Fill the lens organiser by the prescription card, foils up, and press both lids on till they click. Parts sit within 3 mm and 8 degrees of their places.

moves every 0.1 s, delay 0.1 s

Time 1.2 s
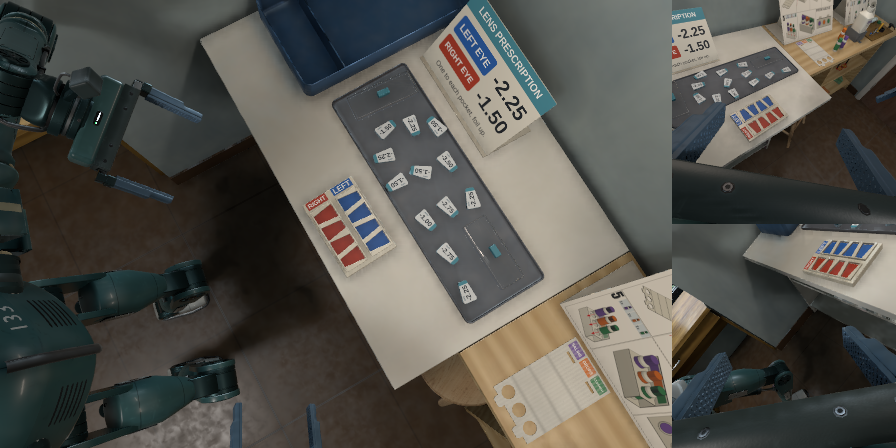C580 R477709211487553584593535492110e439727127 L449665299580555476472499404110e373686357

hold
B503499500
B511495499
B523490498
B534485498
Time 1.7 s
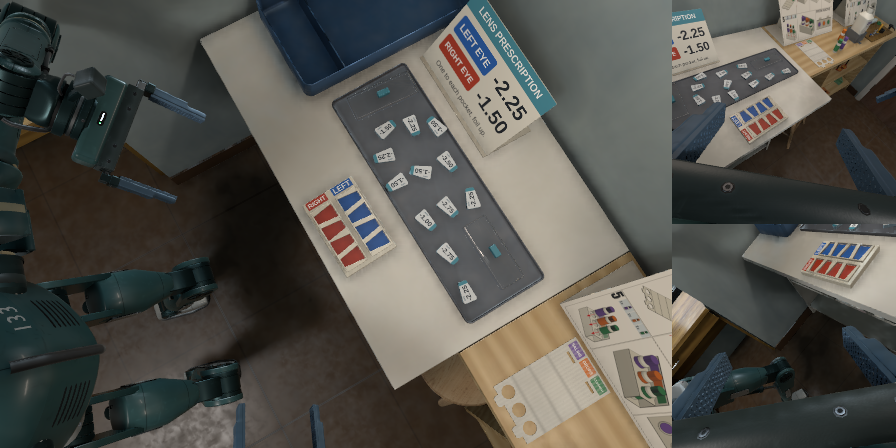C580 R481708210487553584593535492110e444727127 L454665298580554476472499404110e378686357

B544481498
B551478497
B556476496
B559474496
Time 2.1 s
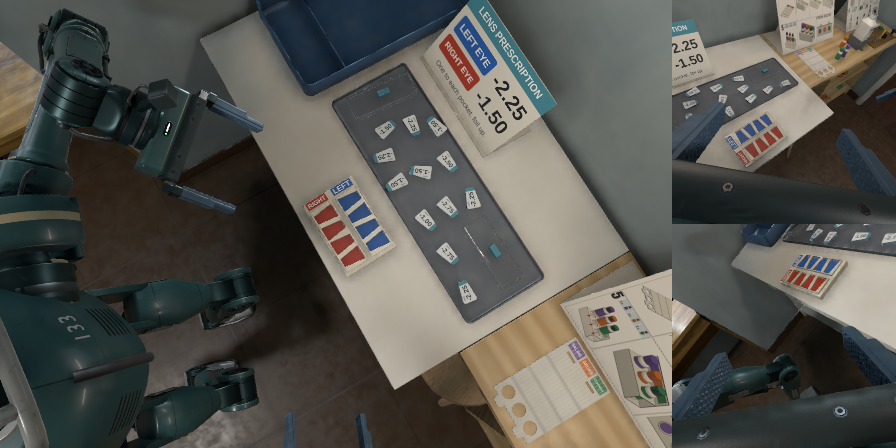C580 R504709206488553584593535491110e465727123 L478665295580555475471499404110e402686354

B560473496
B558474496
B554477496
B548479497
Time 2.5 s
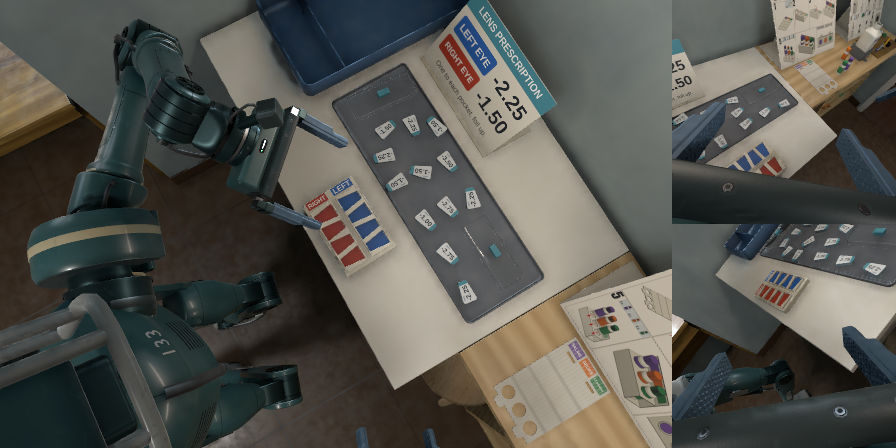C580 R531709200489553584593535490110e491727118 L506665289580555475470499405110e431686349

B540483498
B530487498
B520491498
B509496499
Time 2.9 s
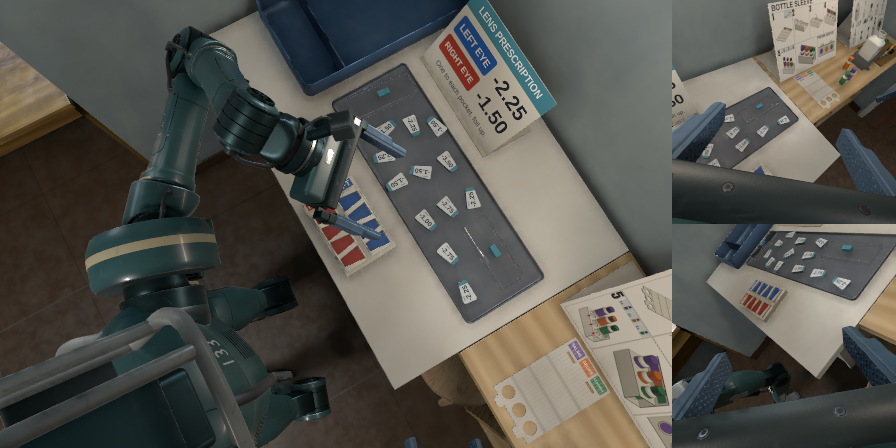C580 R546709197489553584593535490110e506727115 L522665287579555474470499405110e447686347

hold
hold
hold
hold
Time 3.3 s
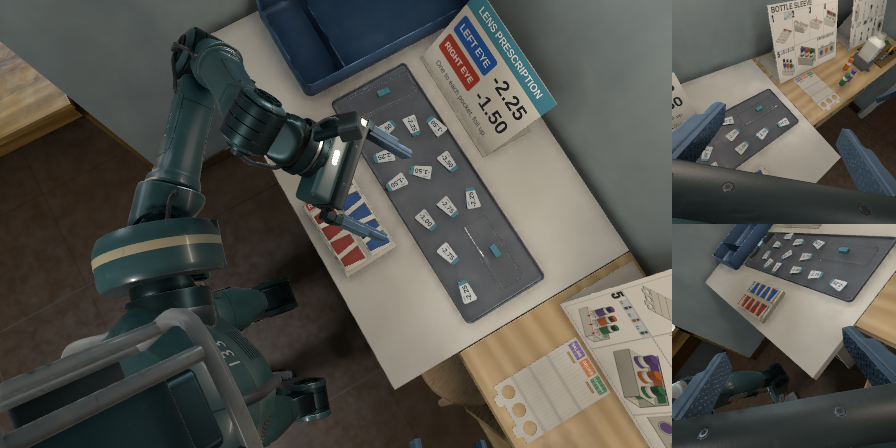C580 R546709197490553584593535490110e506727115 L521665287580555474470499405110e447686347

hold
R500503500 L500503500
R500509500e500509500 L500509500e500509500
R500515500e501517500 L500516500e501517500
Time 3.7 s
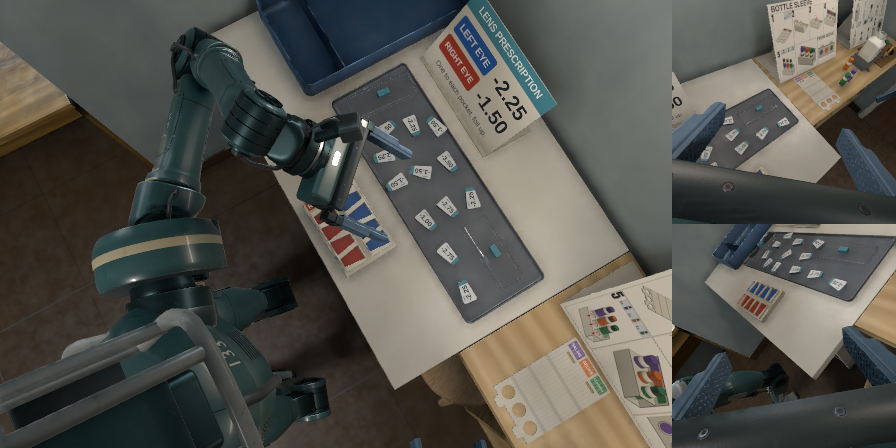C580 R546710197490553584593535490110e506727115 L522666287580555474470499405110e447686347

R500521500e501522500 L500521500e501522500
R500525500e498523500 L500525500e497523500
R500527500e497524500 L500527500e494523500
R500524500e499522500 L500524501e496522500
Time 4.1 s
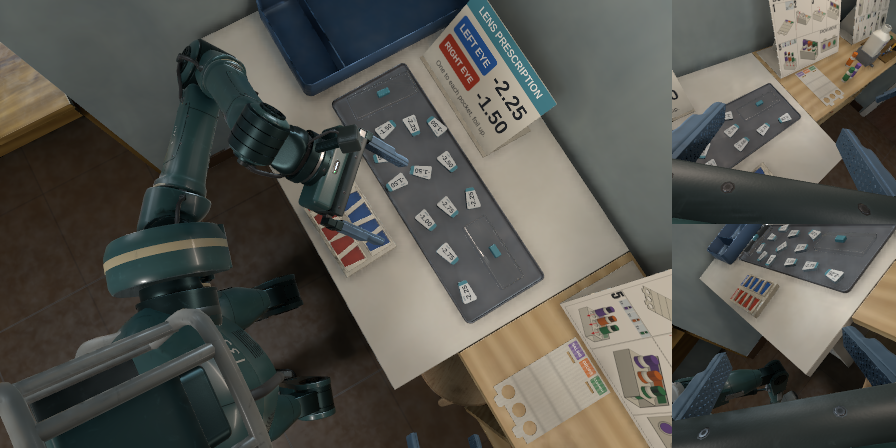C580 R546721197490553584593535490110e505738115 L522677287580555474469499405110e446697347

R500522500e500521500 L500522501e500522500
R500520500e500520500 L500520500e501521500
R500519500e501519500 L500519500e501519500
R500521500e500521500 L500521500e500520500
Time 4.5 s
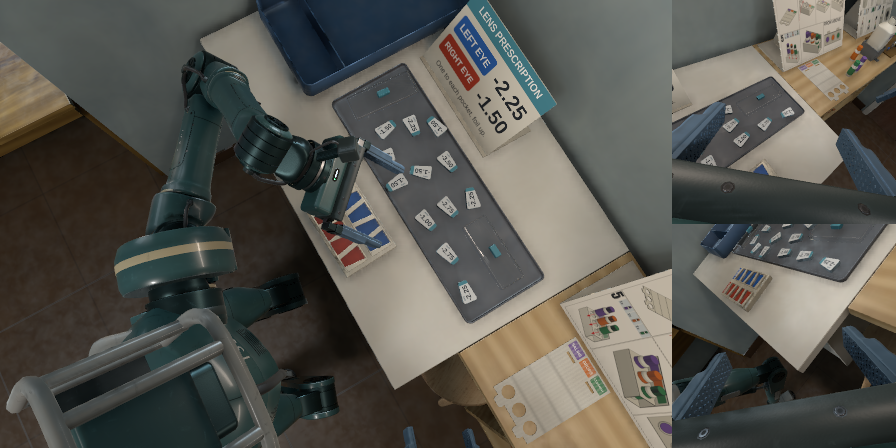C580 R546729197490553584593535489110e505744115 L522685287580555474469499405110e446704347

R500520500e501521500 L500521500e500521500
R500521500e501522500 L500521500e501522500
R500522500e500522500 L500522500e500522500
R500521500e500521500 L500522500e500522500
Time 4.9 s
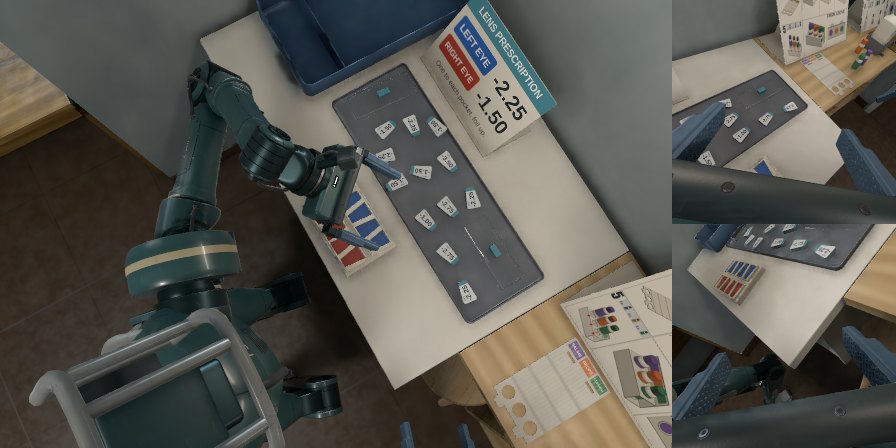C580 R546739197490553584593535489110e505756115 L522695287580555474470499405110e446715347

R500520500e501520500 L500520500e501521500
R500516500e503519500 L500515500e506519500
R500510500e503513501 L500510500e506514499
Re502505501
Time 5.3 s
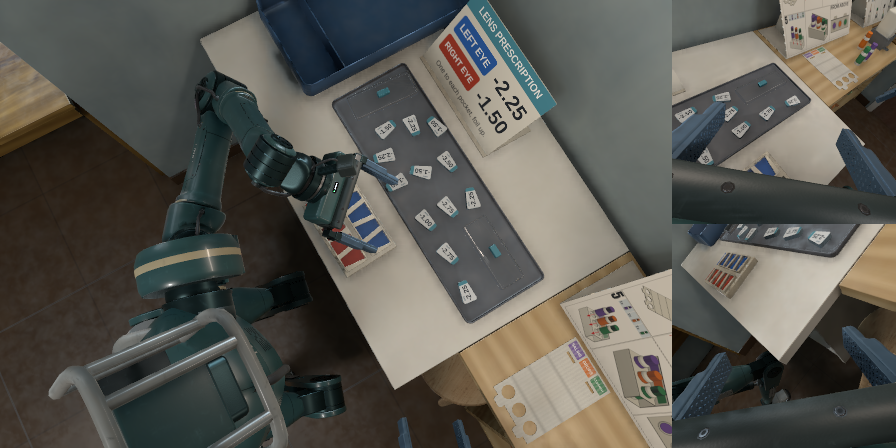C580 R546746197490553584593535489110e506764115 L522702287580555474470499405110e447723347

hold
hold
hold
Le490493502
Le480483503
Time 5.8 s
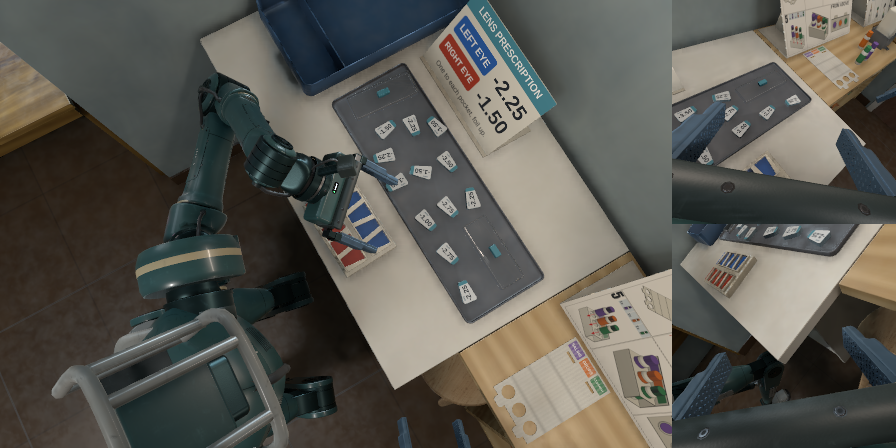C580 R546746197490553584593535489110e506764115 L522702287580555474470499405110e446722347

Le476479503
Le479481502
Le483484501
Le487487500
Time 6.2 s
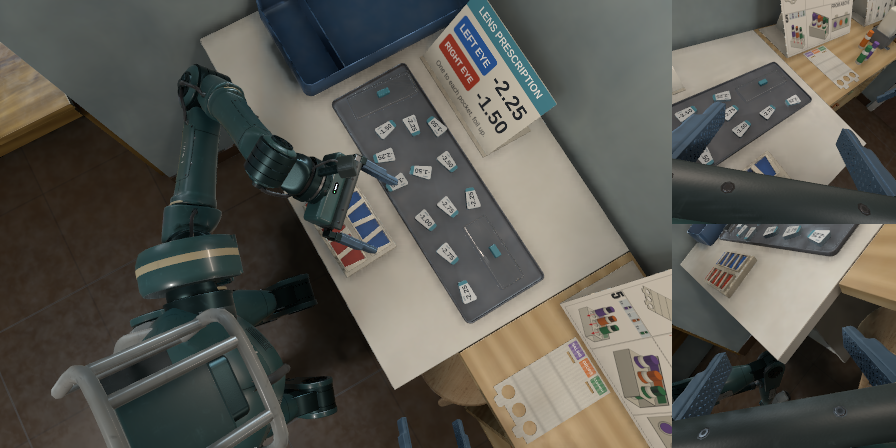C580 R546746197490553584593535489110e506764115 L522702287580555474470499405110e439716348

Re500499500 Le488489500
Le487489499
Re500499500 Le490491499
Le492494499
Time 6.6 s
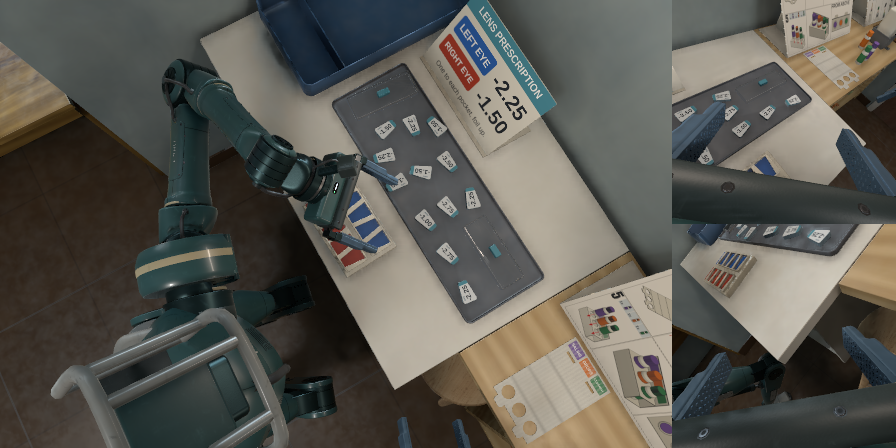C580 R546746197489553584593535490110e506763115 L522702287580555474470499405110e434711348

hold
Le494496499
Re501500500 Le495494499
hold
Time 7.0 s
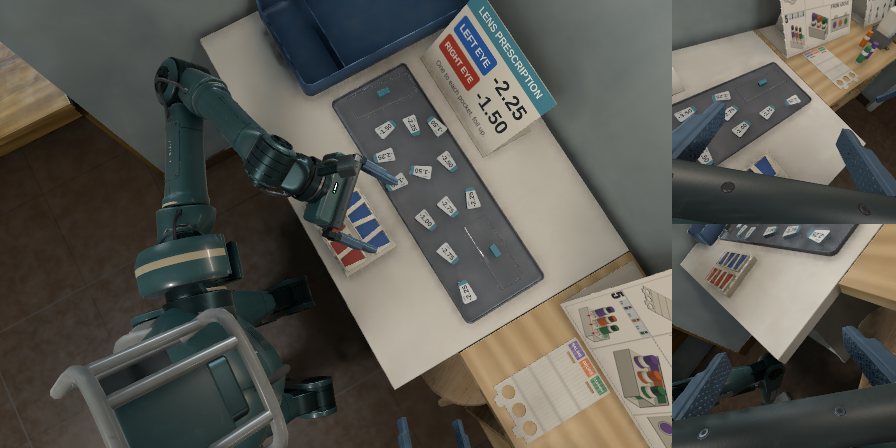C580 R546746197490553584593535489110e506763115 L522702287580555474469499405110e431708348

L500499500
hold
hold
L507506503500498500460
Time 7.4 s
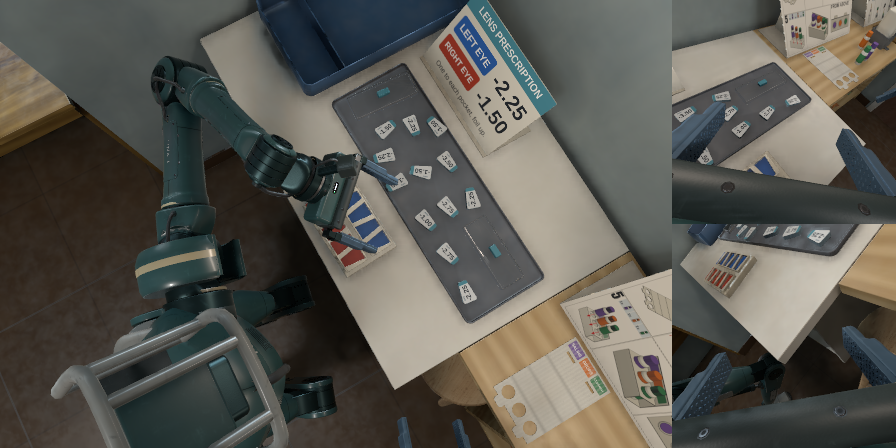C580 R546746197490553584593535489110e506763115 L522702287580555474470499405110e431708348

L515512506500496500460
L523518509500495500460
L528522511500493500468
L533526514500491501500
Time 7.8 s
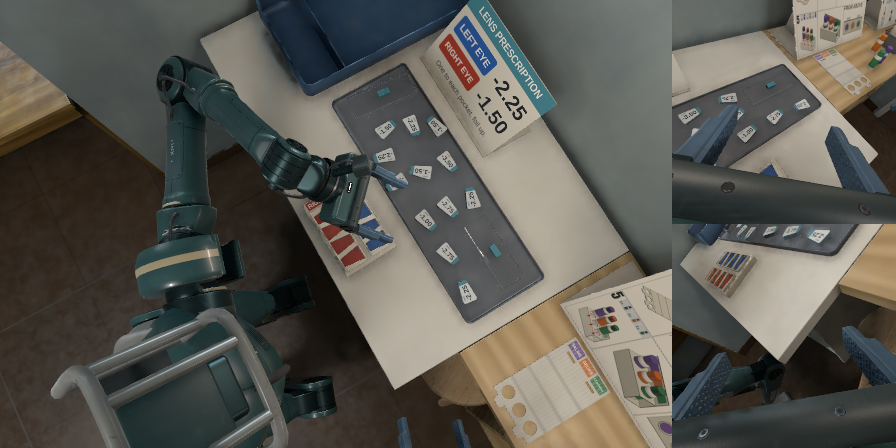C580 R546746197490553584593535489110e506763115 L531709290581555480477499403078e435709348

L536528515500491501500
L537529516500490500500
L537529516500490500500e523504498
L537530515500490500500
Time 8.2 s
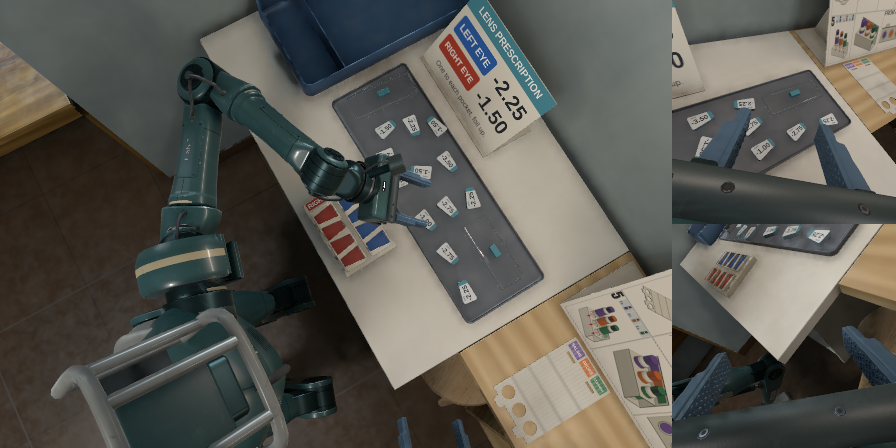C580 R546746197490553584593535489110e506763115 L544720296582556490489499401064e442711348

L537529516500490500500
L536530516500490501500
L536530516500490501500
L536530515500491500500
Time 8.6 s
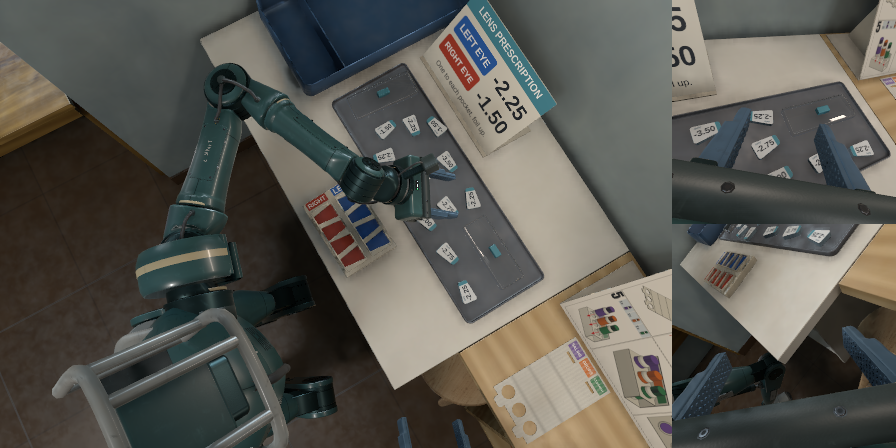C580 R546746197490553584593535489110e506764115 L560733303582557502503499400064e453714347

L536530515500491500500
L531527513500492500500e525507491
L526523511500493500500
L518517508500495500500
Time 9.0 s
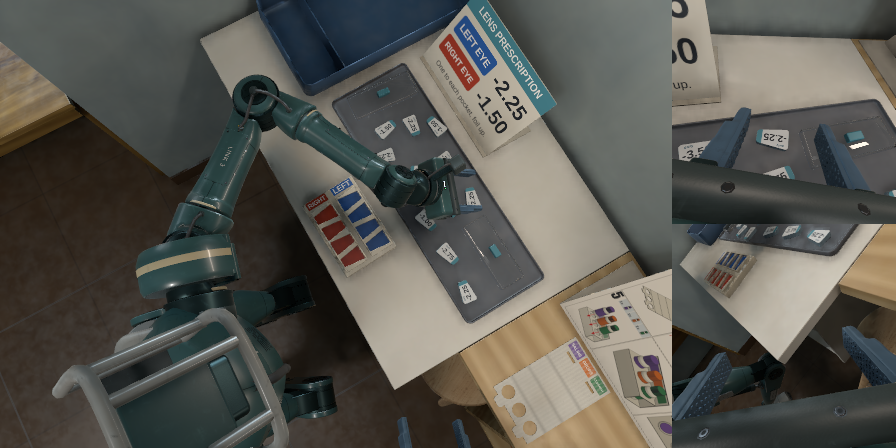C580 R546746197490553584593535489110e506764115 L575746309581557513516499401064e467718342

L511513505500497500500
L505507502
hold
L500500500
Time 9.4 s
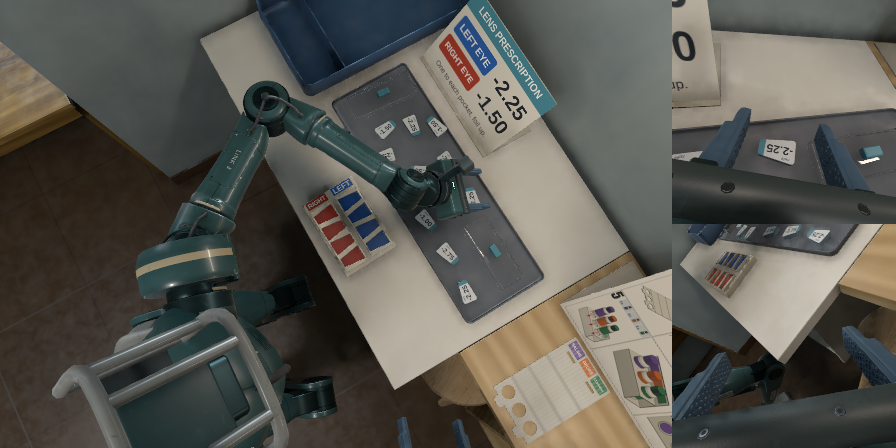C580 R546746197490553584593535489110e506764115 L578750310581557515518499402064e469720341

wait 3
L500510499500499500492
L501520498
L501524498
L501520499
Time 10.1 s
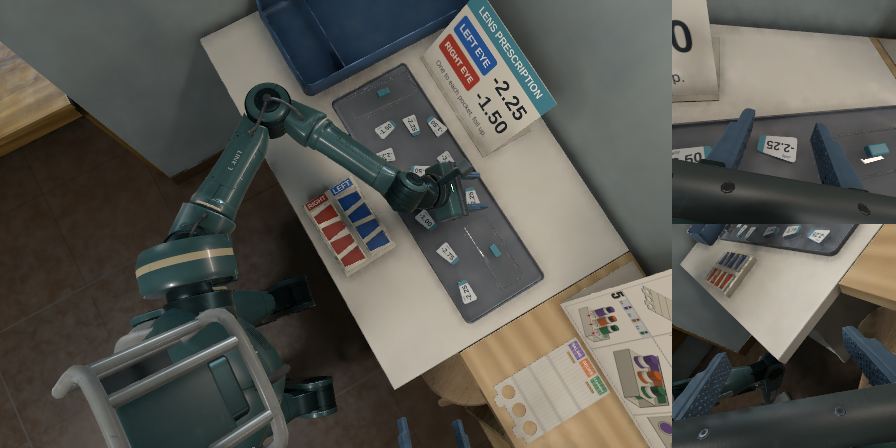C580 R546746197490553584593535489110e506764115 L578755310580557515519499402056e470723341

L500517499
L500514499
L500510500
L500507500
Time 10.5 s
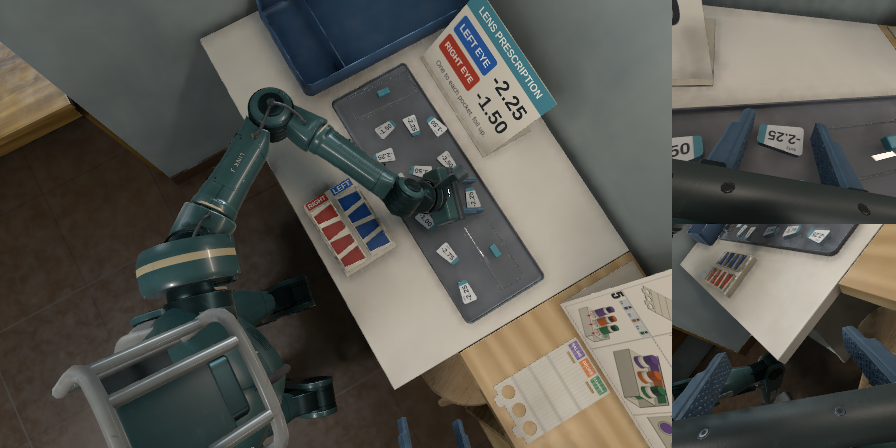C580 R546746197490553584593535489110e506764115 L578762309580557515519499402056e470726340

L500504500
hold
hold
L500500500501500500483
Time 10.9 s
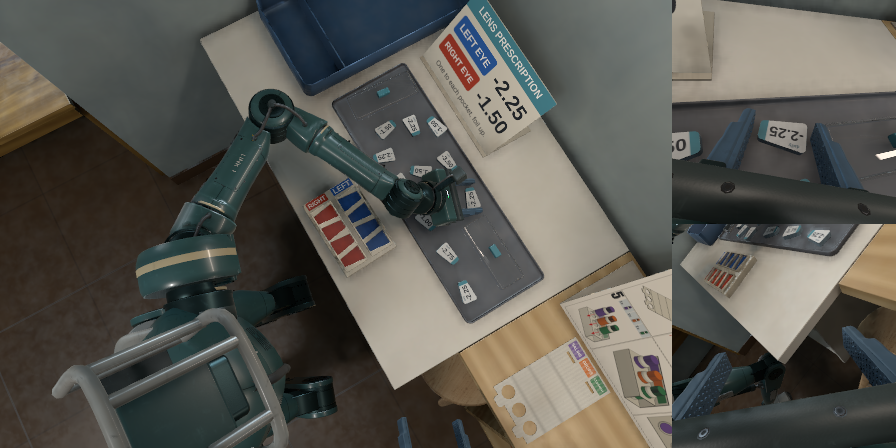C580 R546746197490553584593535489110e506764115 L578764309580557515519499402056e470726340

hold
hold
hold
L500499500500500500490
L500495500500500500490
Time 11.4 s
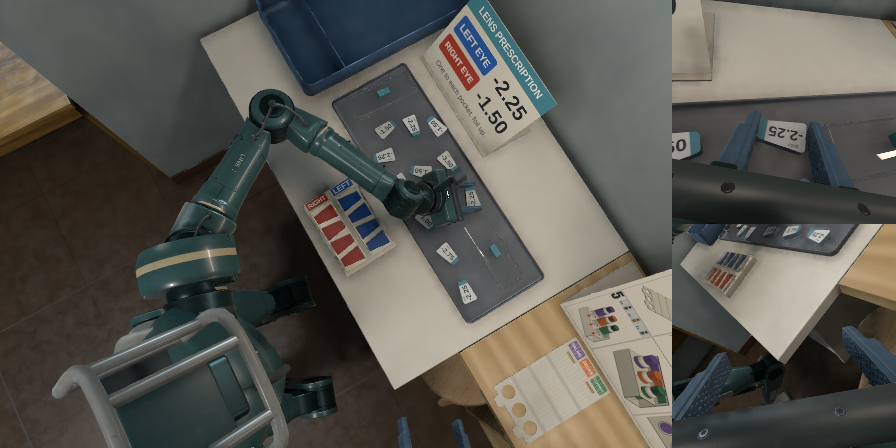C580 R546746197490553584593535489110e506764115 L578764309580557516519500402045e470726340

L499490500500501500490
L492484500500504501500
L484481499499508501500
L475482499499513501500e470484513
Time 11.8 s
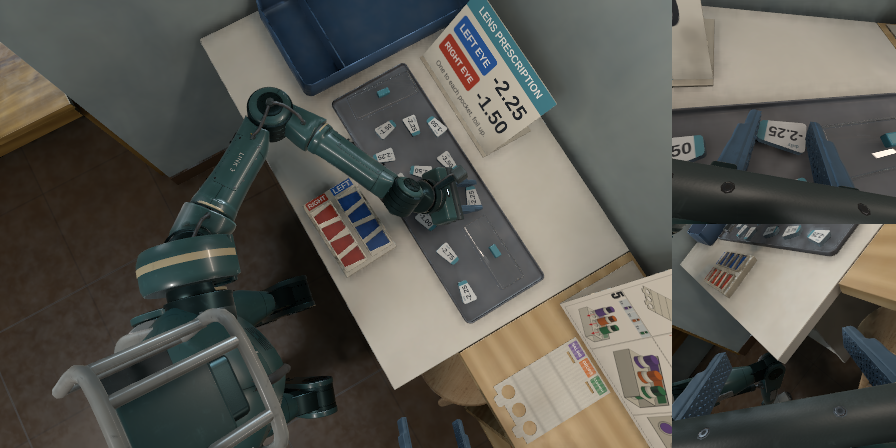C580 R546746197490553584593535489110e506764115 L577760309580558514517500401045e468725341

L469485498500516502500
L464489498500518502500
L463493498500520503500
L462494498501520503500
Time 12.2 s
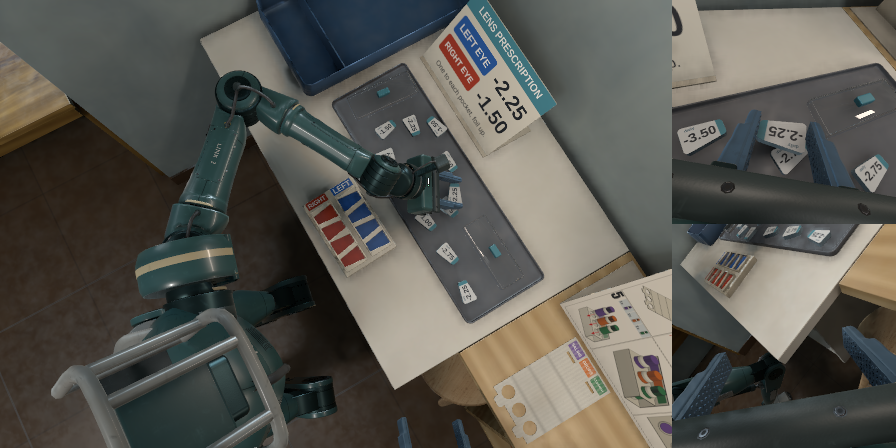C580 R546746197490553584593535490110e506764115 L562753308580560493492500400045e449717347

L462495498501520502500
L462496498500520502500
L462496498500520502500
L462497498501520502500
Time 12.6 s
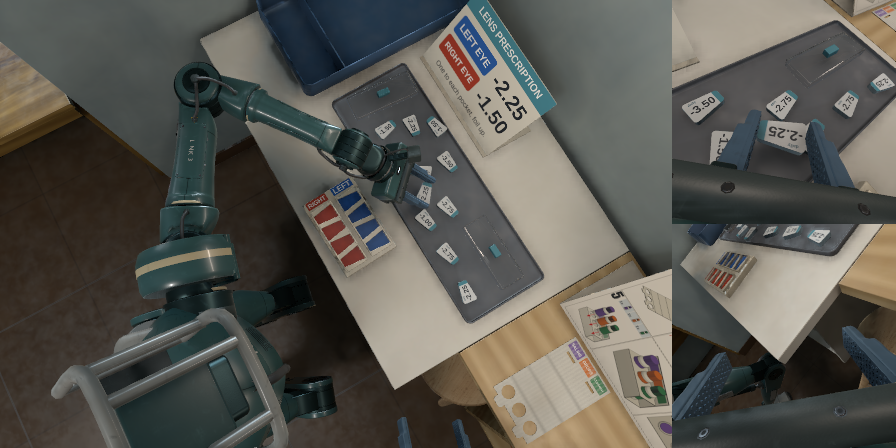C580 R546746197490553584593535490110e506764115 L548751308574563474467500406045e436715348

L462499498502520502500
L462501498502521502500
L461502497501520502500
L461503498501520502500
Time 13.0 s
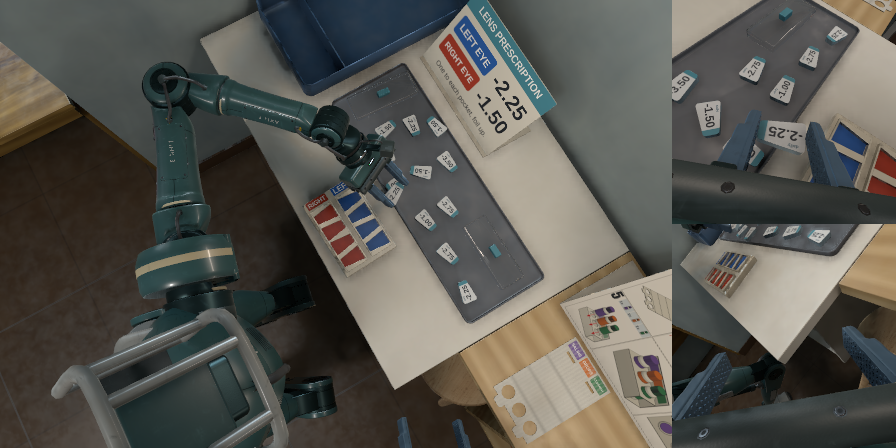C580 R546746197490553584593535490110e506764115 L530750307560565453438501421045e421713346

L462504498501520502500
L467506498502518502500
L472508499502514502500
L481510499501510502500
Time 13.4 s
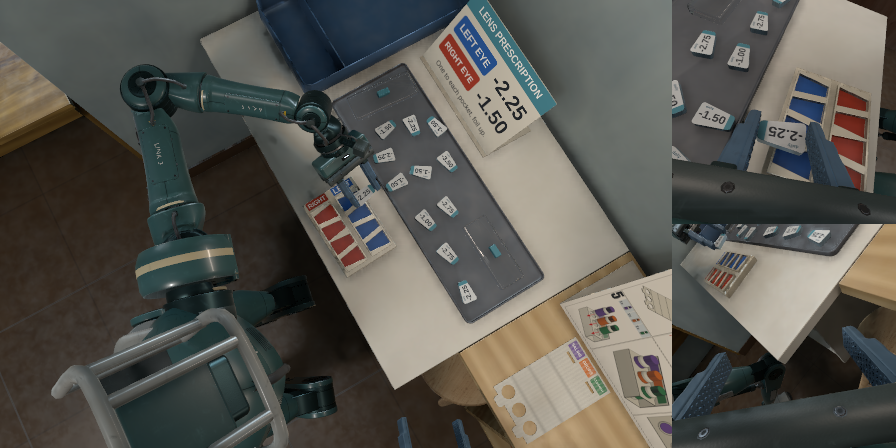C580 R546746197490553584593535490110e506764115 L515752306544567441420501441045e414712344

L489510500500506501500
L496507500
hold
hold
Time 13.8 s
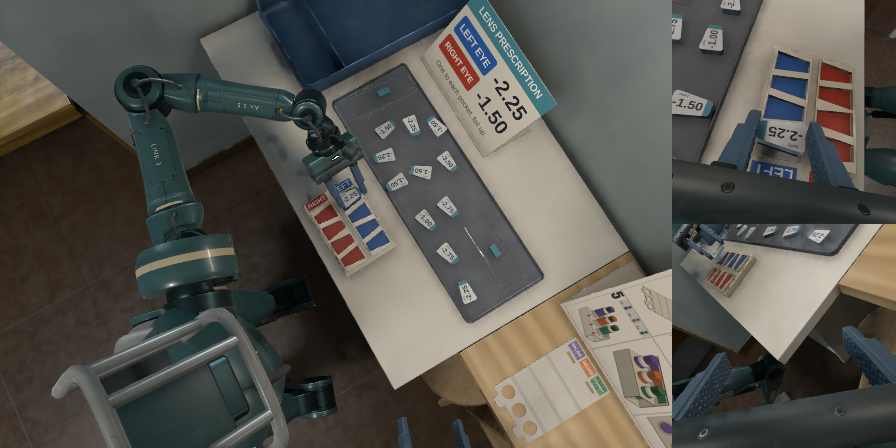C580 R546746197490553584593535489110e506764115 L510755306539568438415500447045e414712344

L500500500
L500501500
L500506499e500503501
L499512498e501503501
L500511498e501502501
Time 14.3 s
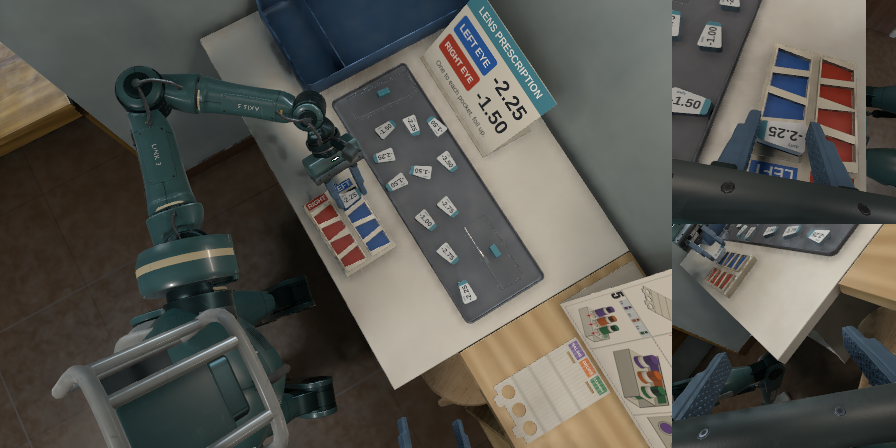C580 R546746197490553584593535489110e506764115 L510758305539568438416500446045e414713344

L500507499
hold
L501501499499500500500
L501501499496499498500
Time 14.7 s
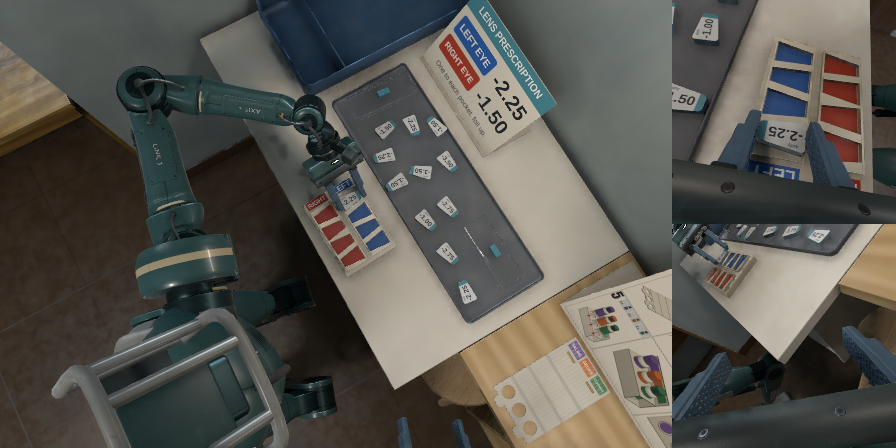C580 R546746197490553584593535489110e506764115 L510759305539568438415500447045e414713344

L500502500493499496500
L500502500492500495500
L500501501493500496500
L500501500
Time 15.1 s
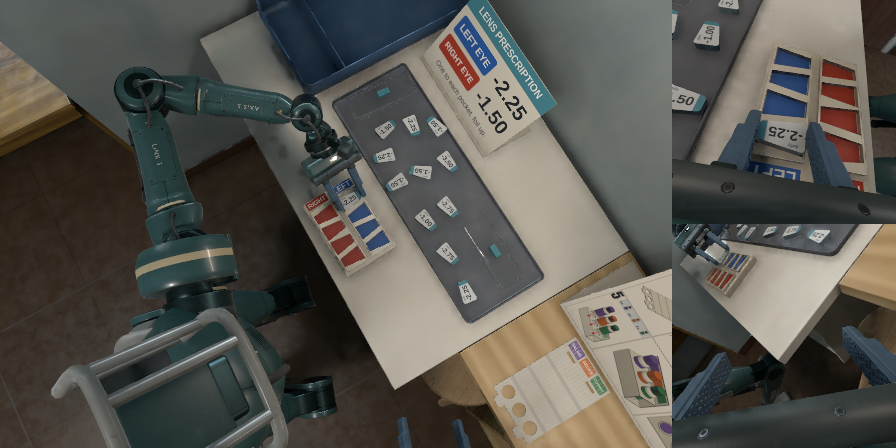C580 R546746197490553584593535489110e506764115 L510760305543558431416499446045e412713344

L500501500499500499500
hold
hold
L500500500500500500510
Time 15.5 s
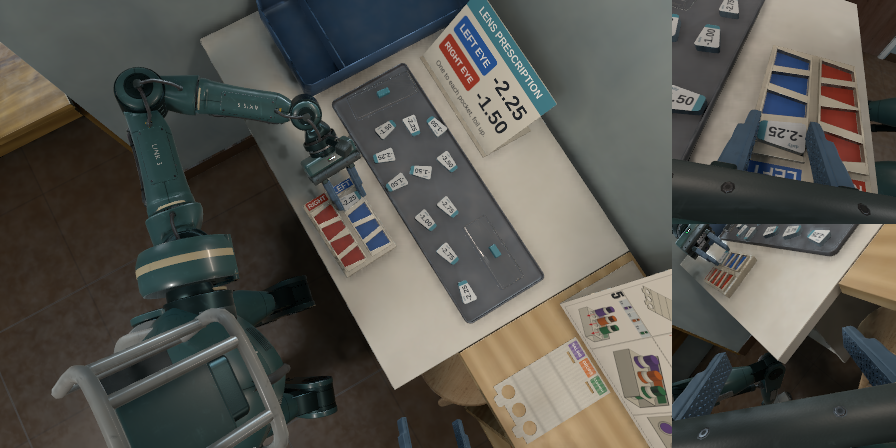C580 R546746197490553584593535489110e506764115 L510760305544557431416499446045e412713344

L500500500500500500507
hold
hold
L500499500
L500494500
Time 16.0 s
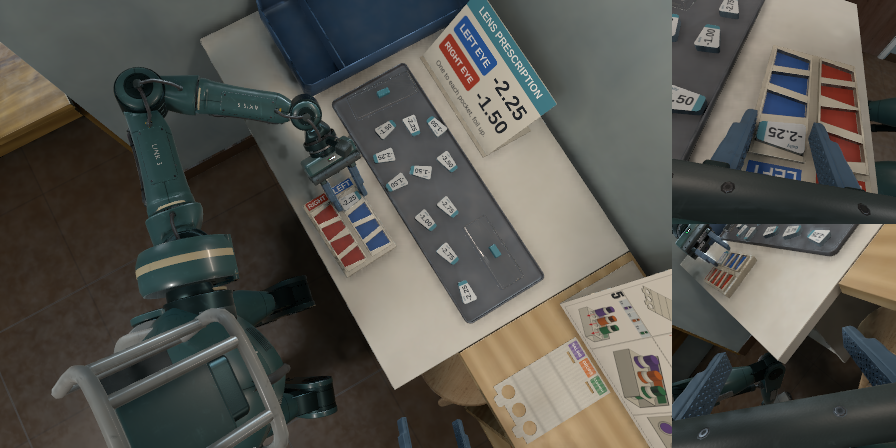C580 R546746197490553584593535489110e506764115 L510760305544557431416499446052e412713344

L501488500
L504484501
L509483503501500500512
L519486508
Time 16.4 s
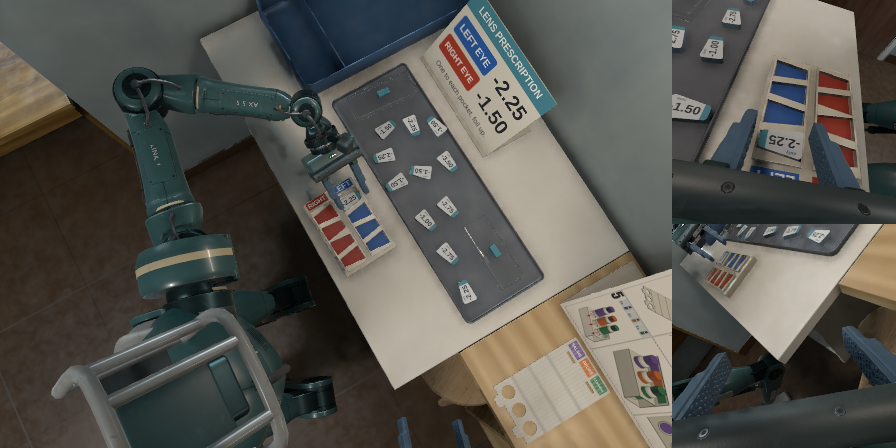C580 R546746197490553584593535489110e506764115 L512754306544558431416500446057e413713344

L528490512501501501500
L537495515502501501500
L541500517502501501500
L537504516
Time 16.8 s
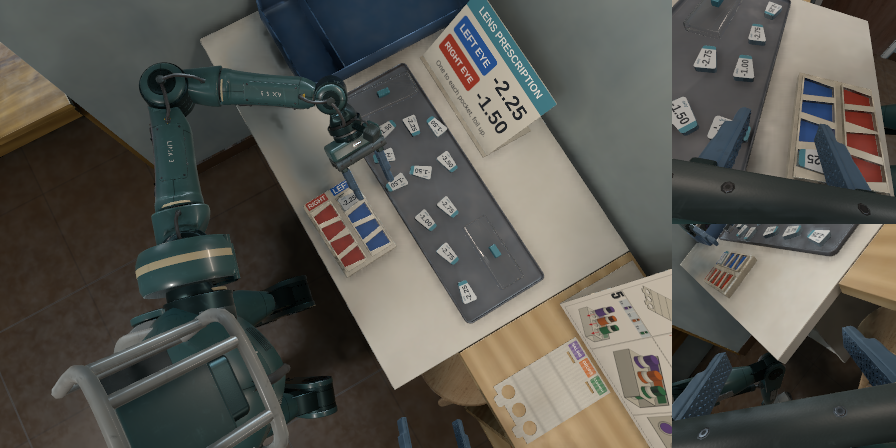C580 R546746197490553584593535489110e506764115 L527751312542560432415500448064e428715347

L531508513502500501500
L521509509
L513509505
hold
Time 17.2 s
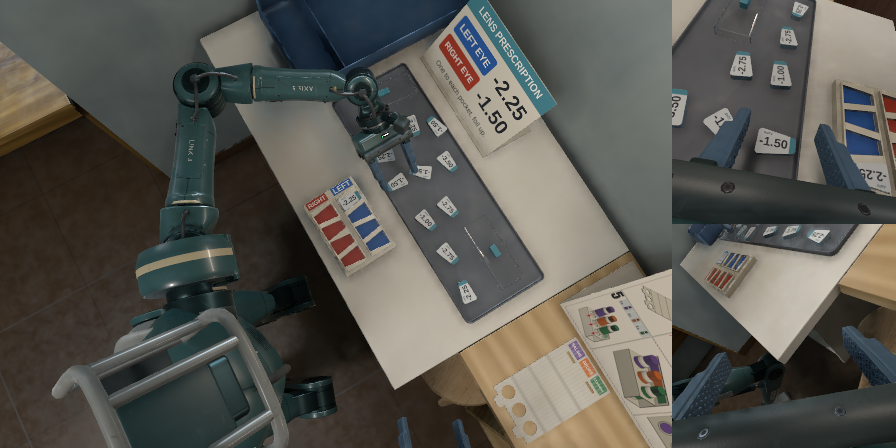C580 R546746197490553584593535489110e506764115 L536755316541562433415499448064e439716348

L502502501
hold
L500500500
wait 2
L499499500
hold
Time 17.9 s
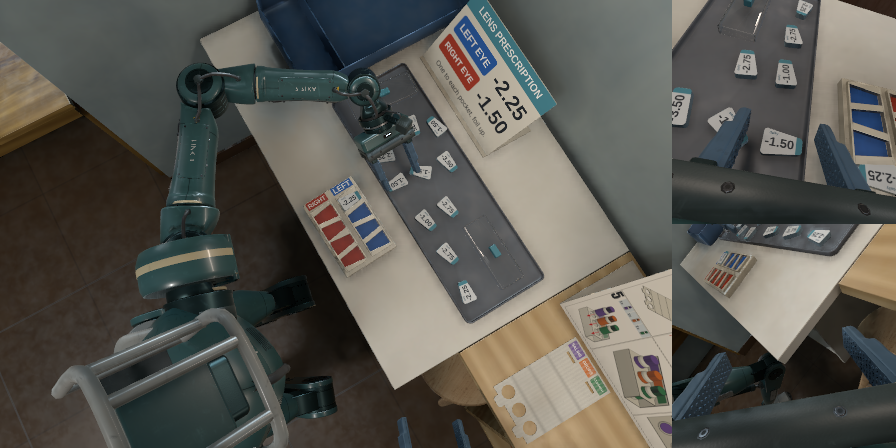C580 R546746197490553584593535489110e506764115 L537756316541562433415500448064e439716348

hold
hold
L498507499500500500491
L496515498
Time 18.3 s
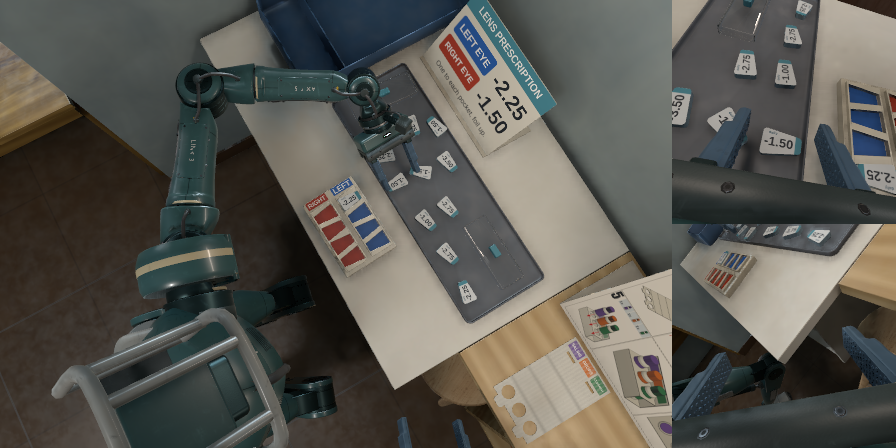C580 R546746197490553584593535489110e506764115 L537755316541562433415500448064e439716348

L497517498
L499514499
L500510500
L500507500
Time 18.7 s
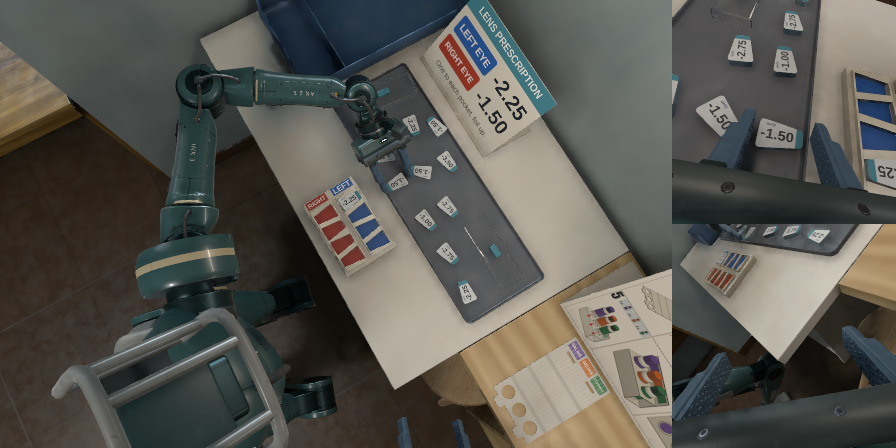C580 R546746197490553584593535489110e506764115 L535762316541562433415500448055e438718348

hold
L500501500
L500501500500500500484
hold
hold
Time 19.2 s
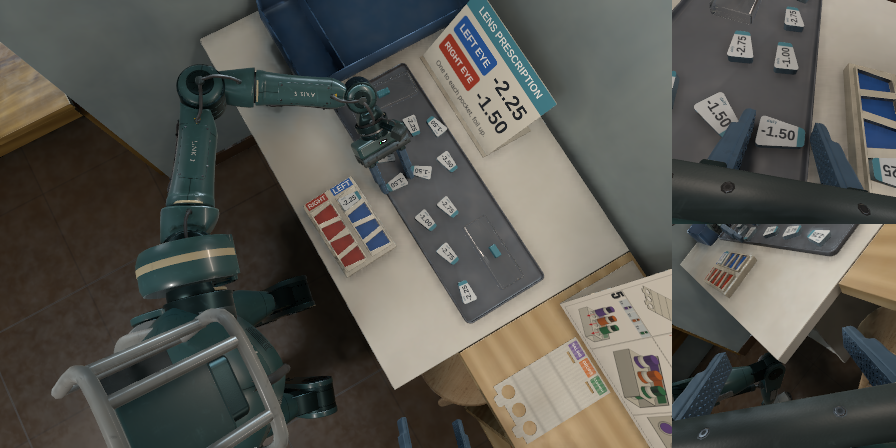C580 R546746197490553584593535489110e506764115 L536763315541561433415500448055e438718348

hold
L500500501500500500490
L500496500500500500490
L499490500501500500490
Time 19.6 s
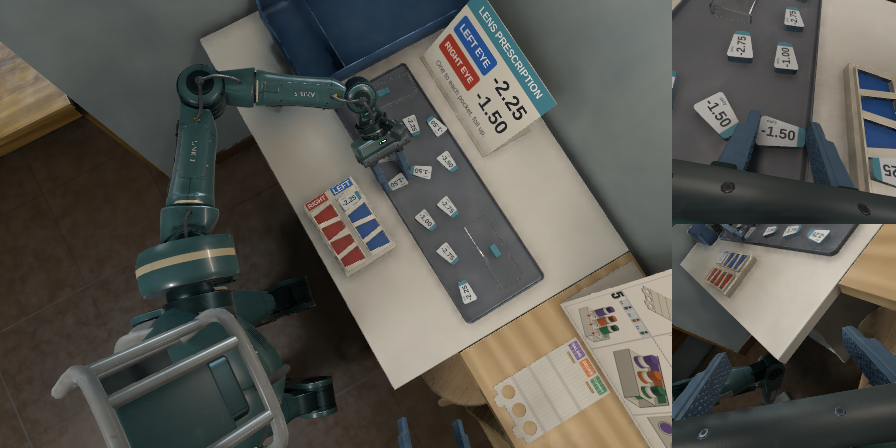C580 R546746197490553584593535489110e506764115 L535763316541561433415500448045e438718348

L493484496
L484482492501500501500
L473484487502500502500
L465487484503500502500
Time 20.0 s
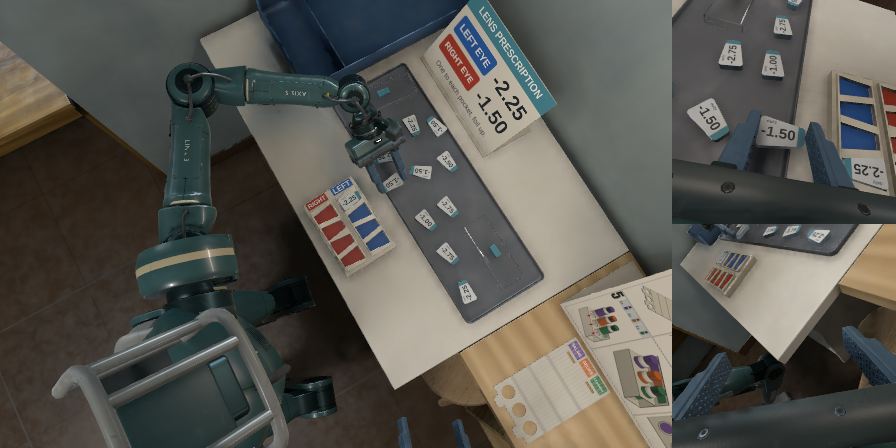C580 R546746197490553584593535489110e506764115 L529756312541564434415500447045e431715348

L459490481503500503500
L456494479504500503500
Re500500500 L455498478504501503500e460497490
L456501479503501503500
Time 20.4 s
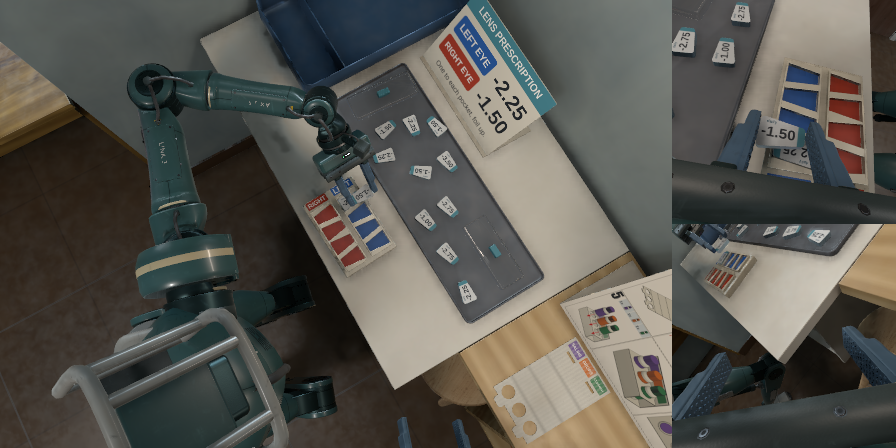C580 R546746197490553584593535490110e506764115 L513753305539568438415500447045e419713346

L462503482503500502500
L469506485503500502500
L480508490
L489508495
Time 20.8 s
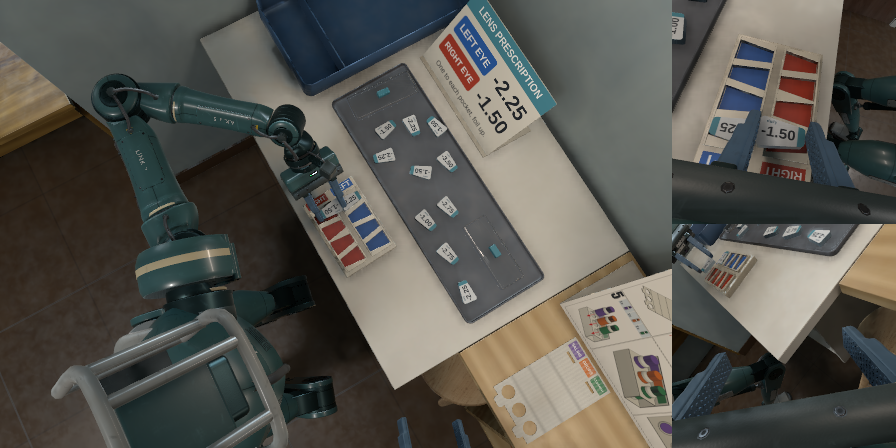C580 R546746197490553584593535490110e506764115 L498755297537572441415500447045e402712339

L496505498500500501500
hold
L500500500
hold
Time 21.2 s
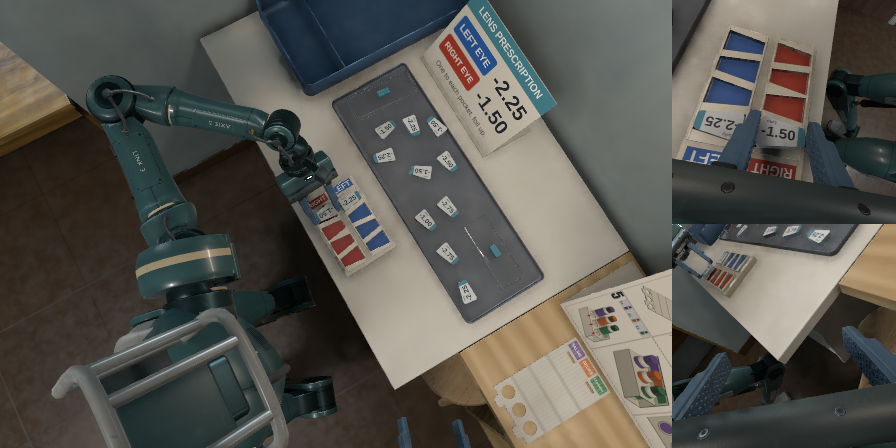C580 R546746197490553584593535489110e506764115 L496756297536572441415499447045e402711339

L500501500
L500503500
L500505500
L500506500
L500505500
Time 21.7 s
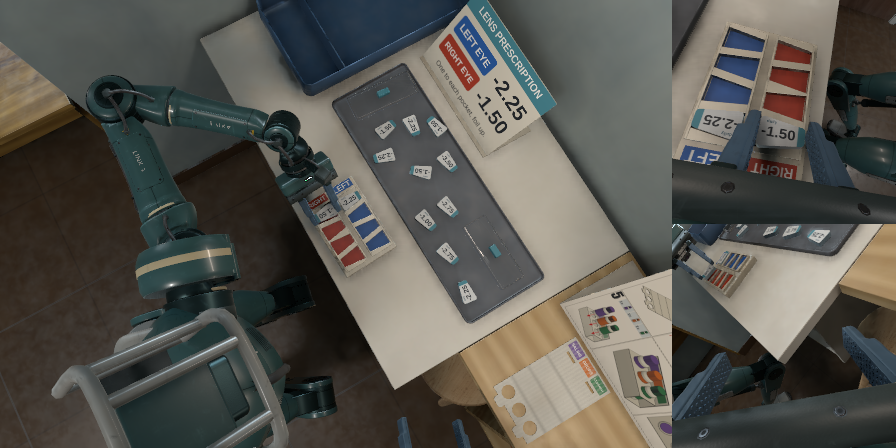C580 R546746197490553584593535489110e506764115 L496758297536572441415499447045e402711339

L501503499499501499500
hold
L501501500496500497500
L500501500493499495500
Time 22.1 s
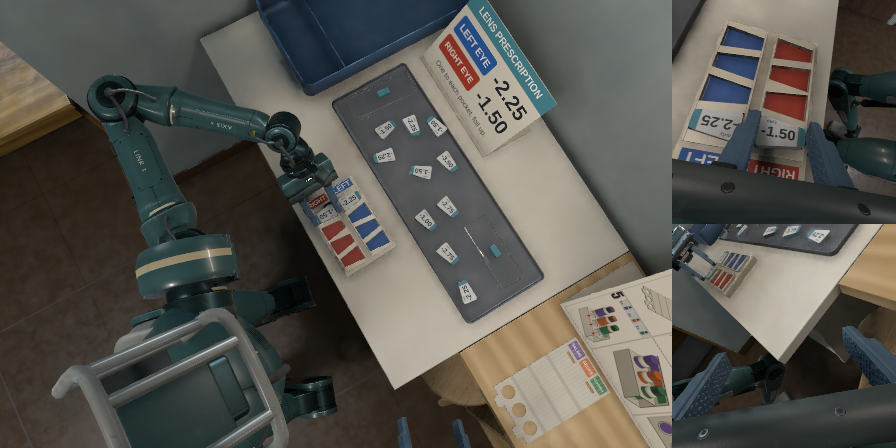C580 R546746197490553584593535489110e506764115 L497759297537570439415500448045e402711339

L499502501492500495500
L499502501494500496500
L500502501496500498500
hold
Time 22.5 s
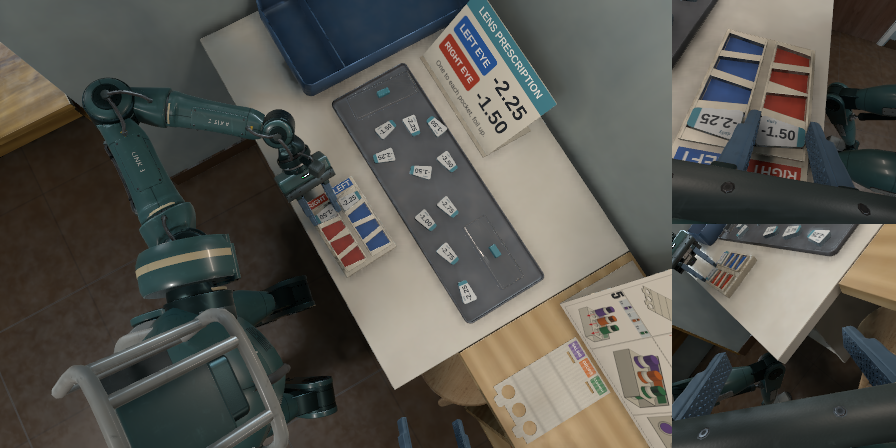C580 R546746197490553584593535489110e506764115 L496760297542561433415500447045e399712338

hold
L500500500500500500510
L500500500500500500507
hold
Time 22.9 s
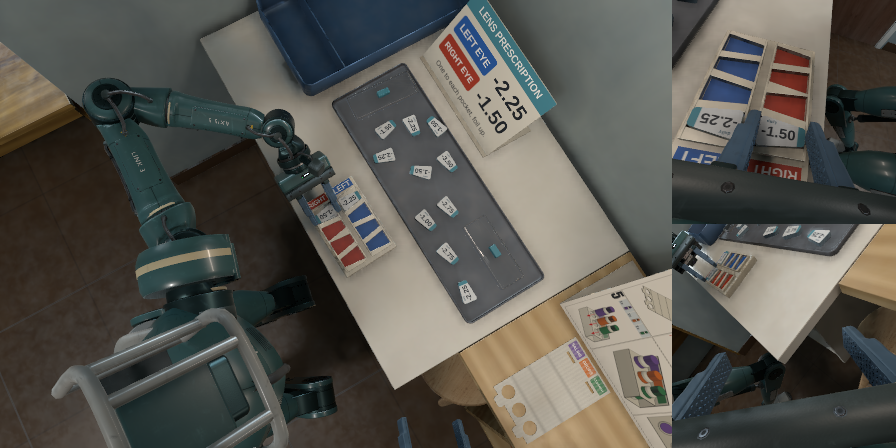C580 R546746197490553584593535489110e506764115 L497760297541561433415500447050e400712338

hold
L500499500
L500494500
L500489501
L503486504500497500500
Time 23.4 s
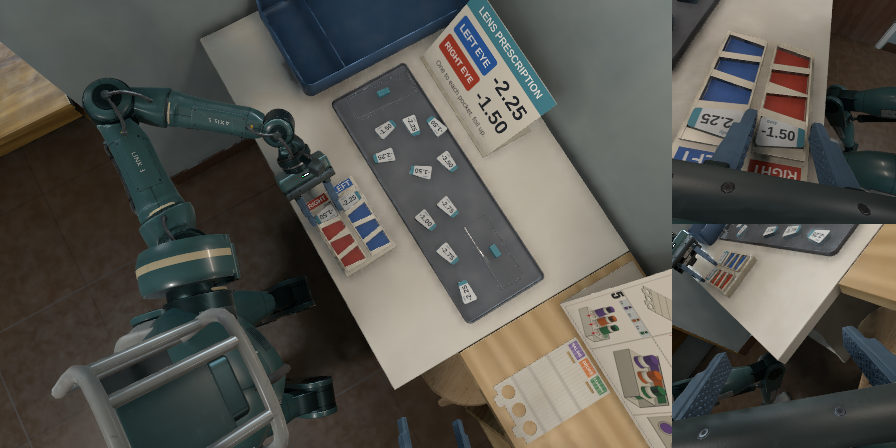C580 R546746197490553584593535489110e506764115 L497759297542561433415500447052e399712338

L508486508500494500512
L513488513500490500500
L517492518499486500500
L520495522499483499500e501503500
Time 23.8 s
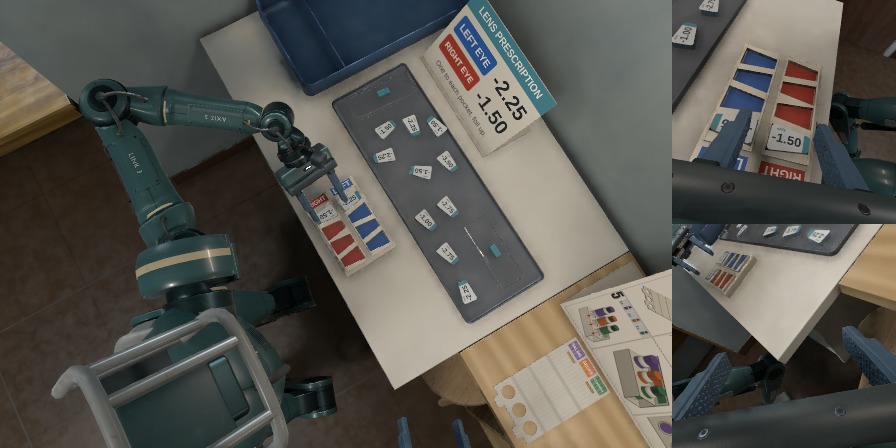C580 R546746197490553584593535489110e506764115 L501753301549561438421499438064e399711337

L523495525500482499500
L523496525500482499500
L523498525500481500500
L523499525500481499500
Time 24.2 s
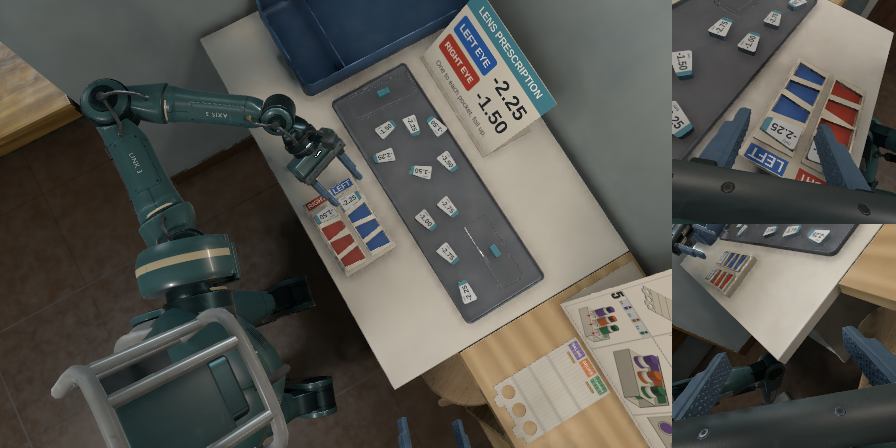C580 R546746197490553584593535489110e506764115 L510751312564560452440500420064e400711338

L523499525499481499500
L522499525499481499500
L522500525500481499500
L523501525500481499500
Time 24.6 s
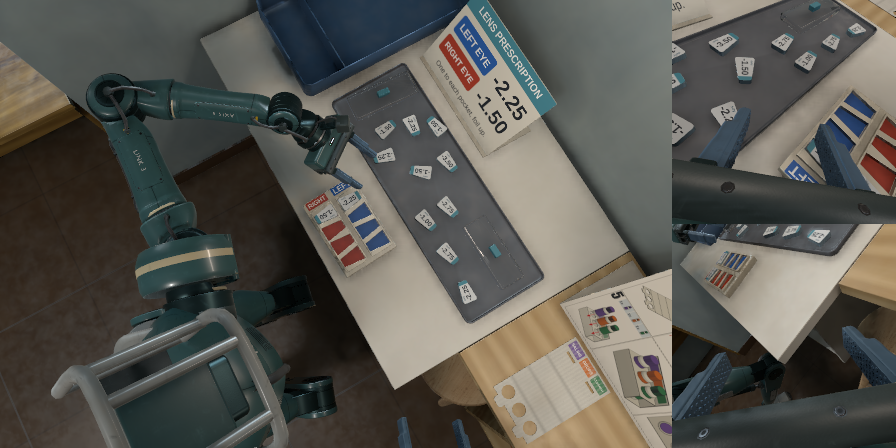C580 R546746197490553584593535489110e506764115 L520751322575560471465499406064e404709340

L523501525500481499500
L522501525500481500500
L522502526500481500500
L522503526500481499500
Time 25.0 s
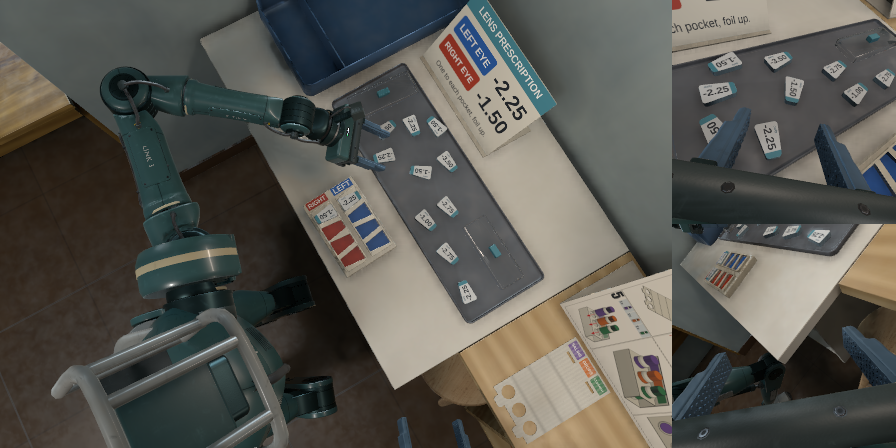C580 R546746197490553584593535489110e506764115 L530751333580559493492500400064e412710343

L522503526500481499500
L522503526500480499500
L522503526500480499500
L519504522500483499500
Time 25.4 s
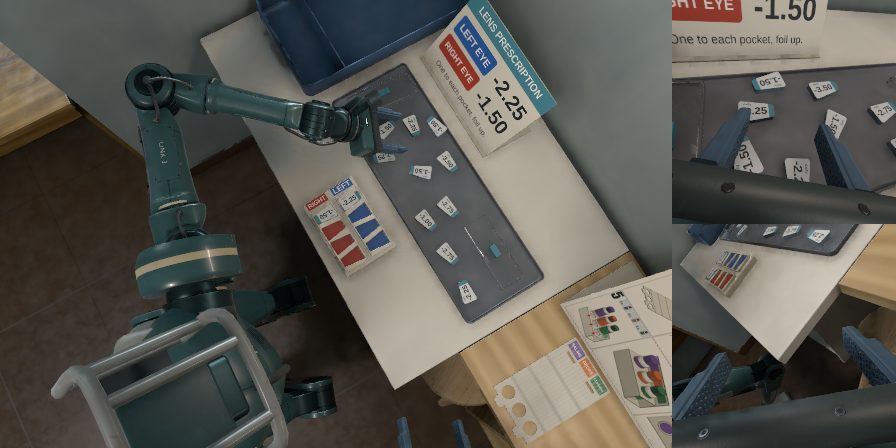C580 R546746197490553584593535489110e506764115 L539753344580558516519500402064e422714346

L516505519500486500500
L511505514500490500500
L507505509500493500500
L504503504
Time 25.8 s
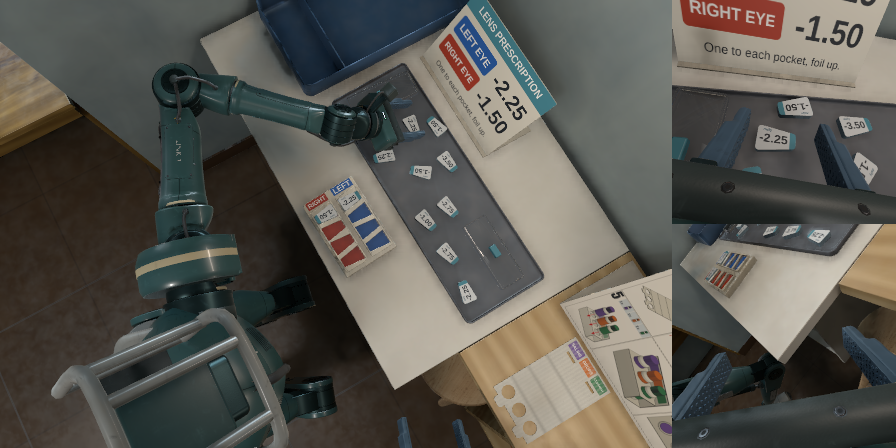C580 R546746197490553584593535489110e506764115 L545755351576558530537500407064e430716348

hold
hold
hold
L500508499500499500491
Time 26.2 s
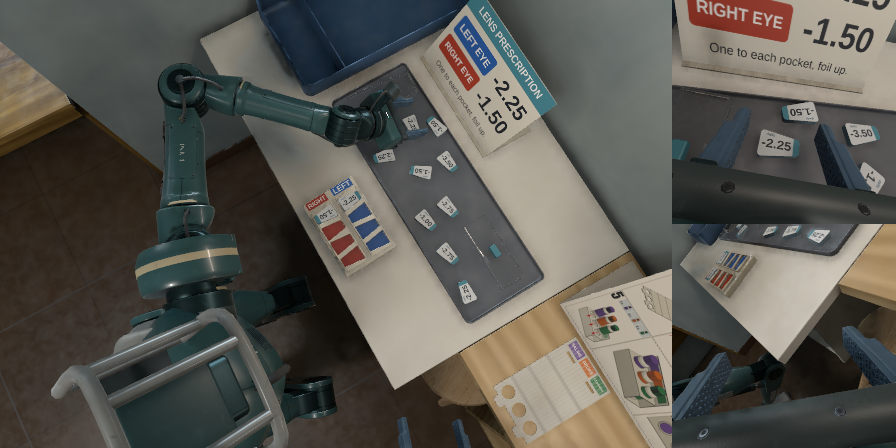C580 R546746197490553584593535489110e506764115 L546755352575558532539500408064e431716348

L500516498
L501517498
L500514499
L500510500
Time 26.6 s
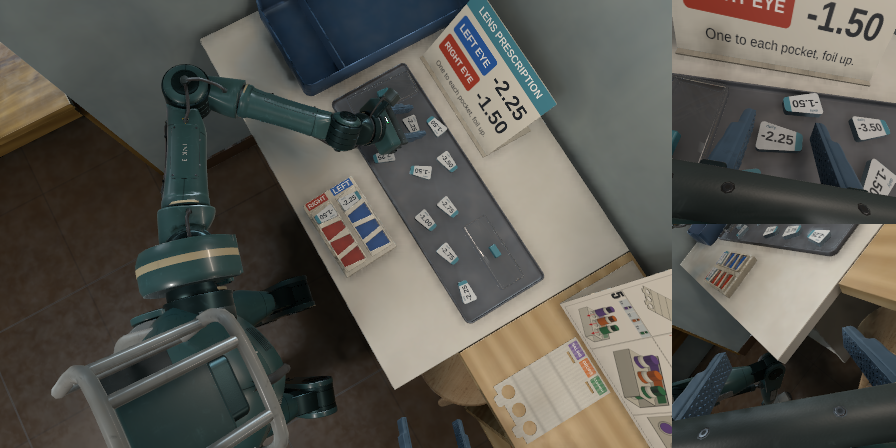C580 R546746197490553584593535489110e506764115 L546761351575558532540500408055e432717348

L500507500
L500503500
hold
hold
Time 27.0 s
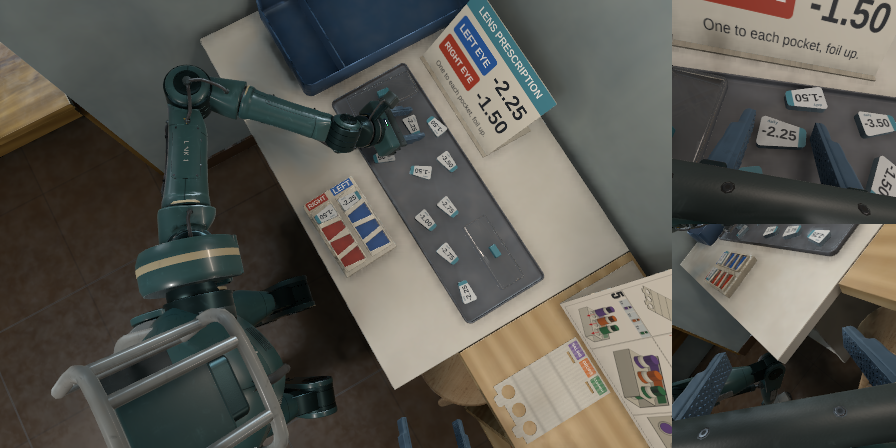C580 R546746197490553584593535489110e506764115 L546763351575558532540500408055e432718348

L500500500500500500484
hold
hold
hold
hold
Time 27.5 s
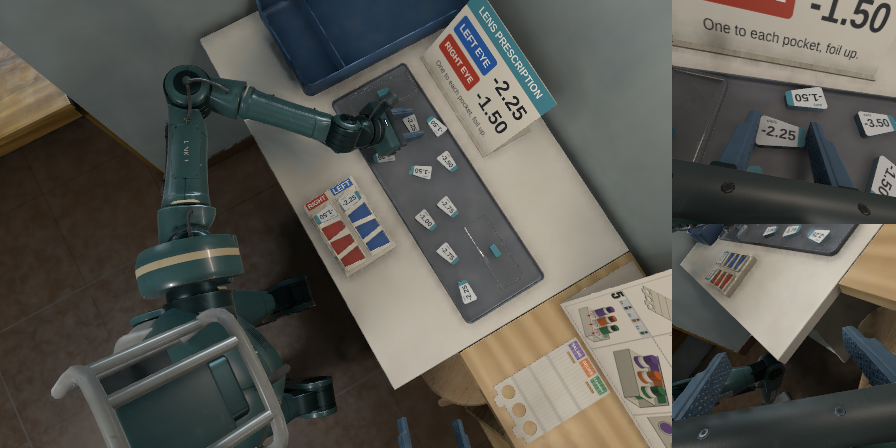C580 R546746197490553584593535489110e506764115 L546763351575558532540500408045e432718348

L500500500500500500491
L500498500
L500493500
L498487497500502500500
L495483492500506500500
L492483487500511501500
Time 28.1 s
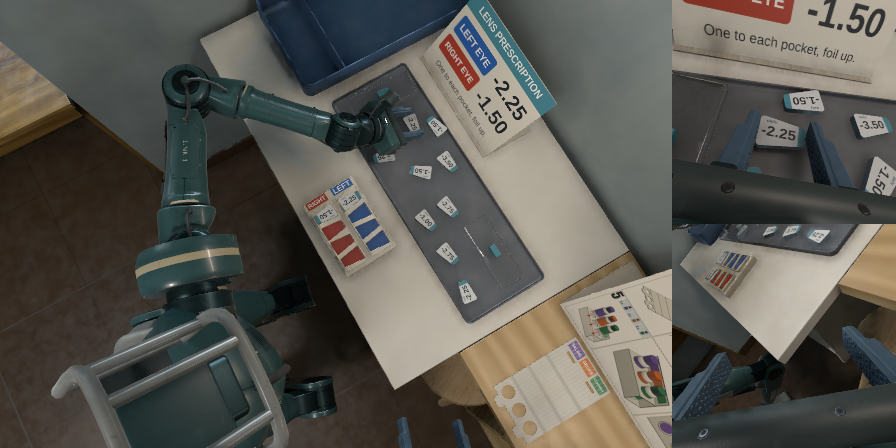C580 R546746197490553584593535489110e506764115 L546760350576558531538500407045e430717348

L490487482500514501500
L488490478500517502500
L487492476500518502500
L487493476499518502500
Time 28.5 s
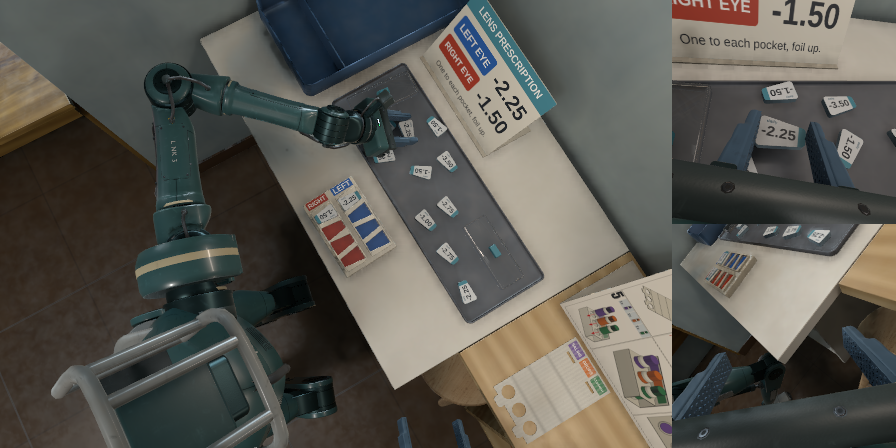C580 R546746197490553584593535490110e506764115 L541754342579560514517501401045e422713346

L487495475499519502500
L487496476500519502500
L486497476501519502500e489499498
L486498475501519502500e491500499
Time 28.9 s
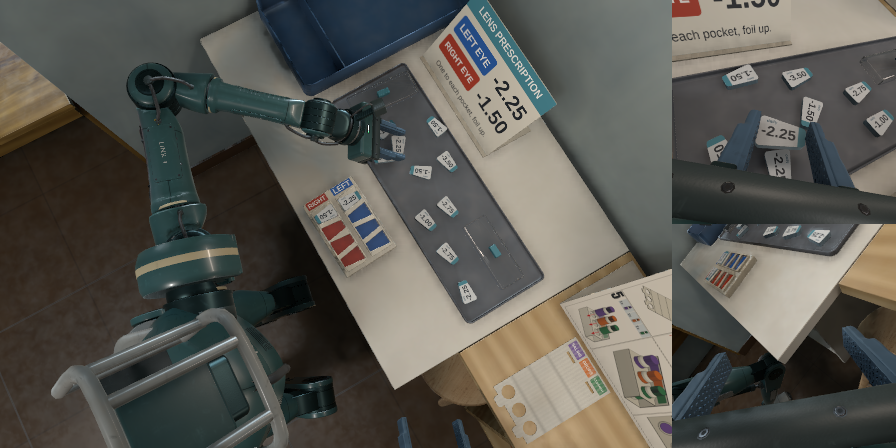C580 R546746197490553584593535489110e506764115 L535752332578562492490500401045e417712345

L486498475500519502500e493501499
L486498476500519502500
L485500476501519502500
L486500475501519501500
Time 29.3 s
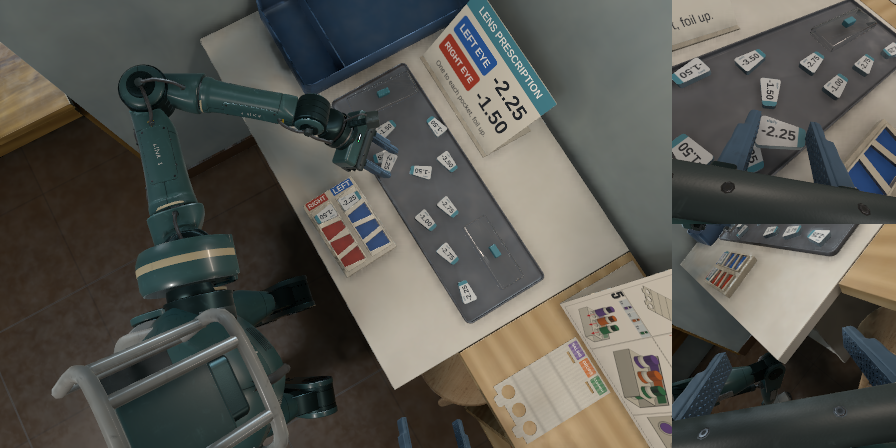C580 R546746197490553584593535489110e506764115 L529751321571564471463500407045e415712344

L486500475501519501500
L485501475501519502500
L486502476501519502500
L486504476501519502500
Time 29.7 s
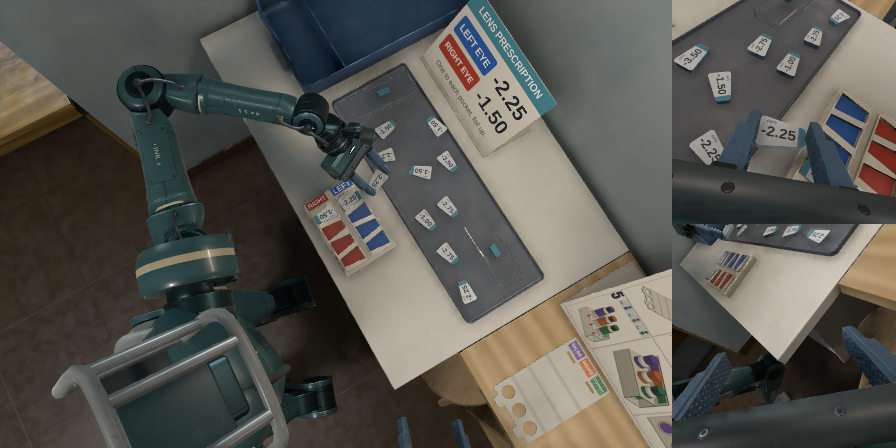C580 R546746197490553584593535489110e506764115 L523751311559566454439500421045e415712345

L486505476501518502500
L486506477501517501500
L488508481501515501500
L491509487501511501500
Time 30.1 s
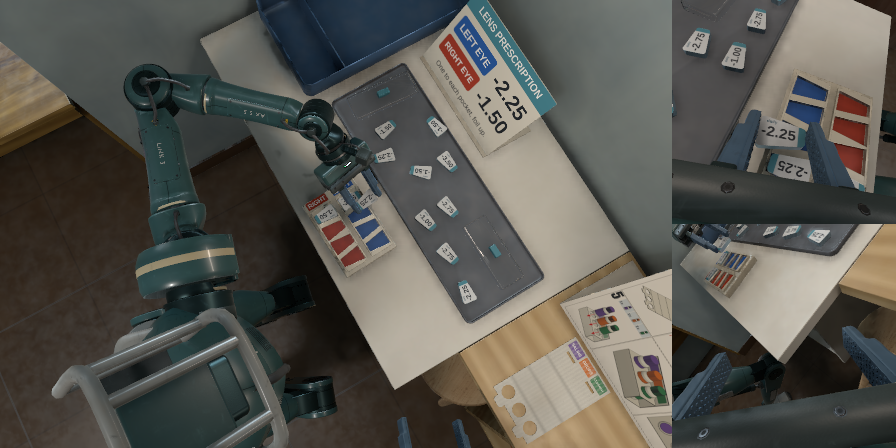C580 R546746197490553584593535489110e506764115 L517754301544568441420500440045e418713346

L495509492501507501500
L497507495
L499503498500501500500
hold
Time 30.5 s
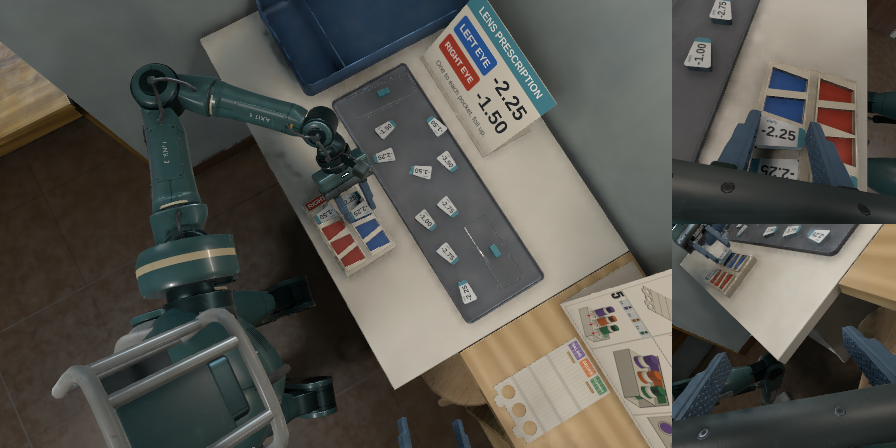C580 R546746197490553584593535489110e506764115 L515757298538569438415500447045e420713346

hold
L501503501
L501505501
L500506500499499500500
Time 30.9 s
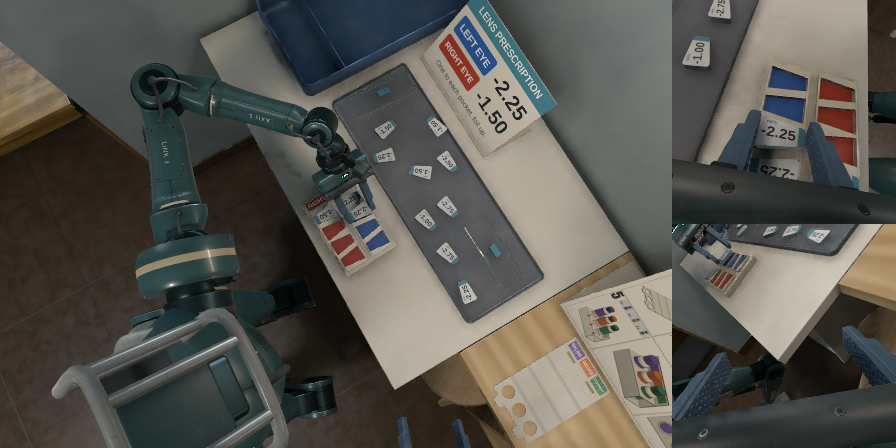C580 R546746197490553584593535489110e506764115 L515758298538569438415500447045e420713346

L500505500
L500503499500500499500
L501501498499500499500
L501501499496500497500
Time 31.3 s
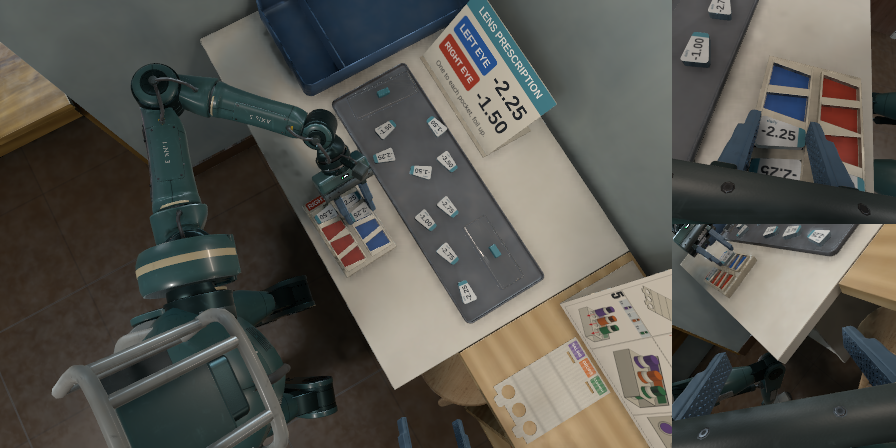C580 R546746197490553584593535489110e506764115 L515759297539567437415500447045e420713346

L500501501493500495500
L500502501492500495500
L499502501493500497500
L500501501496500498500
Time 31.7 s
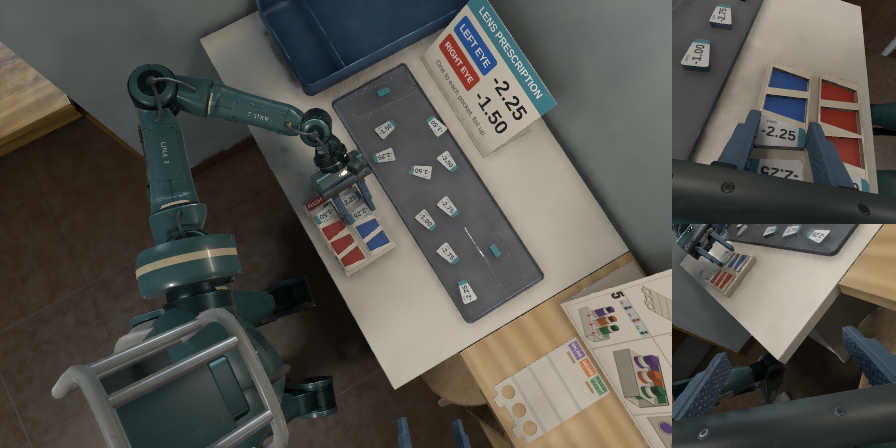C580 R546746197490553584593535489110e506764115 L515760298543558431415499447045e418713345

L500500501499500499500
L500500500
hold
L500500500500500500510
L500500500500500500507
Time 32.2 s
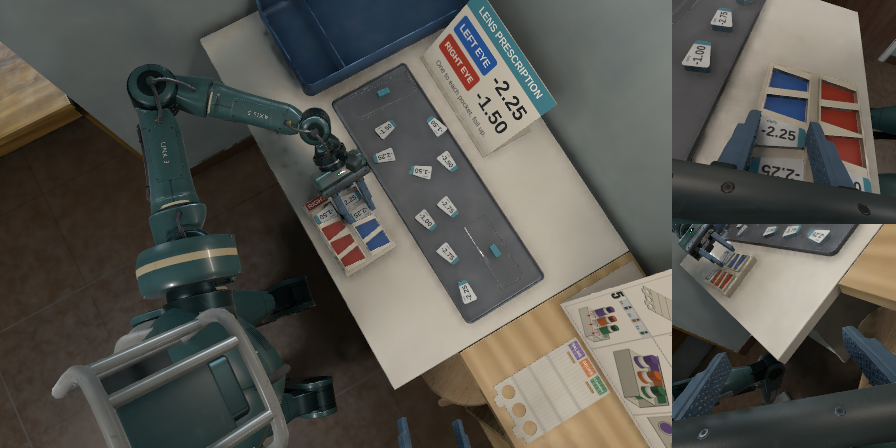C580 R546746197490553584593535489110e506764115 L515760298544557430415500447045e418713345

hold
hold
L500499500
L500494500
L500489501
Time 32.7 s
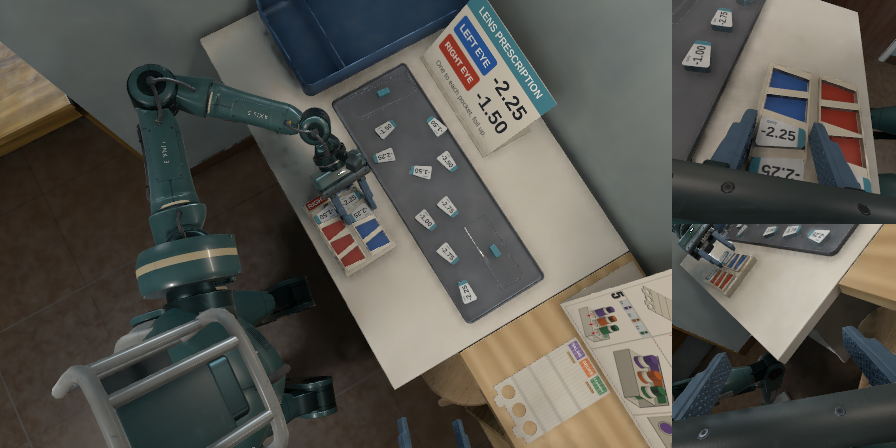C580 R546746197490553584593535489110e506764115 L515760298544557430415500447052e418713345

L501486505
L504484512501499500512
L507487522501499501500
L511490532501498501500
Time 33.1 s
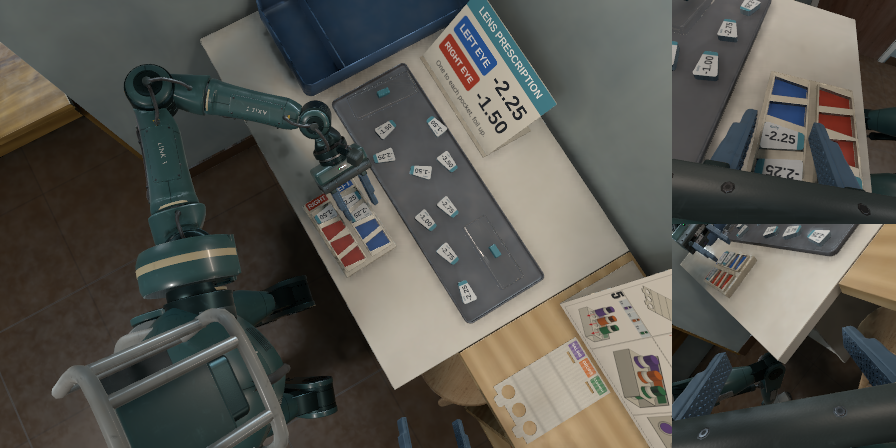C580 R546746197490553584593535489110e506764115 L516754301544558431416500446058e417713345

L514493540501498501500
L515495545502498501500
L516499547502497501500
L516502547502497501500
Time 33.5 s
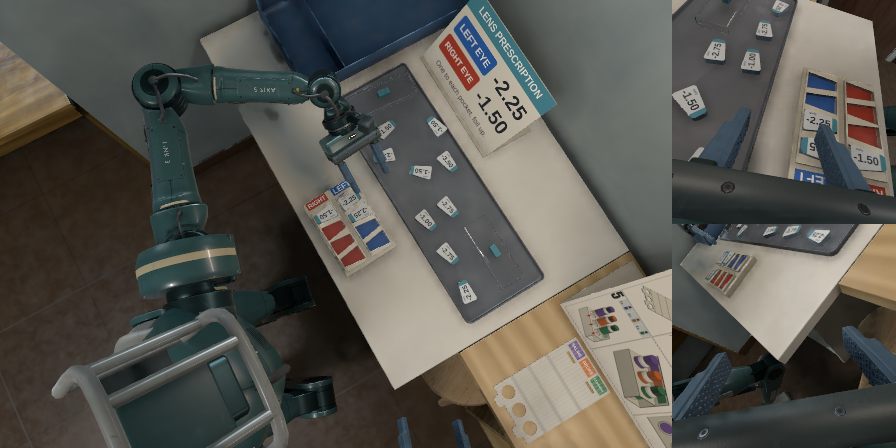C580 R546746197490553584593535489110e506764115 L522751319545560434418499443064e423714347

L516504547503497501500
L516505546503497501500
L514506542502497501500
L512507534501498501500e522502502
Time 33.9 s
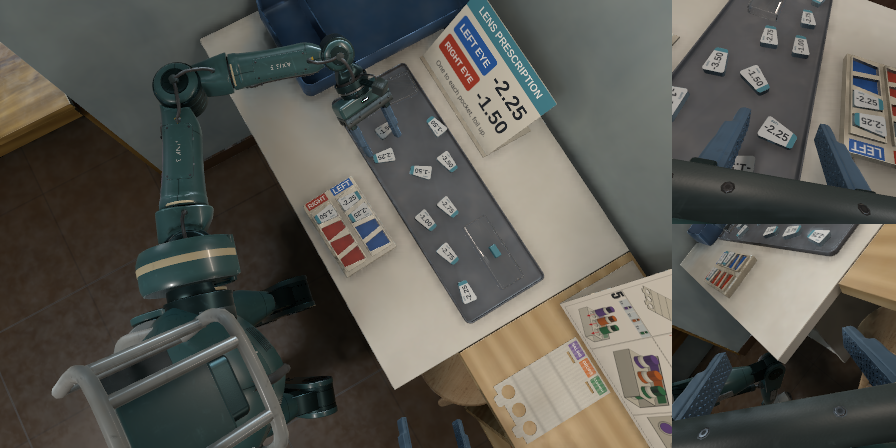C580 R546746197490553584593535489110e506764115 L528752337546563437420500441064e430716348

L508507524501499501500
L505506515501499501500
L502505507
L501502502
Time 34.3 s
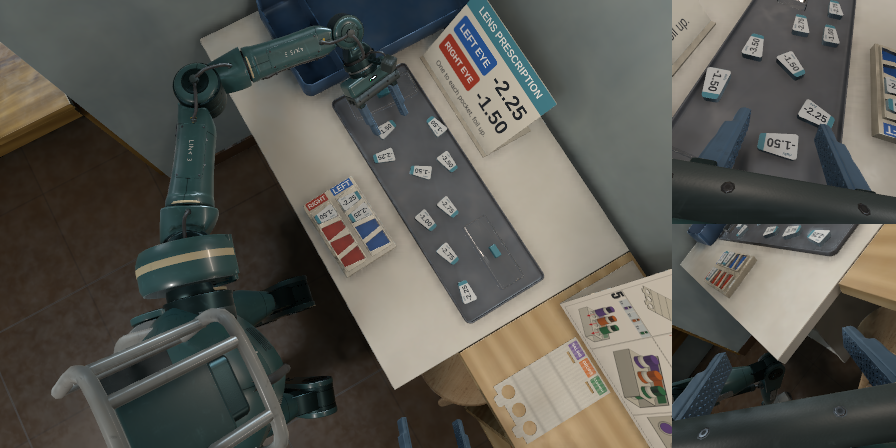C580 R546746197490553584593535489110e506764115 L532755348547564439421499439064e438717348

hold
hold
L499508498501499500491
L497516497
L497517497500499500500
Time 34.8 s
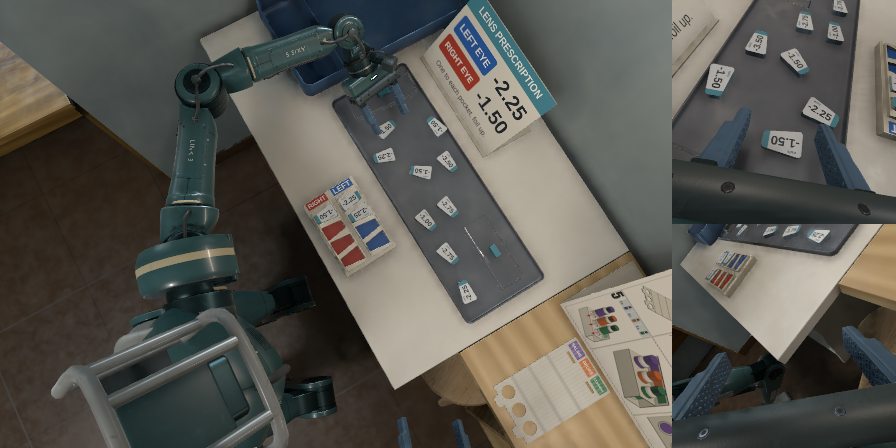C580 R546746197490553584593535489110e506764115 L532757348547564440421500438060e438717348

L499513499
L500510500
L501507500
hold
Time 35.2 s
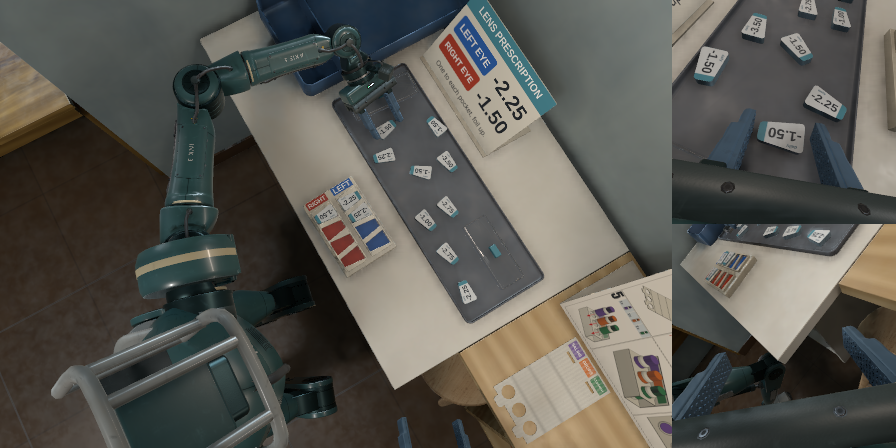C580 R546746197490553584593535489110e506764115 L531763347547564440422500438055e437718348

L500501500
L500500500500500500484
hold
hold
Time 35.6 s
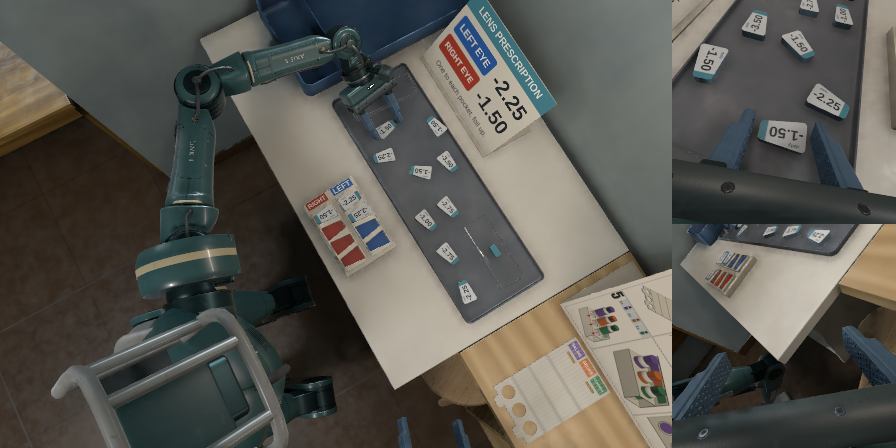C580 R546746197490553584593535489110e506764115 L531764347547564440422500438049e437718348

hold
L500500500500500500490
L500496500500500500490
L499490499500500500490
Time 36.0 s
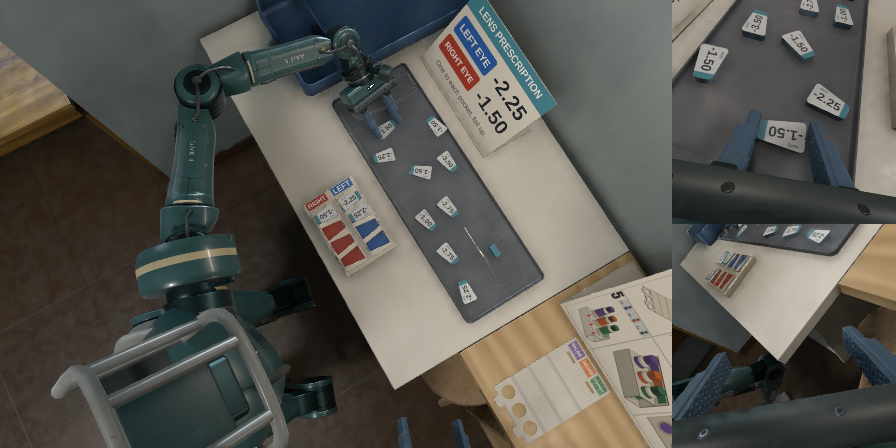C580 R546746197490553584593535489110e506764115 L531764347547564440422500438045e437718348

L495485492501500500500
L491484483501501500500
L486485473501502501500
L482488465502502502500
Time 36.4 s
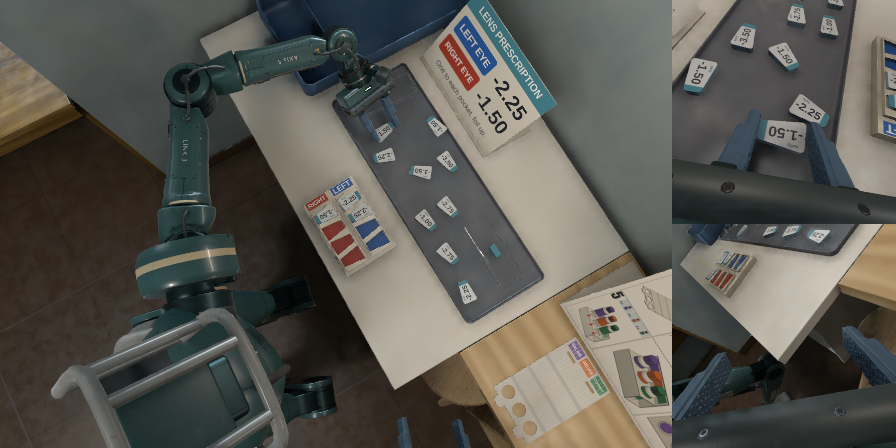C580 R546746197490553584593535489110e506764115 L527757341546566440421500439045e431716348

L479491459502502502500
L478494456502503502500
L478496457502503502500
L477497456502503502500
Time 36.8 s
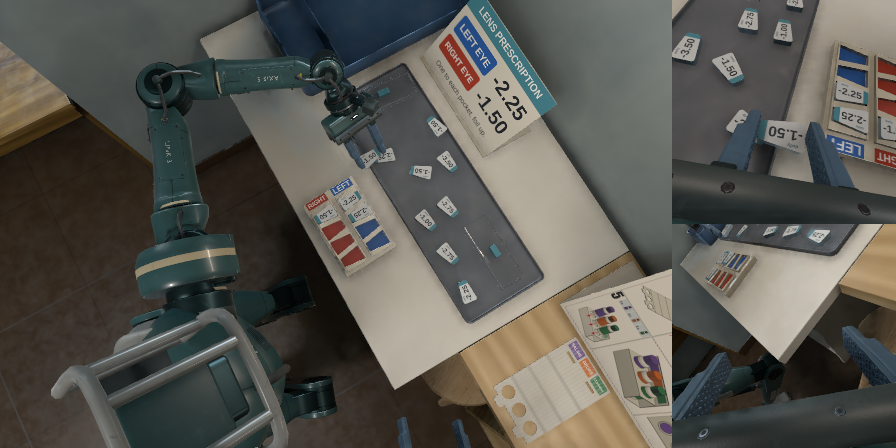C580 R546746197490553584593535490110e506764115 L519754322543569442419500441045e420713346

L477499456502503502500
L478500456502503502500e484499496
L477501456502503502500e486501496
L478503458502503502500
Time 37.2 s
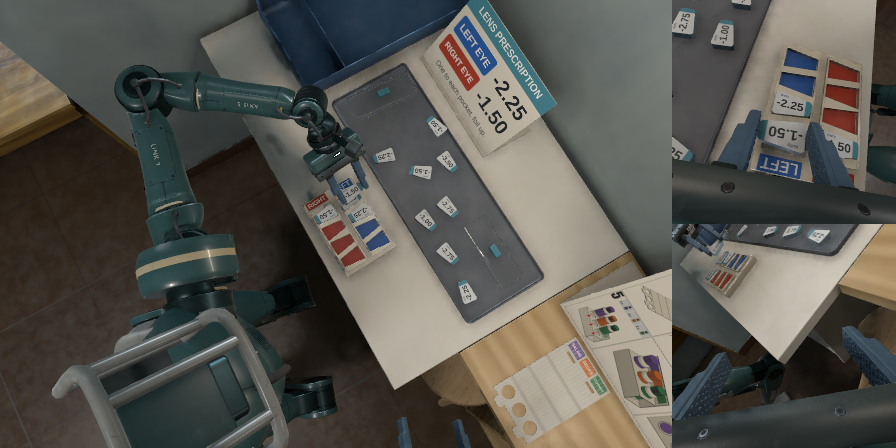C580 R546746197490553584593535489110e506764115 L509754304539572443417500444045e412712344

L481505462502502502500
L485506470502502502500
L490507481
L494507489
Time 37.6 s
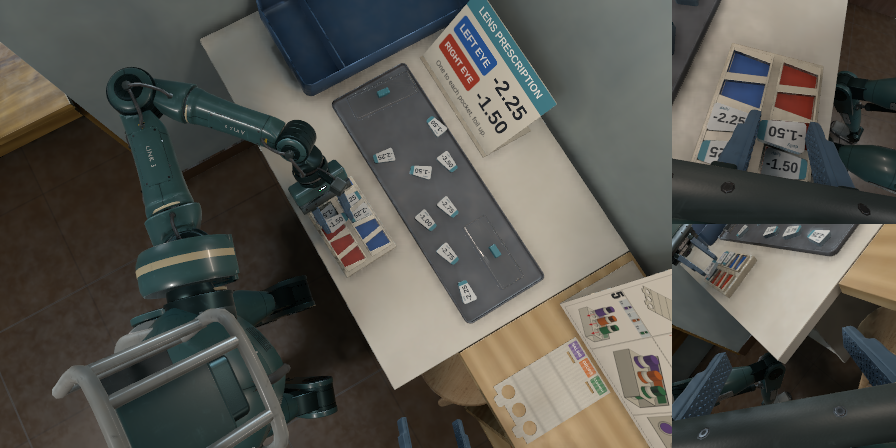C580 R546746197490553584593535489110e506764115 L502756290535575444415500447045e410711343

L497505495
hold
hold
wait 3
L501500500
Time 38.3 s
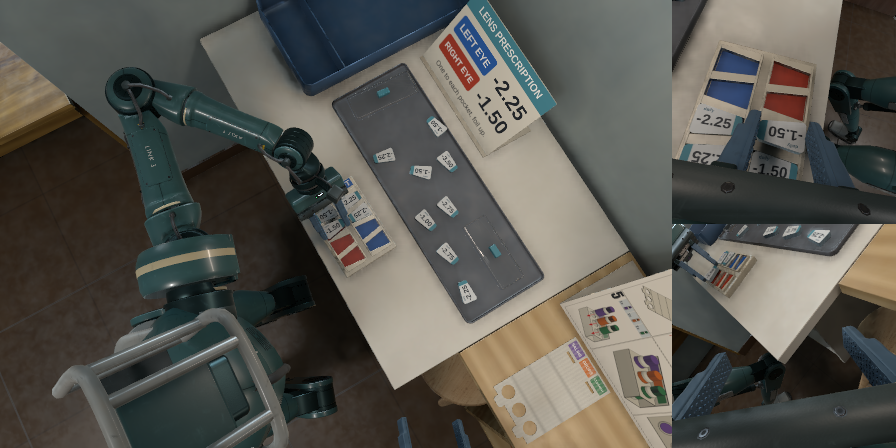C580 R546746197490553584593535489110e506764115 L501757289535575443415500447045e410711343

hold
hold
hold
L500503500
L500505500
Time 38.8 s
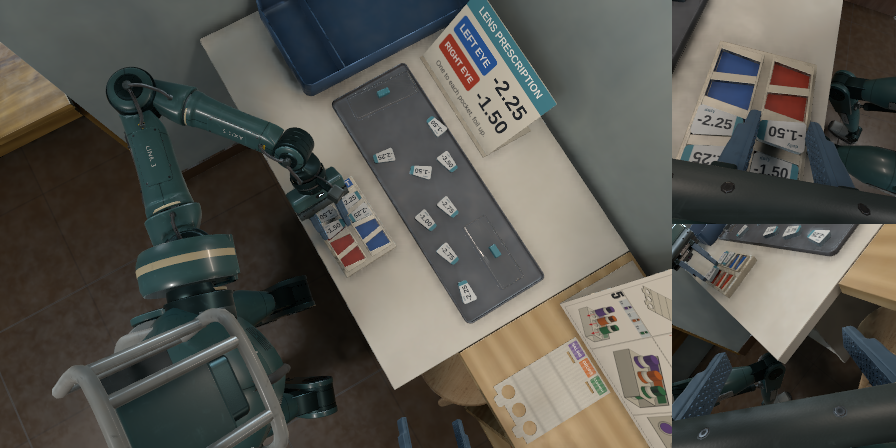C580 R546746197490553584593535489110e506764115 L502757289535575443415500447045e410711343

L500505500
L500504500
L501503499
L501502499499500499500
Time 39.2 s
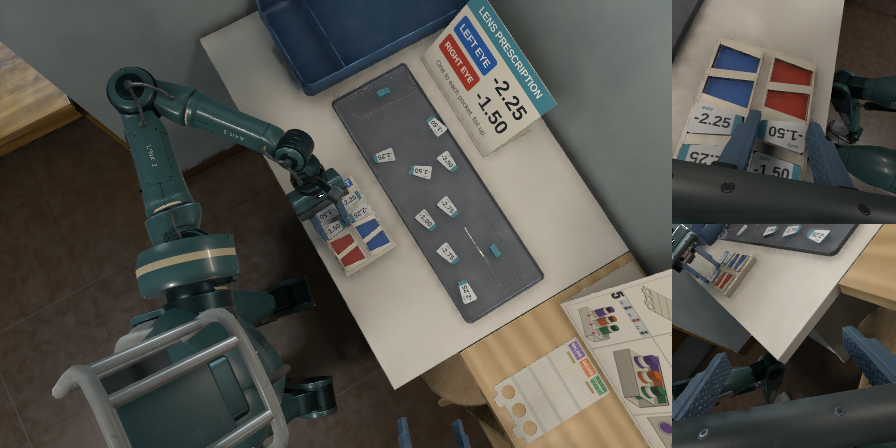C580 R546746197490553584593535489110e506764115 L502759289535574443415500447045e411711343

L501501500495500497500
L500501501493500495500
L500502501493500495500
L500502501494500496500
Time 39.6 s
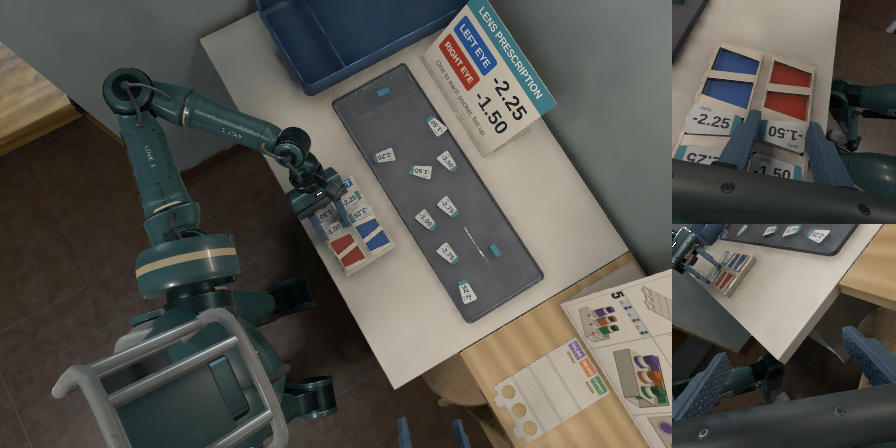C580 R546746197490553584593535489110e506764115 L502760289539568438415500447045e409711342

L500501501496500498500
hold
hold
L500500500500499500510
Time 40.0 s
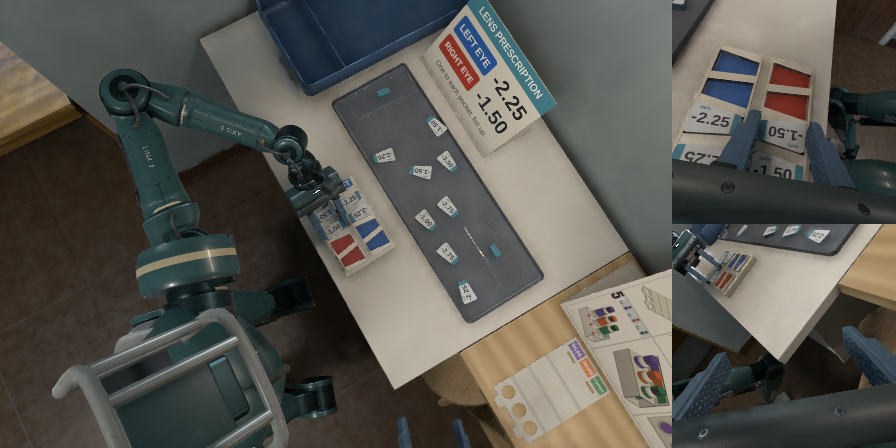C580 R546746197490553584593535489110e506764115 L502760289540564435415499447045e407710342

L500500500500499500507
hold
hold
L500499500
L500494500
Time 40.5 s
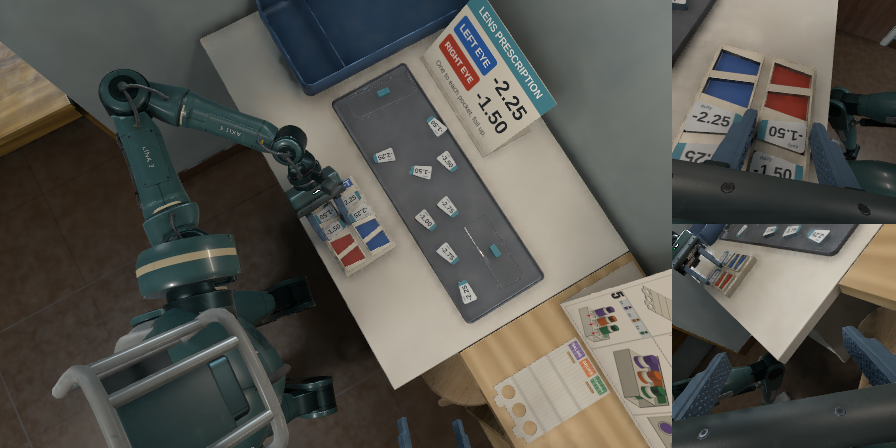C580 R546746197490553584593535489110e506764115 L502760289541564435416499446052e407710342

L501489499
L506486497
L514486493500500500512
L525488489500498500500
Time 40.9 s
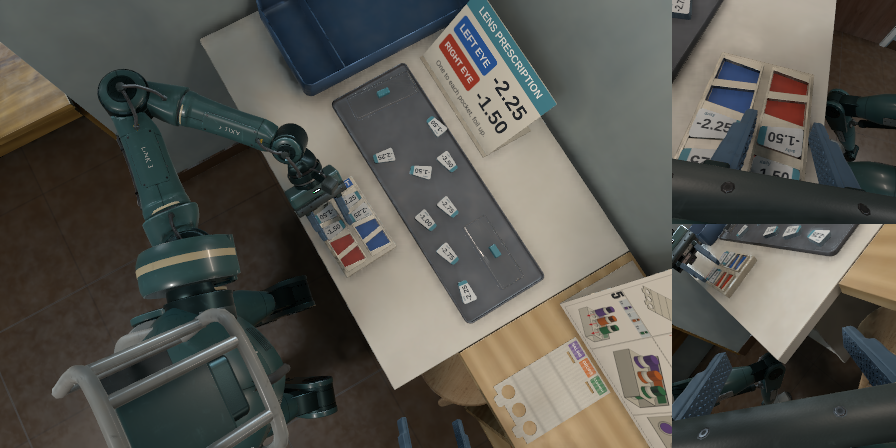C580 R546746197490553584593535489110e506764115 L504755288541564435416500446052e410711343

L534490484500496500500
L542493481499493499500
L548496479499489499500
L548498478499485499500
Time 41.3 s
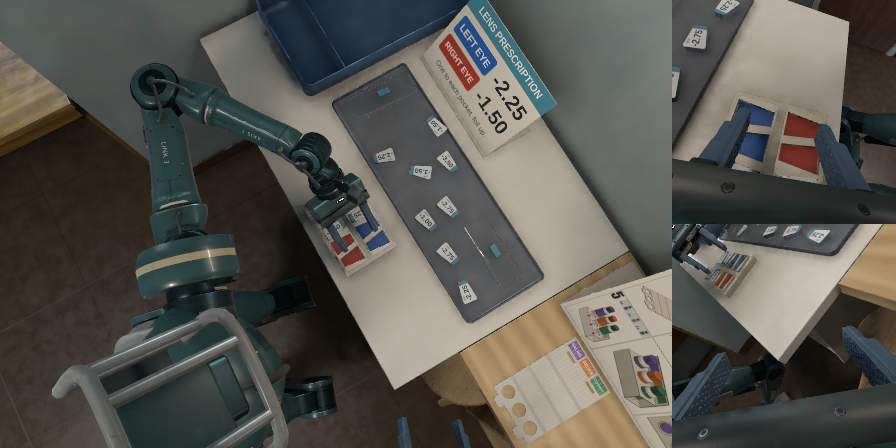C580 R546746197490553584593535489110e506764115 L516752283544564437419500442064e423714347

L547499479499482499500e551505502
L542499482499481499500
L539500483499481499500
L533502486500481499500
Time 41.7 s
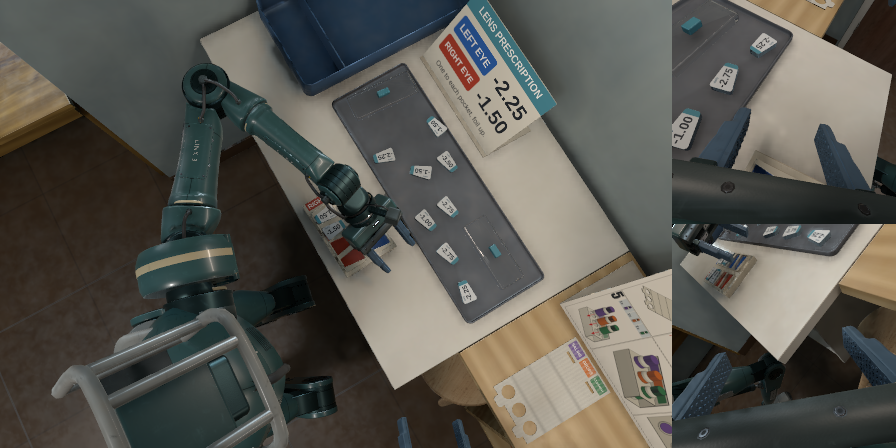C580 R546746197490553584593535489110e506764115 L538751273560563451437499422064e449717347

L531502487500481499500
L528502489499480498500
L526502490499480498500
L524502491500480499500
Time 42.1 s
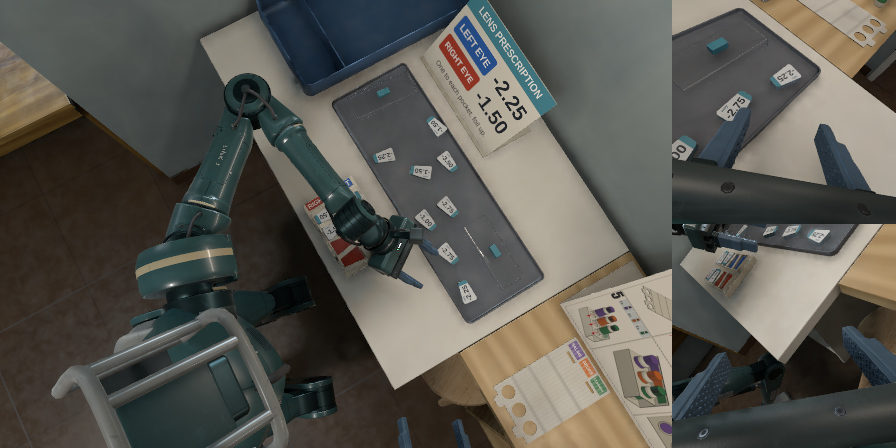C580 R546746197490553584593535489110e506764115 L550752268571562467458500409064e462720344

L523502491500481499500
L521502492500481499500
L520503492500481499500
L518503492500481499500e535506473
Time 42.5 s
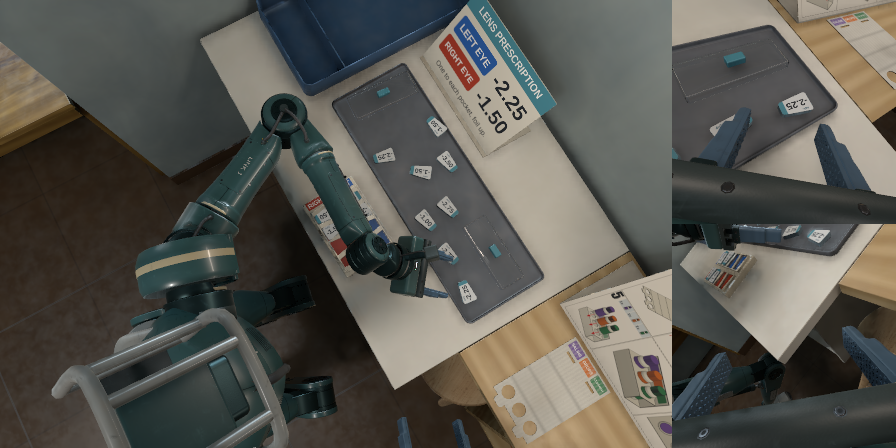C580 R546746197490553584593535489110e506764115 L561753264579560491488500401064e482726333

L517503493500481498500e532504473
L516502493500481498500
L514503494500482499500
L512504495500484499500
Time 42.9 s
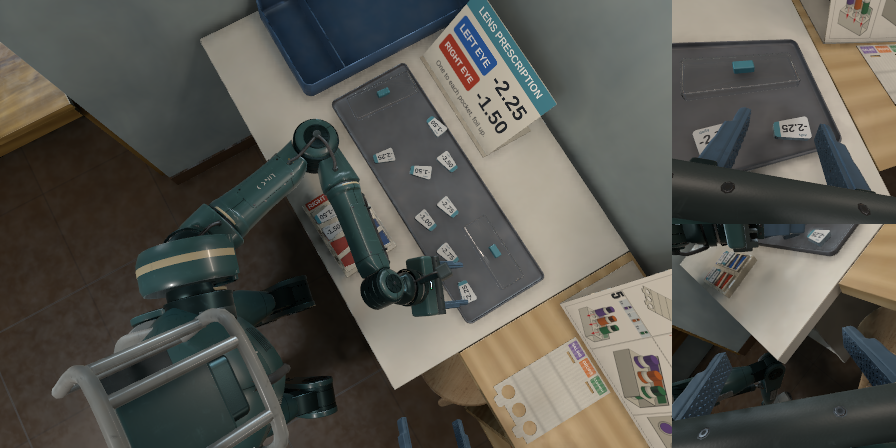C580 R546746197490553584593535489110e506764115 L568754260580558513516500401064e495728321

L509504495500486499500e519496477
L506503497500490500500e514492483
L504502498500493500500e510493487
Le505496494
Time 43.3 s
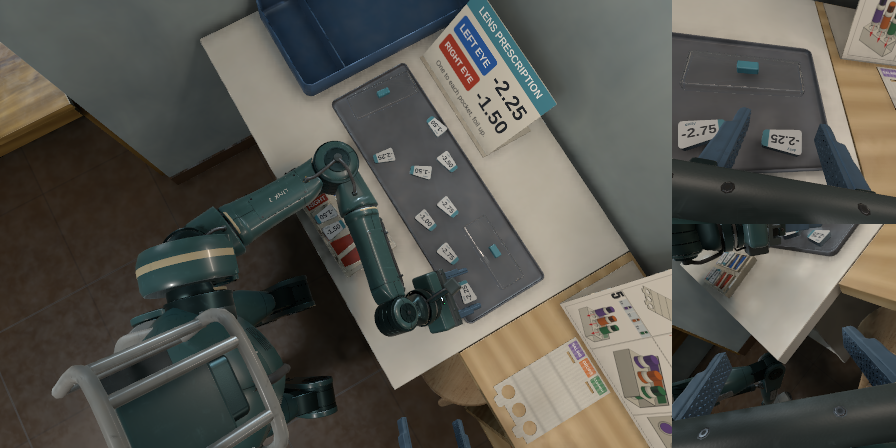C580 R546746197490553584593535489110e506764115 L572755259577558528534500406064e502726313

L501501500500499500500
hold
L500500500
L500501499500500500491
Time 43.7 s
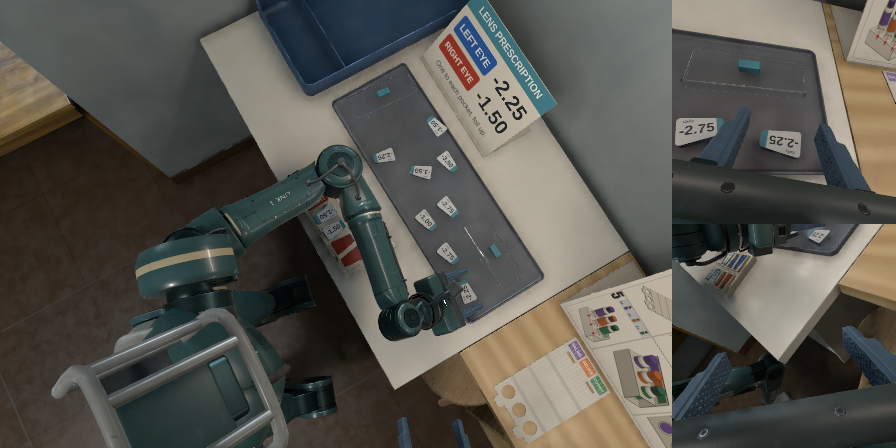C580 R546746197490553584593535489110e506764115 L572756259576558529536500407064e502726313

L502507499e502495498
L504513499500499500500e504491496
L503513500
L501513500500499500500
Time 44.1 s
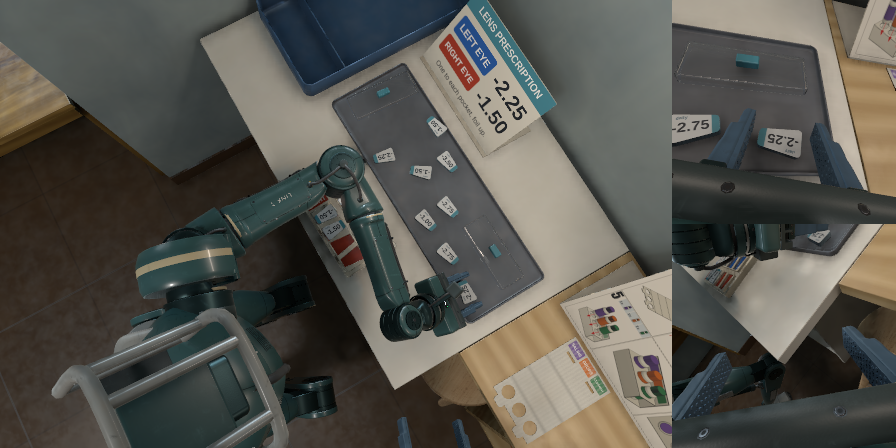C580 R546746197490553584593535489110e506764115 L573760258576557530537500407055e503724312

L500510500
L500507499
L499504500
hold
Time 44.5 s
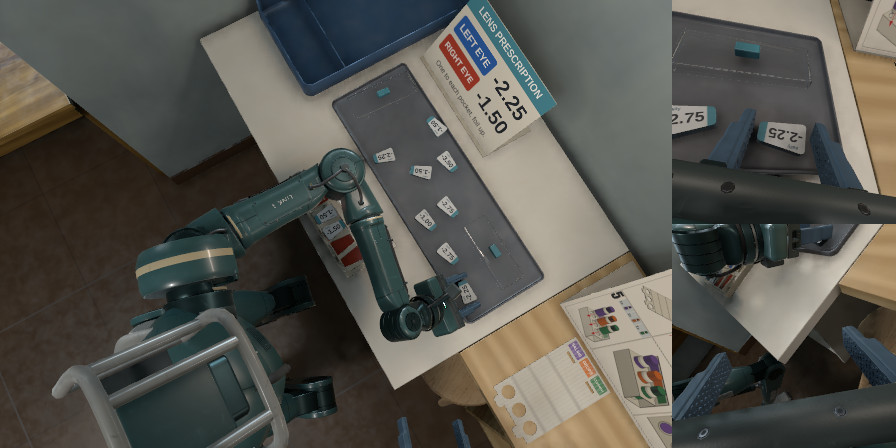C580 R546746197490553584593535489110e506764115 L573763258576557531538500407055e503726311

L500500500
L500500499500500500484
hold
L500500500
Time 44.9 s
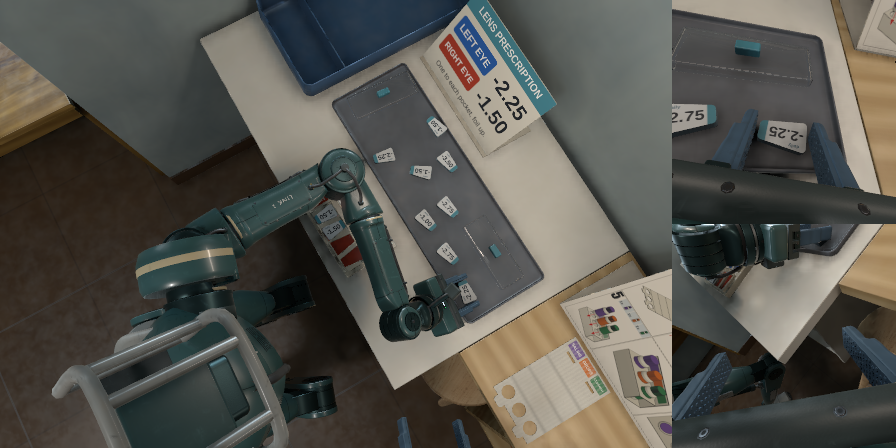C580 R546746197490553584593535489110e506764115 L573763258576557531538500407046e503726311

hold
L500499500500500500490
L500495500500500500490
L499490501500501500490
L495487504500504500500
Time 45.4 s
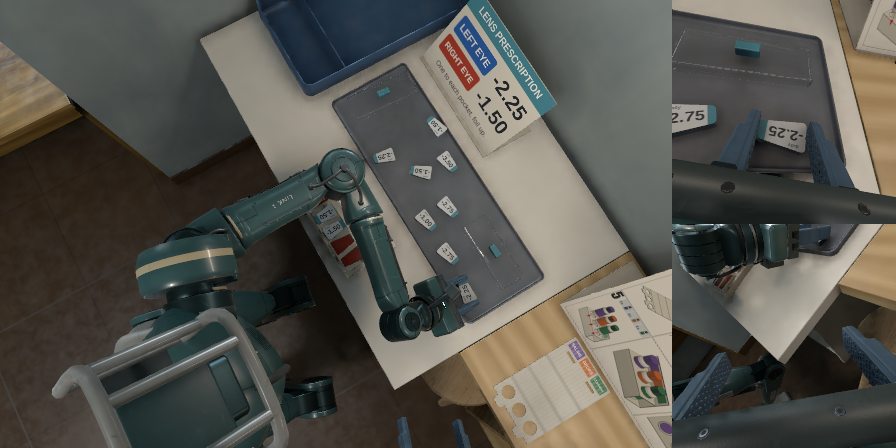C580 R546746197490553584593535489110e506764115 L573762258576557531537500407045e503726311

L490486507500508501500
L485488510500513501500
L481490512500515501500
L478492513500517502500
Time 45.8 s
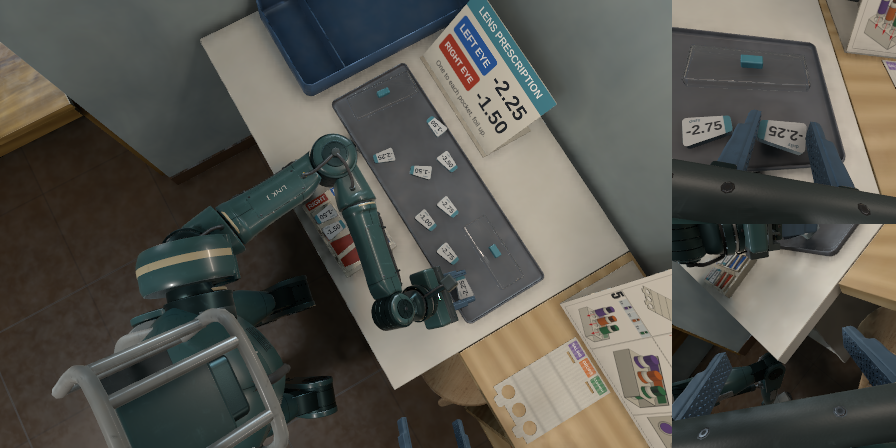C580 R546746197490553584593535490110e506764115 L568757262579558520524500403045e495722323

L476494514500518502500
L476495515499518502500e458491534
L477496514500518502500e456489532
L477498514500518502500
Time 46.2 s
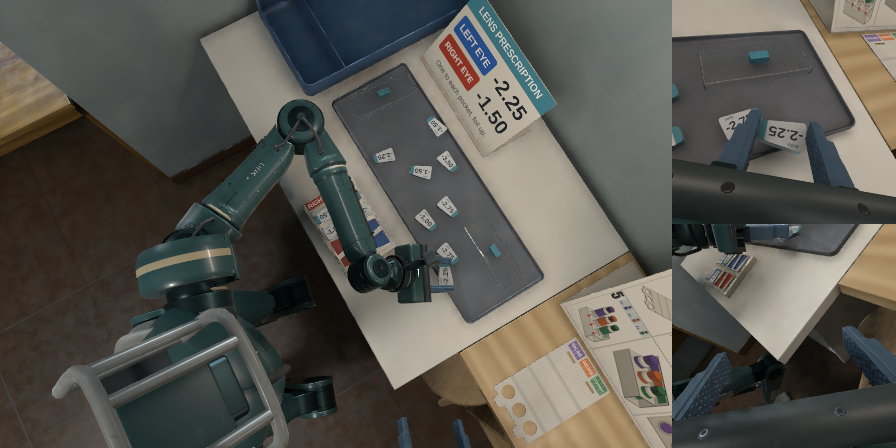C580 R546746197490553584593535490110e506764115 L558754268580561499498500400045e477718337

L476499515500519502500
L476498515500519502500
L477498514501518502500
L477499514501518502500
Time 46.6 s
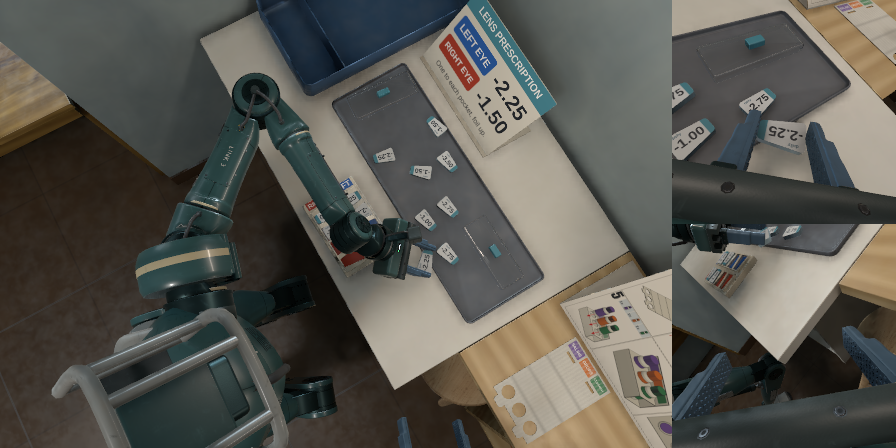C580 R546746197490553584593535490110e506764115 L547753274574563477471500404045e457715346

L477500514501518502500
L476500514501518502500
L476500514501518502500
L477501514501519501500
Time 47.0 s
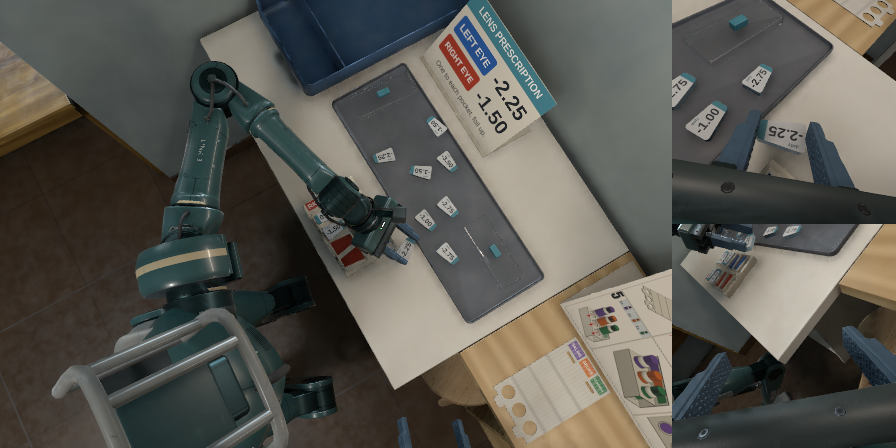C580 R546746197490553584593535490110e506764115 L537753280564565460447500415045e441714348

L476502515502519501500
L476503514502519502500
L476504513501519502500
L479504511501516501500
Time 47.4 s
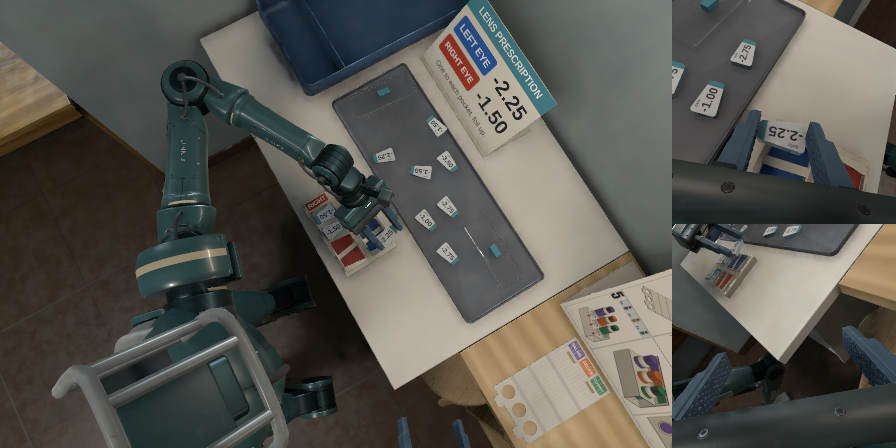C580 R546746197490553584593535490110e506764115 L527754286550568446426500432045e430714348

L483505509501513500500
L488506506501510500500
L493507504501506501500
L497504502
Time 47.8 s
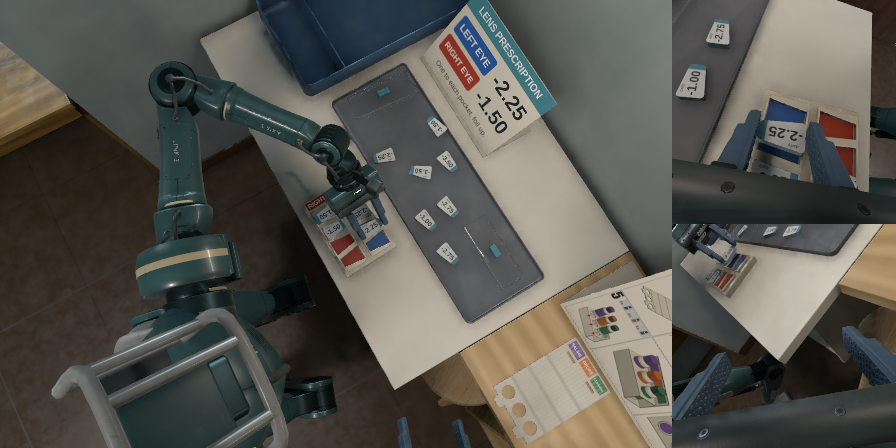C580 R546746197490553584593535489110e506764115 L521756290539568438416500446045e427714347

L499502501500501500500
hold
L500500500
L500500500
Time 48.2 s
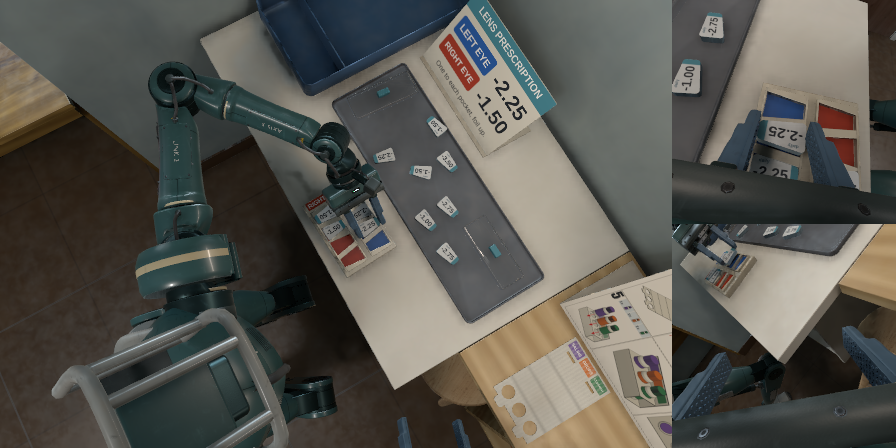C580 R546746197490553584593535489110e506764115 L520757290538568438415500447045e427714347

L500503500500499500500
L500506501
L500507501
L500505500
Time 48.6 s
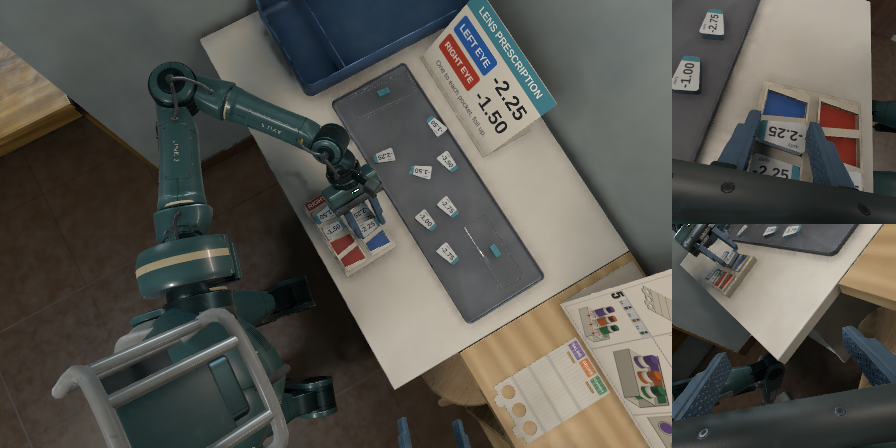C580 R546746197490553584593535489110e506764115 L520759290539568438415500447045e427714347

L500503499
L501502498499500499500
L501502499495500497500
L500503500492500496500
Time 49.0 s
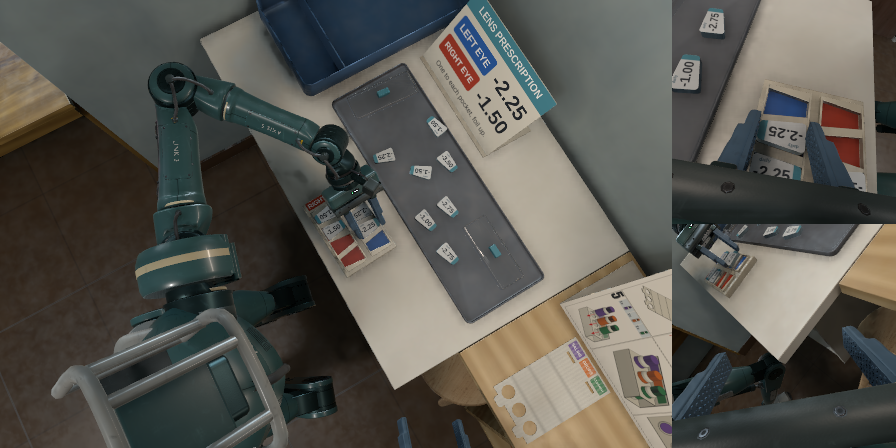C580 R546746197490553584593535489110e506764115 L520759290540567437415501447045e427714347

L499503501493500496500
L499503501494500497500
hold
hold
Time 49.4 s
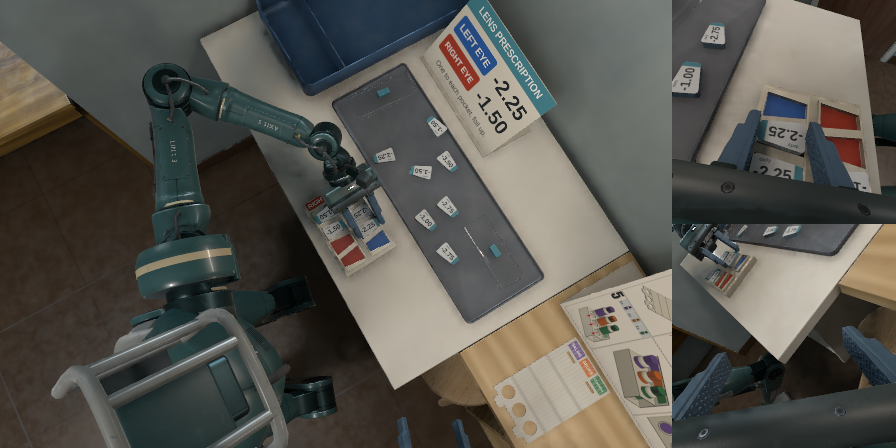C580 R546746197490553584593535489110e506764115 L520759290544557431415501447045e424715347

hold
L500497500
L500491500
L500491500502500501500
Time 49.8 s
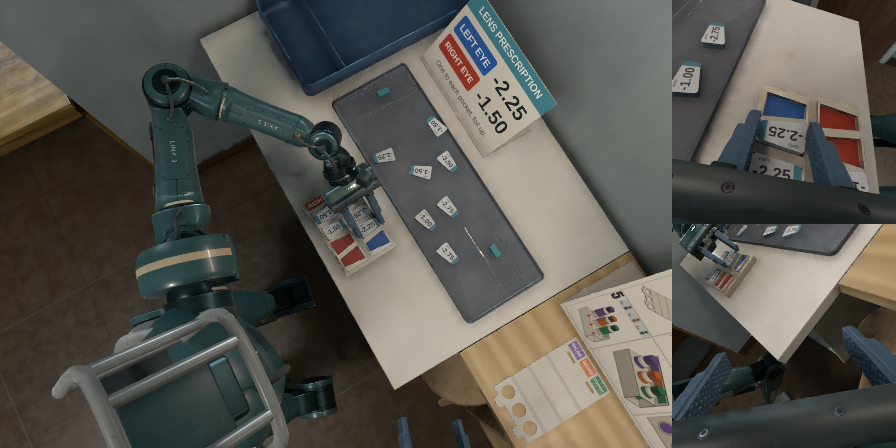C580 R546746197490553584593535489110e506764115 L520758290543558431415500447045e424715347

L500497500504500503500
L500500499506500504500
L500501500507500504500
L500501500506500503500
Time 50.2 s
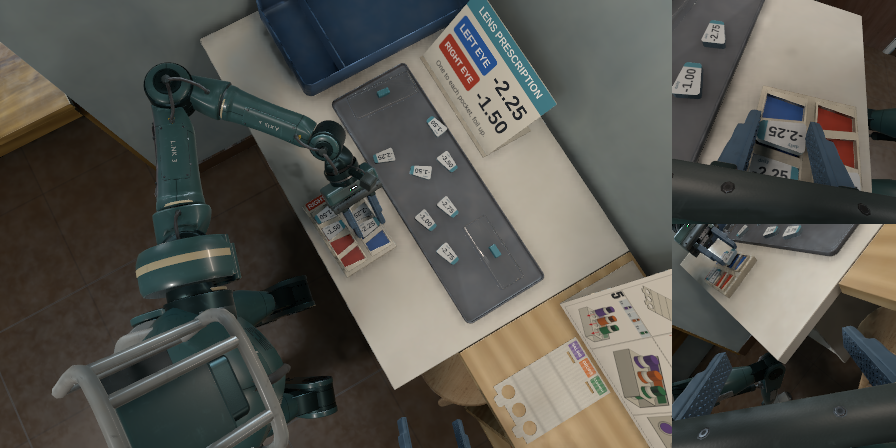C580 R546746197490553584593535489110e506764115 L520757290541565436415500447045e426714347

L500501500504500503500
hold
hold
hold
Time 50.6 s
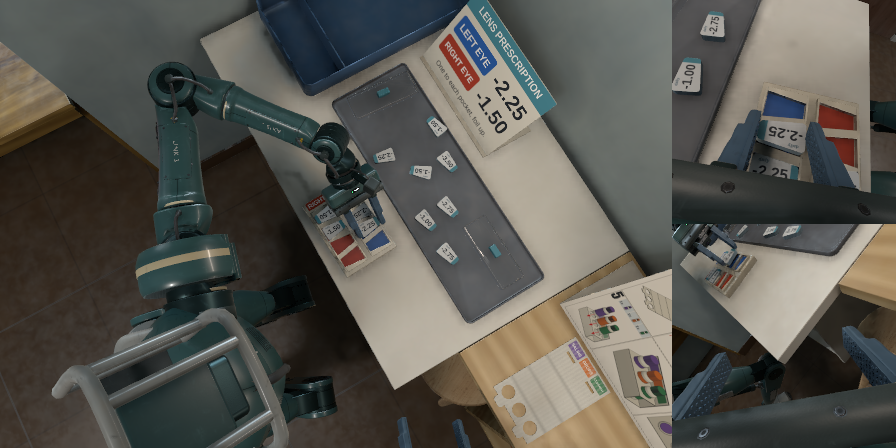C580 R546746197490553584593535489110e506764115 L520757290539568438415500447045e427714347

L500503500
L500505500
L500506500
L500505500
L500503499
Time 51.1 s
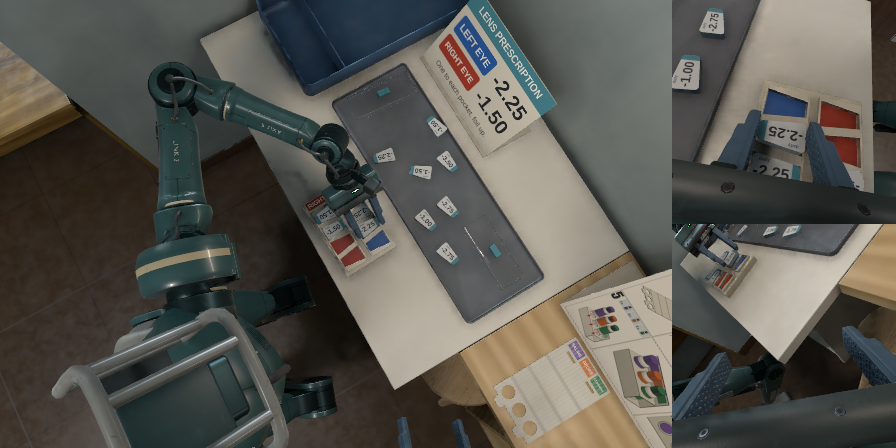C580 R546746197490553584593535489110e506764115 L520759290539568438415500447045e427715347

L501502498499500499500
L501501499496500497500
L500501501493500495500
L500501501492500495500
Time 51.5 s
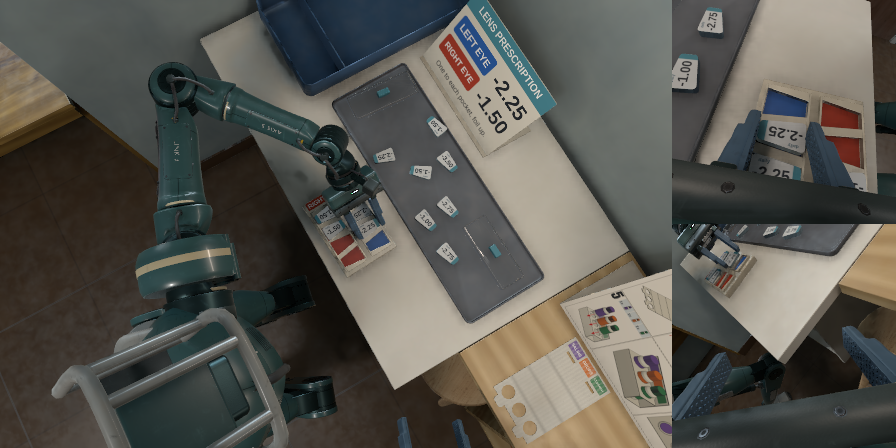C580 R546746197490553584593535489110e506764115 L520760290540566436415500447045e426715347

L500501501493500496500
hold
hold
hold
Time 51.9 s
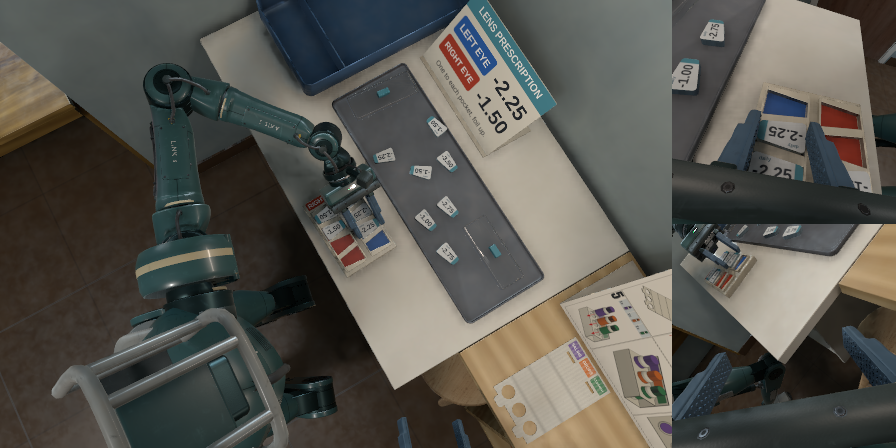C580 R546746197490553584593535489110e506764115 L520760290543557430415499447045e424715347

L500500500500500500510
L500500500500500500507
hold
hold
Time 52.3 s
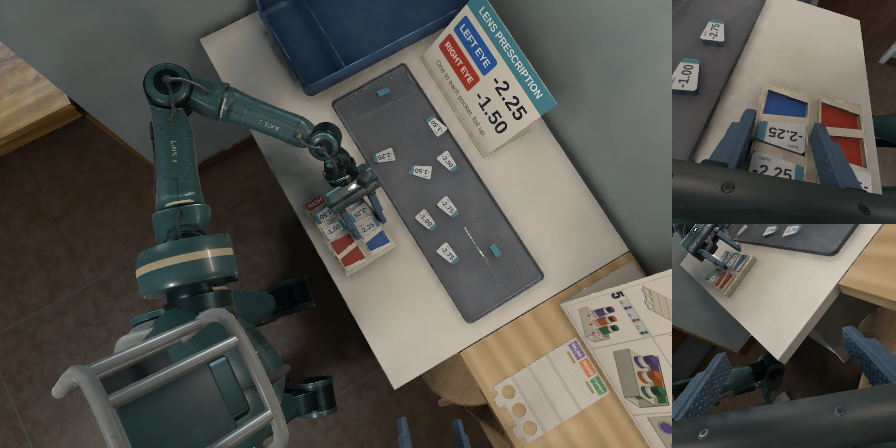C580 R546746197490553584593535489110e506764115 L520760290543557430415499447052e424715347

L500497500
L500491500
L501487502500498500500
L503486506500495500500
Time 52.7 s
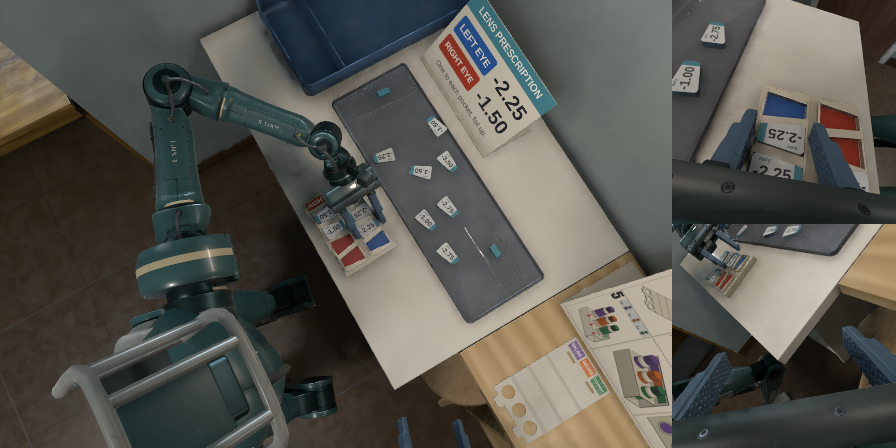C580 R546746197490553584593535489110e506764115 L520758290544557431416499446052e423714347

L507488511500492500512
L510491515500488500500
L513493519500485500500
L514494521500483500500
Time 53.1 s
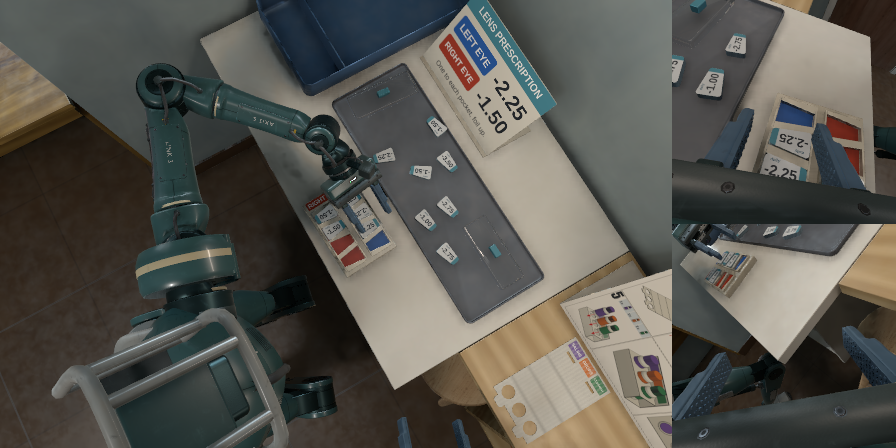C580 R546746197490553584593535489110e506764115 L523753295553558438424500435064e421714346

L515496523500481500500
L515497524500481500500
L515497524500481499500
L515498524500481499500
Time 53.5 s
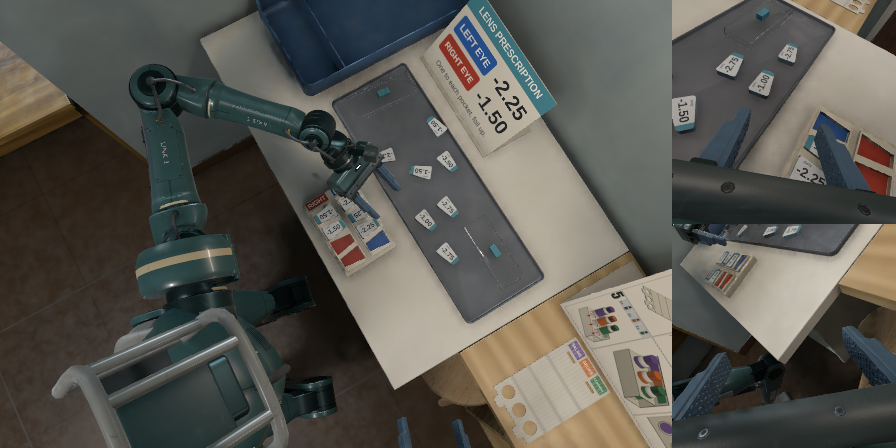C580 R546746197490553584593535489110e506764115 L530751305568558454444500417064e419713346

L515499524500481500500
L516499524500481500500
L516499524500481500500
L515500524500481500500
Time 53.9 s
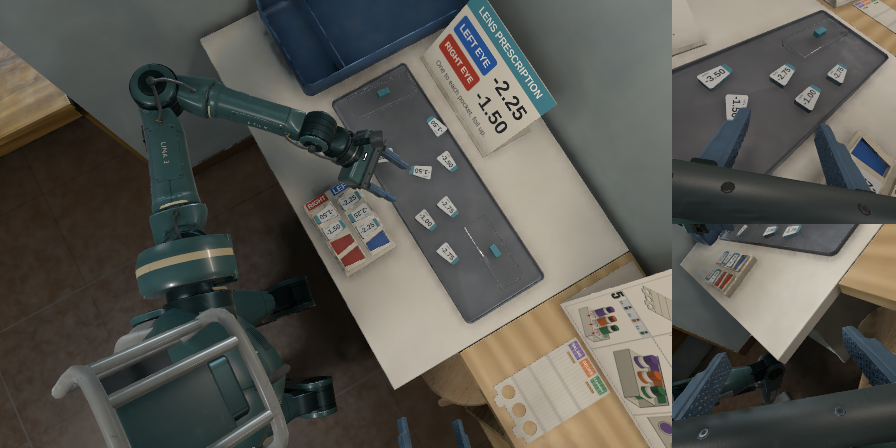C580 R546746197490553584593535489110e506764115 L537751316578557475469500405064e420714346

L515500525500481500500
L515500524499481500500
L514501524499481500500
L514501524500481500500
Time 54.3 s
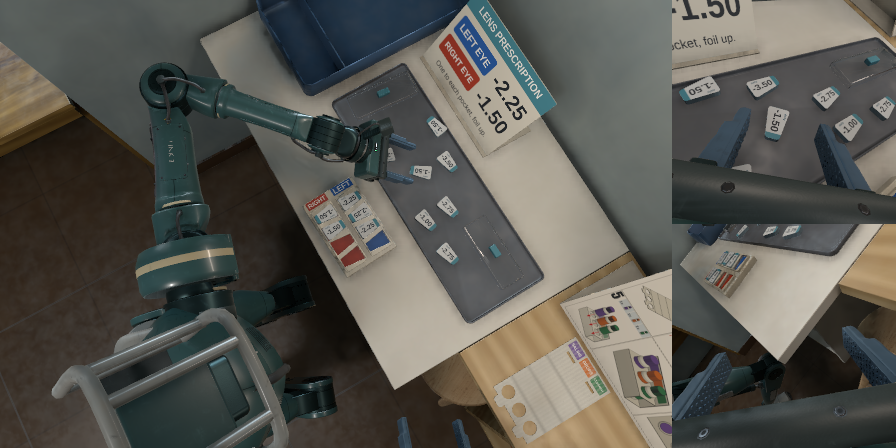C580 R546746197490553584593535489110e506764115 L543751326582557497496500400064e426714347

Re500500500 L515501525500481500500e520500502
L515502525500481500500
L515501525500481500500
L514503524500481500500
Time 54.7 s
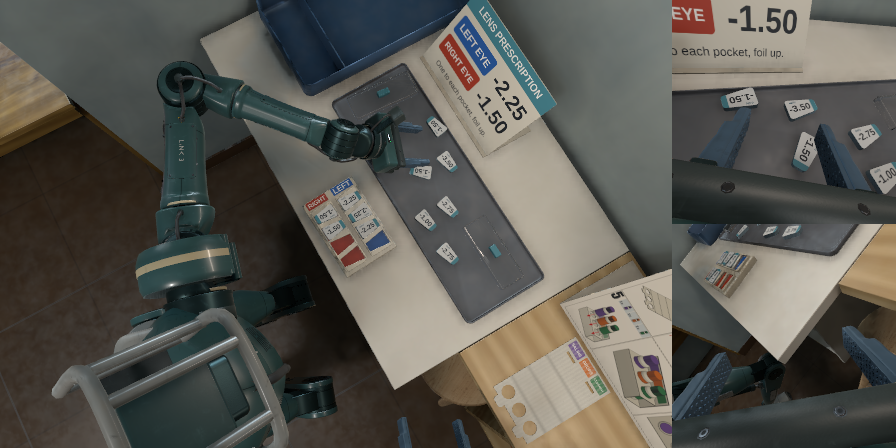C580 R546746197490553584593535489110e506764115 L548751335580557517520500402064e432715348

L514502524500481500500
L514503523500481500500
L513504522500482500500
L512504519500484500500
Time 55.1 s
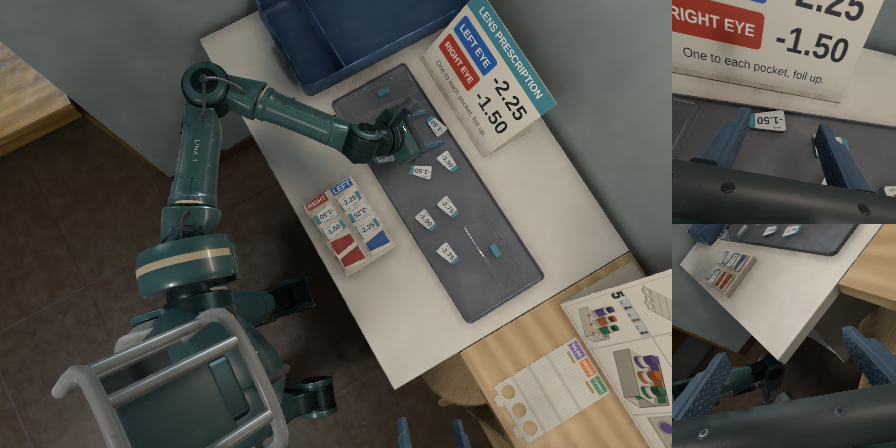C580 R546746197490553584593535489110e506764115 L555753347571557541550500413064e446716348

L509504515500488500500
L506505510500492500500
L503504506500495500500
L501502503
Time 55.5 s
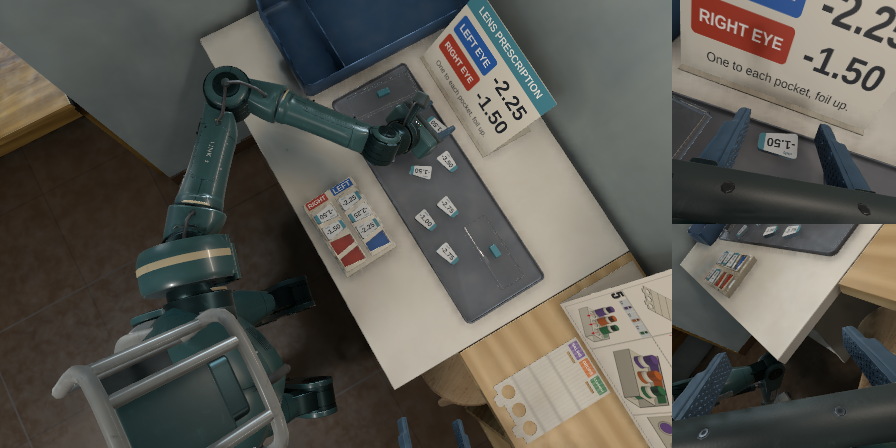C580 R546746197490553584593535489110e506764115 L559754352564557551562500422064e451717347

hold
hold
L501508498500500500491e502497500
L502516497e504501499
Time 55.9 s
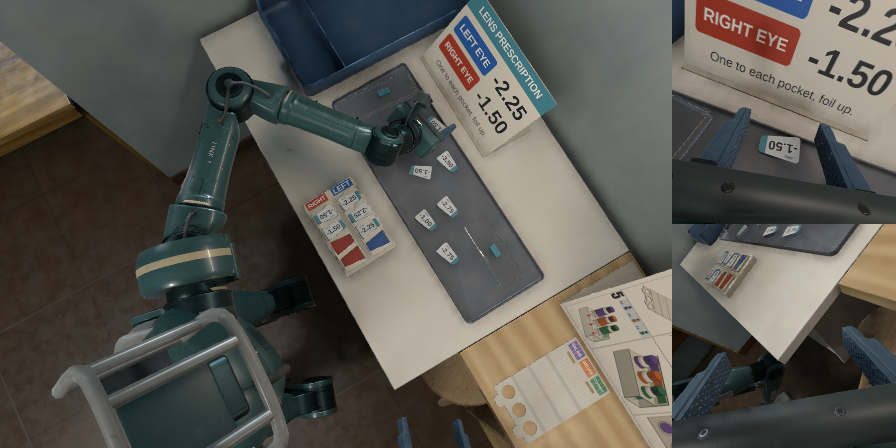C580 R546746197490553584593535489110e506764115 L559755353563557552564500423064e452717347

L501517497
L500515499
L500511500
L500507500
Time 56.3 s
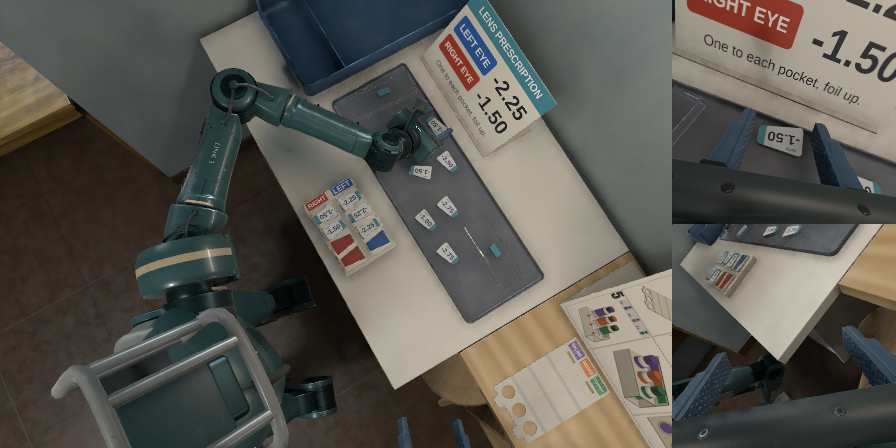C580 R546746197490553584593535489110e506764115 L559762352563557552564500423055e454719346

hold
L500501500
L500501500500500501484
hold
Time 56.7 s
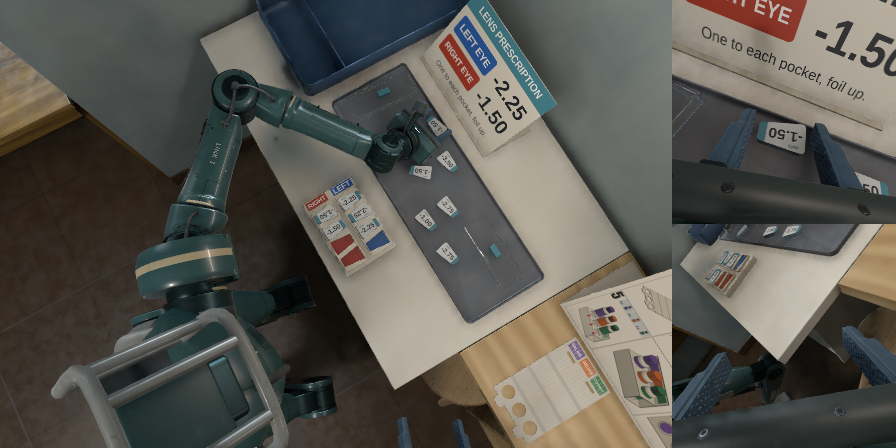C580 R546746197490553584593535489110e506764115 L559763352563557552564500423055e454719346

hold
hold
L500499500500500499490
L500495500500500499490
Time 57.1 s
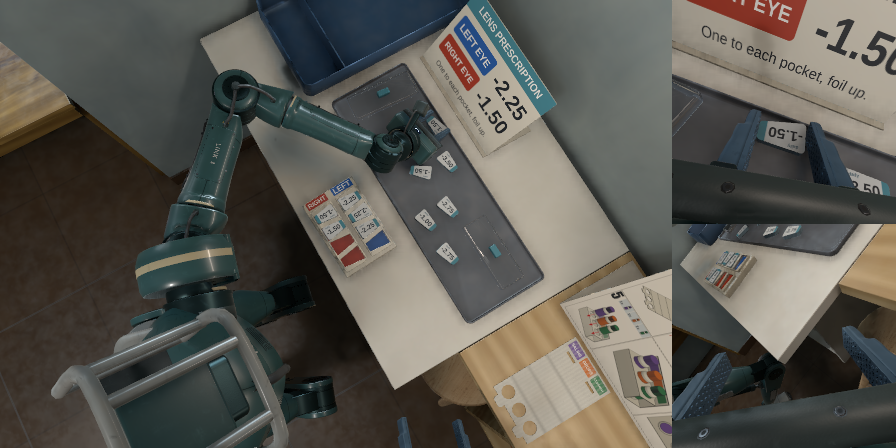C580 R546746197490553584593535489110e506764115 L559763352563558552564500423045e454719346

L499490499500501500490
L495487494500504501500
L491486488500508501500
L487488482500513500500
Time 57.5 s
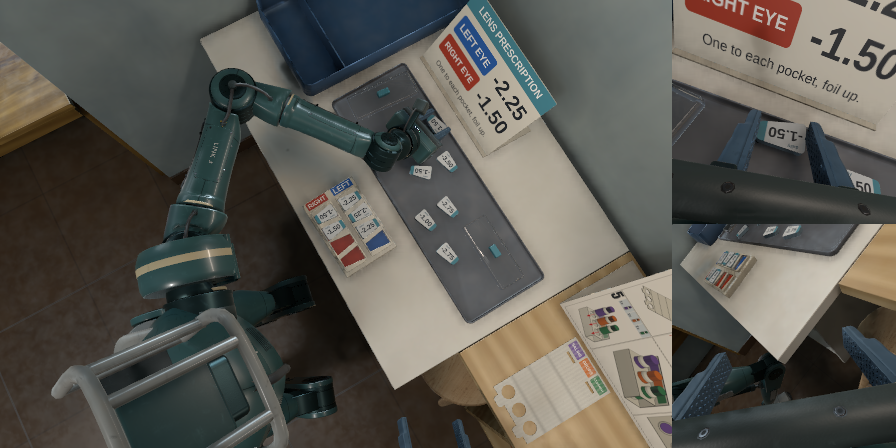C580 R546746197490553584593535489110e506764115 L558759350565558550561500421045e450717347

L484491478499516501500
L482494475499518501500
L481494474499518501500
L481496474500518502500
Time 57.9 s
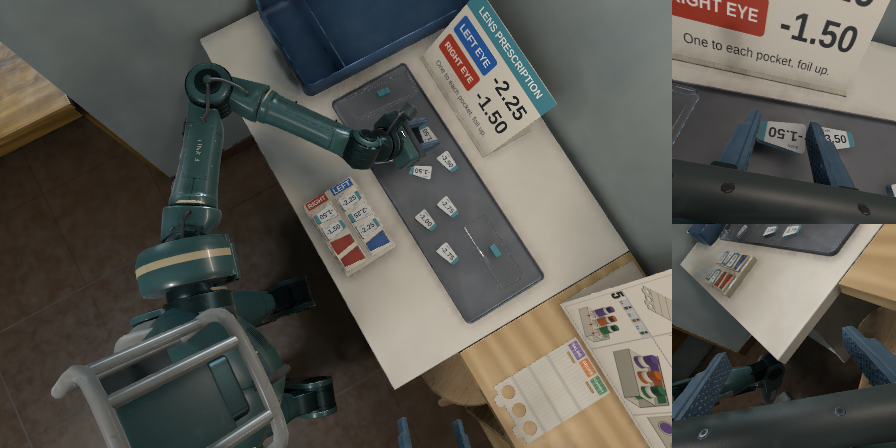C580 R546746197490553584593535490110e506764115 L552756342573559535543500410045e441716348

L481496473500519502500
L481497474499519502500
L480497474499519501500
L480498473500519501500
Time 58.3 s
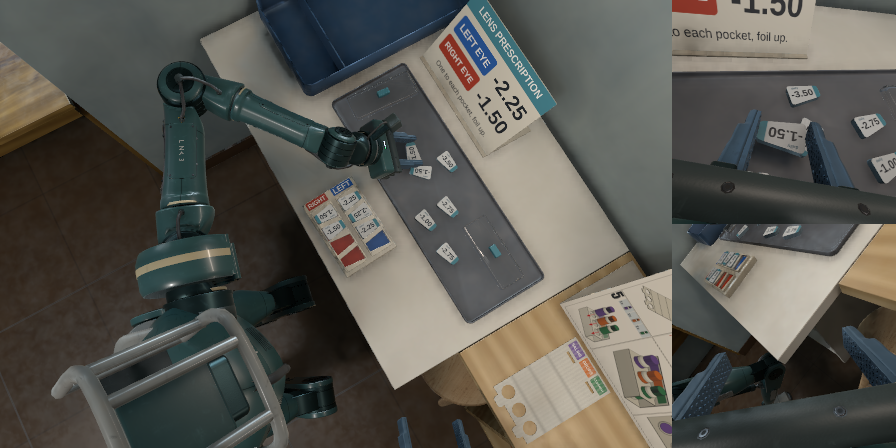C580 R546746197490553584593535490110e506764115 L543754329578561511514500401045e427714347

L480499473500519502500
L481499474500518502500
L481499474500518502500
L480500474500519502500
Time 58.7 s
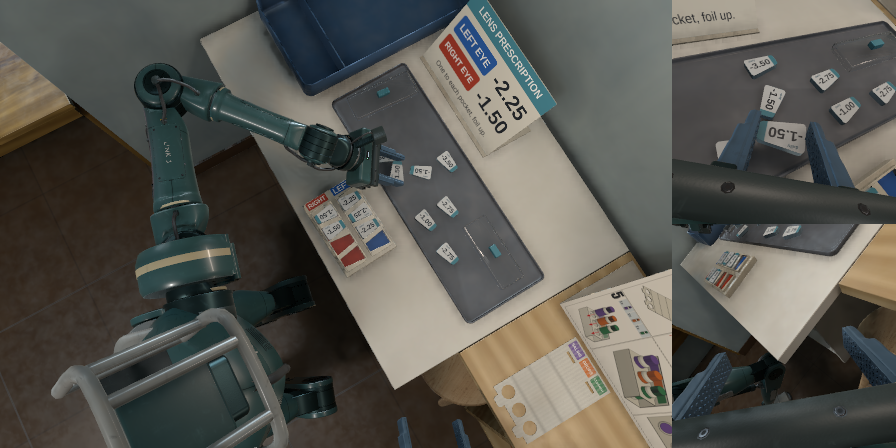C580 R546746197490553584593535490110e506764115 L534753318577563490487500401045e419713346

L480500474501519502500
L480500473501519501500
L480500472501519501500e492502499
L480501474501519502500e494503499
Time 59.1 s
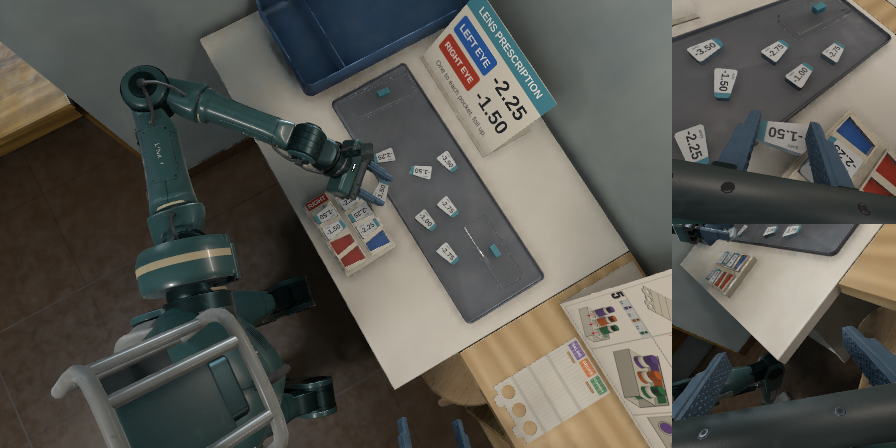C580 R546746197490553584593535489110e506764115 L525753306570565470460500408045e414713344

L480501473501519502500e497502500
L479502473501519502500e498500500
L479503473501519501500e500500501
L480503474501519501500e502501501
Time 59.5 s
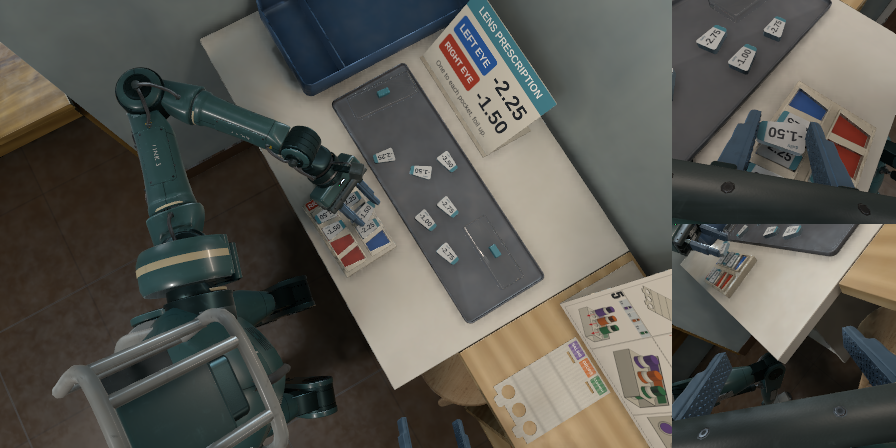C580 R546746197490553584593535489110e506764115 L517753295557567453436500423045e413714344

L480503475501518502500
L482504478501516501500
L486505481500513501500
L490506487500509501500
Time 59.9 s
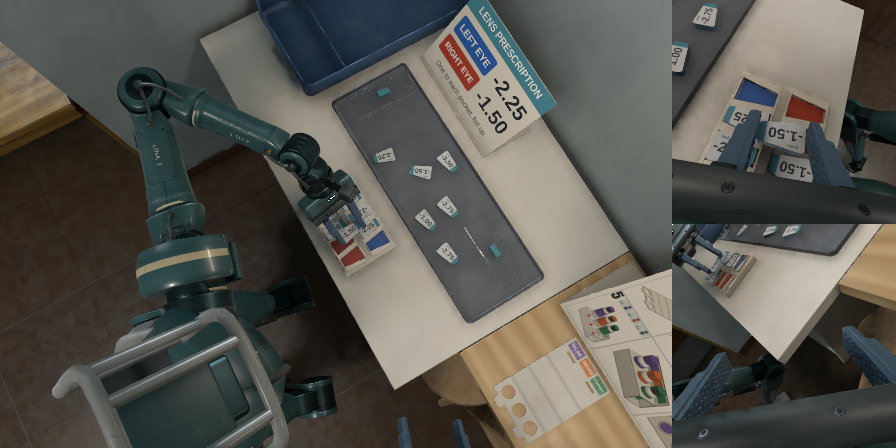C580 R546746197490553584593535489110e506764115 L509754286545568442421500439045e414714344

L494506492501506501500
L497504496
L499502499500501500500
hold
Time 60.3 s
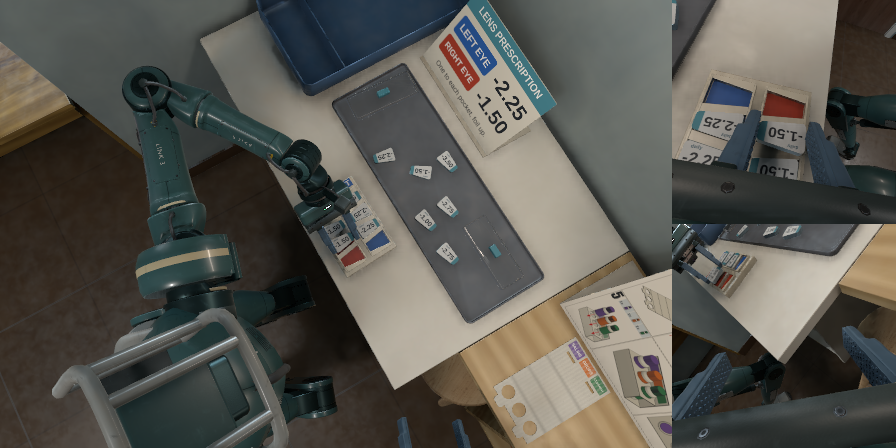C580 R546746197490553584593535489110e506764115 L506757282538569438415500447045e416714345

hold
L501502500
L501505500
L501506500
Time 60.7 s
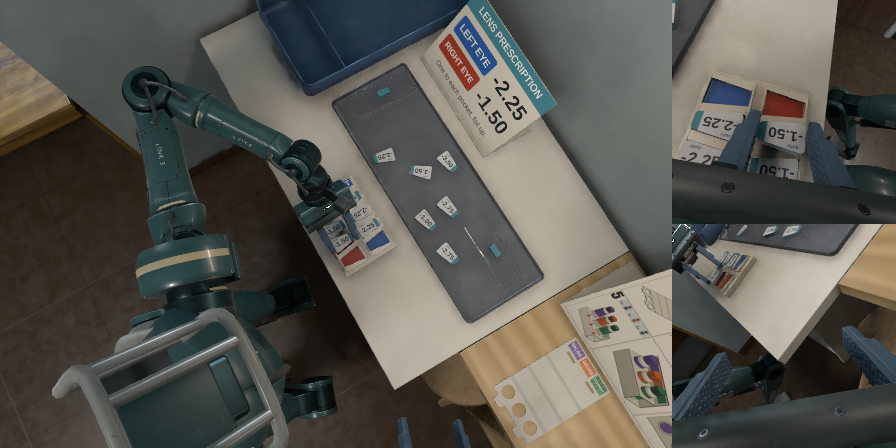C580 R546746197490553584593535489110e506764115 L506757282538569438415500447045e416714345

L500505500
L501503499499499499500
L501501498
L501501499496500497500
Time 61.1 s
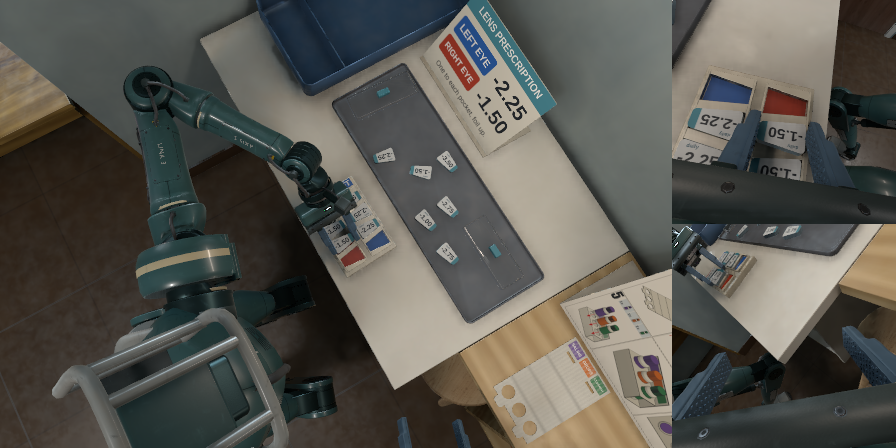C580 R546746197490553584593535489110e506764115 L507759281538568438415500447045e416714345

L500501501493500495500
L500501501492500495500
L500501501494500496500
L500501501497500498500
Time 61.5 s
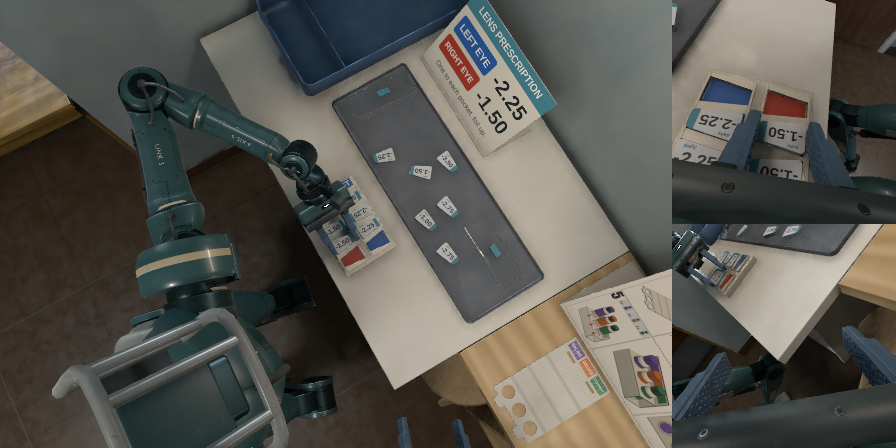C580 R546746197490553584593535489110e506764115 L507760281542561433415500447045e414714344

hold
hold
L500500500500500500510
L500500500500500500507
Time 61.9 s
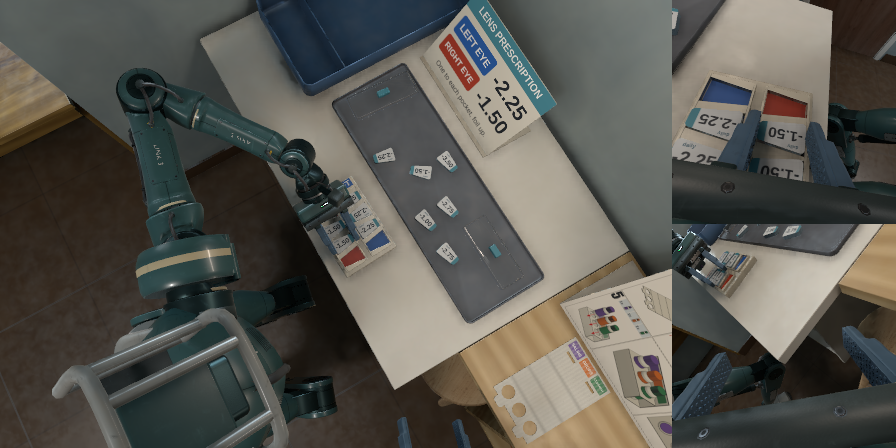C580 R546746197490553584593535489110e506764115 L506760281543558431415500447046e413714344

hold
hold
L500499500
L500494500
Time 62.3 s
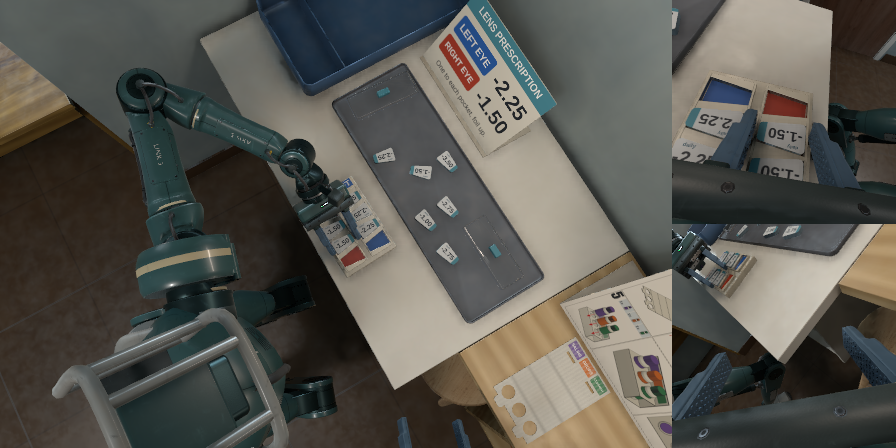C580 R546746197490553584593535489110e506764115 L507760281543558431415500447052e413714344

L500489501
L502485505500501500500
L506484512500502500512
L511487522500504500500
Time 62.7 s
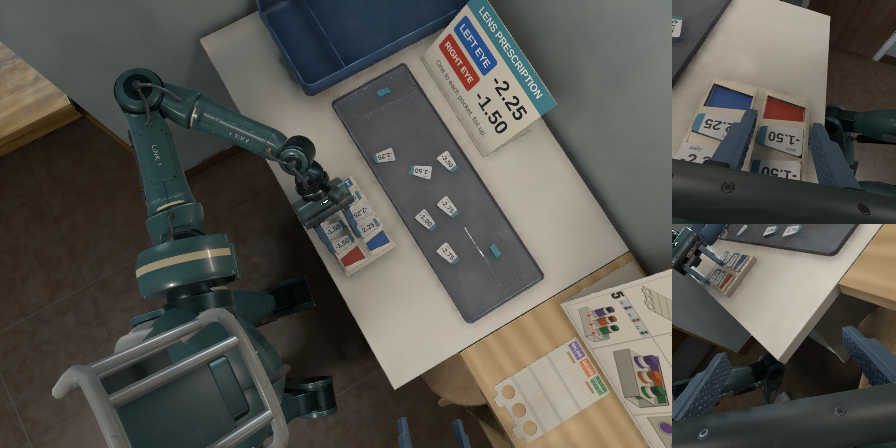C580 R546746197490553584593535489110e506764115 L507756282543558431415500447052e412714344

L515490531500505500500
L519493540501506500500
L521496544501507501500
L522499545501508501500
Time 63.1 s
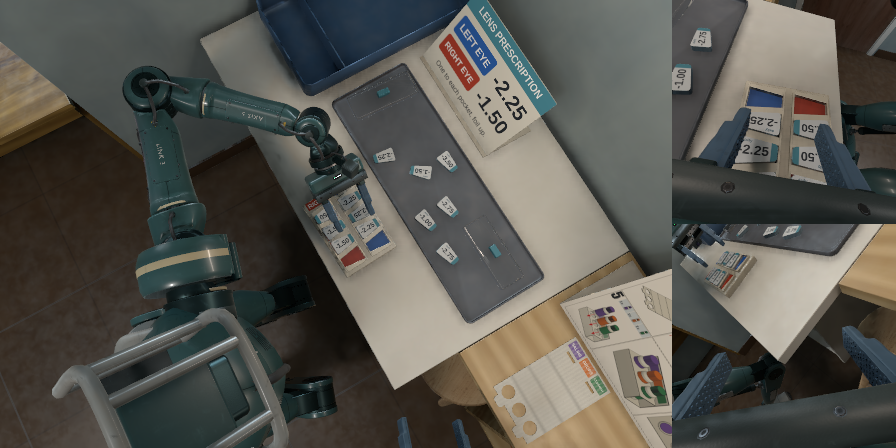C580 R546746197490553584593535489110e506764115 L513751295538559428412500453064e417714345

L522501546502508500500
L521503546502507500500
L521505545501507500500e537498503
Re498497500 L519507540501506500500e537497501
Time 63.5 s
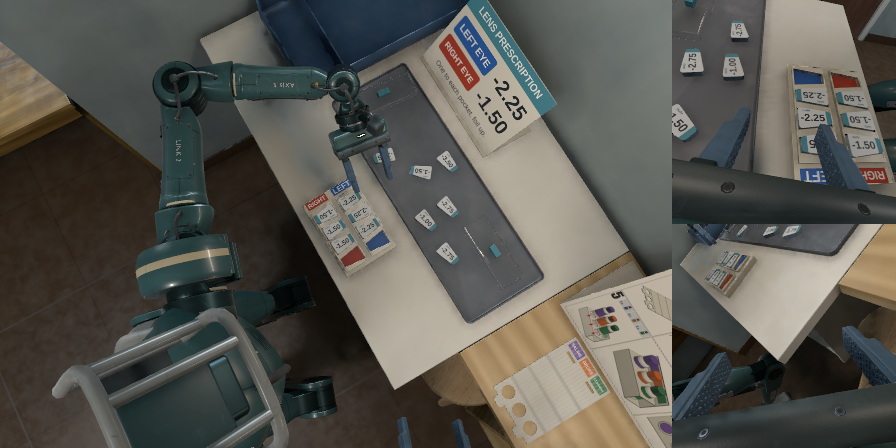C580 R546746197490553584593535489110e506763115 L523751318528560425406500465064e435714348

L517507533502505500500
L512508524502504501500
L508508516
hold
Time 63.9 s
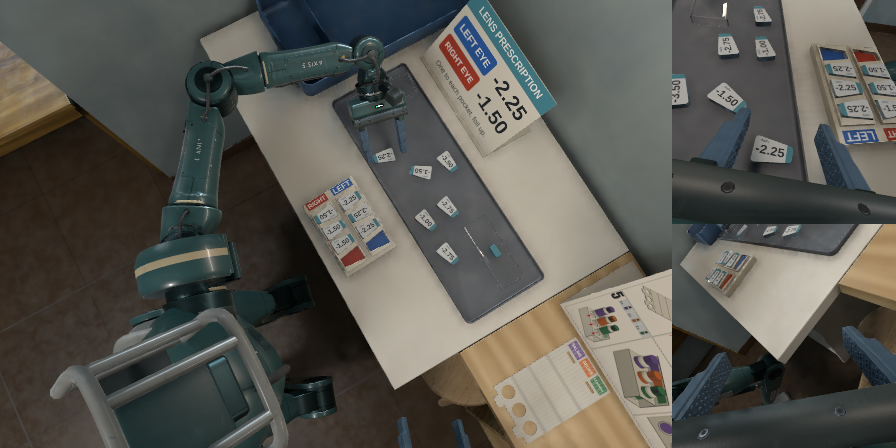C580 R546746197490553584593535489110e505763115 L529754329522561424404500472064e445714348

L501502502
hold
hold
L497508499500500500491
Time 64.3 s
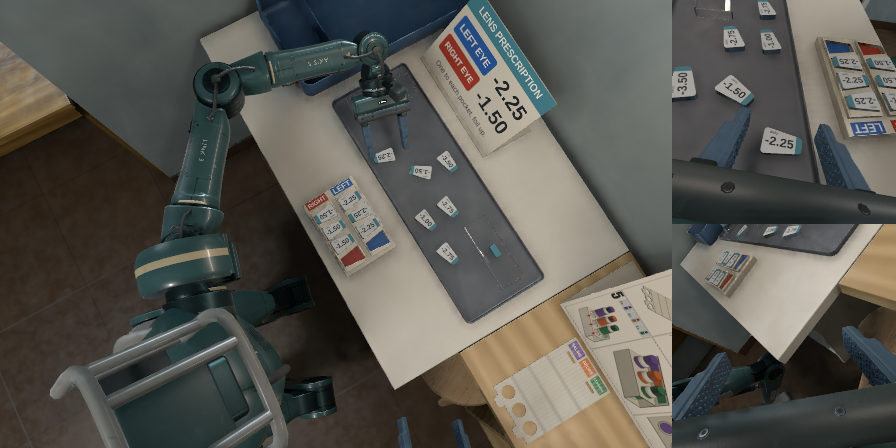C580 R546746197490553584593535489110e505763115 L530755331522562424404500472064e447714348

L495516498
L497517499
L499514500
L500510500
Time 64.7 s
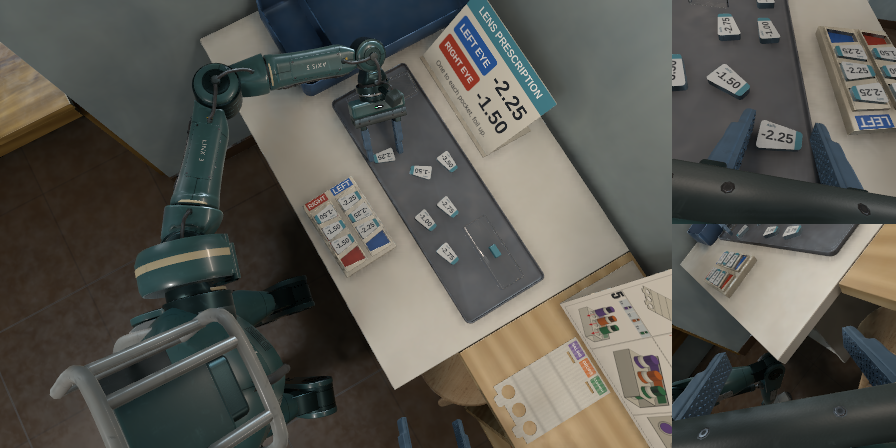C580 R546746197490553584593535489110e505763115 L529761331522561424404500472055e446716348

L500507500
hold
L500501500
L500500500500500500484
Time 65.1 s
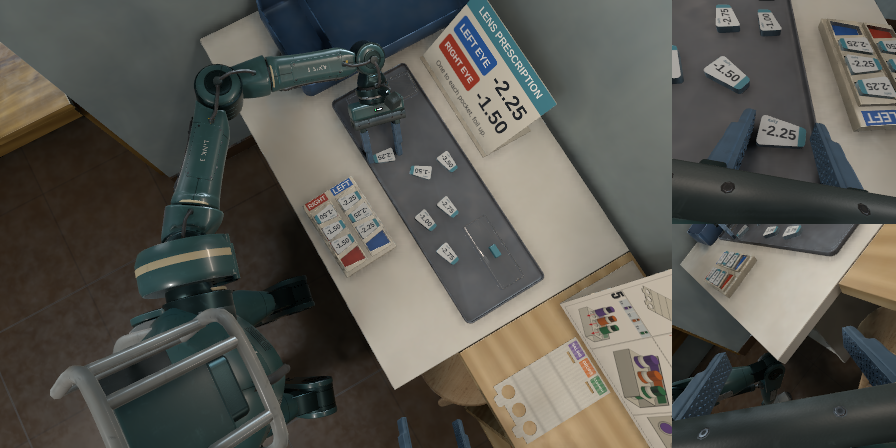C580 R546746197490553584593535489110e505763115 L528763331522561424404500472055e446716348

hold
hold
hold
L500499500500500500490
L500495500500500500490
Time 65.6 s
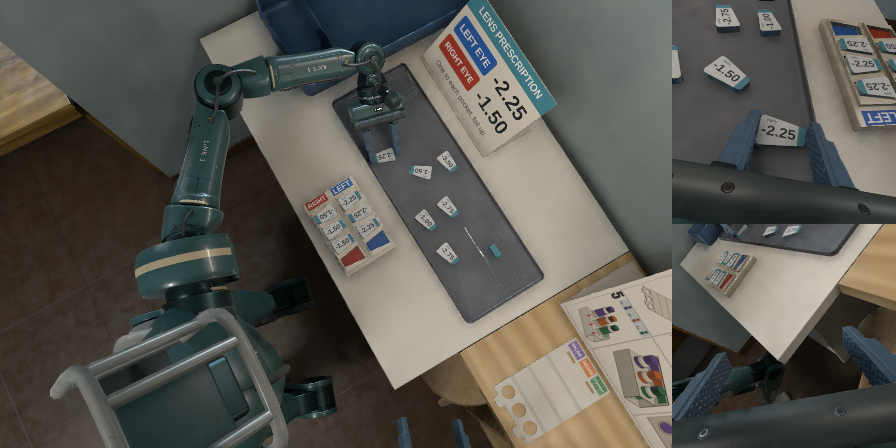C580 R546746197490553584593535489110e505763115 L528763331522561424404499472045e446716348

L500490499501500500490
L498485493501499500500
L496482484501497500500
L494483473502495501500
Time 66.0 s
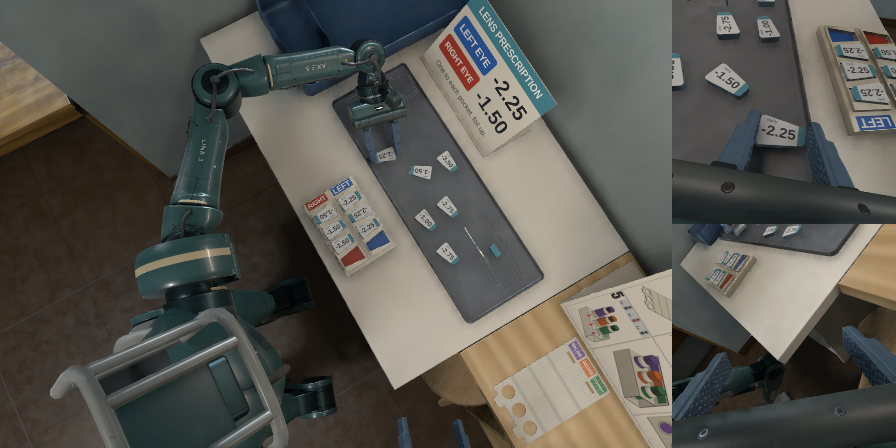C580 R546746197490553584593535489110e505763115 L528759330522562425404500472045e445715348

L491487465503493501500
L490490459504492501500
L489493456504491502500
L489496454504491502500
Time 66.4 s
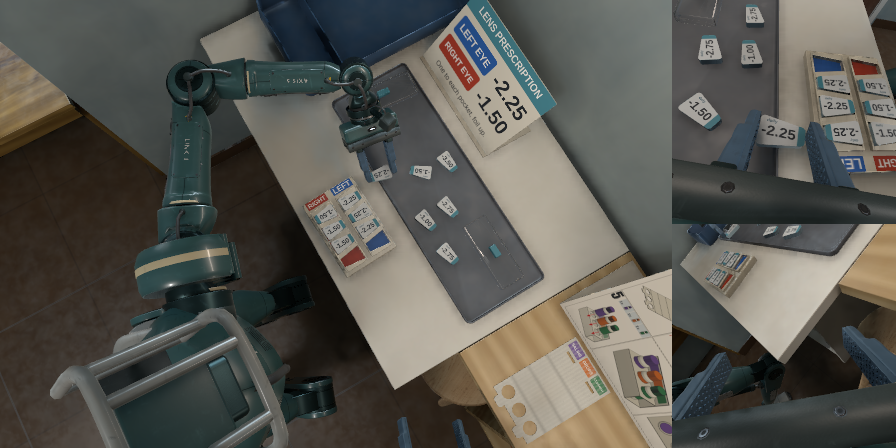C580 R546746197490553584593535490110e505763115 L524753313529567431408500461045e432713348

L490500455503491502500
L491503460503492502500
L492506469502494502500
L495507480501496501500
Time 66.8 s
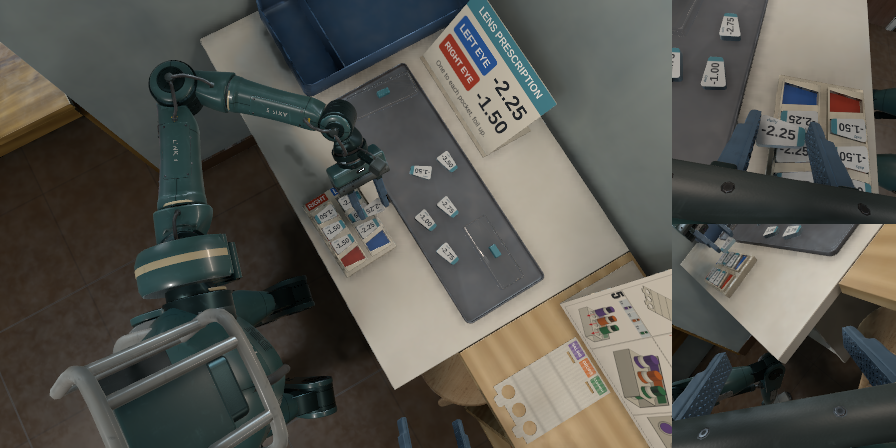C580 R546746197490553584593535490110e506763115 L521753295535571439414500450045e428713347

L497508489501498501500
L499506496
hold
L500500500
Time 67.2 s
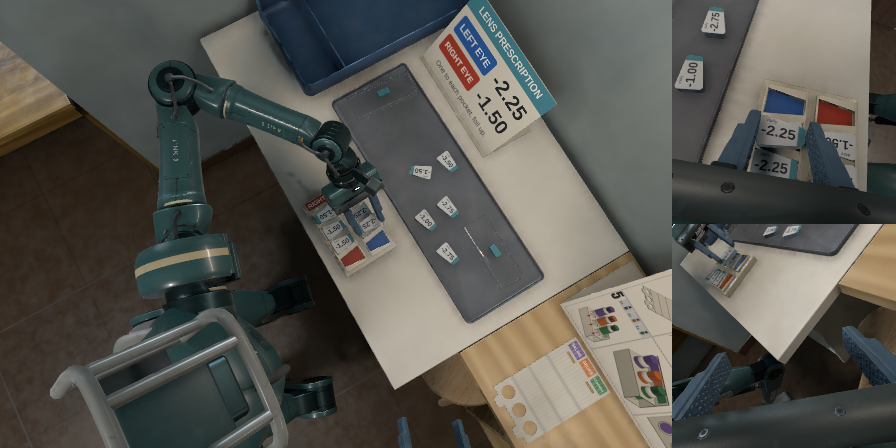C580 R546746197490553584593535489110e506763115 L519756291536572441415500447045e428713347

hold
L500500499
L504501493
L508501487
L510501484500499500500
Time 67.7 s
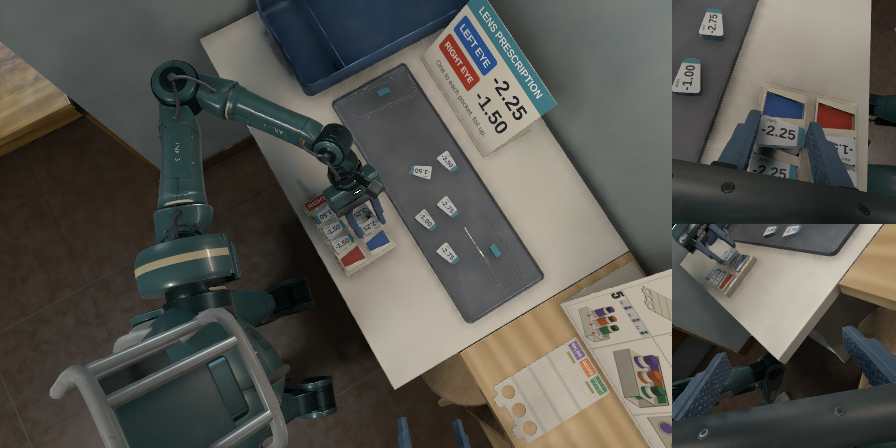C580 R546746197490553584593535489110e505763115 L521756288536572441415500448045e431713348

L509501485
L507501489
L505501492
L502502496
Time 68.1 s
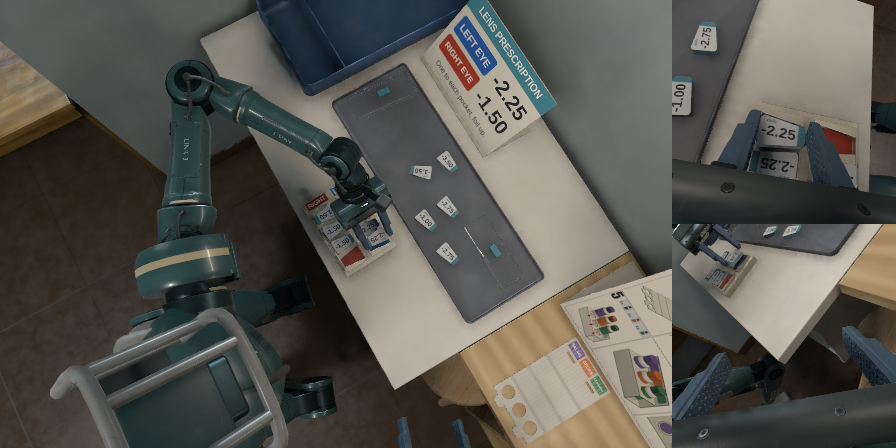C580 R546746197490553584593535489110e506763115 L524757283537572441415500447045e436714348

L501504498
L500505499
L500505500
L501503499499500499500
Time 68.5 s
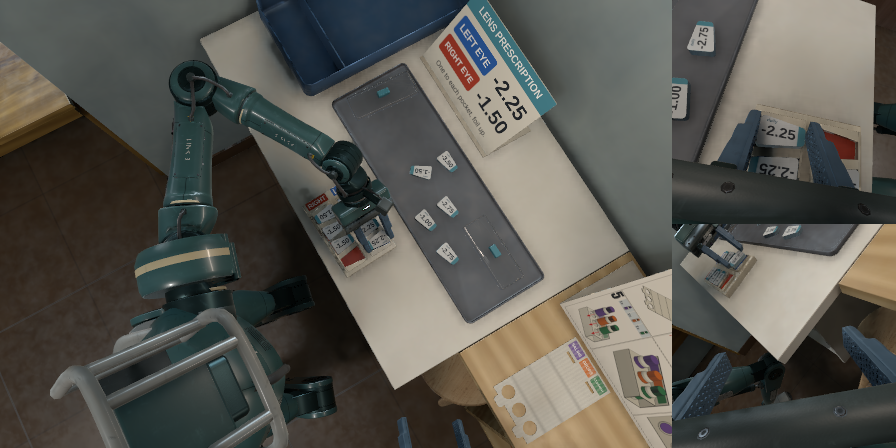C580 R546746197490553584593535489110e506763115 L524758283537572441415500447045e436714348

L501502499498500499500
L501501500496500497500
L500501501493500495500
L499502501492500495500
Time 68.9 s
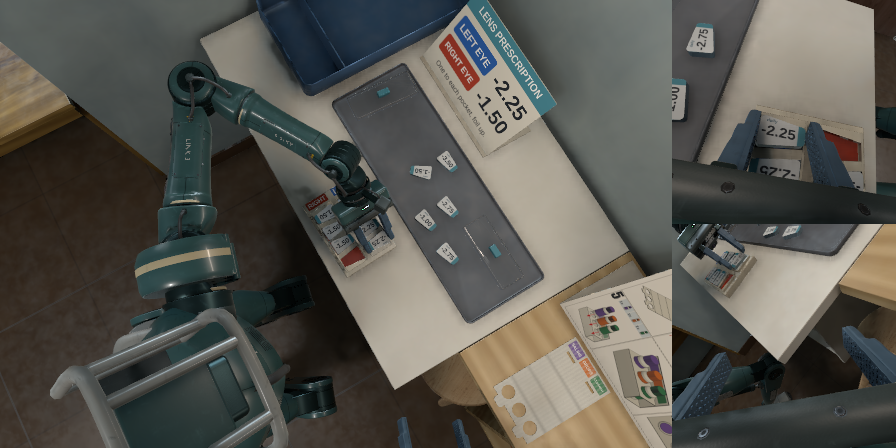C580 R546746197490553584593535489110e506763115 L525759282539568438415500447045e436715348

L499503501494500497500
L500502501496500498500
hold
hold
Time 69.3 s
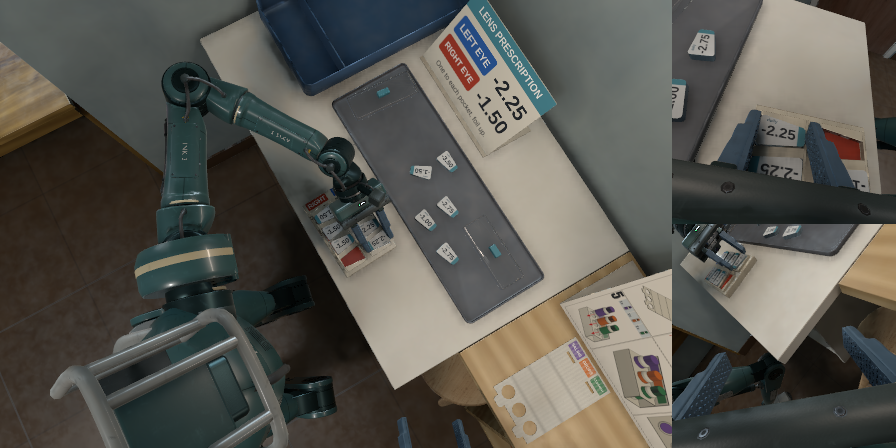C580 R546746197490553584593535489110e505763115 L525760283542561433415500447045e432715348

L500500500501500500510
L500500500501500500507
hold
hold
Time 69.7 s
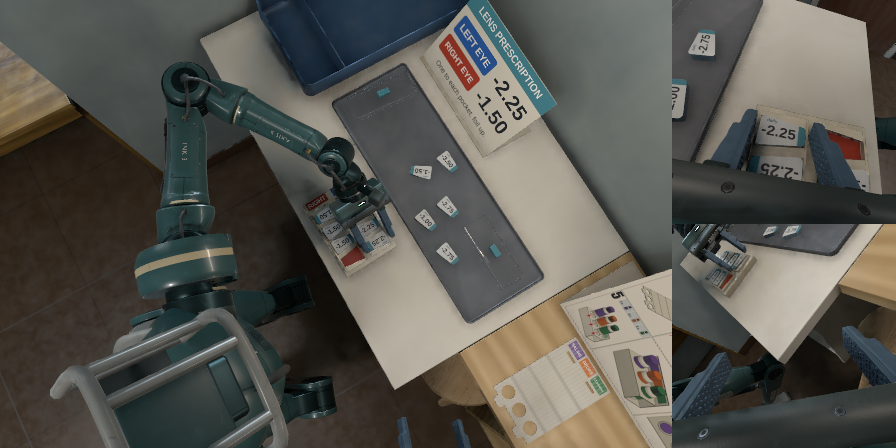C580 R546746197490553584593535489110e505763115 L525760283542562433415500447052e432715348

L500499500
L500494500
L500489501
L503485505500502500500
L507484510501506501512
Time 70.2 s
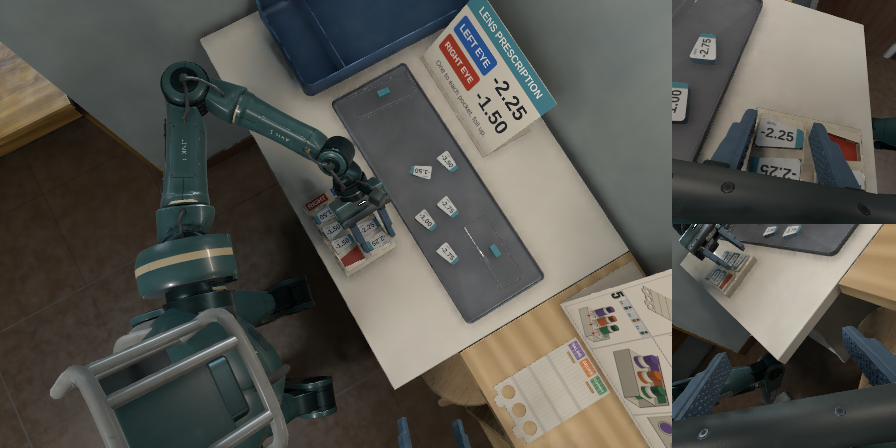C580 R546746197490553584593535489110e505763115 L525757283542562433415500447052e432715348

L512487518501510501500
L517490525502514501500
L520493531503517501500
L522496534503519501500
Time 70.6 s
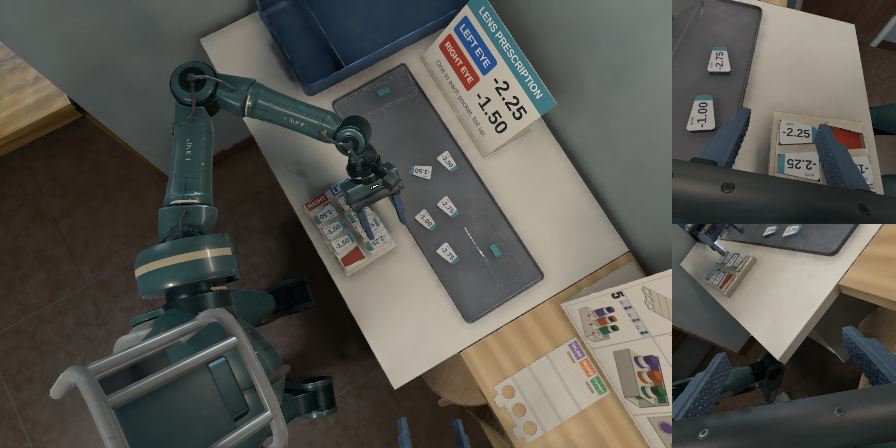C580 R546746197490553584593535489110e505763115 L530752292529564429408500462064e442715348

L523499535503519501500e545499494
L523502535503519500500
L523504535504519500500
L523507535504519500500
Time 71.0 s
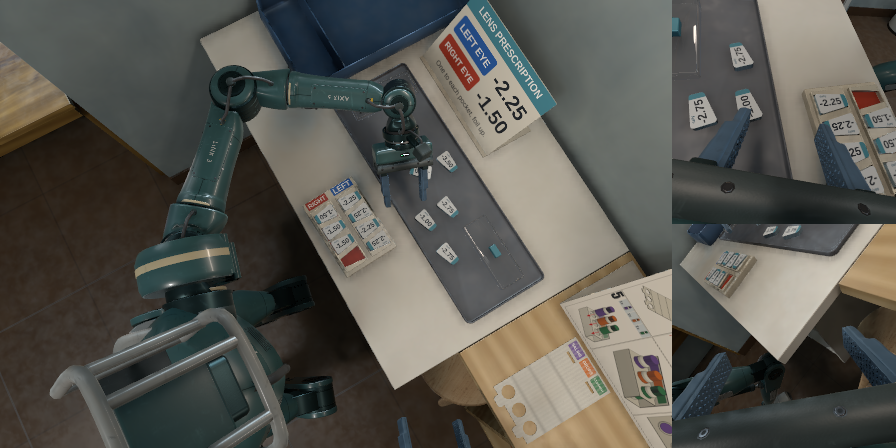C580 R546746197490553584593535489110e505763115 L540751307508567426401500489064e463715344

L520508531504517500500
L516508526503514500500
L512509520503510500500
L508509513503506500500
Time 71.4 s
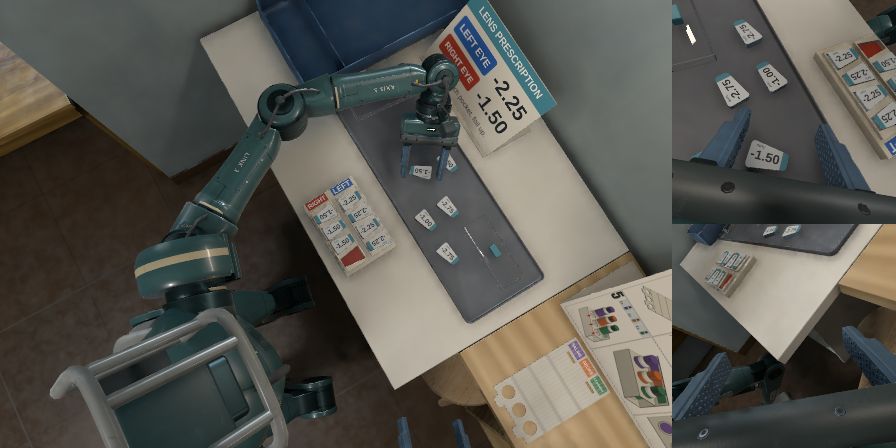C580 R546746197490553584593535489110e505763115 L548754320491569428401500513064e483715334

L504506506502503500500
hold
hold
hold
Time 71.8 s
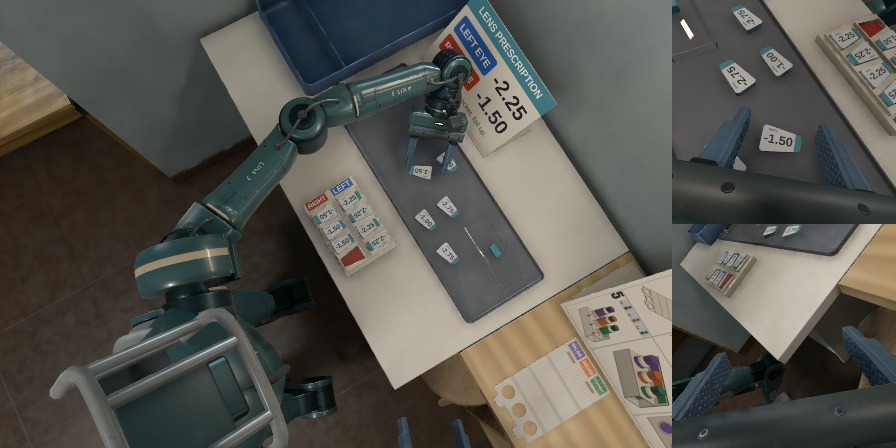C580 R546746197490553584593535489110e505763115 L549755322488570430401500517064e486715331

L498508501500500500491
L497515502
L498517501
L499514500
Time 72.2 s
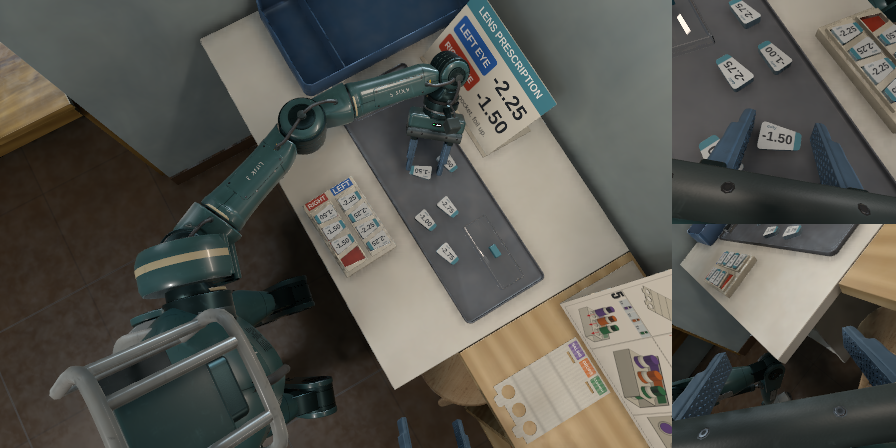C580 R546746197490553584593535489110e505763115 L548760322488570430401500517055e486717332

L500510500
L500507500
hold
L500501500
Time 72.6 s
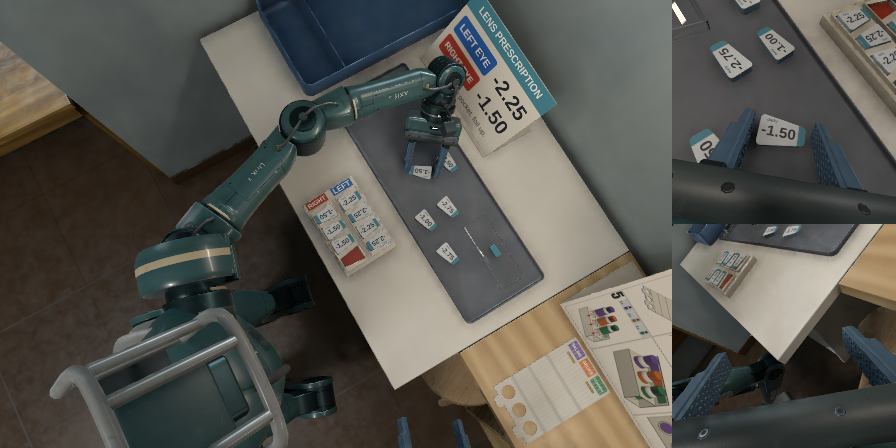C580 R546746197490553584593535489110e505763115 L548763322488570430401500517055e486719331

hold
L500500500500500500484
hold
hold
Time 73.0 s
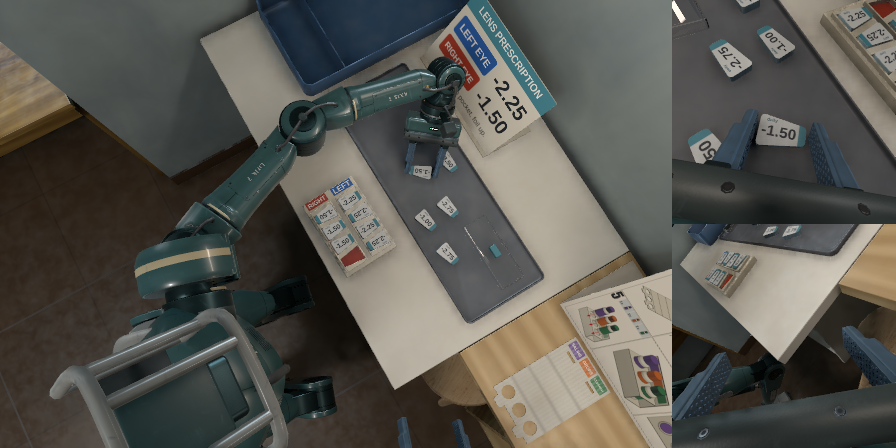C580 R546746197490553584593535489110e505763115 L548764322488570430401500517047e486719331

hold
L500497500500500500490
L500493500500500500490
L497488497501498500490
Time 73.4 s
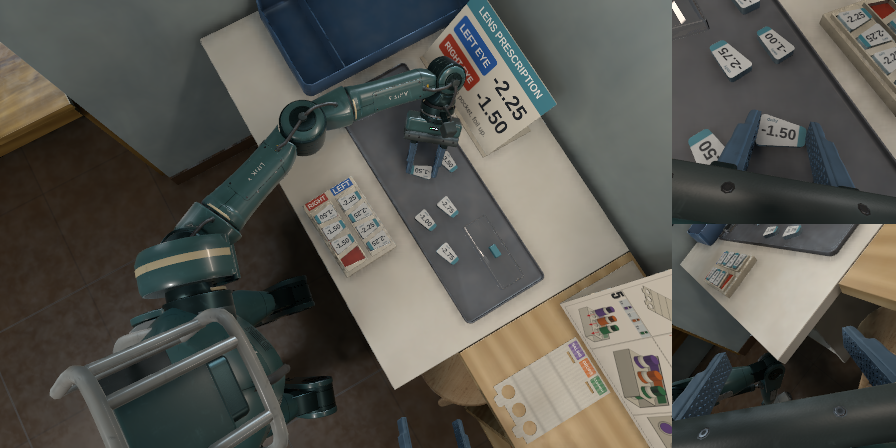C580 R546746197490553584593535489110e505763115 L548763322488570430401500517045e486719332

L490483490502495500500
L482483484502491499500
L476487479501488499500
L472490475501487500500e448494523
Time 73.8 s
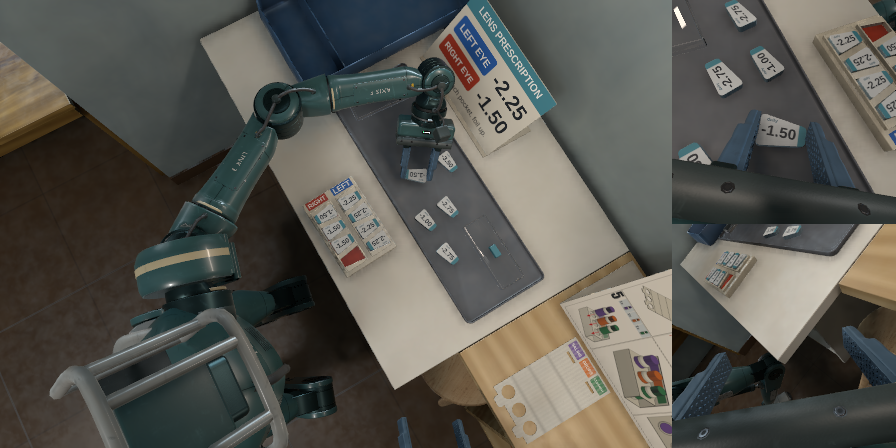C580 R546746197490553584593535490110e505763115 L542756316497573432400500505045e469716342

L468492471502485501500e446491519
L464494467503483501500
L462496465503481501500
L461498464503481501500
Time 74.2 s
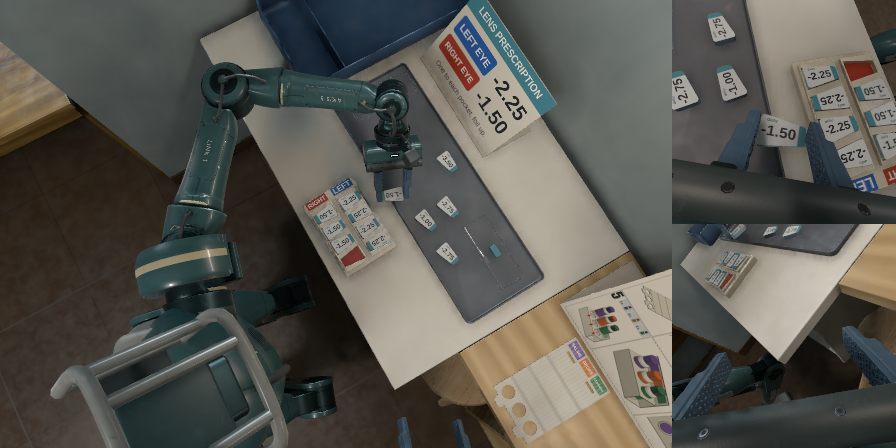C580 R546746197489553584593535490110e506763115 L527754302512576436402500481045e445713348

L461500465503481501500
L462502465502481501500
L467504469502484501500
L472506475502487502500
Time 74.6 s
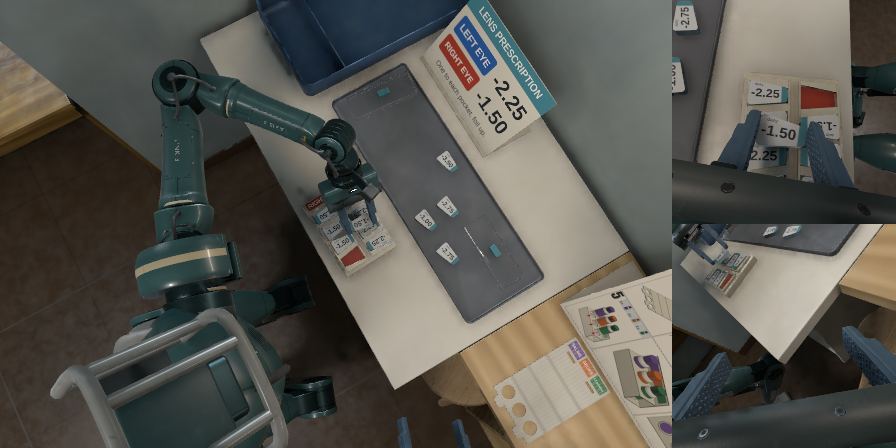C580 R546746197489553584593535490110e506763115 L513754289527578444410500457045e430713348

L482507484501491502500
L489508490500495501500
L495506496500498500500
hold
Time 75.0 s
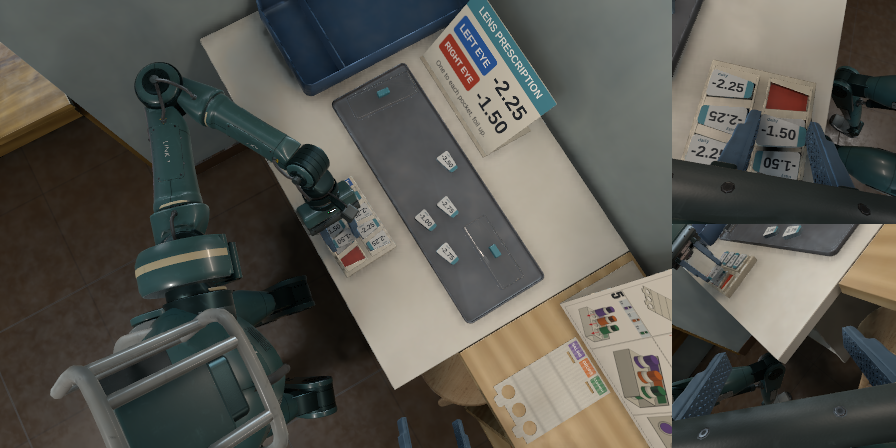C580 R546746197490553584593535489110e506763115 L506757283532580449415500447045e421713346

L500500500
hold
L501500499
L504500494
L508500487
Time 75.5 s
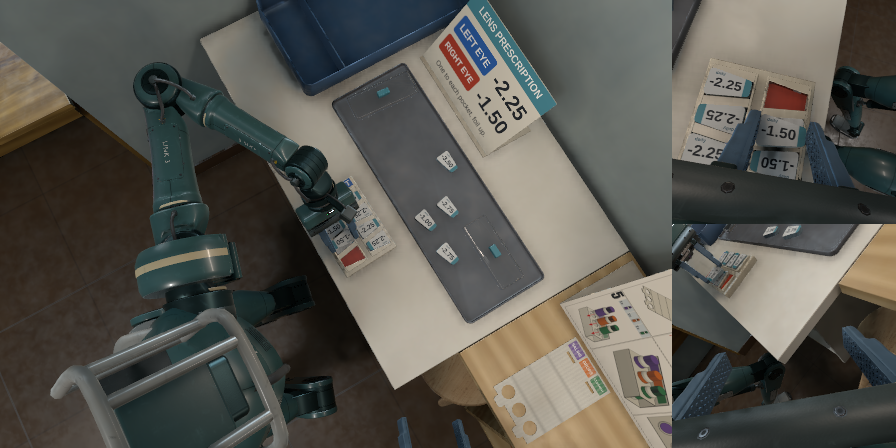C580 R546746197490553584593535489110e506763115 L506757282532580449415500447045e423713347

L510500484
L510501484
L507501488
L505500491
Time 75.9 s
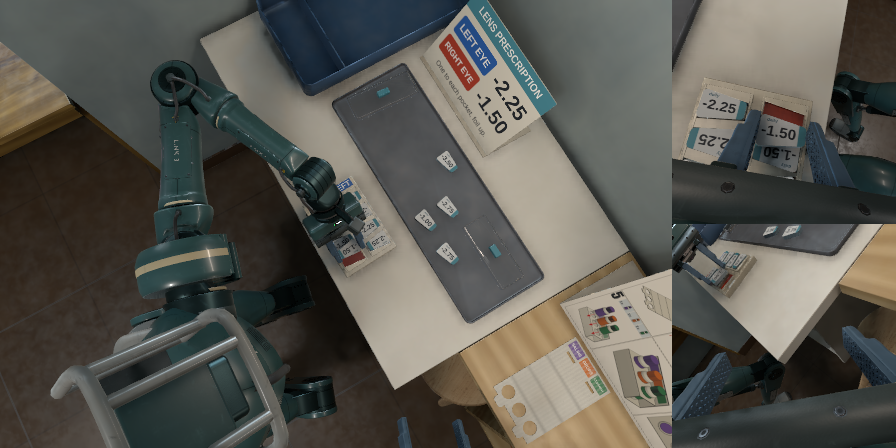C580 R546746197490553584593535489110e506763115 L510757277532580449415500447045e430713348

L503502495
L501505498
L500506500
L500504500
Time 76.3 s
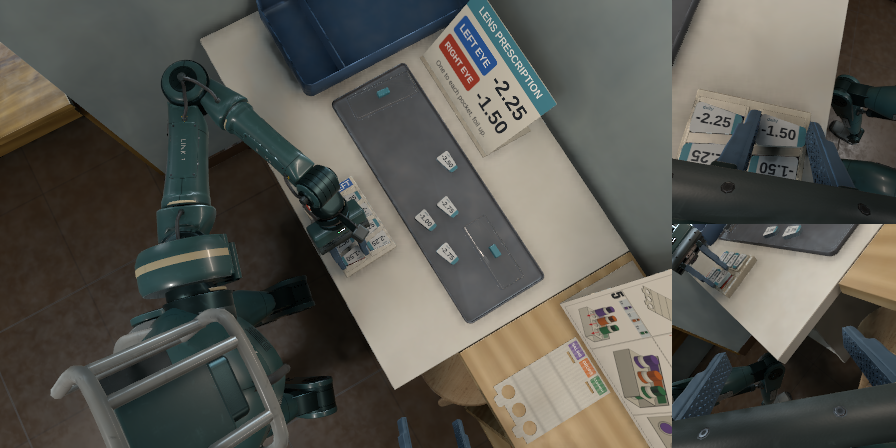C580 R546746197490553584593535489110e506763115 L511758274532580449415500447045e433714348

L501503499
L501501498499500500500
L501501499496500498500
L500501501493500495500
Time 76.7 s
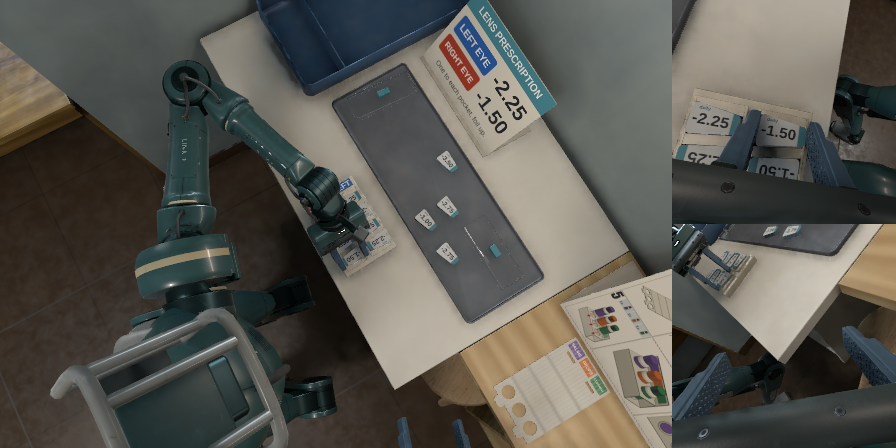C580 R546746197490553584593535489110e506763115 L511760274532579448415500447045e433714348

L500501501492500495500
L500501501493500496500
L500501501
hold
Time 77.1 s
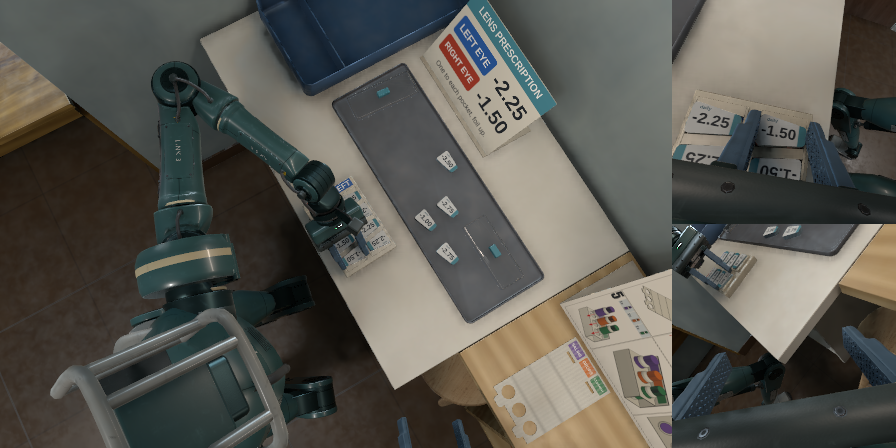C580 R546746197490553584593535489110e506763115 L511760274537571440415500447045e427714347

hold
L500500500500500500510
L500500500500500500507
hold
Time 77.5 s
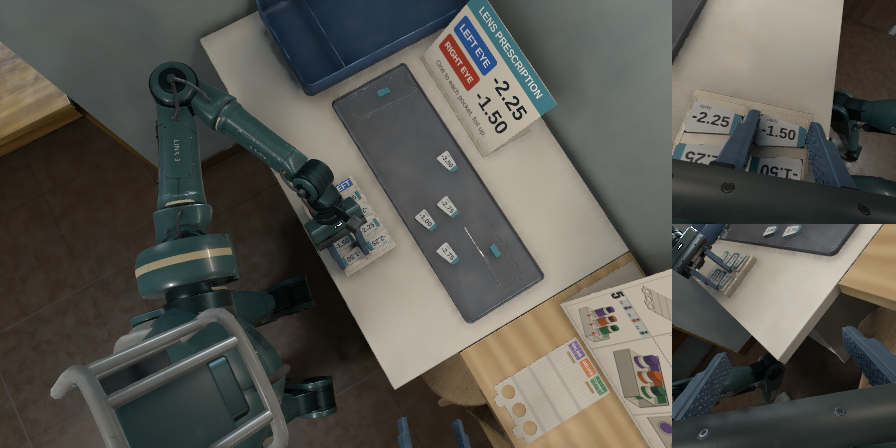C580 R546746197490553584593535489110e506763115 L511760274537571440415500447055e427714347

hold
L500497500
L499492500
L502487500
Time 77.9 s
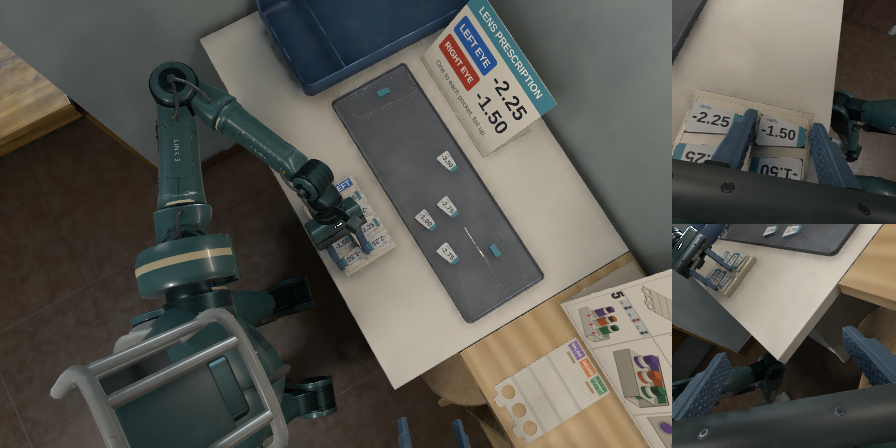C580 R546746197490553584593535489110e506763115 L511759274537571440415500447052e427714347

L509485500499500500500
L519485500499501499488
L530488501498501499500
L539489502497501498500e535499502
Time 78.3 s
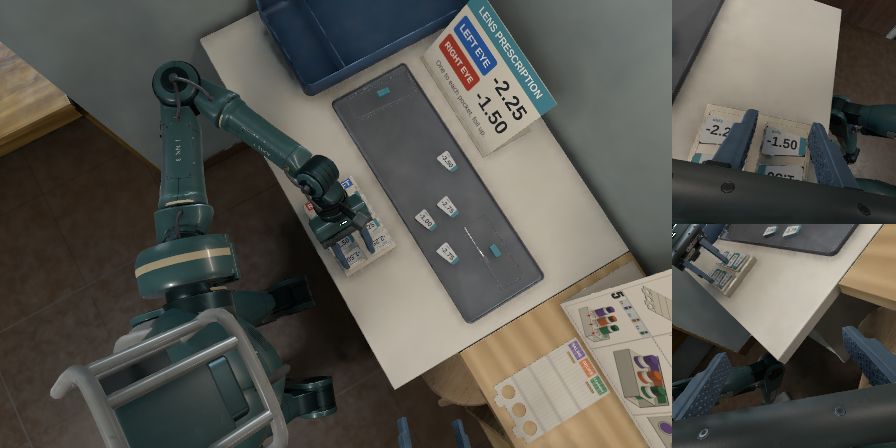C580 R546746197490553584593535489110e506763115 L517753274537570439415500448042e434714348

L546491502497501498500e541498499
L549493502498501498500
L550495502498500498500
L551496502497500498500
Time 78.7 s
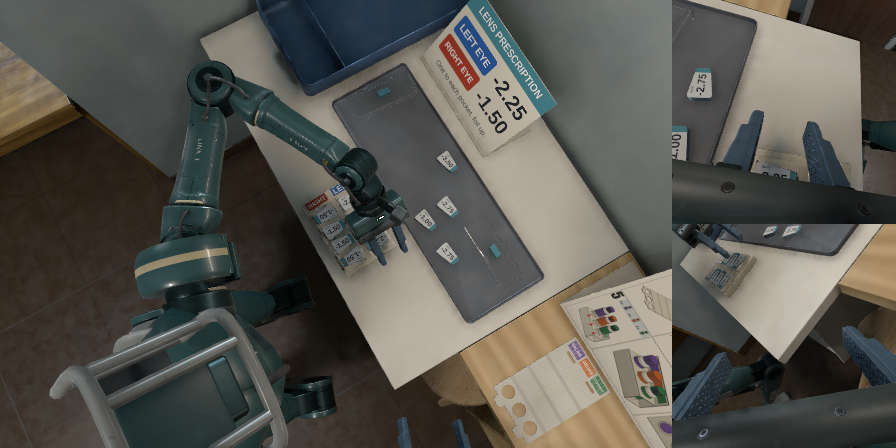C580 R546746197490553584593535489110e505763115 L536750275538567436414500449040e452714347

L552497503497500498500
L551498503497501498500
L551499503497501498500e540505484
L551501502497500498500e538503482
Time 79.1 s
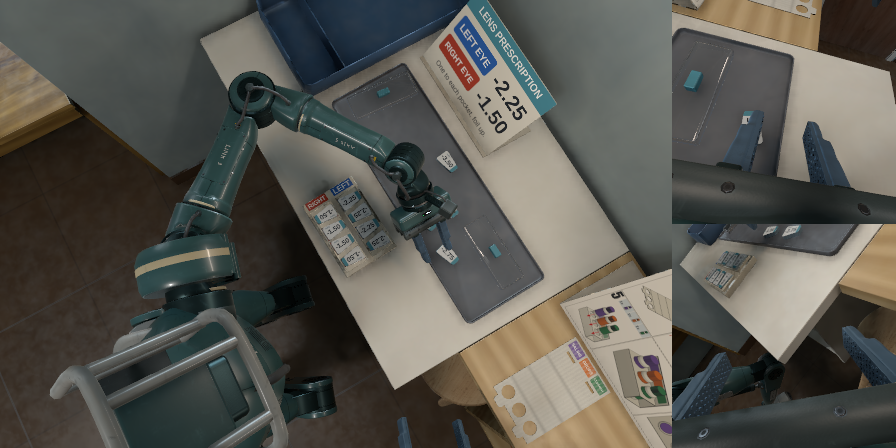C580 R546746197490553584593535489110e505763115 L558749276538563432413499451040e470717341

L551502503497500498500
L549502503497500498500
L542503502498500498500
L533505502499500498500
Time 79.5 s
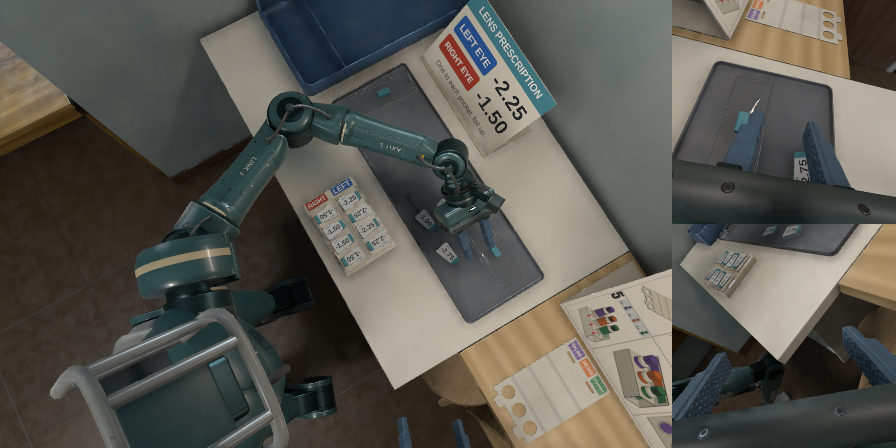C580 R546746197490553584593535489110e506763115 L579749277539559429413499451040e486719331

L523506502499500499500
L513505501
L506502501
hold
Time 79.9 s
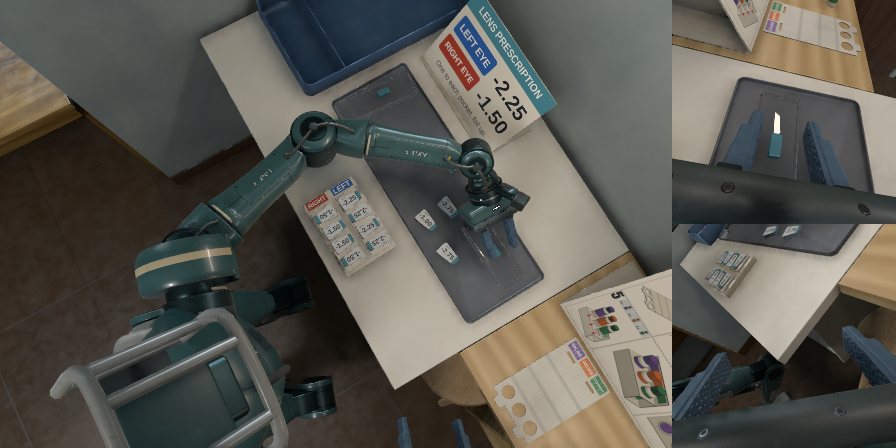C580 R546746197490553584593535489110e506763115 L588751277539558428412499452040e492721326

L500500501
hold
L499504500500499500486
L499513500500497500500
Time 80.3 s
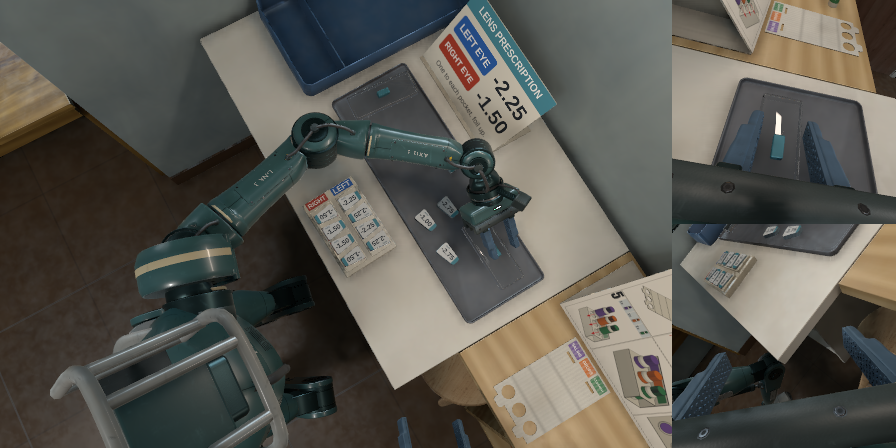C580 R546746197490553584593535489110e506763115 L588751278539558428413500451039e491721326

L499519500500496500500
L499518500
L500513500
L500509500
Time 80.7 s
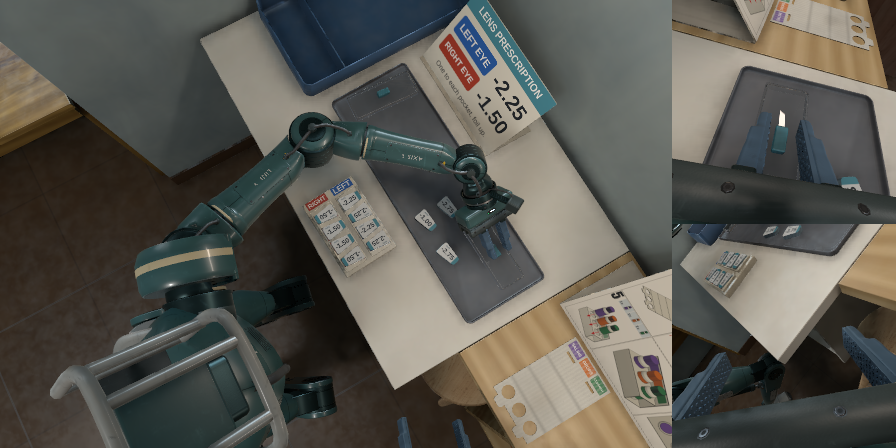C580 R546746197490553584593535489110e505763115 L588758278542558430414500448026e490724327

L500505500
hold
hold
L500500500500500500474
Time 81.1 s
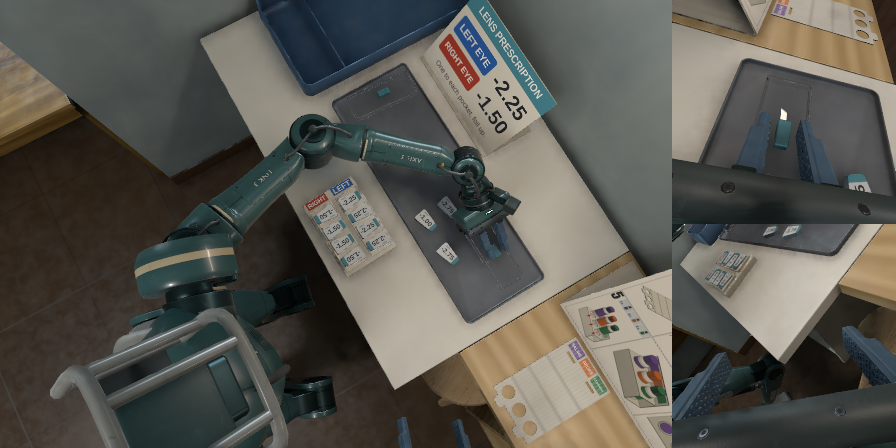C580 R546746197490553584593535489110e505763115 L588760278542558430414500448026e490725327

hold
hold
hold
hold
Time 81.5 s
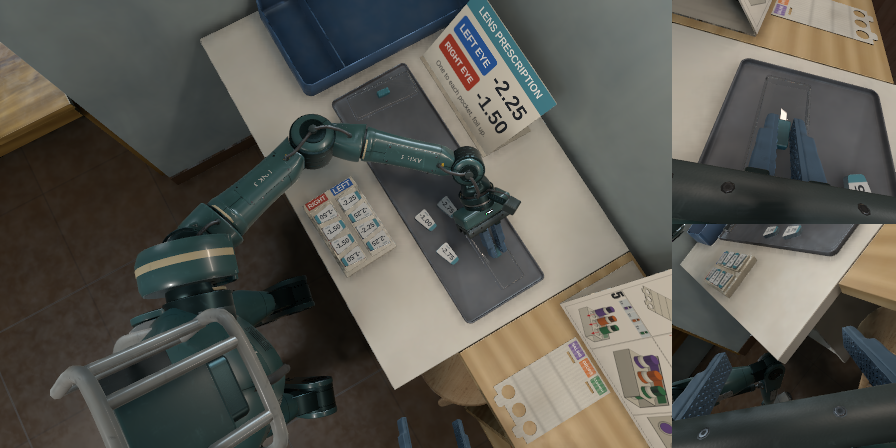C580 R546746197490553584593535489110e505763115 L588760278542558430414500448013e490725327

L500496500
L499491500
L491485502
L481483504500500501500
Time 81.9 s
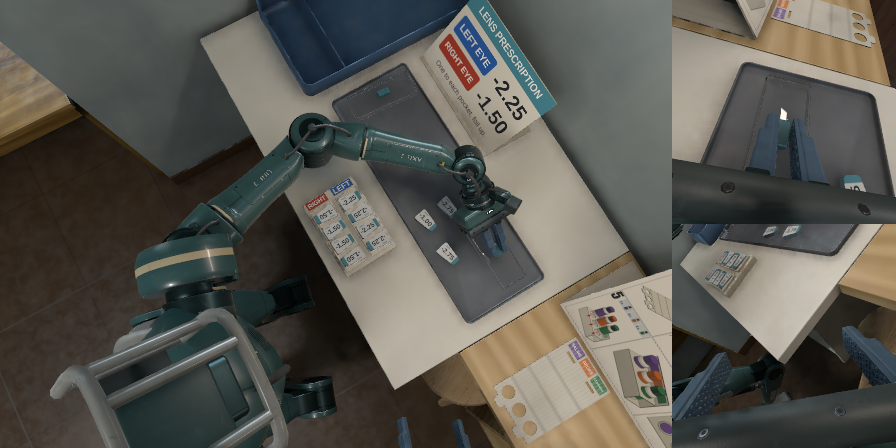C580 R546746197490553584593535489110e505763115 L586757278542558430414500448013e488723329

L469484508
L460487510499500502500
L453490512499500503500
L449492512499501503500e456490524
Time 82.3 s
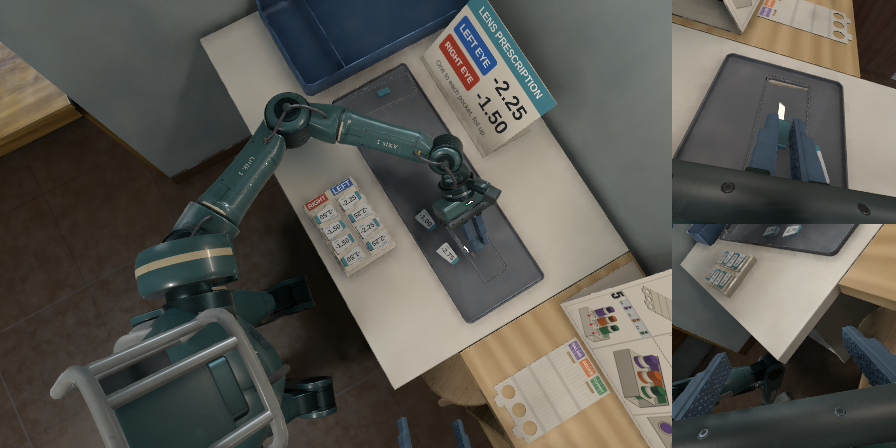C580 R546746197490553584593535490110e505763115 L570751282542558430415497447013e474720339

L448494512499501503500
L447496512499500504500
L447497512500500504500
L447498512500501503500
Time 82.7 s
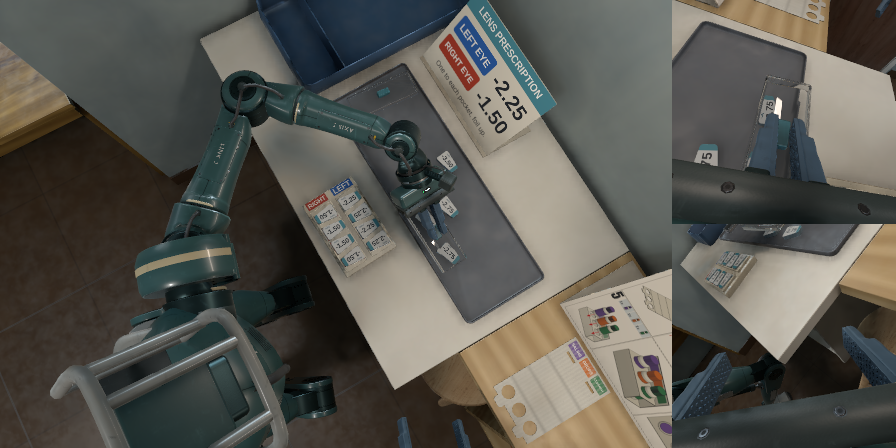C580 R546746197489553584593535490110e506763115 L548749287539560430416493447013e454717346

L448500512499501503500
L448502513499501503500
L454504511499500503500
L463505509499500503500
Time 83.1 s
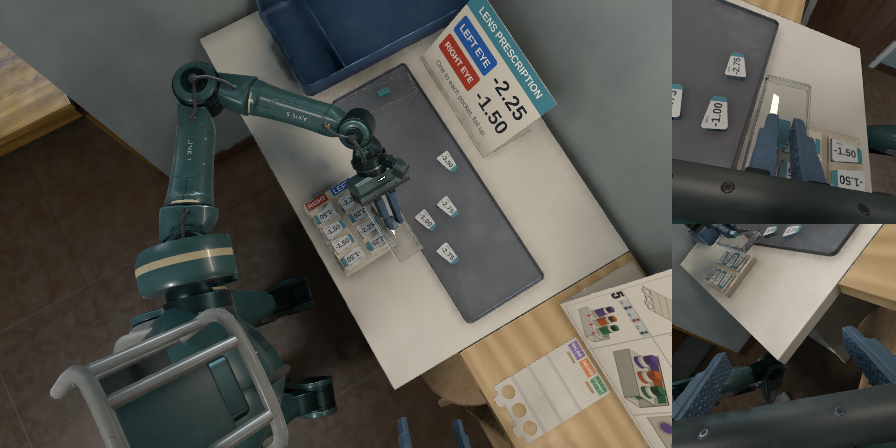C580 R546746197490553584593535490110e506763115 L527749292537560429416490447013e433715348

L475507506
L485507504500501501500
L493505502
hold
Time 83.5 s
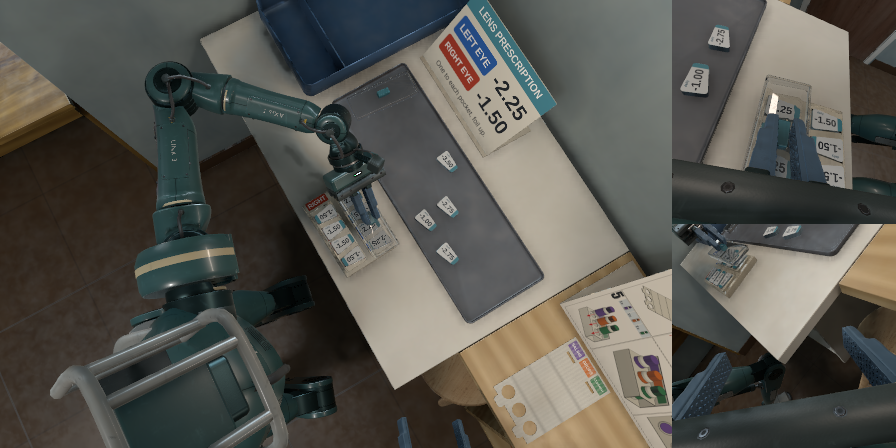C580 R546746197490553584593535490110e506763115 L519751294536560429416488448013e426714347

hold
hold
L500503500
L500506501
L500508501
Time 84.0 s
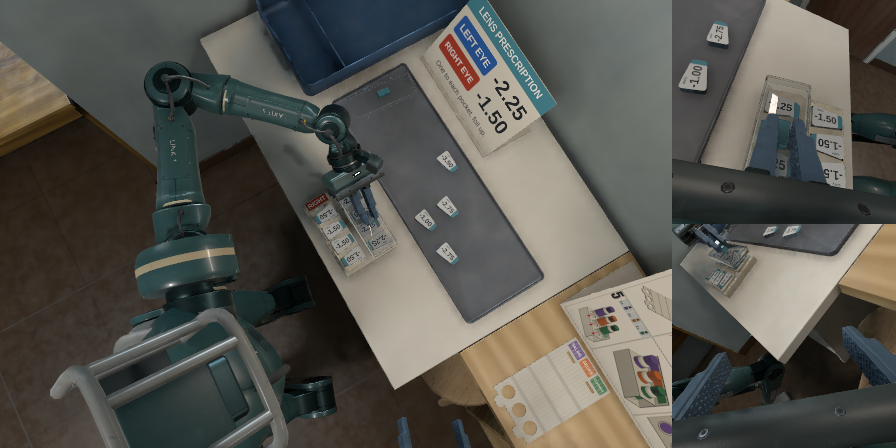C580 R546746197490553584593535489110e506763115 L519753294536560429416488448013e426714347

L500507501
L499505502
L499502503
L499501503498499499500
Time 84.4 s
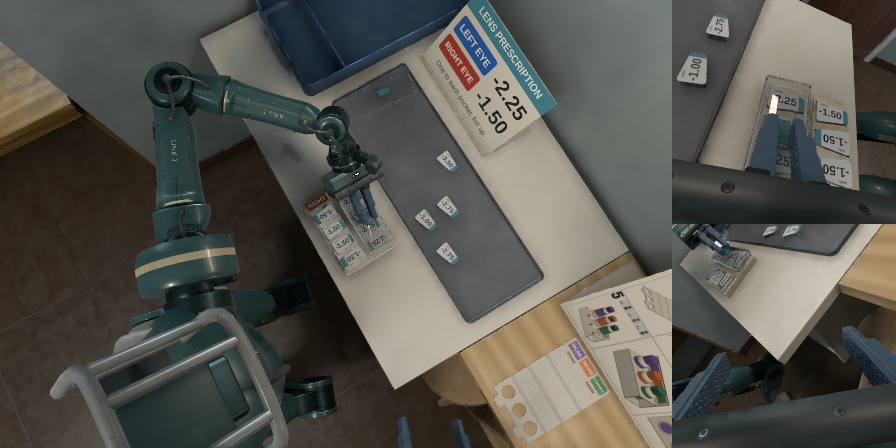C580 R546746197490553584593535489110e506763115 L519755295535560429416488448013e425714347

L498502502497499498500
L496502500498499498500
L495501498500500498500
L495501498502501498500
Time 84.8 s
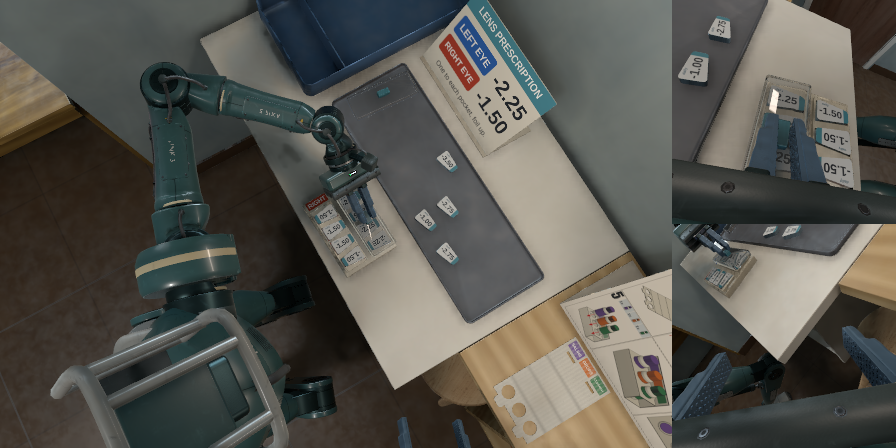C580 R546746197490553584593535489110e506763115 L518755295538557427416489447013e423714347

L497501498503501497500
L498502499503500495500
L498503499503500494500
L499504499503500496500
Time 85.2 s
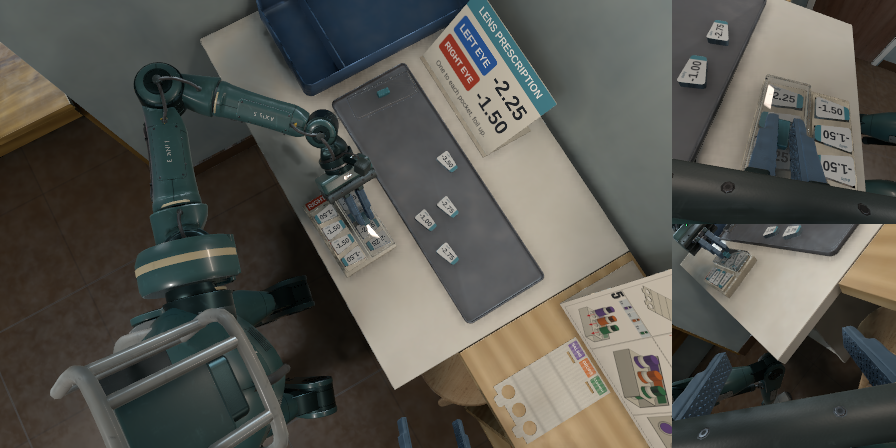C580 R546746197490553584593535489110e506763115 L517756294543557430415498447013e420713346

L500504500
hold
hold
L500505500
L500508500
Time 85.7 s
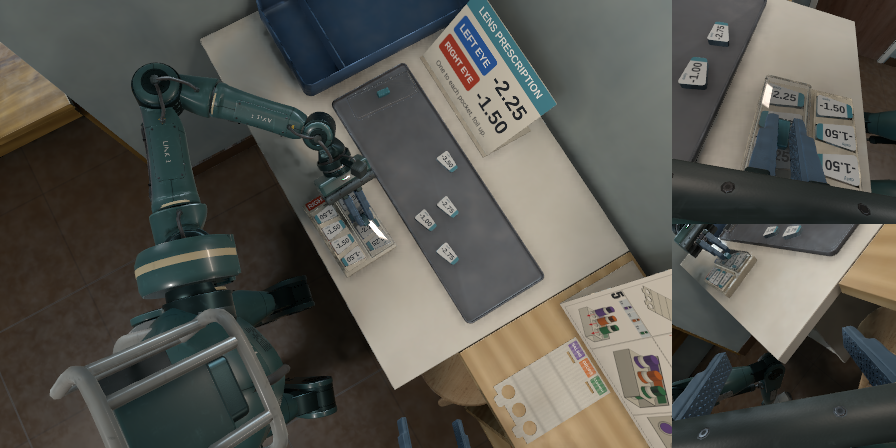C580 R546746197490553584593535490110e506763115 L517757294544557430415500447013e420713346

L500510500
L500511500
hold
hold
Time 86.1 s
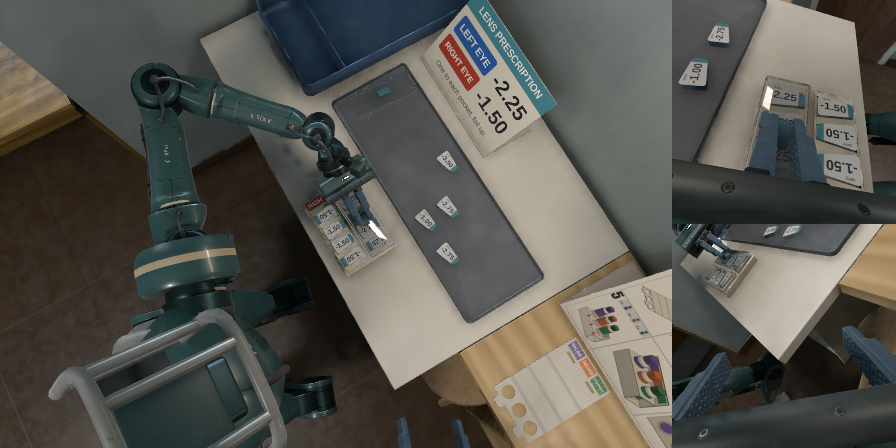C580 R546746197490553584593535490110e505763115 L517757294544556430415501447013e420713346

L500507500
L500503500
L500500500
L500497500
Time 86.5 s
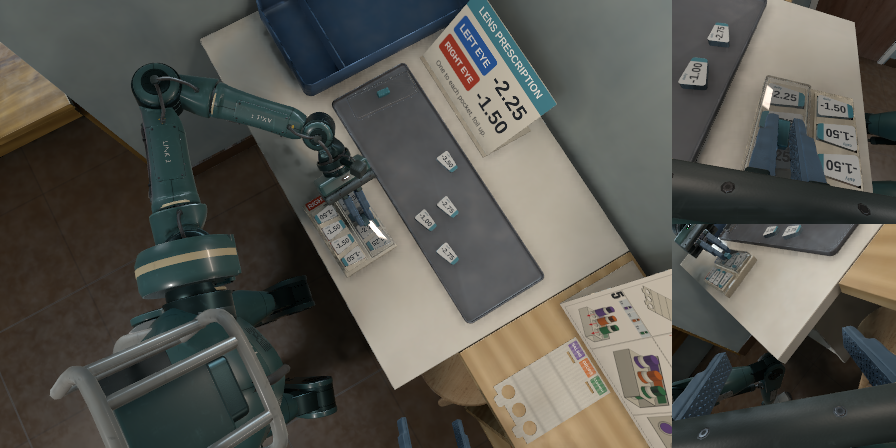C580 R546746197490553584593535489110e506763115 L517757294544557430415500447013e420713346

hold
hold
L500499500
L500500500500500500513
L500501500
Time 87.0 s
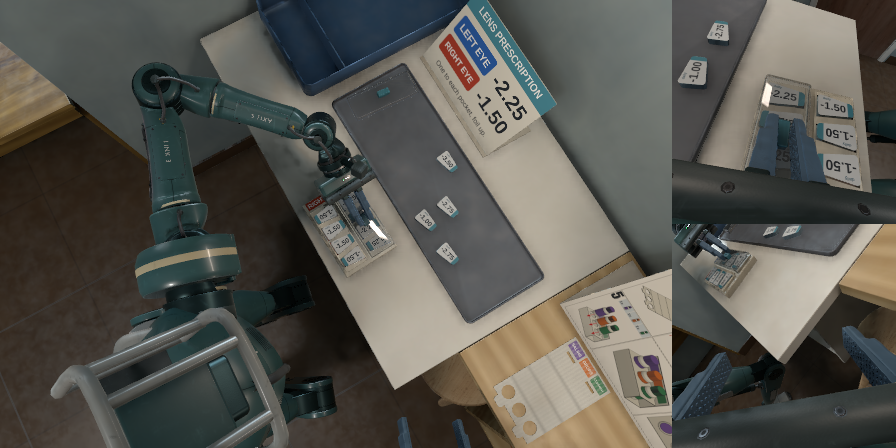C580 R546746197490553584593535489110e506763115 L517757294543558431415499447013e420713346

hold
hold
L500499500
L499494500
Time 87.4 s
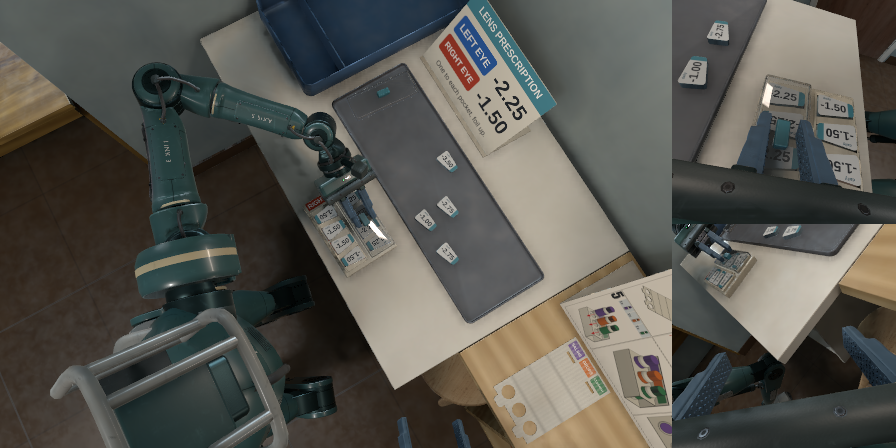C580 R546746197490553584593535489110e506763115 L517757294543558431415500447026e420713346

L500488501
L501485505500497500500
L502485511501493500514
L503489519502490501500
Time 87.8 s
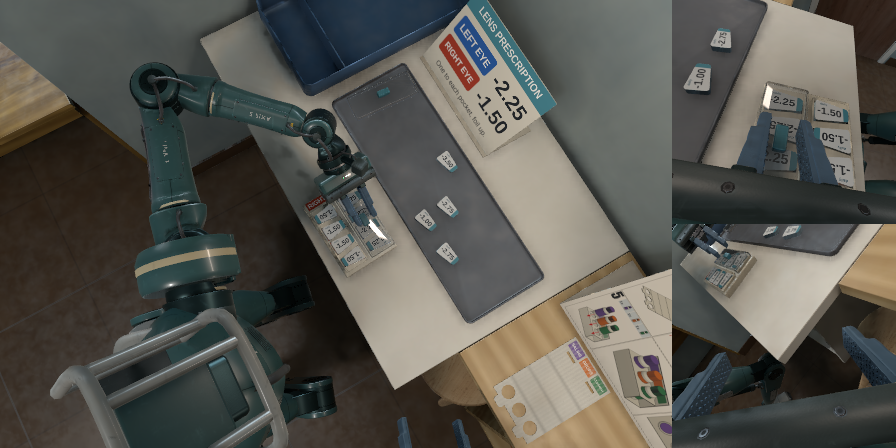C580 R546746197490553584593535489110e506763115 L518753295544558432416500445026e419712346

L504491526502486502500
L505494531502483502500
L506495533503482502500
L506497534503481503500
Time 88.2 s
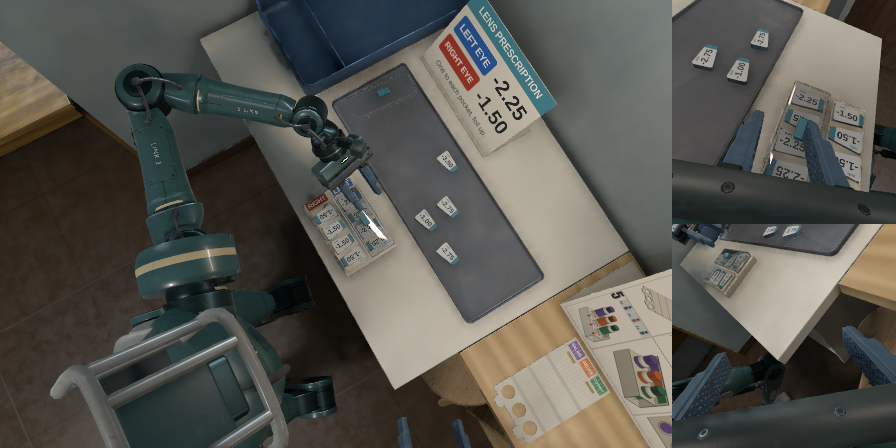C580 R546746197490553584593535489110e506763115 L519748305555561443428500430040e413710344

L506497535502480504500e491501498
L506499535502481503500e494502498
L506499535502481503500
L505500534502481504500
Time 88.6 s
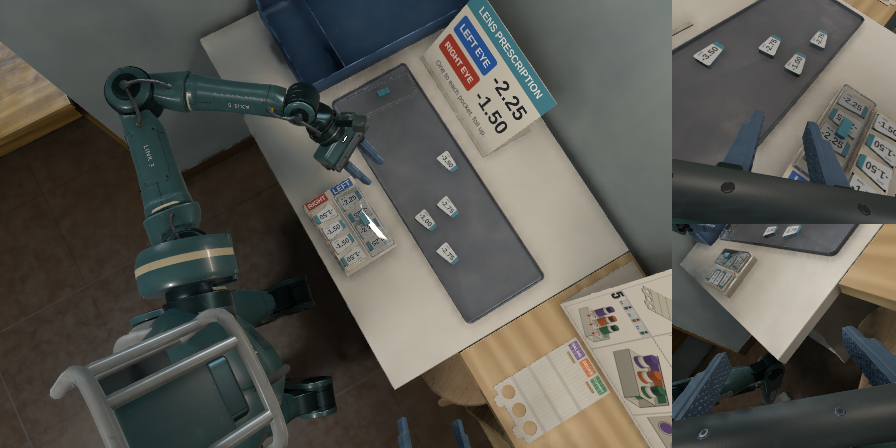C580 R546746197490553584593535490110e505763115 L522747320566565463451500413040e410710343

L506500535501481504500
L506501535501481504500
L506501535501480504500
L505501534501480503500
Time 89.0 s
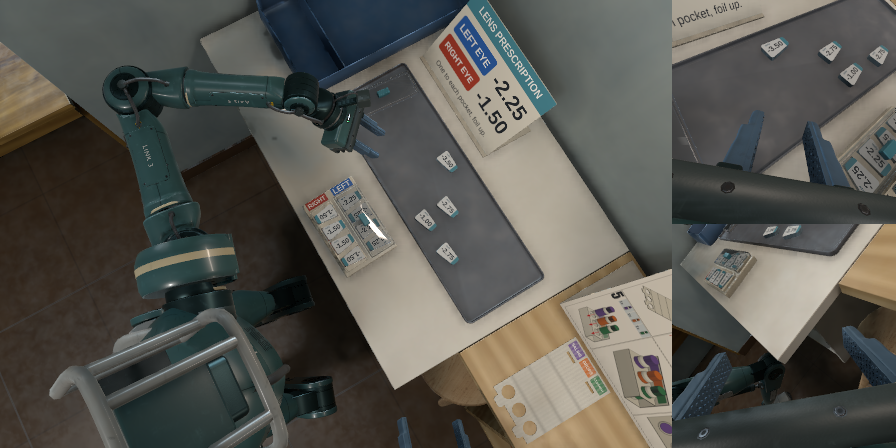C580 R546746197490553584593535489110e505763115 L524748337569571486480500402040e411709343

L505501536501480503500
L505502535500481504500
L506503536499481504500
L505504535499481504500
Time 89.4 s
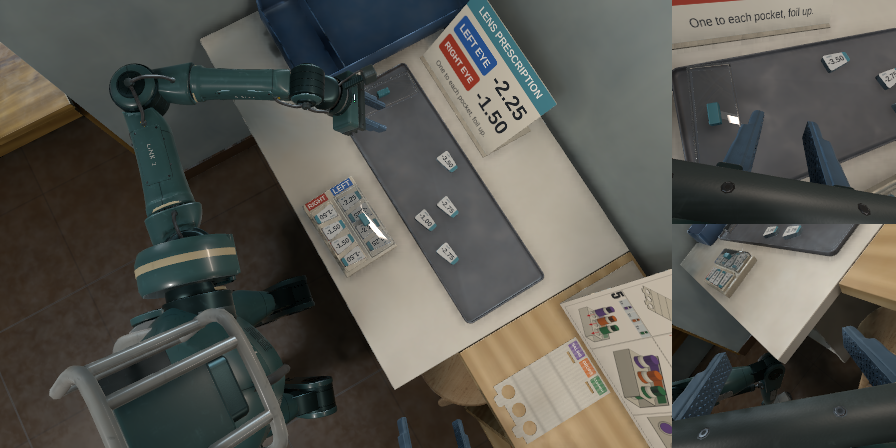C580 R546746197490553584593535489110e505763115 L526748350567574504506500400040e414709344

L505504535500481504500
L504504531500483504500
L503504526499485503500
L502504518499490502500
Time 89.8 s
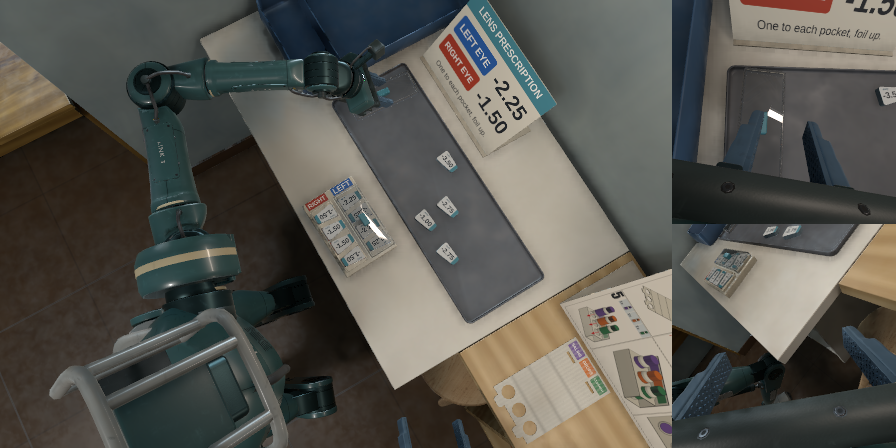C580 R546746197490553584593535489110e505763115 L528750366559578522535500406040e422712346

L502505512500493501500
L501503506
L500501502500499500500
L500500500
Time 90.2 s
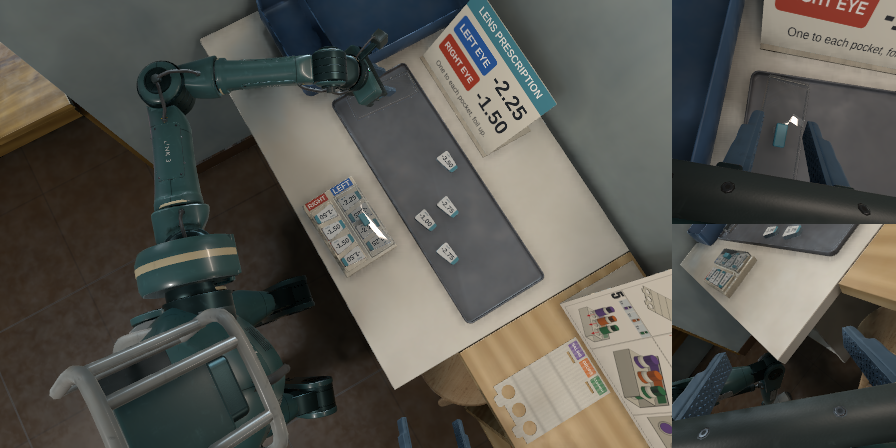C580 R546746197490553584593535489110e505763115 L529751370555579526543500410040e423712347

hold
L500502499500500500486
L501510499
L501518498
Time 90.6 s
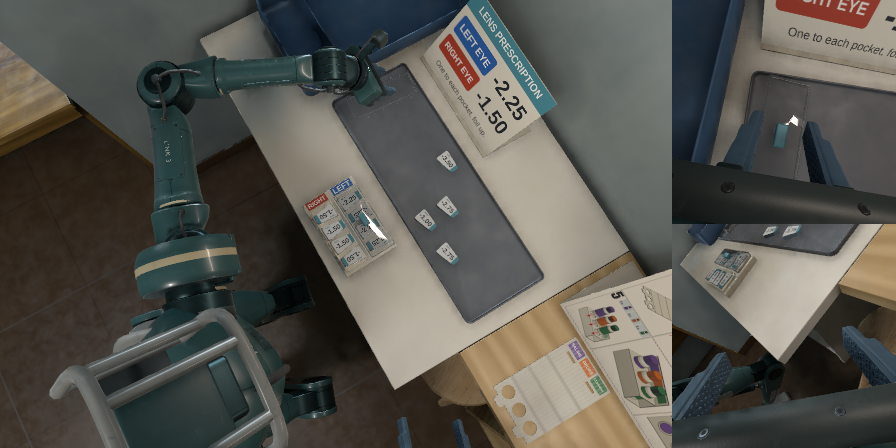C580 R546746197490553584593535489110e505763115 L529752370556579526543500410034e423712347

L501519498
L500514499
L500510500
L500507500
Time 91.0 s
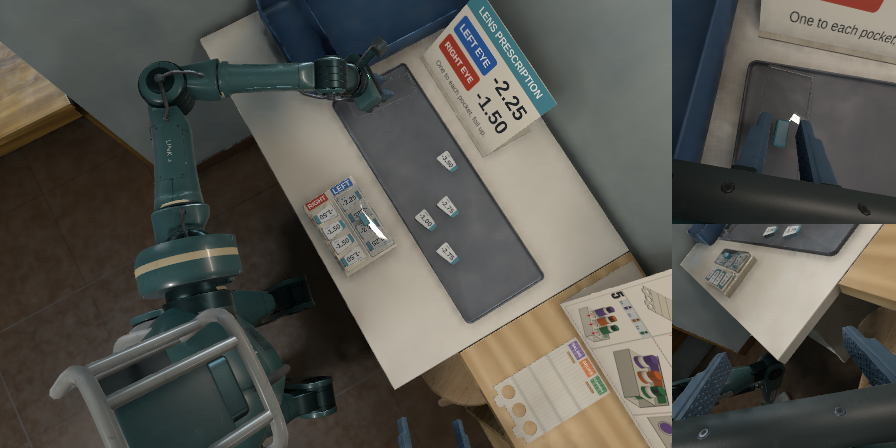C580 R546746197490553584593535489110e505763115 L529759370555579526543500410026e424713347

L500503500
L500501500
hold
L500500500500500500474
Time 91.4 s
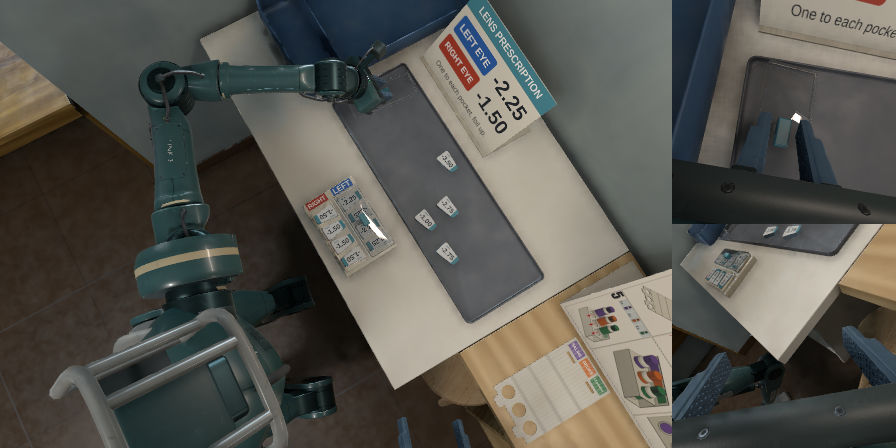C580 R546746197490553584593535489110e505763115 L529761370556579526543500410026e424713347

hold
hold
hold
hold
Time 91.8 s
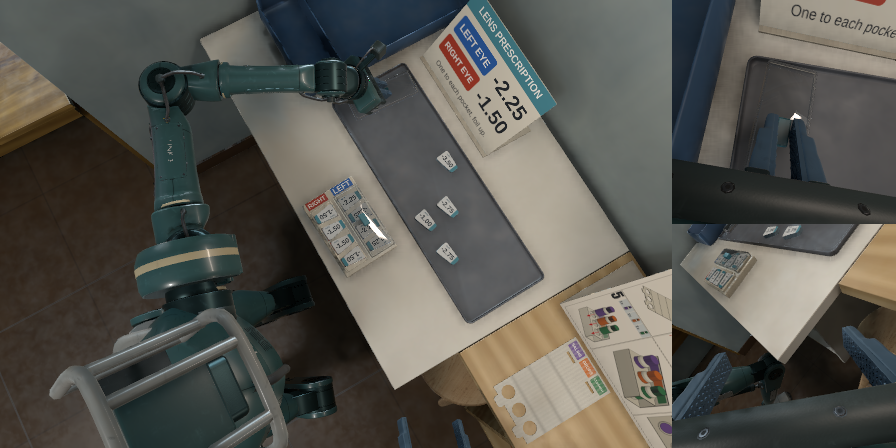C580 R546746197490553584593535489110e505763115 L529760370556579526543500410013e424713347

hold
L500498500
L500493500
L499487495500503500500
L496484487501507500500
L493484478501511501500
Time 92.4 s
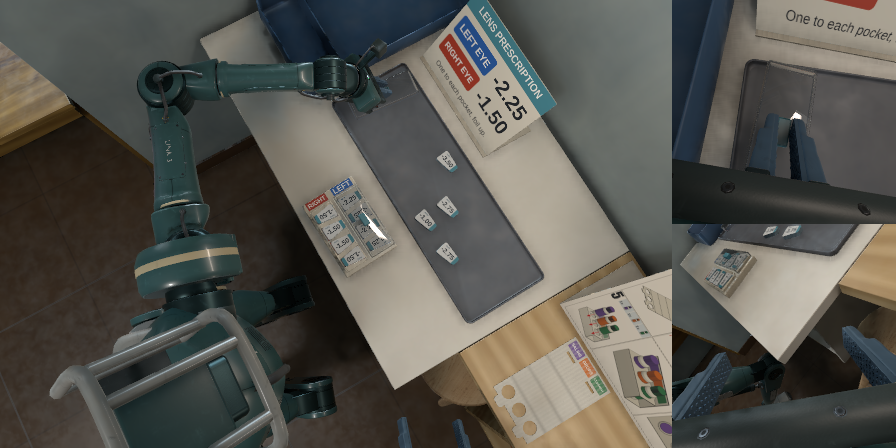C580 R546746197490553584593535489110e505763115 L529756367557579524538501408013e422712346

L491486470501514501500
L490488465501517501500
L489490463501518501500
L489492461501519501500
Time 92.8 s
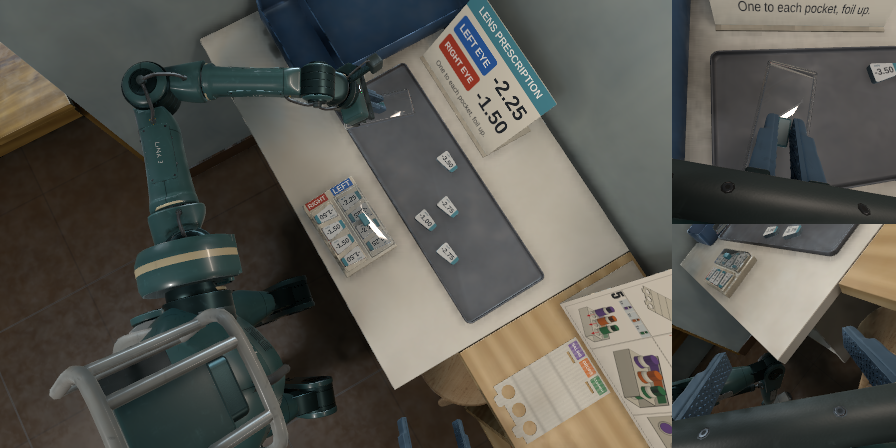C580 R546746197490553584593535490110e505763115 L524751353560579512516503401013e416710345

L489493460501520501500e488500497
L489493461502519501500
L488494461502519501500
L488495461501519500500
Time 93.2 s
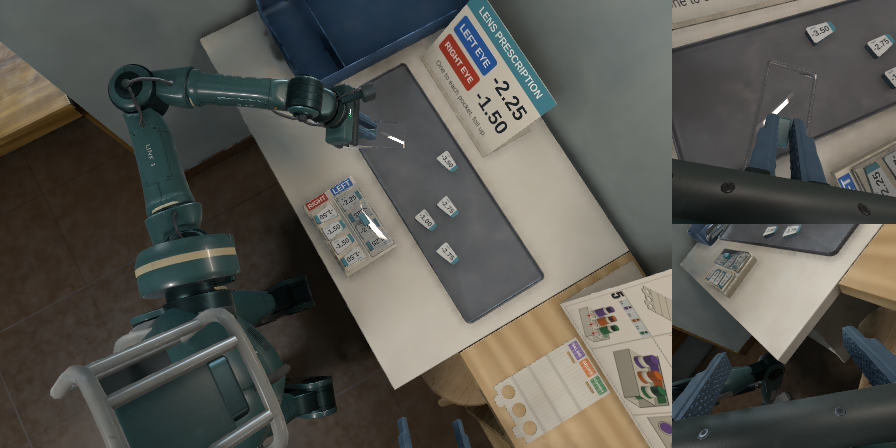C580 R546746197490553584593535489110e506763115 L520748338560580499491505401013e412709344

L488496461501519500500
L488496461501519500500
L488497461502520501500
L488498462502520500500
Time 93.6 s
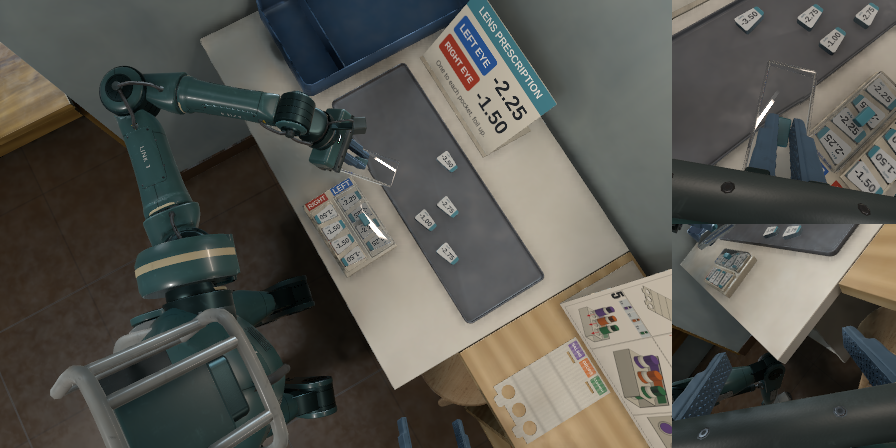C580 R546746197490553584593535490110e506763115 L514746320557580482460507408013e409708342

L488499462501519500500
L488500461501519500500
L488501461501519500500
L487502461502519499500
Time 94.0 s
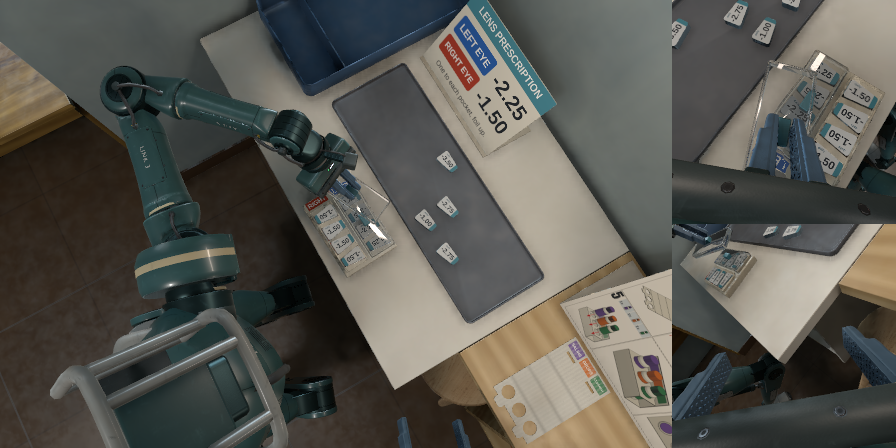C580 R546746197490553584593535489110e506763115 L509746303550581468436509423013e410709343

L487504462502519499500
L489507464501518500500
L491509470500515500500
L493511479500511500500
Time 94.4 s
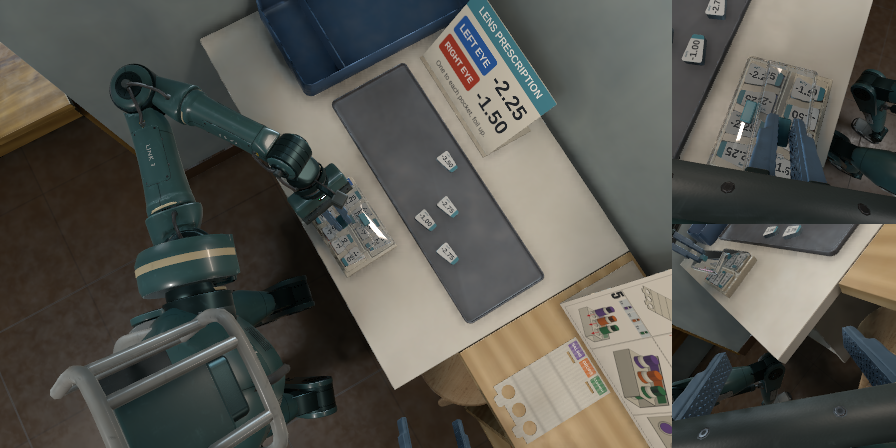C580 R546746197490553584593535489110e506763115 L505748289542581459420511440013e413709344

L495512487500506499500
L498509494500503500500
L499504499
L500501500
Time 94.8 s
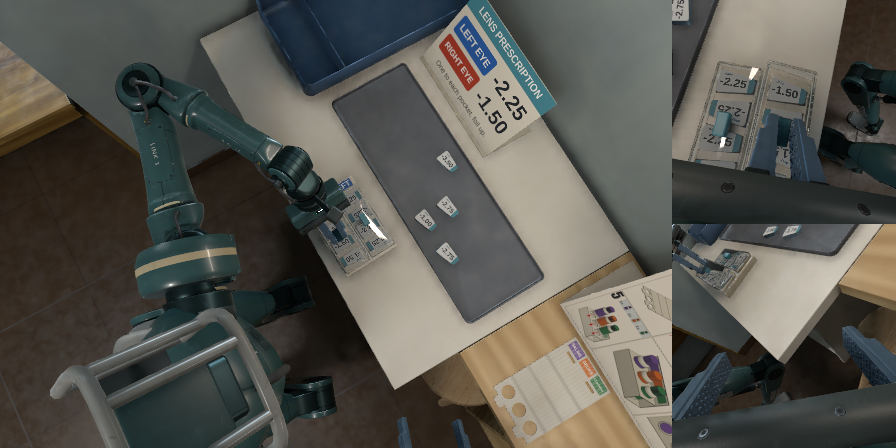C580 R546746197490553584593535489110e506763115 L503752284539581456416512448013e416710345

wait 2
L500503500
L500506499
L500507499
L500507500
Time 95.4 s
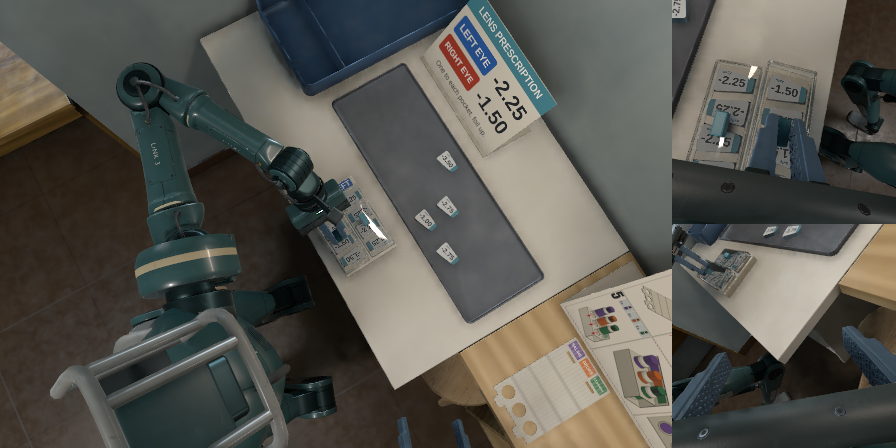C580 R546746197490553584593535489110e506763115 L503753284539581456416512448013e416710345

L499505502
L498502503500499499500
L499501503498500498500
L500502503497501498500
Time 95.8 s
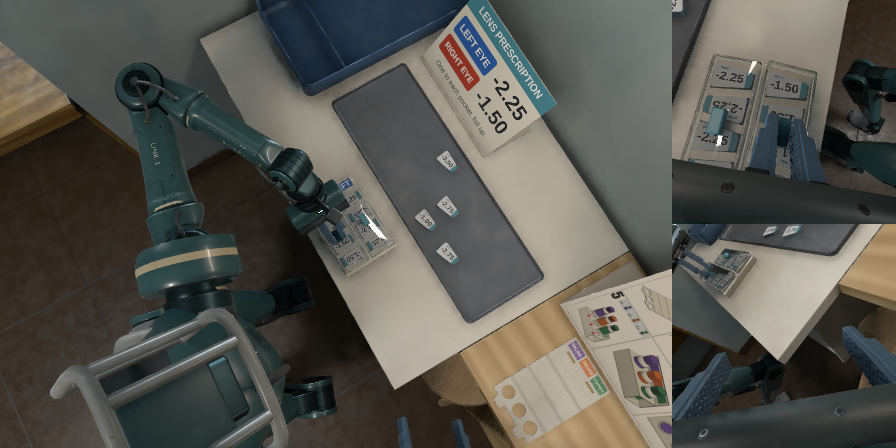C580 R546746197490553584593535489110e506763115 L503755285539581456416512447013e414710344

L502501503498500499500
L504501504499499500500
L505501504499500502500
L504501503498500504500
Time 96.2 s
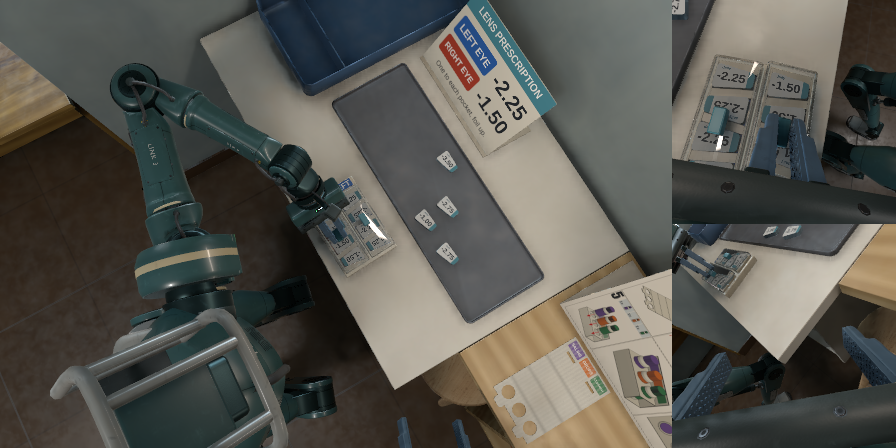C580 R546746197490553584593535490110e506763115 L504756285540578452416510447013e414710344

L503501502497500505500
L503502502497499505500
L502503501498499503500
L501504501499499502500
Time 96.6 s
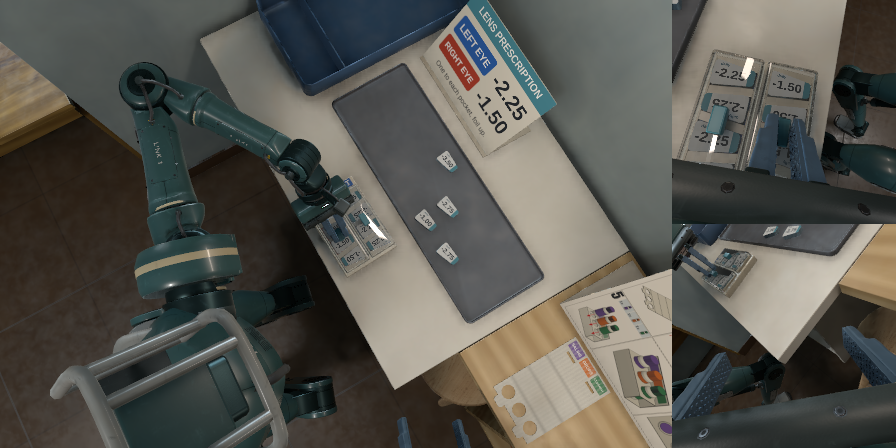C580 R546746197490553584593535489110e506763115 L504756286534579448415502447013e417710345

hold
hold
L501505500
L500507500
L500509500
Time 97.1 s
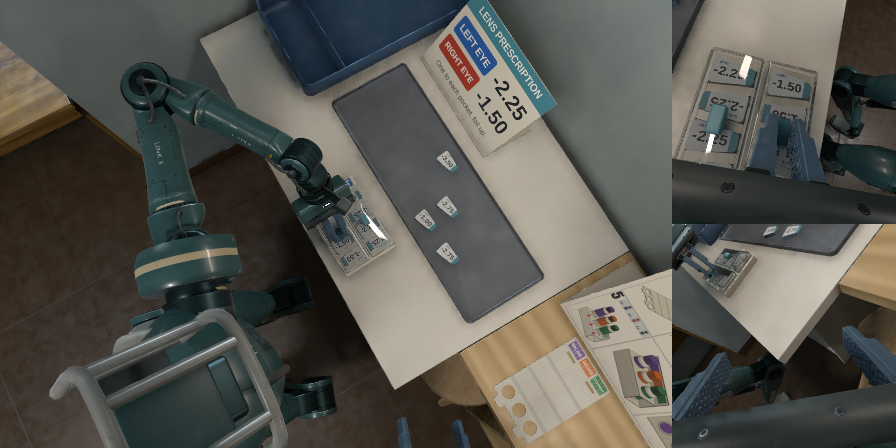C580 R546746197490553584593535490110e506763115 L504757286533578448415500447013e417710345

L501510500
L501511500
L501510500
L501507500
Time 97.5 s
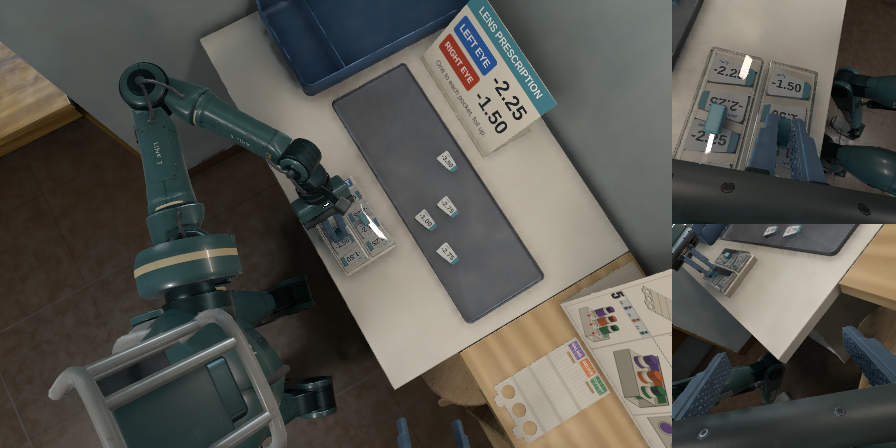C580 R546746197490553584593535490110e505763115 L504757286534578447415500447013e416710345

L500503500
L501499500
L501497500
L501496500
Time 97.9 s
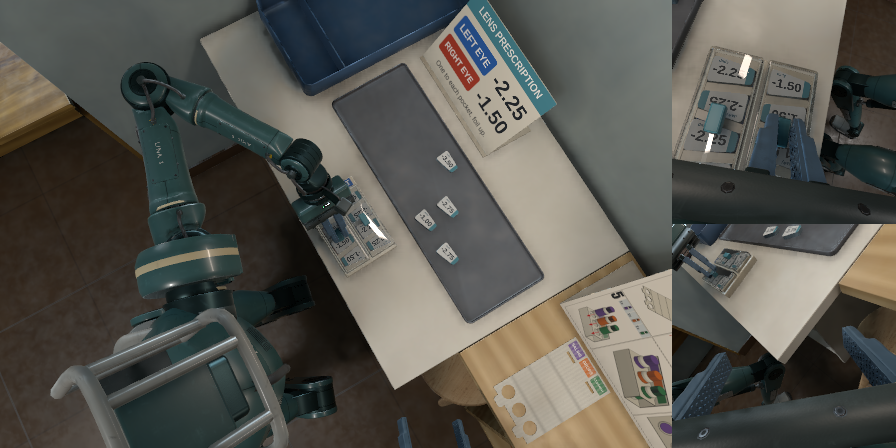C580 R546746197490553584593535489110e506763115 L504757286532579448415499447013e417711345

hold
L500497500
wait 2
L500500500
L500501500500500499513
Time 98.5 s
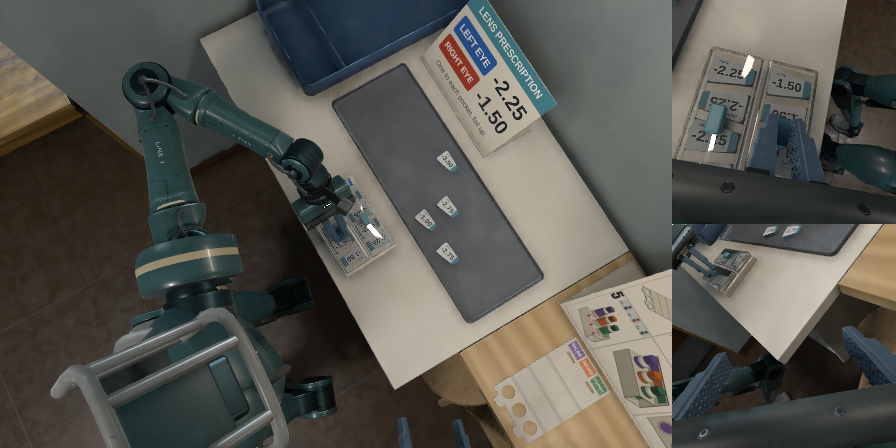C580 R546746197490553584593535489110e506763115 L504757286533579448416500446013e417711345

L500501500
hold
hold
L499500500
L499494500
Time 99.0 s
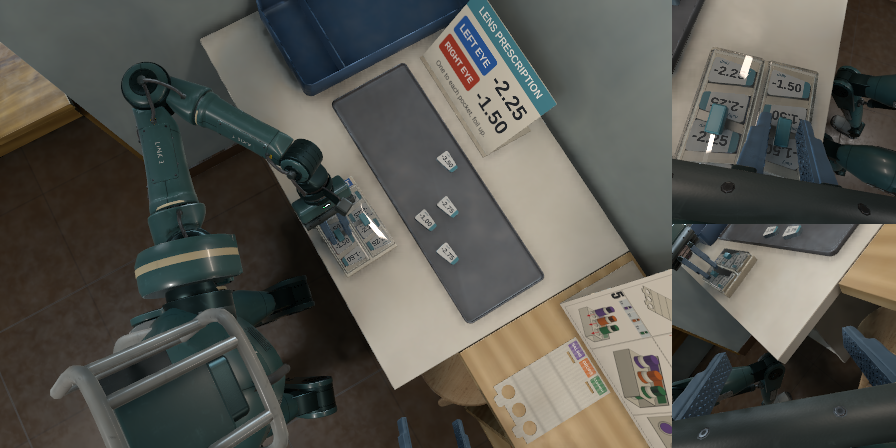C580 R546746197490553584593535489110e506763115 L504757286533579448416500446026e417711345

L500487500500501500534
L499484501
L498482501500500500500
L495477503
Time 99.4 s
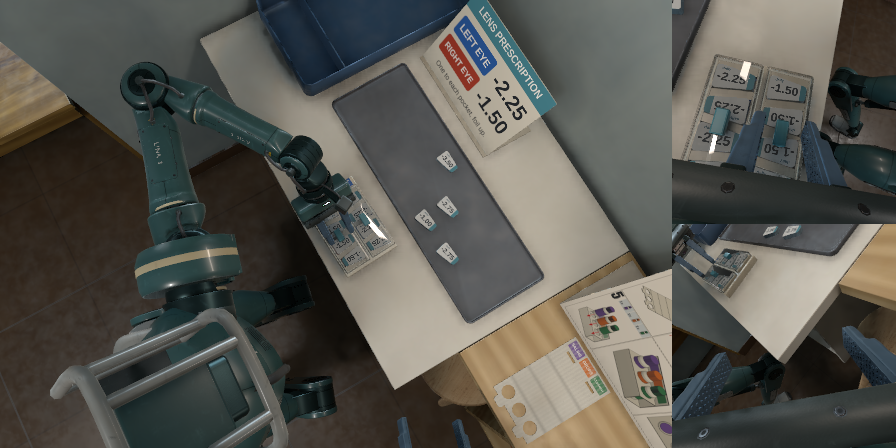C580 R546746197490553584593535489110e506763115 L504752286533579448415500447045e416710345

L492472505
L488468509e487500497
L485467510
L484470510
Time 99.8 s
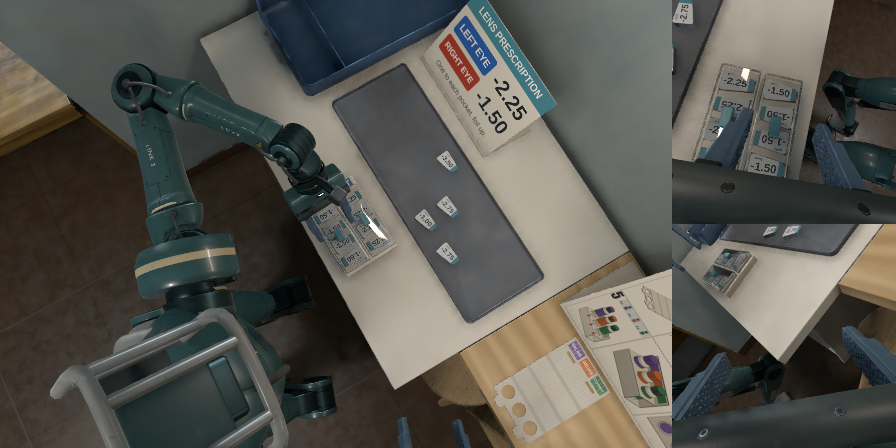C580 R546746197490553584593535490110e506763115 L500739289533579448415500447060e411710343

L486475509
L490482507
L493489505
L496495503
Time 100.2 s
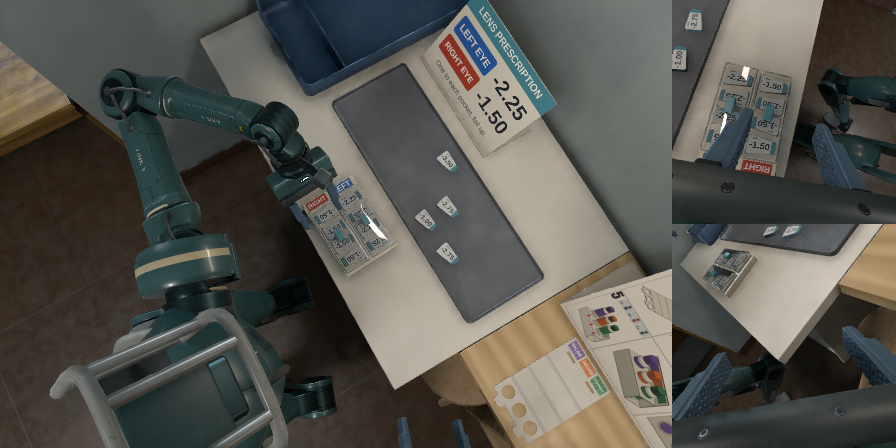C580 R546746197490553584593535490110e505763115 L495729292533579448415500447060e407709342

L499498501
hold
hold
hold
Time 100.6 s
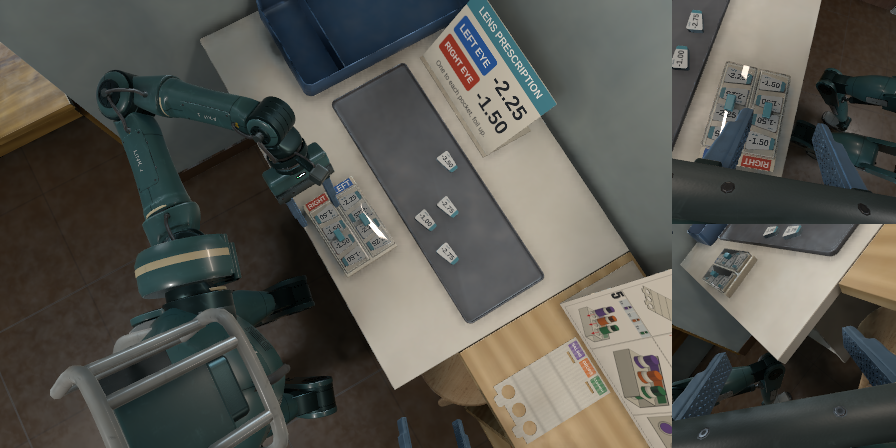C580 R546746197490553584593535489110e505763115 L494728293533579448415500447060e407709342

hold
hold
hold
hold
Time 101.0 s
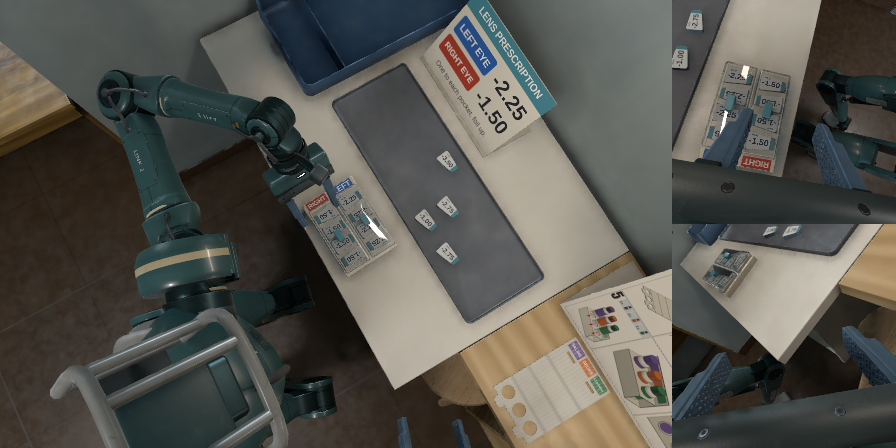C580 R546746197490553584593535489110e505763115 L494729293533579448415500447060e407709342

hold
hold
hold
hold
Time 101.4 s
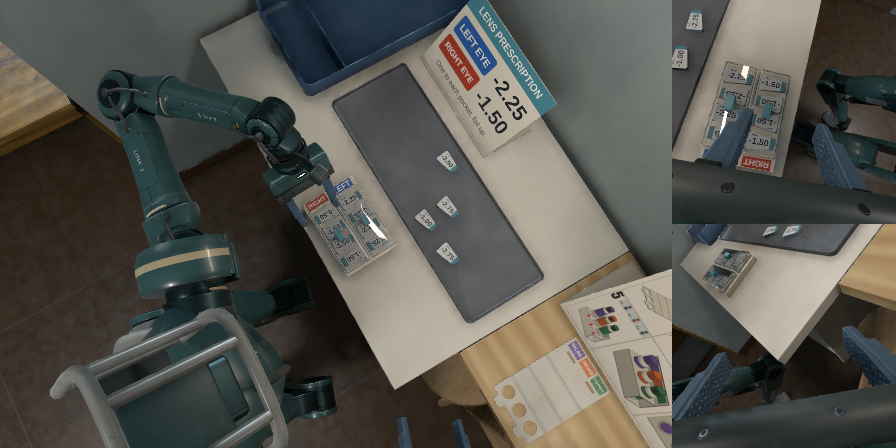C580 R546746197490553584593535489110e505763115 L494729293533579448415500447060e407709342

done
